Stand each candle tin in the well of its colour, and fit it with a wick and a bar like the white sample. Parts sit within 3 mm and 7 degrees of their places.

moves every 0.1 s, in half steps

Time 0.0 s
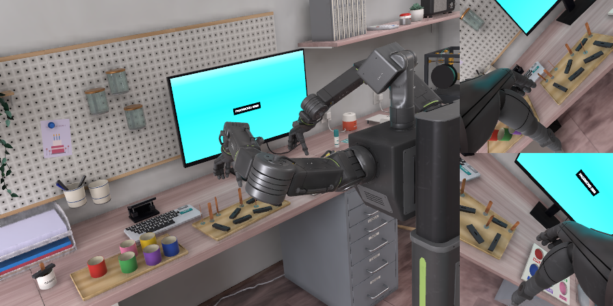C519 R548636627500600500453500588081t513490603i518589604m503590605r489590602l476588586e629568624 L486631564500600500547500412081t513510603i518411604m503411605r489410602l476412586e513594471

R504498499 L502498499
R516500504
R534502512
R562506523 L504498499
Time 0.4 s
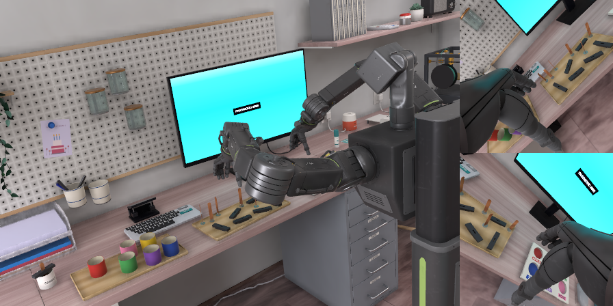C519 R550636628500600500453500588081t513490603i518589604m503590605r489590602l476588586e631568625 L486631564500600500547500412081t513510603i518411604m503411605r489410602l476412586e513594471

R592510533
R613512542
R626514547e617502528
R631514548e626506522
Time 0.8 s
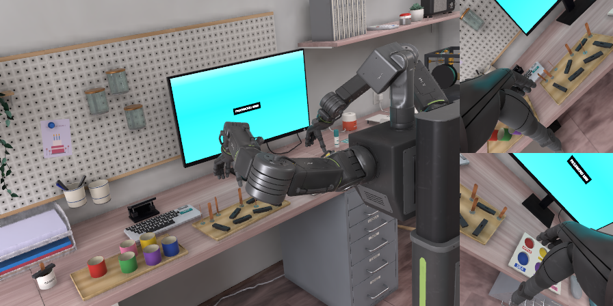C519 R568638635500600500453500588081t513490603i518589604m503590605r489590602l476588586e646567630 L486631565500600500547500412081t513510603i518411604m503411605r489410602l476412586e513594471

R631514548e633514516
R633516547e636524513
R633516547e640534506
R633516549e646550502
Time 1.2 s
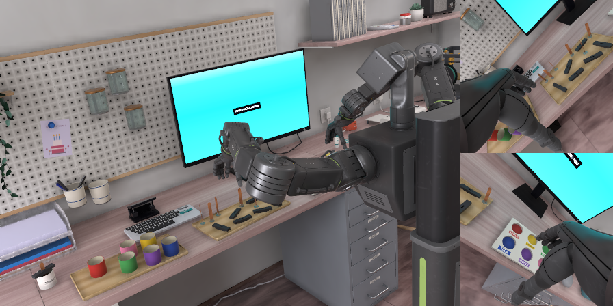C519 R588641643499600500453500588081t513490603i518589604m503590605r489590602l476588586e668570632 L486631564500600500547500412081t513510603i518411604m503411605r489410602l476412586e513594471

R633516549e651576501
R633516549
R633516549e650608480
R633516549e644618465
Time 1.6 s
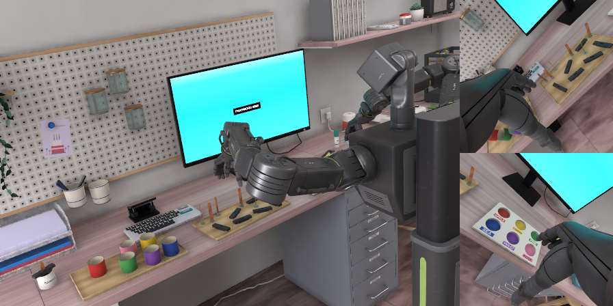C519 R609643651499600500453500588081t513490603i518589604m503590605r489590602l476588586e693583631 L486631564500600500547500412081t513510603i518411604m503411605r489410602l476412586e513594471

R633516549
R631516550
R626516547
R610514541
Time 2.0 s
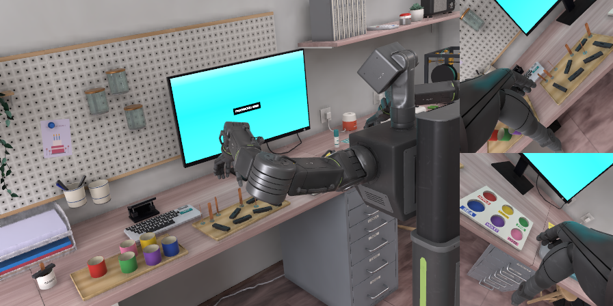C519 R630646659499600500453500588081t513490603i518589604m503590605r489590602l476588586e714603623 L487631564500600500547500412081t513510603i518411604m503411605r489410602l476412586e513594471

R589512532
R560508521
R534504512
hold
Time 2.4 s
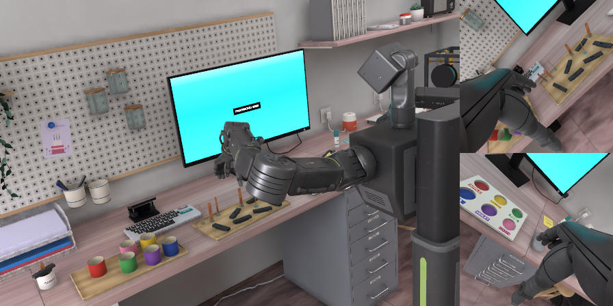C519 R639647662500600500453500588081t513490603i518589604m503590605r489590602l476588586e720614616 L487631565500600500547500412081t513510603i518411604m503411605r489410602l476412586e513594471

hold
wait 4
R501498498
R501496498
hold
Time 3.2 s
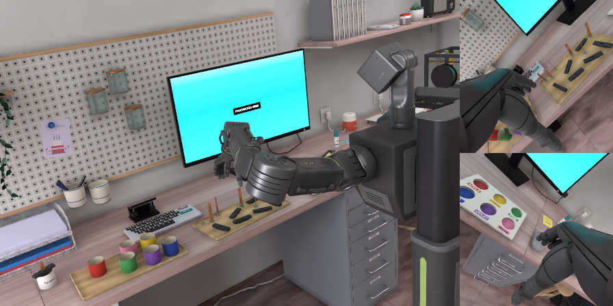C519 R639647663500600500453500588081t513490603i518589604m503590605r489590602l476588586e721615616 L487631565500600500547500412081t513510603i518411604m503411605r489410602l476412586e513594471

hold
hold
L501498498
R501488498e500490500 L501488498e500488500
R501472498e500474500 L501470498e500472500
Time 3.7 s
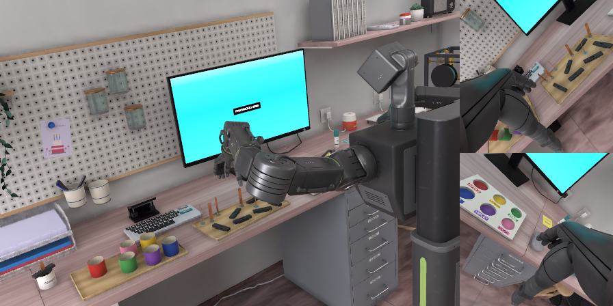C519 R639646663500600500453500588081t513490603i518589604m503590605r489590602l476588586e721615616 L487630564500600500547500412081t513510603i518411604m503411605r489410602l476412586e513593471

R501452498e500456500 L501452498e500456500
R501438498e498446501 L501438498e498448501
R501434498e499442502 L502434499e498444501
R501438498e500442500 L502436499e498444501
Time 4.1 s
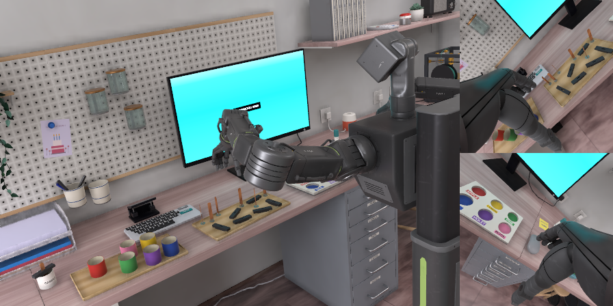C519 R639636662500600500453500588081t513490603i518589604m503590605r489590602l476588586e721607616 L487620564500600500547500412081t513510603i518411604m503411605r489410602l476412586e513586471

R500446500e500444500 L502446499e500442500
R500462500e502454499 L501462498e502450499
hold
R501492498
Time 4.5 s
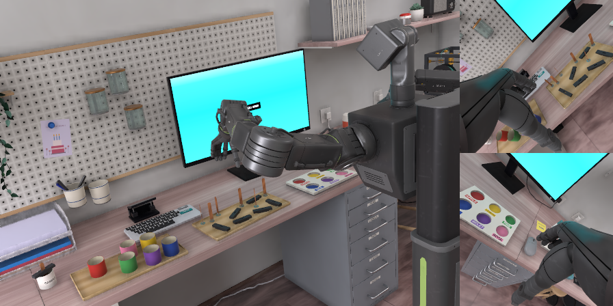C519 R639631663500600500453500588081t513490603i518589604m503590605r489590602l476588586e721599616 L487615564500600500547500412081t513510603i518411604m503411605r489410602l476412586e513578471

hold
hold
hold
B506504495
B517512486
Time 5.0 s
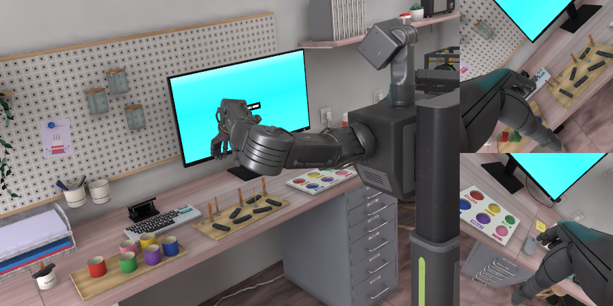C519 R640630663500600500454500589081t513490603i518589604m503590605r489590602l476588586e720599616 L486614566500600500546500411081t513510603i518411604m503411605r489410602l476412586e512577472

B529520475
B539526467
B546531462
R497500503 B549534459
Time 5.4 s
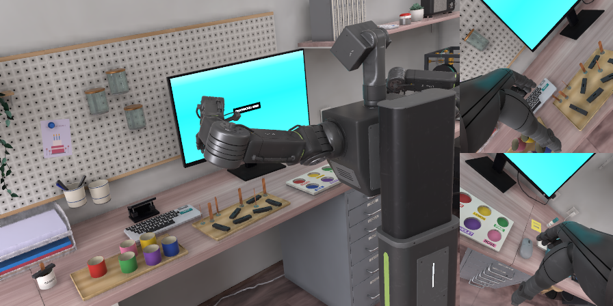C519 R634631671500600500463500593081t513490603i518589604m503590605r489590602l476588586e711599615 L471615590500600500537500407081t513510603i518411604m503411605r489410602l476412586e490577491

B550533458
B547531461
B541527466
B532522473
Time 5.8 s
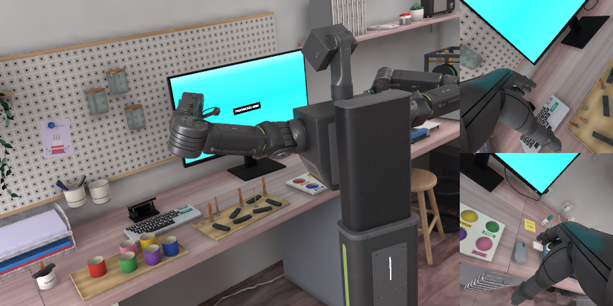C519 R628631680500600500474500596081t513490603i518589604m503590605r489590602l476588586e699599615 L457615618501600500526499404081t513510603i518411604m503411605r489410602l476412586e465577518

B521514482
B509506492
hold
hold
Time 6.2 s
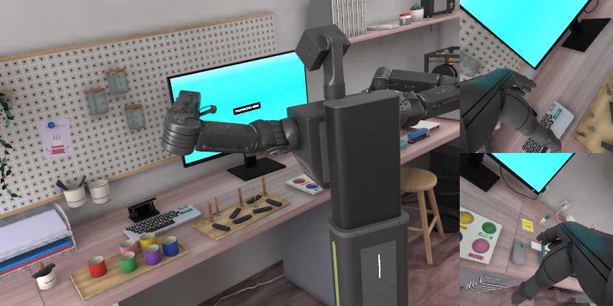C519 R629630681500600500476500597081t513490603i518589604m503590605r489590602l476588586e696599615 L456614623500600500524500403081t513510603i518411604m503411605r489410602l476412586e459577526

hold
hold
hold
hold
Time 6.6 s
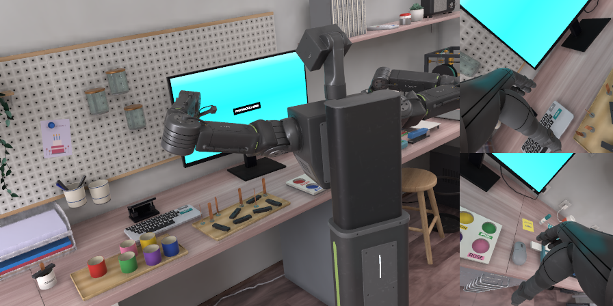C519 R628631681500600500476500597081t513490603i518589604m503590605r489590602l476588586e696599616 L456615624500600500524500403081t513510603i518411604m503411605r489410602l476412586e459577526

hold
hold
hold
L500500500
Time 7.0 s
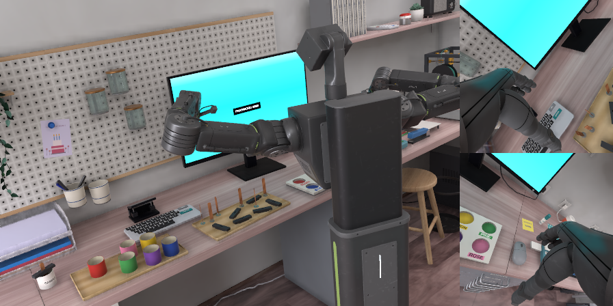C519 R628630681500600500476500597081t513490603i518589604m503590605r489590602l476588586e696599616 L456614623500600500524500403081t513510603i518411604m503411605r489410602l476412586e459577526

hold
hold
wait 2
Lr500506501l500501500
Li501500500m501500500r500528499l501515506
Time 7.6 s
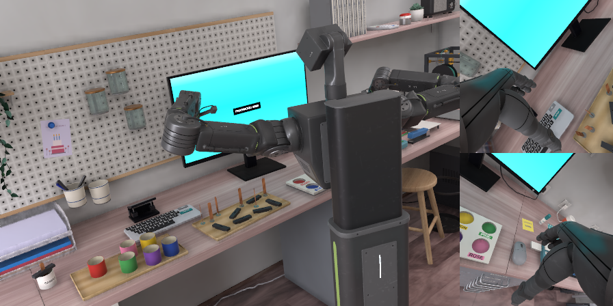C519 R628631681500600500476500597081t513490603i518589604m503590605r489590602l476588586e696599616 L456614624500600500524500403081t513510603i518411604m503411605r489411602l476412586e459577526

Li502500500r501552479l504541500
Lm502500500r502549457l506553479
Lr500528459l504538462
Lr500505475l501516465
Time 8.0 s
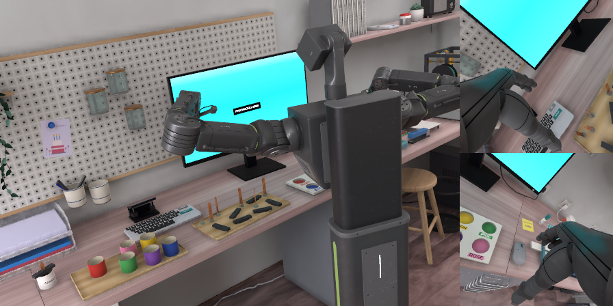C519 R628631681500600500476500597081t513490603i518589604m503590605r489590602l476588586e696599616 L456614624500600500524500403081t513510603i520411604m505411605r491467566l482466570e459577526

Lr501500493l500500483
Ll501500496
L497506495t500499500m500501500r501500498l501500498
L489518489r500500496l501500497
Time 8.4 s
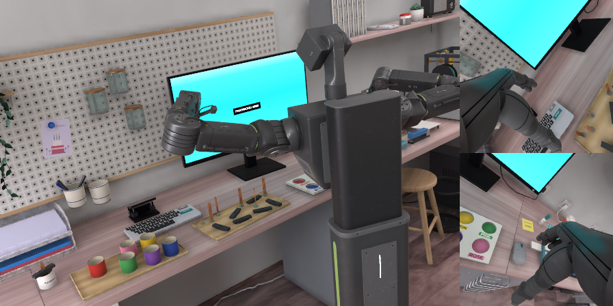C519 R628631681500600500476500597081t513490603i518589604m503590605r489590602l476588586e696599616 L456615624500600500524500403081t513510603i520411604m505411605r492467559l482467553e459577526

L473538478500496500500t500496501i500508501m500505500
L455560464500488500500t500491501m500505500r500500498l500500499
L436580453500478500500m500505500
L420598441500466500500i500503500m500505500
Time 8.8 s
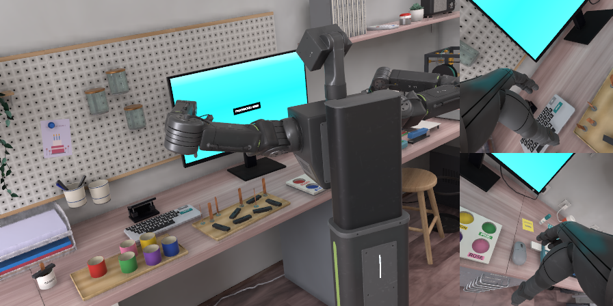C519 R628631681500600500476500597081t513490603i518589604m503590605r489590602l476588586e696599616 L450623619501600500529500404073t513503604i520419605m505416605r492466555l482467550e462577522

L409608431500456500500m500505500
L401612425501448502500t500494500i500504500m500503500l500500499
L396610422501442502500t499500500i500501500m500502500l501500500
L393608419499438502500t500501500
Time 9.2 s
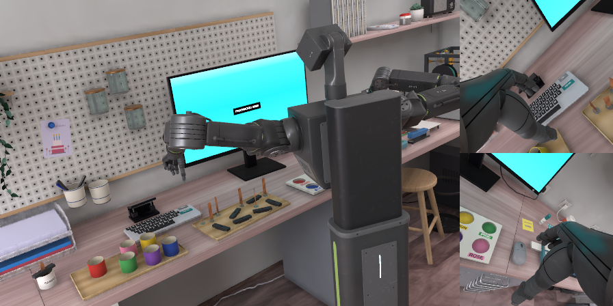C519 R628630681500600500476500597081t513490603i518589604m503590605r489590602l476588586e696599616 L434641609501600500553500415064t513498604i520422605m505420605r492466555l482467550e465575519

L388602416498434501500e488526501
L384596415499432502500
L379588412499428502500
L376580409499428502500
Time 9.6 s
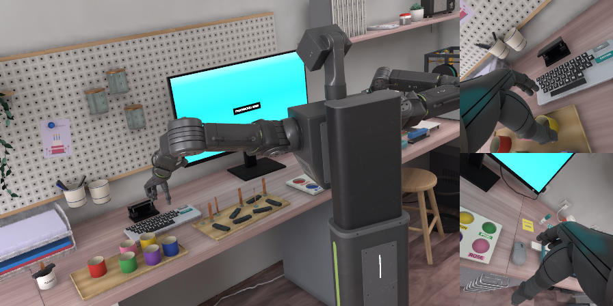C519 R628630681500600500476500597081t513490603i518589604m503590605r489590602l476588586e696599616 L416657595501600500580499440067t513500604i520421605m505421605r492466555l483467550e462579520

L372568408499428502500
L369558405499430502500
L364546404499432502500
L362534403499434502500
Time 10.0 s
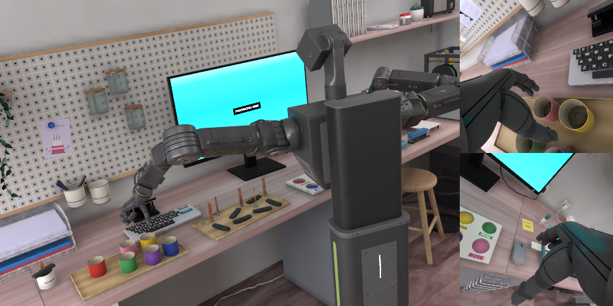C519 R628630681500600500476500597081t513490603i518589604m503590605r489590602l476588586e696599616 L395667580501600500597499475067t513500604i520421605m505421605r492466555l483467550e458585523

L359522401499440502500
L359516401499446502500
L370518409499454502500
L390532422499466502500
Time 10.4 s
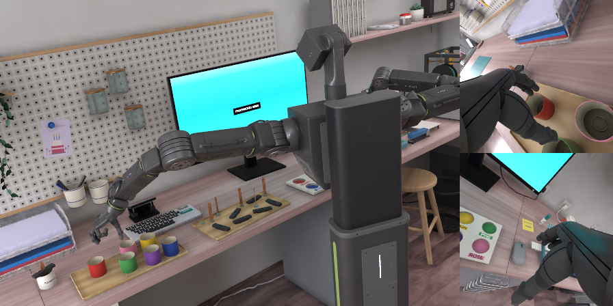C519 R628630681500600500476500597081t513490603i518589604m503590605r489590602l476588586e696599616 L373671565502600500600498506067t513500604i520421605m505421605r492466555l483467550e452591531

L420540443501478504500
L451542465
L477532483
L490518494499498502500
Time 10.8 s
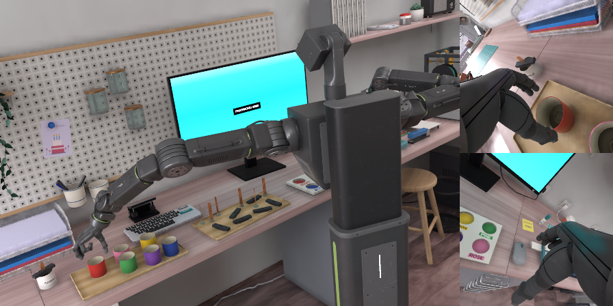C519 R628630681500600500476500597081t513490603i518589604m503590605r489590602l476588586e696599616 L363678557501600501599499515067t513500604i520421605m505421605r492466555l483467550e449598539

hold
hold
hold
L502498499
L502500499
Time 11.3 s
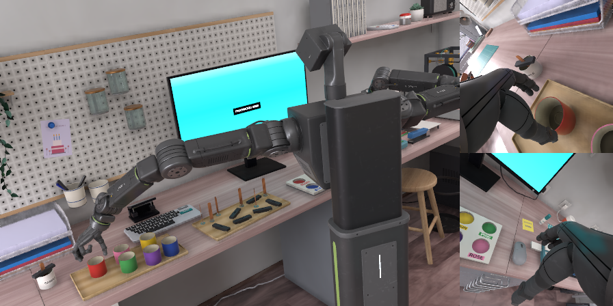C519 R628630681500600500476500597081t513490603i518589604m503590605r489590602l476588586e696599616 L362679557500600500599500515067t513500604i520421605m505421605r492466555l483467550e448599540

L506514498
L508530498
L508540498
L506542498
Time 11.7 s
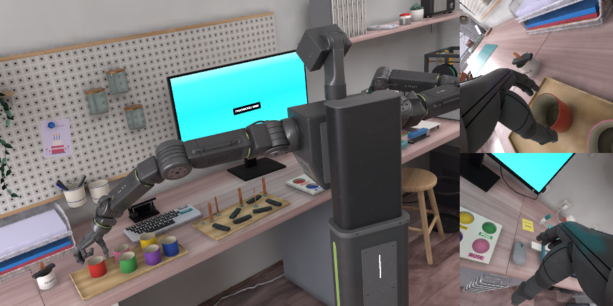C519 R628630681500600500476500597081t513490603i518589604m503590605r489590602l476588586e696599616 L363683557500600500599500515067t513500604i520421605m505421605r492466555l483467550e448600541

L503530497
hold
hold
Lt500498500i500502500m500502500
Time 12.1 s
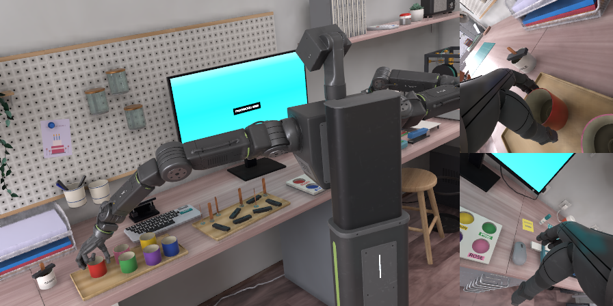C519 R628630681500600500476500597081t513490603i518589604m503590605r489590602l476588586e696599616 L363687557500600500599500515067t513500604i520421605m505421605r492466555l483467550e447602543

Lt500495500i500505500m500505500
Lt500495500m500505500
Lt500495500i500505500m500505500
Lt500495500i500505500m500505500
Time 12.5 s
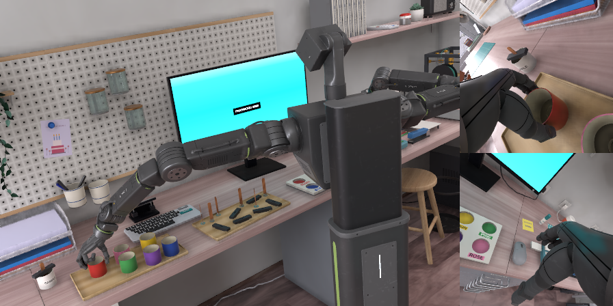C519 R628630681500600500476500597081t513490603i518589604m503590605r489590602l476588586e696599616 L363687557500600500599500515056t513495604i520427605m505426605r492466555l483467550e447602543

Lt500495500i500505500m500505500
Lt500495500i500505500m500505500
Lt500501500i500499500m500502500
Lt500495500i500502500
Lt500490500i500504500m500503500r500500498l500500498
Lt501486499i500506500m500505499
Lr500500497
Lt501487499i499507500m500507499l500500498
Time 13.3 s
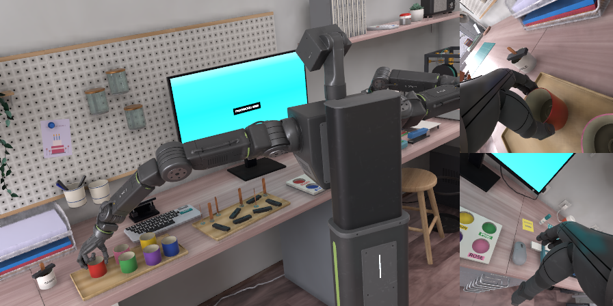C519 R628630681500600500476500597081t513490603i518589604m503590605r489590602l476588586e696599616 L363687557500600500599500515050t513492604i520429605m505429605r492466553l482467548e447602543

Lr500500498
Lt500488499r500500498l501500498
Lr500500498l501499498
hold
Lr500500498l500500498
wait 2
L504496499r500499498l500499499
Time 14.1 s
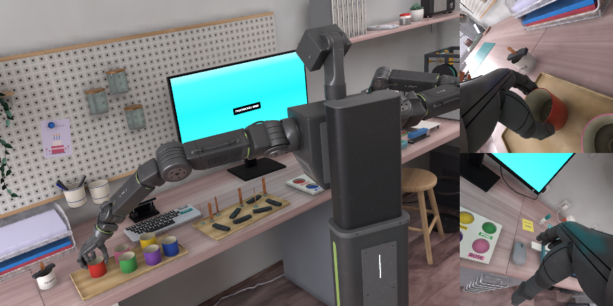C519 R628630681500600500476500597081t513490603i518589604m503590605r489590602l476588586e696599616 L363687557500600500599500515050t513492604i520429606m505430605r492467549l482467544e447602543

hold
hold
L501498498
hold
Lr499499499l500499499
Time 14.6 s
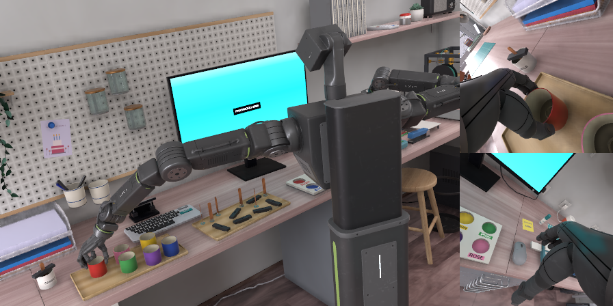C519 R628630681500600500476500597081t513490603i518589604m503590605r489590602l476588586e696599616 L363687557500600500599500515050t513492604i520429606m505430605r492466548l482466544e447602543

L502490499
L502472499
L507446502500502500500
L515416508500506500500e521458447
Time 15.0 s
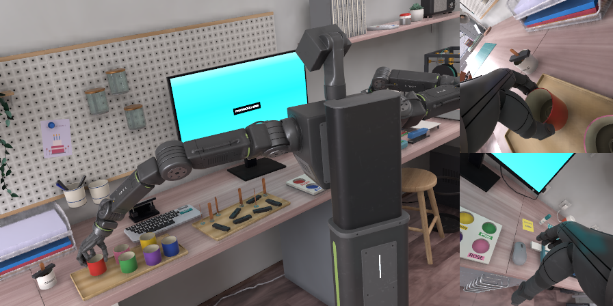C519 R628630681500600500476500597081t513490603i518589604m503590605r489590602l476588586e696599616 L363684557500600500599500515050t513492604i520429606m505430605r491465547l482465543e448600541

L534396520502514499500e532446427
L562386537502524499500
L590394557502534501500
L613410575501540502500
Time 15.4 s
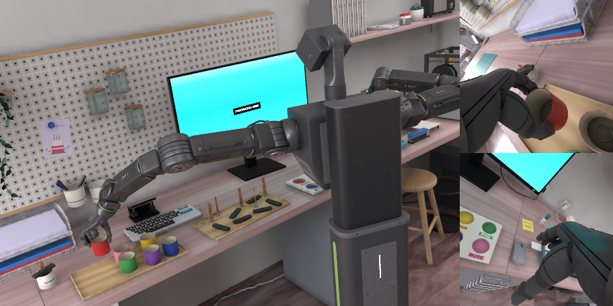C519 R628630681500600500476500597081t513490603i518589604m503590605r489590602l476588586e696599616 L371667562500600500600500505050t513492604i520429606m505430605r491465547l482465543e454590529

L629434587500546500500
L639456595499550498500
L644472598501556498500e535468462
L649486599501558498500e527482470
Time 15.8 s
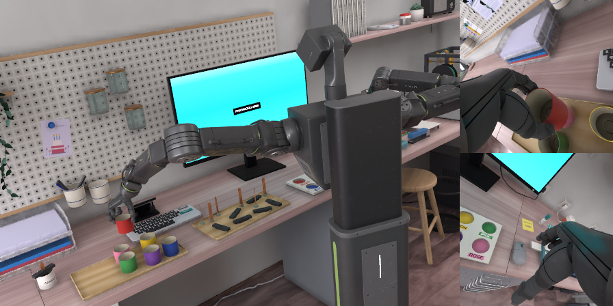C519 R628630681500600500476500597081t513490603i518589604m503590605r489590602l476588586e696599616 L392658577499600499598501479050t513492604i520429606m505430605r491465547l482465543e461582521

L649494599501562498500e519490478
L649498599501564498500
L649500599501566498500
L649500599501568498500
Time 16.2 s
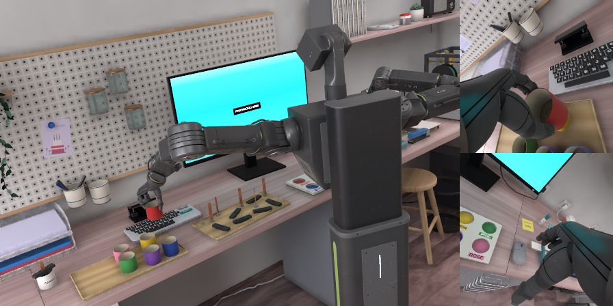C519 R628630681500600500476500597081t513490603i518589604m503590605r489590602l476588586e696599616 L415658593499600500585501447050t513492604i520429606m505430605r491465547l482465543e463581518

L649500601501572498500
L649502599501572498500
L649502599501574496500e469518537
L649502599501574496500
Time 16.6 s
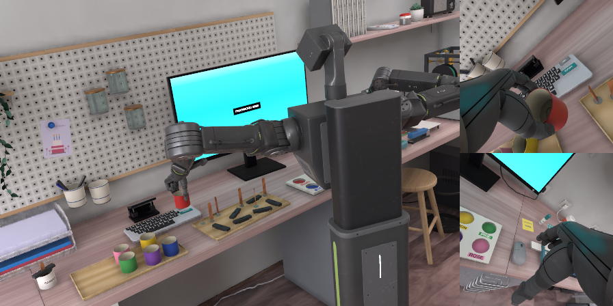C519 R628630681500600500476500597081t513490603i518589604m503590605r489590602l476588586e696599616 L438658609499600500558500419050t513492604i520429606m505430605r491465547l482465543e460582522

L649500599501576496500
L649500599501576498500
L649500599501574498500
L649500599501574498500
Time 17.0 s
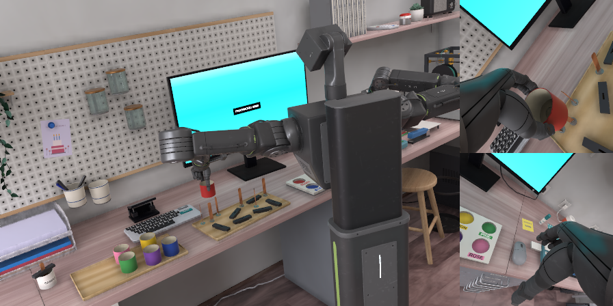C519 R628630681500600500476500597081t513490603i518589604m503590605r489590602l476588586e696599616 L461658625500600500521500402050t513492604i520429606m505430605r491465547l482465543e452588533

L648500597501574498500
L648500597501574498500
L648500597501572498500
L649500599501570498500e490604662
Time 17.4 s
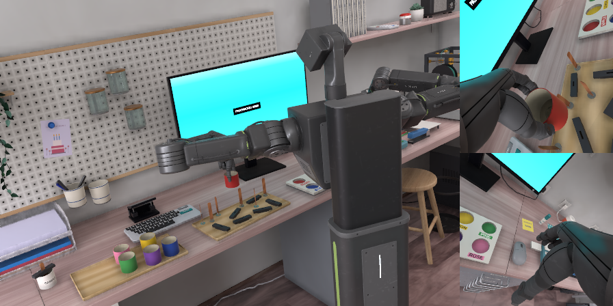C519 R628630681500600500476500597081t513490603i518589604m503590605r489590602l476588586e696599616 L484658641500600500481500402050t513492604i520429606m505430605r491465547l482465543e445603552

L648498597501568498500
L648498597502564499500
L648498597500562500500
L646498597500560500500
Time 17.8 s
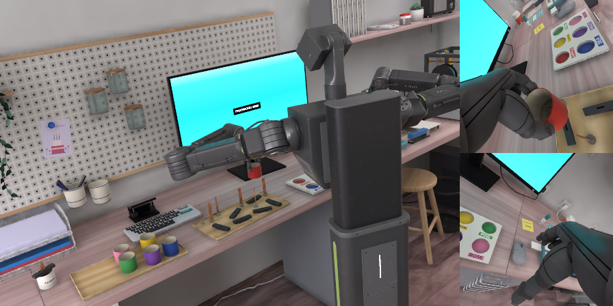C519 R628631681500600500476500597081t513490603i518589604m503590605r489590602l476588586e696599616 L507658657501600499447500415050t513492604i520429606m505430605r491465547l482465543e448618580

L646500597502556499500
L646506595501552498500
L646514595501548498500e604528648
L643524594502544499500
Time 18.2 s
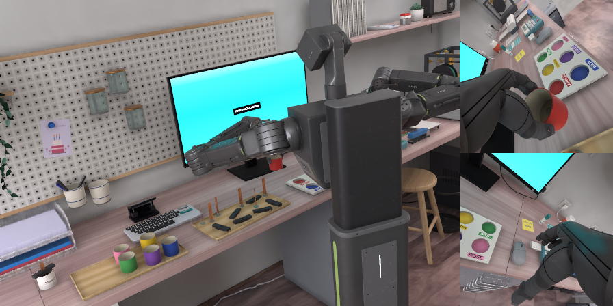C519 R628631681500600500476500597081t513490603i518589604m503590605r489590602l476588586e696599616 L531659673501600498424500435050t513492604i520429606m505430605r491465547l482465543e461625606

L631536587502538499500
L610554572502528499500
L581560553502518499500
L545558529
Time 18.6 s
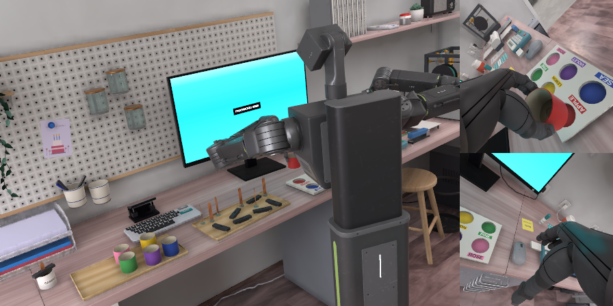C519 R629631681500600500476500597081t513490603i518589604m503590605r489590602l476588586e696599616 L550666686501600498413499450050t513492604i520429606m505430605r491465547l482465543e478629622

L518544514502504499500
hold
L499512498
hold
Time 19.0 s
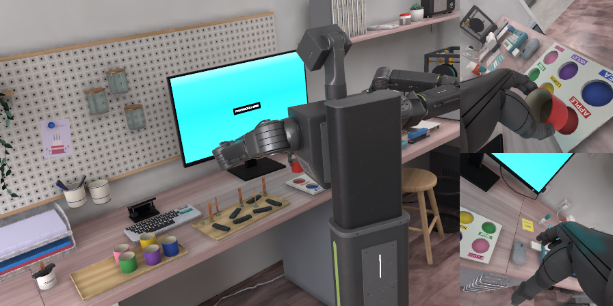C519 R628631681500600500476500597081t513490603i518589604m503590605r489590602l476588586e696599616 L552672688501600498412500452050t513492604i520429606m505430605r491465547l482465543e482631623

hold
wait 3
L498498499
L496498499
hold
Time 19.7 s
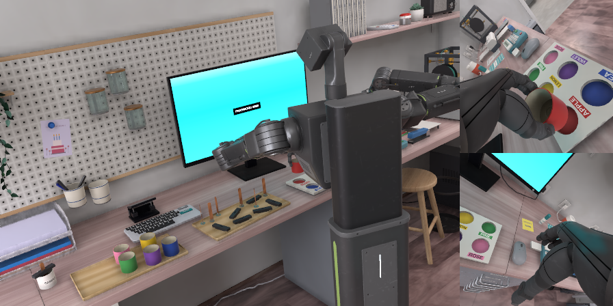C519 R629631681500600500476500597081t513490603i518589604m503590605r489590602l476588586e696599616 L552672688501600498412500452050t513492604i520429606m505430605r491465547l482465543e482631623

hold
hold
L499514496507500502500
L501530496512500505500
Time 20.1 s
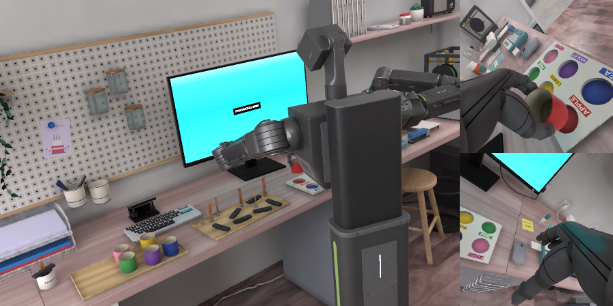C519 R629631681500600500476500597081t513490603i518589604m503590605r489590602l476588586e696599616 L552673688500600500412500452050t513492604i520429606m505430605r491465547l482465543e481631623

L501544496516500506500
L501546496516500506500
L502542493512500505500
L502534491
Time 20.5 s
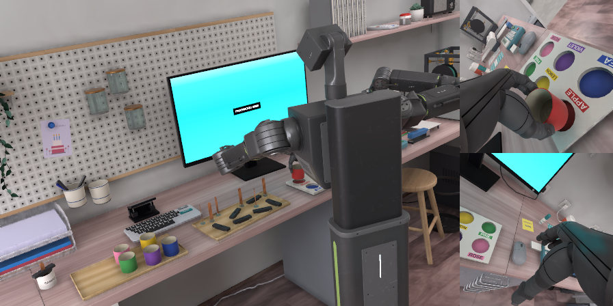C519 R629631681500600500476500597081t513490603i518589604m503590605r489590602l476588586e696599616 L552680688497600507412501452050t513492604i520429606m505430605r491465547l482465543e481635621

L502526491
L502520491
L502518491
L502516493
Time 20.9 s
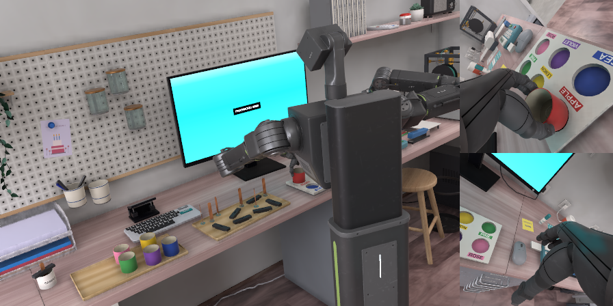C519 R629631681500600500476500597081t513490603i518589604m503590605r489590602l476588586e696599616 L553684687496600508412501452050t513492604i520429606m505430605r491465547l482465543e482637620

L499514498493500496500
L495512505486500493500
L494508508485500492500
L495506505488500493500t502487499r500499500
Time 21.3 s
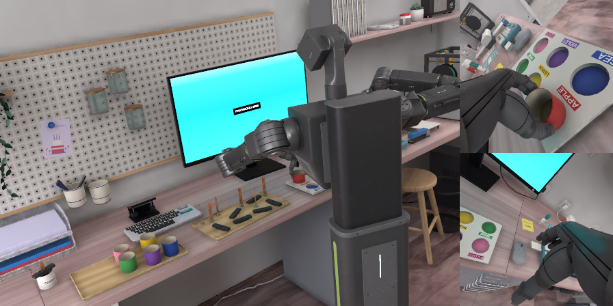C519 R629631681500600500476500597081t513490603i518589604m503590605r489590602l476588586e696599616 L552686687499600502412500452050t513492604i520429606m505430605r491465547l482465543e483638620

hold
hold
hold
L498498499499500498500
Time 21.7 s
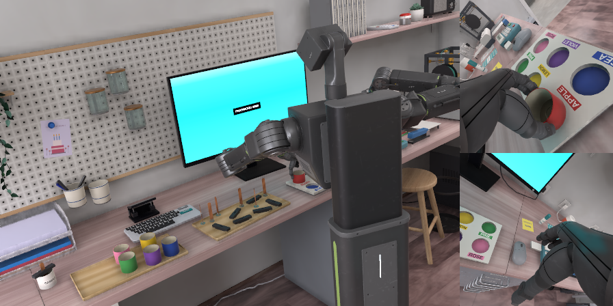C519 R629631681500600500476500597081t513490603i518589604m503590605r489590602l476588586e696599616 L552686688501600499412500452050t514492604i520429606m505430605r491464547l482465543e484638621

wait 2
L499498498500500500500t500487499
Lt500494500i500503500m500503500
Lt501500500i500500501m500501500
Lt500501500i500499500m500499500
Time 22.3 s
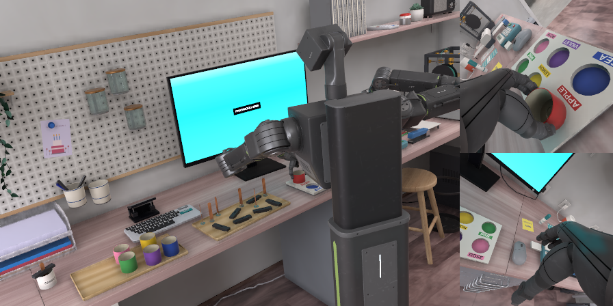C519 R629631681500600500476500597081t513490603i518589604m503590605r489590602l476588586e696599616 L552686688501600499412501452052t514493605i520429606m505429606r491464547l482465543e484638621

Lt500502500i500498500m500498500
Lt500502500i500498500m500497500
Lt500502500i500497500m500497500
Lt499506500i500494500m500493500r500500502l500501503
Lr500501503
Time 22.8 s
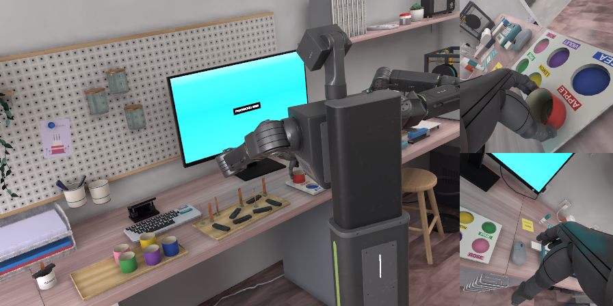C519 R629631681500600500476500597081t513490603i518589604m503590605r489590602l476588586e696599616 L552686688501600499412501452059t514497605i520425606m505425606r491464547l482465543e484638621

Lt499504500r500502506l500502505
Ll500501503
L498490499r500500503l500500502
L497474497r500500502l501500501e493482506
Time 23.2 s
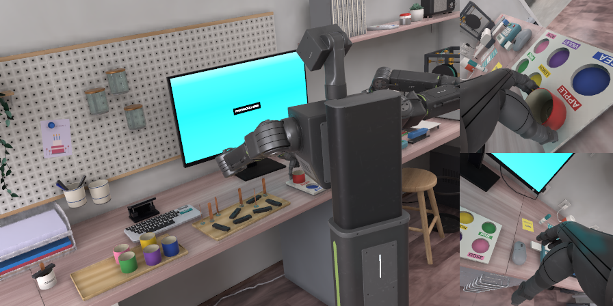C519 R629631681500600500476500597081t513490603i518589604m503590605r489590602l476588586e696599616 L552686688501600499412501452067t513501605i520421606m505421606r492466553l482467548e484638621

L485452490500498500500r500500502l501500501
L464434474500492500500l500500501
L434428454500484500500l500500501
L403434433500474500500r500500501l500500501
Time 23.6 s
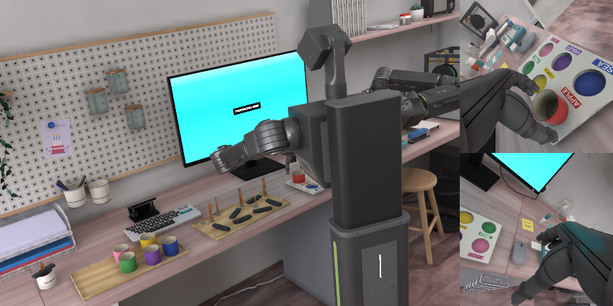C519 R629631681500600500476500597081t513490603i518589604m503590605r489590602l476588586e696599616 L548677685501600500414501448067t513501605i520421606m505421606r492466555l482467549e477633619

L380450416500466500500
L365466408498458501500
L360480403498452501500
L358488402498448501500
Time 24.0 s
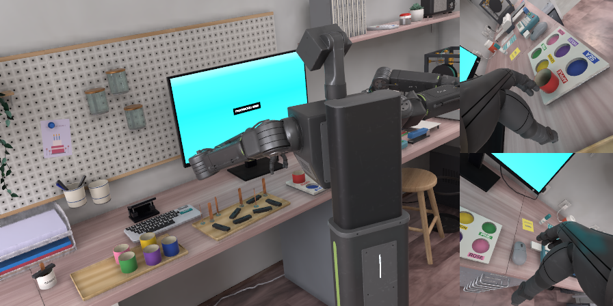C519 R628631681500600500476500597081t513490603i518589604m503590605r489590602l476588586e696599616 L528670672501600500427501431067t513501605i520421606m505421606r492466555l482467549e460629601

L358494402498444501500
L358496402498440501500
L358498402498436501500
L358500402498434501500
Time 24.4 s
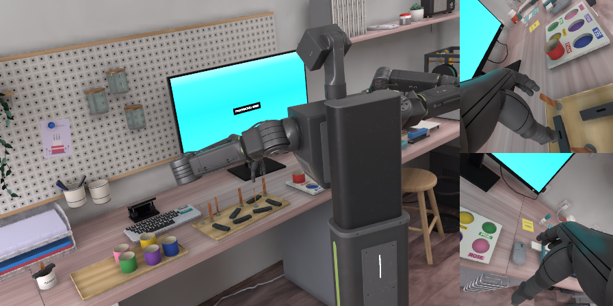C519 R628631681500600500476500597081t513490603i518589604m503590605r489590602l476588586e696599616 L505670656501600500453501412067t513501605i520421606m505421606r492466555l482467549e448621576

L359498401498432501500
L359500401498430501500
L359498401499430502500
L359498401499428502500
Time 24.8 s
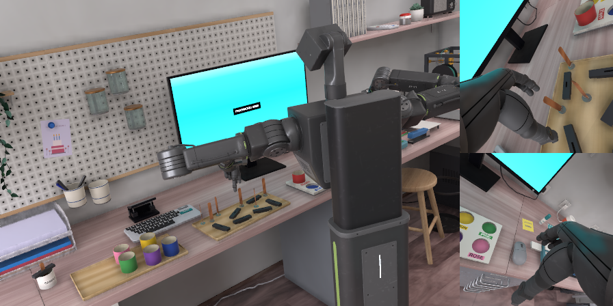C519 R628630681500600500476500597081t513490603i518589604m503590605r489590602l476588586e696599616 L482670641501600500490500401067t513501605i520421606m505421606r492466555l482467549e445605553

L360498403499428502500e524406398
L360498403500428500500e532418413
L358498404500428500500
L358500402500428500500
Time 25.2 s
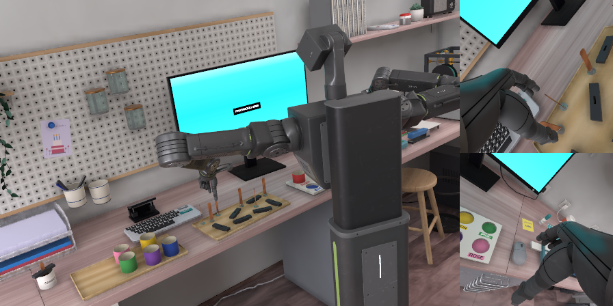C519 R628630681500600500476500597081t513490603i518589604m503590605r489590602l476588586e696599616 L459670625501600501529500404067t513501605i520421606m505421606r492466555l482467549e450591538

L358500404498428501500
L358500404499430502500
L360500403499432502500
L359498401499434502500
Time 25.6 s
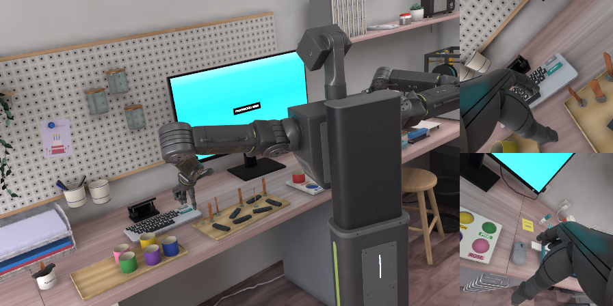C519 R628631681500600500476500597081t513490603i518589604m503590605r489590602l476588586e696599616 L437670610501600501564500423067t513501605i520421606m505421606r492466555l482467549e455583530

L358498402498436501500
L358500404498438501500
L358502404498442501500e504500493
L358504404499446502500e498506501
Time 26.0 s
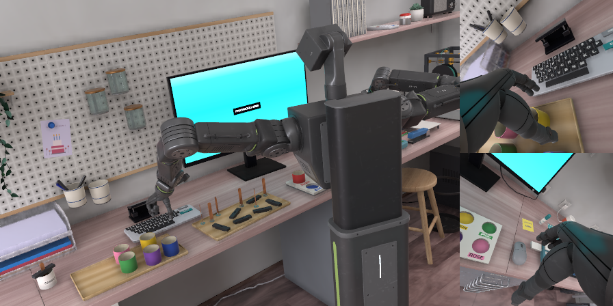C519 R628630681500600500476500597081t513490603i518589604m503590605r489590602l476588586e696599616 L414670595501600500586499449067t513501605i520421606m505421606r492466555l482467549e457580527

L359506406499450502500
L361512405499454502500
L371522413498462501500
L389530424499472502500
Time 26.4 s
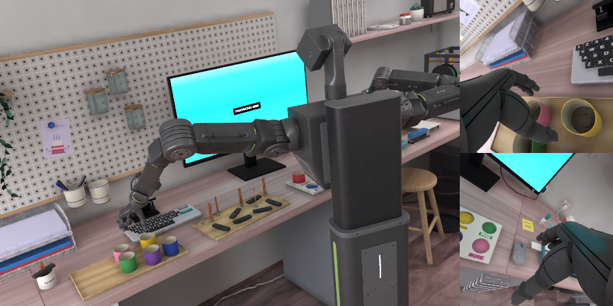C519 R628630681500600500476500597081t513490603i518589604m503590605r489590602l476588586e696599616 L392672579501600500596499473067t513501605i520421606m505421606r492466555l482467549e455582530

L417536444499482502500
L449538466
L475532486
L493520496500500500500
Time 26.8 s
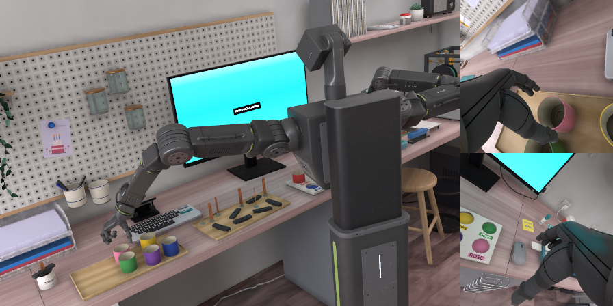C519 R628630681500600500476500597081t513490603i518589604m503590605r489590602l476588586e696599616 L381678572500600500598500481067t513501605i520421606m505421606r492466555l482467549e452587534

hold
hold
hold
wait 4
L504498499
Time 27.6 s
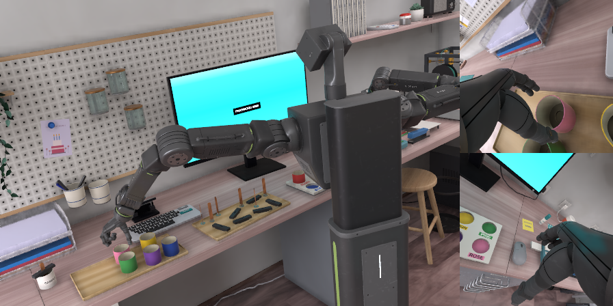C519 R628630681500600500476500597081t513490603i518589604m503590605r489590602l476588586e696599616 L381679572501600500598499481067t513501605i520421606m505421606r492466555l482467549e451588535

hold
hold
hold
L502516499
L502534499501500502500
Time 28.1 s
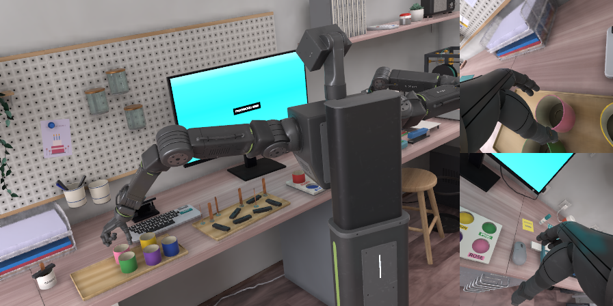C519 R628630681500600500476500597081t513490603i518589604m503590605r489590602l476588586e696599616 L381679572501600500598499481067t513501605i520421606m505421606r492466555l482467549e451588535

L502546499
L502544501
L502530499
hold
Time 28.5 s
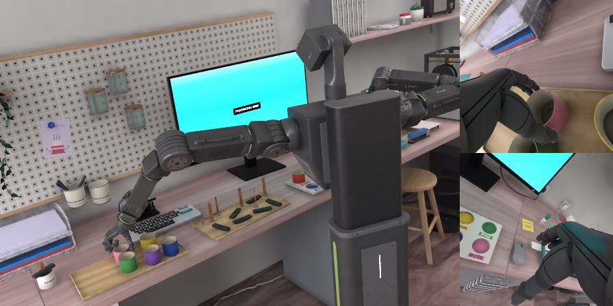C519 R628630681500600500476500597081t513490603i518589604m503590605r489590602l476588586e696599616 L381686573500600500598500481067t513501605i520421606m505421606r492466555l482467549e450592537

hold
Lt500498500m500502500
Lt500495500i500502500m500504500
Lm500505500
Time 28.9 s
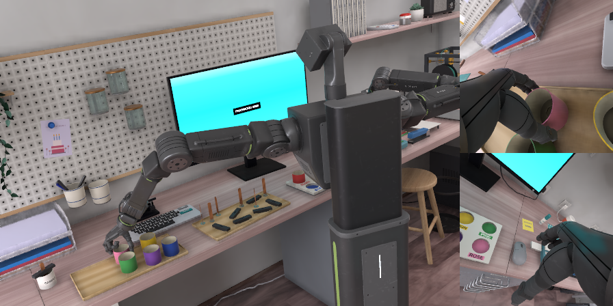C519 R628630681500600500476500597081t513490603i518589604m503590605r489590602l476588586e696599616 L381687572500600500598500481063t513498605i520422606m505423606r492466555l482467549e450592537

Lt500495500m500505500
Lt500495500i500502500m500505500
Lm500505500
Lt500496500i500502500m500505500
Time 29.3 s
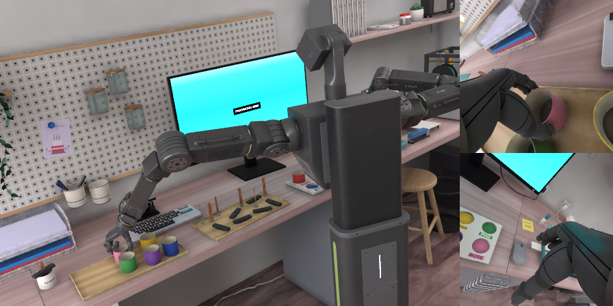C519 R628630681500600500476500597081t513490603i518589604m503590605r489590602l476588586e696599616 L381687572500600500598500481054t513494605i520424606m505429606r492466555l482467549e450592537

Lt499500500i500502500m500501500
hold
Lt500501500i500502500
Li500502500
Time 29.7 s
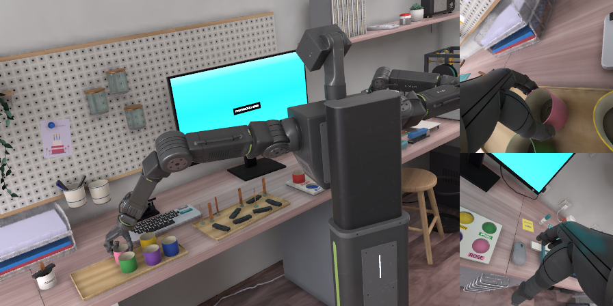C519 R628630681500600500476500597081t513490603i518589604m503590605r489590602l476588586e696599616 L381687572500600500598500481054t513494605i520426606m505429606r492466555l482467549e450592537

hold
Li500502500
Li500502500
Li500502500
Li500502500
hold
Li500503500
Lt500495500i500500499m500502499
Lt500490500i500502500m500505499r500500498l501500499
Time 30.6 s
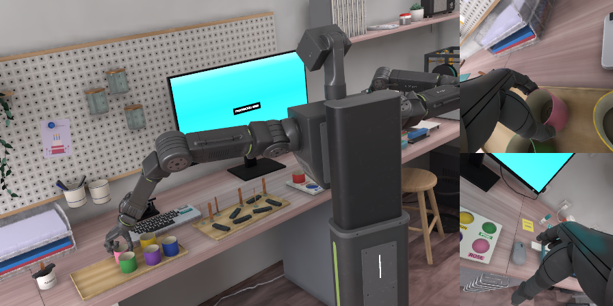C519 R628630681500600500476500597081t513490603i518589604m503590605r489590602l476588586e696599616 L381687572500600500598500481053t513495605i520430606m505429605r492466555l482467549e450592537

Lt500486500i500504500m500506499l501500498
Lt500488499r500500497
Li499507499m500507499l500500498
Lt501489499r500500498l500500498
Lr500500498
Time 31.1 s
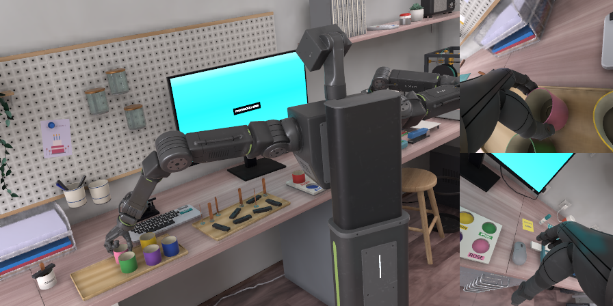C519 R628630681500600500476500597081t513490603i518589604m503590605r489590602l476588586e696599616 L381687572500600500598500481050t513493605i520430605m505431605r492466552l482467547e450592537

Lt501488499i500505500r500500498l500500498
hold
L502488499r500500498l500499498
L502470499
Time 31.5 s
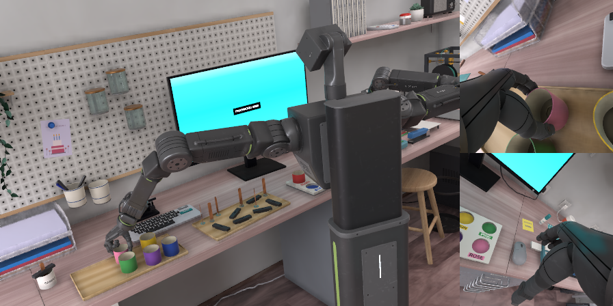C519 R628630681500600500476500597081t513490603i518589604m503590605r489590602l476588586e696599616 L381687573500600500598500481050t513492604i520430605m505431605r492466550l482466545e450592537

L507444502
L515414508498504501500i499506500r500499498l500499499
L532396527500510500500
L555388549500516500500
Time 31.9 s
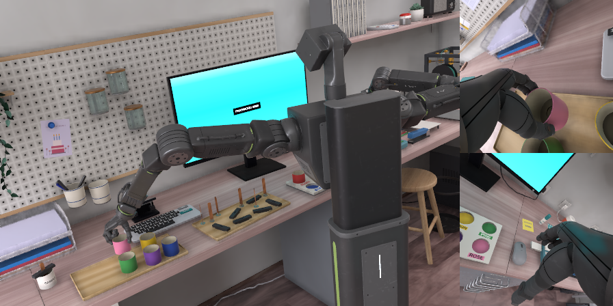C519 R628630681500600500476500597081t513490603i518589604m503590605r489590602l476588586e696599616 L383676574500600500598500479050t513493604i520430606m505431605r492466548l482465543e453585533

L579398572500522500500
L601416591500528500500e529458469
L617438603499532498500
L625456611499534498500r500499499
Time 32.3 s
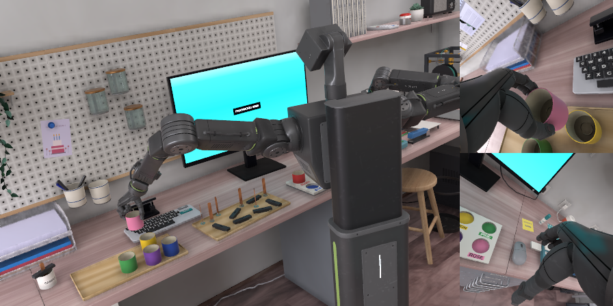C519 R628630681500600500476500597081t513490603i518589604m503590605r489590602l476588586e696599616 L397661587499600499594500466050t513493604i520430606m505431605r492465548l482465543e457578528

L630472612499536498500
L632486614502538499500
L634494613502540499500
L636496613502542499500
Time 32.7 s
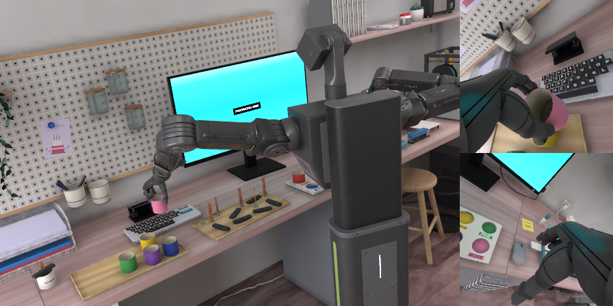C519 R628630681500600500476500597081t513490603i518589604m503590605r489590602l476588586e696599616 L417658605499600499585500448050t513493604i520430606m505431605r492464547l482465543e456578529

L638498612501542498500
L639498610501544498500
L640500605501546498500
L642498603500546500500
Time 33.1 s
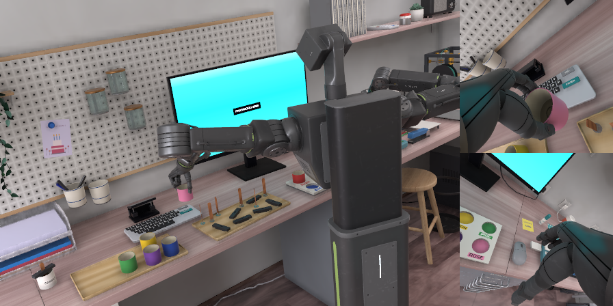C519 R628630681500600500476500597081t513490603i518589604m503590605r489590602l476588586e696599616 L439658623500600499571500429050t513493604i520430606m505431605r492464547l482465543e451586537

L642498598500548500500
L644498596502548499500
L645498593502550499500
L649498590502550499500
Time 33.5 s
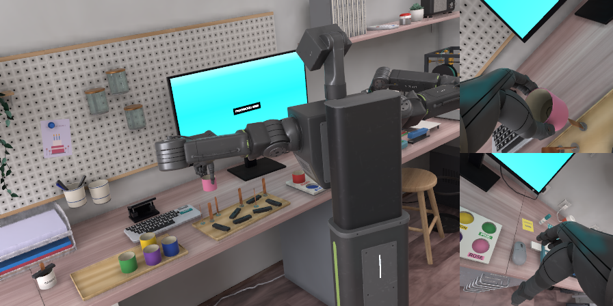C519 R628630681500600500476500597081t513490603i518589604m503590605r489590602l476588586e696599616 L462658640499600499549500413050t513493604i520430606m505431605r492464547l482465543e446600550

L650498588500550500500
L651498586500548500500e511604634
L654498581499548498500e523586639
L656496578501548498500e530554641
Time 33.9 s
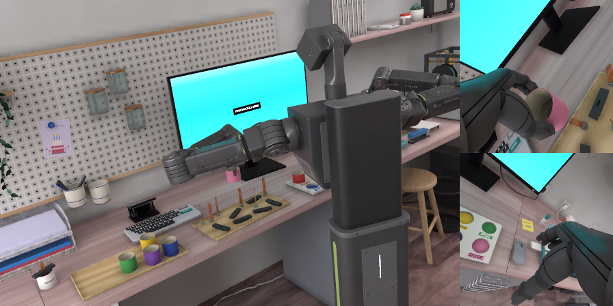C519 R628631681500600500476500597081t513490603i518589604m503590605r489590602l476588586e696599616 L486658654499600499524499403050t513493604i520430606m505431605r492464547l482465543e446617571

L659496575502550499500e537522645
L660496571502550499500e544492648
L659498567500548500500e552470648
L658498565500546500500e565476642
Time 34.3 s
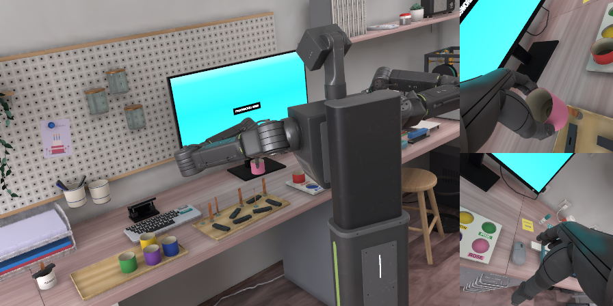C519 R628631681500600500476500597081t513490603i518589604m503590605r489590602l476588586e696599616 L512658666499600499497499400050t513493604i520430606m505431605r492464547l482465543e453619595

L659498561500546500500e577492631
L661498558502544499500e591504623
L662498556502544499500e601508614
L663500553501542498500e611508605
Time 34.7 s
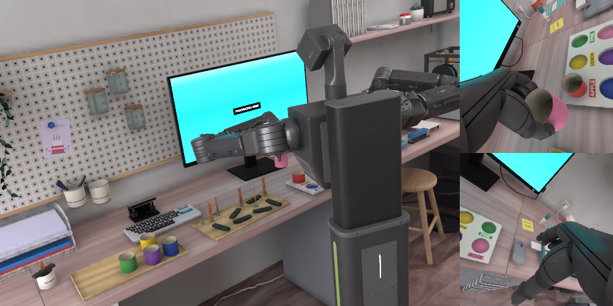C519 R628631681500600500476500597081t513490603i518589604m503590605r489590602l476588586e696599616 L537658676498600499472498404050t513493604i520430606m505431605r492464547l482465543e466618615

L665500551501540498500e619504596
L664502549501536498500e625500587
L666502548501534498500
L666506547501532498500
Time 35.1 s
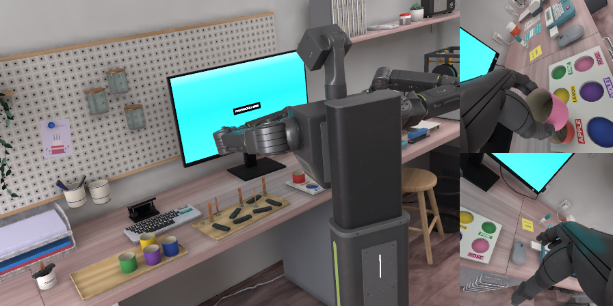C519 R629631681500600500476500597081t513490603i518589604m503590605r489590602l476588586e696599616 L564658685498600499452498412050t513493604i520430606m505431605r492464547l482465543e486618631

L665516545501530498500
L663526543501528498500
L647540539501524498500e647496529
L622556531501518498500e628498515
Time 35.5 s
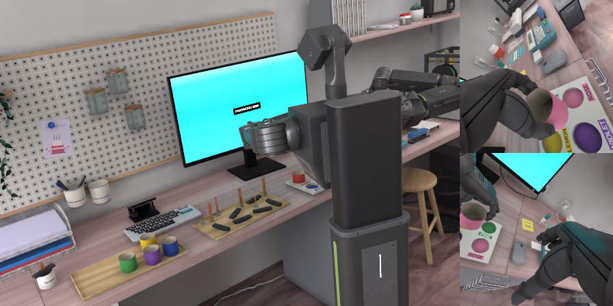C519 R629631681500600500476500597081t513490603i518589604m503590605r489590602l476588586e696599616 L591662692498600499438498421050t513493604i520430606m505431605r492464547l482465543e511619638

L585560523
L547554512503506497500
L518540505
L502524501
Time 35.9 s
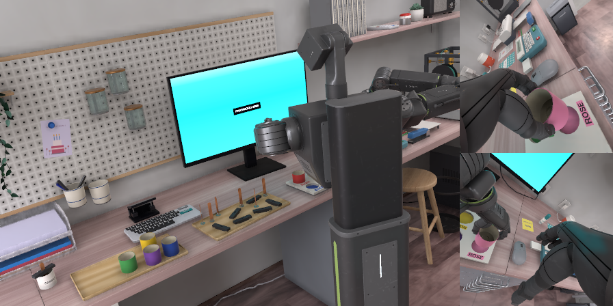C519 R629631681500600500476500597081t513490603i518589604m503590605r489590602l476588586e696599616 L602670695498600500434498425050t513493604i520430606m505431605r492464547l482465543e523620639

hold
hold
L498500499500498500500
hold
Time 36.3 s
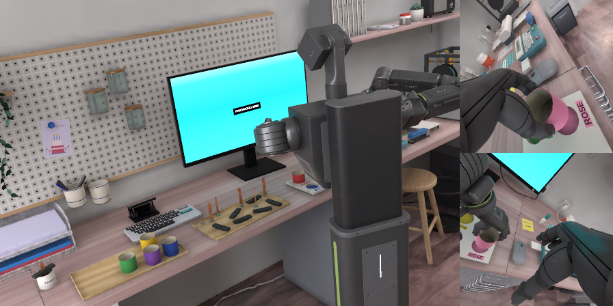C519 R629631681500600500476500597081t513490603i518589604m503590605r489590602l476588586e696599616 L602672695498600500434499425050t513493604i520430606m505431605r492464547l482465543e523621638

hold
L498514499503500503500
L497530497508500506500
L497542497509500510500
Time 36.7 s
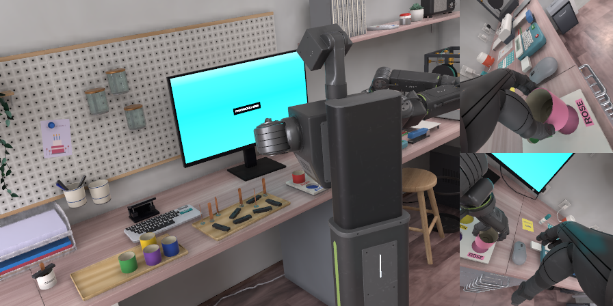C519 R629631681500600500476500597081t513490603i518589604m503590605r489590602l476588586e696599616 L602674696497600501434499425050t513493604i520430606m505431605r492464547l482465543e523622638

L497546497511500510500
L499540496508500508500
L502532493
L504524493e512522492
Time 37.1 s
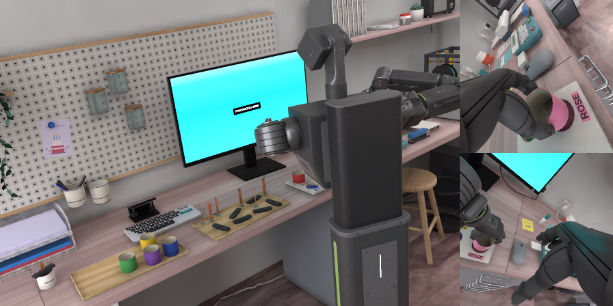C519 R629631681500600500476500597081t513490603i518589604m503590605r489590602l476588586e696599616 L602681696492600506435499424050t513493604i520430606m505431605r492464547l482465543e525625637

L504520493e510524491
L502518493e508524492
L500516494499500498500
L498512499494500493500
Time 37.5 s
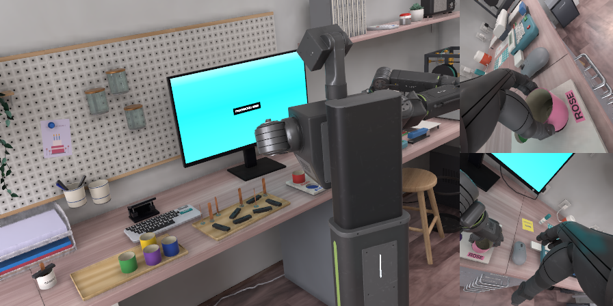C519 R629631681500600500476500597081t513490603i518589604m503590605r489590602l476588586e696599616 L602684695492600506434499424050t513493604i520430606m505431605r492464547l482465543e526628636

L492510502491500488500
L491508505488500487500
L491506505491500488500
hold
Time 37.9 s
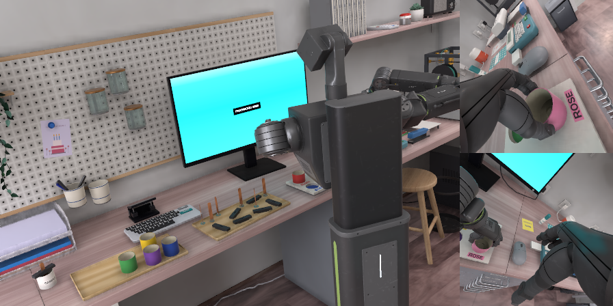C519 R628631681500600500476500597081t513490603i518589604m503590605r489590602l476588586e696599616 L601686695498600500434499425050t513493604i520430606m505431605r492464547l482465543e525630636

hold
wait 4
L497498497
hold
hold
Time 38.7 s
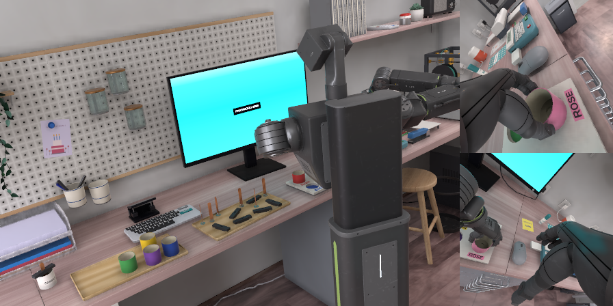C519 R629631681500600500476500597081t513490603i518589604m503590605r489590602l476588586e696599616 L601686696500600499434499425050t513493604i520430606m505431605r492464547l482465543e525631635

hold
L499498496t499491500i500504500m500505500
Lt500497500i500501500m500502500
Lt500501500i500499500m500499500
hold
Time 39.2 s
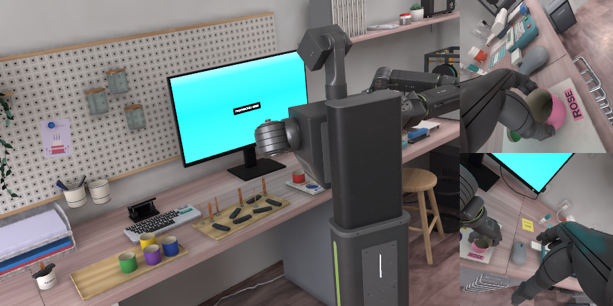C519 R629631681500600500476500597081t513490603i518589604m503590605r489590602l476588586e696599616 L601686695500600499434499425053t513494604i520428606m505429605r492464547l482465543e525631635

Lt500502500i500498500m500498500
Lt500502500i500497500m500497500
Lt500506500i500494500m500493500r500500501l500501501
Li500494500m500493500r500502503
Lr500501505l501502503
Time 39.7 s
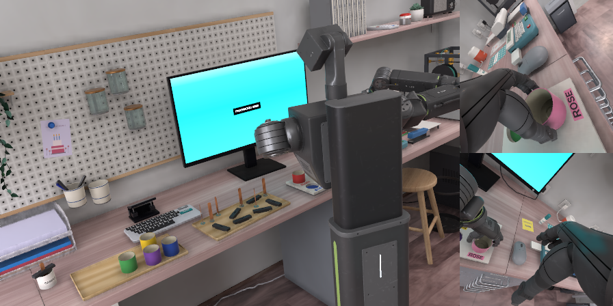C519 R629631681500600500476500597081t513490603i518589604m503590605r489590602l476588586e696599616 L601686695500600499434499425065t513499605i520422606m505422605r492466549l482466544e525631635

Lr500501503l501501504
L498496499r500500502l500500503
L497480497r500500502l500500502
L495460495
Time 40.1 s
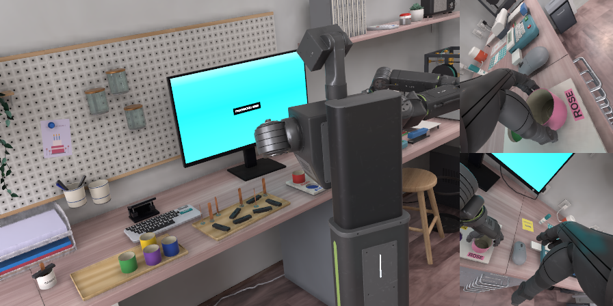C519 R629631681500600500476500597081t513490603i518589604m503590605r489590602l476588586e696599616 L601685695500600499434499425067t513500604i520422606m505421605r492466552l482467548e525630636

L479434491l500500501
L455416485500498500500r500500502l500500501
L418412472500494500500l500500501e400462506
L384420461500492500500l500500501
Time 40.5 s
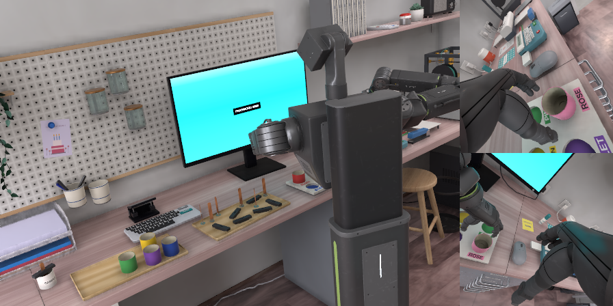C519 R629631681500600500476500597081t513490603i518589604m503590605r489590602l476588586e696599616 L593673693500600500436500423067t513501604i520421606m505421605r492466554l482467549e516626637

L358438451498490501500r500500501
L344456445498488501500l501500501
L337472442498486501500
L334482439498486501500e352492428
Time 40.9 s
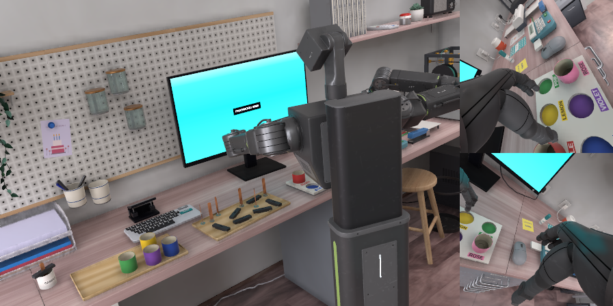C519 R628631681500600500476500597081t513490603i518589604m503590605r489590602l476588586e696599616 L569666685500600500441500419067t513501604i520421606m505421605r492466555l482467550e491623632

L334490437498486501500e359490416
L335496435498484501500e366488403
L338500430498484501500e373484391
L340500427498482501500e383480380
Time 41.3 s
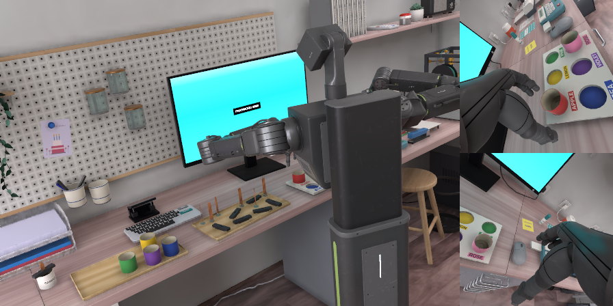C519 R628631681500600500476500597081t513490603i518589604m503590605r489590602l476588586e696599616 L543665675500600500448500414067t513501604i520421606m505421605r492466555l483467550e469622617

L340500423498482501500e392476368
L342500420498482501500e404472358
L343500416498482501500e416466349
L346500413498480501500e428460339
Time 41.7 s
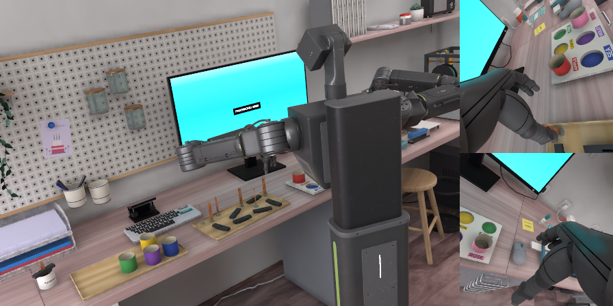C519 R628631681500600500476500597081t513490603i518589604m503590605r489590602l476588586e696599616 L518665663500600500457500410067t513501604i520421606m505421605r492466555l483467550e452618595

L349500408498480501500e443452333
L352500403498480501500
L355500398498480501500
L358500395500480500500
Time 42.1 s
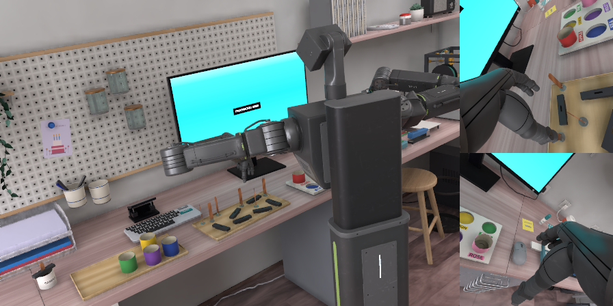C519 R628631681500600500476500597081t513490603i518589604m503590605r489590602l476588586e696599616 L494665648501600500467500406067t513501604i520421606m505421605r492466555l483467550e445610568

L361500392501480502500
L364500387501480502500
L367500384498482501500
L371498383498482501500e549436365
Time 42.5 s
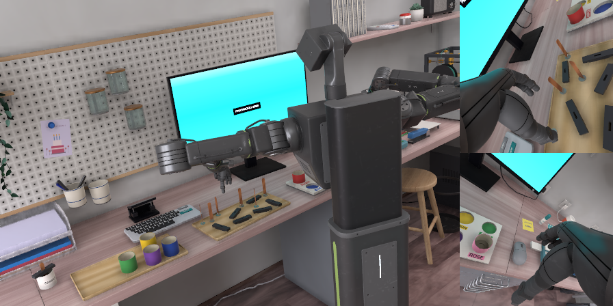C519 R628630681500600500476500597081t513490603i518589604m503590605r489590602l476588586e696599616 L472665630501600500477500403067t513501604i520421606m505421605r492466555l483467550e448598542

L373498381498482501500
L376498378501482502500
L379500373501482502500
L381500373501484502500e563486411
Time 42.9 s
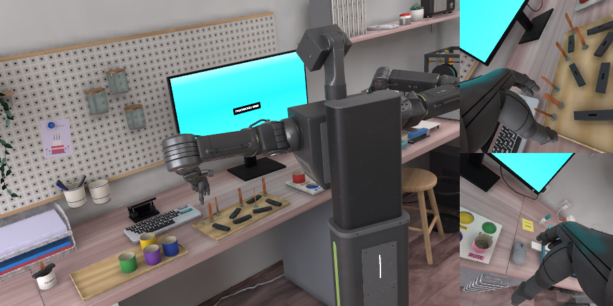C519 R628630681500600500476500597081t513490603i518589604m503590605r489590602l476588586e696599616 L452665610500600500487500401067t513501604i520421606m505421605r492466555l483467550e457590523

L384504370500486500500e561508417
L386510369500488500500e555524429
L390522370500488500500e547536442
L395532373500490500500
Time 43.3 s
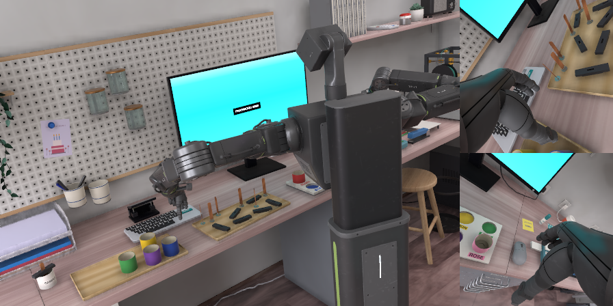C519 R628630681500600500476500597081t513490603i518589604m503590605r489590602l476588586e696599616 L434667589500600501495501400067t513501604i520421606m505421605r492466555l483467550e466592511

L411548391498492501500
L431560413498494501500
L456560445
L478550473
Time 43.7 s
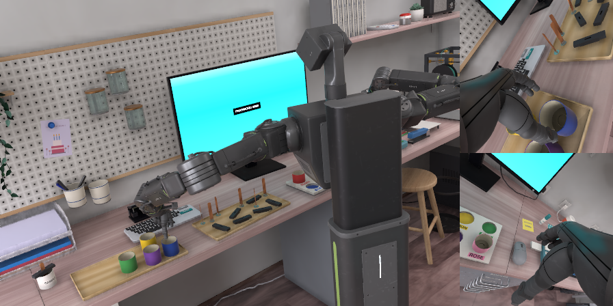C519 R628630681500600500476500597081t513490603i518589604m503590605r489590602l476588586e696599616 L423676576501600501498501400067t513501604i520421606m505421605r492466555l483467550e469600508

L491530490
hold
hold
hold
L502500499
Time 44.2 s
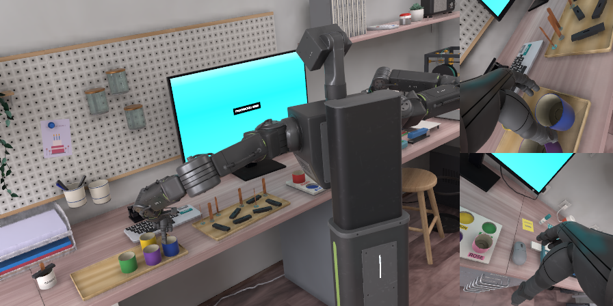C519 R628630681500600500476500597081t513490603i518589604m503590605r489590602l476588586e696599616 L422679575500600500498500400067t513501604i520421606m505421605r492466555l483467550e468602508

hold
L502508499
L502524501501500502500
L502538501
L502544501
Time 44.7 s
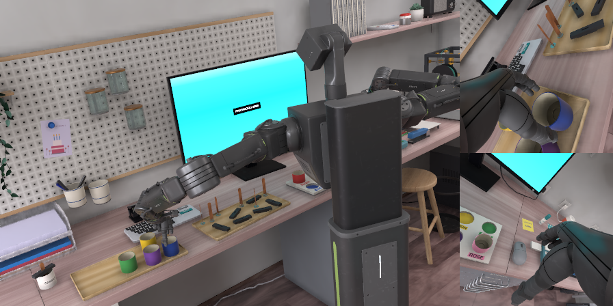C519 R628630681500600500476500597081t513490603i518589604m503590605r489590602l476588586e696599616 L423682575500600500498500400067t513501604i520421606m505421605r492466555l483467550e468603509

L502536501
hold
hold
hold
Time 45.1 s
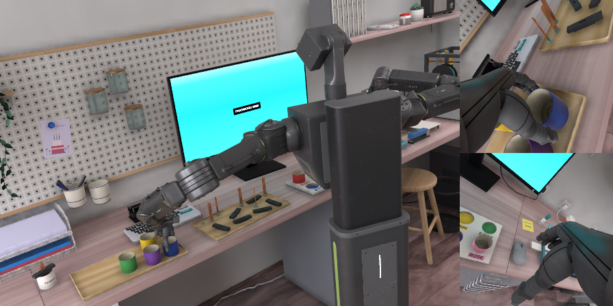C519 R628630681500600500476500597081t513490603i518589604m503590605r489590602l476588586e696599616 L423686576500600500498500400067t513501604i520421606m505421605r492466555l483467550e467605510

Lt500495500i500504500m500505500
hold
L499500498t500495500m500505500
Lt500495500i500504500m500505500
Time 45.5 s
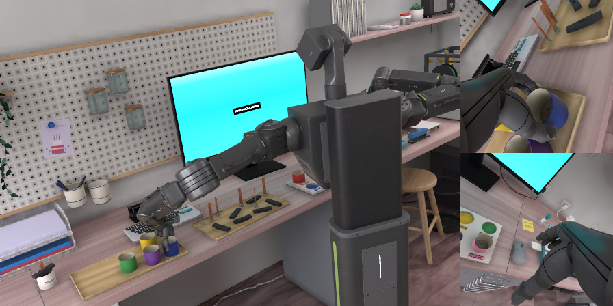C519 R628630681500600500476500597081t513490603i518589604m503590605r489590602l476588586e696599616 L423687576500600500498500400058t513496604i520425606m505426605r492466555l483467550e467605510

Lt500495500i500504500m500505500
Lt500495500i500504500m500505500
Lt500501500i500504500m500500499
Lt500499500i500499500m500501500
Lt500493500i500501500m500503500
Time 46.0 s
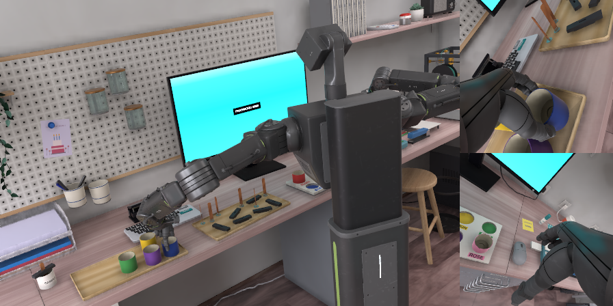C519 R628630681500600500476500597081t513490603i518589604m503590605r489590602l476588586e696599616 L423687576500600500498500400053t513495604i520429606m505429605r492466555l483467550e467605510

Lt500487500i499503500m500506500r500500498l500500498
Lt500487499i499506500m500506499
Lm500507498r500500497
Lt500488499i500507500l500500498
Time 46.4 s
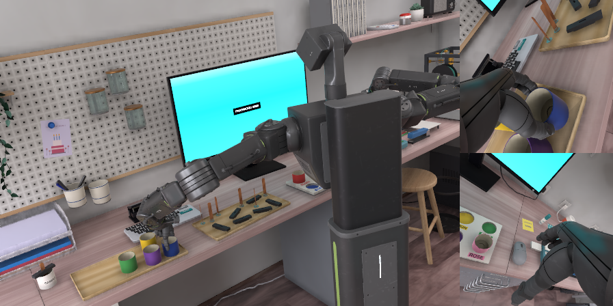C519 R628630681500600500476500597081t513490603i518589604m503590605r489590602l476588586e696599616 L423687576500600500498500400050t513492605i520429606m505430605r492466553l482467548e467605510

Lm500507499r500500498
Lr500500498l500500498
hold
Lt501488499r500500498l500500498
hold
Lr500500498l500499498
hold
L502500501
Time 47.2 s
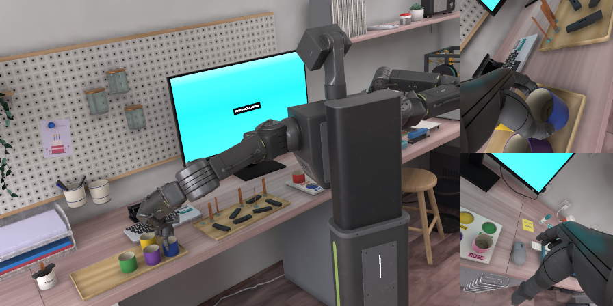C519 R628630681500600500476500597081t513490603i518589604m503590605r489590602l476588586e696599616 L423687576500600500498500400050t513492605i520429606m505430605r492466549l482466544e467605510

Lr499499499l500499499
hold
hold
L502480501
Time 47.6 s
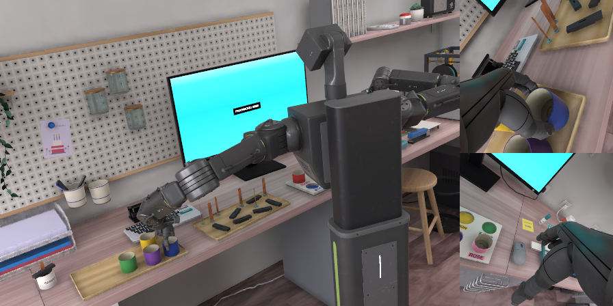C519 R628630681500600500476500597081t513490603i518589604m503590605r489590602l476588586e696599616 L423687576500600500498500400050t513492605i520429606m505430605r491465548l482465543e467605510

L507460502r500499499
L527438516500506500500
L552426532500514500500
L585428556500524500500
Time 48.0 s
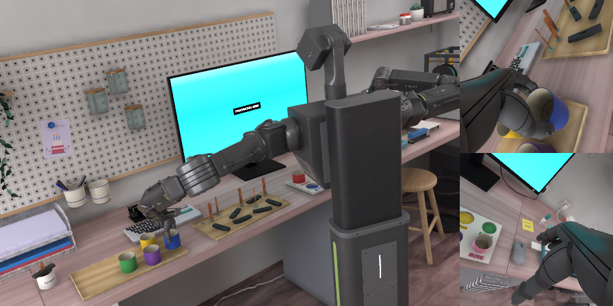C519 R628630681500600500476500597081t513490603i518589604m503590605r489590602l476588586e696599616 L426679578500600500495500400049t513492605i520429606m505430605r491465547l482465543e468601508

L613440573500536500500
L631458587500546500500
L641472594502554499500
L646484595501560498500
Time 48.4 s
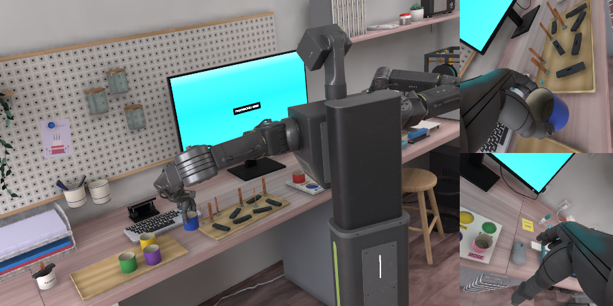C519 R628630681500600500476500597081t513490603i518589604m503590605r489590602l476588586e696599616 L445671591499600500473499404049t513492605i520429606m505430605r491465547l482465543e467595510

L648490597501564498500
L650496596499570498500
L650498596499574498500
L650498596501576498500
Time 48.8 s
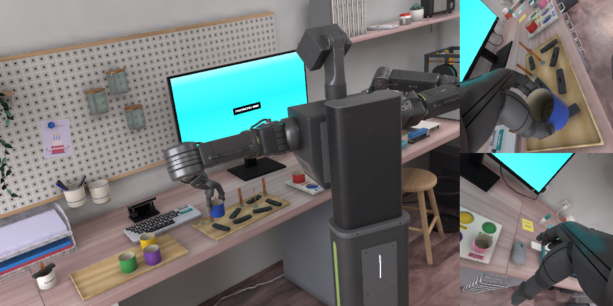C519 R628630681500600500476500597081t513490603i518589604m503590605r489590602l476588586e696599616 L468670607499600499440499420049t513492605i520429606m505430605r491465547l482465543e457596523

L648498595501578498500
L648498595502578499500
L648498595502580499500
L648498597502578499500
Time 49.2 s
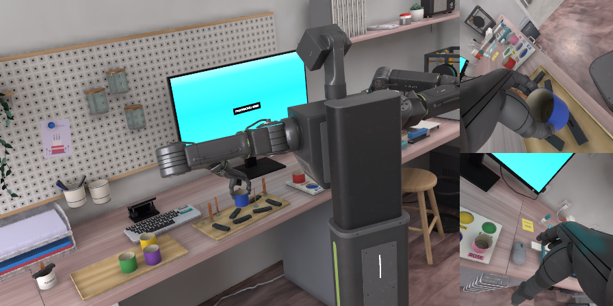C519 R628630681500600500476500597081t513490603i518589604m503590605r489590602l476588586e696599616 L492670622499600500412499453049t513492605i520429606m505430605r491465547l482465543e446603548

L648498597502578499500e497550718
L648498595500576500500e520542720
L648498595500574500500e547532721
L648498595502572499500
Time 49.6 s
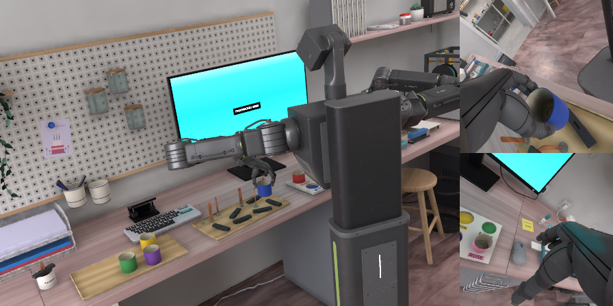C519 R628631681500600500476500597081t513490603i518589604m503590605r489590602l476588586e696599616 L515670638499600499400499494049t513492605i520429606m505430605r491465547l482465543e447610583

L648498595502568499500
L647498593502564499500
L647498593502560499500e636520666
L647498593501552498500e650514648
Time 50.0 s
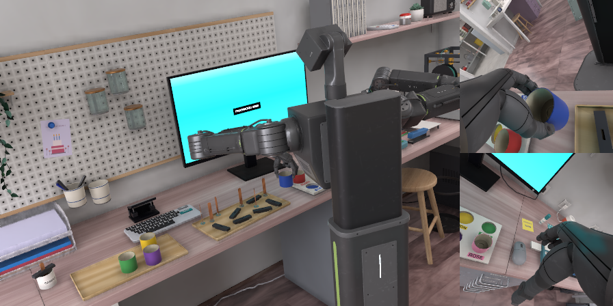C519 R628631681500600500476500597081t513490603i518589604m503590605r489590602l476588586e696599616 L538670654499600499405499530049t513492605i520429606m505430605r491465547l482465543e464615614

L642498590501546498500e659508627
L625498578502534499500e644494598
L600498564502522499500e623488571
L565502542e581490540
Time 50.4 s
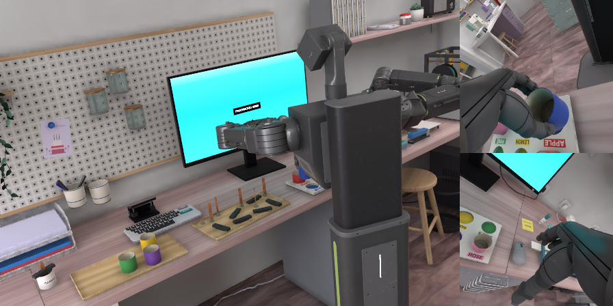C519 R629631681500600500476500597081t513490603i518589604m503590605r489590602l476588586e696599616 L560670667499600499414500551049t513492605i520429606m505430605r491465547l482465543e488615632

L536508526
L513508511
L503506503
hold
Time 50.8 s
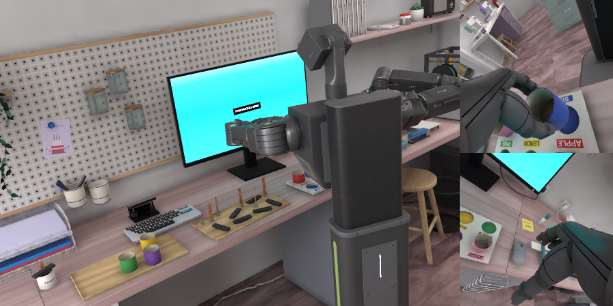C519 R628631681500600500476500597081t513490603i518589604m503590605r489590602l476588586e696599616 L564671671500600500415500552049t513492605i520429606m505430605r491465547l482465543e494615635

L500500500502500499500
hold
hold
L497516497505500497500
L497532497509500494500
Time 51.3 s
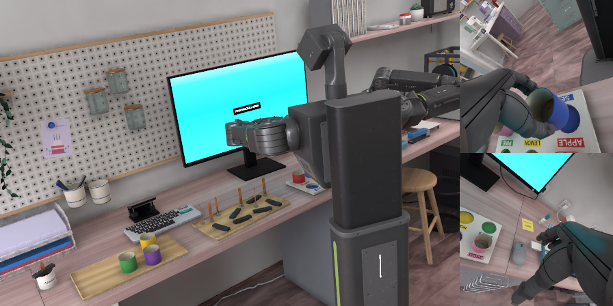C519 R629631681500600500476500597081t513490603i518589604m503590605r489590602l476588586e696599616 L565672671500600501415500552049t513492605i520429606m505430605r491465547l482465543e494615635

L499544498512498492500
L499546498512500492500
L499540496
L496534493505500497500
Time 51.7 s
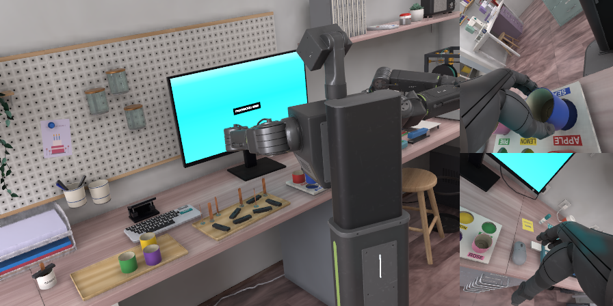C519 R628631681500600500476500597081t513490603i518589604m503590605r489590602l476588586e696599616 L565679671504600507414500552049t513492605i520429606m505430605r491465547l482465543e492620633

L495526491
L495520491
L496518493
L496516493
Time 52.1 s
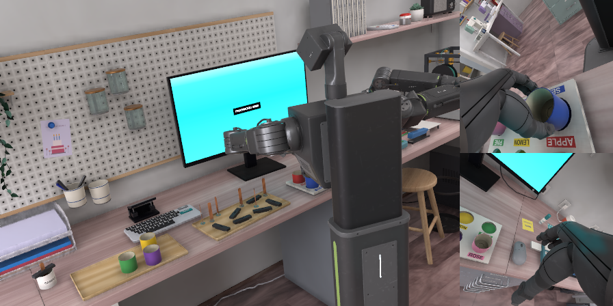C519 R629631681500600500476500597081t513490603i518589604m503590605r489590602l476588586e696599616 L564683670505600508414500552049t513492605i520429606m505430605r491465547l482465543e491622632

L499514498493500504500
L503512503488500508500
L504508507484500510500
L504506507488500508500e535496513
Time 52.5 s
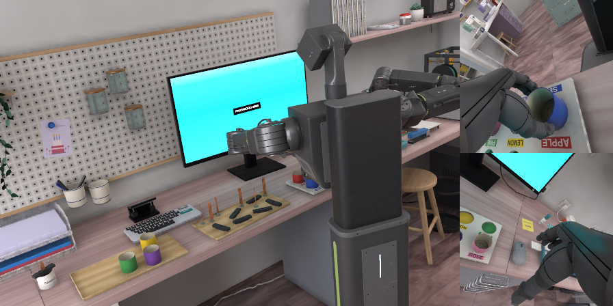C519 R629631681500600500476500597081t513490603i518589604m503590605r489590602l476588586e696599616 L564685670502600502414500552049t513492605i520429606m505430605r491465547l482465543e495623633

hold
L500500500497500503500
hold
hold
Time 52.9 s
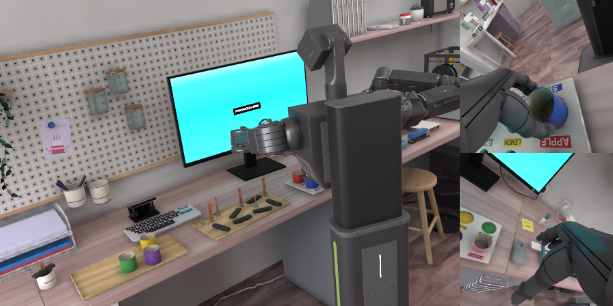C519 R628631681500600500476500597081t513490603i518589604m503590605r489590602l476588586e696599616 L565686671499600499414500552049t513492605i520429606m505430605r491465547l482465543e498622634

hold
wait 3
L497498497
hold
hold
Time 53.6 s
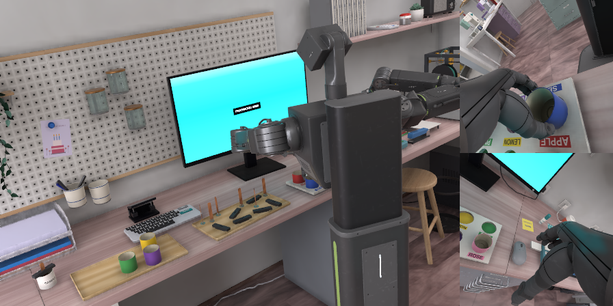C519 R629631681500600500476500597081t513490603i518589604m503590605r489590602l476588586e696599616 L565686671499600499414500552050t513492605i520429606m505430605r491465547l482465543e497622634

hold
Lt500491499i499504499m500505499
Lt500497500i500501500m500502500
Lt500501500i500499500m500499500
Lt500501500i500499500m500498500
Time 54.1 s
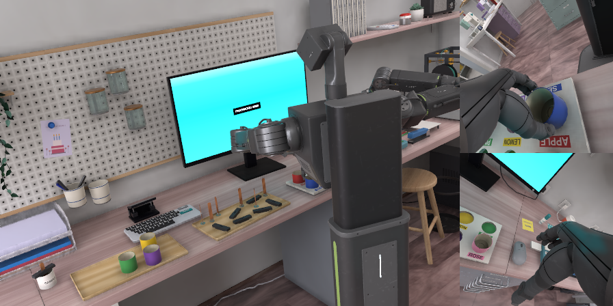C519 R629631681500600500476500597081t513490603i518589604m503590605r489590602l476588586e696599616 L564686671499600499414500552052t513493604i520428606m505430605r491465547l482465543e497622634

Lt500502500i500498500m500498500
Lt500502500i500497500m500498500
Lt500505500i500494500m500494500r500500501l500501501
Lt500506500m500493500r500502503l500500502
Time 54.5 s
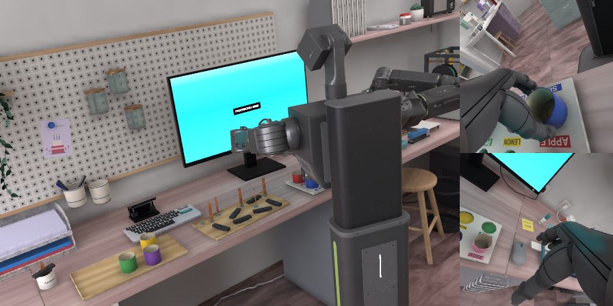C519 R629631681500600500476500597081t513490603i518589604m503590605r489590602l476588586e696599616 L564686671499600499414500552058t513496604i520425606m505427605r491465547l482465543e497622634

Lr500501505l500501503
Lr500501503l501502503
L499496498r500500502l501502504
L497482497r500500502
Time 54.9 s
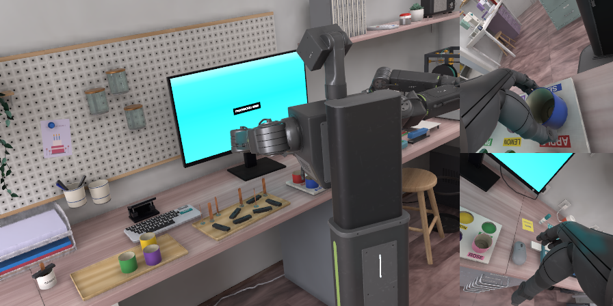C519 R629631681500600500476500597081t513490603i518589604m503590605r489590602l476588586e696599616 L564686671499600499414500552067t513501604i520422606m505421605r492466551l482467547e497622634

L494466493l500500503
L474452480500496500500r500500502
L449448464500492500500r500500502
L416452442499484498500e388464453
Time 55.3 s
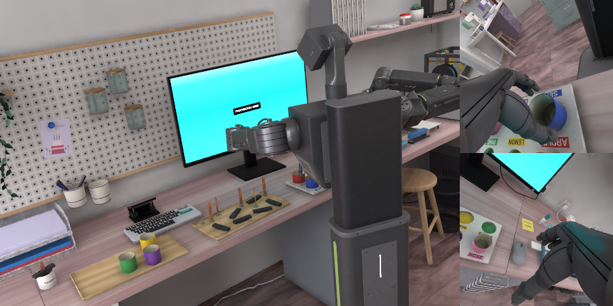C519 R629631681500600500476500597081t513490603i518589604m503590605r489590602l476588586e696599616 L561680669499600499414499550067t513501604i520422606m505421605r492466554l482467550e492619633

L389460426499476498500r500500502
L373472412499466498500r500500501
L365480406498460501500
L362488403498456501500e366474364
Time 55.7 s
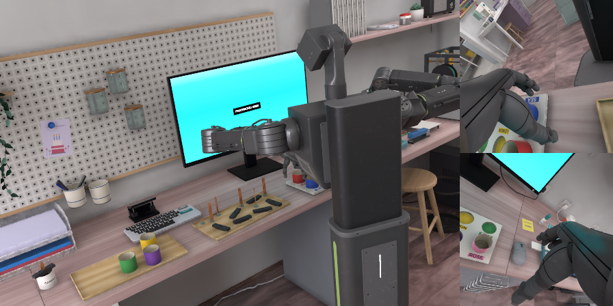C519 R628631681500600500476500597081t513490603i518589604m503590605r489590602l476588586e696599616 L543674657500600500407500536067t513501604i520422606m505421605r492466555l482467550e469614619

L362492403498452501500
L362496403499450498500
L362498403499446498500
L360500403498444501500
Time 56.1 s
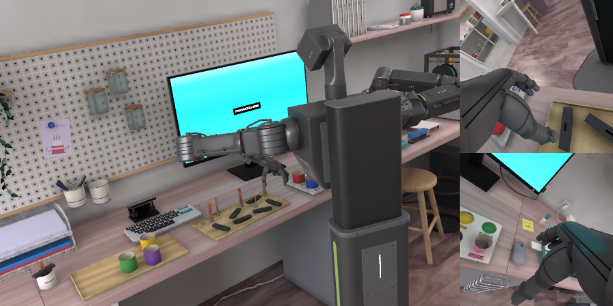C519 R628631681500600500476500597081t513490603i518589604m503590605r489590602l476588586e696599616 L521674642500600500400500509067t513501604i520422606m505421605r492466555l482467550e450610593

L360500403498442501500
L362500403498440501500
L362500403500438500500
L360500403498438501500
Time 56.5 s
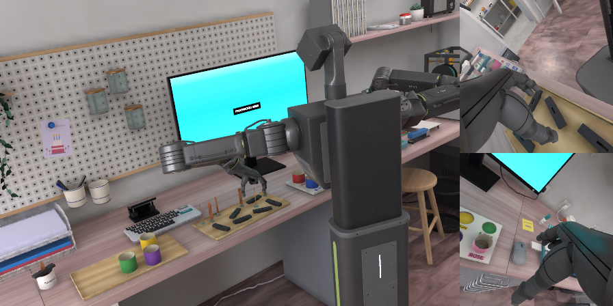C519 R628630681500600500476500597081t513490603i518589604m503590605r489590602l476588586e696599616 L499674626501600500403501476067t513501604i520422606m505421605r492466555l482467550e444606561

L360500403499438502500e531462322
L361500405499438502500e545466337
L362500404499438502500e556472352
L362500404500438500500
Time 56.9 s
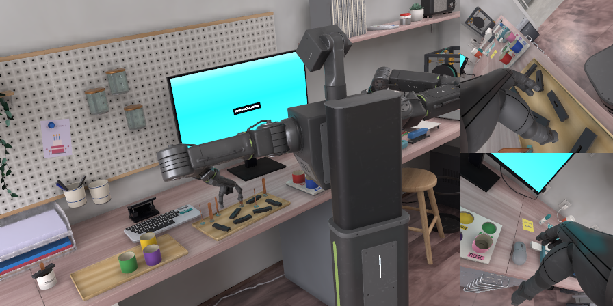C519 R628630681500600500476500597081t513490603i518589604m503590605r489590602l476588586e696599616 L476673612500600500417500445067t513501604i520422606m505421605r492466555l482467550e451601533

L360500403500438500500
L360502403500440500500
L360500403499442502500
L362500404499446502500
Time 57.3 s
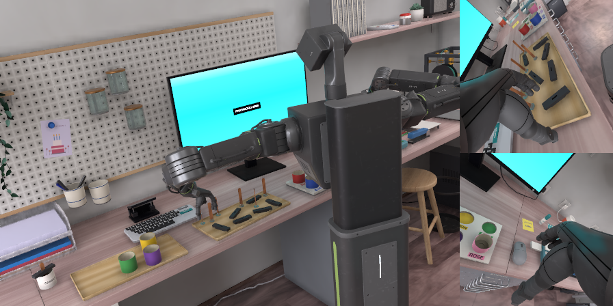C519 R628630681500600500476500597081t513490603i518589604m503590605r489590602l476588586e696599616 L454674596501600501440501420067t513501604i520422606m505421605r492466555l482467550e460598517

L362500404499448502500
L361502405499452502500
L361504405501456502500
L362506404499460502500
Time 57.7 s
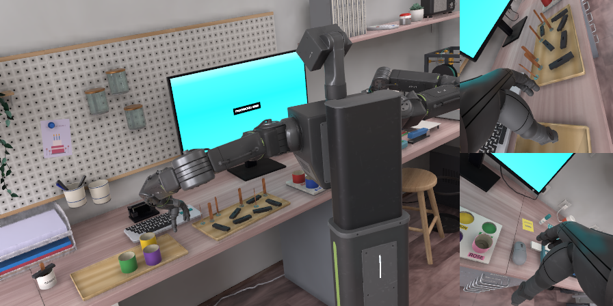C519 R628630681500600500476500597081t513490603i518589604m503590605r489590602l476588586e696599616 L432674581500600501464501407067t513501604i520422606m505421605r492466555l482467550e465599511

L368508409499466502500
L386512421499474502500
L406518436499484502500
L439522458
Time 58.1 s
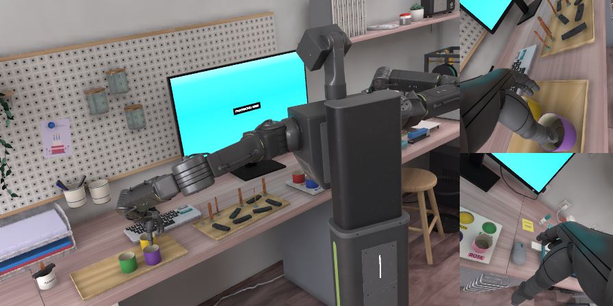C519 R628630681500600500476500597081t513490603i518589604m503590605r489590602l476588586e696599616 L413676568500600501479501402067t513501604i520422606m505421605r492466555l482467550e464603513

L465522478499496502500
L485516492
hold
hold
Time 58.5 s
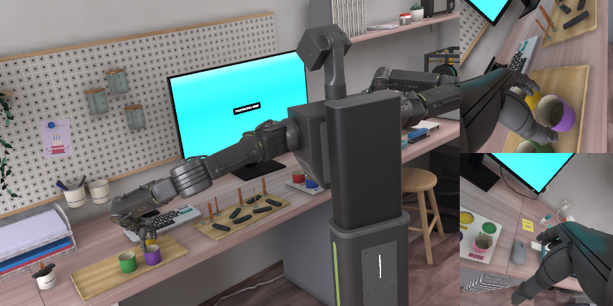C519 R628630681500600500476500597081t513490603i518589604m503590605r489590602l476588586e696599616 L408679565500600500481500402067t513501604i520422606m505421605r492466555l482467550e462605515

L500500500500500500500
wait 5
L504498499
hold
hold
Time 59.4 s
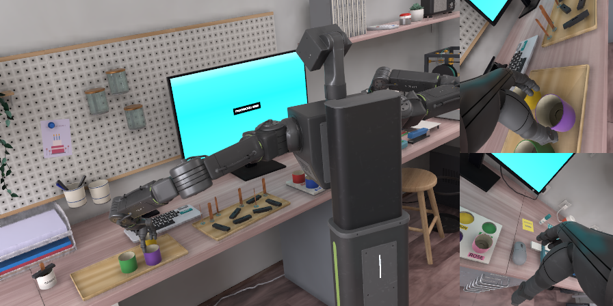C519 R628630681500600500476500597081t513490603i518589604m503590605r489590602l476588586e696599616 L408679565500600500481500402067t513501604i520422606m505421605r492466555l482467550e462605515

hold
L502516501
L504534501
L504544501
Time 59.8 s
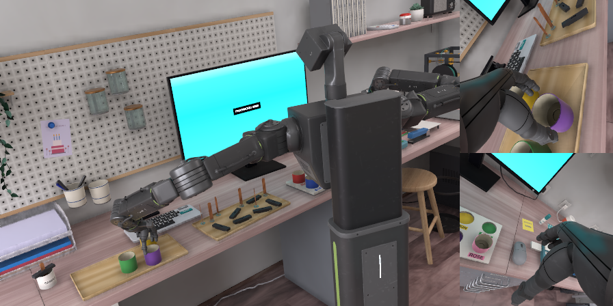C519 R628630681500600500476500597081t513490603i518589604m503590605r489590602l476588586e696599616 L409682566500600500481500402067t513501604i520422606m505421605r492466555l482467550e462606515

L502542499
L502528499
hold
hold
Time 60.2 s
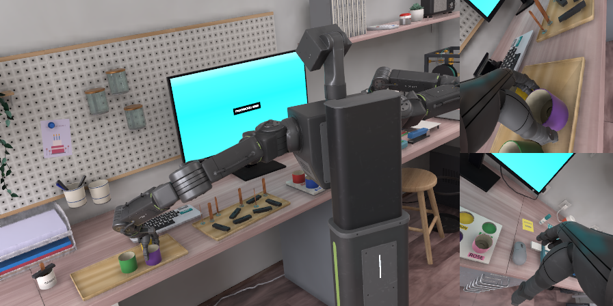C519 R628630681500600500476500597081t513490603i518589604m503590605r489590602l476588586e696599616 L409687566500600500481500402067t513501604i520422606m505421605r492466555l482467550e461609517

Lt500497500i500502500m500503500
Lt500495500i500504500m500505500
Lt500495500i500504500
Lt500495500i500504500m500505500
Lt500495500i500504500m500505500
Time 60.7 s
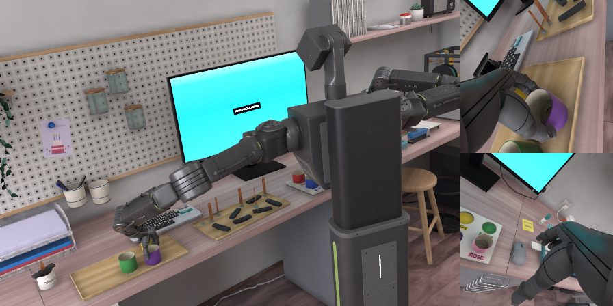C519 R628630681500600500476500597081t513490603i518589604m503590605r489590602l476588586e696599616 L409687566500600500481500402056t513495604i520426605m505427605r492466555l482467550e461609517

Lt499495500i500504500m500505500
Lt499495500i500505500m500505500
Lt499500500i500505500m500500499
Lt500498500i499500500m500501500
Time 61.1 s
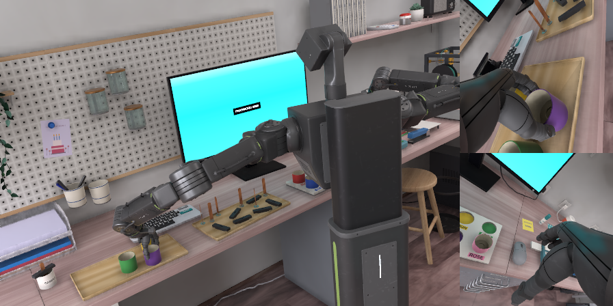C519 R628630681500600500476500597081t513490603i518589604m503590605r489590602l476588586e696599616 L409687566500600500481500402052t512495604i520430606m505429605r492466555l482467550e461609517

Lt501492500i499501500m500503499r500500499
Lt501487500i499503500m500506500r500500497l501500498
Lt501486499i500505500m500506499
Li500506500m500507499
Lr500500498l500500498
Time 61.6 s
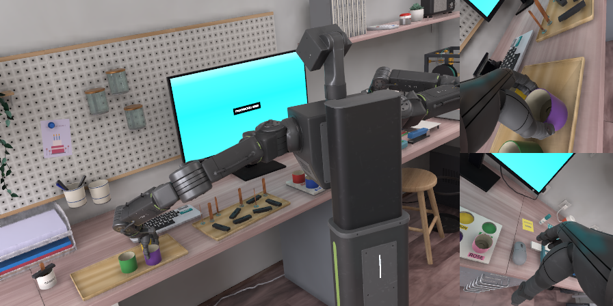C519 R628630681500600500476500597081t513490603i518589604m503590605r489590602l476588586e696599616 L409687566500600500481500402050t513492605i520429606m505429605r492466552l482467547e461609517

Lm500508499r500500498
Lr500500498l500500498
hold
Lm500507499r500500498l501499498
hold
L499488498
L502472499r500499498l500500498
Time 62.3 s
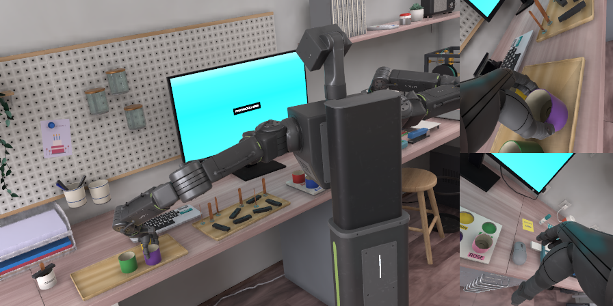C519 R628630681500600500476500597081t513490603i518589604m503590605r489590602l476588586e696599616 L409686565500600500481500402049t513492605i520430606m505430605r492466549l483466544e461609517

L512446505500502500500
L529422517500506500500
L557412536500512500500
L588416559500518500500
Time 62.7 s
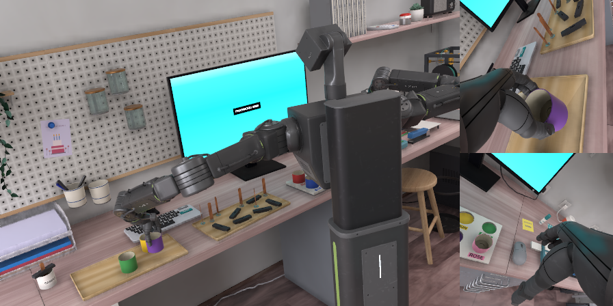C519 R628630681500600500476500597081t513490603i518589604m503590605r489590602l476588586e696599616 L414675569500600500477500403049t513492605i520430606m505430605r492465548l482466543e464603513

L616432577500522500500r499499499l500499500
L633452586499528498500
L643468592499532498500
L648482595501534498500
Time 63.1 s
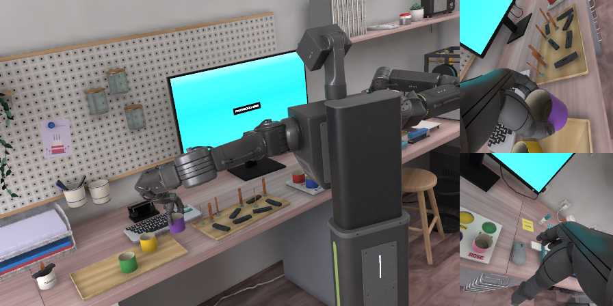C519 R628630681500600500476500597081t513490603i518589604m503590605r489590602l476588586e696599616 L434667583499600499463499407049t513492605i520430606m505430605r491465547l482465543e467596510

L648490597501536498500
L648494597501540498500
L648496597501542498500
L651498598501544498500
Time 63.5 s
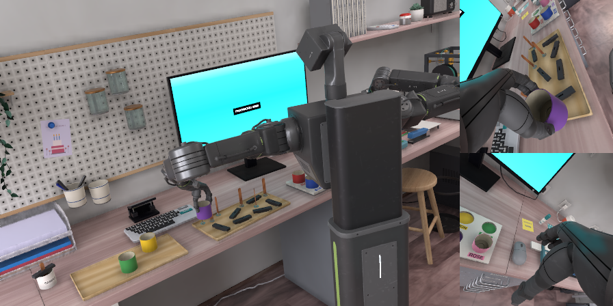C519 R628630681500600500476500597081t513490603i518589604m503590605r489590602l476588586e696599616 L458666599499600499444499417049t513492605i520430606m505430605r491465547l482465543e463594515

L650500596501544498500
L650500596501546498500
L648500597502546499500
L650500596501548498500
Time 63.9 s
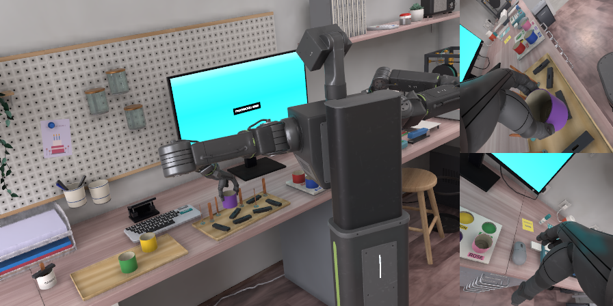C519 R628630681500600500476500597081t513490603i518589604m503590605r489590602l476588586e696599616 L481666614499600499425499434049t513492605i520430606m505430605r491465547l482465543e452596530

L650498596501548498500
L650498596501548498500
L650498596502546499500
L650498596502546499500e499554703
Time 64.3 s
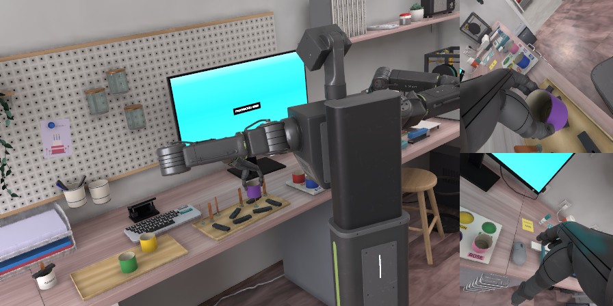C519 R628631681500600500476500597081t513490603i518589604m503590605r489590602l476588586e696599616 L504666630500600499410499456049t513492604i520430606m505430605r491465547l482465543e445605557

L650498596502546499500e521544708
L648498597502546499500e544534708
L648498597502544499500
L650498596502544499500
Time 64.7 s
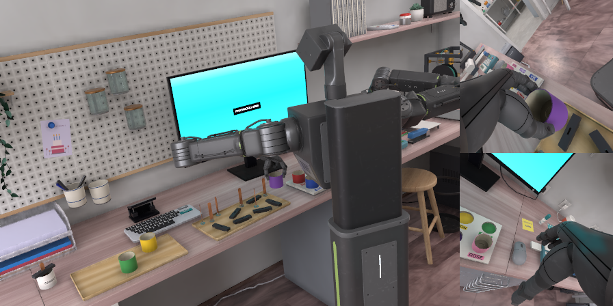C519 R628631681500600500476500597081t513490603i518589604m503590605r489590602l476588586e696599616 L528666646500600499402499479049t513492604i520430606m505430605r491465547l482465543e449612590

L650498596502542499500
L650498596502540499500
L650498596502536499500e635516646
L650500596504534499500e647512630
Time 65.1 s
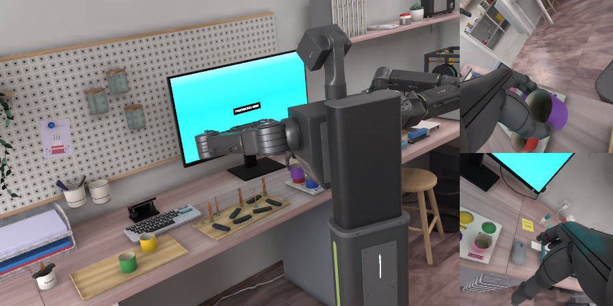C519 R628631681500600500476500597081t513490603i518589604m503590605r489590602l476588586e696599616 L551666662499600498400499501049t513492604i520430606m505430605r491465547l482465543e467616617

L648502595504532499500e659508615
L646504595504528499500e672508599
L635508588502524499500
L617512574502516499500
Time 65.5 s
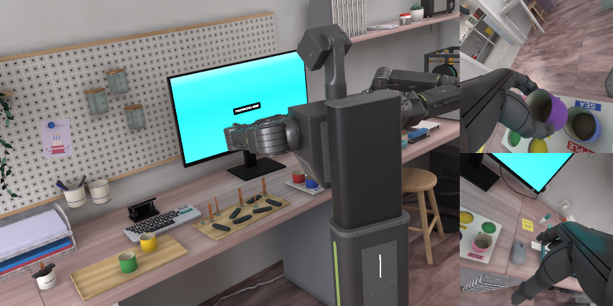C519 R629631681500600500476500597081t513490603i518589604m503590605r489590602l476588586e696599616 L574667677500600498401500517049t513492604i520430606m505430605r491465547l482465543e493618634

L587518553502510499500
L552522532
L525520516
L510514506
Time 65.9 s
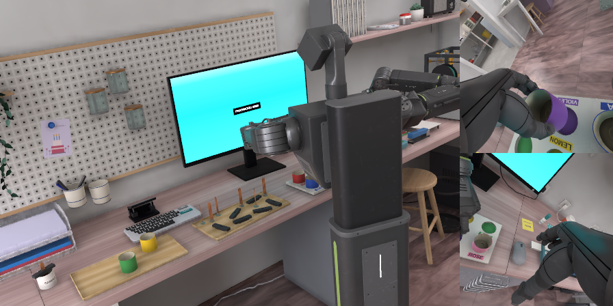C519 R629631681500600500476500597081t513490603i518589604m503590605r489590602l476588586e696599616 L583671682500600499402500519049t513492604i520430606m505430605r491465547l482465543e508620638

hold
hold
L499500498502500499500
hold
hold
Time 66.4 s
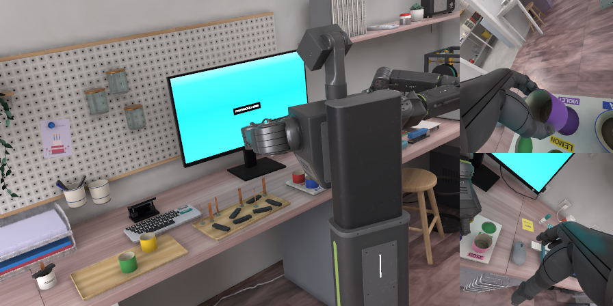C519 R629631681500600500476500597081t513490603i518589604m503590605r489590602l476588586e696599616 L583671683500600500402500520049t513492604i520430606m505430605r491465547l482465543e509621638

L497514497508500498500
L497532497512500497500
L497544497515500496500
L497546497517500495500
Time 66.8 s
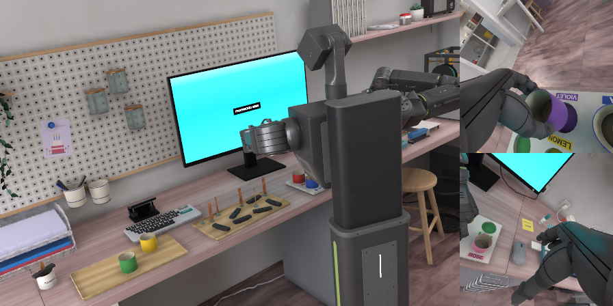C519 R629631681500600500476500597081t513490603i518589604m503590605r489590602l476588586e696599616 L583676683501600505402500519049t513492604i520430606m505430605r491465547l482465543e507623637

L497540495514500496500
L496534493e492514494
L497526490
L497520490
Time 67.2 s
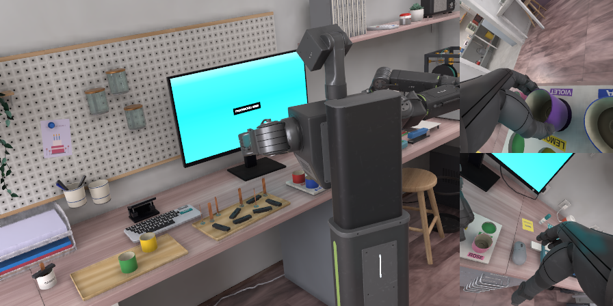C519 R629631681500600500476500597081t513490603i518589604m503590605r489590602l476588586e696599616 L583682682502599510402500519049t513492604i520430606m505430605r491465547l482465543e506626636

L497516490
L498516492
L499514498492500502500
L500512506485500504500
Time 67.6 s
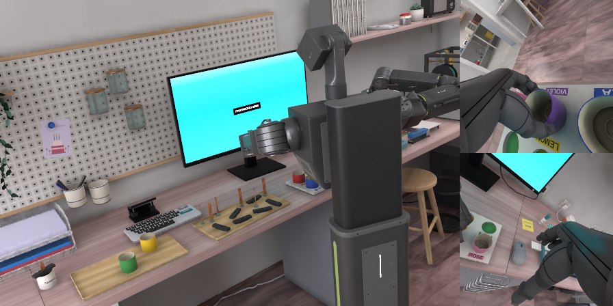C519 R628631681500600500476500597081t513490603i518589604m503590605r489590602l476588586e696599616 L583685682502600508402500519049t513492604i520430606m505430605r491465547l482465543e506627635

L502508508482500503500
L502506506486500502500
L501502502492500502500
L500500500496500501500
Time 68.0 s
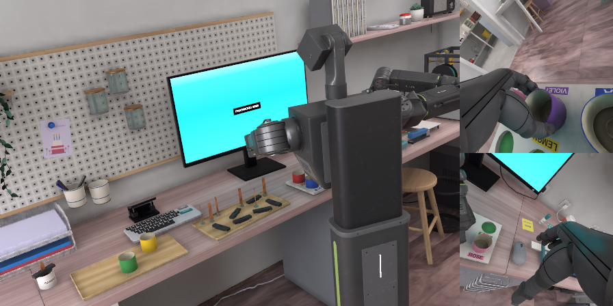C519 R629631681500600500476500597081t513490603i518589604m503590605r489590602l476588586e696599616 L583686683501600500402500520049t513492605i520430606m505430605r491465547l482465543e511628636

Lt499488499r500499500
hold
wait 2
Lt500494500i500503500m500504500
Lt501500500i500499500m500501500
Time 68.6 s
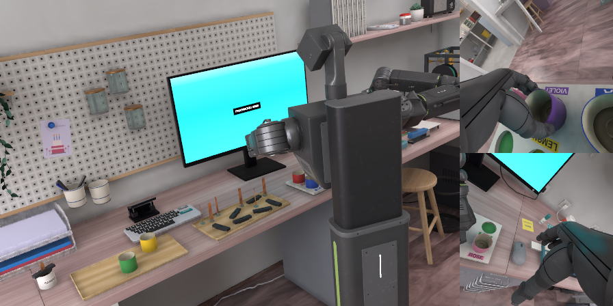C519 R629631681500600500476500597081t513490603i518589604m503590605r489590602l476588586e696599616 L583686683500600500402500520050t513492605i520430606m505430606r491464547l482465543e512628636

Lt500501500m500499500
Lt500501500i500498500m500498500
Lt500501500i500498500m500497500
Lt500502500i500497500m500497500
Lt500507500i500493500m500493500r500502502l500500502
Lr500501503l500501503
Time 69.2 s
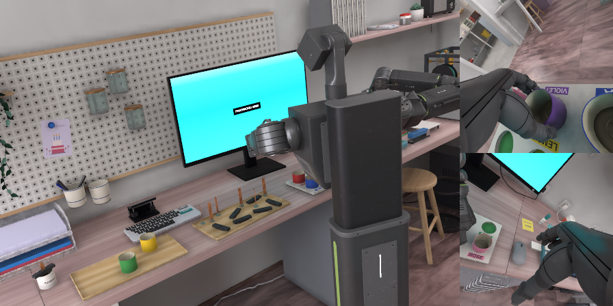C519 R629631681500600500476500597081t513490603i518589604m503590605r489590602l476588586e696599616 L583686683500600500402500519062t513498605i520424606m505424606r491465548l482465544e512628636

Lt500504500r500502506l500501505
hold
L497488497r500500503
L497472497r500500502l500500501
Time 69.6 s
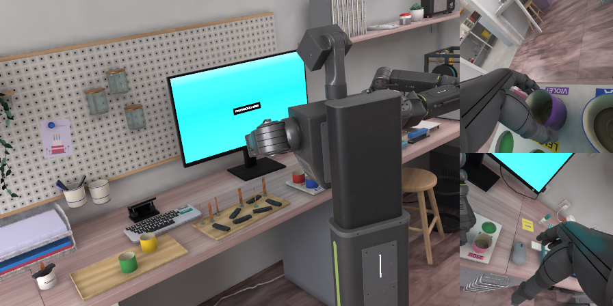C519 R629631681500600500476500597081t513490603i518589604m503590605r489590602l476588586e696599616 L583685683500600500402500520067t513501605i520421606m505421606r491466553l482466548e512628636

L485452492500498500500r500500502l500500501
L463434479500494500500
L430428463500486500500e395460487
L396434445500476500500l501500501e356462464
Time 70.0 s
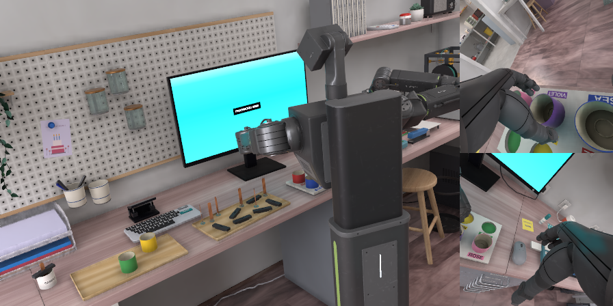C519 R629631681500600500476500597081t513490603i518589604m503590605r489590602l476588586e696599616 L577676680500600501401500515067t513501605i520421606m505421606r491466555l481466549e503624636

L371450429500468500500e337464442
L356466421498460499500e334470421
L352478418498456499500l500501501
L351486416498452499500
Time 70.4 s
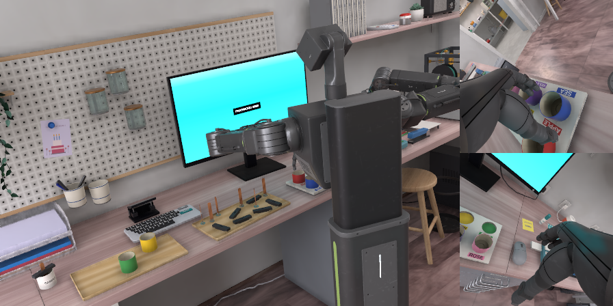C519 R628631681500600500476500597081t513490603i518589604m503590605r489590602l476588586e696599616 L554670668500600501400500493067t513501605i520421606m505421606r491466555l482467550e476618625

L351492416498448501500
L349496416498444501500
L349498416498440499500e393474342
L349500416498438499500e410468334
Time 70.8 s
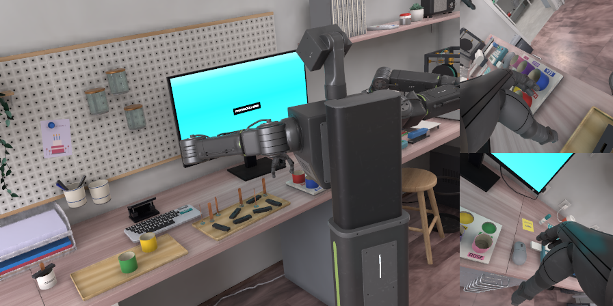C519 R628631681500600500476500597081t513490603i518589604m503590605r489590602l476588586e696599616 L530669655500600501407501463067t513501605i520421606m505421606r491466555l482467550e456615602

L349500416498436499500
L349500416498436501500
L349500416498434501500
L349500416498434501500
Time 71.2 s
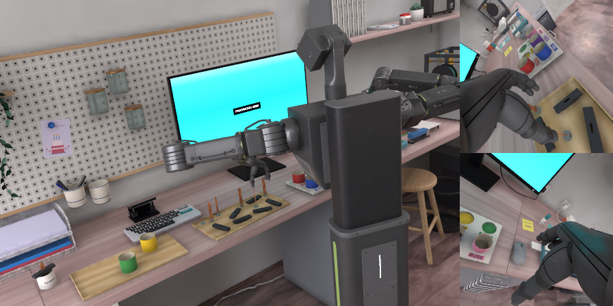C519 R628631681500600500476500597081t513490603i518589604m503590605r489590602l476588586e696599616 L506669643501600501426501433067t513501605i520421606m505421606r491466555l482467550e445609573

L350500418498432501500
L350500418498432501500
L350500418498432501500
L350500418499432502500
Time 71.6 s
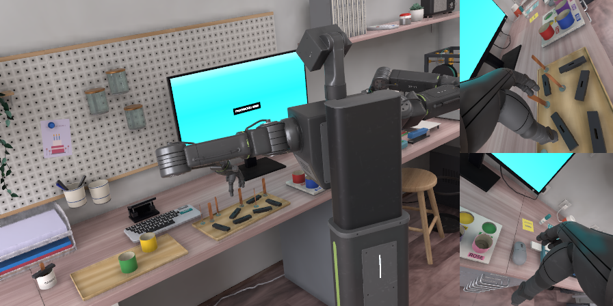C519 R628630681500600500476500597081t513490603i518589604m503590605r489590602l476588586e696599616 L482670630501600501456501410067t513501605i520421606m505421606r491466555l482467550e446602546

L348500419499432502500e544462378
L348500419499434502500e547470396
L350498418498436501500e546474411
L350500418498438501500e544478424
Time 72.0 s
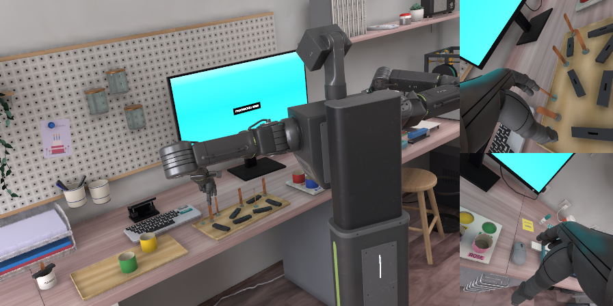C519 R628630681500600500476500597081t513490603i518589604m503590605r489590602l476588586e696599616 L458670617500600500491500400067t513501605i520421606m505421606r491466555l482467550e453596528

L350500418498440501500
L350500418501444502500
L350500418501446502500
L350502418501450502500e518496474
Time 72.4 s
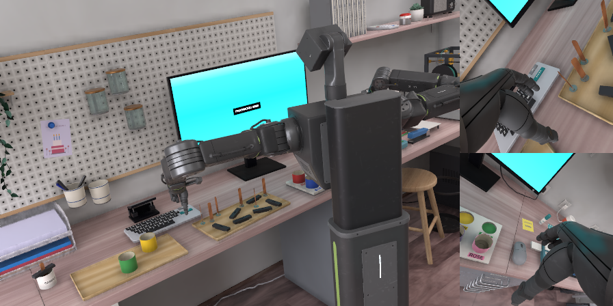C519 R628630681500600500476500597081t513490603i518589604m503590605r489590602l476588586e696599616 L434670605500600500522500403067t513501605i520421606m505421606r491466555l482467550e459593519

L348508419499454502500e510508485
L350514420498458501500e501520496
L362522425498466501500
L381530437499474502500
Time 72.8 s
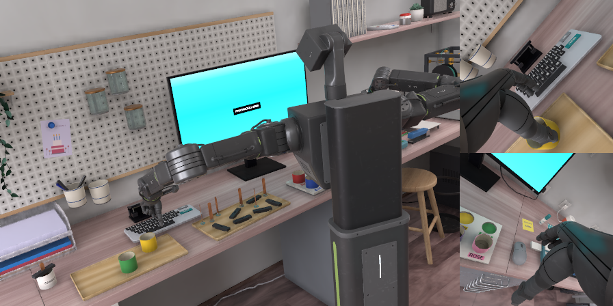C519 R628630681500600500476500597081t513490603i518589604m503590605r489590602l476588586e696599616 L410672592501600500543500410067t513501605i520421606m505421606r491466555l482467550e460596518

L411538454499484502500
L447538471
L474530486
L491518496
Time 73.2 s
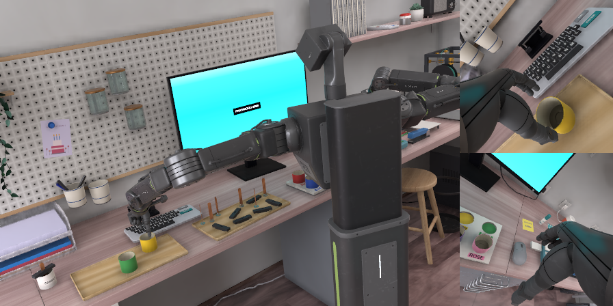C519 R628630681500600500476500597081t513490603i518589604m503590605r489590602l476588586e696599616 L401678587500600500548500412067t513501605i520421606m505421606r491466555l482467550e458600520

L498508499
hold
hold
L502516499
L502534499502500499500
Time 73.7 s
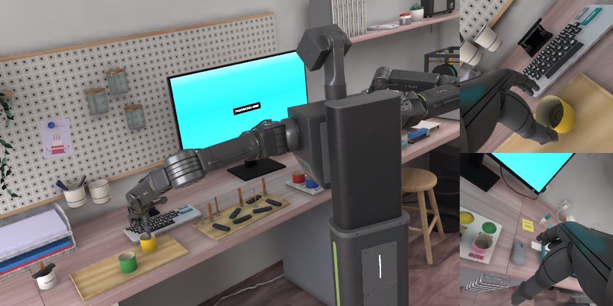C519 R628630681500600500476500597081t513490603i518589604m503590605r489590602l476588586e696599616 L401679587500600499548500412067t513501605i520421606m505421606r491466555l482467550e458601521

L501544498
L501544498
L501530498
hold
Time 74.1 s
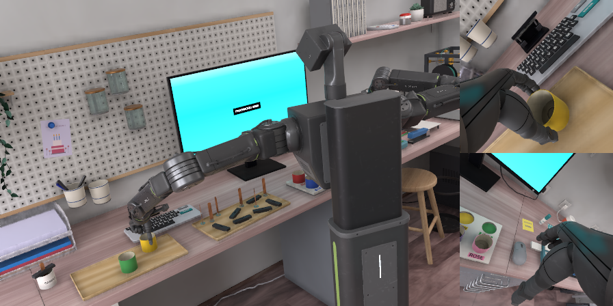C519 R628630681500600500476500597081t513490603i518589604m503590605r489590602l476588586e696599616 L401686587500600500548500412067t513501605i520421606m505421606r491466555l482467550e456603523

hold
Lt500497500i499501500m500502500
Lt500495500i499503500m500505500
hold
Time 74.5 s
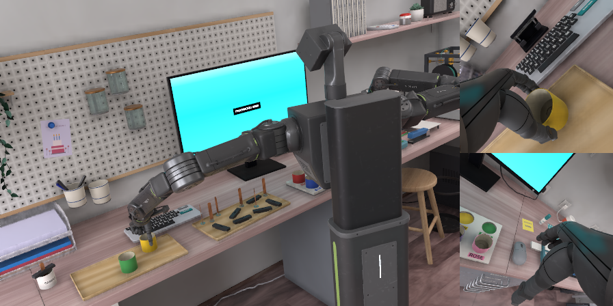C519 R628630681500600500476500597081t513490603i518589604m503590605r489590602l476588586e696599616 L401687587500600500548500412062t513497605i520423606m505424606r491466555l482467550e456604523

Lt500495500i500503500m500505500
Lt500495500i500503500m500505500
Li500503500m500505500
Lt499496500i500503500m500505500
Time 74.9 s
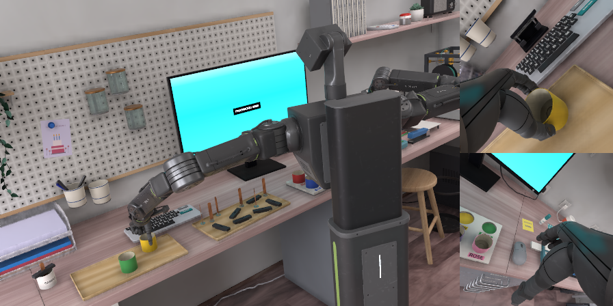C519 R628630681500600500476500597081t513490603i518589604m503590605r489590602l476588586e696599616 L401687587500600500548500412054t513493605i520426606m505428606r491466555l482467550e456604523

Lt499501500i500503500m500500499
Li500503500
Li500503500
Li500504500
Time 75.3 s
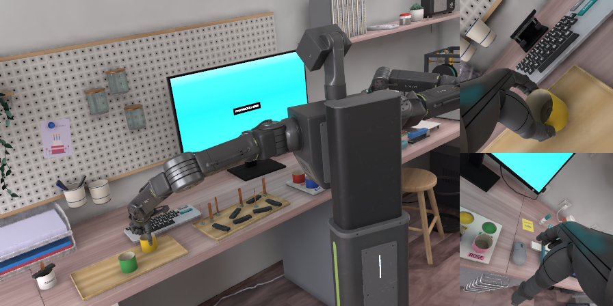C519 R628630681500600500476500597081t513490603i518589604m503590605r489590602l476588586e696599616 L401687587500600500548500412053t512495605i520429606m505429605r491466555l482467550e456604523

Lt500498500i500499500m500501501
Lt501493500i500501500m500503500r500500499l501500499
Lt501488500i500503500m500505500r500500497l501500498
Lt501487499i500506499m500506499
Li500507499m500507499l501500498
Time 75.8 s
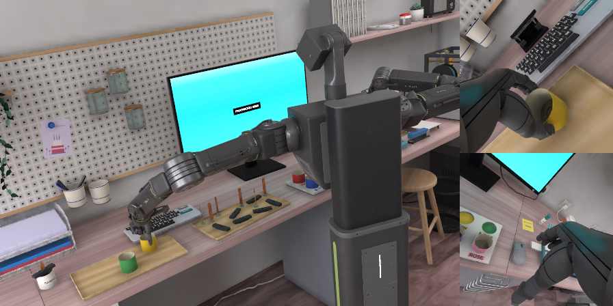C519 R628630681500600500476500597081t513490603i518589604m503590605r489590602l476588586e696599616 L401687587500600500548500412050t513492605i520429606m505430605r491466553l482467549e456604523

Li499507499r500500498l501500498
Li499507500r500500498
Lt500488499r500500498l500500498
hold
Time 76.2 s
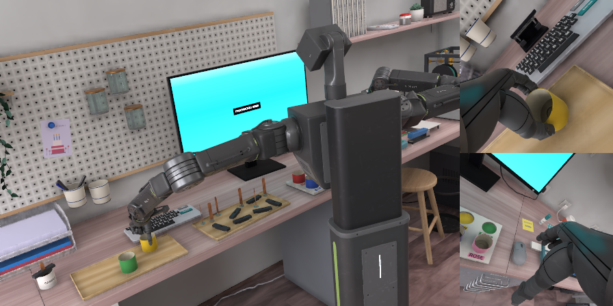C519 R628630681500600500476500597081t513490603i518589604m503590605r489590602l476588586e696599616 L401687587500600500548500412050t513492604i520430605m505430605r492466551l483467547e456604523

Lr500500498l500500498
L502490499
L502474499
L505448503r500499498l500499499
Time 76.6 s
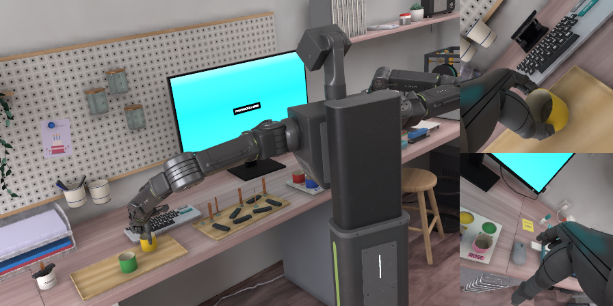C519 R628630681500600500476500597081t513490603i518589604m503590605r489590602l476588586e696599616 L401685587500600500548500412050t512492604i520430605m505430605r492467549l482467545e457603522

L512420507500504500500
L532400518500508500500
L556390532500514500500
L582396550500520500500r500499499l500499499
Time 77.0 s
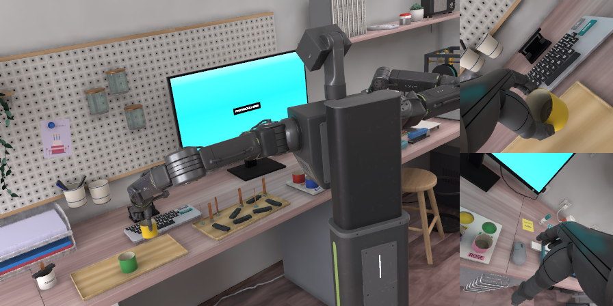C519 R628630681500600500476500597081t513490603i518589604m503590605r489590602l476588586e696599616 L405672590500600500545500411050t512492604i520430605m505430605r492466548l482466544e459597518

L605412567500524500500e516468483
L623432579500528500500e507474496
L633454586500532500500e497488505
L638470589500534500500
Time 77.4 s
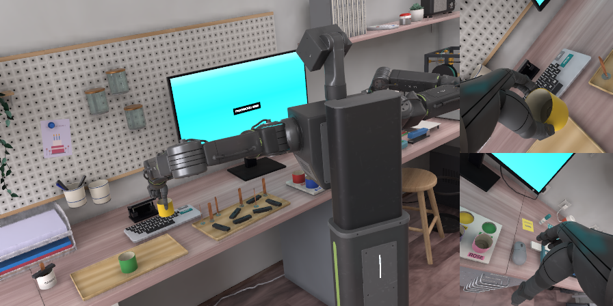C519 R628630681500600500476500597081t513490603i518589604m503590605r489590602l476588586e696599616 L423660602499600500532500405050t512492604i520430605m505430605r492465547l482465543e461592517

L641482593502536499500
L643492592501538498500
L645498592501540498500
L645498592499542498500
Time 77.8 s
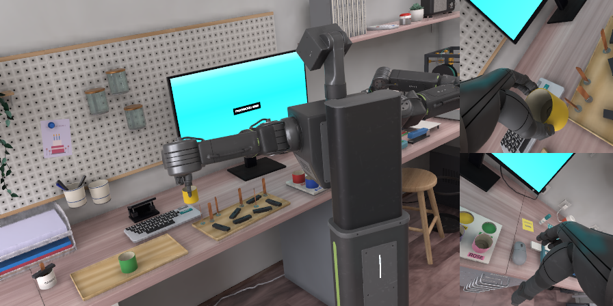C519 R628630681500600500476500597081t513490603i518589604m503590605r489590602l476588586e696599616 L445657617499600500512500401050t512492604i520430605m505430605r492465547l482465543e457592523

L645500592500542500500
L642500590500542500500
L642498590502542499500
L640498591502544499500
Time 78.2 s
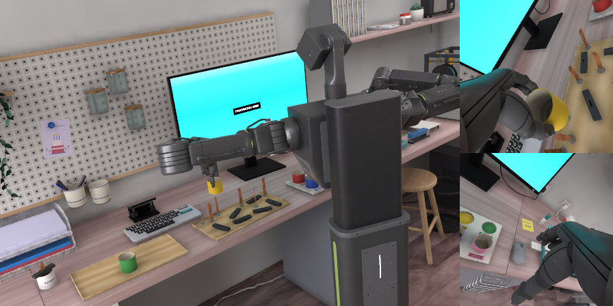C519 R628630681500600500476500597081t513490603i518589604m503590605r489590602l476588586e696599616 L467658632499600499489499401050t512492604i520430605m505430605r492465547l482465543e449597538

L642498590502544499500
L640498591502544499500
L642498588501544498500
L640498589502544499500e504544662
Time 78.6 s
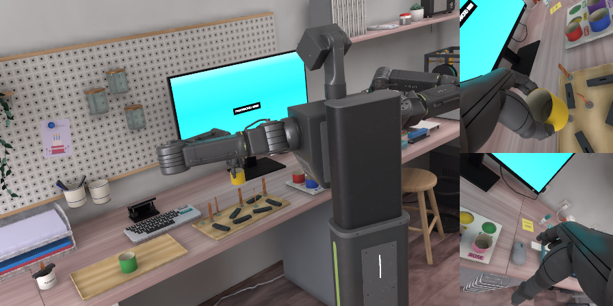C519 R628630681500600500476500597081t513490603i518589604m503590605r489590602l476588586e696599616 L490658647499600500465499406050t512492604i520430605m505430605r492465547l482465543e444605561

L642498588500544500500e518534667
L640498589500544500500
L640498589500542500500
L640498591502540499500
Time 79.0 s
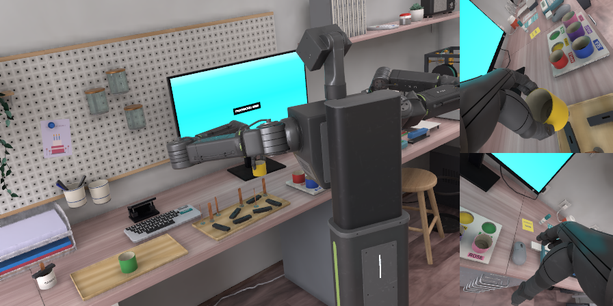C519 R628630681500600500476500597081t513490603i518589604m503590605r489590602l476588586e696599616 L512658661499600499443499418050t512492604i520430605m505430605r492465547l482465543e449611588

L640498591502540499500
L640498591502538499500
L640500589502536499500e602512634
L640502589502534499500e614510625
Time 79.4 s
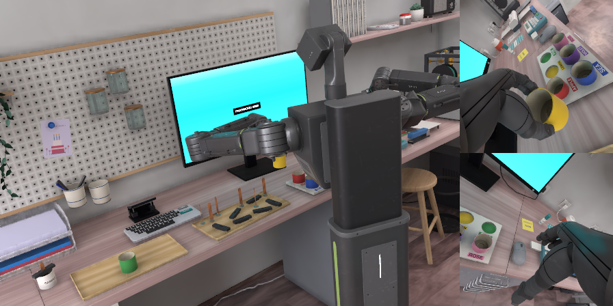C519 R628631681500600500476500597081t513490603i518589604m503590605r489590602l476588586e696599616 L535658676499600499427499432050t512492604i520430605m505430605r492465547l482465543e462614612

L640508589502530499500e624506614
L638516589502528499500
L634526588504526499500
L621540579504522499500
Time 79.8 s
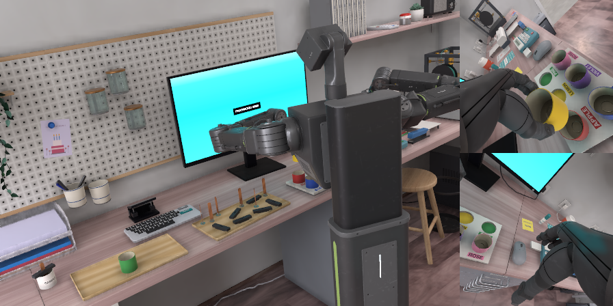C519 R629631681500600500476500597081t513490603i518589604m503590605r489590602l476588586e696599616 L558660691498600499416498445050t512492604i520430605m505430605r492465547l482465543e483616630

L598554563504516499500
L565560542
L533554524
L511540511
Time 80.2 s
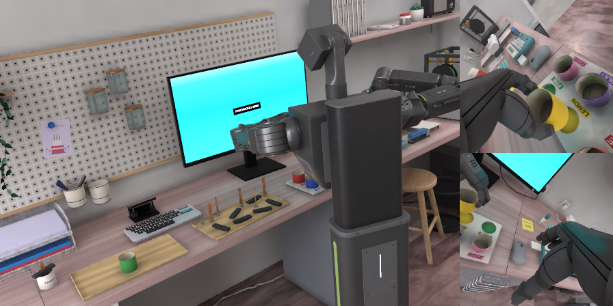C519 R629631681500600500476500597081t513490603i518589604m503590605r489590602l476588586e696599616 L571669700499600500413499451050t512492604i520430605m505430605r492465547l482465543e500621636

L501522504502500499500
hold
hold
hold
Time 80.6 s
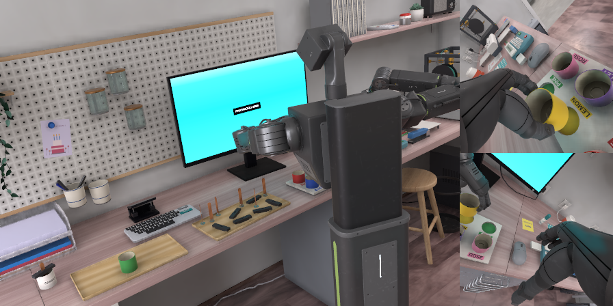C519 R628631681500600500476500597081t513490603i518589604m503590605r489590602l476588586e696599616 L572671700499600500413499452050t512492604i520430605m505430605r492465547l482465543e501622636

hold
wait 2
L495498497
hold
hold
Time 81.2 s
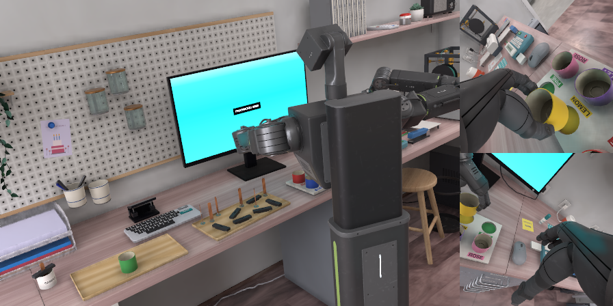C519 R629631681500600500476500597081t513490603i518589604m503590605r489590602l476588586e696599616 L571672700499600501413499451050t512492604i520430605m505430605r492465547l482465543e501622635

L497498497
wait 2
L499514496505500503500
L497532497509500504500
L497544497514500505500
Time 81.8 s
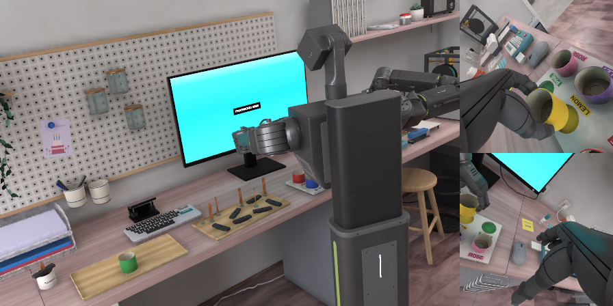C519 R629631681500600500476500597081t513490603i518589604m503590605r489590602l476588586e696599616 L571674700498600502413499451050t512492604i520430605m505430605r492465547l482465543e500623635

L495546497514502507500e498514494
L498542494
L500534492507500502500
L502526491
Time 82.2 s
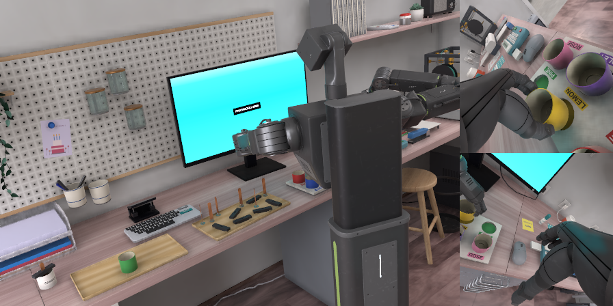C519 R629631681500600500476500597081t513490603i518589604m503590605r489590602l476588586e696599616 L571681700495600508412500452050t512492604i520430605m505430605r492465547l482465543e500626634

L502520491
L502516491
L502514493
L499514498493500496500
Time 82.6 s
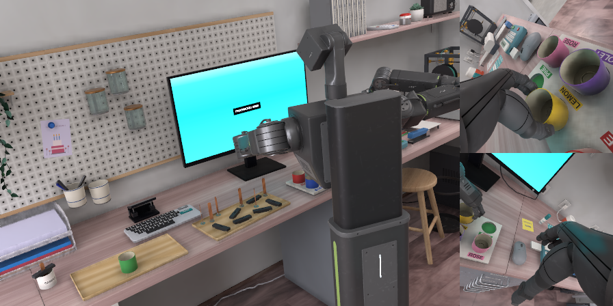C519 R629631681500600500476500597081t513490603i518589604m503590605r489590602l476588586e696599616 L571684699495599509412500452050t512492604i520430605m505430605r492465547l482465543e500627634

L495512505486500493500
L493508506483500492500
L495506505488500493500
L494502502492500494500
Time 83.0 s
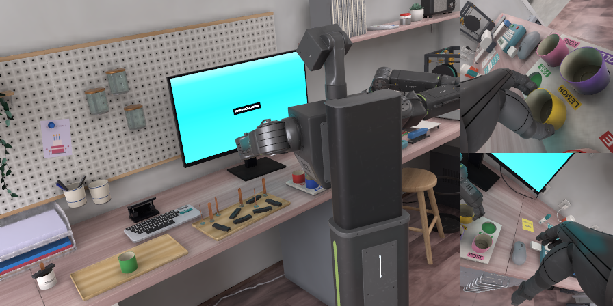C519 R629631681500600500476500597081t513490603i518589604m503590605r489590602l476588586e696599616 L571686700499600502412500452050t512492604i520430605m505430605r492465547l482465543e503629634

hold
hold
L499498498500500500500
hold
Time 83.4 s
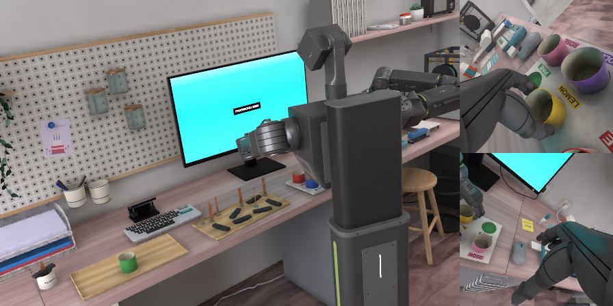C519 R629631681500600500476500597081t513490603i518589604m503590605r489590602l476588586e696599616 L571686700500600500412500452050t512492604i520430605m505430605r492465547l482465543e503629634

hold
Lt501494500i500503500m500503500
Lt500499500i500500501m500501500
Lt500501500i500499500m500499500
Lt500502500i500498500m500498500
Lt500502500i500498500m500498500
Lt500503500i500497500m500497500
Lt500506500i500494500m500493500r500501503l500500501
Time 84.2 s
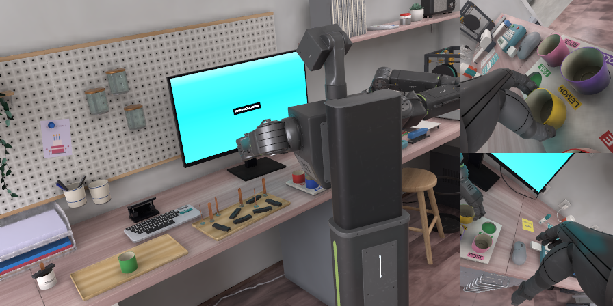C519 R629631681500600500476500597081t513490603i518589604m503590605r489590602l476588586e696599616 L571686700500600500412500452056t512495604i520427606m505428605r492465547l482465543e503629634

Ll500501504
Lr500501506
Lm500498500l500501502
L498490499l500500501
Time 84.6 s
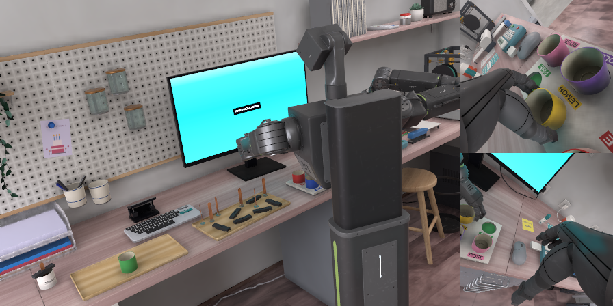C519 R629631681500600500476500597081t513490603i518589604m503590605r489590602l476588586e696599616 L571686700500600500412500452066t512500604i520422606m505421605r492466552l482466547e503629634

L497474497r500500502l500500501
L483452492500498500500r500500502l500500502
L460434482500492500500l501501503
L425428468500482500500e406460480
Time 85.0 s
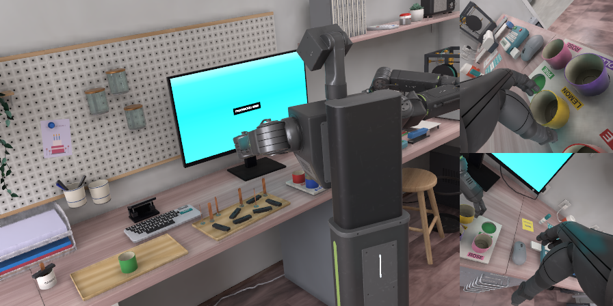C519 R629631681500600500476500597081t513490603i518589604m503590605r489590602l476588586e696599616 L569680700500600500413500451067t512501604i520422606m505421605r492466555l482467549e499627634

L390436453500472500500e375460459
L364450439500462500500e361464438
L351466430498454501500
L346478428498448501500
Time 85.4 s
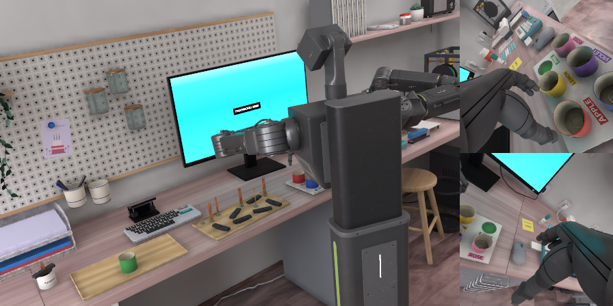C519 R628631681500600500476500597081t513490603i518589604m503590605r489590602l476588586e696599616 L550671692500600501424500435067t512501604i520422606m505421605r492466555l482467550e478621625

L343488426498442499500
L343494424498438499500
L342496422498434501500
L344498422500432500500
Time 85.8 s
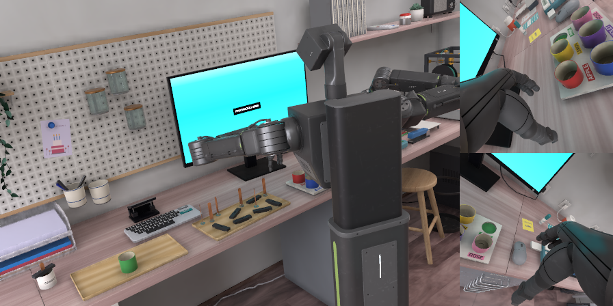C519 R628631681500600500476500597081t513490603i518589604m503590605r489590602l476588586e696599616 L525670680500600500449500414067t512501604i520422606m505421605r492466555l482467550e460619607

L346500419500428500500e426478373
L349500416500426500500
L350500412498424501500
L351500410498422501500
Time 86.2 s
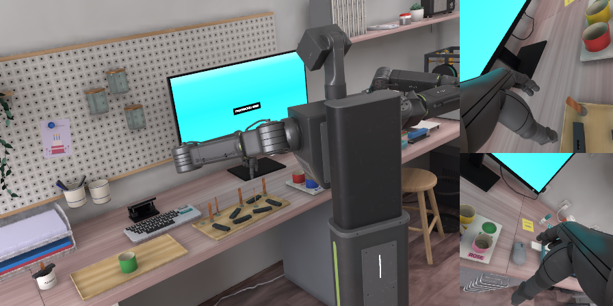C519 R628631681500600500476500597081t513490603i518589604m503590605r489590602l476588586e696599616 L501670667500600501487501401067t512501604i520422606m505421605r492466555l482467550e449616586

L353500407498420501500
L354500405498418501500
L357500400499416502500
L360500397499416502500
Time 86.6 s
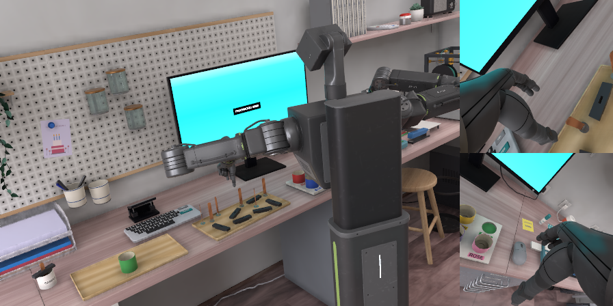C519 R628630681500600500476500597081t513490603i518589604m503590605r489590602l476588586e696599616 L477670653501600500531500405067t512501604i520422606m505421605r492466555l482467550e445611567

L361500392499416502500
L365500389498416501500
L366500387498416501500
L371500382498416501500
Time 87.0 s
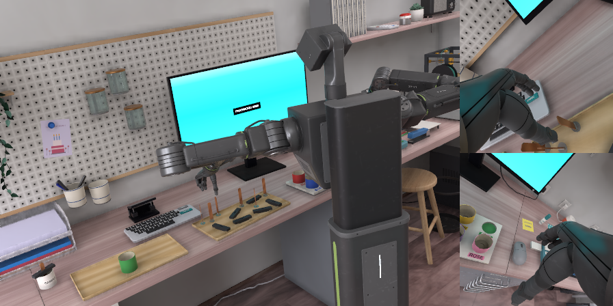C519 R628630681500600500476500597081t513490603i518589604m503590605r489590602l476588586e696599616 L456670636501600500570500428067t512501604i520422606m505421605r492466555l482467550e445603551

L372500379498418501500e519460423
L376500376499420502500
L379500373499422502500
L382500370498424501500
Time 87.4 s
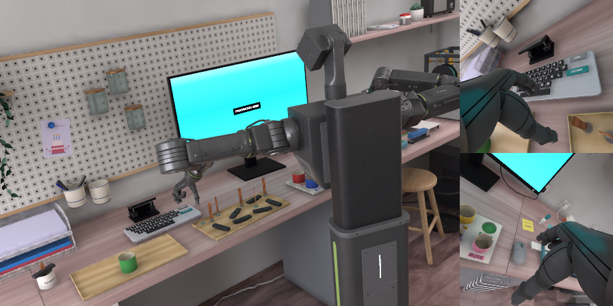C519 R628630681500600500476500597081t513490603i518589604m503590605r489590602l476588586e696599616 L436670617500600500594500465067t512501604i520422606m505421605r492466555l482467550e449596538

L384498368498426501500
L386498367498428501500
L387500367498432501500e523480456
L391502364498436501500
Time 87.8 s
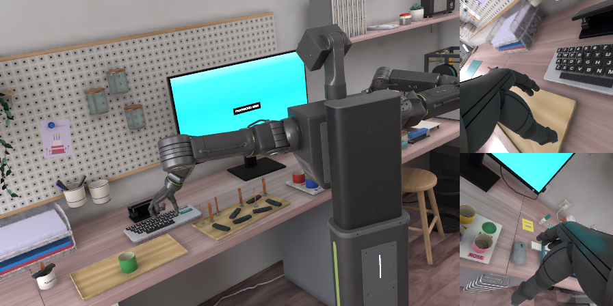C519 R628630681500600500476500597081t513490603i518589604m503590605r489590602l476588586e696599616 L417670596501600500600499504067t512501604i520422606m505421605r492466555l482467550e453591530

L392504361499440502500
L394506361499446502500
L397512362499450502500
L404520373500458500500
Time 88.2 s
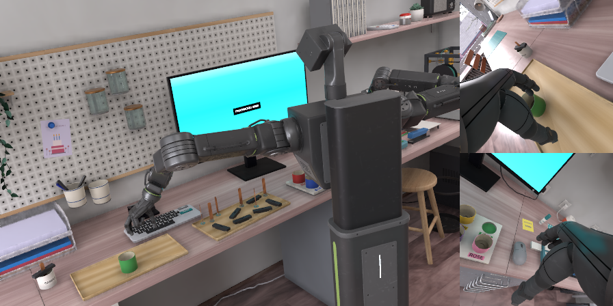C519 R628630681500600500476500597081t513490603i518589604m503590605r489590602l476588586e696599616 L400671575501600500594499535067t512501604i520422606m505421605r492466555l482467550e456589525

L418530387500468500500
L438536415499480502500
L463536446499490502500
L483530474
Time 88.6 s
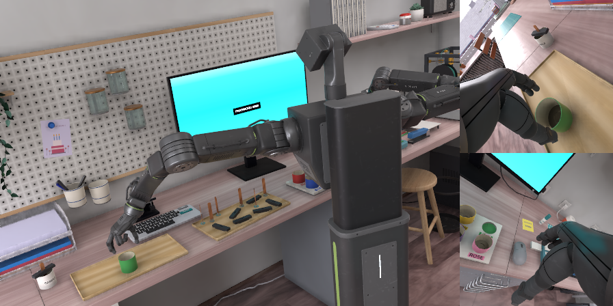C519 R628630681500600500476500597081t513490603i518589604m503590605r489590602l476588586e696599616 L389676560501600500588499548067t512501604i520422606m505421605r492466555l482467550e455590526

hold
hold
L499502498
hold
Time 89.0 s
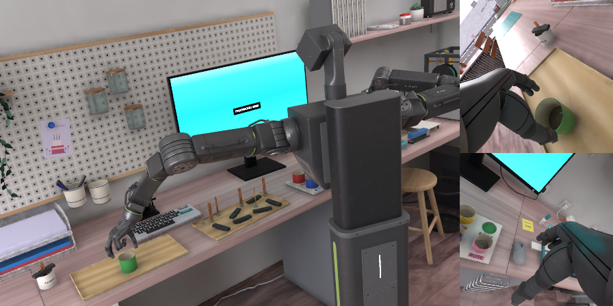C519 R628630681500600500476500597081t513490603i518589604m503590605r489590602l476588586e696599616 L388679558500600500588500548067t512501604i520422606m505421605r492466555l482467550e454591527

hold
L506516498
L510532497
L509544495
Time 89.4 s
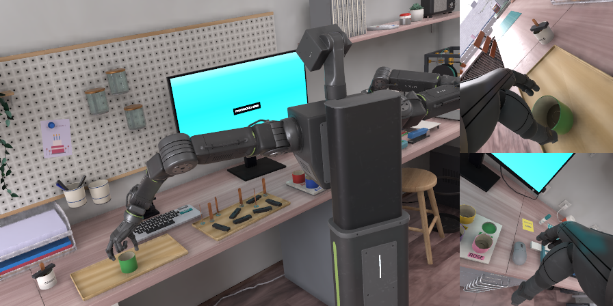C519 R628630681500600500476500597081t513490603i518589604m503590605r489590602l476588586e696599616 L389682558500600500588500548067t512501604i520422606m505421605r492466555l482467550e454592528

L505542497
L501530498
hold
hold
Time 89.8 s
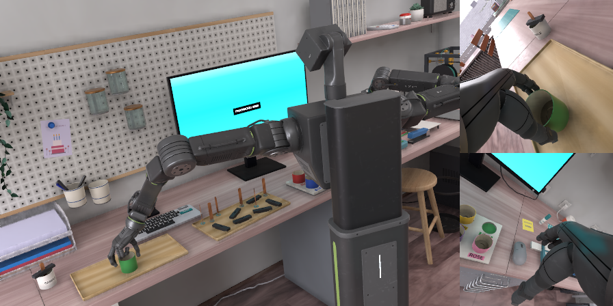C519 R628630681500600500476500597081t513490603i518589604m503590605r489590602l476588586e696599616 L389687558500600500588500548067t512501604i520422606m505421605r492466555l482467550e452594530

Lt500497500i500501500m500503500
Lt500495500i500503500m500505500
Lt500495500
Lt500495500i500503500m500505500
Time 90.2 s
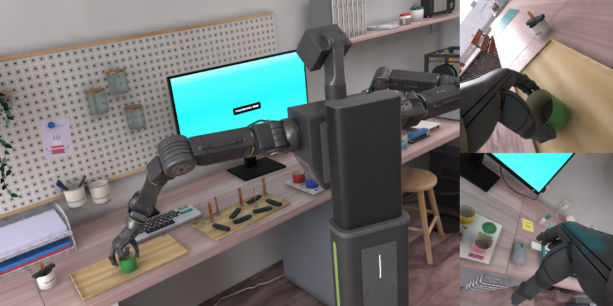C519 R628630681500600500476500597081t513490603i518589604m503590605r489590602l476588586e696599616 L389687558500600500588500548060t512497604i520424606m505425605r492466555l482467550e452594531

Lt500495500i500503500m500505500
Lt500495500m500505500
Lt500495500i500503500m500505500
Lt500501500i500503500m500500499
Lt500501500i500503500
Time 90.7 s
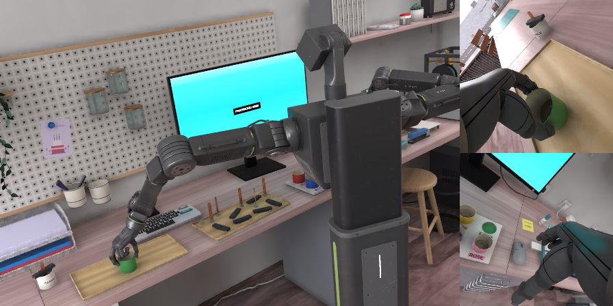C519 R628630681500600500476500597081t513490603i518589604m503590605r489590602l476588586e696599616 L389687558500600500588500548053t513494604i520428606m505429605r492466555l482467550e452594531

Li500503500
Li500504499
Lt500497500i500499499m500501500
Lt500492500i500501500m500503500r500500499l500500499
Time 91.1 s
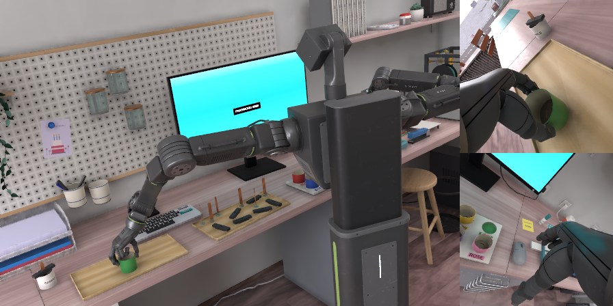C519 R628630681500600500476500597081t513490603i518589604m503590605r489590602l476588586e696599616 L389687558500600500588500548053t512494604i520429605m505429605r492466555l482467550e452594531

Lt501487499i500503500m500505500r500500497l500500498
Lt501487499i499506500m500506500l501500498
Lt501488499i499508500m500508499l501500498
Lt500488499r500500498l501500498
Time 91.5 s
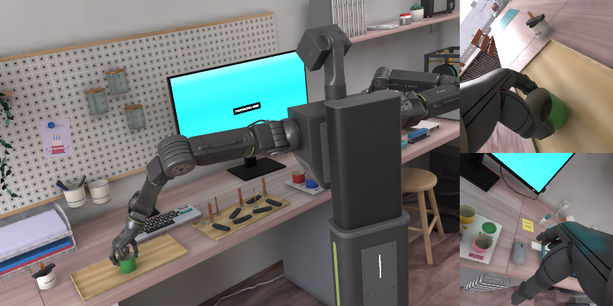C519 R628630681500600500476500597081t513490603i518589604m503590605r489590602l476588586e696599616 L389687558500600500588500548050t513492604i520429605m505430605r492466552l483467547e452594531

Lr500500498l500500498
Lr500500498l500500498
hold
Lr500500498l500500498
hold
L502498499
L504498501t501487499r499499498l500499499
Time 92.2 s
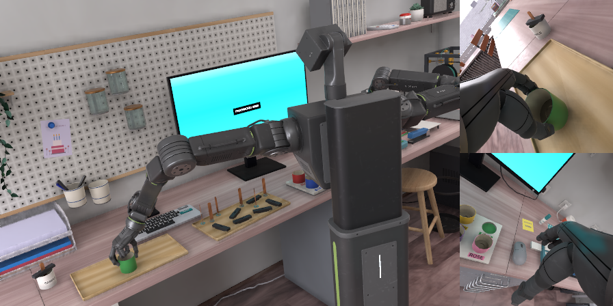C519 R628630681500600500476500597081t513490603i518589604m503590605r489590602l476588586e696599616 L389687558500600500588500548050t512492604i520429606m505430605r492466549l482467544e452594531

hold
L504500499
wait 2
L502498499
hold
L502488499
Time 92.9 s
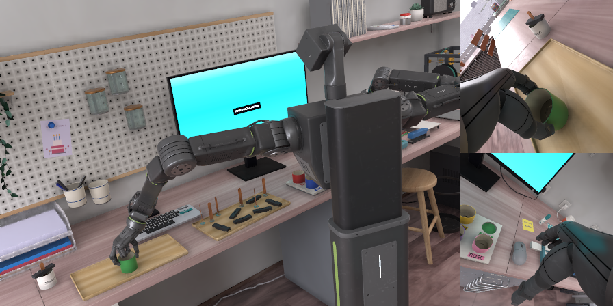C519 R628630681500600500476500597081t513490603i518589604m503590605r489590602l476588586e696599616 L389687558500600500588500548050t513492604i520429606m505430605r491466548l482466543e452594530

L502472499e508498483
L501444498
L501414498
L501394498
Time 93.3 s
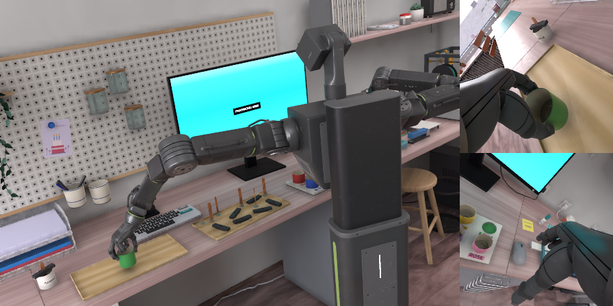C519 R628630681500600500476500597081t513490603i518589604m503590605r489590602l476588586e696599616 L389682558500600500588500548050t513492604i520429606m505430605r491466548l482466543e455592527

L502384499
L502396499
L502420499
L502448499
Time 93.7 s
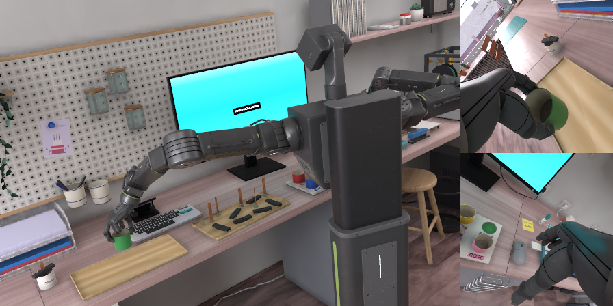C519 R628630681500600500476500597081t513490603i518589604m503590605r489590602l476588586e696599616 L390663558500600500588500548050t513492604i520429606m505430605r491466548l482466543e459586521

hold
hold
hold
hold
L501498498
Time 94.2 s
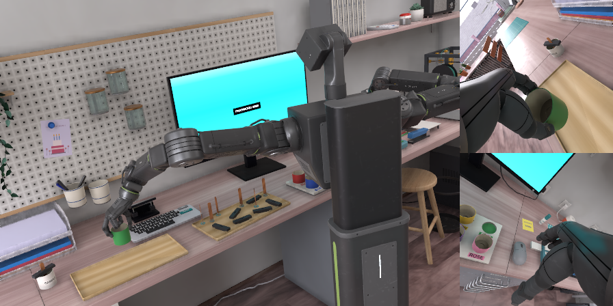C519 R628630681500600500476500597081t513490603i518589604m503590605r489590602l476588586e696599616 L390660558500600500588500548050t513492604i520429606m505430605r491466548l482466543e460585520

R502492499e500492500 L501490498e501496498
R502480499e500480500 L501478498e501484498
R502462499e500464500 L502462499e499466498
R501446498e500452500 L502446499e502452499
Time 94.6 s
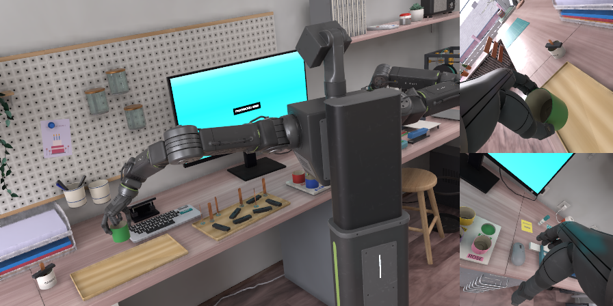C519 R628627681500600500476500597081t513490603i518589604m503590605r489590602l476588586e696596616 L390656558500600500588500548050t513492604i520429606m505430605r491466548l482466543e460583520

R501434498e499444502 L502434499e501444498
R501436498e501442502 L501434498e501444498
R501438498e500442500 L501436498e502442499
R502442499e500444500 L500440500e500444500
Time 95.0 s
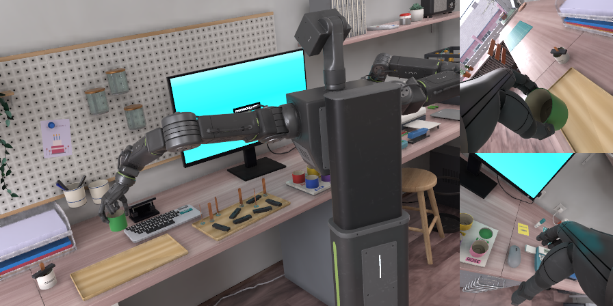C519 R628616681500600500476500597081t513490603i518589604m503590605r489590602l476588586e696587616 L390646558500600500588500548050t513492604i520429606m505430605r491466548l482466543e460574520

R502446499e500446500 L500446500e499446502
R502448499e500446500 L500448500e498448501
R502446499e500444500 L502446499e500446500
R501444498e500444500 L502442499e500442500
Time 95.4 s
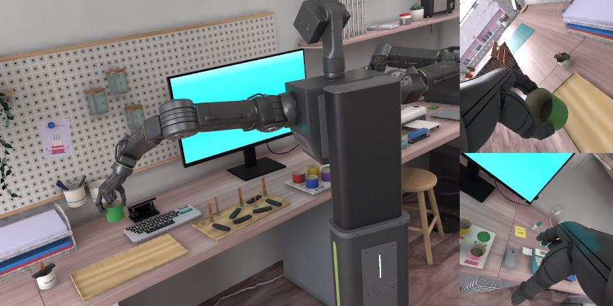C519 R628608681500600500476500597081t513490603i518589604m503590605r489590602l476588586e696578616 L389637558500600500588500548050t513492604i520429606m505430605r491466548l482466543e460566520

R501444498e500444500 L502442499e500442500
R501446498e500444500 L501444498e500444500
R502454499e499446498 L502452499e499446502
R502466499e501458498 L502466499e497458503
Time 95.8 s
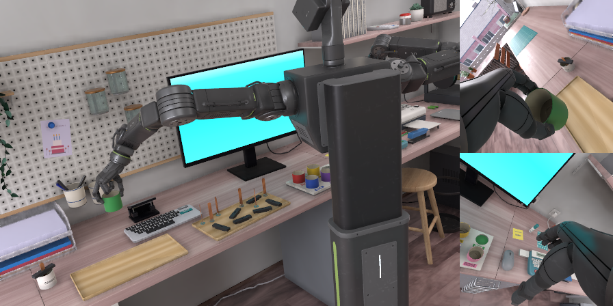C519 R628599681500600500476500597081t513490603i518589604m503590605r489590602l476588586e696569616 L389629558500600500588500548050t513492604i520429606m505430605r491466548l482466543e460556520

hold
L501492498
hold
hold
hold
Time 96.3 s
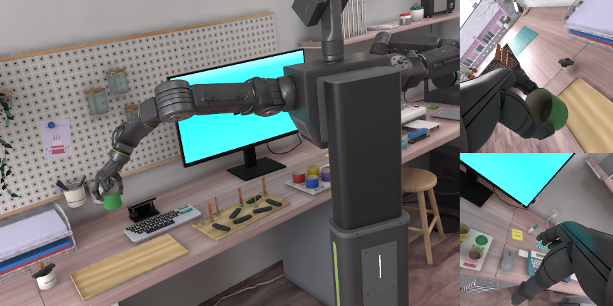C519 R628598681500600500476500597081t513490603i518589604m503590605r489590602l476588586e696566616 L389628558500600500588500548050t513492604i520429606m505430605r491466548l482466543e460553520

B500494503
B500483508
B500469514
B499457519
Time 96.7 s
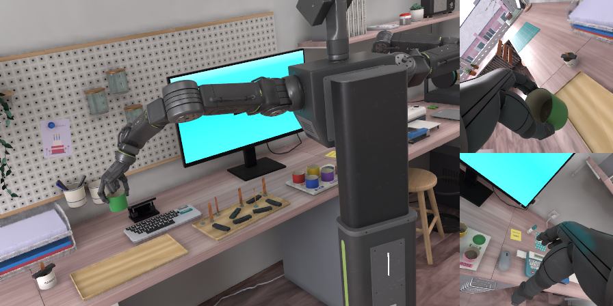C519 R632598685501600500473500596081t513490603i518589604m503590605r489590602l476588586e701567620 L397628555501600500586499551050t513492604i520429606m505430605r491466548l482466543e468553519

B499448523
B500441527
R499500498 Lt500487499r500499499l500499499 B500438528
B500438528
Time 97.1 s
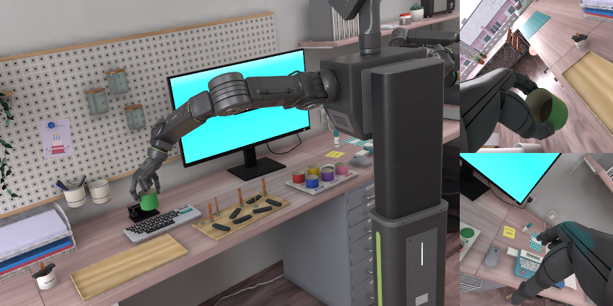C519 R648598695500600500465500594081t513490603i518589604m503590605r489590602l476588586e720567636 L425627547500600500582500557050t513492604i520429606m505430605r491465547l482466543e495553517

B500442527
B500447525
B500456520
B500467515
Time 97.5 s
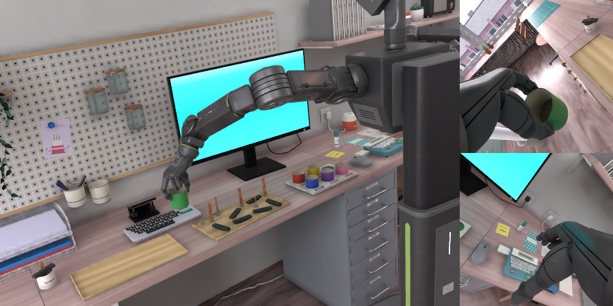C519 R660598706500600500459500591081t513490603i518589604m503590605r489590602l476588586e736566652 L447627542500600500578500563050t512492604i520429606m505430605r491465547l482465542e521553517

B500479510
hold
hold
R495496495
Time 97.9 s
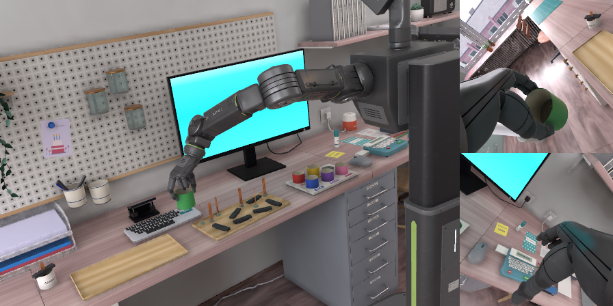C519 R661598707500600500458500591081t513490603i518589604m503590605r489590602l476588586e739566656 L450628541501600500577500564050t512492604i520429606m505430605r491465547l482465542e526554517

hold
hold
hold
hold
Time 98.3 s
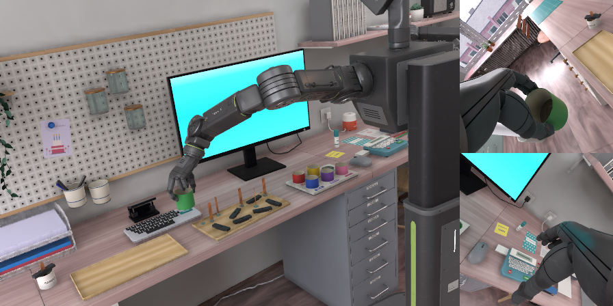C519 R661598707500600500458500591081t513490603i518589604m503590605r489590602l476588586e739566656 L450627541500600500577500564050t512492604i520429606m505430605r491465547l482465542e526553517

hold
hold
L508506512
L517514533
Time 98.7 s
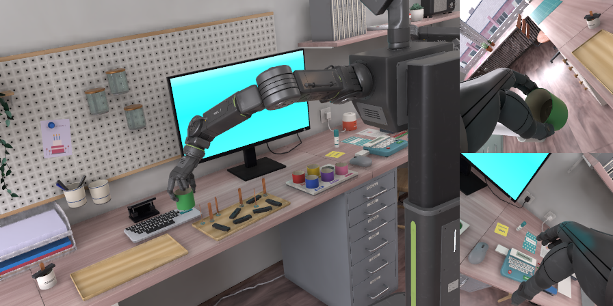C519 R661598707500600500458500591081t513490603i518589604m503590605r489590602l476588586e740566656 L450628542501600500577500564050t512492604i520429606m505430605r491465547l482465542e526553517

L529526561500506500500
L540538587500514500500
L551550611500524500500
L560556629500532500500
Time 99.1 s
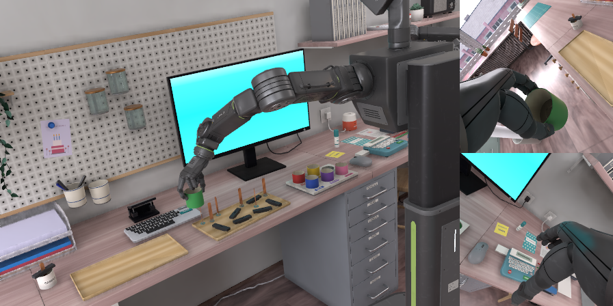C519 R661598707500600500458500591081t513490603i518589604m503590605r489590602l476588586e740566656 L456634556500600499582500557050t512492604i520429606m505430605r491465547l482465542e523555520

L565558640502540499500
L570558643502544499500
L572556644502548499500
L574554646502550499500
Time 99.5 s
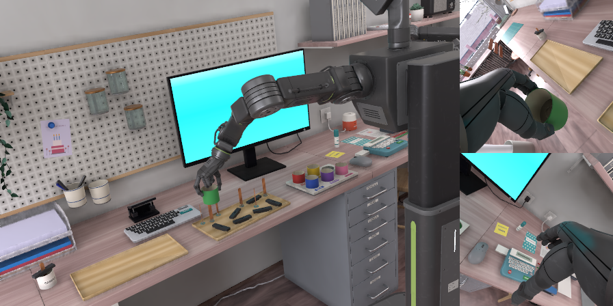C519 R661598707500600500458500591081t513490603i518589604m503590605r489590602l476588586e740566656 L467644579500600499593500536050t512492604i520429606m505430605r491465547l482465542e516560527

L576550645502554499500
L578546645502556499500
L582544644502560499500
L586542643502562499500
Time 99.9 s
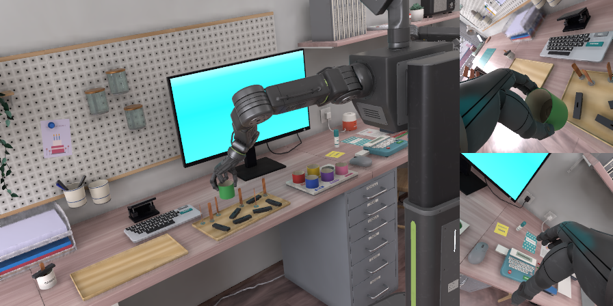C519 R661598707500600500458500591081t513490603i518589604m503590605r489590602l476588586e740566656 L479652603500600499600500505050t512492604i520429606m505430605r491465547l482465542e509567538

L589538640502564499500
L593534639502564499500
L597530637502566499500
L598528635502566499500e483552592
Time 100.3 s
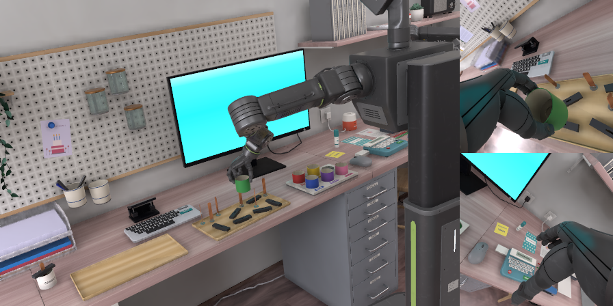C519 R661598707500600500458500591081t513490603i518589604m503590605r489590602l476588586e740566656 L494658626500600499595500469050t512492604i520429606m505430605r491465547l482465542e505577550

L604524633502568499500
L606520631500568500500
L611516629500568500500
L615514627502568499500
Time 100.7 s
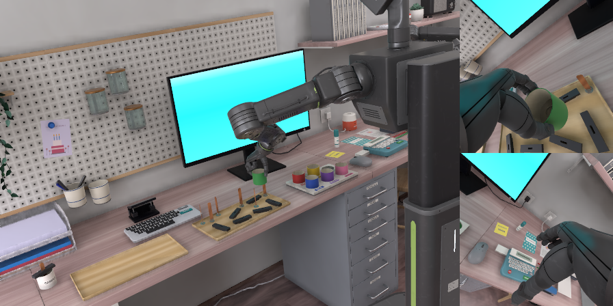C519 R661598707500600500458500591081t513490603i518589604m503590605r489590602l476588586e740566656 L511661647500600499577499436050t512492604i520429606m505430605r491465547l482465542e503585566

L618510624502566499500
L621506619502566499500e516534605
L624502616502564499500e521528610
L626500613502564499500e528522613
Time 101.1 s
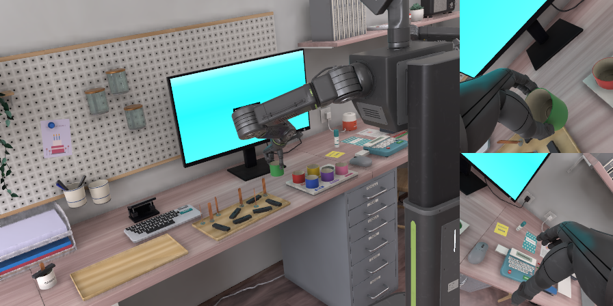C519 R661598707500600500458500591081t513490603i518589604m503590605r489590602l476588586e740566656 L530663667500600499549499413050t512492604i520429606m505430605r491465547l482465542e505591583

L629498610502562499500e535520615
L631496610502558499500e544516617
L634498605502556499500e553514618
L636498604502552499500e563510618
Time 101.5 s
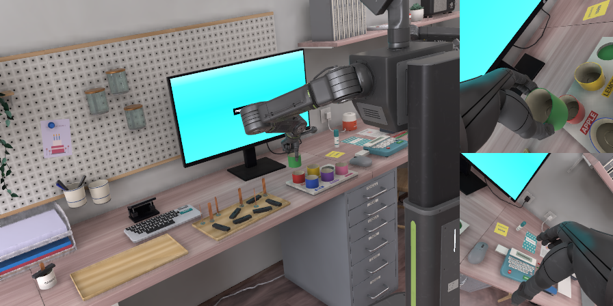C519 R661598708500600500458500591081t513490603i518589604m503590605r489590602l476588586e740567656 L552663685500600499518499402050t512492604i520429606m505430605r491465547l482465542e512594601

L635498602500550500500
L637500600499546498500
L638504597501542498500
L635512594501538498500e604508601
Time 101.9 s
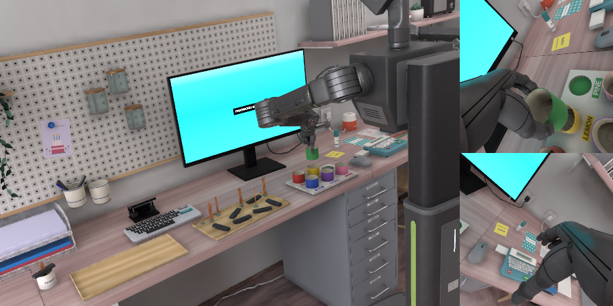C519 R661598708500600500458500591081t513490603i518589604m503590605r489590602l476588586e740567656 L574664701500600499492499400050t512492604i520429606m505430605r491465547l482465542e524596620

L619524582502530499500e606512587
L597536567502520499500e601518568
L563540543502512499500
L533538522
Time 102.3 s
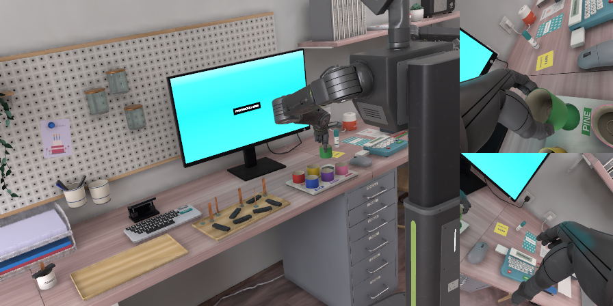C519 R661598708500600500458500591081t513490603i518589604m503590605r489590602l476588586e740567656 L589669712500600499480499402050t512492604i520429606m505430605r491465547l482465542e540598632

L510526506
hold
hold
L499500498
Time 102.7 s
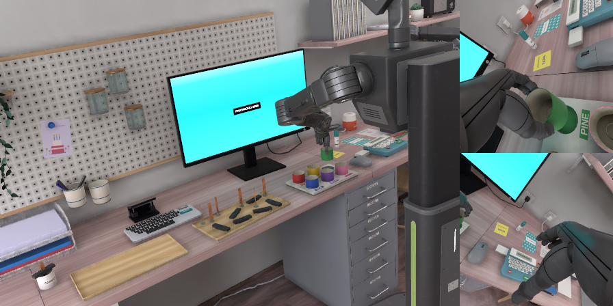C519 R661598707500600500458500591081t513490603i518589604m503590605r489590602l476588586e740566656 L590672713500600499480499402050t512492604i520429606m505430605r491465547l482465542e543600633

hold
hold
L499516498502500506500
L499532496503498512500t502487499m500508498r500499500
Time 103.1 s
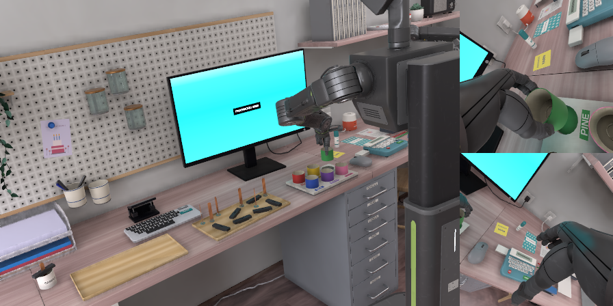C519 R661598708500600500458500591081t513490603i518589604m503590605r489590602l476588586e740567656 L590673713499600500480499402050t512492604i520429606m505430605r491465547l482465542e543600633

L499544496502498516500
L499546498502498516500
L499540498501500512500
L503532497502500508500
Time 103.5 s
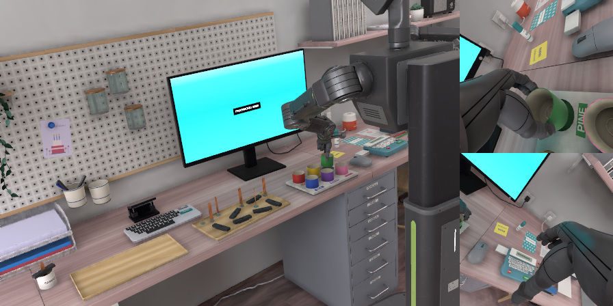C519 R661598708500600500458500591081t513490603i518589604m503590605r489590602l476588586e740567656 L590680713491600501481499402050t514492604i520430606m505431605r492464547l482465542e548604634

L505524497
L507520496t499487499
L505518497
L505516497499500498500
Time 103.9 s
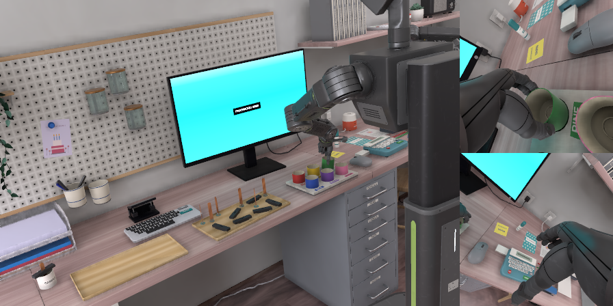C519 R661598708500600500458500591081t513490603i518589604m503590605r489590602l476588586e740566656 L590684713490599501481499402050t513492604i520430606m505431604r492464547l482465542e551606634

L499514496500500492500
L491512498498500484500
L489508499497500482500
L489504499498500484500
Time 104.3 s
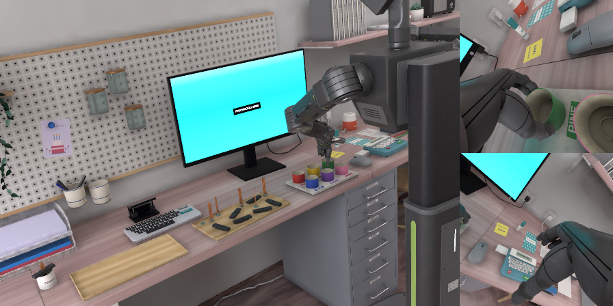C519 R661598708500600500458500591081t513490603i518589604m503590605r489590602l476588586e740566656 L590686713497600500481499402050t512492604i520430606m505431604r492464547l482465542e551608633

L494502500
L496500499
hold
hold
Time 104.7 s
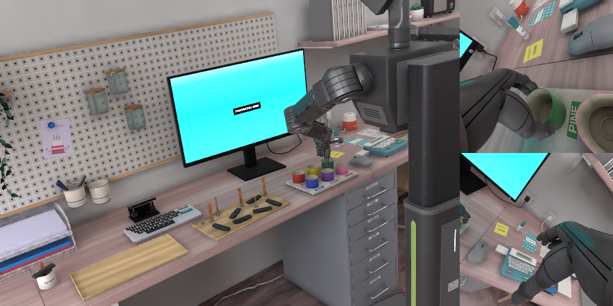C519 R661598708500600500458500591081t513490603i518589604m503590605r489590602l476588586e740567656 L589686713500600499481499402050t512492604i520430606m505431604r492464547l482465542e551608632

hold
hold
hold
L497500495
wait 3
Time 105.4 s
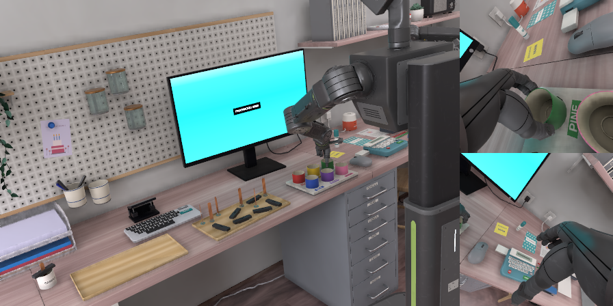C519 R661598708500600500458500591081t513490603i518589604m503590605r489590602l476588586e740566656 L589686713500600499481499402050t512492604i520430606m505431604r492464547l482465542e550608632

hold
Lt500493500i500503500m500504500
L499500496t501500500i500501500m500501500
Lt500501500i500499500m500499500
Lt500502500i500498500m500498500
Lt500502500i500498500m500498500
Lt500503500i500497500m500497500
Lt500506500i500493500m500493500r500501503l500500501
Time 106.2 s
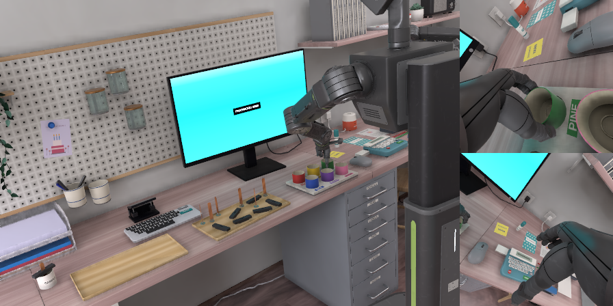C519 R661598708500600500458500591081t513490603i518589604m503590605r489590602l476588586e740566656 L589687713500600499481499402057t513496604i520426606m505427605r492464547l482465543e550608632

Li500494500l500501504
Lr500502506l500501503
Ll501501505
L499488498r500500503
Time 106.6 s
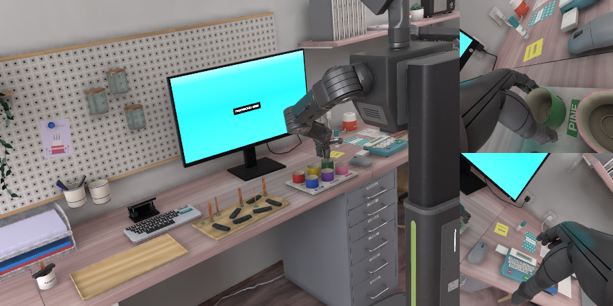C519 R661598708500600500458500591081t513490603i518589604m503590605r489590602l476588586e740567656 L589687713500600499481499402067t513500604i520421606m505421605r492466553l482467547e550608632

L499470498r500500502l501501503e487480506
L499444496r500500502e473466507
L499418496l500500501
L497412497l500500501
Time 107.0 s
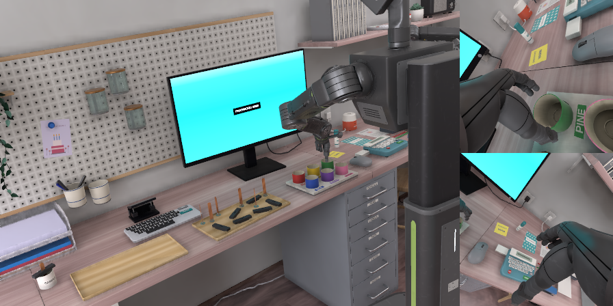C519 R661598708500600500458500591081t513490603i518589604m503590605r489590602l476588586e740566656 L589678713500600500481500402067t513501604i520421606m505421605r492466555l482467549e546604633

L499422496r500500501
L497446497
hold
hold
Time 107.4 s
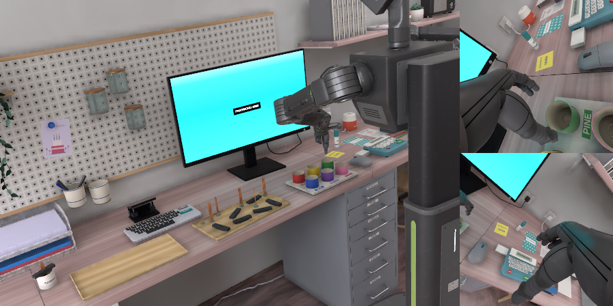C519 R661598708500600500458500591081t513490603i518589604m503590605r489590602l476588586e740566656 L589669713500600499481500402067t513501604i520421606m505421605r492466556l482467550e542599633

L499494498
hold
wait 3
Li499499500
Lt500502500i498497500m499510499
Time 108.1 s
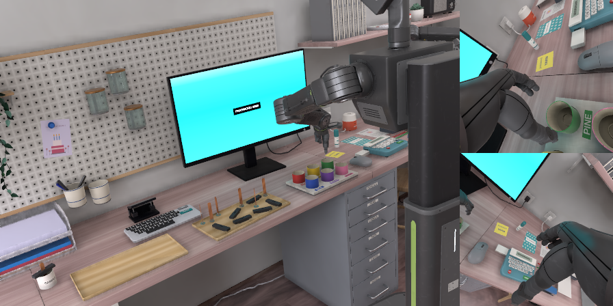C519 R661598708500600500458500591081t513490603i518589604m503590605r489590602l476588586e740566656 L589669713500600499481499402067t513501604i520420606m505421605r492466556l482467550e542599633

Lt500506500i495493500m499532485
Lt500509499i494492498m499539469
Li495494498m500529463
Lt500504499i498496499
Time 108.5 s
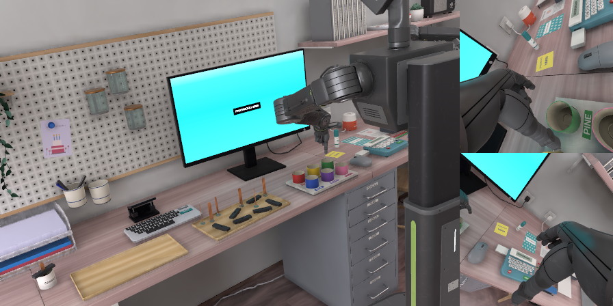C519 R661598708500600500458500591081t513490603i518589604m503590605r489590602l476588586e740566656 L589669713500600499481499402060t512509604i514413604m504460577r492466556l482467550e542599633

Li498498500m501504489
Li499500500m501501494
hold
L499492496
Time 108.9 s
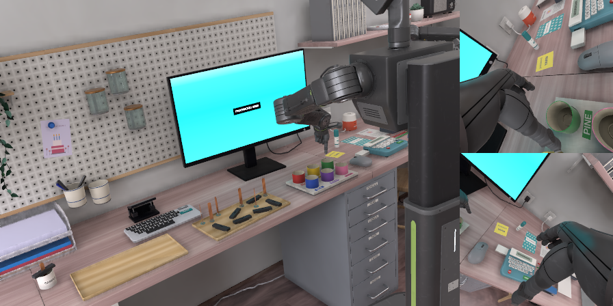C519 R661598708500600500458500591081t513490603i518589604m503590605r489590602l476588586e740566656 L589669713500600499481499402059t512510603i513414605m505463563r492466556l482467550e542599633

L497482495
L484476486
L465482470500502500500
L436490449500510500500t500495501i500506500e434482462
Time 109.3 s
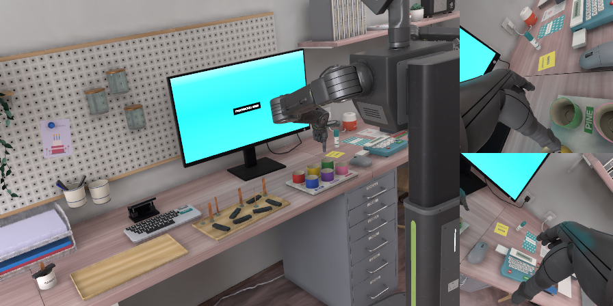C519 R661598708500600500458500591081t513490603i518589604m503590605r489590602l476588586e740566656 L586666710500600500480500402059t512510603i513414605m505463562r492466556l482467550e538597632

L410496427498520501500t500490501i500512500e412476441
L386498408498534501500t500488501i500512500e397462424
L373498397500544500500t500488500i500511500e394448413
L368500393499554498500t500489500i500512500e404438412
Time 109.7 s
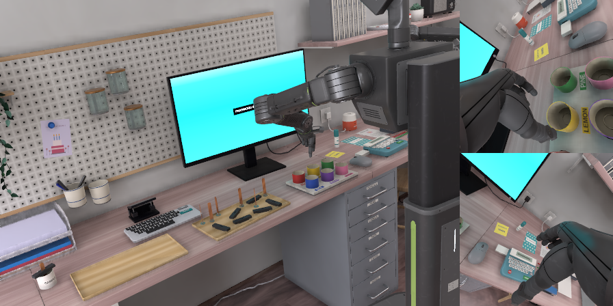C519 R661598708500600500458500591081t513490603i518589604m503590605r489590602l476588586e740567656 L568666696499600499462499407038t513496605i513428605m505463562r492466556l482467550e523592621

L365498391499558498500t500488500i500513500e418446410
L364498394499562498500t500489500i500512500
L364496394499566498500t500491500i500511500
L366498393501568498500t500491500i500505500
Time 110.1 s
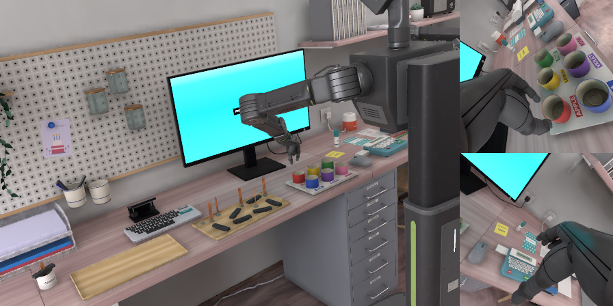C519 R661598708500600500458500591081t513490603i518589604m503590605r489590602l476588586e740566656 L547666679499600498433498425018t512484605i513443605m506463562r492466556l482467550e511586604

L366496393501570498500t500491500i500504500
L366498393501568498500t500498499i500505499
L366498393501566498500t500499500i500502500e484504440
L366502393501560498500t500499500e488500456
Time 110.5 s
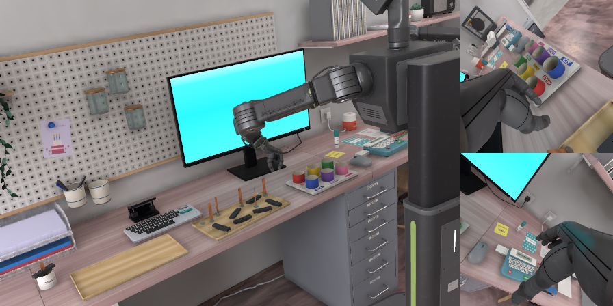C519 R661598707500600500458500591081t513490603i518589604m503590605r489590602l476588586e740566656 L525666663499600500411499455012t512479604i513447605m506463562r492466556l482467550e506589590

L368506393499554498500t501494499i501503499m500500499r500500499e491498467
L378510400499544498500t500498500i500499500m499500500r500501500
L394514415499530498500t500498500i500502500r500501500
L421520436500518500500t500495499i500505499m500500499r500500499l500500499
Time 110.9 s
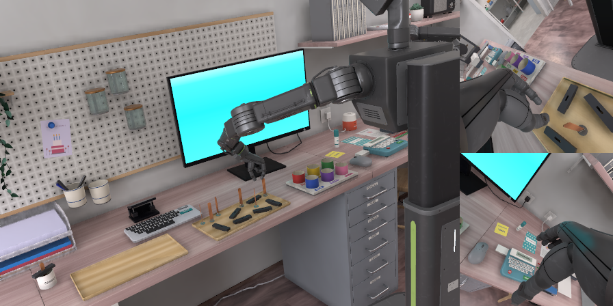C519 R661598707500600500458500591081t513490603i518589604m503590605r489590602l476588586e740567656 L508668649500600500403500475009t513476604i513447605m505463562r492467555l482467550e505589584

L452524459t500499500i499500500m500500501r500499500l500499500
L476522480i500497500l500500501
Lm500500501r500500501l500500501
hold
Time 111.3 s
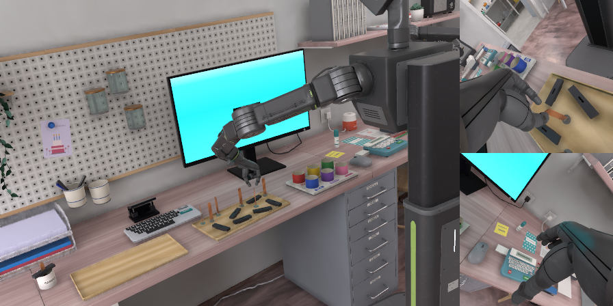C519 R661598707500600500458500591081t513490603i518589604m503590605r489590602l476588586e740567656 L501671644500600500402500478008t513475604i513447605m505463563r492466556l482467550e505591584

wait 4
L502498499
L502498501
hold
hold
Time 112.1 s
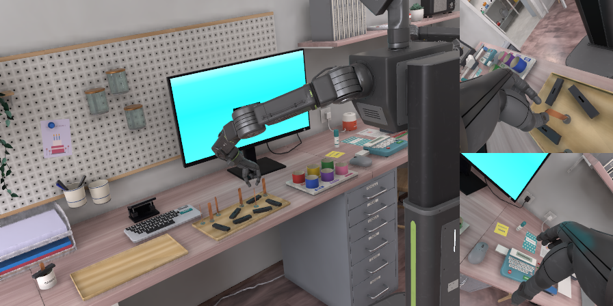C519 R661598707500600500458500591081t513490603i518589604m503590605r489590602l476588586e740567656 L502672644500600500402500478008t513475604i513446605m505463563r492466556l482467550e505591584

hold
L504512499
L506524500500498500500
L506534500
L506538498
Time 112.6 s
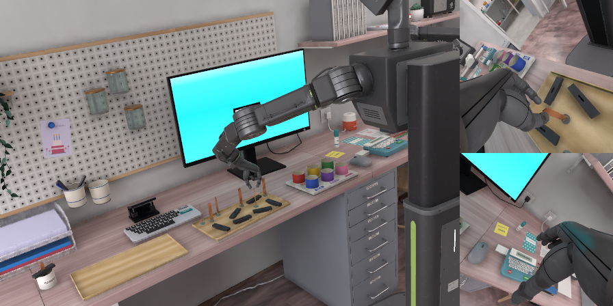C519 R661598707500600500458500591081t513490603i518589604m503590605r489590602l476588586e740567656 L502675645500600500403500478008t513475604i513446605m505463563r492466556l482467550e506593585

L504536499
L504530499
L501520498
L501510498500500500500
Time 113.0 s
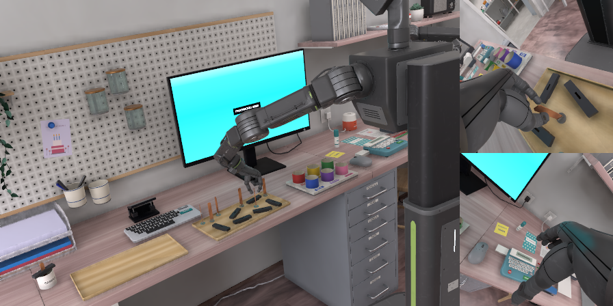C519 R661598707500600500458500591081t513490603i518589604m503590605r489590602l476588586e740567656 L503680645500600500403500477008t513475604i513446605m505463563r492466556l482467550e508596588

hold
Lt500498500i500501500
Lt500496500i500503500
L500498500t500496500
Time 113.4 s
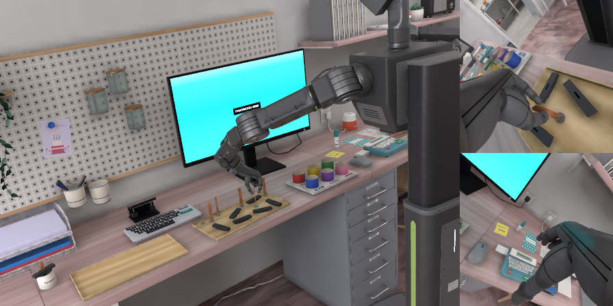C519 R661598707500600500458500591081t513490603i518589604m503590605r489590602l476588586e740567656 L503681645500600500403500477005t513473604i513448605m505463563r492466556l482467550e508597588

Lt500496500i500503500
Lt500496500i500503500
Li500503500
L501498498t500496500i500503500
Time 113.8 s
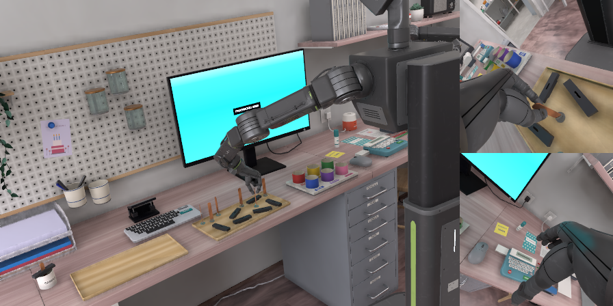C519 R661598707500600500458500591081t513490603i518589604m503590605r489590602l476588586e740567656 L503680645500600500403500477000t513469604i513451605m505463563r492466556l482467550e508597588

Lt499496500i500503500
Li500504500
Lt500496500
Li500504500
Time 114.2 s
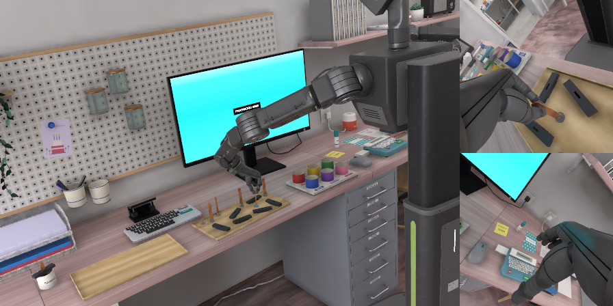C519 R661598707500600500458500591081t513490603i518589604m503590605r489590602l476588586e740567656 L503680645500600500403500477000t512466605i514454606m505463563r492466556l482467550e508597588

Lt501497499i501502499r500500499l500500499
Lt501496498i501504498m500500498r500500498l500500498
Lt501494498i501506498m500500497r500500497
Ll501500498
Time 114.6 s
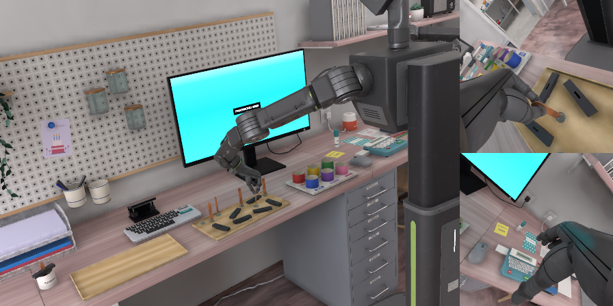C519 R661598707500600500458500591081t513490603i518589604m503590605r489590602l476588586e740567656 L503680645500600500403500477000t513465604i514454605m505463560r492466554l482467549e508597588

Lt500495499m500500497r500500498l501500498
Lr500499498
L501490498
L501472498
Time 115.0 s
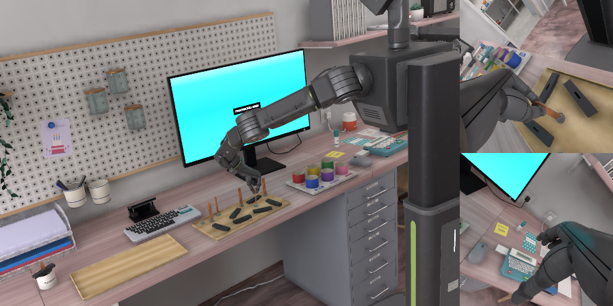C519 R661598707500600500458500591081t513490603i518589604m503590605r489590602l476588586e740567656 L503680645500600500403500477000t512465605i514455606m505463558r492466552l482467547e508596588

L509446504500504500500e486466487
L525420510499512498500e482452488
L558408522501530498500
L595412537501550496500
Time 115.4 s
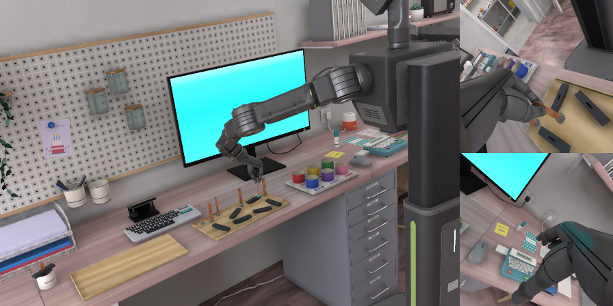C519 R661598707500600500458500591081t513490603i518589604m503590605r489590602l476588586e740567656 L508668647500600500401500487000t512465605i514455606m505463558r492465551l482467547e505590585

L623432550501570496500e508468568
L640454558498584494500e524466612
L647472562498590492500e542460642
L649486561496592493500e564460661
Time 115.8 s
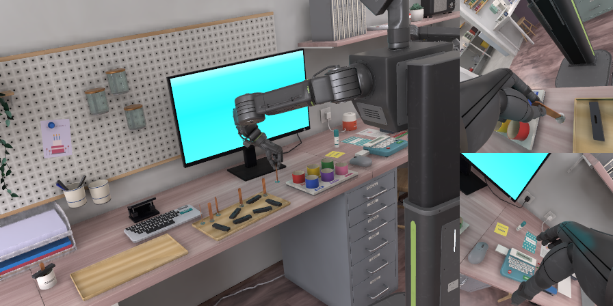C519 R661598707500600500458500591081t513490603i518589604m503590605r489590602l476588586e740567656 L530661657504600499405504531000t512465605i514455606m505463558r492465551l482467547e508585599

L649494561497590495500e585462663
L651500561497586497500e607474658
L644506557497572497500e615488637
L628512551498550499500e610500607
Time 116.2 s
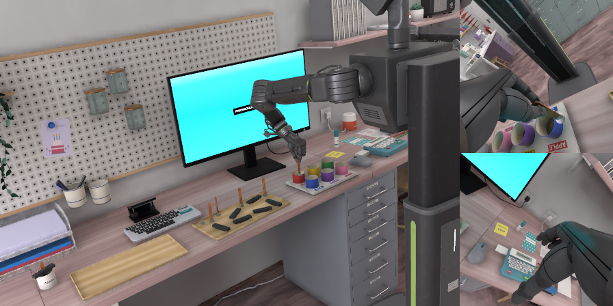C519 R661598708500600500458500591081t513490603i518589604m503590605r489590602l476588586e740567656 L554661667504600495429507570000t512465605i514455606m505463558r492465551l482467547e522580624

L595518537499530498500e589510577
L558524522
L529522509
hold
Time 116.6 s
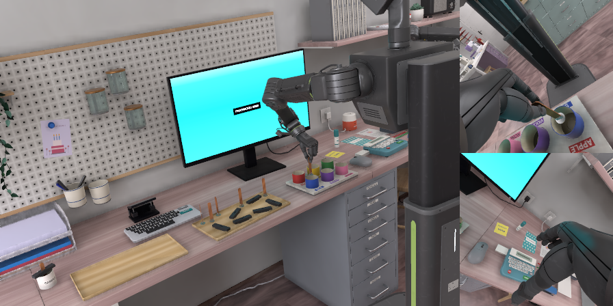C519 R661598708500600500458500591081t513490603i518589604m503590605r489590602l476588586e740567656 L564665671505600494436508576000t512465605i514455606m505463558r492465551l482467547e534581634

hold
hold
L499500498
hold
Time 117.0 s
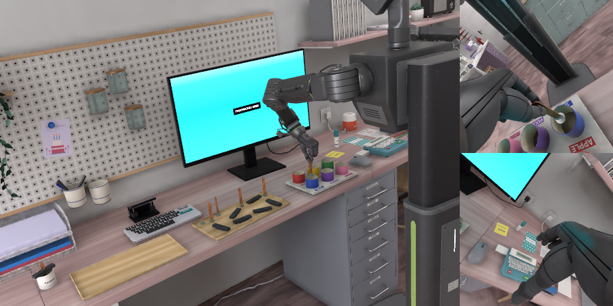C519 R661598708500600500458500591081t513490603i518589604m503590605r489590602l476588586e740567656 L564665671505600494436507576000t512465605i514455606m505463558r492465551l482467547e534582634

hold
L501514496501498502500
L503528495
L503540497501496502500
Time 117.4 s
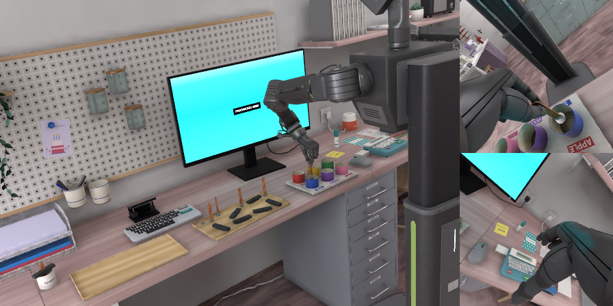C519 R661598708500600500458500591081t513490603i518589604m503590605r489590602l476588586e740567656 L564668671504600494435507576000t512465605i514455606m505463558r492465551l482467547e535583634

L503544497
L501544498
L499542496
L499534496
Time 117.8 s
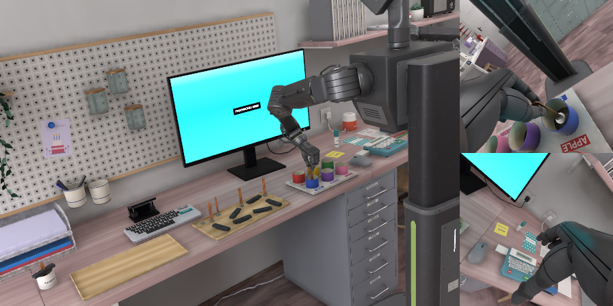C519 R661598708500600500458500591081t513490603i518589604m503590605r489590602l476588586e740567656 L565675671504600494434507575000t512465605i514455606m505463558r492465551l482467547e538589634

L499528496
L499520498
L499516498
L499510498
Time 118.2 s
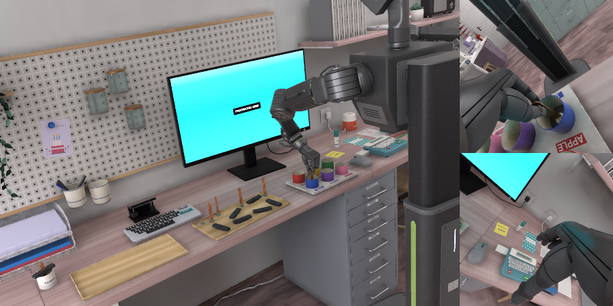C519 R661598708500600500458500591081t513490603i518589604m503590605r489590602l476588586e740567656 L565679671504600494434507575000t512465605i514455606m505463558r492465551l482467547e540593634

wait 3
Lt501496499i501504499m500500499l500499499
Lt500499500i500501500m500500499l500499500
Lt500501500i500499500m500500501l500501500
Lt500501500i500499500m500500501l500501501
Lt500502500i500498500
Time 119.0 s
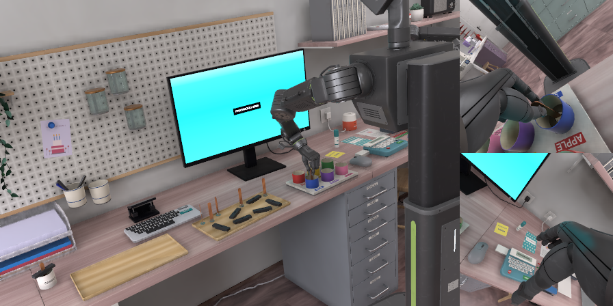C519 R661598708500600500458500591081t513490603i518589604m503590605r489590602l476588586e740567656 L565679671504600494434507575000t512466605i514453606m505463558r492465551l482467547e540593634

Lt500503500i499497500
Lt500507500i499495500r500500501
Lt500508500i499493500m500500502r500500502l500500501
Lr500501502
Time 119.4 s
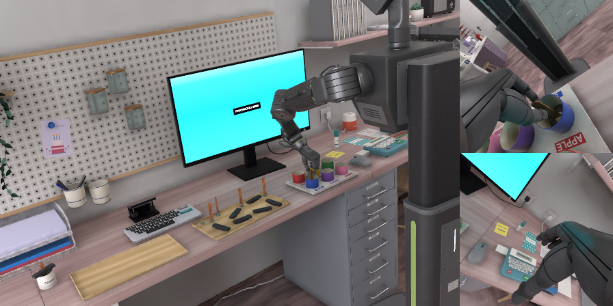C519 R661598708500600500458500591081t513490603i518589604m503590605r489590602l476588586e740567656 L565679671504600494434507575003t512472605i513449606m505463559r492465552l482467547e540593634

Li500497500m500500502r500501502l500500501
Lm500500502r500500502l500500501
Lr500500502l500500501
Ll501500501
Ll501500501
hold
Ll500500501
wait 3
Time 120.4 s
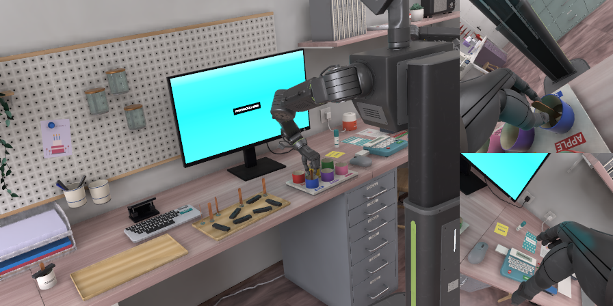C519 R661598708500600500458500591081t513490603i518589604m503590605r489590602l476588586e740567656 L565679671504600494434507575008t512475605i513446606m505463562r492466555l482468550e540593634

hold
L499496496
L499480496e492482502
L495460495500498500500e482464503
L472440487500488500500
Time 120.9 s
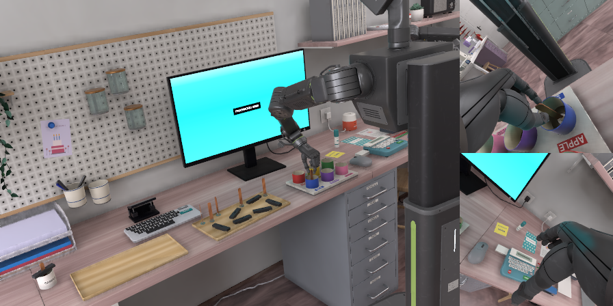C519 R661598708500600500458500591081t513490603i518589604m503590605r489590602l476588586e740567656 L564676671504600495434506574008t512475605i513446606m505463562r492466555l482468550e539591635

L445428473500474500500
L408432458500450500500
L384442446500430500500
L373460443501416502500
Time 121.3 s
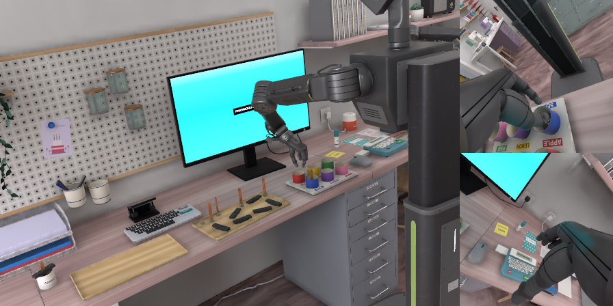C519 R661598708500600500458500591081t513490603i518589604m503590605r489590602l476588586e740567656 L550666665504600496416506553008t512475605i513446606m505463562r492466555l482468550e523581625

L375472443501408502500e399484362
L382484447501406502500e416500357
L389490449500406500500e433510359
L391494451501406502500
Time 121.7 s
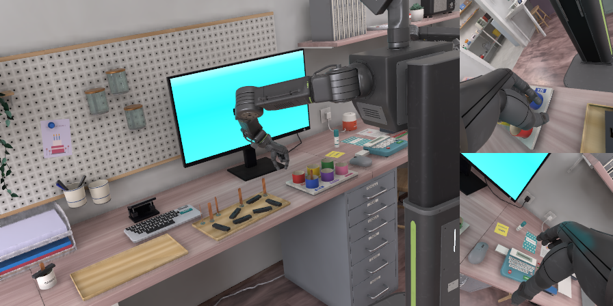C519 R661598707500600500458500591081t513490603i518589604m503590605r489590602l476588586e740567656 L531663657505600499400505504008t512475605i513446606m505463562r492466555l482468550e508580602

L394496452501406502500
L399498455501406502500
L401498456501406502500
L401498456499406502500
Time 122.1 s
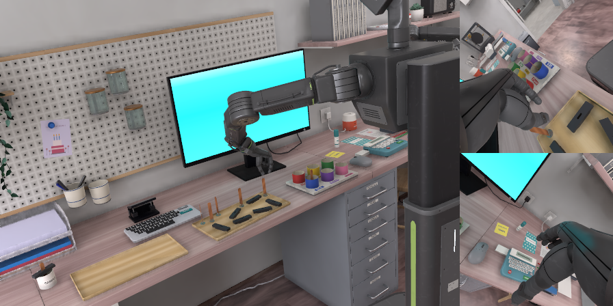C519 R661598707500600500458500591081t513490603i518589604m503590605r489590602l476588586e740567656 L514663650504600501412504453008t512475605i513446606m505463562r492466555l482468550e503579583

L403498456499406502500e492484409
L403498456499406502500e495482421
L401498456501408502500
L399500455501408502500
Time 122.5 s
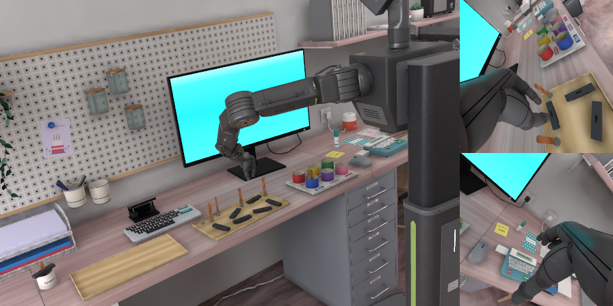C519 R661598707500600500458500591081t513490603i518589604m503590605r489590602l476588586e740567656 L498663643502600501447502415008t512475605i513446606m505463562r492466555l482468550e502576568

L396500453499406502500
L391502451499406502500
L385504450499406502500
L374508447499408502500
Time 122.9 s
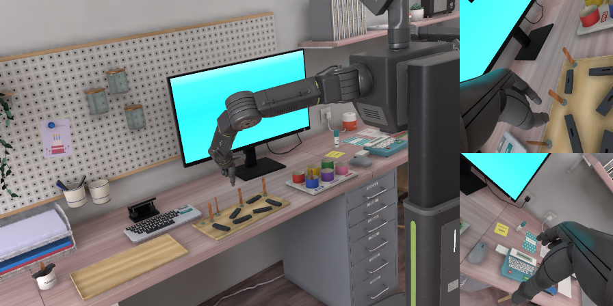C519 R661598707500600500458500591081t513490603i518589604m503590605r489590602l476588586e740567656 L480663635501600501497501400008t512475605i513446606m505463562r492466555l482468550e502575559

L367514443498412501500
L371524446498428501500
L388534453499446502500
L423540467499468502500
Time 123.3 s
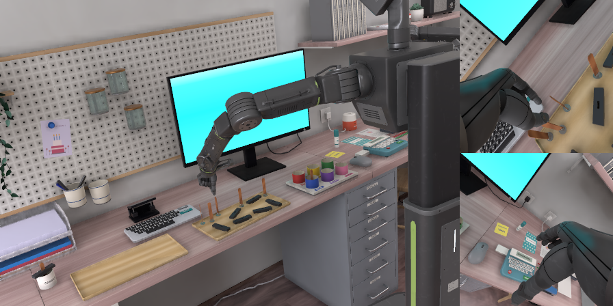C519 R661598707500600500458500591081t513490603i518589604m503590605r489590602l476588586e740567656 L460667627501600500535500406008t512475605i513446606m505463562r492466555l482468550e503576559

L457538480
L483526490
L495514497
hold
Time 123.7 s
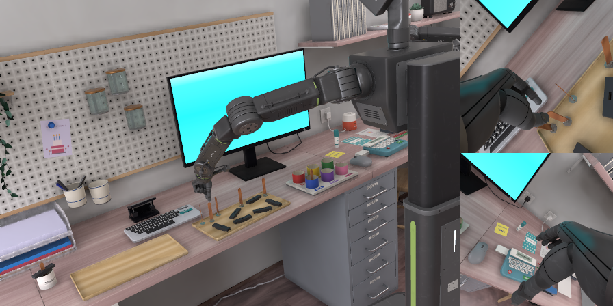C519 R661598707500600500458500591081t513490603i518589604m503590605r489590602l476588586e740567656 L457671625501600500539500408008t512475605i513446606m505463562r492466555l482468550e503580562

hold
hold
hold
L501510498
L503522495
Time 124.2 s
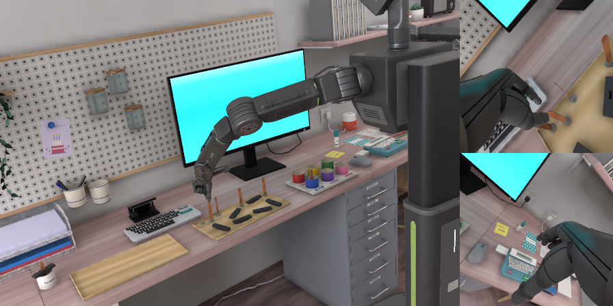C519 R661598707500600500458500591081t513490603i518589604m503590605r489590602l476588586e740567656 L457672625500600500539500408008t512475605i513446606m505463562r492466555l482468550e503580562

L503534495501502502500e505534505
L501538498e508540506
L501536496e508540506
L501530498e506530509
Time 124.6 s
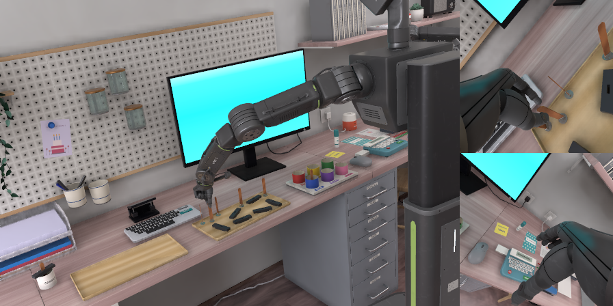C519 R661598707500600500458500591081t513490603i518589604m503590605r489590602l476588586e740566656 L457678625500600500538500407008t512475605i513446606m505463562r492466555l482468550e504586563

L503520497e505518505
Le501512504
hold
Lt500495500i500504500
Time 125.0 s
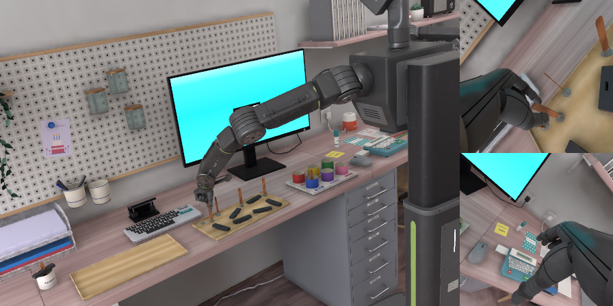C519 R661598707500600500458500591081t513490603i518589604m503590605r489590602l476588586e740567656 L457680625500600500538500408008t512475605i513446606m505463562r492466555l482468550e504588564

Lt500493500i500507500
hold
Lt500493499i501507499
Lt500494499i501507499
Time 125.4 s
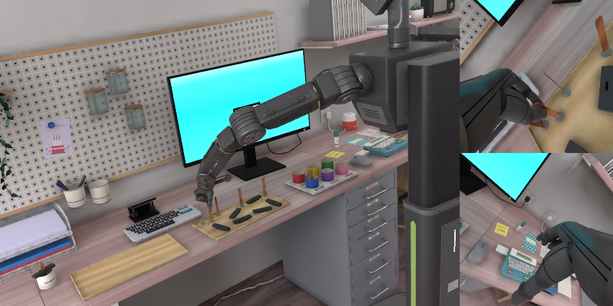C519 R661598707500600500458500591081t513490603i518589604m503590605r489590602l476588586e740567656 L457680625500600500538500408000t512467605i514454606m505463562r492466555l482468550e504588563

Lt501496499i501505499l500500499
Lt501496498i501505498m500500498r500500498l500500498
Lt501494498i501506498m500500497
Lr500500497l501500498
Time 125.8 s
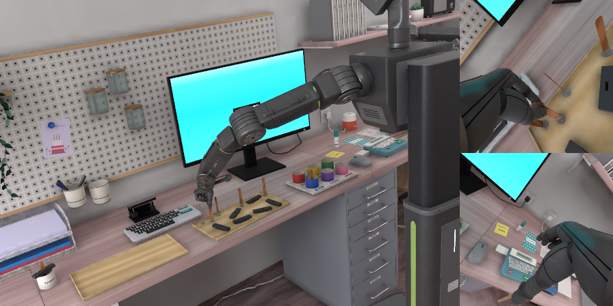C519 R661598707500600500458500591081t513490603i518589604m503590605r489590602l476588586e740567656 L457680625500600500538500408000t513466604i514456605m505463560r492466554l482468548e504588563

Li500505499m500500497
Lt500495499r500500498l500499498
L500488500
L500472500
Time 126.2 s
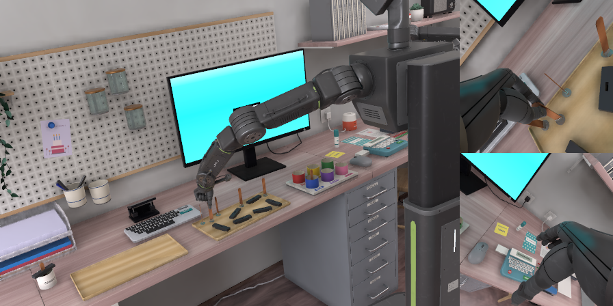C519 R661598707500600500458500591081t513490603i518589604m503590605r489590602l476588586e740567656 L457680625500600500538500408000t512466605i514456606m505463557r492466552l482467546e504588563

L500444500
L501414498
L506398500
L513394503
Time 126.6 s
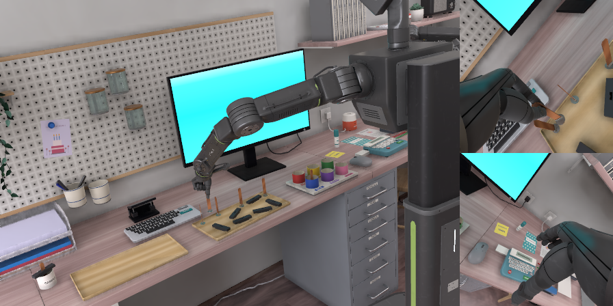C519 R661598707500600500458500591081t513490603i518589604m503590605r489590602l476588586e740567656 L457667625499600500538500407000t512466605i514456606m505463557r492466551l482467546e503580559

L536404517500498500500
L567420540499496498500
L599438560502492499500
L620454577502490501500
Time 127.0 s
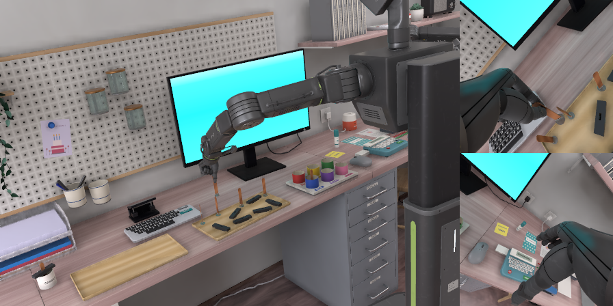C519 R661598707500600500458500591081t513490603i518589604m503590605r489590602l476588586e740566656 L468655632500600500540500408000t512466605i514456606m505463557r492466551l482467546e504574552

L635466586504488501500
L640478591504486501500
L643486592507484502500
L642492590507484502500e487512576
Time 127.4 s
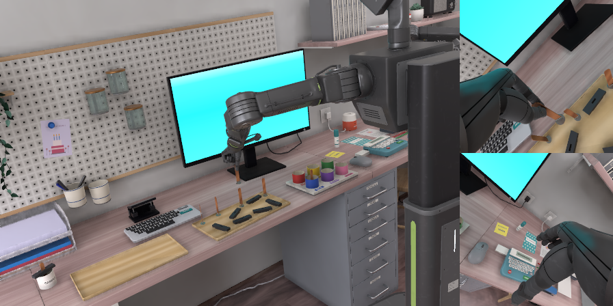C519 R661598707500600500458500591081t513490603i518589604m503590605r489590602l476588586e740566656 L487652644499600501546501411000t512466605i514456606m505463557r492466551l482467546e503574556

L643494592507484502500
L642496590506484500500
L643496592506484500500
L645498592506484500500
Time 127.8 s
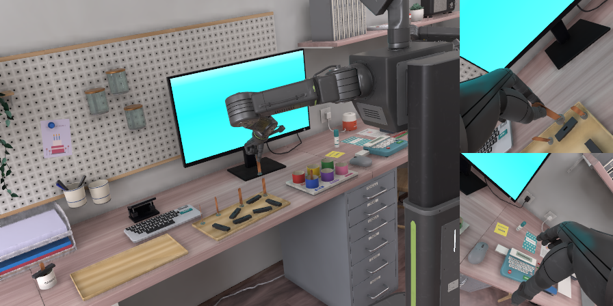C519 R661598707500600500458500591081t513490603i518589604m503590605r489590602l476588586e740567656 L512651661498600504554504416000t512466605i514456606m505463557r492466551l482467546e502577572

L644502590504484501500e522536645
L644506590505484503500e537538652
L644514588505486503500e552542654
L642524588505488503500e567548650
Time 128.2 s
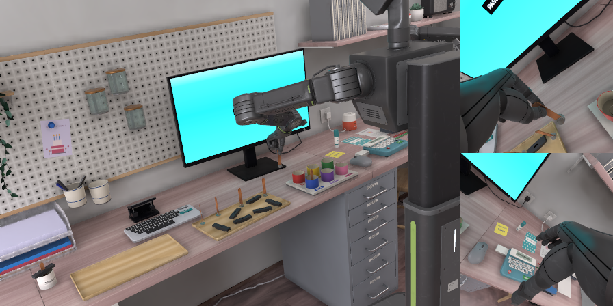C519 R661598708500600500458500591081t513490603i518589604m503590605r489590602l476588586e740566656 L535653676496600506561507421000t512466605i514456606m505463557r492466551l482467546e506583595

L628540577502490501500e575552631
L606554563502492501500e576554606
L575560542e563548572
L543552522
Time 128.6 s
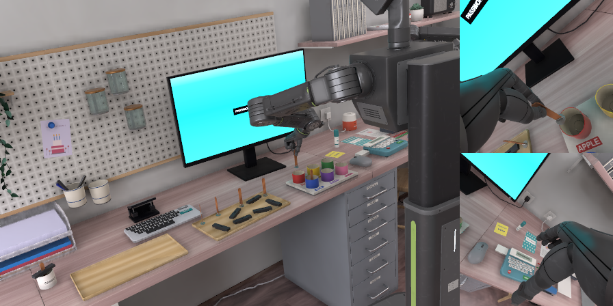C519 R661598708500600500458500591081t513490603i518589604m503590605r489590602l476588586e740567656 L552661687495600506565508424000t512466605i514456606m505463557r492466551l482467546e518592614

L519538507
Lt502494498r500499499
L499510498
hold
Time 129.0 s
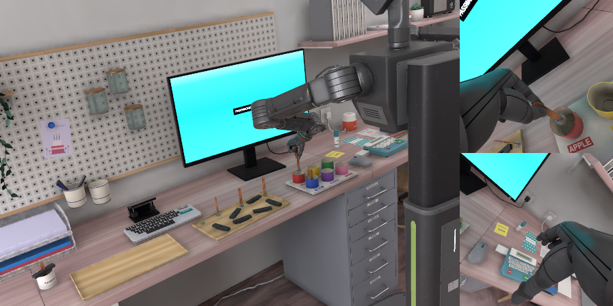C519 R661598707500600500458500591081t513490603i518589604m503590605r489590602l476588586e740567656 L553665687495600507565508424000t513466605i514456606m505463557r492465551l482467546e520595616

hold
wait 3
L497498497
hold
hold
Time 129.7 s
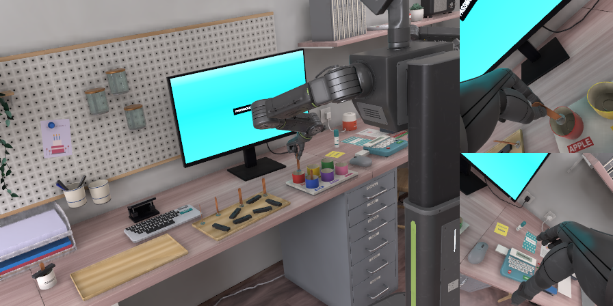C519 R661598708500600500458500591081t513490603i518589604m503590605r489590602l476588586e740567656 L553665687495600507565508424000t513466605i514456606m505463557r492465551l482467546e520595616

hold
L497512497
L495528497501498498500
L495540495
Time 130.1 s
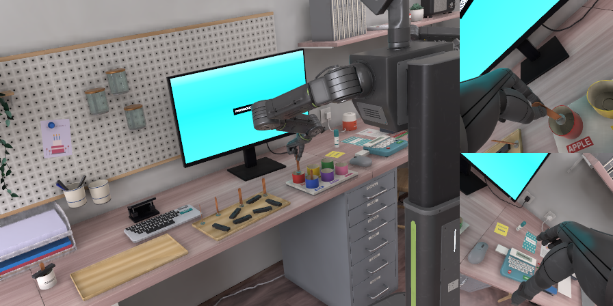C519 R661598708500600500458500591081t513490603i518589604m503590605r489590602l476588586e740567656 L553668687495600507565508424000t513466605i514456606m505463557r492465551l482467546e521596616

L495546495
L497546497502500499500
L497544497
L499534498
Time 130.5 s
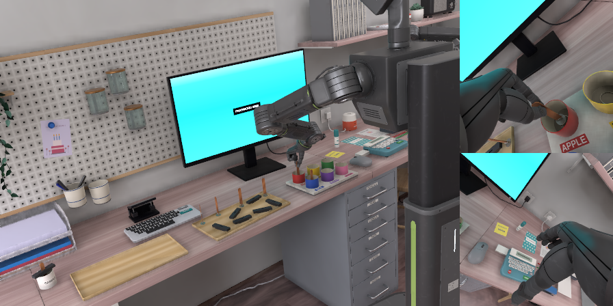C519 R661598708500600500458500591081t513490603i518589604m503590605r489590602l476588586e740567656 L552675687496600507565508425000t513466605i514456606m505463557r492465551l482467546e522600615

L499526498e509510504
L499518498e507506504
L499516498e505504505
hold
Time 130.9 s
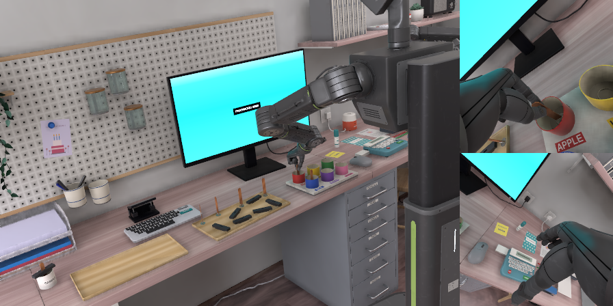C519 R661598708500600500458500591081t513490603i518589604m503590605r489590602l476588586e740567656 L552679687496600508565508425000t513466605i514456606m505463557r492465551l482467546e524602615

hold
Lt500495498i501505498
hold
hold
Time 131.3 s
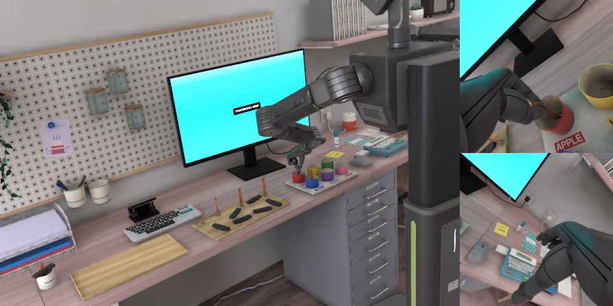C519 R661598708500600500458500591081t513490603i518589604m503590605r489590602l476588586e740567656 L552679687496600508565509425000t512466604i514456606m505463557r492465551l482467546e524602616

hold
Lt500498499i500502499
Lt500500501i500501500
Lt500501500i500499500
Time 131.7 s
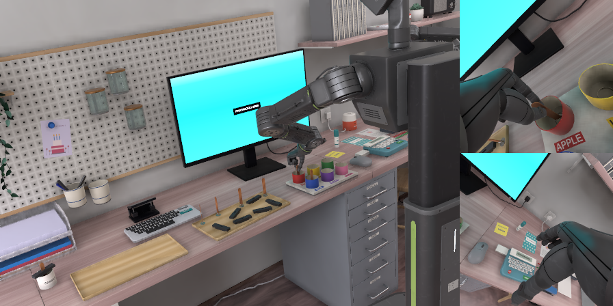C519 R661598708500600500458500591081t513490603i518589604m503590605r489590602l476588586e740567656 L552679687496600508565509425000t512467605i514455606m505463557r492465551l482467546e524602616

Lt500502500i500499500
Lt500502500i500498500
Lt500503500i499497500
Lt500508500i499492500m500500502r500500502l500500501
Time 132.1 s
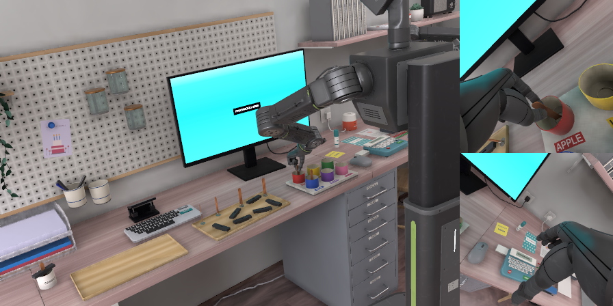C519 R661598708500600500458500591081t513490603i518589604m503590605r489590602l476588586e740567656 L552679687496600508565509425000t512470605i513453606m505463557r492465551l482467546e524602616

Lt500506500
hold
Lt501502500m500500502r500500502l500500501
Ll500500501
Lm500500502l500500501
Lr500501502l501501502
Lm500500501
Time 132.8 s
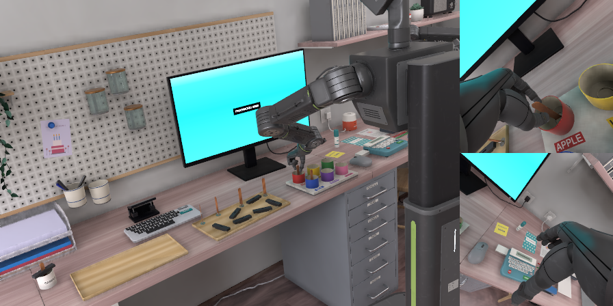C519 R661598708500600500458500591081t513490603i518589604m503590605r489590602l476588586e740567656 L552679687496600508565509425008t513475605i513446606m505463561r492466554l482467548e524602616

L499490496l500500501
L497472497l500500501
L480452487
L453440471m500500501
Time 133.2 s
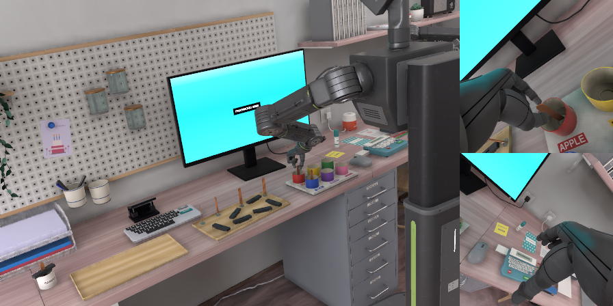C519 R661598708500600500458500591081t513490603i518589604m503590605r489590602l476588586e740567656 L551676687496600508565509425008t513475605i513446606m505463562r492466555l482467550e522600615

L416442450498502499500e435448435
L384452432497504497500e423440407
L362466419495506497500e425438390
L350480412493506496500
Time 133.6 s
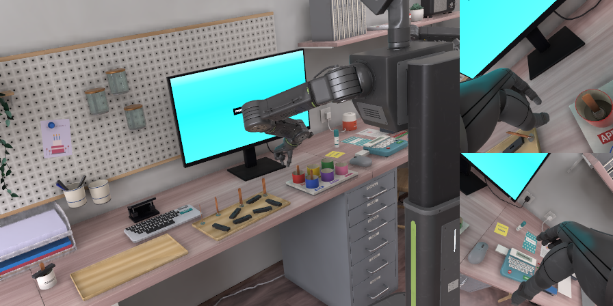C519 R661598708500600500458500591081t513490603i518589604m503590605r489590602l476588586e740567656 L536668678497600506564507423008t513475605i513446606m505463563r492466555l482467550e511591602

L346488411493506496500
L345494409493506496500
L346498411493506498500e472460387
L348504411495506497500e482464401
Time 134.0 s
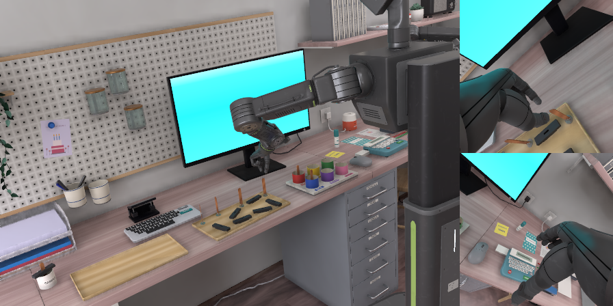C519 R661598707500600500458500591081t513490603i518589604m503590605r489590602l476588586e740567656 L511666663499600502561502421008t513475605i513446606m505463563r492466555l482467550e503584582

L357508416496506499500e489466420
L374512426
L406518444498502501500
L443524466
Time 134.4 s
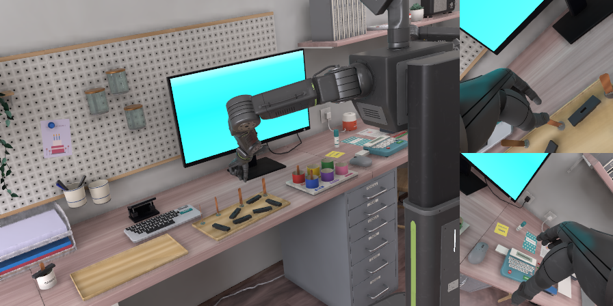C519 R661598707500600500458500591081t513490603i518589604m503590605r489590602l476588586e740566656 L490668651500600500559500419008t513475605i513446606m505463563r492466555l482467550e502580571

L472522481
L490514492500500500500
hold
hold
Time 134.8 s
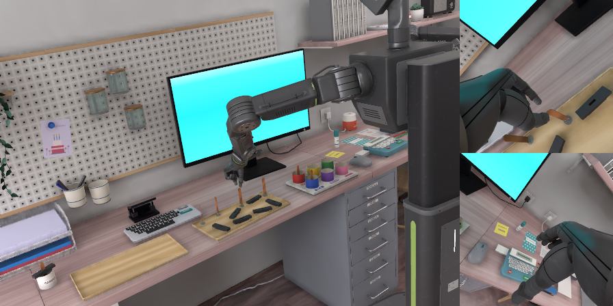C519 R661598707500600500458500591081t513490603i518589604m503590605r489590602l476588586e740566656 L486671649500600500559500419008t513475605i513446606m505463563r492466555l482467550e502581571

hold
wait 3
L504498499
hold
hold
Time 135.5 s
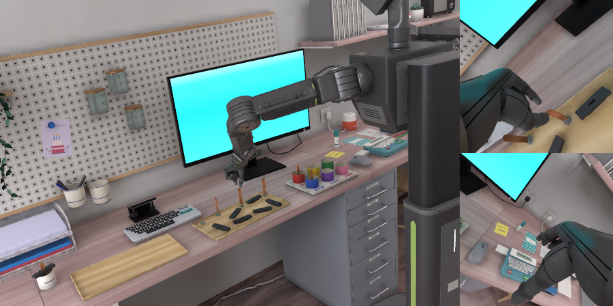C519 R661598707500600500458500591081t513490603i518589604m503590605r489590602l476588586e740566656 L486671649500600500559500419008t513475605i513446606m505463563r492466555l482467550e502581571

hold
L500512500
L502524499500498500500
L502536499
L502538499
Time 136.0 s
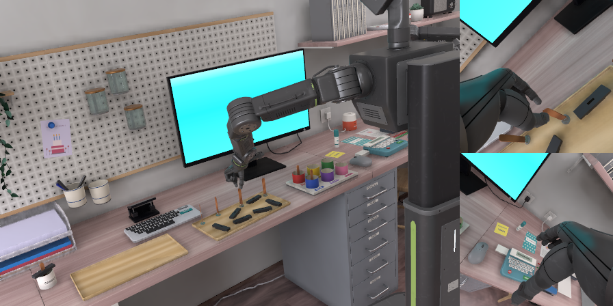C519 R661598707500600500458500591081t513490603i518589604m503590605r489590602l476588586e740566656 L487675649500600500559500419008t513475605i513446606m505463563r492466555l482467550e502583572

L500534500
L502528499
L502518499
hold
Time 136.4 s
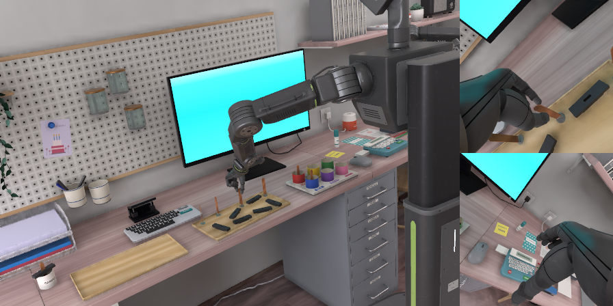C519 R661598707500600500458500591081t513490603i518589604m503590605r489590602l476588586e740566656 L487680650500600500559500420008t513475605i513446606m505463563r492466555l482467550e503586574

hold
L501500498t500497500i501504500
L501500498t500494500i501506500
Li501506500
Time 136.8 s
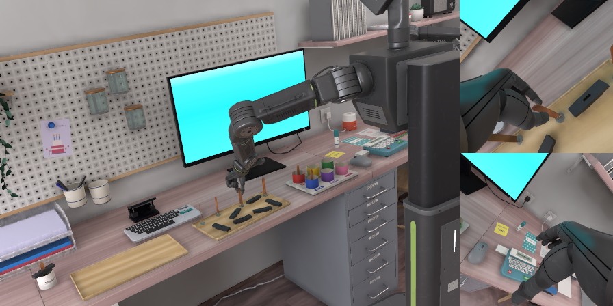C519 R661598707500600500458500591081t513490603i518589604m503590605r489590602l476588586e740566656 L487680650500600500559500420005t513473605i513449606m505463563r492466555l482467550e503586574

Lt499495500i500506500
Lt499495500i500506500
Lt500495500i501506499
Lt500495500
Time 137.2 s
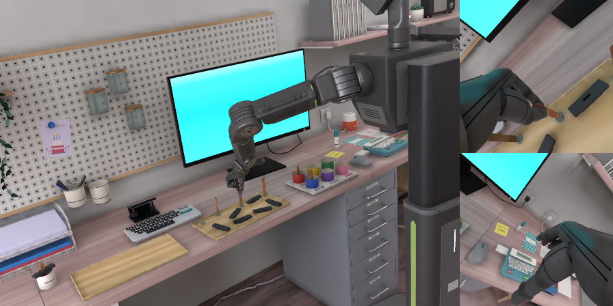C519 R661598707500600500458500591081t513490603i518589604m503590605r489590602l476588586e740566656 L487680650500600500560500420000t512468605i514456606m505463563r492466555l482467550e503586574

Lt501496498i501505498m500500499l500500499
Lt501493497m500500497r500500498l500500498
Lt501494498
Lt501494498m500500497r500500497l500500498
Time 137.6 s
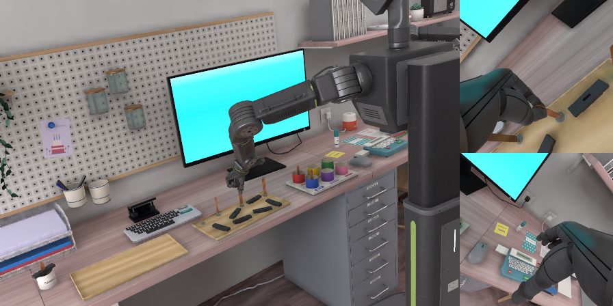C519 R661598707500600500458500591081t513490603i518589604m503590605r489590602l476588586e740566656 L487680650500600500560500420000t512469605i514459605m505463560r492466554l482467548e503586574

Lm500500498
hold
L501488498m500500499r499499499l500499499
L501470498
L507442502
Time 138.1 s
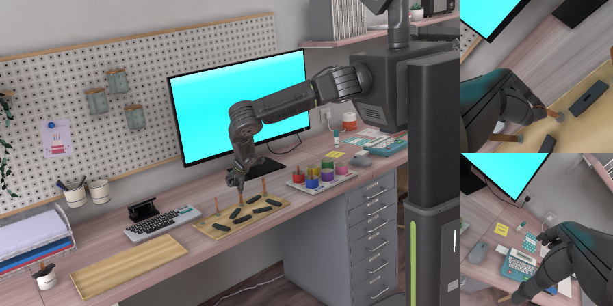C519 R661598707500600500458500591081t513490603i518589604m503590605r489590602l476588586e740566656 L487679650500600500560500420000t512469605i514459605m505463558r492466552l482467547e503585574

L517412510500498500500
L540392525e493456481
L571384541500496500500e494458500
L601396560e496468532
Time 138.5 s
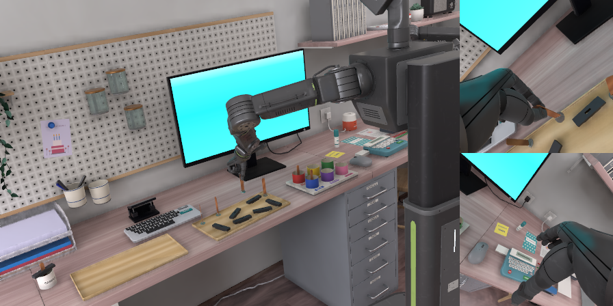C519 R661598707500600500458500591081t513490603i518589604m503590605r489590602l476588586e740567656 L492663653500600500561500420000t512469605i514459605m505463558r491466552l482466547e502579570

L625416572498496501500
L638440583498494499500
L646460587498494499500
L650476588499494498500e527516630
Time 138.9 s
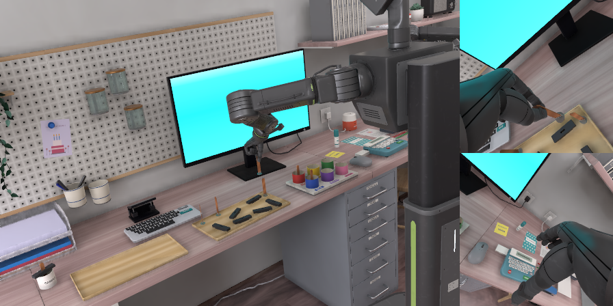C519 R661598707500600500458500591081t513490603i518589604m503590605r489590602l476588586e740567656 L512652666500600499563499422000t512469605i514459605m505463558r491466552l482466547e502577582

L652488589499494498500t502493498m500500499r500500499e540518642
L652494589500492500500e554520647
L652498589500492500500e570514651
L652500589499492498500e588488659
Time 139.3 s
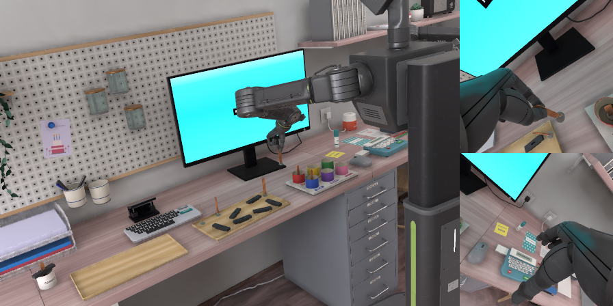C519 R661598707500600500458500591081t513490603i518589604m503590605r489590602l476588586e740566656 L536651681500600499566499425000t513469605i514459605m505463557r491466551l482466547e510580605

L652500589499494498500e604472656
L651500590500494500500e617482642
L651502590500494500500e626504623
L651512590502494499500e636526606
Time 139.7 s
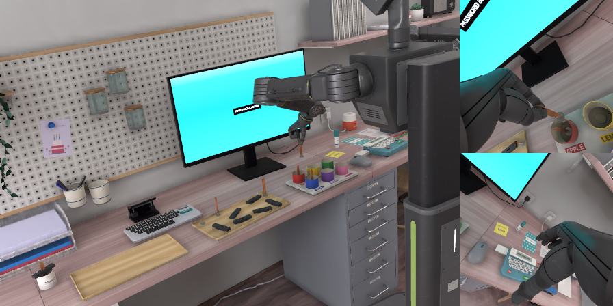C519 R661598708500600500458500591081t513490603i518589604m503590605r489590602l476588586e740567656 L561651696501600498569498428000t513469605i514459605m505463557r491466551l482466547e527578629

L650522588e647538591
L637538579502496499500e648548572
L615552566e635564547
L583560546e605576519
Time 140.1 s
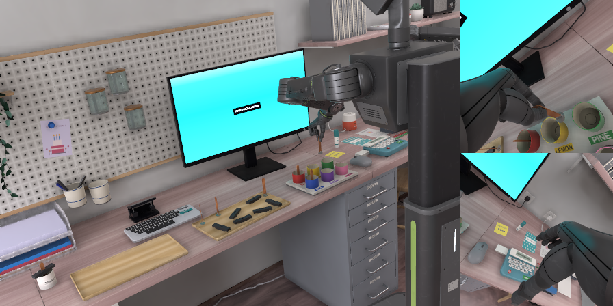C519 R661598708500600500458500591081t513490603i518589604m503590605r489590602l476588586e740567656 L583657710501600498571498430000t513469605i514459605m505463557r491466551l482466547e550585642

L546556525e569574502
L519542507e535556493
L502526499
hold
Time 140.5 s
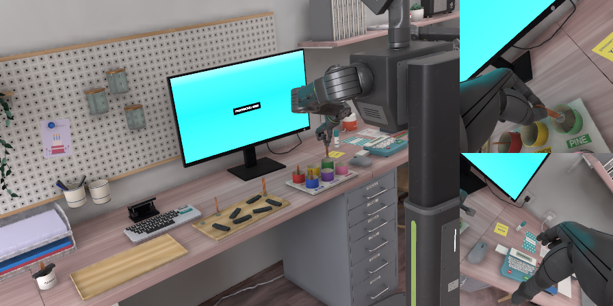C519 R661598708500600500458500591081t513490603i518589604m503590605r489590602l476588586e740566656 L589664713501600498571498430000t513469605i514459605m505463557r491466551l482466547e558594642

hold
hold
hold
hold
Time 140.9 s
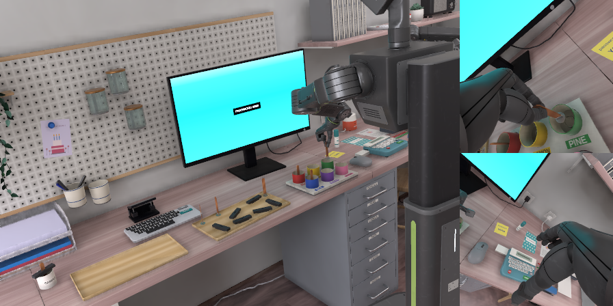C519 R661598708500600500458500591081t513490603i518589604m503590605r489590602l476588586e740566656 L589665713501600498571498430000t513469605i514458605m505463557r491466551l482466547e559595642

hold
L497498497
L497498495
hold
L497498497
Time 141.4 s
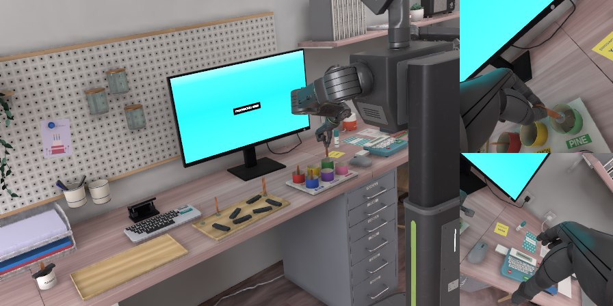C519 R661598708500600500458500591081t513490603i518589604m503590605r489590602l476588586e740566656 L589665713501600498571498430000t513468605i514458605m505463557r491466551l482466547e558595642

hold
hold
L499512496e505518495
L499526496502502499500e508534490
L499540496504504501500e512546484
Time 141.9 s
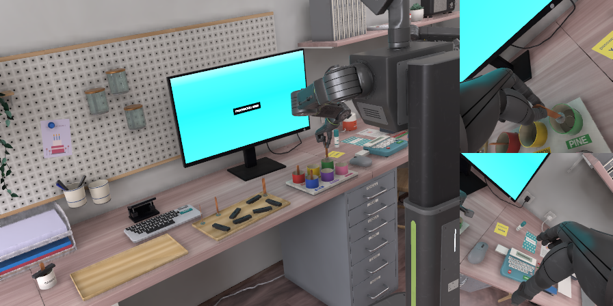C519 R661598708500600500458500591081t513490603i518589604m503590605r489590602l476588586e740567656 L589667713501600498571498429000t513468605i514458605m505463557r491466551l482466547e558597641

L497546497e516548481
L497546497e520548480
L499544496e522546482
L499536496
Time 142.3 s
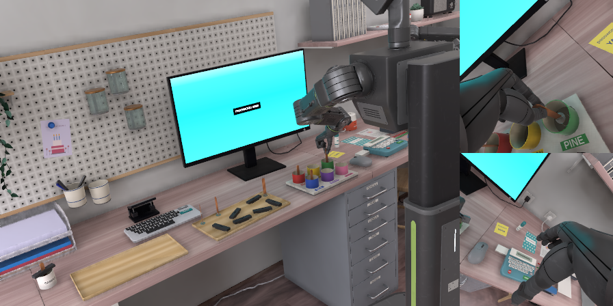C519 R661598708500600500458500591081t513490603i518589604m503590605r489590602l476588586e740566656 L589674713501600500570499428000t513468605i514458605m505463557r491466551l482466547e561604638

L499526496
L499520496
L499516498
L499510498
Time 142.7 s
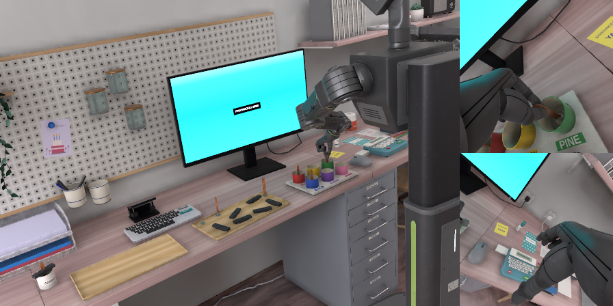C519 R661598708500600500458500591081t513490603i518589604m503590605r489590602l476588586e740567656 L589678713501600500570499428000t513468605i514458605m505463557r491466551l482466547e563607637

hold
hold
hold
Lt500497499i500501500
Lt500501500i500499500
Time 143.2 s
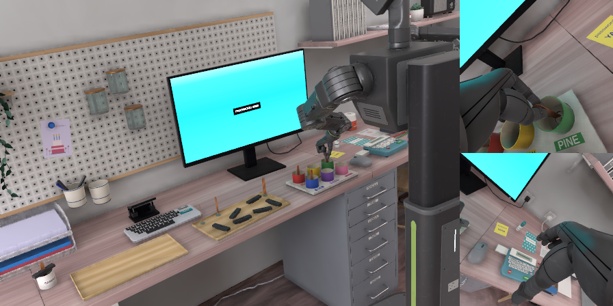C519 R661598708500600500458500591081t513490603i518589604m503590605r489590602l476588586e740567656 L589679713501600500570500428000t513468605i514457605m505463557r491466551l482466547e563608637

hold
Lt500502500i500499500
Lt501502500i500498501
Lt500503500i499497501
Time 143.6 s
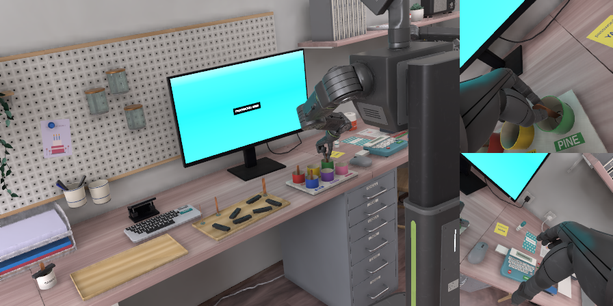C519 R661598708500600500458500591081t513490603i518589604m503590605r489590602l476588586e740567656 L589679713501600500570500428000t513471605i514455606m505463557r491466551l482466547e563608637

Lt500508500i498490500m500500502r500500502l500500501
Lt500506500m500500504
Lt500503500r500500503
Ll500500501
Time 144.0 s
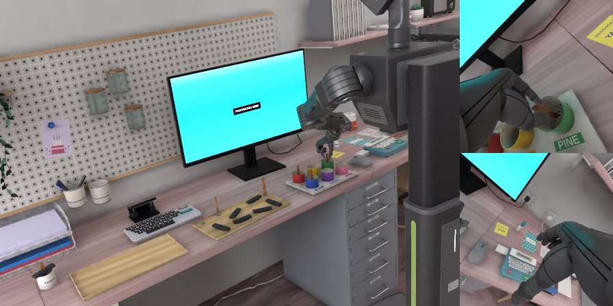C519 R661598708500600500458500591081t513490603i518589604m503590605r489590602l476588586e740567656 L589679713501600500570500428009t513476605i513447606m506463561r491466553l482466548e563608637

Lm500500501r500500502l500500501
Lm500500501
L499488496r500500501l501500501
L499472496
L497454497
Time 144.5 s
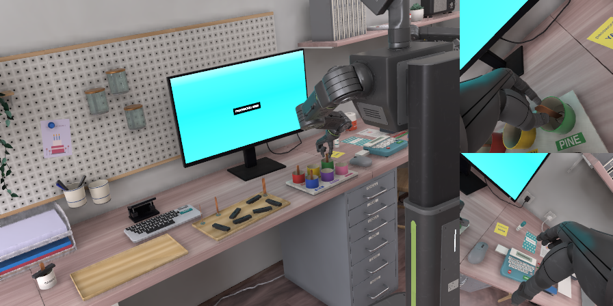C519 R661598708500600500458500591081t513490603i518589604m503590605r489590602l476588586e740567656 L589677713501600500570500428009t513476605i513446606m506463562r491466555l482466549e562607637

L495442497
L480442495l500501501
L454454490500498500500
L415468486500490500500e432476487
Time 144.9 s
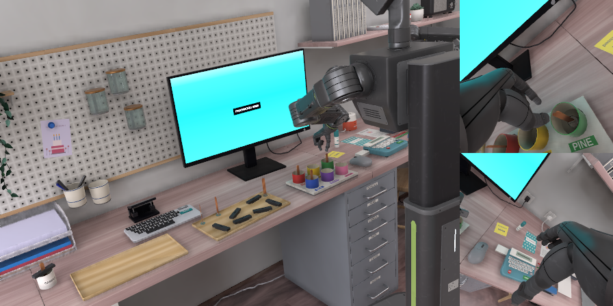C519 R661598708500600500458500591081t513490603i518589604m503590605r489590602l476588586e740567656 L585668712501600500570500429009t513476605i513446606m506463562r491466555l482467550e556604637

L378480479500482500500e419468483
L354486473500472500500e414458482
L340490468500464500500e416448479
L334492462500456500500e423438481
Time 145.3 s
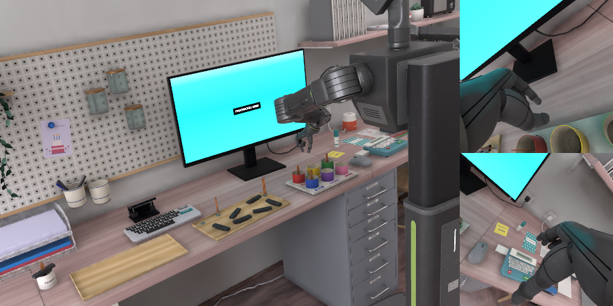C519 R661598708500600500458500591081t513490603i518589604m503590605r489590602l476588586e740566656 L562667708501600501580500440009t513476605i513446606m506463562r491466555l482467550e542598634

L333494458498452501500e434430485
L332496452498446501500e445430488
L334496445498444501500e446448475
L336496436500440500500e449466470
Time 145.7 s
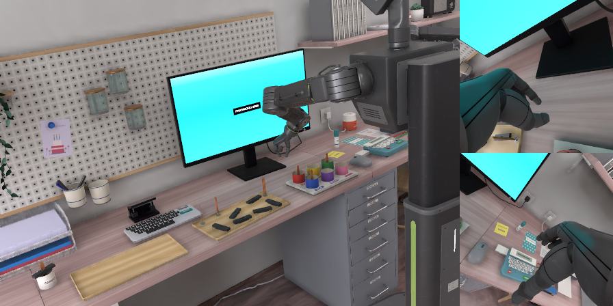C519 R661598708500600500458500591081t513490603i518589604m503590605r489590602l476588586e740567656 L535666701501600501594500466009t513476605i513446606m506463562r491466555l482467550e532587631

L340498427500440500500e449474464
L345498417498438501500e452480459
L351498410498438501500e453486457
L359498401498438501500e454484452
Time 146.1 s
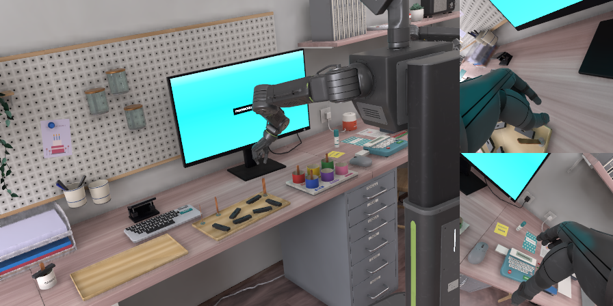C519 R661598708500600500458500591081t513490603i518589604m503590605r489590602l476588586e740567656 L511666688501600500600499500009t513476605i513446606m506463562r491466555l482467550e523584624

L364498394499440502500e455482450
L370498386499442502500e454486446
L376498378498444501500e453490434
L381500373500446500500e454494428
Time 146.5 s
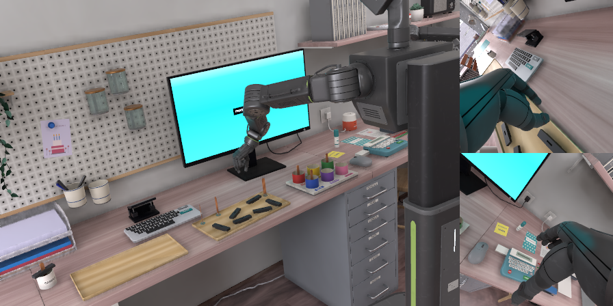C519 R661598708500600500458500591081t513490603i518589604m503590605r489590602l476588586e740567656 L490666670500600500595500532009t513476605i513446606m506463562r491466555l482467550e515581615

L386500369500448500500
L391504366500454500500
L397506364498458501500
L408510374498468501500
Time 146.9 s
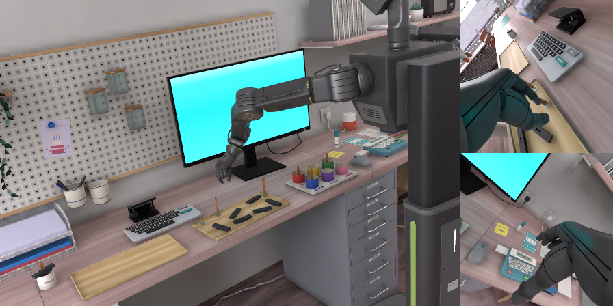C519 R661598707500600500458500591081t513490603i518589604m503590605r489590602l476588586e740567656 L472667649500600500584499555009t513476605i513446606m506463562r491466555l482467550e508581602

L423514390498478501500e480502441
L443518418500486500500e488504462
L466520449
L483518474
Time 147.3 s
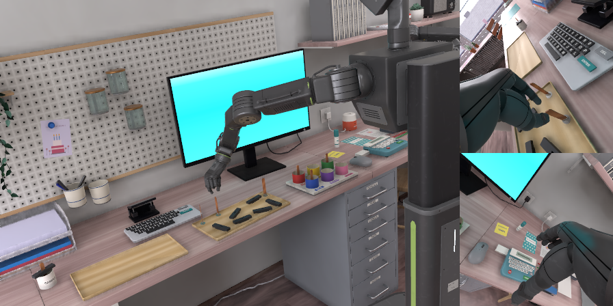C519 R661598707500600500458500591081t513490603i518589604m503590605r489590602l476588586e740567656 L463670636501600500579499561009t513476605i513446606m506463562r491466555l482467550e505582594

L495512489
hold
hold
hold
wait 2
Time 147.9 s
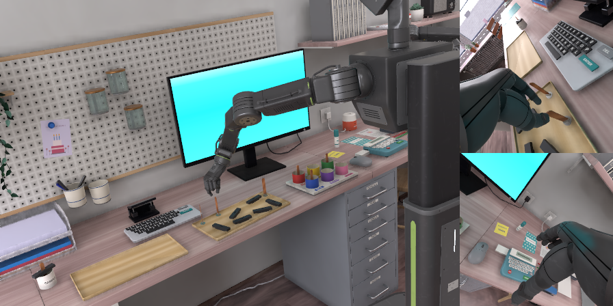C519 R661598707500600500458500591081t513490603i518589604m503590605r489590602l476588586e740567656 L462671635501600500579500562009t513476605i513446606m506463562r491466555l482467550e505582594

L502500501
L504500501
hold
hold
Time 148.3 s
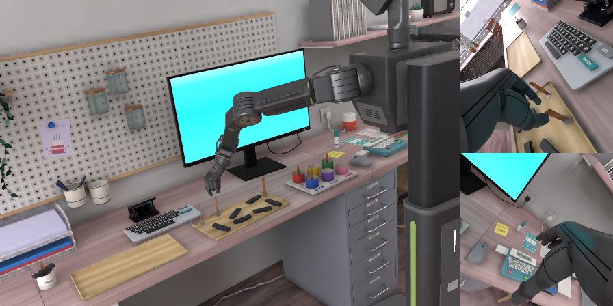C519 R661598707500600500458500591081t513490603i518589604m503590605r489590602l476588586e740567656 L463672636501600500579500562009t513476605i513446606m506463562r491466555l482467550e506583594

hold
L501510496501500502500
L498522494
L500534494
L499538496
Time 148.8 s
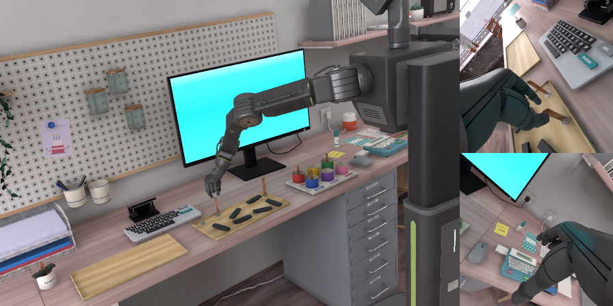C519 R661598707500600500458500591081t513490603i518589604m503590605r489590602l476588586e740567656 L463674635500600500579500562009t513476605i513446606m506463562r491466555l482467550e506584595

L501536498
L502530499
L501520498
hold
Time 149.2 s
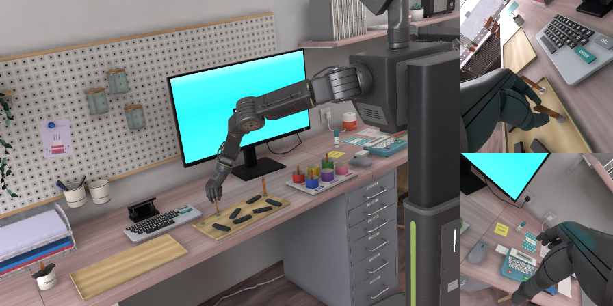C519 R661598707500600500458500591081t513490603i518589604m503590605r489590602l476588586e740567656 L463680635500600500579500562009t513476605i513446606m506463562r491466555l482467550e508588597

hold
Lt500496500i501504500
Lt500493500i501506500
Li501506500
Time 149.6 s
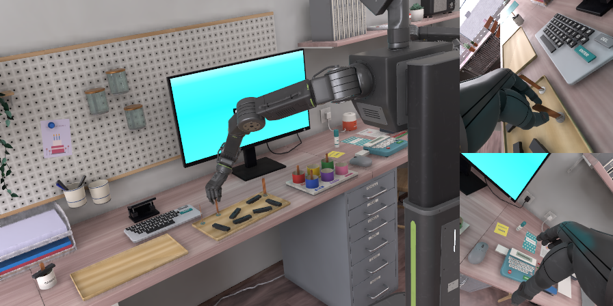C519 R661598707500600500458500591081t513490603i518589604m503590605r489590602l476588586e740567656 L463680635500600500579500562005t513473605i513449606m506463562r491466555l482467550e508589597

Lt500494500i501507500
Lt500494500i501506500
Lt500494499i501506499
Li500506498
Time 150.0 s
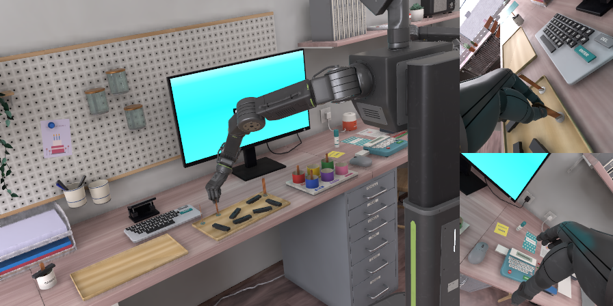C519 R661598707500600500458500591081t513490603i518589604m503590605r489590602l476588586e740567656 L463680635500600500579500562000t513467605i514455606m506463562r491466555l482467550e508589597

Lt501494498i501507498m500501498r500500498l500499498
Li501505499m500500497l501500498
Lr500500497
Li500503499m500500498l500500498
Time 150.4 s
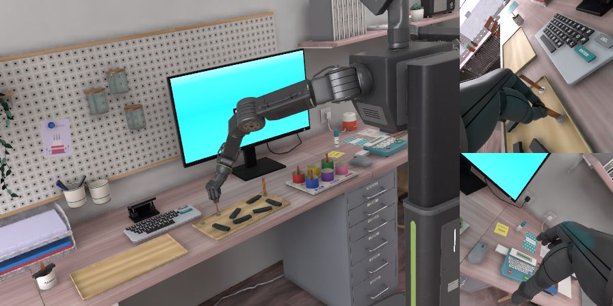C519 R661598707500600500458500591081t513490603i518589604m503590605r489590602l476588586e740567656 L463680635500600500579500562000t513467605i515457605m506463559r492466553l482467548e508589597

hold
hold
L502480499
L502460499
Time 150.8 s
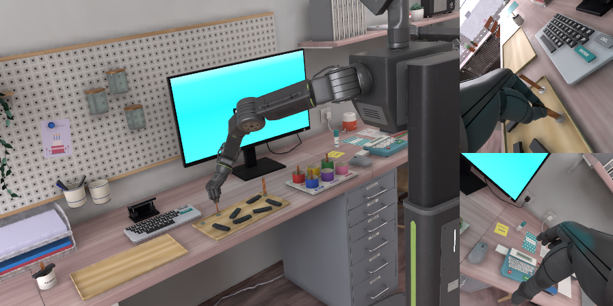C519 R661598707500600500458500591081t513490603i518589604m503590605r489590602l476588586e740567656 L463680635500600500579500561000t513467605i514457605m506463558r492466552l482467547e508588597

L509430504500504500500
L521408509498510501500e479438468
L549392526498522501500e480428464
L578390543500530500500e484434471
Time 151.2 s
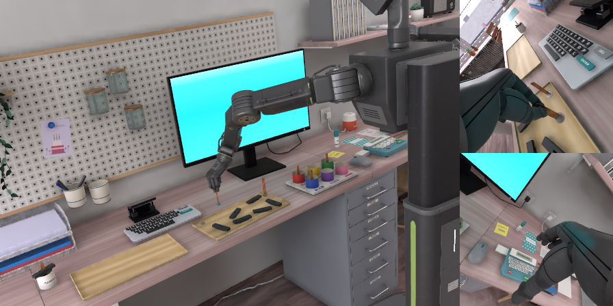C519 R661598707500600500458500591081t513490603i518589604m503590605r489590602l476588586e740567656 L465667637499600500582501558000t513467605i514457605m506463558r492466552l482467547e504579592

L605404559500540500500e491444490
L623422571500546500500e500448515
L635446578498552501500e508456537
Re500498500 L642464582500556500500e515462556
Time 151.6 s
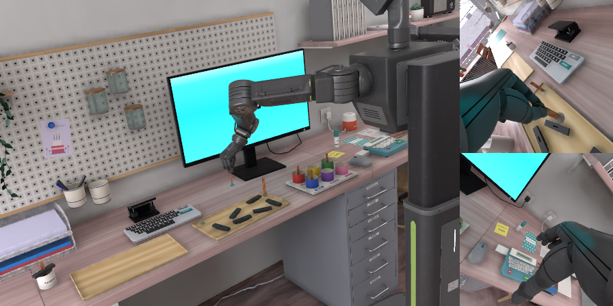C519 R661598707500600500458500591081t513490603i518589604m503590605r489590602l476588586e740567656 L483654648499600500593501537000t513467605i514457605m506463558r492466552l482467547e504571591

L647480583500560500500e523472568
L647490585500564500500e529474577
L647494585500564500500e538476587
L647498585500566500500e545480591
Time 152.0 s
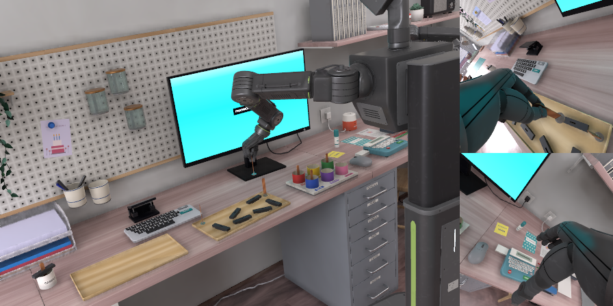C519 R661598707500600500458500591081t513490603i518589604m503590605r489590602l476588586e740567656 L506651662498600500600502503000t513467605i514457605m506463558r492466552l482467547e508566603

L647500583500566500500e549492588
L647500583500566500500e551498583
L645500583499562498500e557500582
L645502583501560498500e564508582
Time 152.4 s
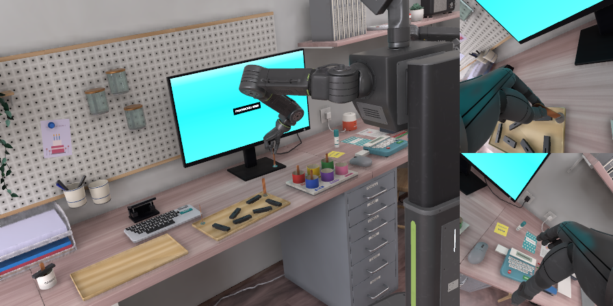C519 R661598708500600500458500591081t513490603i518589604m503590605r489590602l476588586e740567656 L530651676498600501595502468000t513467605i514457605m506463558r492466552l482467547e516565617

L645506583502558499500e572510582
L645510583502554499500e575516577
L642520582502550499500e585526579
L637532579502542499500e587546570
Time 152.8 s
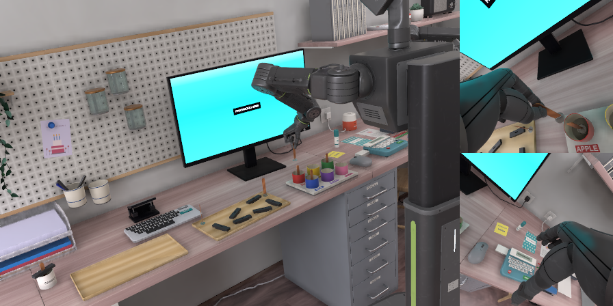C519 R661598708500600500458500591081t513490603i518589604m503590605r489590602l476588586e740567656 L553653690498600501580502441000t513467605i514457605m506463558r492466552l482467547e528567630

L617548566502532499500e579560555
L590560550502522499500e569566541
L556558531501514498500e548554524
L526548514
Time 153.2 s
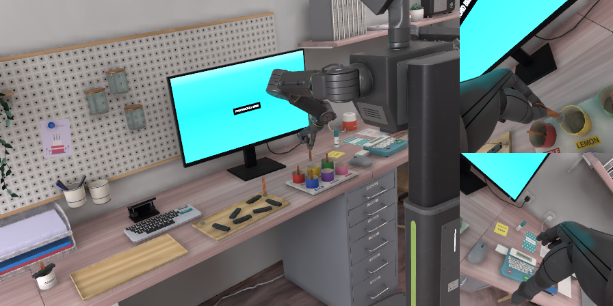C519 R661598708500600500458500591081t513490603i518589604m503590605r489590602l476588586e740567656 L569661699498600501570502429000t513467605i514457605m506463558r492466552l482467547e540576639

L507530504
hold
hold
hold
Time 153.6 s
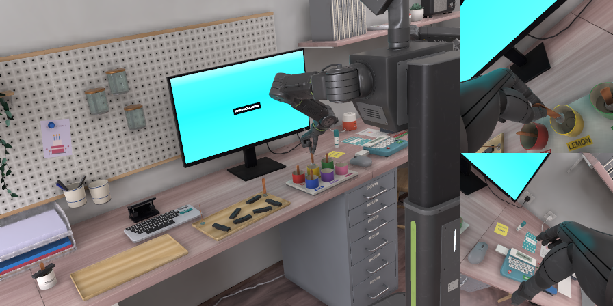C519 R661598707500600500458500591081t513490603i518589604m503590605r489590602l476588586e740567656 L571665700499600502569502428000t513467605i514457605m506463558r492466552l482467547e541579639

hold
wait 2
L497498497
L495498495
hold
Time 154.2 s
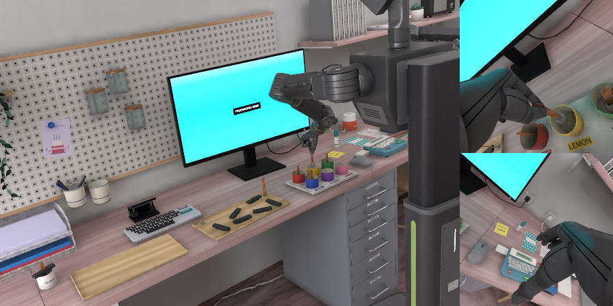C519 R661598708500600500458500591081t513490603i518589604m503590605r489590602l476588586e740567656 L570665700499600502569502428000t513467605i514457605m506463558r492466552l482467547e541579639

L497498497
hold
hold
L501512498500502500500e501520498
L501528498501504498500e498540492
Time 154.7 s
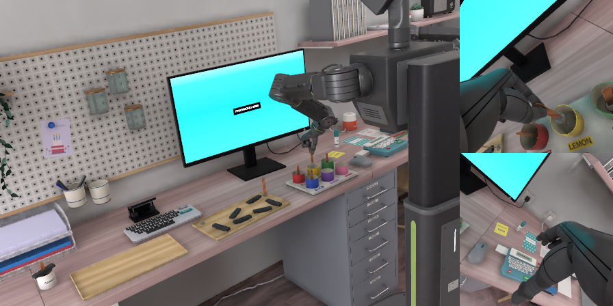C519 R661598708500600500458500591081t513490603i518589604m503590605r489590602l476588586e740567656 L570666700499600502569502428000t513467605i514457605m506463558r492466552l482467547e541579639

L499540498501506498500e494556485
L499546498e495560483
L499546496
L499542496
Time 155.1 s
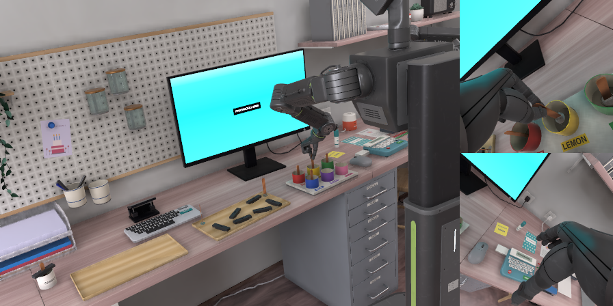C519 R661598708500600500458500591081t513490603i518589604m503590605r489590602l476588586e740567656 L570673700500600502567502426000t513467605i514457605m506463558r492466552l482467547e540588636

L499534496
L499526498
L499520498
L499516498e504522493
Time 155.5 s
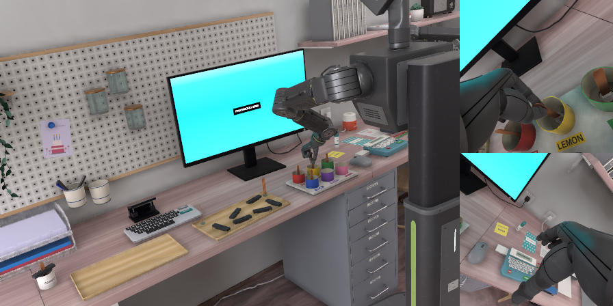C519 R661598708500600500458500591081t513490603i518589604m503590605r489590602l476588586e740567656 L570678700500600502567502426000t513467605i514457605m506463558r492466552l482467547e542592636

L499510498
hold
L499502496
hold
hold
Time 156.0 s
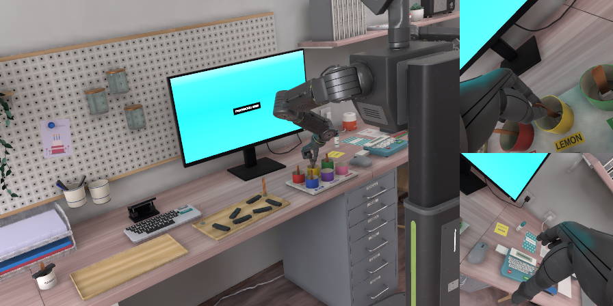C519 R661598708500600500458500591081t513490603i518589604m503590605r489590602l476588586e740566656 L570679700500600503567502426000t513467605i514457605m506463558r492466552l482467547e542594635

hold
Lt500495498i500502499m500500499r500499499
Lt500498500i500501500r500500499
Lt500501500i500499500m500500501r500501500
Lt500501500m500500501r500500501
Lt501502500i500497501
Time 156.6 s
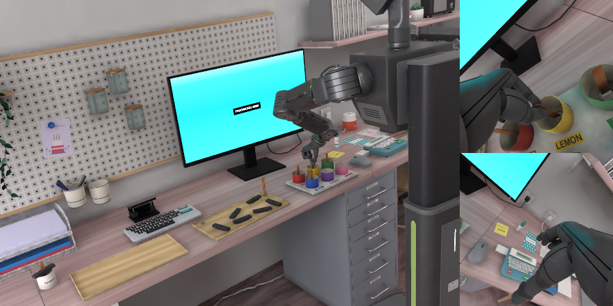C519 R661598708500600500458500591081t513490603i518589604m503590605r489590602l476588586e740566656 L570679700500600503567502426000t512469605i514458605m506463559r492466552l482467547e542594635

Lt500502500i499496501
Lt500505499i498490500l500500501
Lt500507499i498489500m500500502r500500502
Lt500505499i499492499m500500503
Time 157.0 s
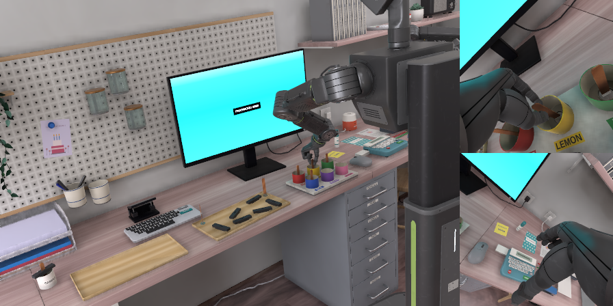C519 R661598708500600500458500591081t513490603i518589604m503590605r489590602l476588586e740566656 L570679700500600502567502426006t512475605i513448606m506463560r492466553l481467547e542594635

Lm500500502l501500501
Lm500500502r500500501l501500501
Lr500500501l500500501
L499496498l500500501
L497480497l500500502
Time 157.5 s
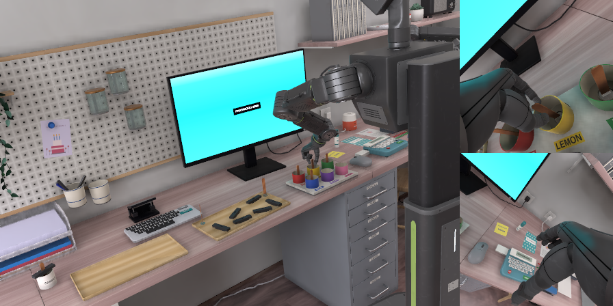C519 R661598708500600500458500591081t513490603i518589604m503590605r489590602l476588586e740567656 L570679700500600502567502426009t512476604i513446605m506463562r492466555l482467549e542594635

L492462494
L467446478500496500500
L439442458500492500500e432454469
L404446437500486500500e412452449
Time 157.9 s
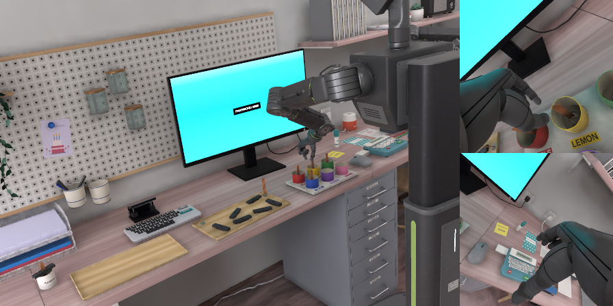C519 R661598708500600500458500591081t513490603i518589604m503590605r489590602l476588586e740567656 L565671697500600503569502428009t512476604i513446605m506463562r492466555l482467550e536590633

L377458419500478500500e403456431
L360472409499472498500e403464418
L354482403498466499500e409470408
L351490401498462499500e418474404
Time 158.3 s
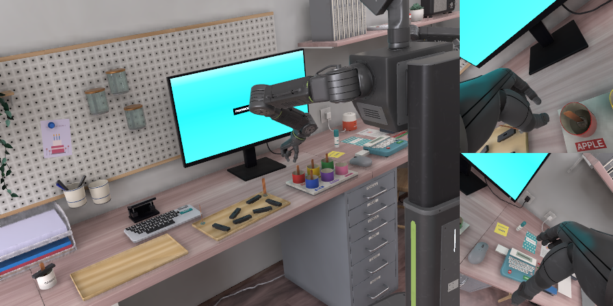C519 R661598707500600500458500591081t513490603i518589604m503590605r489590602l476588586e740567656 L543666683500600503579502439009t512476604i513446605m506463562r492466555l482467550e520583621

L351494401498458501500e431482405
L349498402498456501500e438484401
L349500402498456501500e447484402
L349500402498454501500e456488406
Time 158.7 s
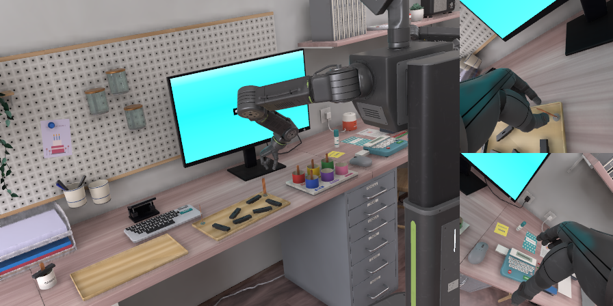C519 R661598707500600500458500591081t513490603i518589604m503590605r489590602l476588586e740567656 L519666667500600502591501460009t512476604i513446605m506463562r492466555l482467550e509580605

L352500403498454501500e462486407
L352500403498454501500e470488411
L352498403498454501500e476488417
L351498401498454501500e482488424
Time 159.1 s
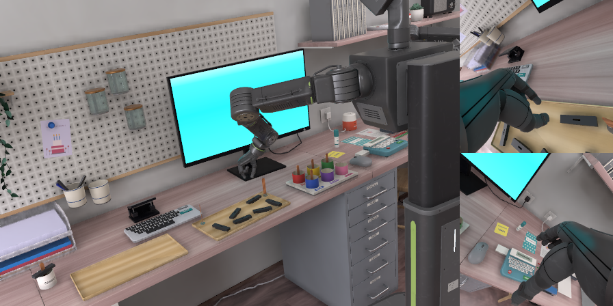C519 R661598707500600500458500591081t513490603i518589604m503590605r489590602l476588586e740567656 L495666652500600501599501484009t512476604i513446605m506463562r492466555l482467550e504578590

L352498403500456500500
L352500403500460500500
L352502403500462500500
L354504403498466501500
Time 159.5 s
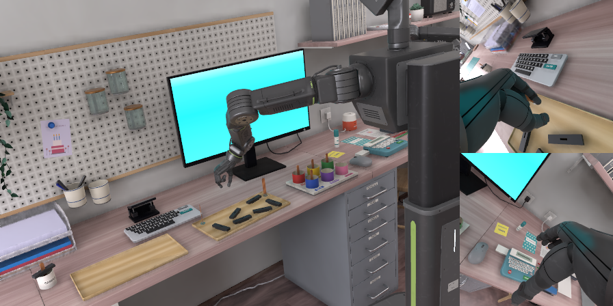C519 R661598707500600500458500591081t513490603i518589604m503590605r489590602l476588586e740567656 L471667637500600501600500507009t512476604i513446605m506463562r492466555l482467550e502577578

L357506406498470501500e499504473
L374510416499478502500e501504487
L397514432501486502500
L432520454501492502500
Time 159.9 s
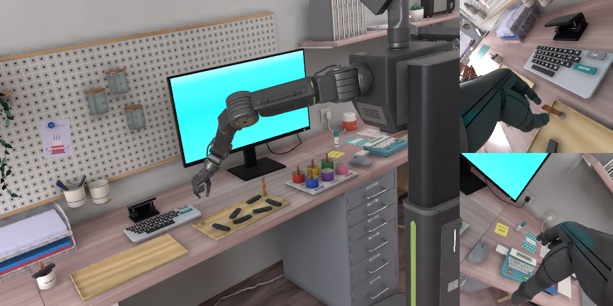C519 R661598707500600500458500591081t513490603i518589604m503590605r489590602l476588586e740566656 L451669624500600500598500519009t512476604i513446605m506463562r492466555l482467550e502578575

L462522473
L484516488
hold
L499502498
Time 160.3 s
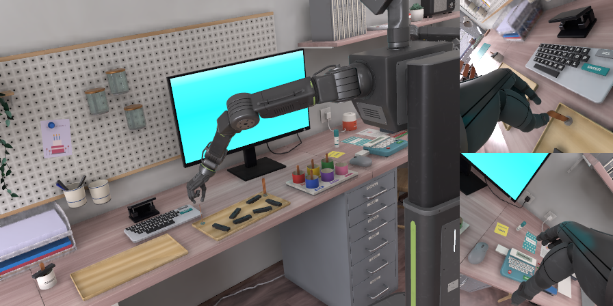C519 R661598707500600500458500591081t513490603i518589604m503590605r489590602l476588586e740566656 L447671622500600500598500520009t512476604i513446605m506463562r492466555l482467550e502580576

hold
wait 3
L504498501
hold
L504498501
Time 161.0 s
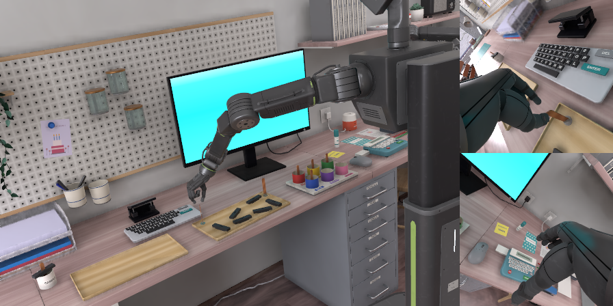C519 R661598707500600500458500591081t513490603i518589604m503590605r489590602l476588586e740566656 L448671622500600500598500520009t512476604i513446605m506463562r492466555l482467550e502580576

hold
hold
hold
L501512498
L499524498
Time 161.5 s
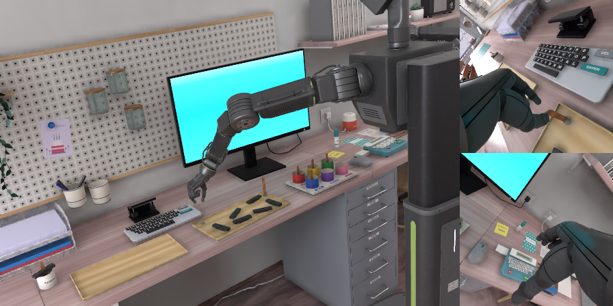C519 R661598707500600500458500591081t513490603i518589604m503590605r489590602l476588586e740566656 L448672622500600500598500520009t512476604i513446605m506463562r492466555l482467550e502580576

L499536498
L499538498500502500500
L501536498
L501530498
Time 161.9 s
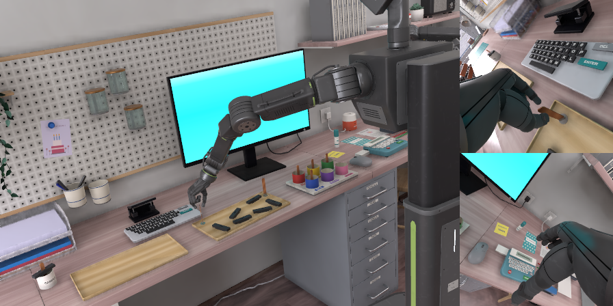C519 R661598707500600500458500591081t513490603i518589604m503590605r489590602l476588586e740566656 L447678622500600500598500519009t512476604i513446605m506463562r492466555l482467550e503584579

L501518498500500500500
L502508499
L502502499
Lt500498500i500502500
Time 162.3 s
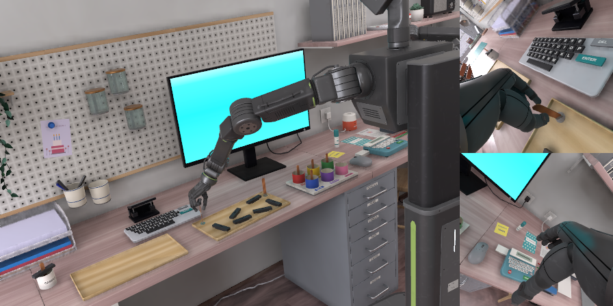C519 R661598707500600500458500591081t513490603i518589604m503590605r489590602l476588586e740566656 L447680622500600500598500519009t512476604i513446605m506463562r492466555l482467550e503585580

Lt500496500i500505500
Lt500496500
Lt500496500i501505500
Lt500496500i501505500
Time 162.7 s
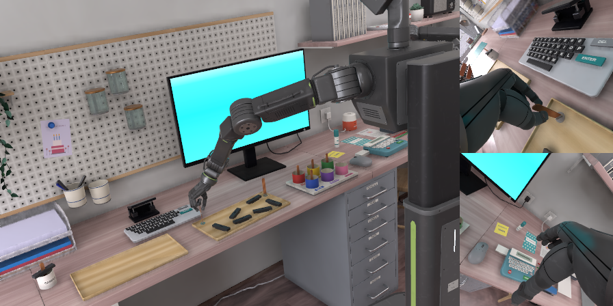C519 R661598707500600500458500591081t513490603i518589604m503590605r489590602l476588586e740566656 L447680622500600500598500519003t513472604i513451605m506463562r492466555l482467550e503585581

Lt500496500i501505500
Lt500496500i500505500
Lt500496500i500504499
Lt500496500
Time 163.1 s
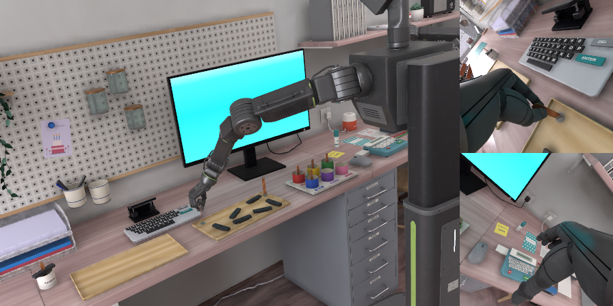C519 R661598707500600500458500591081t513490603i518589604m503590605r489590602l476588586e740566656 L447680622500600500598500519000t513468604i514456606m506463562r492466555l482467550e503585581

Lt500499499i500503499
Lt501496498i501505498m500500498r500500499l500500499
Lm500500497r500500498l500500498
hold
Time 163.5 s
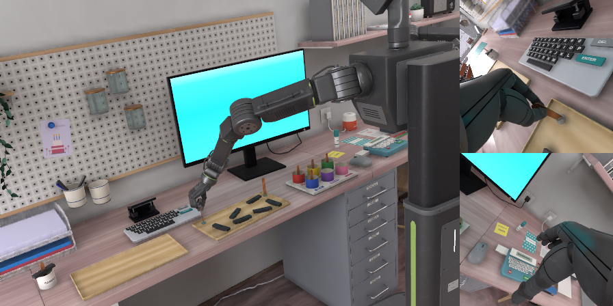C519 R661598707500600500458500591081t513490603i518589604m503590605r489590602l476588586e740566656 L447680622500600500598500519000t513468604i514457605m506463561r492466554l482467549e503585581

Lt500496499m500500497r500500498l501500498
Lr500500498l501500498
L501490498i500504499
L502474499
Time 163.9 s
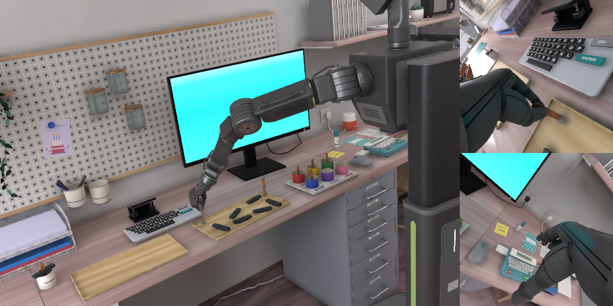C519 R661598707500600500458500591081t513490603i518589604m503590605r489590602l476588586e740566656 L447680622500600500598500519000t513468604i514457605m506463558r492466552l482467547e503585580

L509448502
L521422507500504500500
L547406521500508500500
L580404534500514500500
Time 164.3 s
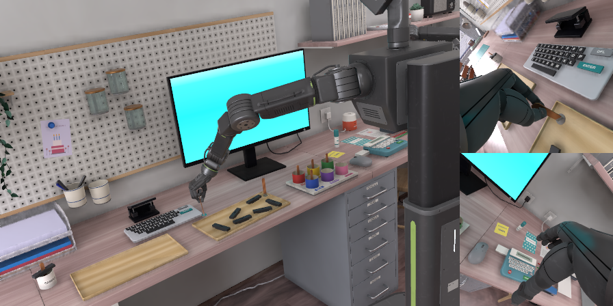C519 R661598707500600500458500591081t513490603i518589604m503590605r489590602l476588586e740566656 L450670623500600500598500518000t513468604i514457605m506463558r492466552l482467547e502579574

L609416549501518502500
L630432560501522502500
L642452567501526502500
L649470570498528501500e499492525
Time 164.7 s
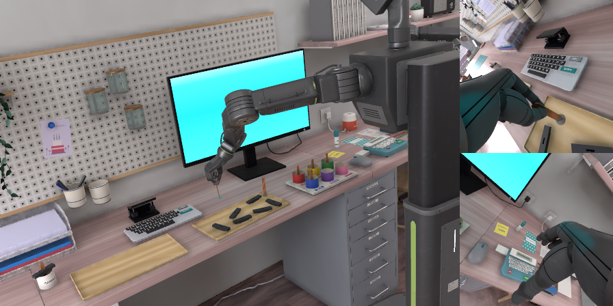C519 R661598707500600500458500591081t513490603i518589604m503590605r489590602l476588586e740566656 L469658632499600500600501507000t513468604i514457605m506463558r492466551l482467547e502575569

L654482570498530501500e500496546
L654490570498532501500e501496566
L656496570501534502500
L656498570501534502500
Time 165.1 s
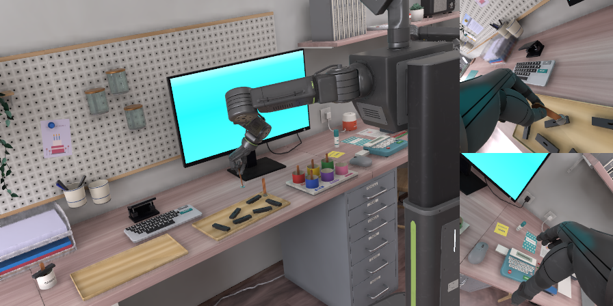C519 R661598707500600500458500591081t513490603i518589604m503590605r489590602l476588586e740567656 L493656644497600500599503490000t513468604i514457605m506463558r492466551l482467547e502575577

L655500568501536502500e515508593
L653500569500536500500e524496612
L654500570500538500500e535480629
L653500569500536500500e548470640
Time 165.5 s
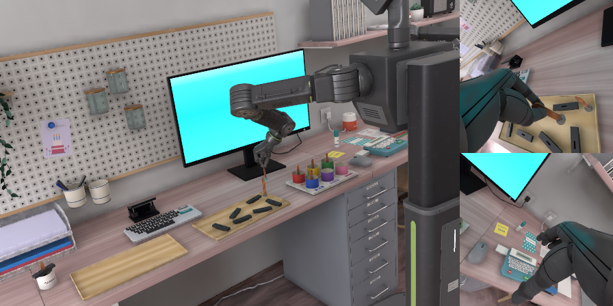C519 R661598707500600500458500591081t513490603i518589604m503590605r489590602l476588586e740566656 L517656655496600500595504470000t513468604i514457605m506463558r492466551l482467547e505575594

L651498569502536501500e561468641
L651498567502536501500e571474634
L651498567502536501500e584482629
L651498567501536502500e596484625
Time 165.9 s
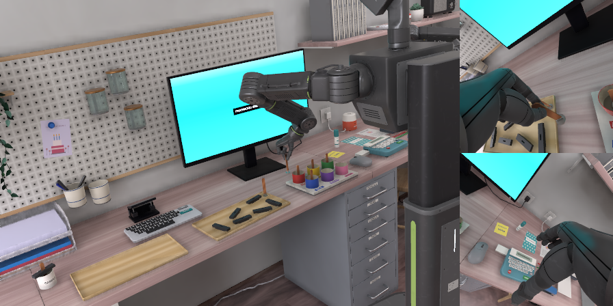C519 R661598708500600500458500591081t513490603i518589604m503590605r489590602l476588586e740567656 L542656667495600502587505452000t513468604i514457605m506463558r492466551l482467547e515570617

L651498567501534502500e613472621
L651500569501532502500e618480609
L651500569502530499500e618498591
L651502569502528499500e614512577
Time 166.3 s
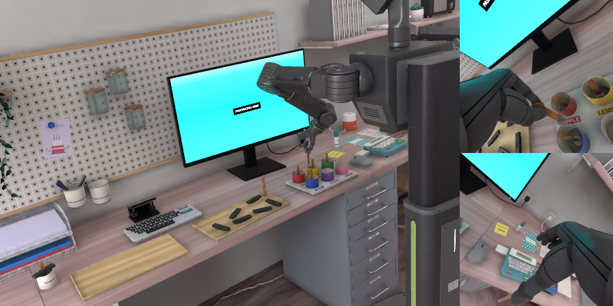C519 R661598708500600500458500591081t513490603i518589604m503590605r489590602l476588586e740566656 L563656677494600503578506438000t513468604i514457605m506463558r492466551l482467547e534568635

Re499502502 L651508567502526499500e614526562
L648512566502524499500e607544550
L637520563502520499500e592572533
L618530553502516499500e580584520
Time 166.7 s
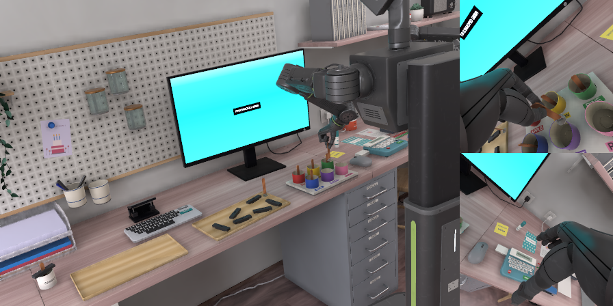C519 R661598708500600500458500591081t513490603i518589604m503590605r489590602l476588586e740567656 L590658690494600504568507427000t513468604i514457605m506463558r492466551l482467547e551574644

L585536537t502496499l500499499e562582508
L549536520e542564501
L521530509e520544497
hold
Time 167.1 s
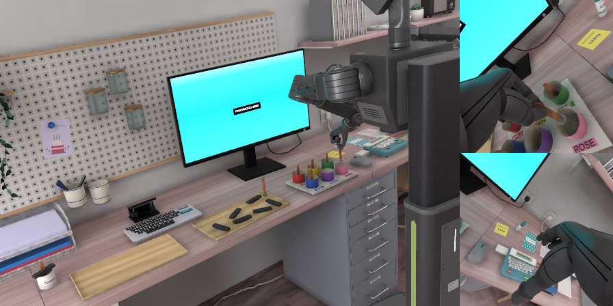C519 R661598708500600500458500591081t513490603i518589604m503590605r489590602l476588586e740566656 L601664695495600505565507424000t513468604i514457605m506463558r492466551l482466546e559585645

L499508498
hold
hold
hold
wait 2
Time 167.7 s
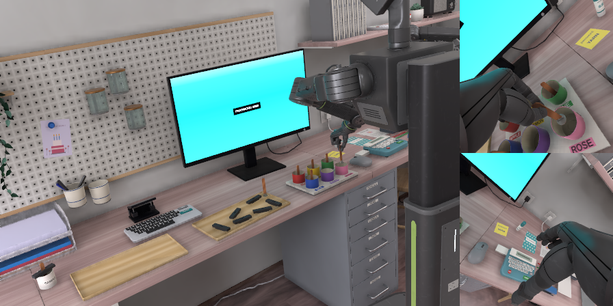C519 R661598708500600500458500591081t513490603i518589604m503590605r489590602l476588586e740567656 L601665695495600505565507424000t513468604i514457605m506463558r492466551l482466546e559586645

L497500497
hold
L497500497
hold
Lt500496499
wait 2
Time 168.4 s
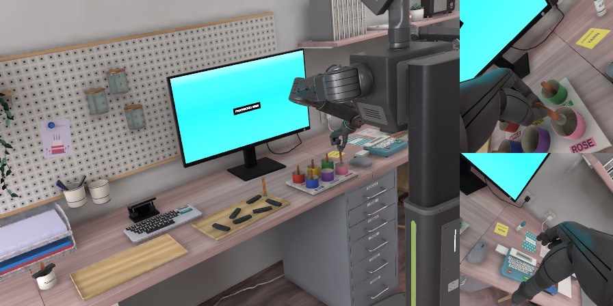C519 R661598708500600500458500591081t513490603i518589604m503590605r489590602l476588586e740567656 L601665695495600505565507424000t513468604i514457605m506463558r492466551l482466546e559586645

L499512496502502499500e498520494
L499526496502506499500e495538489
L499540496502506499500e495552483
L499544496504506499500e497558480
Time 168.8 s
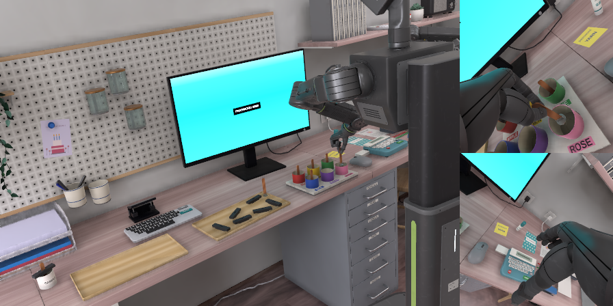C519 R661598708500600500458500591081t513490603i518589604m503590605r489590602l476588586e740566656 L601669695495600506563507423000t513468604i514457605m506463558r492466551l482466546e559590643

L497544497e498560478
L499542496e503558479
L499534496e503548481
L499526496e504538484
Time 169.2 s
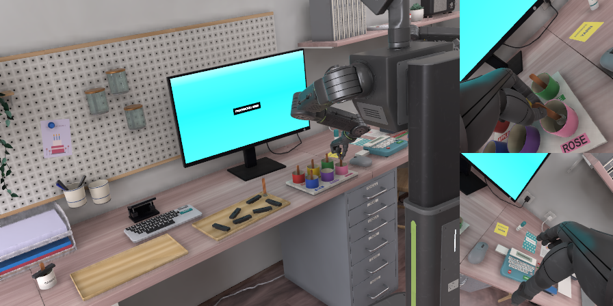C519 R661598708500600500458500591081t513490603i518589604m503590605r489590602l476588586e740566656 L601676695496600507562508422000t513468604i514457605m506463558r492466551l482466546e558599640

L499520496e505532486
L499516496e505526488
Le502518491
L498504499
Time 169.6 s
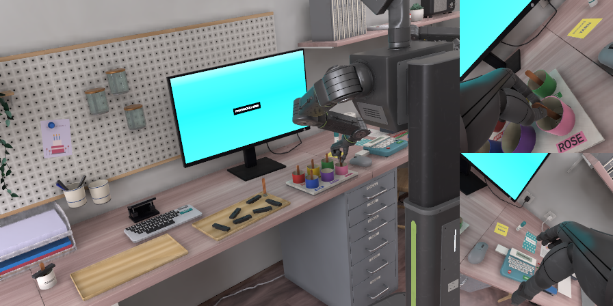C519 R661598708500600500458500591081t513490603i518589604m503590605r489590602l476588586e740566656 L601679695496600507562508422000t513468604i514457605m506463558r492466551l482466546e559604638

hold
hold
hold
Li500503499
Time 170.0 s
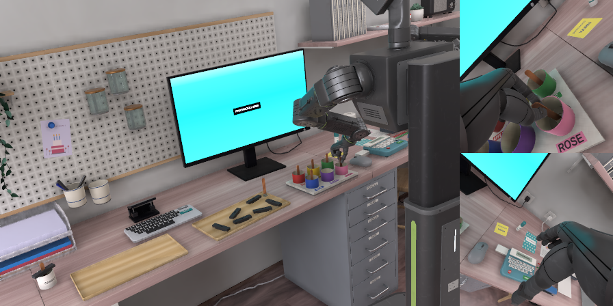C519 R661598708500600500458500591081t513490603i518589604m503590605r489590602l476588586e740566656 L601679695496600507562508422000t513468604i514457605m506463558r492466551l482466546e559604638

Lt500499500i500501500
Lt500501500i500499500
Lt500502500i500499500
Lt500502500i500498500
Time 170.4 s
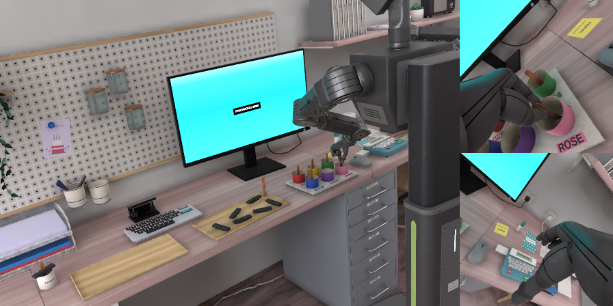C519 R661598708500600500458500591081t513490603i518589604m503590605r489590602l476588586e740566656 L601679695496600507562508422000t513470605i514457605m506463558r492466551l482466546e559604638

Lt500502500i499496500
Lt500505500i498488501m500500501r500500501l500500501
Lt500508500i498485499m500500502r500500502l500501502
Lt500505500i499489499m500500503
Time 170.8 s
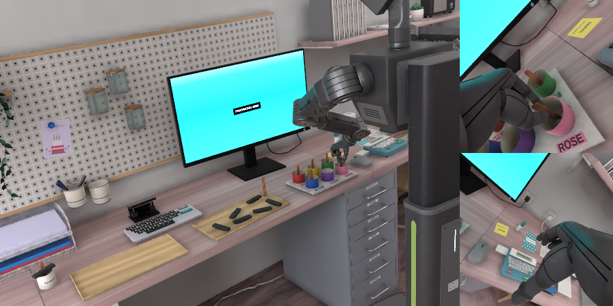C519 R661598708500600500458500591081t513490603i518589604m503590605r489590602l476588586e740566656 L601679695496600507562508422007t513475605i513448607m506463559r492466553l482467547e559604638

Lt500502500i500496498m500500503r500500502l500501502
Lr500500502
Lt500499500l500500501
L499496496m500500501l500500501
L499482496r500500501e498482509
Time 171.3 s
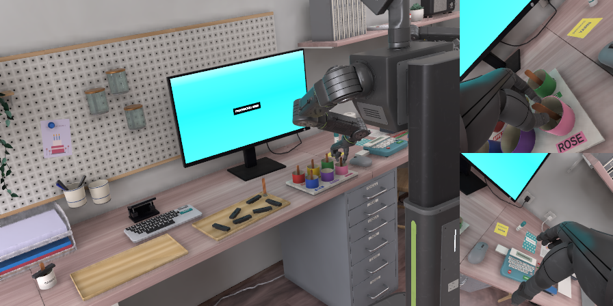C519 R661598708500600500458500591081t513490603i518589604m503590605r489590602l476588586e740566656 L601679695496600507562508422008t513476605i513446605m506463562r492466555l482467549e559604638

L499464498e497458519
L498448499l501500501e498434530
L493442496e493426529
L472450489e473436516
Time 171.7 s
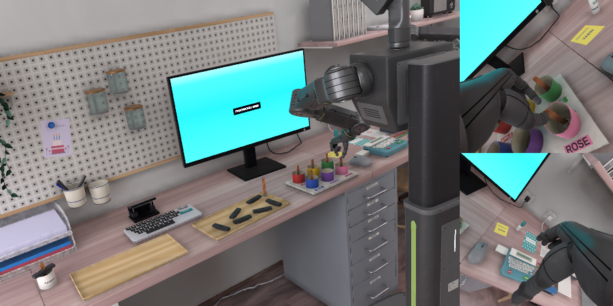C519 R661598708500600500458500591081t513490603i518589604m503590605r489590602l476588586e740566656 L600671695496600508562509422008t513475605i513446605m506463562r492466555l482467550e557596641

L445462480498502501500e448450499
L409474469498504501500e416458481
L379482460496508499500e390462461
L359488453496510499500e375458445
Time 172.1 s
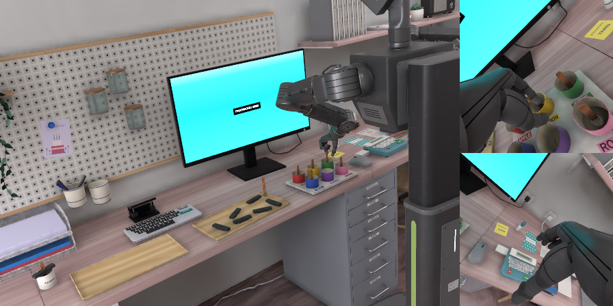C519 R661598708500600500458500591081t513490603i518589604m503590605r489590602l476588586e740566656 L586667690496600506560508420008t513475605i513446605m506463562r492466556l482467550e546588639

L350490449495514497500e374456430
L345494447495516497500e376454417
L343496447495518497500
L343498447495518497500e386476384
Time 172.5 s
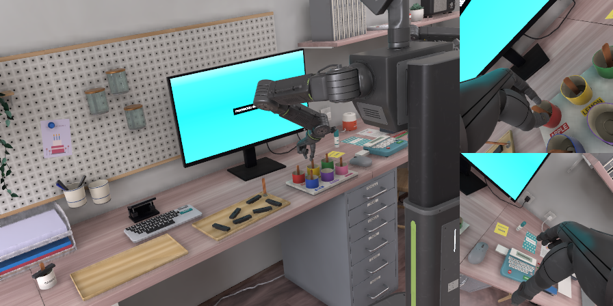C519 R661598708500600500458500591081t513490603i518589604m503590605r489590602l476588586e740567656 L561667682498600504552505415008t513475605i513446605m506463562r492466556l482467550e525581627

L343498447495520497500e394492367
L341500448493520498500e410496365
L341502448496518499500e427500366
L343504447496516499500
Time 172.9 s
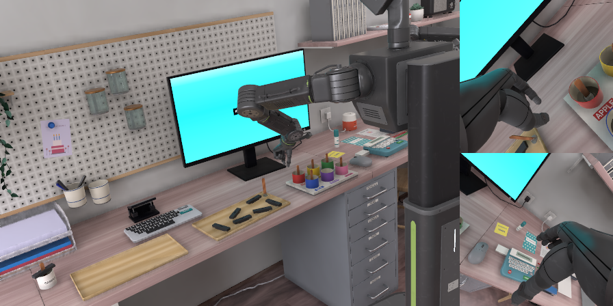C519 R661598707500600500458500591081t513490603i518589604m503590605r489590602l476588586e740567656 L536667674499600501543501410008t513475605i513446605m506463562r492466556l482467550e510579606

L350508449498512499500
L370510454498510501500e472500412
L395516464
L431520475
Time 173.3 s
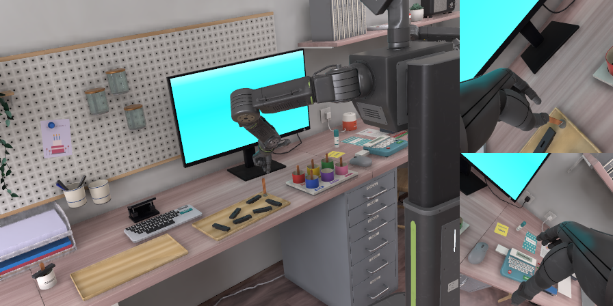C519 R661598707500600500458500591081t513490603i518589604m503590605r489590602l476588586e740567656 L515669668500600500538500407008t513475605i513446605m506463562r492466556l482467550e504579590

L461522486
L483516492500500500500
hold
L499502498
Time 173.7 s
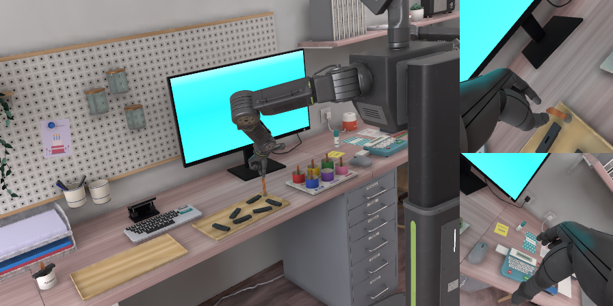C519 R661598708500600500458500591081t513490603i518589604m503590605r489590602l476588586e740566656 L512672666500600500538500407008t513475605i513446605m506463562r492466556l482467550e504580588

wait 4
L502500499
hold
L502498499
L502498499
hold
hold
hold
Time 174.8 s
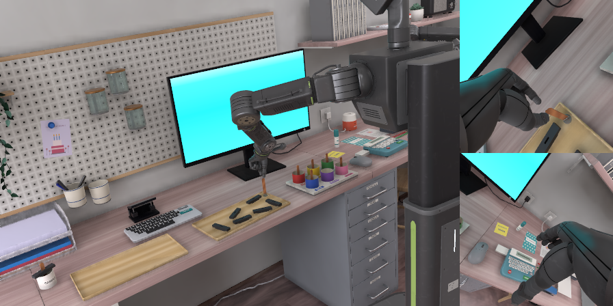C519 R661598707500600500458500591081t513490603i518589604m503590605r489590602l476588586e740566656 L512672667500600500538500407008t513475605i513446605m506463562r492466556l482467550e504581588

L501510502500494500500
L501524504500488500500
L501534504500486500500
L501538502500488500500
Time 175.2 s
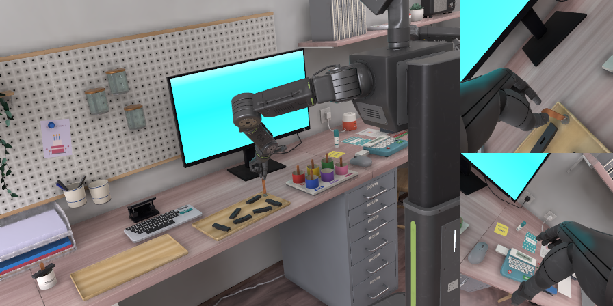C519 R661598707500600500458500591081t513490603i518589604m503590605r489590602l476588586e740566656 L512675668500600500543500410008t513475605i513446605m506463562r492466556l482467550e505583590

L499536498
L499530498
L501520498
hold
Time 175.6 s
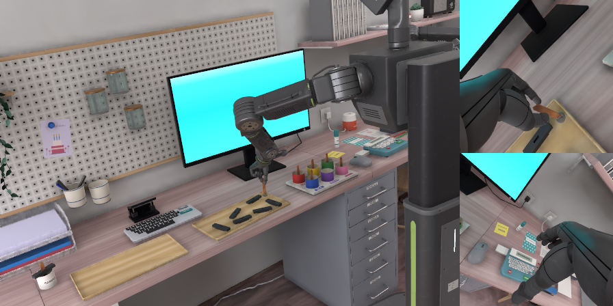C519 R661598707500600500458500591081t513490603i518589604m503590605r489590602l476588586e740566656 L512680668500600500545500411008t513475605i513446605m506463562r492466556l482467550e506587592

hold
Lt500497500i500501500
Lt500495500i500504500
Lt500495500
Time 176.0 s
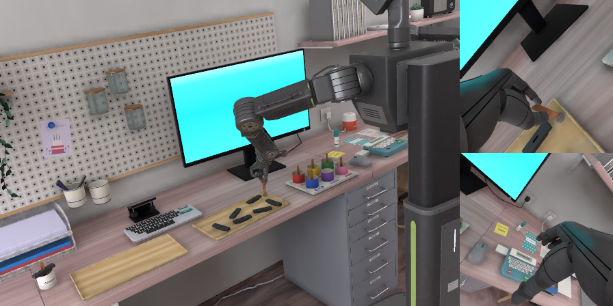C519 R661598707500600500458500591081t513490603i518589604m503590605r489590602l476588586e740566656 L512680668500600500545500411004t513472605i513448605m506463562r492466556l482467550e506587592

Lt500495500i500504500
Lt500495500i500504500
Lt500495500i500504500
Lt500495500i501504500
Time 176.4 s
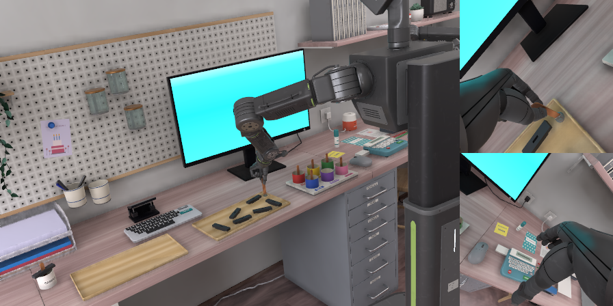C519 R661598707500600500458500591081t513490603i518589604m503590605r489590602l476588586e740566656 L512680668500600500545500411000t513467605i513452605m506463562r492466556l482467550e506587592

Lt500495500i501504500
Li501504500
Lt500497499i500503499
Lt500495498i500504498m500500498r500500498l500500498
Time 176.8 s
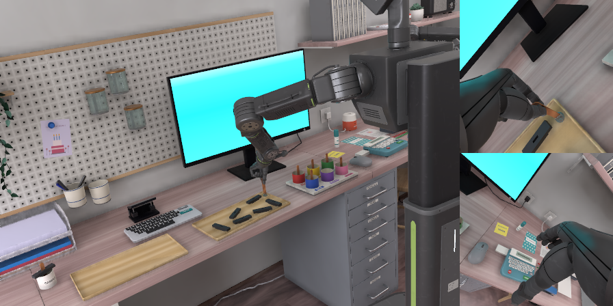C519 R661598707500600500458500591081t513490603i518589604m503590605r489590602l476588586e740566656 L512680668500600500545500411000t513465605i514454606m506463562r492466556l482467550e506587592

Lt501493498i501506498m500500497
Lr500500497l500500498
Lm500500497l500500498
hold
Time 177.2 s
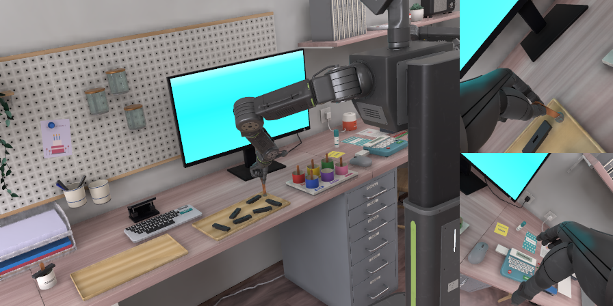C519 R661598707500600500458500591081t513490603i518589604m503590605r489590602l476588586e740566656 L512680668500600500545500411000t513464605i514454606m506463559r492466553l482467547e506587592

L499490498r500499498l500499499
L499474498
L506452500e492472494
L519430503502498499500e490460492
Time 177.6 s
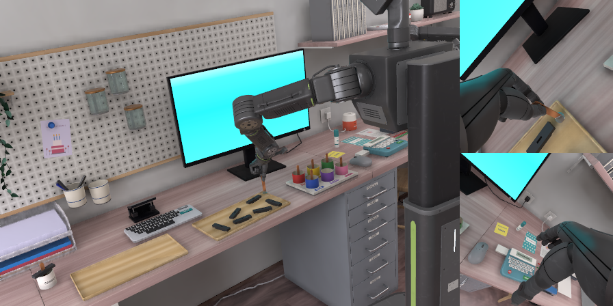C519 R661598708500600500458500591081t513490603i518589604m503590605r489590602l476588586e740566656 L513676668500600500545500411000t513464605i514454606m506463558r492465551l482466547e505585591

L548418508502494499500e492458500
L583416515502492499500
L615428521502488499500
L637446525502486499500
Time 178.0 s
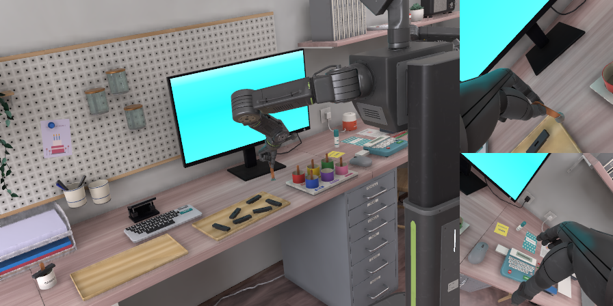C519 R661598707500600500458500591081t513490603i518589604m503590605r489590602l476588586e740567656 L526663671500600501549501413000t513464605i514454606m506463558r492465551l482466547e505580592

L648466528502482501500e534516588
L655480529504482501500e549526605
L657490528504480501500e564532615
L659496528504482501500e582520627
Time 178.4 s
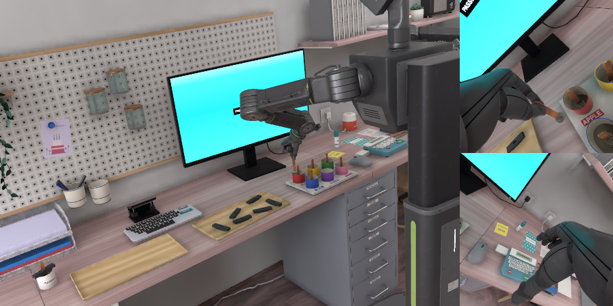C519 R661598708500600500458500591081t513490603i518589604m503590605r489590602l476588586e740567656 L550660676499600503558503419000t513464605i514454606m506463558r492465551l482466547e511583607

L657502528502484501500e601500638
L652504527502486501500e618482640
L637510525502488501500e623476624
L615512521e613480598
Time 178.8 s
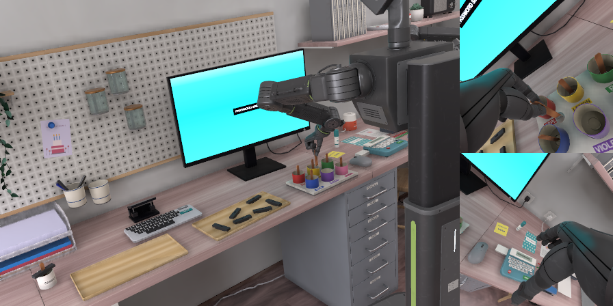C519 R661598708500600500458500591081t513490603i518589604m503590605r489590602l476588586e740566656 L575662680498600504565504424000t513464605i514454606m506463558r492465551l482466547e528583629

L582518513e588492565
L549522505502498499500e555500537
L523520500
hold
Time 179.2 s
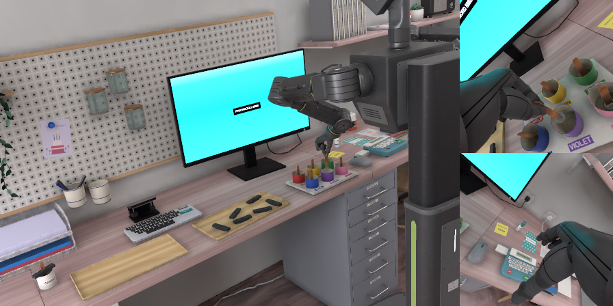C519 R661598707500600500458500591081t513490603i518589604m503590605r489590602l476588586e740566656 L583665682498600505566505425000t513464605i514454606m506463558r492465551l482466547e540582637

hold
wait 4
L497500497
hold
L497500497
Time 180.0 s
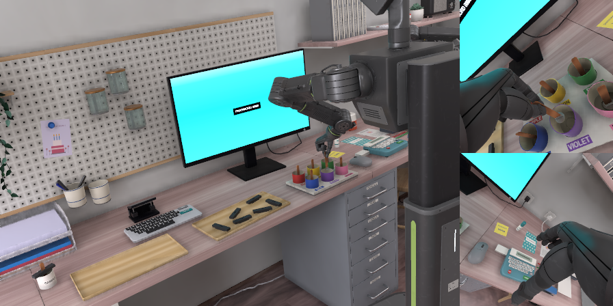C519 R661598708500600500458500591081t513490603i518589604m503590605r489590602l476588586e740567656 L583665682498600505565505425000t513464605i514454606m506463558r492465551l482466547e540582638

Lt502494498l500500499
hold
hold
L499512498500498500500
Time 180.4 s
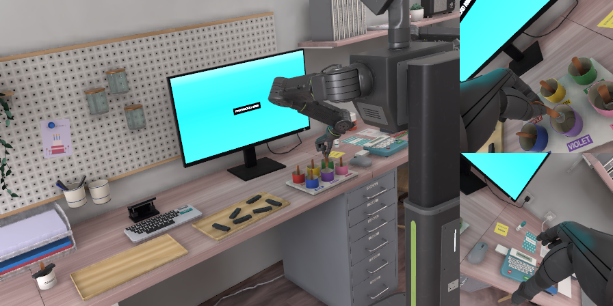C519 R661598708500600500458500591081t513490603i518589604m503590605r489590602l476588586e740567656 L583665682498600505565505425000t513464605i514454606m506463558r492465551l482466546e540582638

L499526498501498502500
L500540500
L500544500501498502500
L499544498
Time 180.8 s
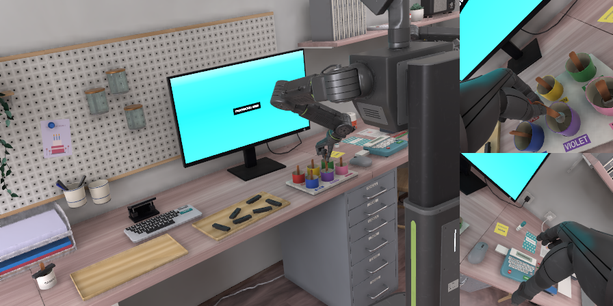C519 R661598708500600500458500591081t513490603i518589604m503590605r489590602l476588586e740567656 L583671682497600505566505425000t513464605i514454606m506463558r492465551l482466546e542586638

L499542498
L499534496
L499526498500500500500e513514503
L499520498
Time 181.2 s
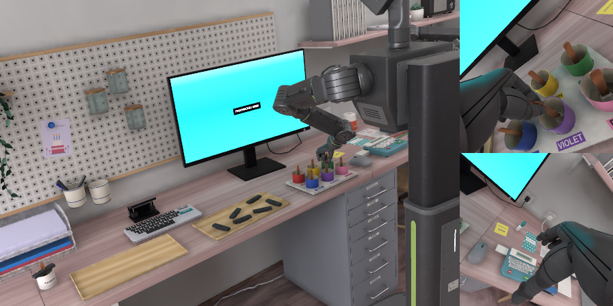C519 R661598708500600500458500591081t513490603i518589604m503590605r489590602l476588586e740567656 L583677682497600505567506426000t513464605i514454606m506463558r492465551l482466546e543591637

L499516498
hold
hold
hold
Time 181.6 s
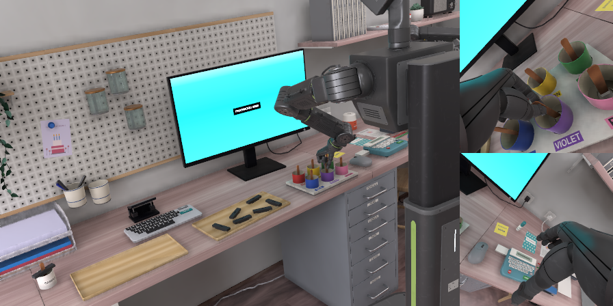C519 R661598708500600500458500591081t513490603i518589604m503590605r489590602l476588586e740567656 L583679682497600505567506426000t513464605i514454606m506463558r492465551l482466546e544591638

hold
Lt501497499i500503499
Lt500501500i500501500
Li500499500
Lt500501500i500498500
Lt500502500i500497500
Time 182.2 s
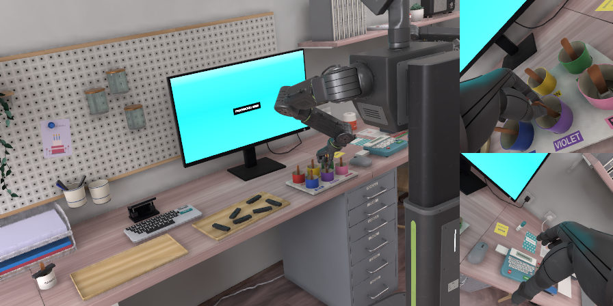C519 R661598708500600500458500591081t513490603i518589604m503590605r489590602l476588586e740567656 L583679682497600505567506426000t513466605i514453606m506463558r492465551l482466546e544591638

Lt500503500i500497500
Lt500509500i499492500m500500502r500500502l500500501
Lt500509499i499494499m500500503r500501503
Li499496499m500500504l500500502
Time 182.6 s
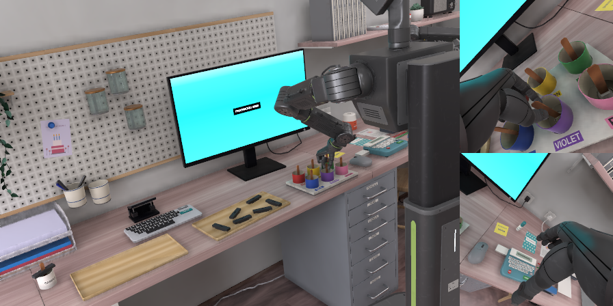C519 R661598708500600500458500591081t513490603i518589604m503590605r489590602l476588586e740567656 L583679682497600505567506426005t513472605i513447606m506463559r492465552l482466547e544591638

Lm500500502r500501502
Lm499500502r500500502
Ll500500501
L499492498l500500501
L499480498l501501502
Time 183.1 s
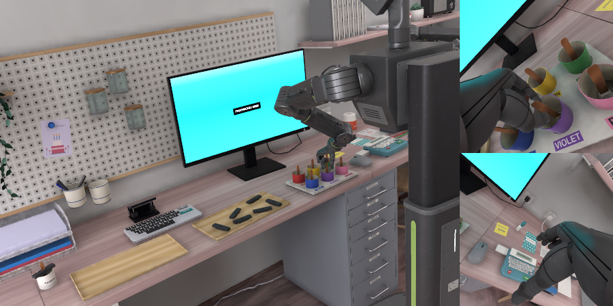C519 R661598708500600500458500591081t513490603i518589604m503590605r489590602l476588586e740567656 L583679682497600504567506426009t513476604i513446605m505463562r492466555l482466548e544591638

L499464498
L499452498l500500501
L499450496l500500501
L499458496
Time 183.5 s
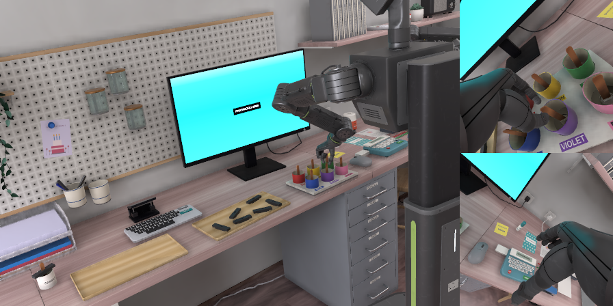C519 R661598708500600500458500591081t513490603i518589604m503590605r489590602l476588586e740567656 L583673682497600505567506426009t513476604i513445605m505463562r492466555l482467550e542588638

L498470499e495476503
hold
L499492498
hold
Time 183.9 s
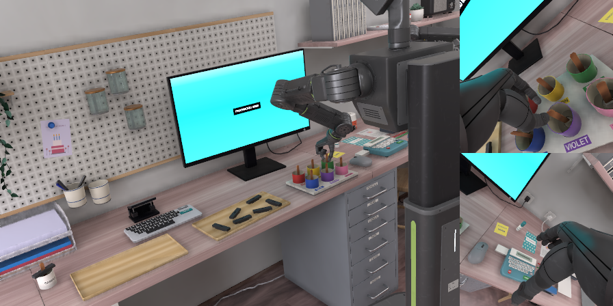C519 R661598708500600500458500591081t513490603i518589604m503590605r489590602l476588586e740567656 L583669682497600505567506426009t513476604i513445605m505463562r492466555l482467550e542585638

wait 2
Li500499501
Lt499508502i500490502m500499510
Lt499520502i501479502m499491527
Lt500530500i503472499m499467540
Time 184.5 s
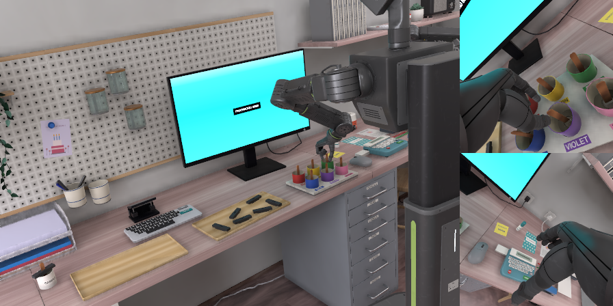C519 R661598708500600500458500591081t513490603i518589604m503590605r489590602l476588586e740567656 L583669682497600505567506426021t512483606i513436607m505463573r492466555l482467550e542585638

Lt500527497i506476497m500450532
Li505485497m501460516
Lt500508498i504493498m502474502
hold
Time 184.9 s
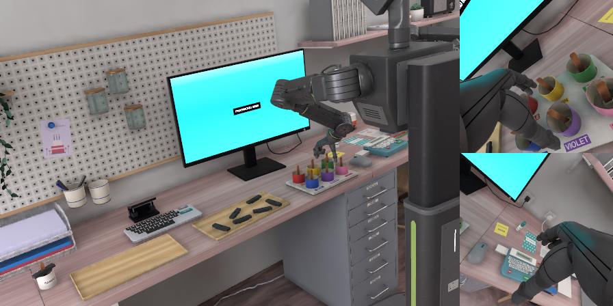C519 R661598708500600500458500591081t513490603i518589604m503590605r489590602l476588586e740567656 L583669682497600505567506426081t512509603i519412604m505416605r492466555l482467550e542585638

hold
Lm500498500
hold
L497492497t500496501i500504501m500505500
L495480495i500507502m500504501r500500499l500500499
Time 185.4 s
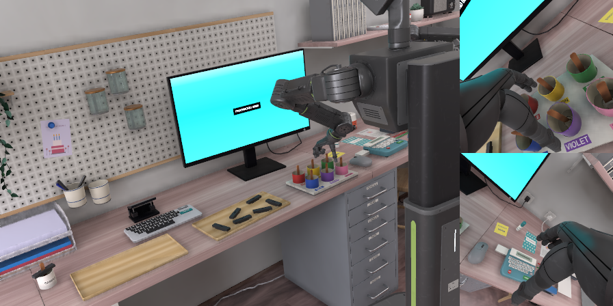C519 R661598708500600500458500591081t513490603i518589604m503590605r489590602l476588586e740567656 L583668682497600505567506426081t512509604i520413605m505413605r492466555l482467550e542585638

L484476488t500499500i500504501m500502500r499500500e484478496
L467482476500498500500t500498500m500501500e472480487
L439490458500492500500t500493501i500505500m500506500r500500501e457472478
L409496440500480500500t500487501i500511500m500512500e444470468
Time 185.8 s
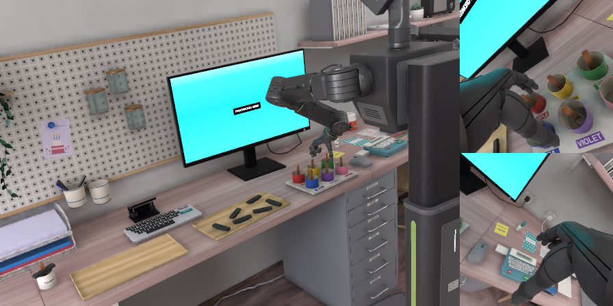C519 R661598708500600500458500591081t513490603i518589604m503590605r489590602l476588586e740567656 L577666678497600505568506427073t512504605i520419606m505417605r491466555l482467550e537581636

L387498425500468500500t500487500i500512500m500512500e435462459
L372500416498458499500t500490500i500511500m500512500e434458454
L364498410498448499500t500490500i500511500m500512500e434460447
L362500409498442499500t500488500i500512500m500512500e435460443
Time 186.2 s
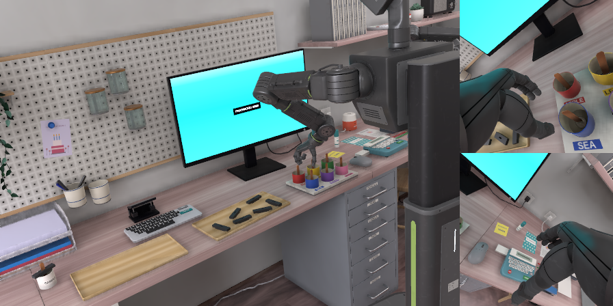C519 R661598708500600500458500591081t513490603i518589604m503590605r489590602l476588586e740567656 L557666665497600503583505445044t512490605i520434606m505433605r492466556l482467550e527575629

L361498407498436499500t500498500i500501500m500501500e435466435
L359500407498432499500t500495499i500501499m500501499r500500498l500500499e434476425
L359498407498428501500t500498500i500503500m500504500r500500499l500500501e433484414
L359500406498426501500t500496500m500505500l500500501e435490406
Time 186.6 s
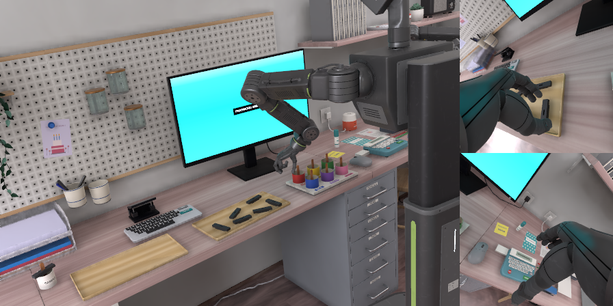C519 R661598708500600500458500591081t513490603i518589604m503590605r489590602l476588586e740566656 L534666651497600501598503479034t512484604i520438605m505437605r492466555l482467550e516570617

L359500406500424500500t500497500m500504500r500500501e440490400
L359500406499422498500t500495499r499500500l500500499e446492401
L361500407499422498500t500498500m500501500r500500501l501500500e454492397
L361500407499424498500e462496398
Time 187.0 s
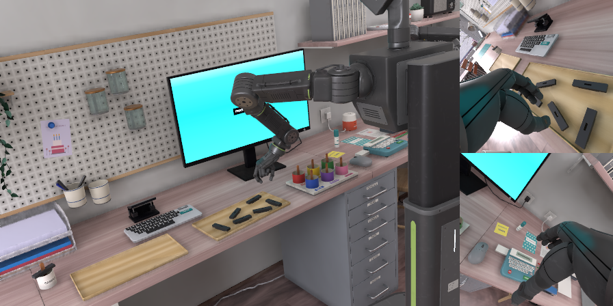C519 R661598707500600500458500591081t513490603i518589604m503590605r489590602l476588586e740567656 L512666636498600500598502521028t513480604i520441606m505440605r492466555l482467550e507569601

L361502407499426498500e470500403
L361504407500428500500e477512400
Re499498502 L362512409500432500500e482522412
L363522408500436500500e489534422
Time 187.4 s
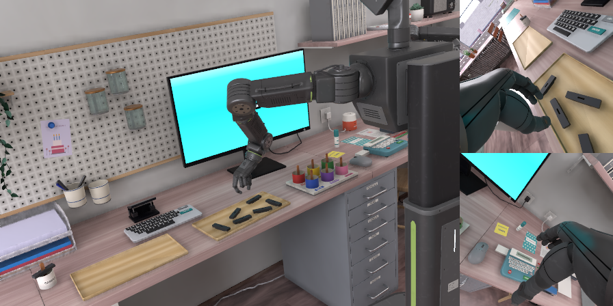C519 R661598707500600500458500591081t513490603i518589604m503590605r489590602l476588586e740567656 L490667622499600500582501557028t512481605i520441606m505440605r492466556l483467550e502570584

L366538412500442500500e496538447
L374558416500448500500e501554473
L394576429501458502500e507558502
L424588448501470502500e512572520
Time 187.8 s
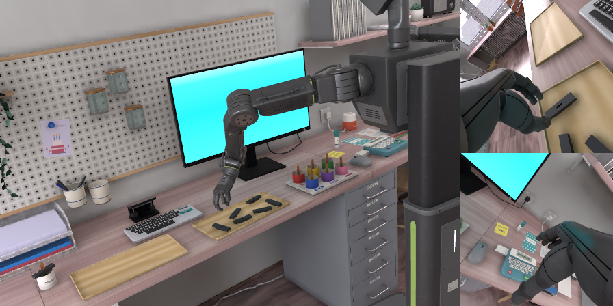C519 R661598707500600500458500591081t513490603i518589604m503590605r489590602l476588586e740567656 L470677609501600499563500578028t512481605i520441606m505440605r492466556l483467550e502578578

L454582469501482502500e515568525
L479566483
L494544491
L501524498
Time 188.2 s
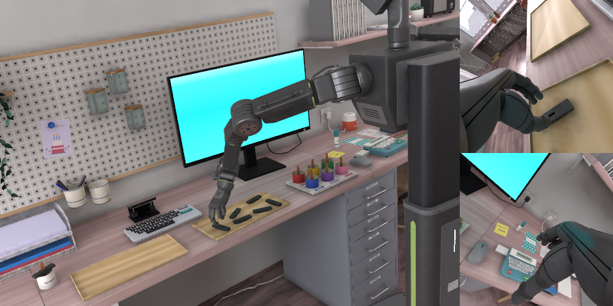C519 R661598707500600500458500591081t513490603i518589604m503590605r489590602l476588586e740566656 L466687606500600499558500581028t512481605i520441606m505440605r492466556l483467550e504587581

L502510499
hold
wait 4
L502498499
L502498501
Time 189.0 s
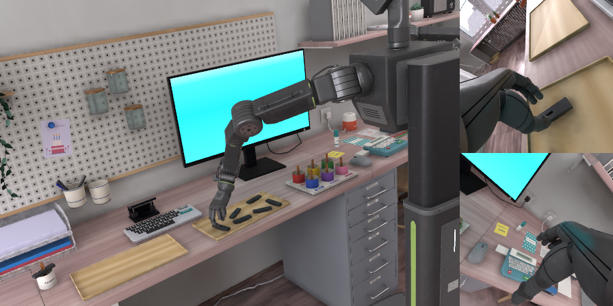C519 R661598707500600500458500591081t513490603i518589604m503590605r489590602l476588586e740566656 L466688606500600499558500581028t512481605i520441606m505440605r492466556l483467550e504588582

hold
hold
hold
L504514499
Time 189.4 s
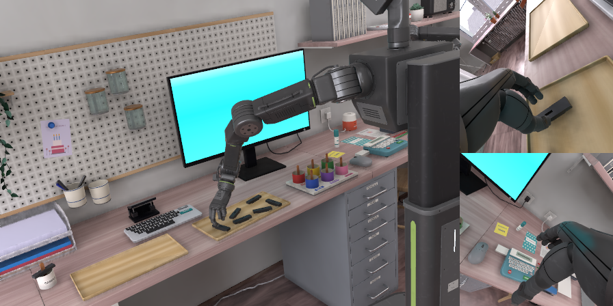C519 R661598707500600500458500591081t513490603i518589604m503590605r489590602l476588586e740566656 L466688607500600499558500581028t512481605i520441606m505440605r492466556l483467550e504588582

L504528501502500499500
L504534499
L502532499e510530508
L502520499
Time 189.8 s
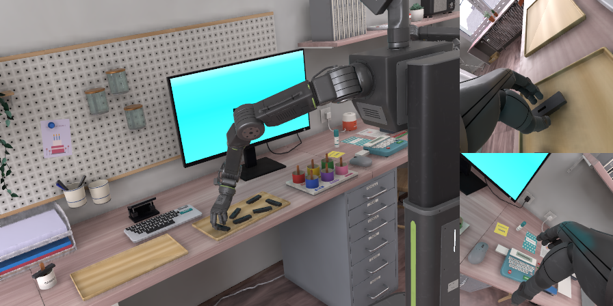C519 R661598707500600500458500591081t513490603i518589604m503590605r489590602l476588586e740566656 L467693607500600500558500581028t512481605i520441606m505440605r492466556l483467550e506591584

hold
hold
Lt500497500i500503500m500503500
Lt500495500i500506500m500505500
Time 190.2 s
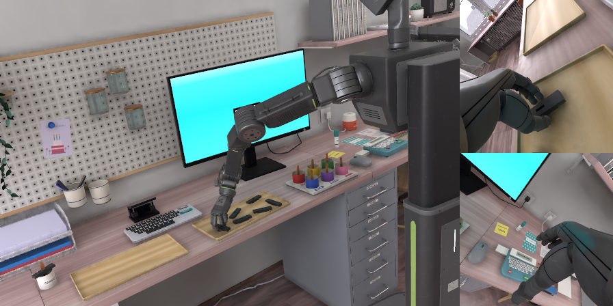C519 R661598707500600500458500591081t513490603i518589604m503590605r489590602l476588586e740567656 L467694607500600500558500581025t513480605i520442606m505442605r492466556l483467550e506593584

Lt500495500m500505500
Lt500495500i500506500m500505500
Lt500496500i500506500m500505500
Lt500495500i500506500m500505500
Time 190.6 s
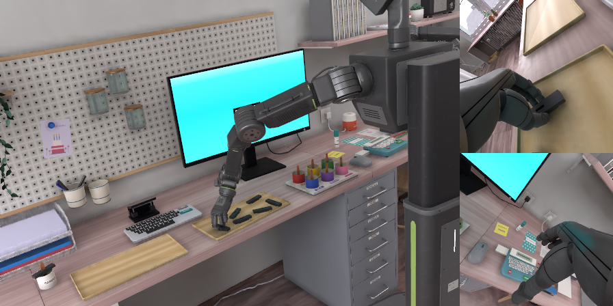C519 R661598707500600500458500591081t513490603i518589604m503590605r489590602l476588586e740567656 L467694607500600500558500581016t513476605i520448606m505447606r492466556l483467550e506593584

Lt500497499i500502499m500501499
Lt501492497i499503498m500502498r500500498l500500499
Lt501490497l500500498
Li499505499m500504499r500500497
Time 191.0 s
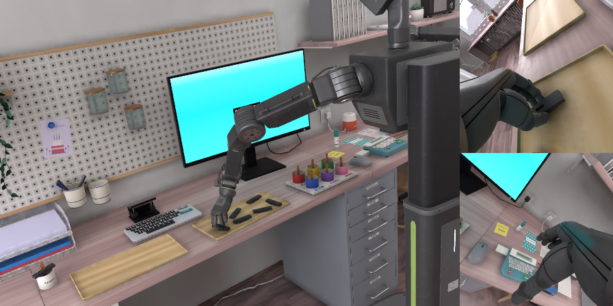C519 R661598707500600500458500591081t513490603i518589604m503590605r489590602l476588586e740567656 L467694607500600500558500581014t513474604i520448605m506447605r492466554l482467549e506593584

Ll500500498
Lr500500498l500500498
hold
Lr500500498l500500498
hold
L501490498r500500498l500499498
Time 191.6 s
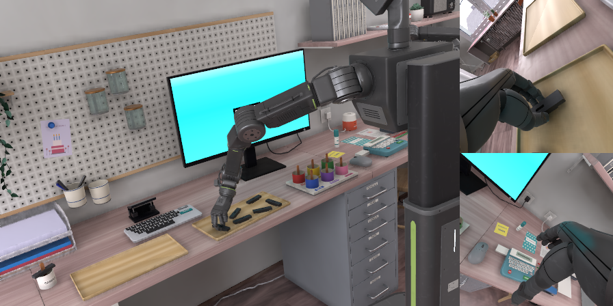C519 R661598707500600500458500591081t513490603i518589604m503590605r489590602l476588586e740567656 L467694607500600500558500581014t513475604i520448606m506447605r492466551l482467546e506593584

L502474499
L507446502500502500500
L515416508500510500500r500499499l500499499
L537396521500522500500
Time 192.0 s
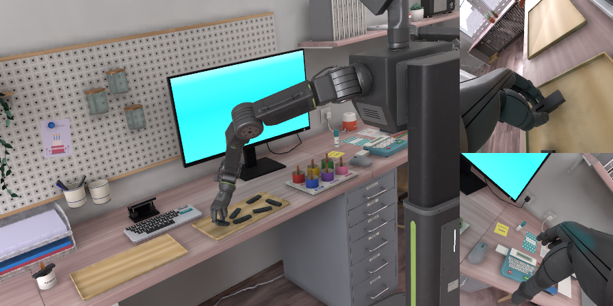C519 R661598707500600500458500591081t513490603i518589604m503590605r489590602l476588586e740567656 L467689607500600500559500581014t513475604i520448606m506447605r492466550l482466545e504588580

L565388541500538500500
L595398559500554500500
L617416574501566502500r499499499e493454489
L633440584501576502500e496460524
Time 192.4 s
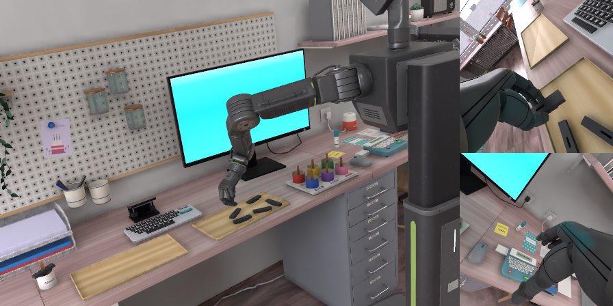C519 R661598707500600500458500591081t513490603i518589604m503590605r489590602l476588586e740567656 L480671615500600500578500563014t513475604i520448606m506447605r492465549l482465544e502579573

L640460589500584500500e499466550
L644476590500588500500e504478567
L644486590500590500500e508490577
L644492588500592500500e514500583
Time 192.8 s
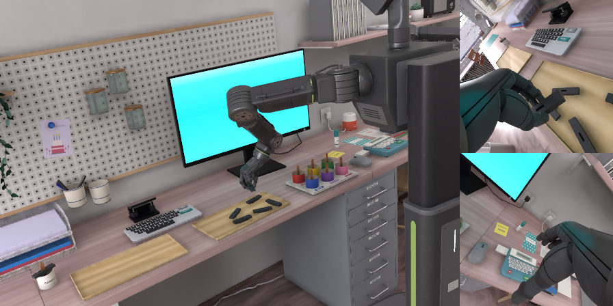C519 R661598708500600500458500591081t513490603i518589604m503590605r489590602l476588586e740566656 L499666628499600500596501526014t513475604i520448606m506447605r491465548l482465544e502575582

L644496588500592500500e517502587
L644498590502592499500e525508593
L645500592502592499500e530506597
L647500591502588499500e537508600
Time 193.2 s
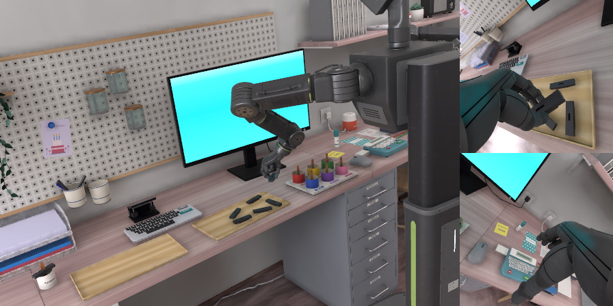C519 R661598707500600500458500591081t513490603i518589604m503590605r489590602l476588586e740566656 L524665645498600501595502470014t513475604i520448606m506447605r491465548l482465544e505575596

L647500591500584500500e547506605
L646500589502576499500e555510603
L644500590502568499500e564506605
L632500583501554498500e564510592
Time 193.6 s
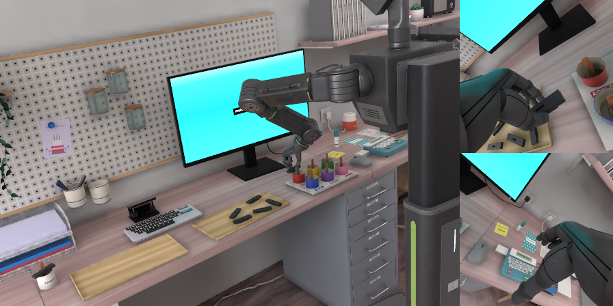C519 R661598708500600500458500591081t513490603i518589604m503590605r489590602l476588586e740566656 L547666660498600502574502433014t513475604i520448606m506447605r491465548l482465544e513576613

L612500569499536498500e563512580
L584502552499522498500e551514559
L554508531e535514538
L527510516e520512520
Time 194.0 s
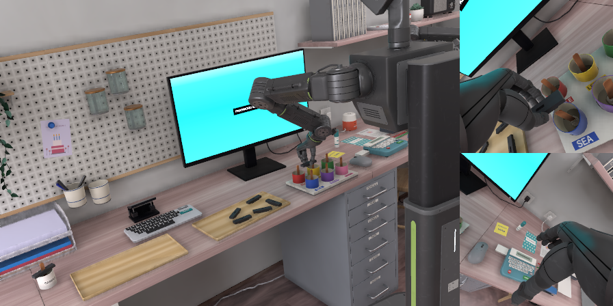C519 R661598708500600500458500591081t513490603i518589604m503590605r489590602l476588586e740567656 L562666669499600501562502422014t513475604i520448606m506447605r491465548l482465544e522578624

Le511508510
L502502499502500499500
hold
hold
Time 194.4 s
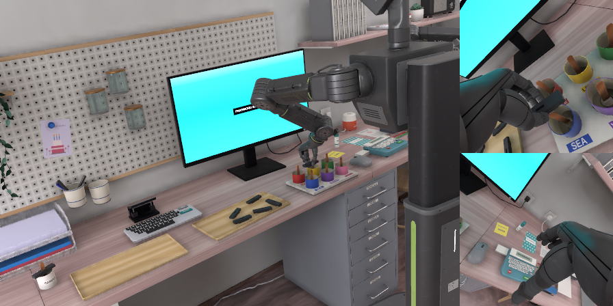C519 R661598708500600500458500591081t513490603i518589604m503590605r489590602l476588586e740567656 L564667671499600502562502421014t513475604i520448606m506447605r491465548l482465544e523579625

hold
L499500498
L499502498
L499514498
L499526496502498499500
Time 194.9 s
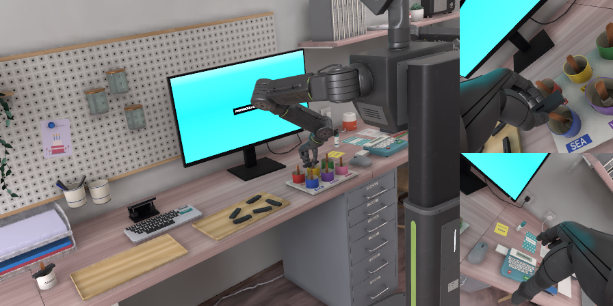C519 R661598708500600500458500591081t513490603i518589604m503590605r489590602l476588586e740567656 L564668671499600502562502421014t513475604i520448606m506447605r491464548l482465544e523580625

L499532496
L499532496
L499528496
L499526496
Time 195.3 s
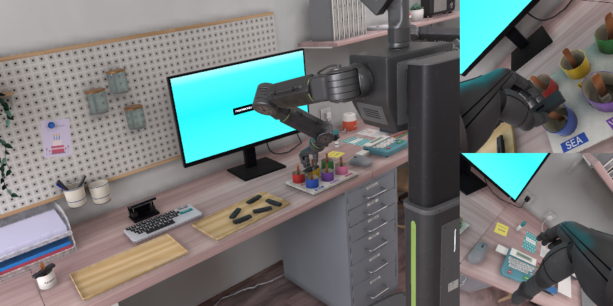C519 R661598708500600500458500591081t513490603i518589604m503590605r489590602l476588586e740567656 L564673671499600503562503422014t513475604i520448606m506447605r491464548l482465544e524584625

L499526498e507512504
L499526496500502500500
L498526499
L498526499
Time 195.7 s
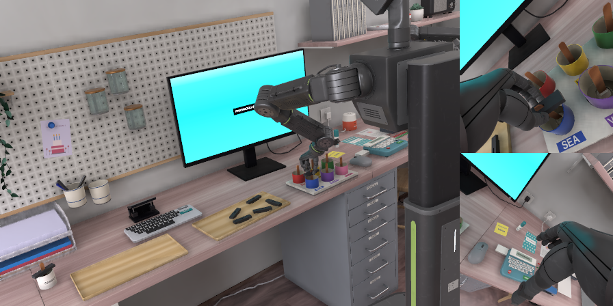C519 R661598708500600500458500591081t513490603i518589604m503590605r489590602l476588586e740567656 L564678671499600503562502421014t513475604i520448606m506447605r491464548l482465544e526586626

L499526498
L499524496
L499516496
hold
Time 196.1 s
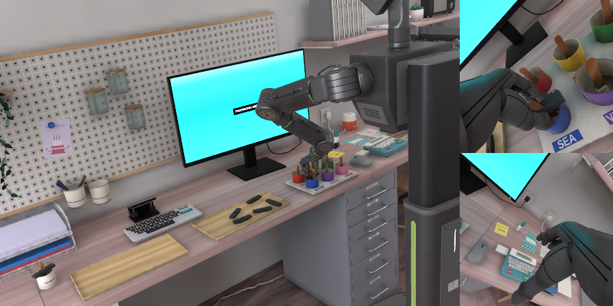C519 R661598708500600500458500591081t513490603i518589604m503590605r489590602l476588586e740567656 L564681670499600502562502421014t513475604i520448606m506447605r491464548l482465544e527589626

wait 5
L497500497
hold
hold
hold
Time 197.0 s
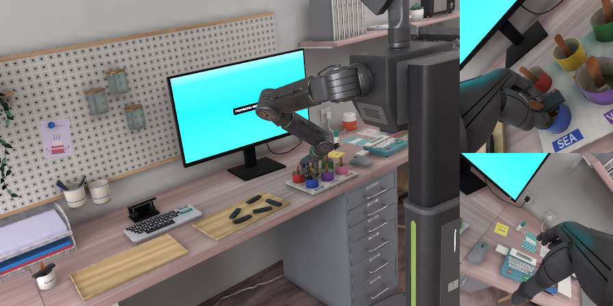C519 R661598708500600500458500591081t513490603i518589604m503590605r489590602l476588586e740567656 L564682670499600503562503421015t513475605i520448606m505447605r491464548l482465544e526589625

hold
Lt501494499i500504499m499503499
Lt500498500i500501500m500501500
Lt500501500i500499500m500499500
Lt500501500i500498500m500498500
Lt500502500i500498500m500498500
Lt500502500i500497500m500497500
Lt500503500i499497500
Lt500501500i500496500r500501502l500500501
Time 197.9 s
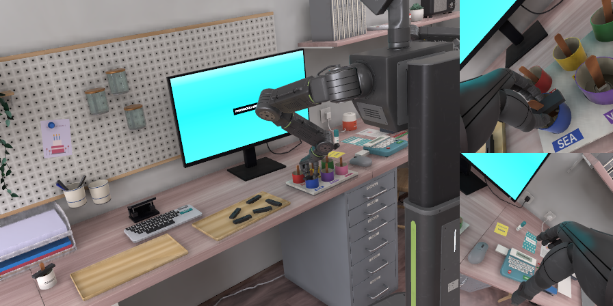C519 R661598708500600500458500591081t513490603i518589604m503590605r489590602l476588586e740567656 L564682670499600503562502421021t512478605i520445606m506444606r491465548l482465544e526589625

Lr500502503l500502504
Li500499500r501502503
L499496498i500500499r500501505l500500503
L499480498i500501499l501500501
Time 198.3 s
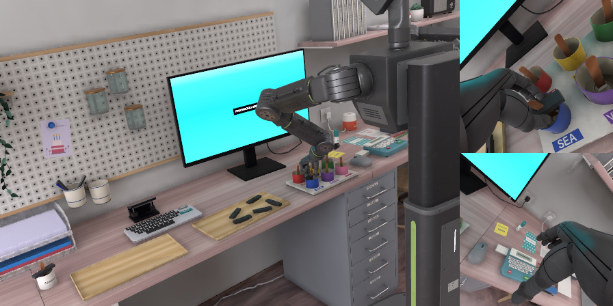C519 R661598708500600500458500591081t513490603i518589604m503590605r489590602l476588586e740567656 L564682670499600503562502421023t512478605i520443606m506443606r492467552l482467548e526589625

L499462498l501500501e490472501
L497448497e485462498
L492446492l500500501e479458493
L474458480500502500500l500500501e470462479
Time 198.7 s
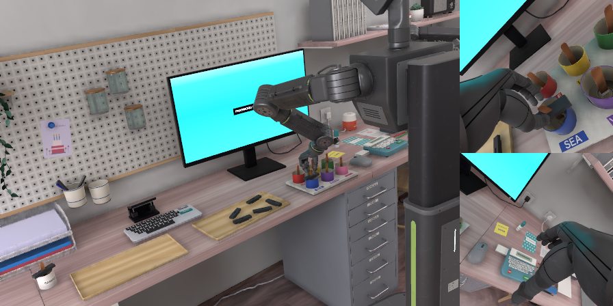C519 R661598708500600500458500591081t513490603i518589604m503590605r489590602l476588586e740567656 L563675670499600503562503421022t512478605i520443605m506443606r491467555l482467549e524585625

L447472465500504500500t500502500i500498500m500498500e453470455
L414486442499510498500t500503500i500497500m500497500r500500501e422488403
L388492422499518498500e403506348
L370496409498526499500e398512300
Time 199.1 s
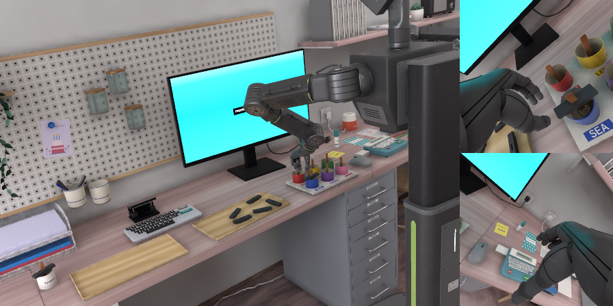C519 R661598708500600500458500591081t513490603i518589604m503590605r489590602l476588586e740567656 L552672663500600502558502418027t512480605i520441605m506441606r491467556l482467550e514582612

L359498401498532501500e418508280
L353502401498534501500e445500279
L353508401500536500500e471490299
L354522403500534500500e490486333
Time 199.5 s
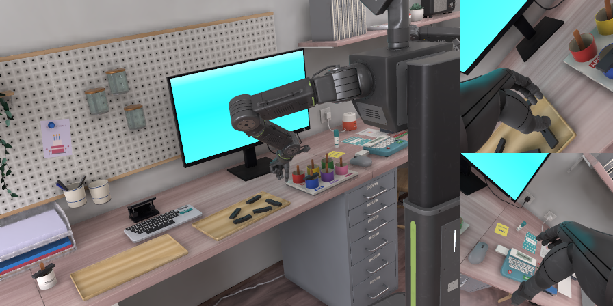C519 R661598707500600500458500591081t513490603i518589604m503590605r489590602l476588586e740567656 L533672649501600501544500410028t512481605i520440605m506440606r491467556l482467550e503582578

L363540406501532502500e500484378
L388562422499524502500
L418576441498518501500
L453572463
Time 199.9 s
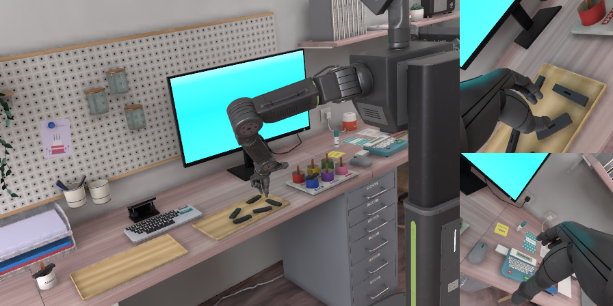C519 R661598707500600500458500591081t513490603i518589604m503590605r489590602l476588586e740566656 L510681635500600500528500404028t512481605i520440605m506440606r491467556l482467550e503582563

L476556482
L494534491
hold
hold
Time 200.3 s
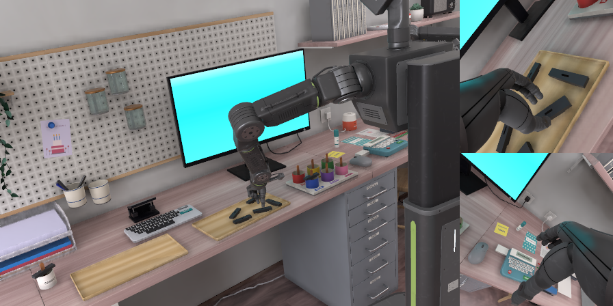C519 R661598707500600500458500591081t513490603i518589604m503590605r489590602l476588586e740566656 L507688632501600499525499403028t512481605i520440605m506440606r491467556l482467550e503585564

hold
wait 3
L502498499
L502498501
hold
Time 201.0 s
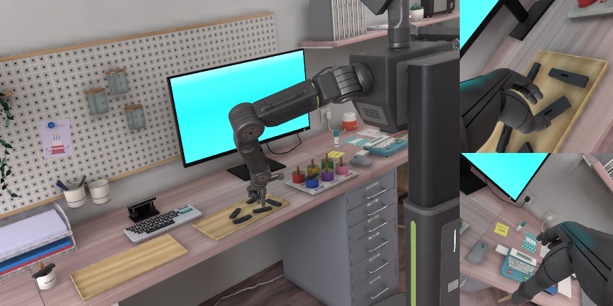C519 R661598707500600500458500591081t513490603i518589604m503590605r489590602l476588586e740566656 L507688633501600500526499403028t512481605i520440605m506440606r491467556l482467550e503586564

hold
hold
L499514498501500502500
L499528498
L499536496501498502500
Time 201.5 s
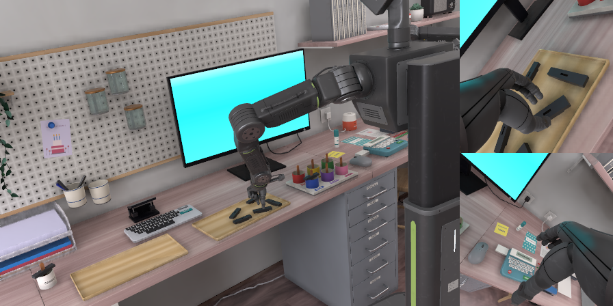C519 R661598707500600500458500591081t513490603i518589604m503590605r489590602l476588586e740566656 L507690633500600500526500403028t512481605i520440605m506440606r491467556l482467550e504587565

L499532498
L501522498
hold
hold
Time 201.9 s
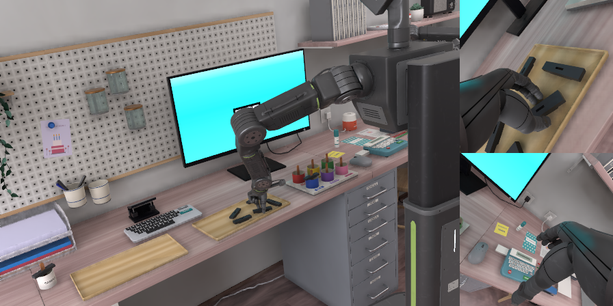C519 R661598707500600500458500591081t513490603i518589604m503590605r489590602l476588586e740566656 L507694633500600500527500404028t512481605i520440605m506440606r491467556l482467550e504590566

Lt500495500i500502500m500504500
Lt500493500i500505500m500506500
Lt500493500
Lt500494500i500505500m500506500
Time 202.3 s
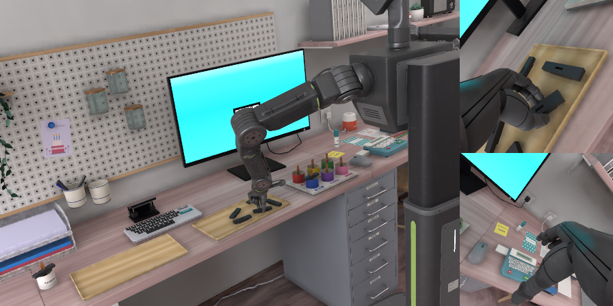C519 R661598707500600500458500591081t513490603i518589604m503590605r489590602l476588586e740566656 L507694633500600500527500404019t512476605i520444605m506445606r491467556l482467550e505590566

Lt500494500i500505500m500506500
Lt500499499i500505500m500501499
Lt500499499i500505500
Lt501492498i500501499m499504498r500499499
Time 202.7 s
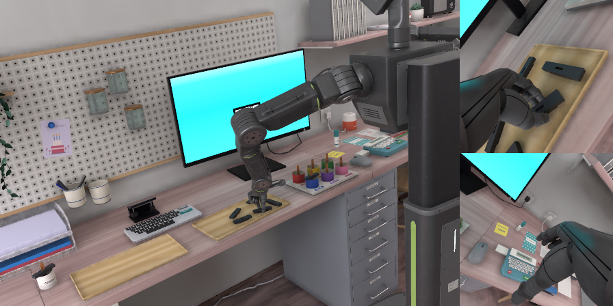C519 R661598707500600500458500591081t513490603i518589604m503590605r489590602l476588586e740566656 L507694633500600500527500404016t512476605i520448606m506447605r491467556l482467550e505590566

Lt501487497i499502499m499506498r500500498l500500498
Lr500500497
Lt501489498i499503499l501500498
Li500504498r500500498l501499498
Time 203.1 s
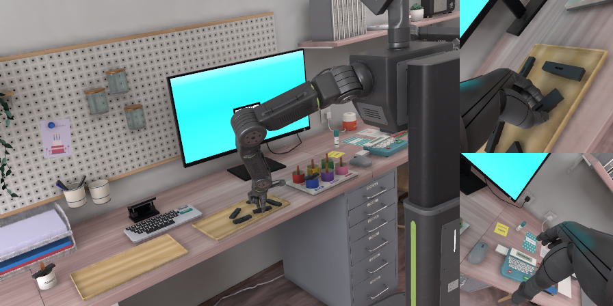C519 R661598707500600500458500591081t513490603i518589604m503590605r489590602l476588586e740566656 L507694633500600500527500404014t513474605i520447606m505447605r492467553l482467548e505590566

Lt500490497r500500498
hold
Li499504499m500506498r500500498l500500498
hold
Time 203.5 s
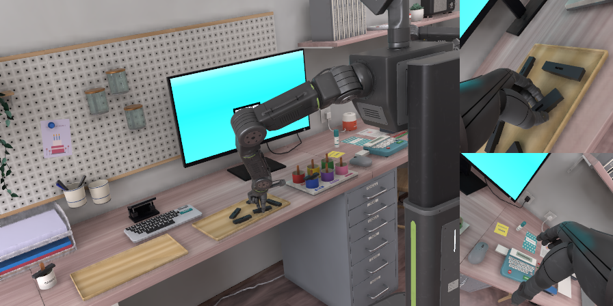C519 R661598707500600500458500591081t513490603i518589604m503590605r489590602l476588586e740566656 L507694633500600500527500404014t513474605i520447605m505447605r492467551l482466545e505590566

hold
L499482498r500499498l500499499
L500462500
L505432505
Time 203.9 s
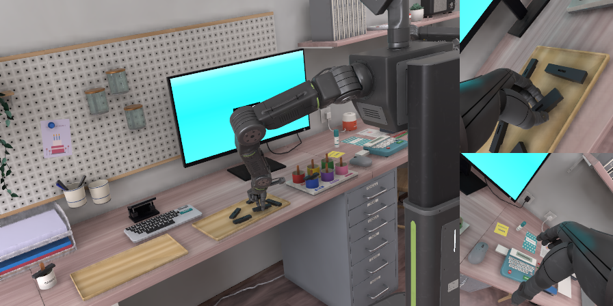C519 R661598707500600500458500591081t513490603i518589604m503590605r489590602l476588586e740566656 L507691633500600500527500404014t513474605i520447605m505447606r492466549l482465544e504589565

L514408515502496499500
L533390537502492499500e489440490
L553386560500488500500e490454511
L573402586500484500500t500491497r500499499e491472552
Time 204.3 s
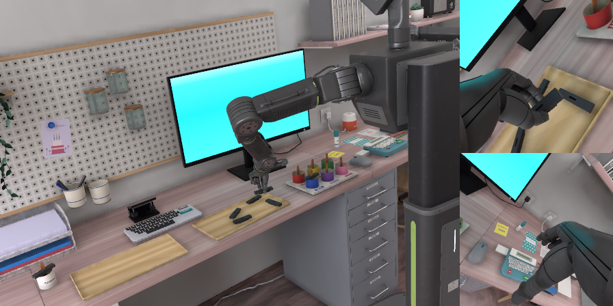C519 R661598707500600500458500591081t513490603i518589604m503590605r489590602l476588586e740566656 L512674640499600501531501405014t513474605i520447605m505447606r492466549l482465544e503580563

L588424603498480501500
L600450616498478501500
L605470621498478501500
L608484624500478500500e530528658
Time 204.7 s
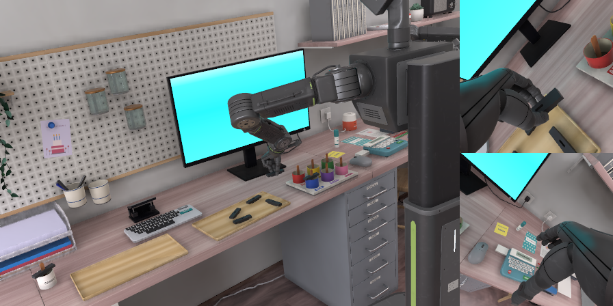C519 R661598708500600500458500591081t513490603i518589604m503590605r489590602l476588586e740566656 L527666658499600499542500409014t513474605i520447605m505448605r492465548l482465544e503581580

L608492624502480499500e545530658
L606496625502480499500e558528654
L603498619502484499500e570530643
L590498604500488500500e570526620
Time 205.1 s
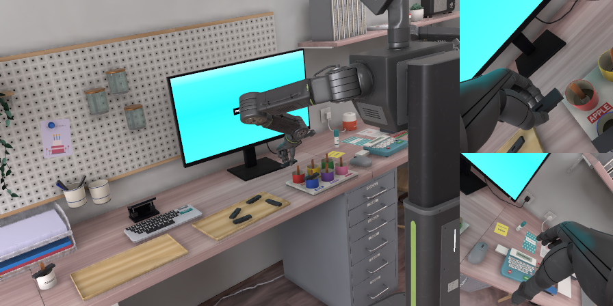C519 R661598708500600500458500591081t513490603i518589604m503590605r489590602l476588586e740566656 L544666678500600500552500414014t513474605i520447605m505448605r492465548l482465544e511586605

L572498582e559520590
L548502553e545516560
L527508530e528512534
L511508511
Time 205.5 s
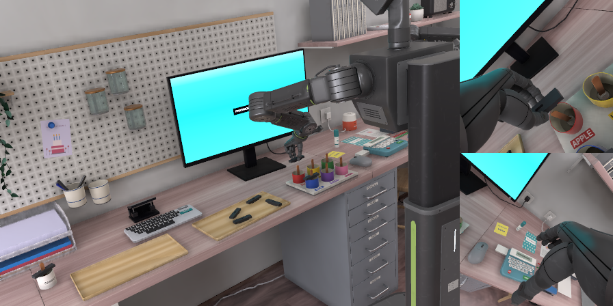C519 R661598708500600500458500591081t513490603i518589604m503590605r489590602l476588586e740567656 L552667688499600499553500415014t513474605i520447605m505448605r492465548l482465544e518588617

L505506503502500499500
hold
Lt499491498m500506498
hold
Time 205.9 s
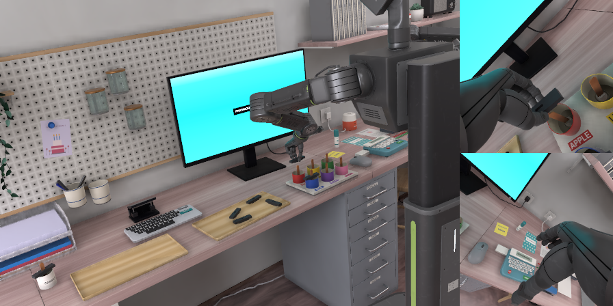C519 R661598708500600500458500591081t513490603i518589604m503590605r489590602l476588586e740567656 L552667688500600500554500416014t512474605i520447605m505448606r492465548l482465544e519589617

hold
hold
L497498497
L497498495
hold
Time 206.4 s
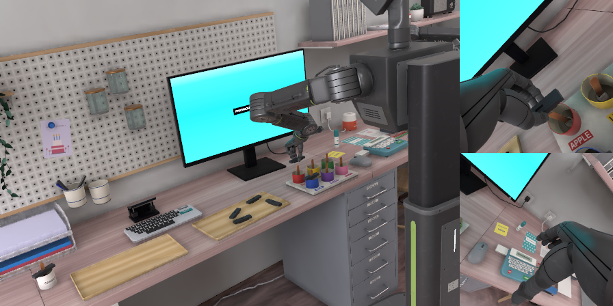C519 R661598708500600500458500591081t513490603i518589604m503590605r489590602l476588586e740567656 L552667688500600500553500416014t512474605i520447605m505448606r492465548l482465544e519589617

L497498497
hold
hold
L499512498499494502500
L501526498497492505500
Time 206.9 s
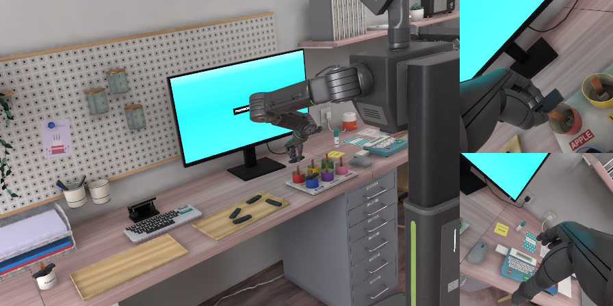C519 R661598708500600500458500591081t513490603i518589604m503590605r489590602l476588586e740567656 L552668688499600500554500416014t512474605i520447605m505448606r492465548l482465544e519589617

L503532497497492505500
L503532497
L501530496499498502500
L499528496
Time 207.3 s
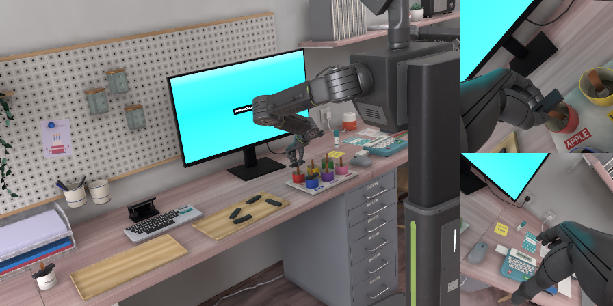C519 R661598708500600500458500591081t513490603i518589604m503590605r489590602l476588586e740567656 L552673688497600498557500418014t512474605i520447605m505448606r492465548l482465544e522593619

L499526496
L499526498
L499526498500498500500
L499526498e512512507
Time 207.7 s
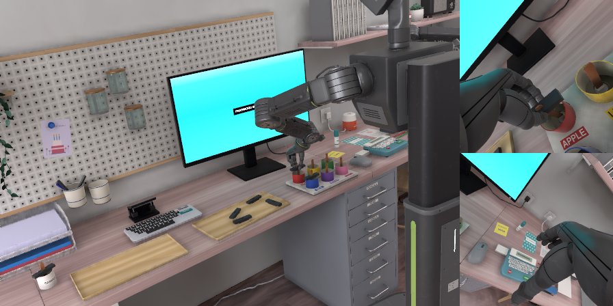C519 R661598708500600500458500591081t513490603i518589604m503590605r489590602l476588586e740567656 L552677688497600498557500418014t512474605i520447605m505448606r492465548l482465544e523595619

L499526496e512512507
L499524498
L499516498
hold
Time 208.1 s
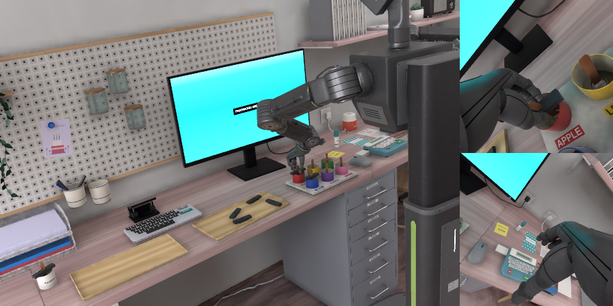C519 R661598708500600500458500591081t513490603i518589604m503590605r489590602l476588586e740567656 L552681687497600497558500418014t512474605i520447605m505448606r492465548l482465544e525597620

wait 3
Lt500495499i500501500m500503499
Lt500501500i500501500m500501500
Li500499500m500499500
Lt500502500i500498500m500498500
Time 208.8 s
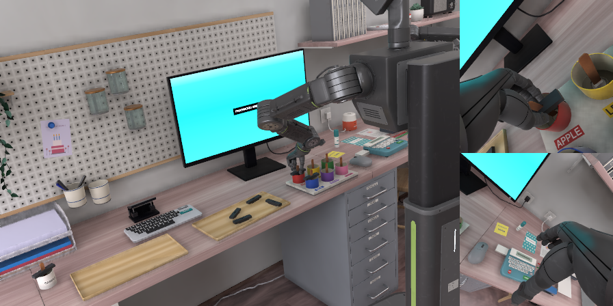C519 R661598708500600500458500591081t513490603i518589604m503590605r489590602l476588586e740567656 L552682687497600497558500418016t512476605i520447605m505447606r492465548l482465544e525597620

Lt500502500i500497500m500497500
Lt500503500i500497500m500497500
Lt500503500m500497500r500500501l500500501
Lr500501504
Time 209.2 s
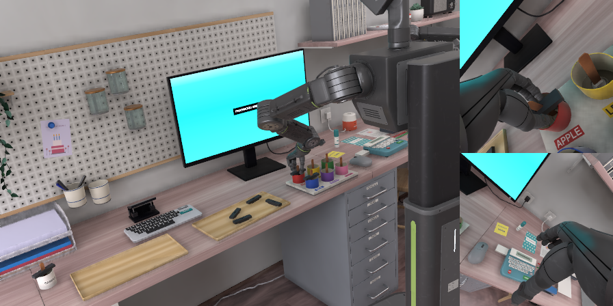C519 R661598708500600500458500591081t513490603i518589604m503590605r489590602l476588586e740567656 L552682687497600497558500418022t512479605i520444605m505444606r492465548l482465544e525597620

Lt501500499r500501503l501502503
Ll500501503
L499490498r500501503
L499474498l500500502
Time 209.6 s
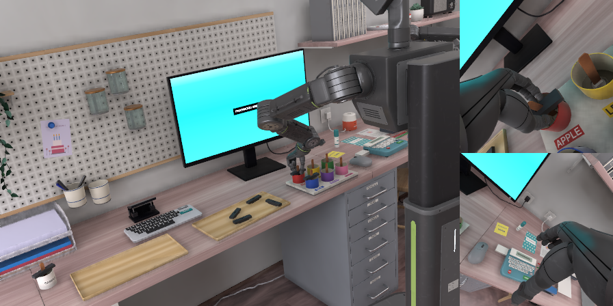C519 R661598708500600500458500591081t513490603i518589604m503590605r489590602l476588586e740567656 L552682687497600497558500418023t513479604i520444605m505443606r492466552l482466547e525597620

L499456496
L497444497r500500502
L487448489l500500501
L468462473e469470477
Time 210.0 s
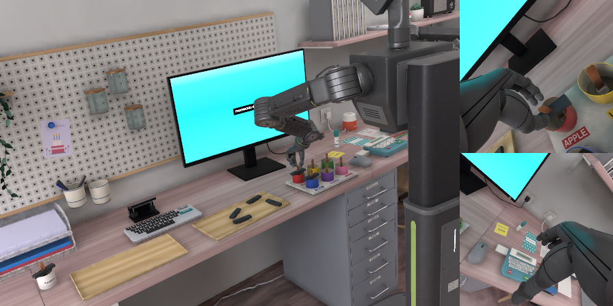C519 R661598708500600500458500591081t513490603i518589604m503590605r489590602l476588586e740567656 L552674687497600498558500418023t513479604i520444605m505443606r492467555l482466549e522594619

L442478453500494500500t500502500i500497500m500498499e457474456
L413488430502488499500l500501501e444476430
L390494414502480499500t500502500e439478411
L375496403501474498500m500499500e439478398
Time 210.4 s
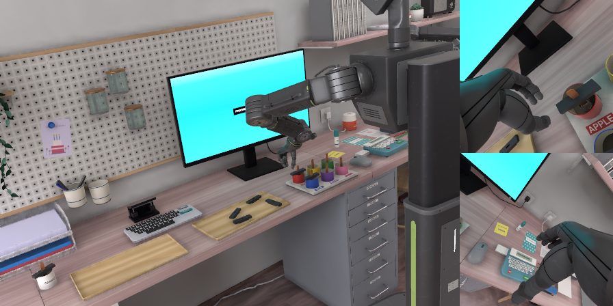C519 R661598708500600500458500591081t513490603i518589604m503590605r489590602l476588586e740567656 L540671678497600498562501421027t513480604i520441605m505441605r492467555l482467550e514589609

L369498399501468498500e446480392
L367500397501464498500e454480392
L366500395502460499500e463480394
L366502395502460499500e471478398
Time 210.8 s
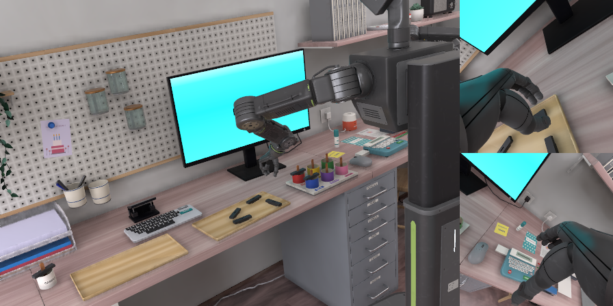C519 R661598707500600500458500591081t513490603i518589604m503590605r489590602l476588586e740567656 L519671662499600499575500434027t513481604i520441605m505441605r492467555l482467550e506586591

L366506395502460499500
L366512395502462499500
L369522397502464499500
L371534398502466499500
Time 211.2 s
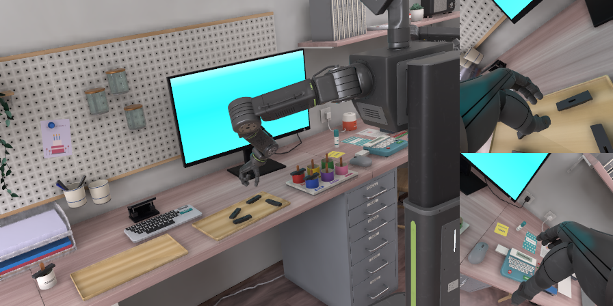C519 R661598707500600500458500591081t513490603i518589604m503590605r489590602l476588586e740567656 L497673646500600500588500452027t513481604i520441605m505441605r492467555l482467550e503583576

L387550410500472500500
L410566429500480500500e503514489
L441568452500488500500
L468558473
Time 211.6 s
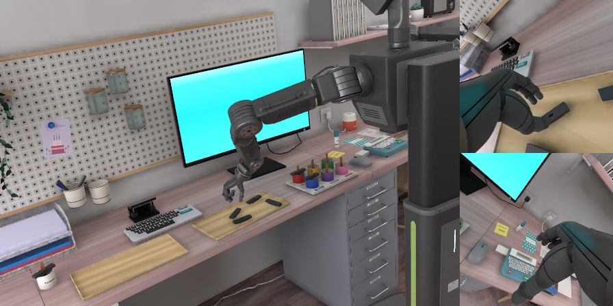C519 R661598707500600500458500591081t513490603i518589604m503590605r489590602l476588586e740566656 L481683633500600500593500464028t513481604i520441605m505441605r492467555l482467550e503585571

L486540487
L497520495
hold
hold
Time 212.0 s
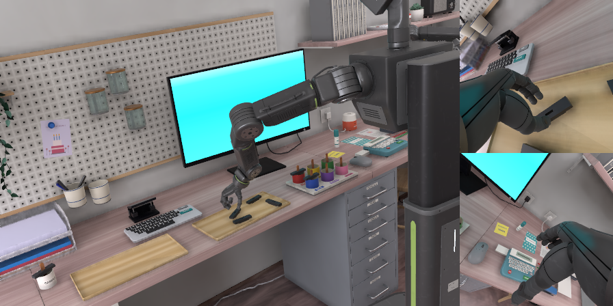C519 R661598707500600500458500591081t513490603i518589604m503590605r489590602l476588586e740566656 L479688632500600500594500465028t513481604i520441605m505441605r492467555l482467550e504588573

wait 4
L502498499
hold
hold
L502514499
L501530498
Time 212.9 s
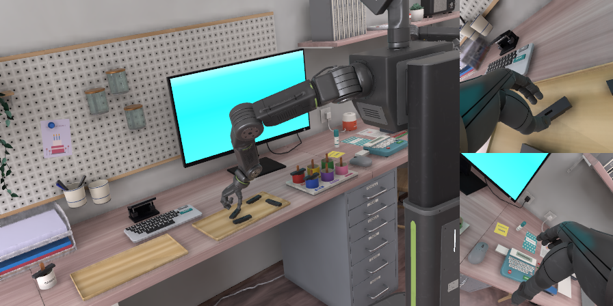C519 R661598707500600500458500591081t513490603i518589604m503590605r489590602l476588586e740566656 L480688632500600500594500465028t513481604i520441605m505441605r492467555l482467550e504588573

L501536498
L501534498
hold
L501512498
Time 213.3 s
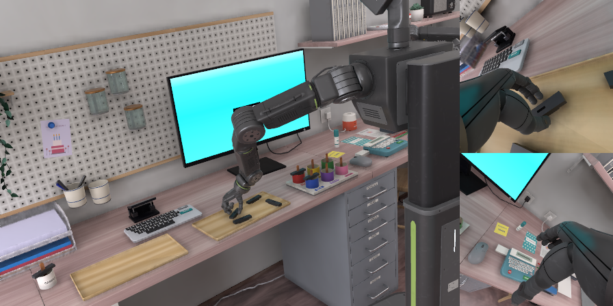C519 R661598707500600500458500591081t513490603i518589604m503590605r489590602l476588586e740566656 L480694632500600500594500465028t513481604i520441605m505441605r492467555l482467550e505591575

hold
Lt500498500i500502500m500502500
Lt500495500i500504500m500504500
Lm500505500
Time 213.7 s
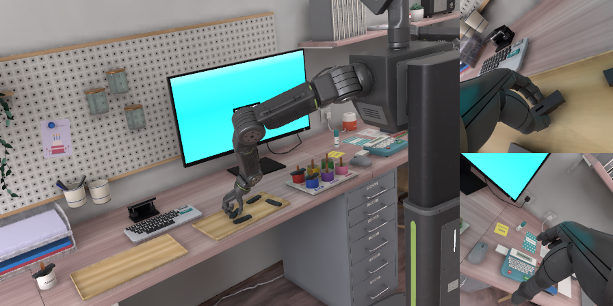C519 R661598707500600500458500591081t513490603i518589604m503590605r489590602l476588586e740566656 L480694632500600500594500465024t513479604i520442605m505442605r492467555l482467550e505592576

Lt500496500i500504500m500505500
Lt500496500i500504500m500505500
Li500504500m500505500
Lt500501500i500504500m499500500
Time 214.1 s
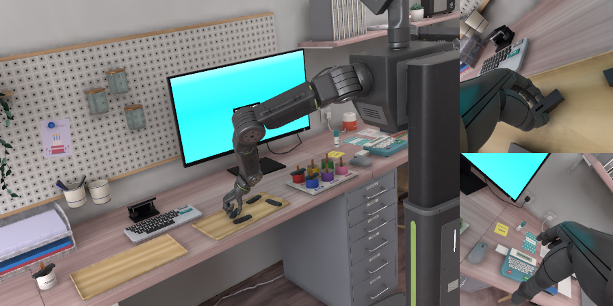C519 R661598707500600500458500591081t513490603i518589604m503590605r489590602l476588586e740566656 L480694632500600500594500465016t513476605i520447605m506447605r492467555l482467550e505592576

Li500505500m500499500
Lt500496499i500501500m500502499
Lt501490498i500501499m500505499r500499499l501500498
Lt501489498r500500497
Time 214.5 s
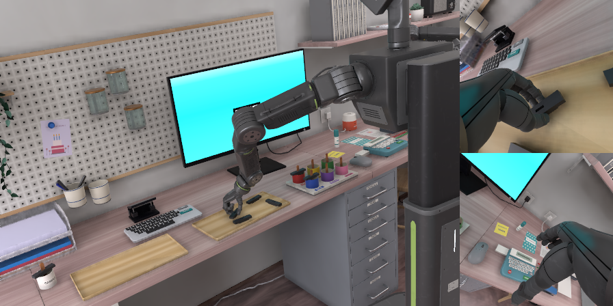C519 R661598707500600500458500591081t513490603i518589604m503590605r489590602l476588586e740566656 L480694632500600500594500465015t513476604i520448605m505448605r492467555l482467550e505592576

Lt501491498i499502499
Li499504499m500504498r500500498l501500498
Lt500493498r500500498
Lr500500498l500500498
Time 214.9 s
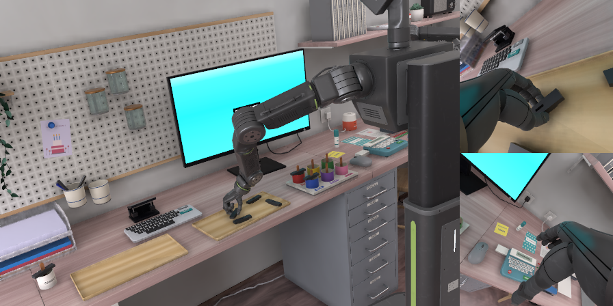C519 R661598707500600500458500591081t513490603i518589604m503590605r489590602l476588586e740566656 L480694632500600500594500465014t513475604i520448605m505448605r492466552l483467547e505592576

hold
Lr500500498l500500498
L501490498
L502472499
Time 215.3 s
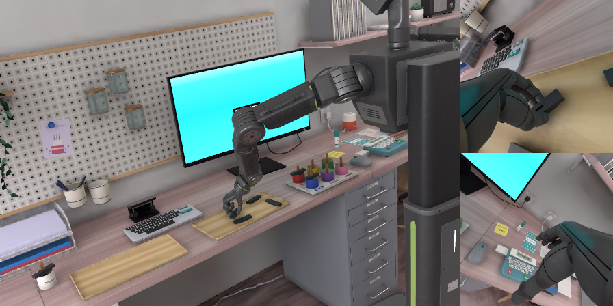C519 R661598707500600500458500591081t513490603i518589604m503590605r489590602l476588586e740566656 L480694632500600500594500465014t513475604i520448605m505448605r492467550l482467545e505592576

L505446503
L513418509500502500500
L533400522500506500500e487446468
L559390542500512500500
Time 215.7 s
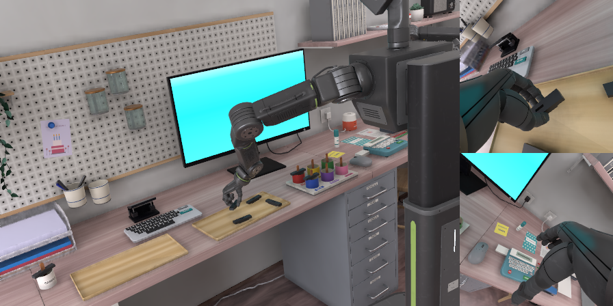C519 R661598707500600500458500591081t513490603i518589604m503590605r489590602l476588586e740566656 L481683633500600500593500464014t513475604i520448605m505448605r492467549l482467545e503586571

L587398562500518500500
L608416579500522500500
L621440590500526500500
L631460595500528500500e505504579
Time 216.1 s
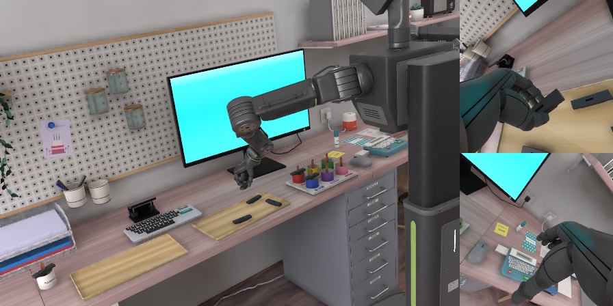C519 R661598707500600500458500591081t513490603i518589604m503590605r489590602l476588586e740566656 L497669645500600500589500454014t513475604i520448605m505448605r492467549l482467545e502582573

L634474597500530500500e511510596
L634484597500530500500e518512607
L636492596500530500500e528520613
L636496598499530498500e535520613
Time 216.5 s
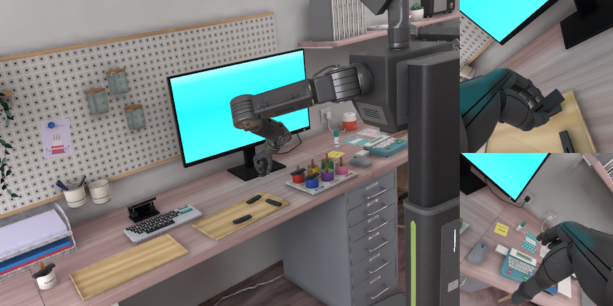C519 R661598708500600500458500591081t513490603i518589604m503590605r489590602l476588586e740566656 L518666661499600500580501440014t513475604i520448605m505448605r492467549l482467545e505584589

L636498598499532498500e546524616
L636498598499530498500e553522614
L636498598502530499500e564522613
L636498598502528499500e574520613
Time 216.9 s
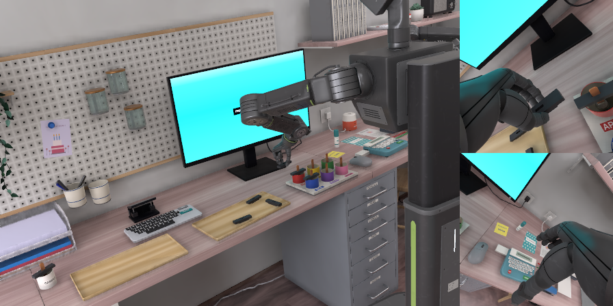C519 R661598708500600500458500591081t513490603i518589604m503590605r489590602l476588586e740567656 L540666677500600499569500427014t513475604i520448605m505448605r492467549l482467545e512587608

L634498597502524499500e581518607
L631498595502522499500e589520600
L620498586502516499500e587518586
L602498572502512499500e581516571
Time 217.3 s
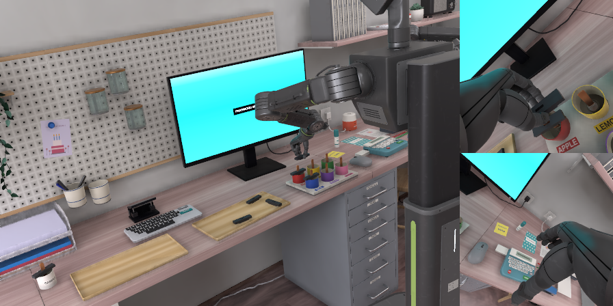C519 R661598708500600500458500591081t513490603i518589604m503590605r489590602l476588586e740566656 L561666693500600500559500419014t513475604i520448605m505448605r492467549l482467545e526590624

L574500553
L546506531
L523508515
hold
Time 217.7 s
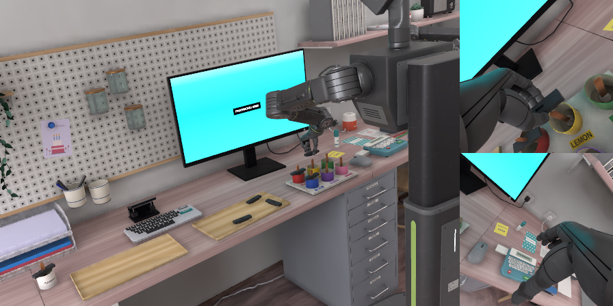C519 R661598708500600500458500591081t513490603i518589604m503590605r489590602l476588586e740567656 L571667700500600500557500418014t513475604i520448605m505448605r492467549l482467545e534592631

hold
L499500498
hold
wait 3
L497500495
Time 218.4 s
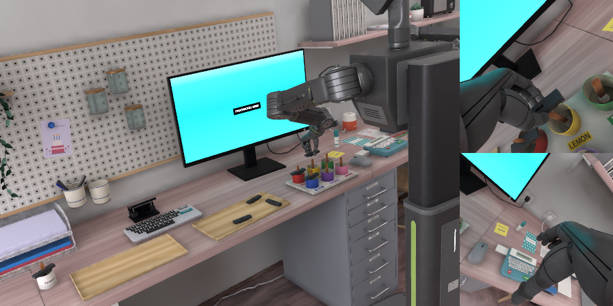C519 R661598708500600500458500591081t513490603i518589604m503590605r489590602l476588586e740567656 L571667700500600500557500418014t513475604i520448605m505448605r492467549l482467545e535593631

hold
hold
hold
hold
L499510498499494498500
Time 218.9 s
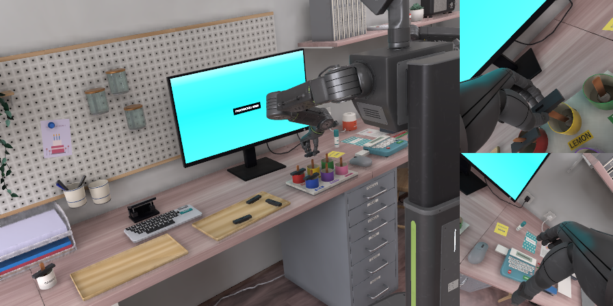C519 R661598708500600500458500591081t513490603i518589604m503590605r489590602l476588586e740567656 L571668700500600500557500418014t513475604i520448605m505448605r492467549l482467545e534593631

L497524497501490498500
L497530497501490498500
L497532497
L499528496
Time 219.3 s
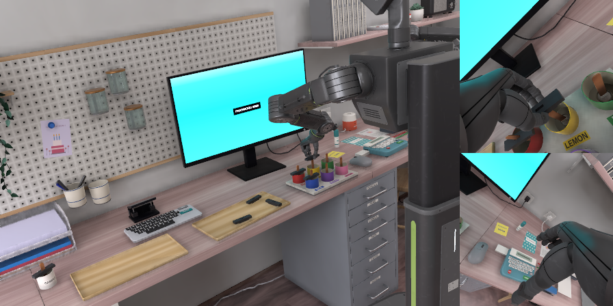C519 R661598708500600500458500591081t513490603i518589604m503590605r489590602l476588586e740567656 L570672700501600501561500421014t513475604i520448605m505448605r492467549l482467545e536596631

L499528496500500500500
L499526498500504500500
L499526498500506500500
L499526498500506500500
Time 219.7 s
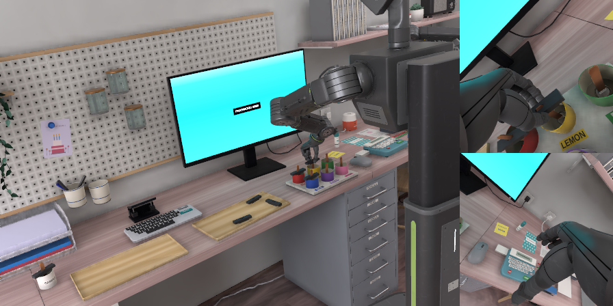C519 R661598708500600500458500591081t513490603i518589604m503590605r489590602l476588586e740567656 L570677700501600500559500419014t513475604i520448605m505448605r492467549l482467545e537598630

L499526498502506499500e509508502
L499526498
L499522498502504499500
L499516498
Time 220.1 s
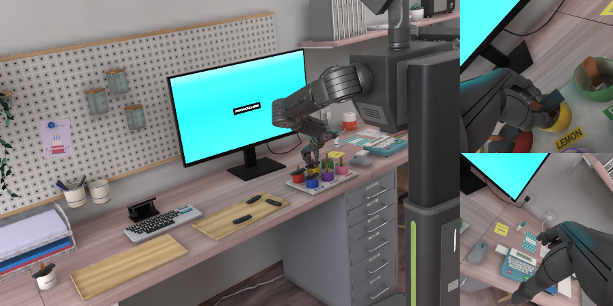C519 R661598708500600500458500591081t513490603i518589604m503590605r489590602l476588586e740567656 L570681700501600501557500418014t513475604i520448605m505448605r492467549l482467545e539600630

L499508498500502500500
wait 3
Lt500496499i500501499m500502499
Lt500501500i500501500m500501500
Li500499500m500499500
Lt500502500i500498500m500498500
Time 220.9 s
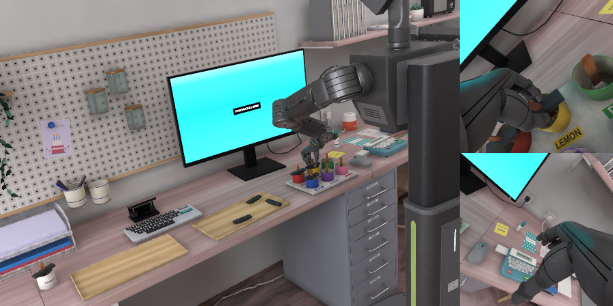C519 R661598708500600500458500591081t513490603i518589604m503590605r489590602l476588586e740566656 L571682700501600501557500418017t513476605i520447605m506447605r492467549l482467545e539601630

Lt500502500i500497500m500497500
Lt500502500
Lt500501500i500498500m500497500r500500501l500500501
Li500498500r500500502
L499488498r500499504l500500503
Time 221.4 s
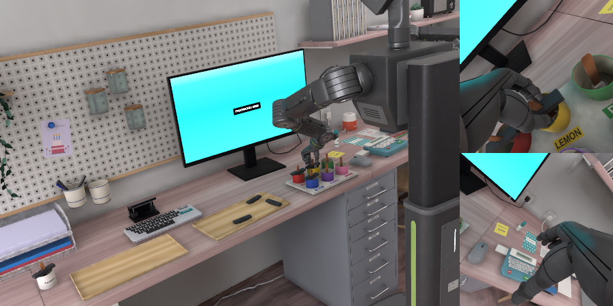C519 R661598708500600500458500591081t513490603i518589604m503590605r489590602l476588586e740567656 L571682700501600501557500418022t513478604i520444605m506444605r492467550l482467546e539601630

L499472498l500500503
L497454497r499500503l500500503
L497438495l500500502
L483436482t500503500i500497500m500497500r500500502
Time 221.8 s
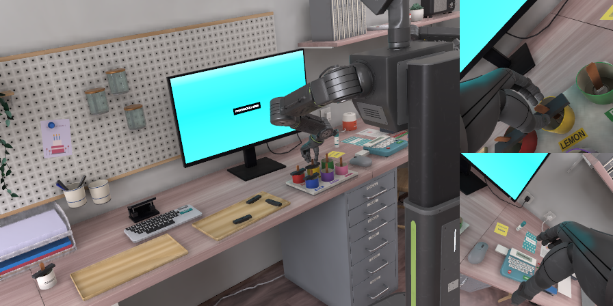C519 R661598708500600500458500591081t513490603i518589604m503590605r489590602l476588586e740567656 L570676700501600501557500418023t513478604i520443605m506443605r492467554l482467549e537598630

L465444462l500500501e446460475
L437456436e425460454
L412468412e408462427
L393478394e402466406
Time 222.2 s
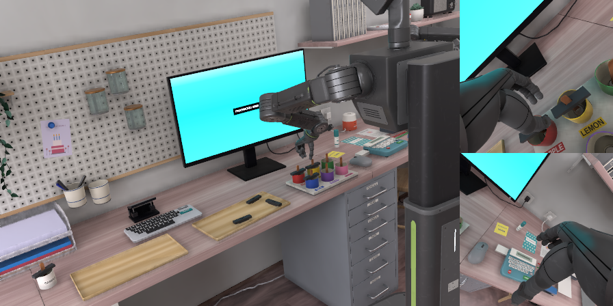C519 R661598708500600500458500591081t513490603i518589604m503590605r489590602l476588586e740567656 L562668692501600501557500418028t513481605i520440605m506440605r492466555l482467550e526592624

L384486384e404468389
L380490379498500501500e410470375
L380494377e420470366
L380498377e431468359
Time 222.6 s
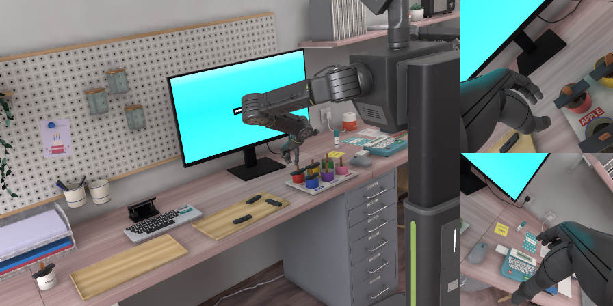C519 R661598707500600500458500591081t513490603i518589604m503590605r489590602l476588586e740567656 L543666674501600501557500418028t513481605i520440605m506440605r492466555l482467550e511586605

L380500379e445468355
L380500379e458470352
L380500379498502501500e471466353
L380502379
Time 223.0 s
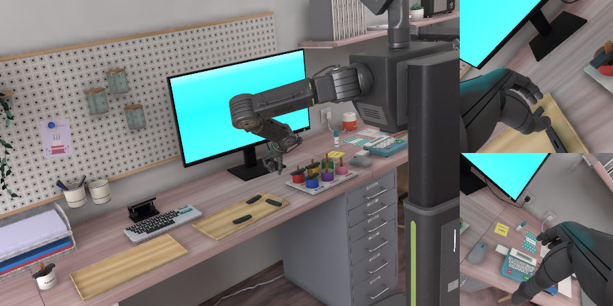C519 R661598707500600500458500591081t513490603i518589604m503590605r489590602l476588586e740567656 L524666655501600500556500417028t513481605i520440605m506440605r492466555l482467550e503581581

L381504381
L383510380
L383520380
L386536384
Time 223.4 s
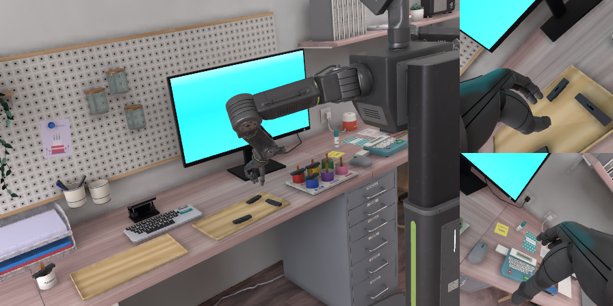C519 R661598707500600500458500591081t513490603i518589604m503590605r489590602l476588586e740567656 L505668636501600500555500417028t513481605i520440605m506440605r492466555l482467550e503577559

L392554390
L407572407
L432586431
L457582456
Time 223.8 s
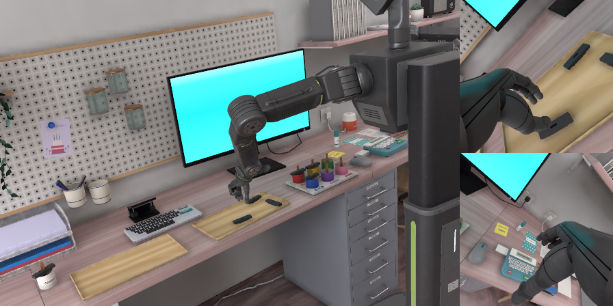C519 R661598707500600500458500591081t513490603i518589604m503590605r489590602l476588586e740566656 L489678620501600500556500417029t513481605i520440605m506440605r492466555l482467550e504578552

L481568476
L494544487
hold
L501508498
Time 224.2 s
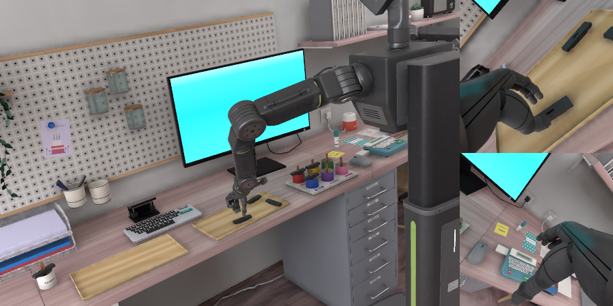C519 R661598707500600500458500591081t513490603i518589604m503590605r489590602l476588586e740566656 L486687617501600500556499417029t513481605i520440605m506440605r492466555l482467550e504582555

hold
hold
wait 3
L504498499
hold
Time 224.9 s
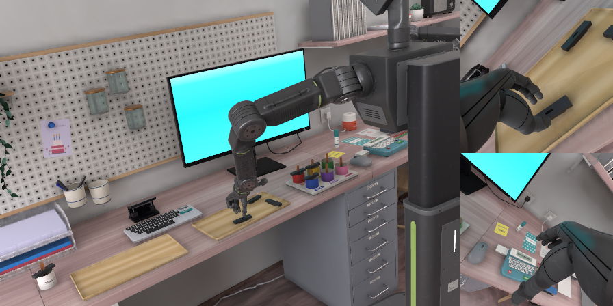C519 R661598707500600500458500591081t513490603i518589604m503590605r489590602l476588586e740566656 L486688617500600500556500417029t513481605i520440605m506440605r492466555l482467550e504582556

hold
hold
L502514499e497508519
L502530499501500502500e499518525
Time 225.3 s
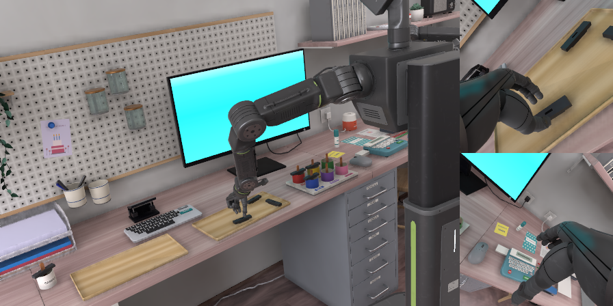C519 R661598707500600500458500591081t513490603i518589604m503590605r489590602l476588586e740566656 L487688617500600500556500417029t513481605i520440605m506440605r492466555l482467550e504583556

L501536502
L500534500
L501522498
hold
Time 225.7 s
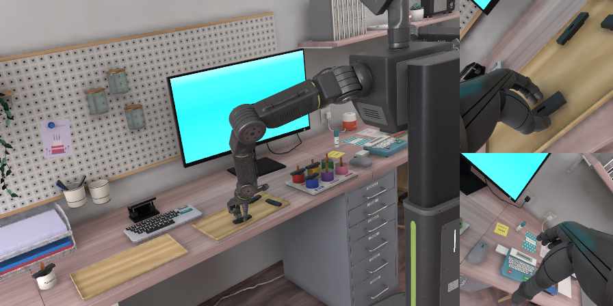C519 R661598707500600500458500591081t513490603i518589604m503590605r489590602l476588586e740566656 L487694618500600500556500417029t513481605i520440605m506440605r492466555l482467550e504586560

hold
Lt500496500i500502500m500503500
L500500500t500494500i500505500m500505500
hold
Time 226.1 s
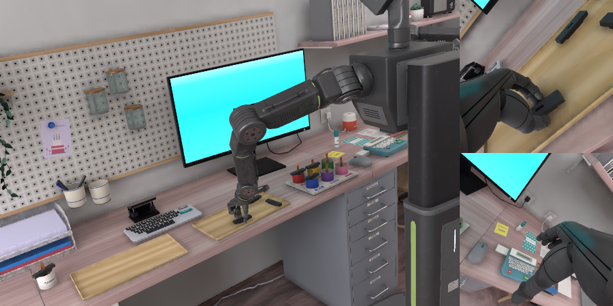C519 R661598707500600500458500591081t513490603i518589604m503590605r489590602l476588586e740566656 L487694618500600500556500417024t513478605i520442605m506442605r492466555l482467550e504586560

Lt500495500i500505500m500505500
Lt500496500i500505500m500505500
Lt500495500i500505500m500505500
Lt500500499i500505500m499500500
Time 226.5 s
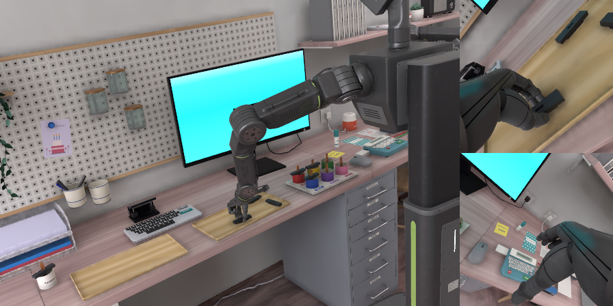C519 R661598707500600500458500591081t513490603i518589604m503590605r489590602l476588586e740566656 L487694618500600500556500417016t513475605i520447606m506447606r492466555l482467550e504586560

Lt500496499i500501500m500502499
Lt501491497i499502499m500504498r500500498l500500498
Ll501500498
Lt501490498i499503499r500500497
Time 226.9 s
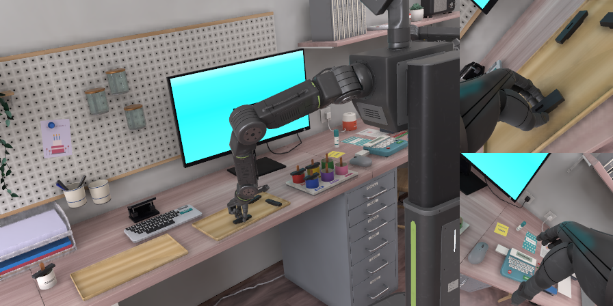C519 R661598707500600500458500591081t513490603i518589604m503590605r489590602l476588586e740566656 L487694618500600500556500417014t513475604i520448605m506447605r492466554l482467549e504587560

Lt501492498l501499498
Lr500500498l500500498
Lt500492498r500500498l500500498
hold
Lr499500498l500499498
hold
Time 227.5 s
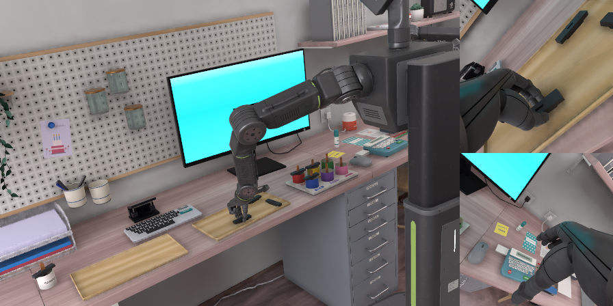C519 R661598707500600500458500591081t513490603i518589604m503590605r489590602l476588586e740566656 L487694618500600500556500417014t513474604i520448606m506447605r492466551l482467546e504587560

L501490498
L501472498r500499499l500499499
L505446503
L513416509
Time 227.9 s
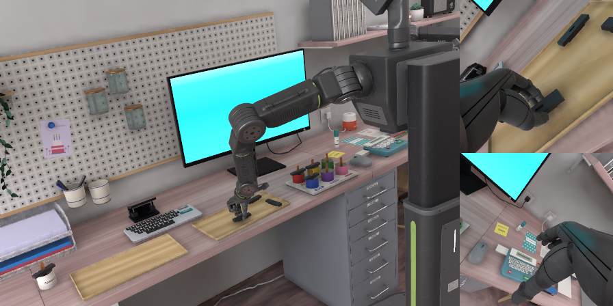C519 R661598707500600500458500591081t513490603i518589604m503590605r489590602l476588586e740566656 L487691618499600500556500417014t513474604i520448606m506447605r492465549l482465544e504584558

L535398524
L565390541
L595400559
L617418574499500498500
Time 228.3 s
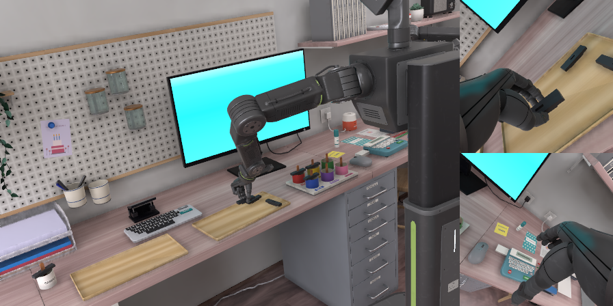C519 R661598707500600500458500591081t513490603i518589604m503590605r489590602l476588586e740566656 L495674624499600500556501417014t513474604i520448606m506447605r492465549l482465544e504577552

L630440583499498498500
L635460588
L640474591500498500500
L641486593502498499500
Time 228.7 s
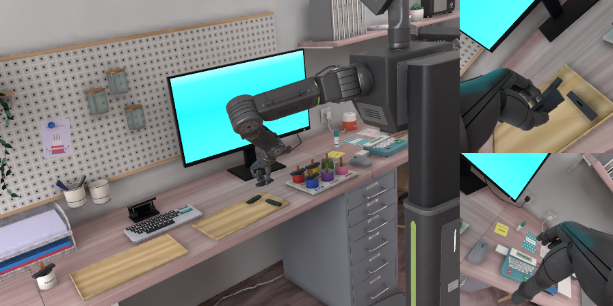C519 R661598707500600500458500591081t513490603i518589604m503590605r489590602l476588586e740566656 L516667638499600500557500418014t513474604i520448606m506447605r492465549l482465544e502579562

L643494592502498499500e507542647
L643496592502498499500e519542656
L643498592502498499500e536540666
L643498592502498499500e552542662
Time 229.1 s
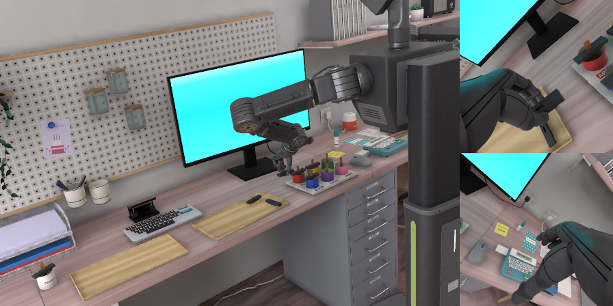C519 R661598707500600500458500591081t513490603i518589604m503590605r489590602l476588586e740566656 L538666653500600500558501419014t513474604i520448606m506447605r492465549l482465544e504586586

L643498592e567542656
L643498592502498499500e583534654
L642498590e599506662
L640498589500498500500e615474666
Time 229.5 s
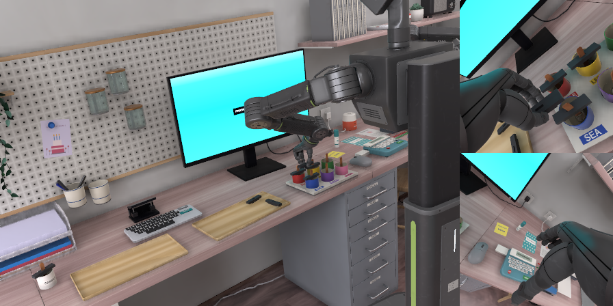C519 R661598708500600500458500591081t513490603i518589604m503590605r489590602l476588586e740566656 L561666668500600501559501419014t513474604i520448606m506447605r492465549l482465544e516591612

L628498582e619454650
L607496568e613456619
L578498550e585474577
L548504531502500499500e555490543
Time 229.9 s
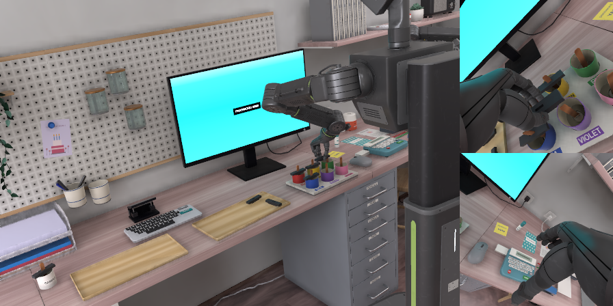C519 R662598708500600500458500591081t513490603i518589604m503590605r489590602l476588586e740566656 L580666681499600500560501420014t513474604i520448606m506447605r492465549l482465544e534585633

L523508515e530506519
Le515506508
hold
hold
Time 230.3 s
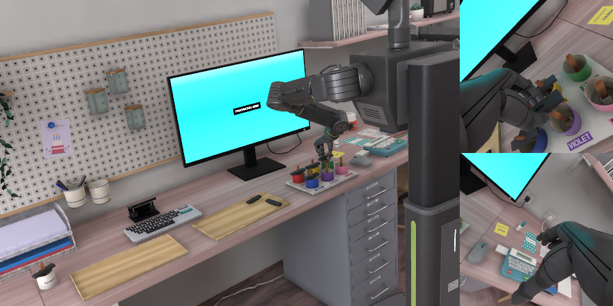C519 R661598707500600500458500591081t513490603i518589604m503590605r489590602l476588586e740567656 L583667683500600501560501420014t513474604i520448606m506447605r492465549l482465544e537585635

hold
hold
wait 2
L497498497
L497498495
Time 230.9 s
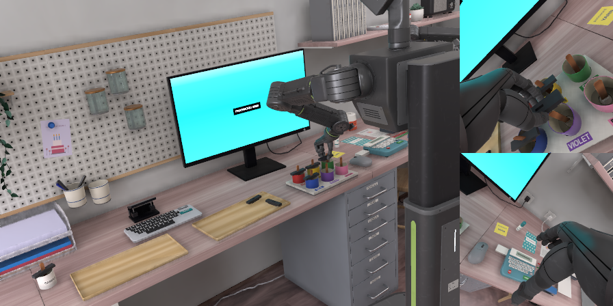C519 R661598708500600500458500591081t513490603i518589604m503590605r489590602l476588586e740567656 L583667683500600501560501420014t513474604i520448606m506447605r492465549l482465544e537585635

hold
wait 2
L499500498
hold
L499502498500498500500
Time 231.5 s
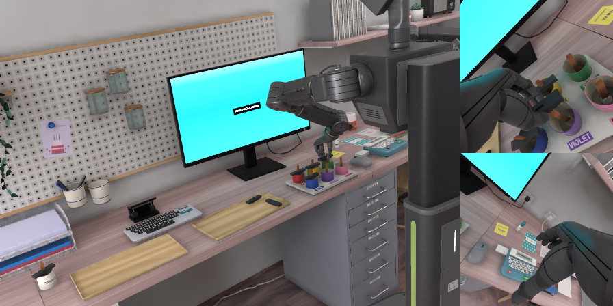C519 R661598708500600500458500591081t513490603i518589604m503590605r489590602l476588586e740567656 L582667683500600501560501420014t513474604i520448606m506447605r492465549l482465544e537585635

L499512498502496499500
L502526499502492499500
L502532499502492499500
L501532498
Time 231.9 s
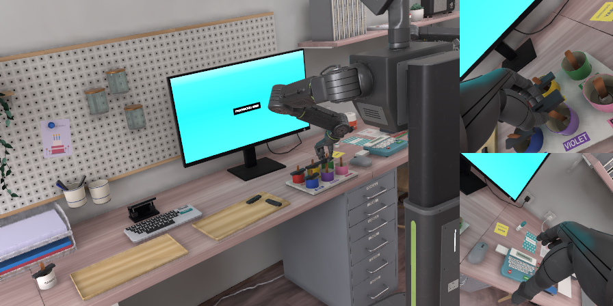C519 R661598708500600500458500591081t513490603i518589604m503590605r489590602l476588586e740567656 L583671683500600502563501422014t513474604i520448606m506447605r492465549l482465544e538588635

L499528498502498501500
L499526496502502499500
L499526498502504499500
L499526498500506500500
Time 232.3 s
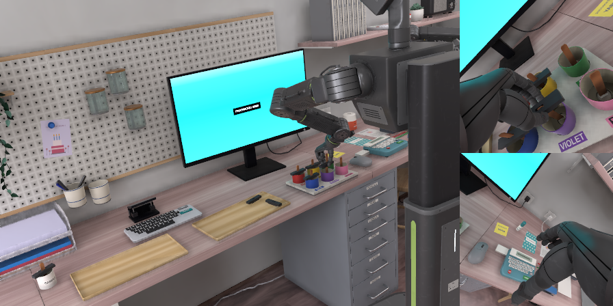C519 R661598708500600500458500591081t513490603i518589604m503590605r489590602l476588586e740567656 L583676683500600502562502422014t513474604i520448606m506447605r492465549l482465544e540592635

L499526498500506500500e509510502
L499526496500506500500
L499524496500506500500
L499522496
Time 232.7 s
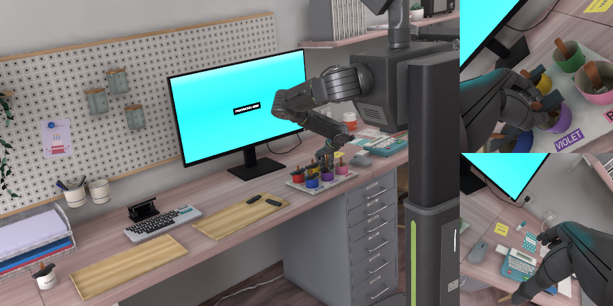C519 R661598708500600500458500591081t513490603i518589604m503590605r489590602l476588586e740567656 L583680683500600502559502419014t513474604i520448606m506447605r492465549l482465544e541593635

L498516499
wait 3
Lt500495499m499503499r500499499
Lt500498500i500501500m500501500r500499500
Lt500501500i500499500m500499500r500501500
Lt500501500i500498500r500501500
Lt500502500i500498500m500498500
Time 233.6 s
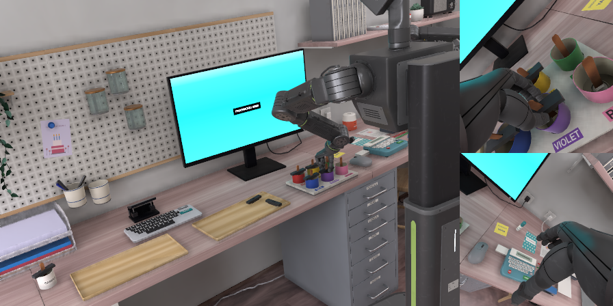C519 R661598708500600500458500591081t513490603i518589604m503590605r489590602l476588586e740567656 L583682683500600502559502419017t513476605i520446606m506446605r492466549l482465544e541595635

Lt500502500i500497500m500497500
Lt500503500i500497500m500497500
Lt500502500r500500502l500501502
Lt500501500l500501503
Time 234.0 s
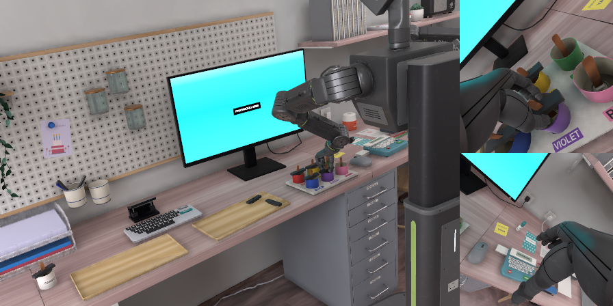C519 R661598708500600500458500591081t513490603i518589604m503590605r489590602l476588586e740567656 L583682683500600502559502419023t512479605i520443606m506443605r492466549l482466545e541595634

Lr500501505
L499496498l500500503
L499482498r500500504
L499464496r500500502
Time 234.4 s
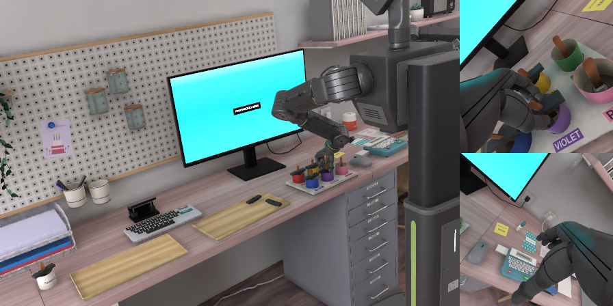C519 R661598708500600500458500591081t513490603i518589604m503590605r489590602l476588586e740567656 L583681683500600502559502419023t512479605i520443606m506443605r492466554l482466548e541594635

L497444497l500500501e485462504
L492432492t500502500i500498500m500498500r500500501
L470432479i500497500m500497500l501501502
L440442462
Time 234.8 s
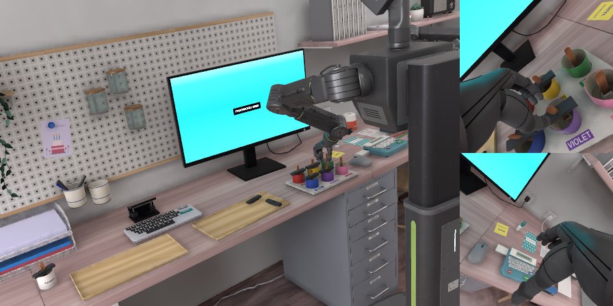C519 R661598708500600500458500591081t513490603i518589604m503590605r489590602l476588586e740567656 L581672682500600502559502419026t512480605i520442606m506442605r492466555l482466549e537588634

L408460444e415452446
L383476428500502500500e403456425
L369488419500510500500e397458403
L366494418500520500500e394470377
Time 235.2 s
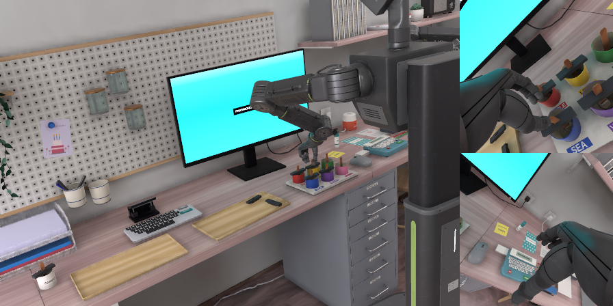C519 R661598708500600500458500591081t513490603i518589604m503590605r489590602l476588586e740567656 L562667671500600503556502417028t512481605i520440606m506440605r492466556l482467550e522581623

L378500423498542499500e395482348
L393504432498564499500e409496332
L407508438498580501500e428498333
L417508444500586500500e449494348
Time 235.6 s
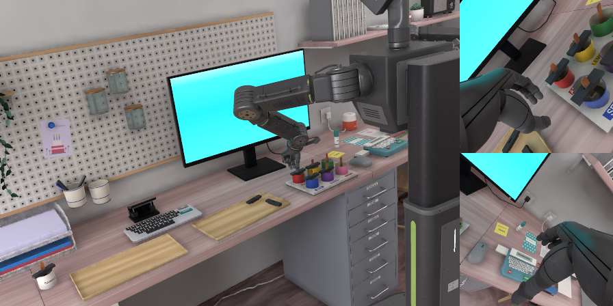C519 R661598707500600500458500591081t513490603i518589604m503590605r489590602l476588586e740567656 L545668660501600501525500403028t512481605i520440606m506440605r492466556l482467550e507579598

L422512450501588502500e467490376
L428514455500588500500e481482414
L438516461502582499500
L446516467502572499500
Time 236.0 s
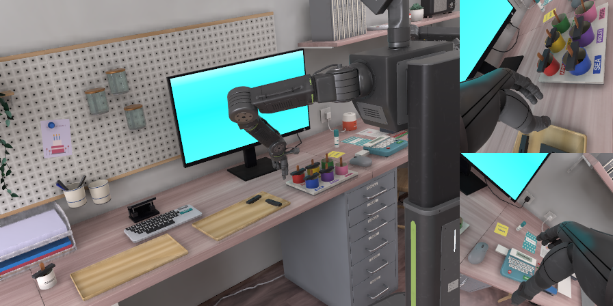C519 R661598707500600500458500591081t513490603i518589604m503590605r489590602l476588586e740566656 L533670653501600499478500402028t512481605i520440606m506440605r492466556l482467550e502576582

L458512476504554499500
L472506487502534501500
L486502493
hold
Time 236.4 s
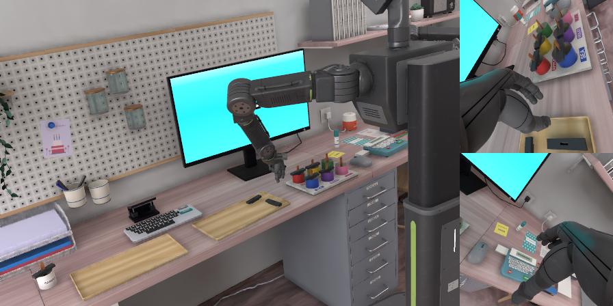C519 R661598708500600500458500591081t513490603i518589604m503590605r489590602l476588586e740566656 L529672651500600501460501408028t512481605i520440606m506440605r492466556l482467550e502570585

hold
hold
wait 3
L504500499
hold
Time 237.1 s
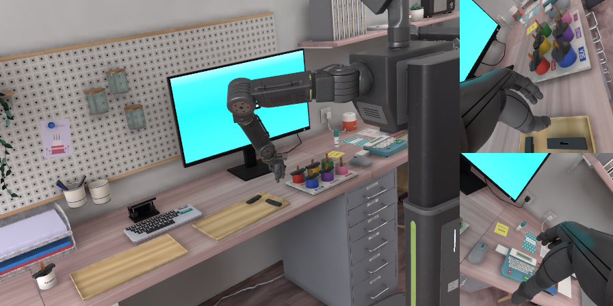C519 R661598707500600500458500591081t513490603i518589604m503590605r489590602l476588586e740566656 L529672651500600501459501409028t512481605i520440606m506440605r492466556l482467550e502570586

hold
hold
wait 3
Le501504498
Le500506492
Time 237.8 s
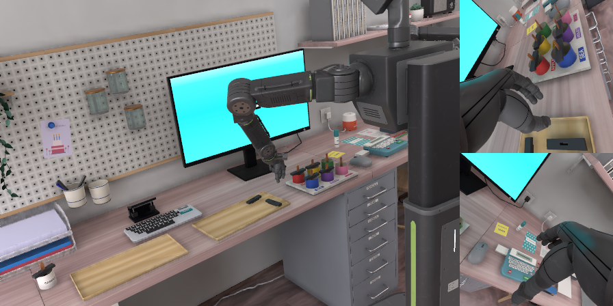C519 R661598707500600500458500591081t513490603i518589604m503590605r489590602l476588586e740566656 L529672651500600501459501409028t512481605i520440606m506440605r492466556l482467550e502571586

Le499510488
Le498514486
Le498522478
Le497528468
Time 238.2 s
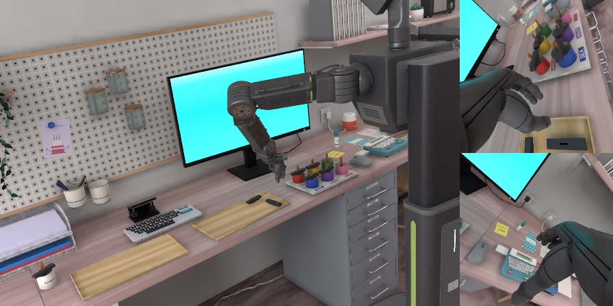C519 R661598707500600500458500591081t513490603i518589604m503590605r489590602l476588586e740567656 L529672651500600501460501409028t512481605i520440606m506440605r492466556l482467550e502573583

L502498499e499540459
Le501544456
Le504550453
Le506552455
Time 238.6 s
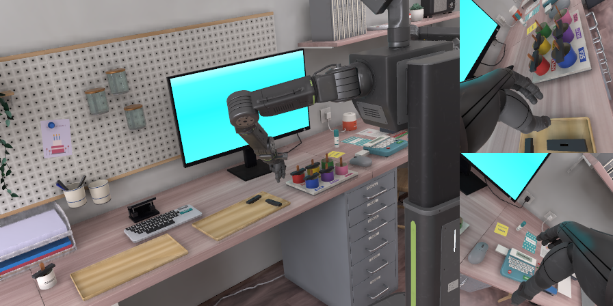C519 R661598707500600500458500591081t513490603i518589604m503590605r489590602l476588586e740566656 L529672651500600500459500409028t512481605i520440606m506440605r492466556l482467550e502579577

Le509552456
Le510548460
Le511546464
Le513546465
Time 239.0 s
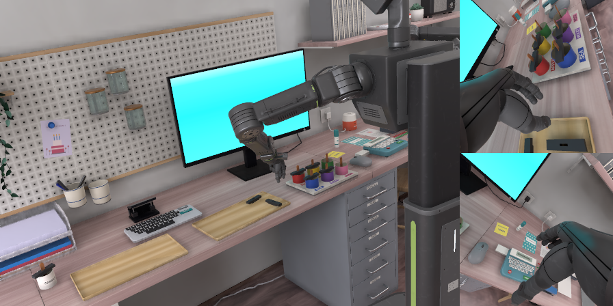C519 R661598707500600500458500591081t513490603i518589604m503590605r489590602l476588586e740566656 L529672651500600500459500409028t512481605i520440606m506440605r492466556l482467550e504587570

Le516548469
Le519548470
L493510496500508500500
L485524492500520500500
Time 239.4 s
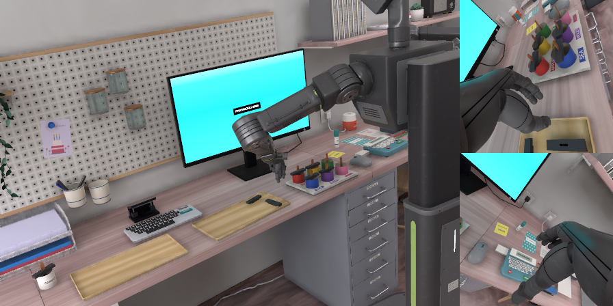C519 R661598707500600500458500591081t513490603i518589604m503590605r489590602l476588586e740566656 L529672651501600500458500409028t512481605i520440606m506440605r492466556l482467550e506595565

L478536487500536500500
L477542485500546500500
L475544486500548500500
L475544486502544501500
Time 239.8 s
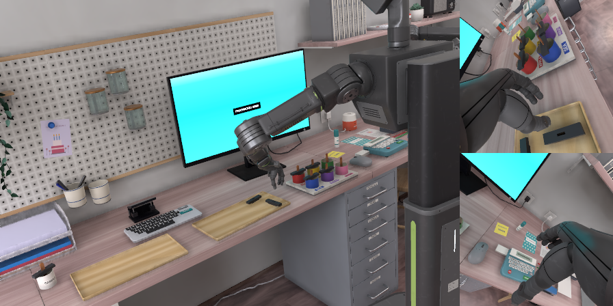C519 R661598707500600500458500591081t513490603i518589604m503590605r489590602l476588586e740566656 L525679649501600499440500420028t512481605i520440606m506440605r492466556l482467550e507598567

L477544485502530501500
L477546485
L478546487
L480550487
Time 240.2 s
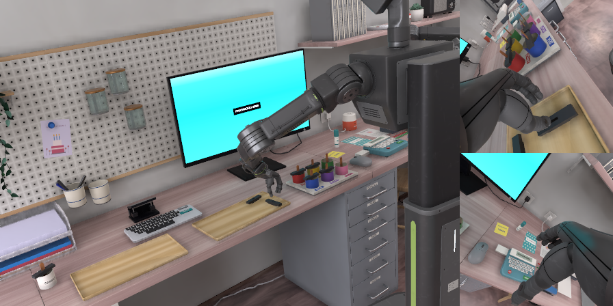C519 R661598707500600500458500591081t513490603i518589604m503590605r489590602l476588586e740566656 L522686647501600500430500429028t512481605i520440606m506440605r492466556l482467550e510603570

L485546490
L492542494t500496500i500503500m500502500
L497530497t500493500i500506500m500506500
Li500506500
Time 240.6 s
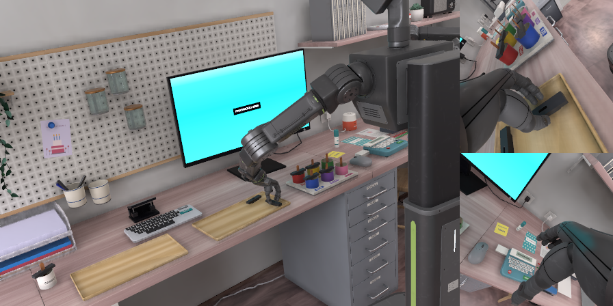C519 R661598707500600500458500591081t513490603i518589604m503590605r489590602l476588586e740566656 L520693646500600500430500429023t512478605i520443606m506442606r492466556l482467550e512607571

Lt500494500i500506500m500506500
L501500498500502500500t500494500i500506500m500506500
Lt500499500i500507500m500501500
Lt501494498i500503499m499502499l500500499
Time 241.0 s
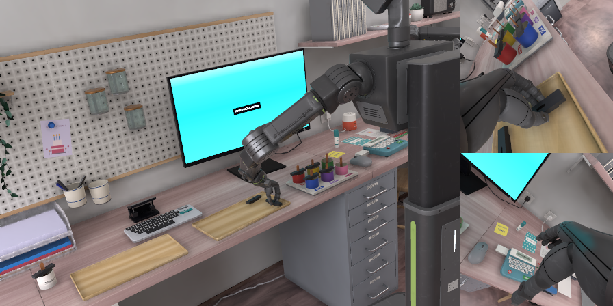C519 R661598707500600500458500591081t513490603i518589604m503590605r489590602l476588586e740566656 L520694646500600500430500429015t512475606i520448606m506447606r492466556l482467550e512608572

Lt501490497i499503498m499504498r500500498l500500498
hold
Lt501489497i499505498m500505498r500500497l501500498
Ll501500498
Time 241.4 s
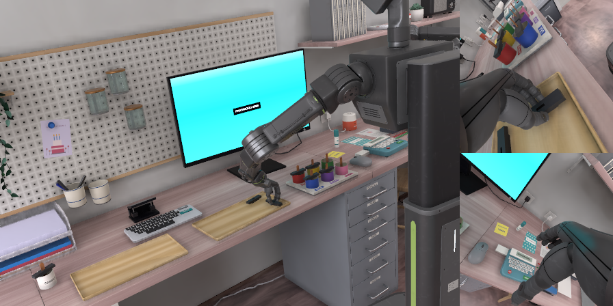C519 R661598707500600500458500591081t513490603i518589604m503590605r489590602l476588586e740566656 L520694646500600500429500429014t512474605i520448605m505447606r492466553l483467548e512608572

hold
Lr500500498l500500498
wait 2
L500480500r500499498l500499498
L501458502
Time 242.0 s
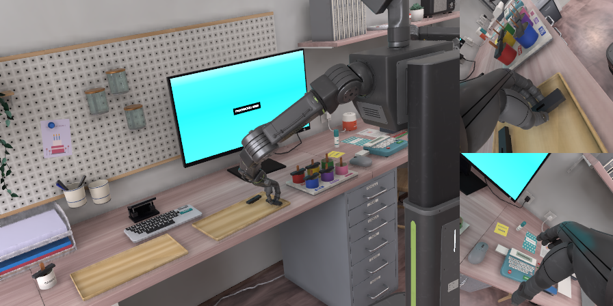C519 R661598707500600500458500591081t513490603i518589604m503590605r489590602l476588586e740566656 L520693646500600500429500429014t512474605i520448605m505447606r492466550l482466545e512607571

L501428518
L503408543
L505400579r499499499l500499499
L506404616
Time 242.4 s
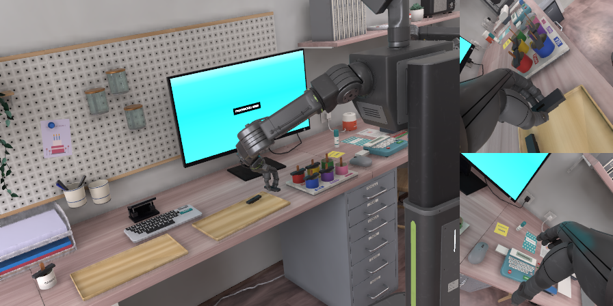C519 R661598707500600500458500591081t513490603i518589604m503590605r489590602l476588586e740566656 L520679654500600500429500429014t512474605i520448605m506447606r492465549l482466544e509602572

L512420644
L514436660
L522450666e541504651
L531460668501496502500
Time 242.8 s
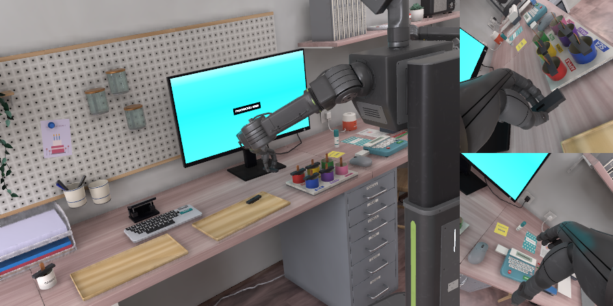C519 R661598708500600500458500591081t513490603i518589604m503590605r489590602l476588586e740566656 L522669679501600499429500429014t512474605i520448605m506447606r491465548l482465543e513604591

L549468665501484502500
L565476658501468502500
L591484637501448502500
L611492613502432501500
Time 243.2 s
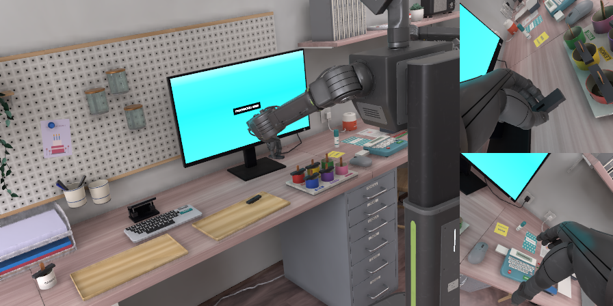C519 R661598708500600500458500591081t513490603i518589604m503590605r489590602l476588586e740566656 L533666704500600498444499417014t512474605i520448605m506447606r491465548l482465543e523603614

L630496575502422501500
L644498542504416501500e531514523
L653498508504412501500e534532512
L658498486506408500500
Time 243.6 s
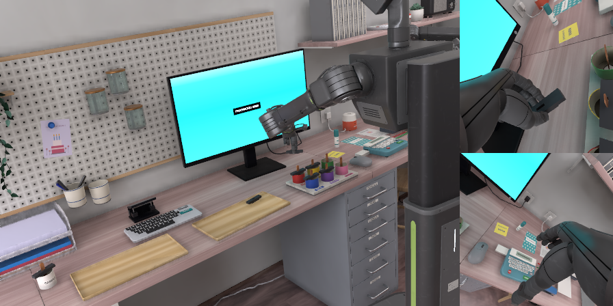C519 R661598708500600500458500591081t513490603i518589604m503590605r489590602l476588586e740566656 L556666710499600497486497401014t512474605i520448605m506447606r491465548l482465543e529604619

L657496468506406500500
L655494458508404500500e581554524
L641492454506414500500e586546529
L624492452506430498500e578522537
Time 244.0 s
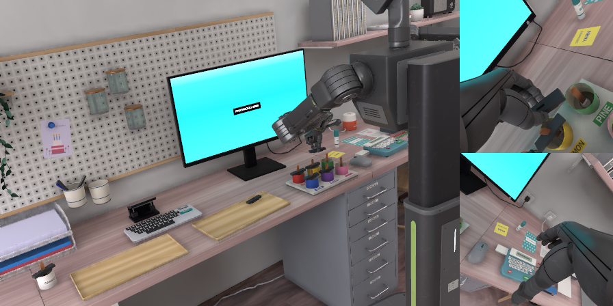C519 R661598708500600500458500591081t513490603i518589604m503590605r489590602l476588586e740566656 L580666705500600499535499406014t512474605i520448605m506447606r491465548l482465543e540613622

L616494454502446499500e557452572
L602498454500458500500e545394598
L589500453498468501500e550372602
L560506461499478502500e550396578
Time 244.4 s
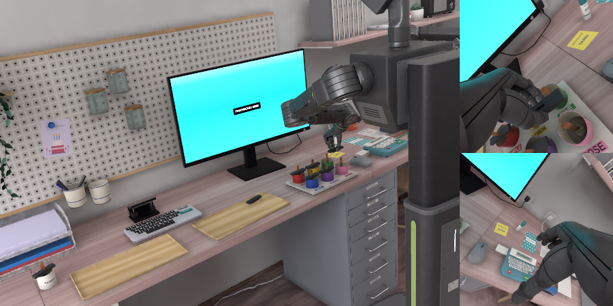C519 R661598708500600500458500591081t513490603i518589604m503590605r489590602l476588586e740566656 L598665698501600501555500416014t512474605i520448605m506447606r491465548l482465543e548603634

L536510472e540432547
L516510483e528466526
hold
hold
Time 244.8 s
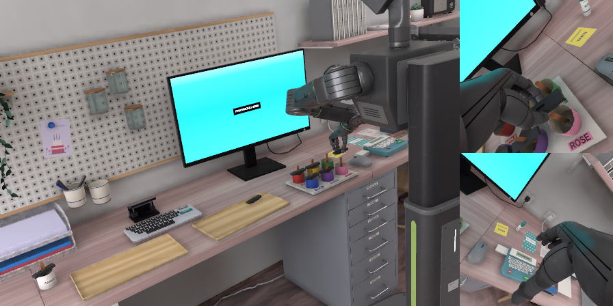C519 R661598707500600500458500591081t513490603i518589604m503590605r489590602l476588586e740566656 L601667695500600501558501419014t512474605i520448605m506447606r491465548l482465543e553594640

hold
L499500498
hold
L499502496
L498514494498500501500e512500505
L500528494496500501500e518508504
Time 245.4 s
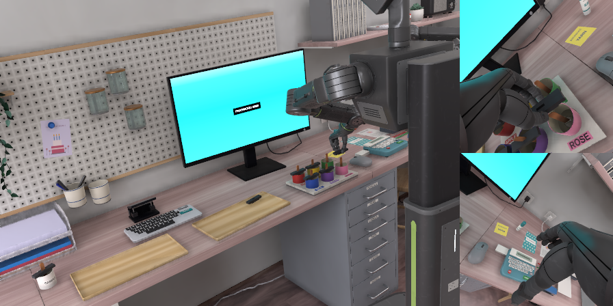C519 R661598708500600500458500591081t513490603i518589604m503590605r489590602l476588586e740566656 L601668695500600500558500419014t512474605i520448605m506447606r491465548l482465543e554594640

L500532494e516516500
L499530496e514524496
L499528496
L497526497500498500500
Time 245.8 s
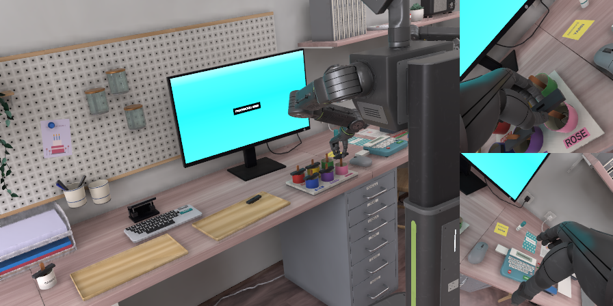C519 R661598708500600500458500591081t513490603i518589604m503590605r489590602l476588586e740566656 L601673695499600498558499419014t512474605i520448605m506447606r491465548l482465543e556597640

L499526496
L499524498502496501500e512528491
L499526498e511532487
L499526498e510534485
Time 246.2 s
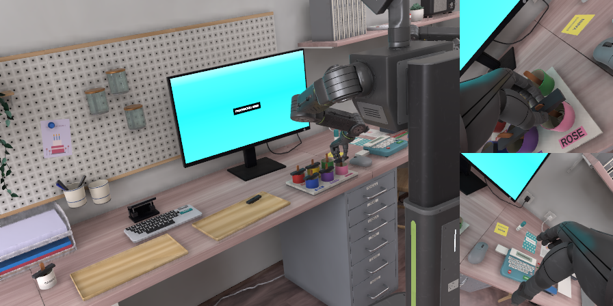C519 R661598708500600500458500591081t513490603i518589604m503590605r489590602l476588586e740566656 L601677695499600499559500420014t512474605i520448605m506447606r491465548l482465543e557601639

L499526498500498500500e511532487
L499522498e509528487
L499516498
hold
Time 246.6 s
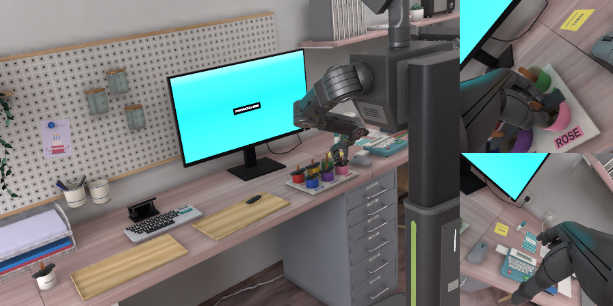C519 R661598708500600500458500591081t513490603i518589604m503590605r489590602l476588586e740566656 L601681695499600498560499420014t512474605i520448605m506447606r491465548l482465543e559605637

hold
hold
hold
hold
L497500497
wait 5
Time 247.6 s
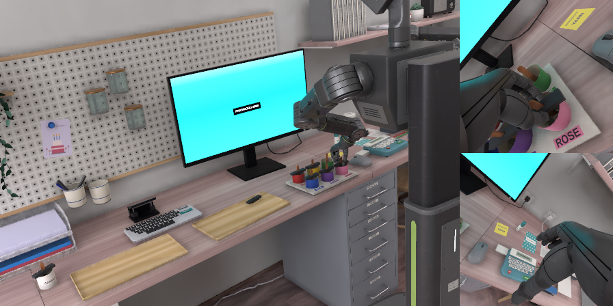C519 R661598708500600500458500591081t513490603i518589604m503590605r489590602l476588586e740566656 L601682695499600499560500420015t512474605i520448606m506447606r491465548l482465543e559606636

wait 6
Lt500494498i499504499m500503499
Lt500499500i500501500m500501500
Lt500501500i500499500m500499500
Lt500501500i500498500m500498500
Lt500502500i500497500m500497500
Lt500502500i500497500m500497500
Lt500504500i500497500
Lt500502500r500501503l500502502
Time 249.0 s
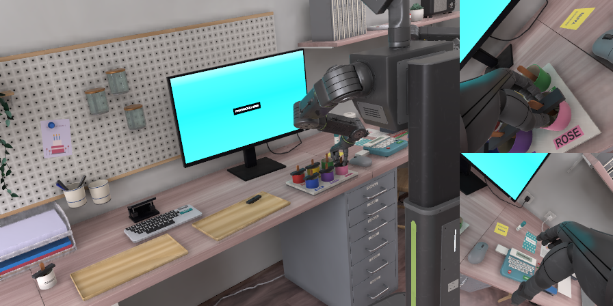C519 R661598708500600500458500591081t513490603i518589604m503590605r489590602l476588586e740566656 L601682695499600499560500420021t512477605i520444606m506443606r491465548l482465543e559606636

Lr500501504l501502503
Lr500501503l500501505
L498492499r500500502l500500504
L498474499r500500502l500500503
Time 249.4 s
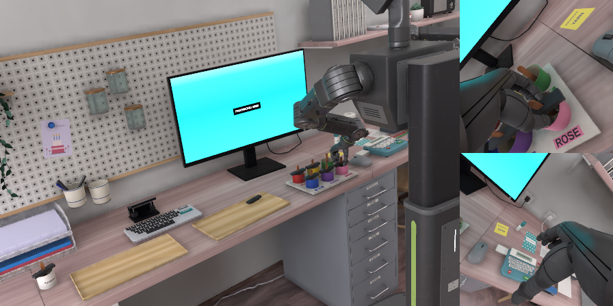C519 R661598708500600500458500591081t513490603i518589604m503590605r489590602l476588586e740566656 L601682695499600499560500420023t512479605i520443606m506443606r491466552l482467548e559606636

L497456497
L495438495r500500502e477454516
L483434490t501502500i500498500m500498500r500500502e468438519
L454440481500498500500l500500501e448422516
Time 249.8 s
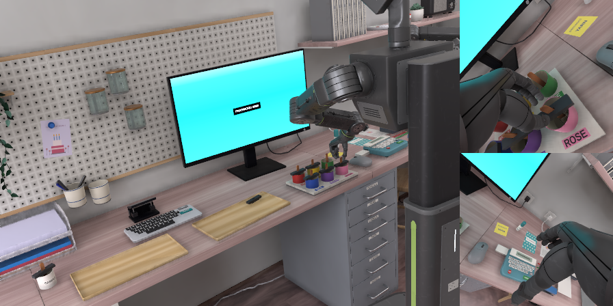C519 R661598708500600500458500591081t513490603i518589604m503590605r489590602l476588586e740566656 L600674695499600499560500420024t512479605i520442606m506442606r491466555l482467549e555600638

L419454468e429414505
L380468456500496500500e404422482
L355478446500494500500e391424465
L341484441499492498500e389430451
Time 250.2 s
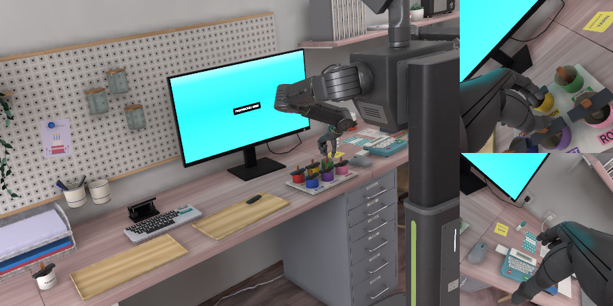C519 R661598708500600500458500591081t513490603i518589604m503590605r489590602l476588586e740566656 L585667689499600500561500421027t513481605i520441606m506441606r491466555l482467550e541587637

L338490438499490498500e392440438
L338494438499490498500e388462414
L338496438500490500500e392476401
L338498438500488500500e404480395
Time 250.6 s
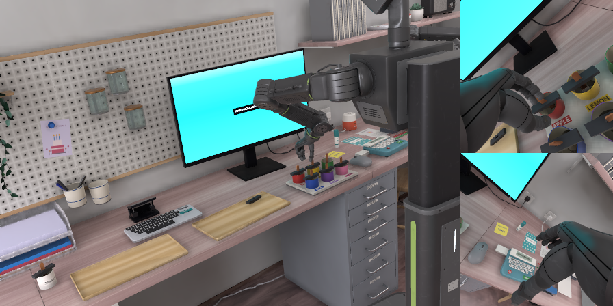C519 R661598708500600500458500591081t513490603i518589604m503590605r489590602l476588586e740566656 L559666680500600500565500424027t513481605i520441606m506441606r491466555l482467550e523580625

L338500438500488500500e411486385
L338504438500488500500e422496378
L338510438500490500500e432512369
L338518438500490500500
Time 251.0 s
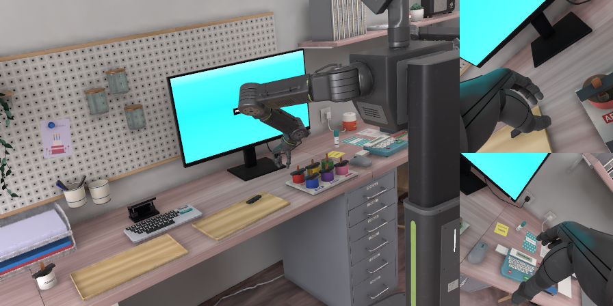C519 R661598707500600500458500591081t513490603i518589604m503590605r489590602l476588586e740566656 L533667670500600500570500428027t513481605i520441606m506441606r491466555l482467550e510579605

L341530439500490500500
L348550442
L366568449501492502500
L400586461e502534485
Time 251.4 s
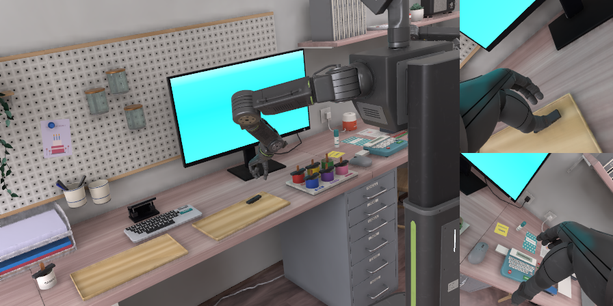C519 R661598707500600500458500591081t513490603i518589604m503590605r489590602l476588586e740566656 L508674661501600500573499432027t513481605i520441606m506441606r491466555l482467550e505582590

L434588472
L465572485
L486550493
L497526497
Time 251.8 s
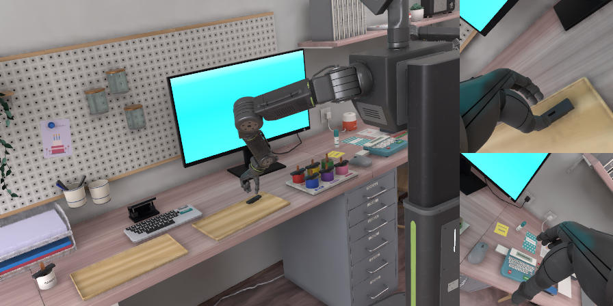C519 R661598708500600500458500591081t513490603i518589604m503590605r489590602l476588586e740566656 L500686658500600500574500433027t513481605i520441606m506441606r491466555l482467550e506587591

hold
hold
hold
hold
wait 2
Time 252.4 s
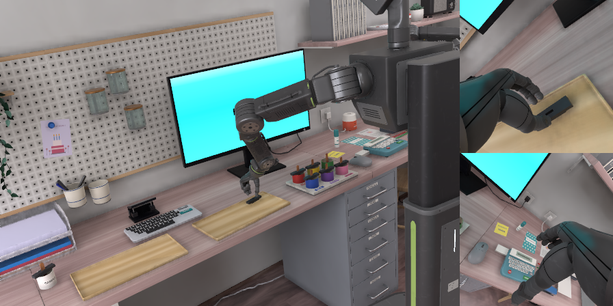C519 R661598707500600500458500591081t513490603i518589604m503590605r489590602l476588586e740566656 L500688658500600500574500433027t513481605i520441606m506441606r491466555l482467550e506588592

hold
L502498499
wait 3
L499514498
L499530498
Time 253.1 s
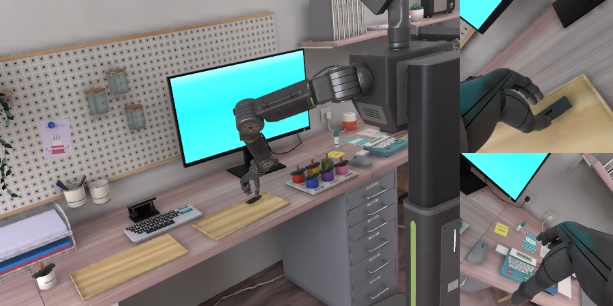C519 R661598707500600500458500591081t513490603i518589604m503590605r489590602l476588586e740566656 L500689658500600500574500433027t513481605i520441606m506441606r491466555l482467550e507589592

L501538498
L499534498
hold
L501510498
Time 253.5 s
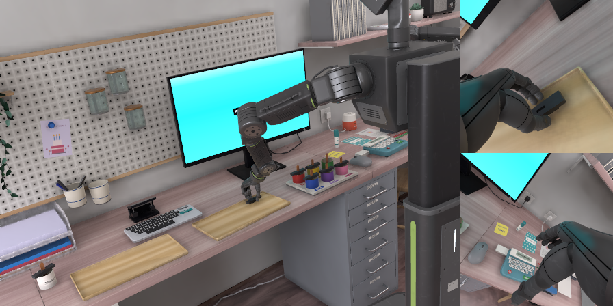C519 R661598708500600500458500591081t513490603i518589604m503590605r489590602l476588586e740566656 L500694658500600500574500433027t513481605i520441606m506441606r491466555l482467550e508593594

hold
Lt500495500i500504500m500504500
Lt500493500i500506500m500506500
Li500506500m500506500
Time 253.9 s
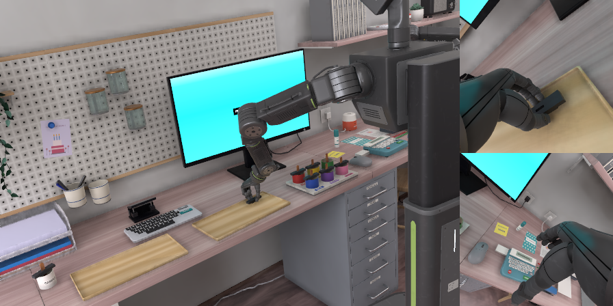C519 R661598707500600500458500591081t513490603i518589604m503590605r489590602l476588586e740566656 L500694658500600500574500433019t513476605i520445606m506445606r491466555l482467550e508593594

Lt500493500i500506500m500506500
L499500498t500493499i500506499m500506499
Lt500497499i500502499m500502499
Lt500492497i499503499m499503498r500500499l501500499
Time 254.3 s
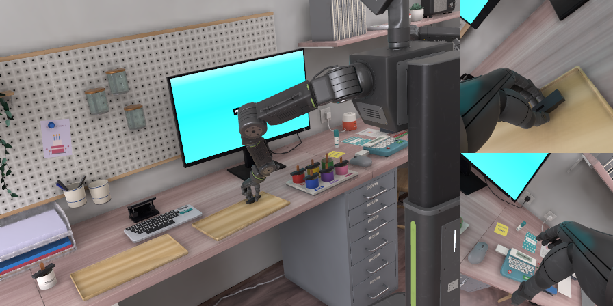C519 R661598707500600500458500591081t513490603i518589604m503590605r489590602l476588586e740566656 L500694658500600500574500433015t513475605i520448605m506447606r491466555l482467550e508593594

Lt500489497i499504499m499504498r500500497l501500498
hold
Ll501500498
Lt501491497m500505498r500500498l500500498
hold
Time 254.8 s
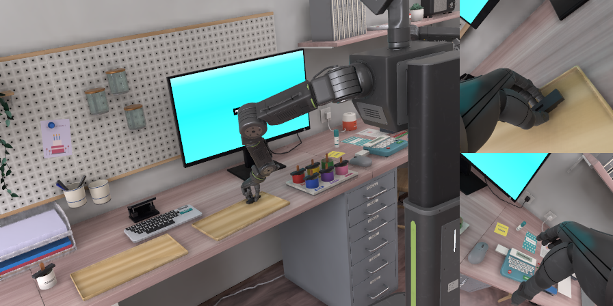C519 R661598707500600500458500591081t513490603i518589604m503590605r489590602l476588586e740566656 L500694658500600500574500433014t513474605i520448606m505447606r491466552l483467548e508593594

hold
L499482498r500500498l500500498
L502460499
L510426506e482452486
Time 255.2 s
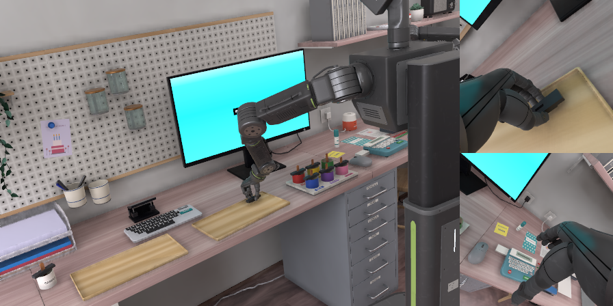C519 R661598708500600500458500591081t513490603i518589604m503590605r489590602l476588586e740566656 L500692658500600500574500433014t513474605i520448606m505447606r492466550l482467546e508592593

L526402512502502499500i499505498r500499498l501499499e480436487
L554388531502504499500e485438498
L583390548499506498500e495448518
L610408564499508498500e509466549
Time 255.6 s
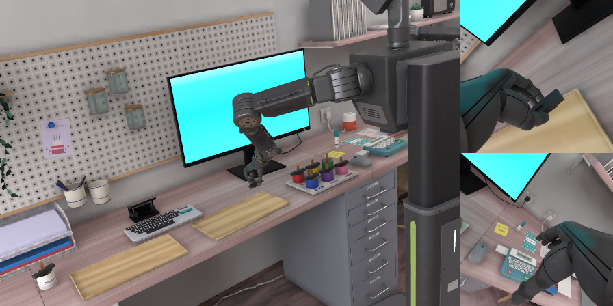C519 R661598707500600500458500591081t513490603i518589604m503590605r489590602l476588586e740566656 L506676662500600501573501432014t513474605i520448605m505447605r492465549l482466545e505582592

L630430575500510500500r500499499l500499499e522480575
L640452582500512500500e536494594
L647468585500512500500e549506607
L648482587500512500500e564514613
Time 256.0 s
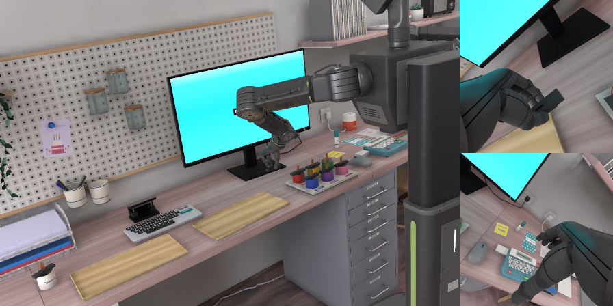C519 R661598708500600500458500591081t513490603i518589604m503590605r489590602l476588586e740566656 L528667675500600500569500428014t513474605i520448605m505448605r492465548l482465544e510580605

L650490586500512500500e574516613
L650496586500512500500e585522610
L650498586501512498500e594524603
L650498586501512498500e603524597
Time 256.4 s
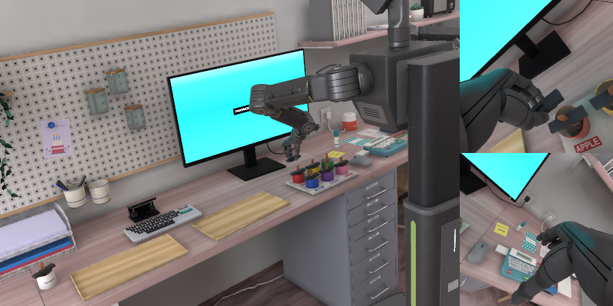C519 R661598708500600500458500591081t513490603i518589604m503590605r489590602l476588586e740566656 L552666690500600500564500423014t513474605i520448605m505448605r492465548l482465544e522583623

L650498586502510499500e613526590
L647498585502510499500e624528585
L642498582502508499500e627526571
L625496572502506499500e619524557
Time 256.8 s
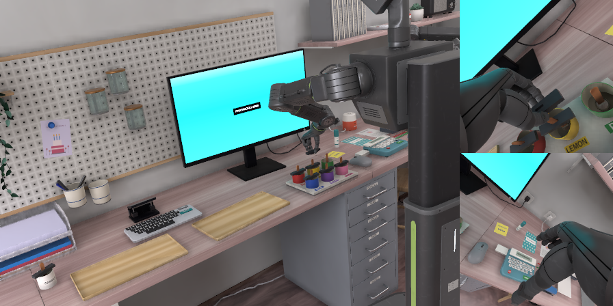C519 R661598708500600500458500591081t513490603i518589604m503590605r489590602l476588586e740566656 L575666704500600500560500420014t513474605i520448605m505448605r492465548l482465544e541587637

L602498557e604522540
L568504538e575522523
L537508521e546522508
Le524516504
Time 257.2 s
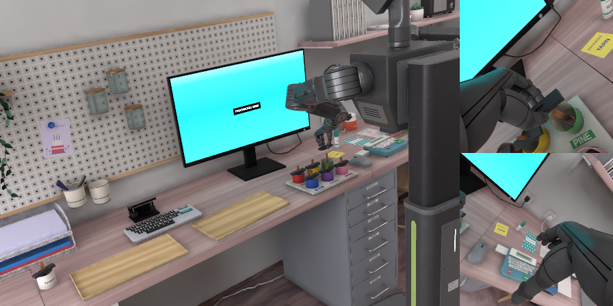C519 R661598708500600500458500591081t513490603i518589604m503590605r489590602l476588586e740566656 L589666712500600500559500419014t513474605i520448605m505448605r492465548l482465544e555591642

L502504501
hold
hold
hold
hold
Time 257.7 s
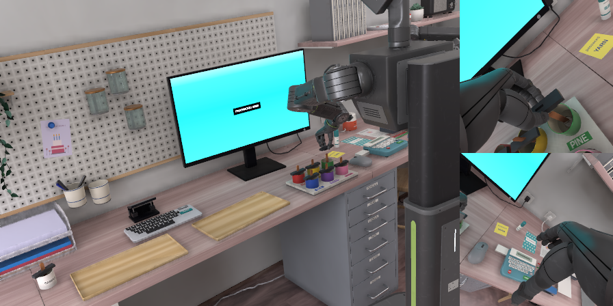C519 R661598708500600500458500591081t513490603i518589604m503590605r489590602l476588586e740566656 L590667713500600501559500419014t513474605i520448605m505448605r492465548l482465544e556592642

hold
hold
L497498495
hold
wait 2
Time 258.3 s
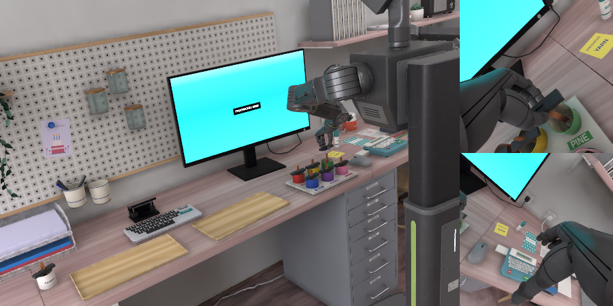C519 R661598708500600500458500591081t513490603i518589604m503590605r489590602l476588586e740566656 L589667712500600501559500419014t513474605i520448605m505448605r492465548l482465544e555592642

hold
L499514498501498502500e509522494
L499526498501496504500e516538490
L499534498e520546488
L499532498e518538489
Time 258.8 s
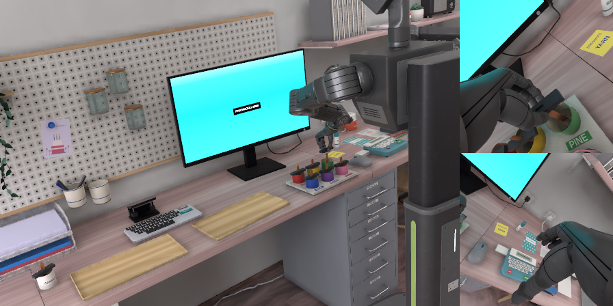C519 R661598708500600500458500591081t513490603i518589604m503590605r489590602l476588586e740566656 L589670713499600501560501420014t513474605i520448605m505448605r492465548l482465544e557596641

L499528498502500499500e514534490
L499526496e512532491
L499526496502502499500e510530489
L497526497500504500500e510526489
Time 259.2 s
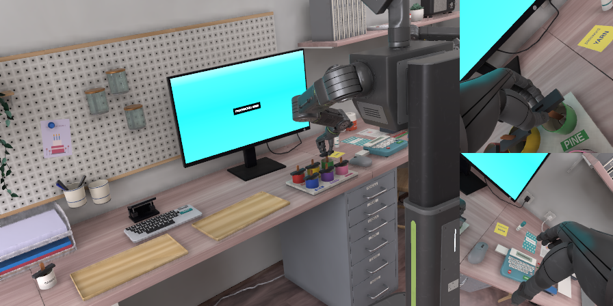C519 R661598708500600500458500591081t513490603i518589604m503590605r489590602l476588586e740566656 L589675712499600501560502420014t513474605i520448605m505448605r492465548l482465544e558601639

L498526499e511524489
L499526498500504500500t500491498e513526488
L499526496e513526488
L499524496502502499500e514524490
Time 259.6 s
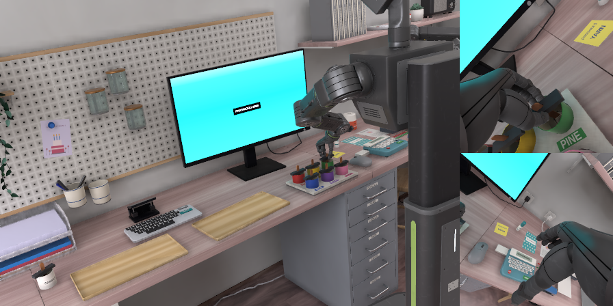C519 R661598708500600500458500591081t513490603i518589604m503590605r489590602l476588586e740566656 L589680713499600501558501419014t513474605i520448605m505448605r492465548l482465544e560605637

L499516496502502499500e511518493
hold
hold
hold
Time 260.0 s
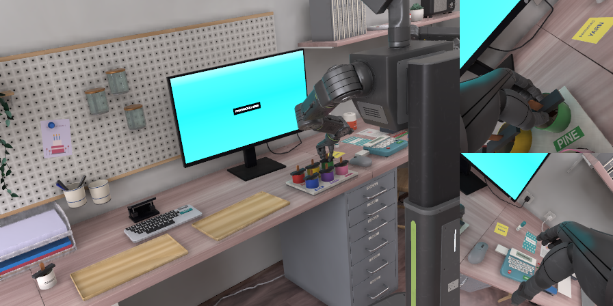C519 R661598708500600500458500591081t513490603i518589604m503590605r489590602l476588586e740566656 L589682712499600502557502418014t513474605i520448605m505448605r492465548l482465544e561607636

hold
Lt500495499i500502499m500502499
Lt500501500i500501500m500501500
Li500499500m500499500
Lt500502500i500498500m500498500
Lt500502500i500497500m500497500
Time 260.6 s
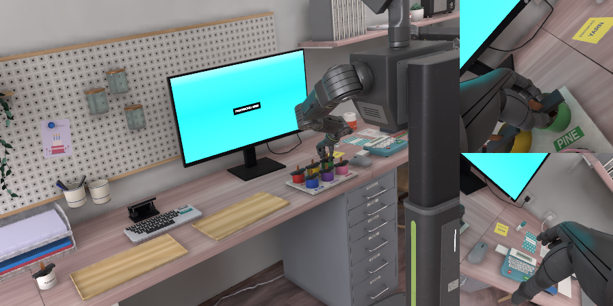C519 R661598708500600500458500591081t513490603i518589604m503590605r489590602l476588586e740566656 L589682712499600502557502418017t512476605i520447605m505446606r492465548l482465544e561607636

Lt500503500i500497500m500497500
Lm500497500r500500501l500500501
Ll500502502
Li500499500r500501505l500501502
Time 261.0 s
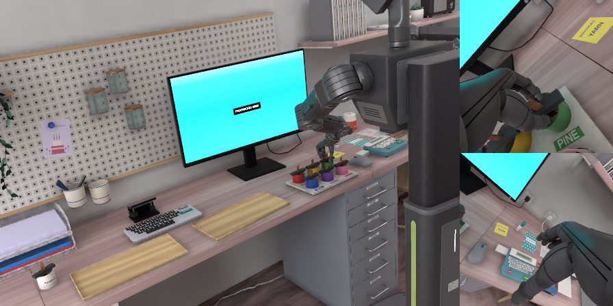C519 R661598708500600500458500591081t513490603i518589604m503590605r489590602l476588586e740566656 L589682712499600502557502418023t512479605i520444605m505443606r492465549l482465544e561607636

Lt500499500r500500504l501502503
L499490498r500500503l501502503
L499474498r500500502
L499450496500498500500m500501500l500500502
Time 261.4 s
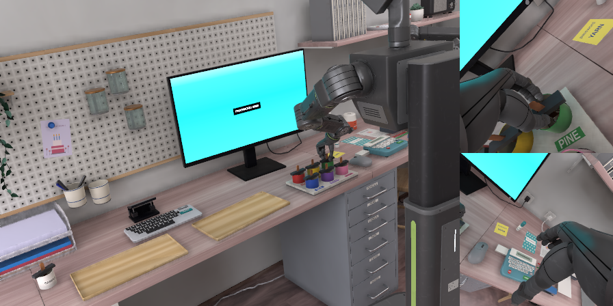C519 R661598708500600500458500591081t513490603i518589604m503590605r489590602l476588586e740566656 L589680712499600502557502418023t512478605i520443605m505443606r492465553l483468548e560607636

L498422494r500500502l500500501
L497394488500492500500
L499370480500486500500r500500501l500500501e455434518
L503358464500478500500r500501501e457376534
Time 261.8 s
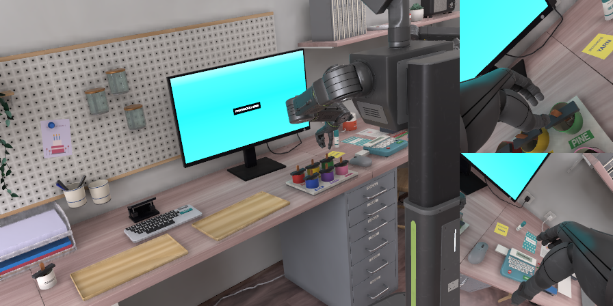C519 R661598708500600500458500591081t513490603i518589604m503590605r489590602l476588586e740566656 L589663711499600502561502421022t512478605i520443605m505443606r492465555l482468549e554601637

L501356442500474500500e469314546
L499374413498470501500l500499501e483286538
L491404382496468501500e497296519
L487438359494466502500e516324506
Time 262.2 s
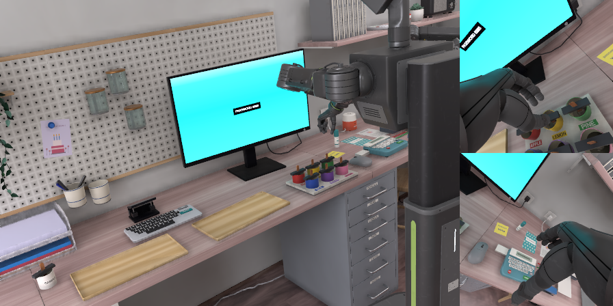C519 R661598708500600500458500591081t513490603i518589604m503590605r489590602l476588586e740566656 L591645701500600503571502429022t512478605i520443605m505443606r492466555l482467550e549571643

L488466346496468501500e531350498
L488484348497474503500e534386495
L488494364497480503500e523428494
L491498391e511462495
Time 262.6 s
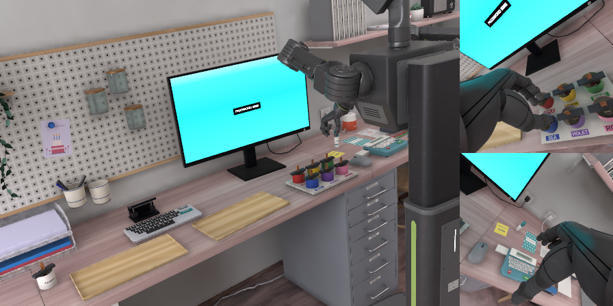C519 R661598707500600500458500591081t513490603i518589604m503590605r489590602l476588586e740566656 L589641675499600503581503441022t512478605i520443605m505443606r492466555l482467550e553551643

L494500423e505480497
L495500450e504490499
hold
hold
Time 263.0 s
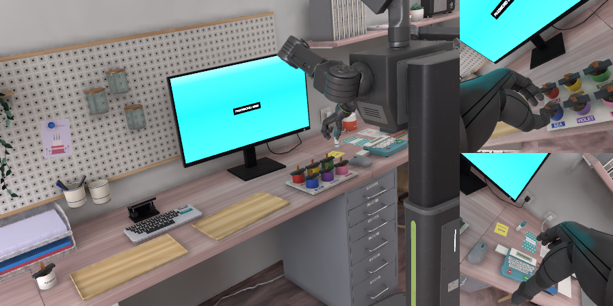C519 R661598708500600500458500591081t513490603i518589604m503590605r489590602l476588586e740566656 L589641667498600502582502442022t512478605i520443605m505443606r492466555l482467550e553548642

hold
hold
hold
hold
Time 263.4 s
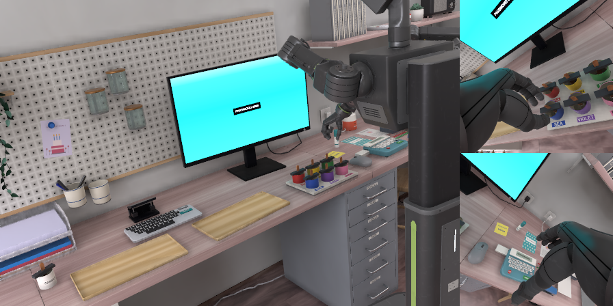C519 R661598708500600500458500591081t513490603i518589604m503590605r489590602l476588586e740566656 L589641667498600501582502442022t512478605i520443605m505443606r492466555l482467550e554548642

hold
hold
hold
hold
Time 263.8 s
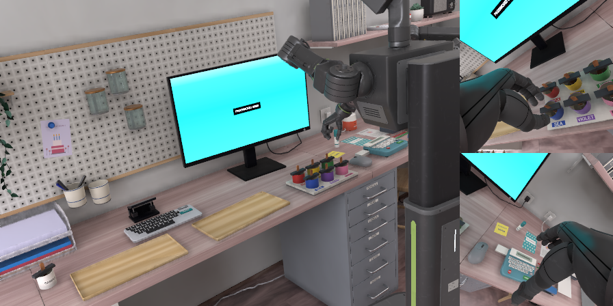C519 R661598708500600500458500591081t513490603i518589604m503590605r489590602l476588586e740566656 L589641667498600501582502442022t512478605i520443605m505443606r492466555l482467550e554548642

done
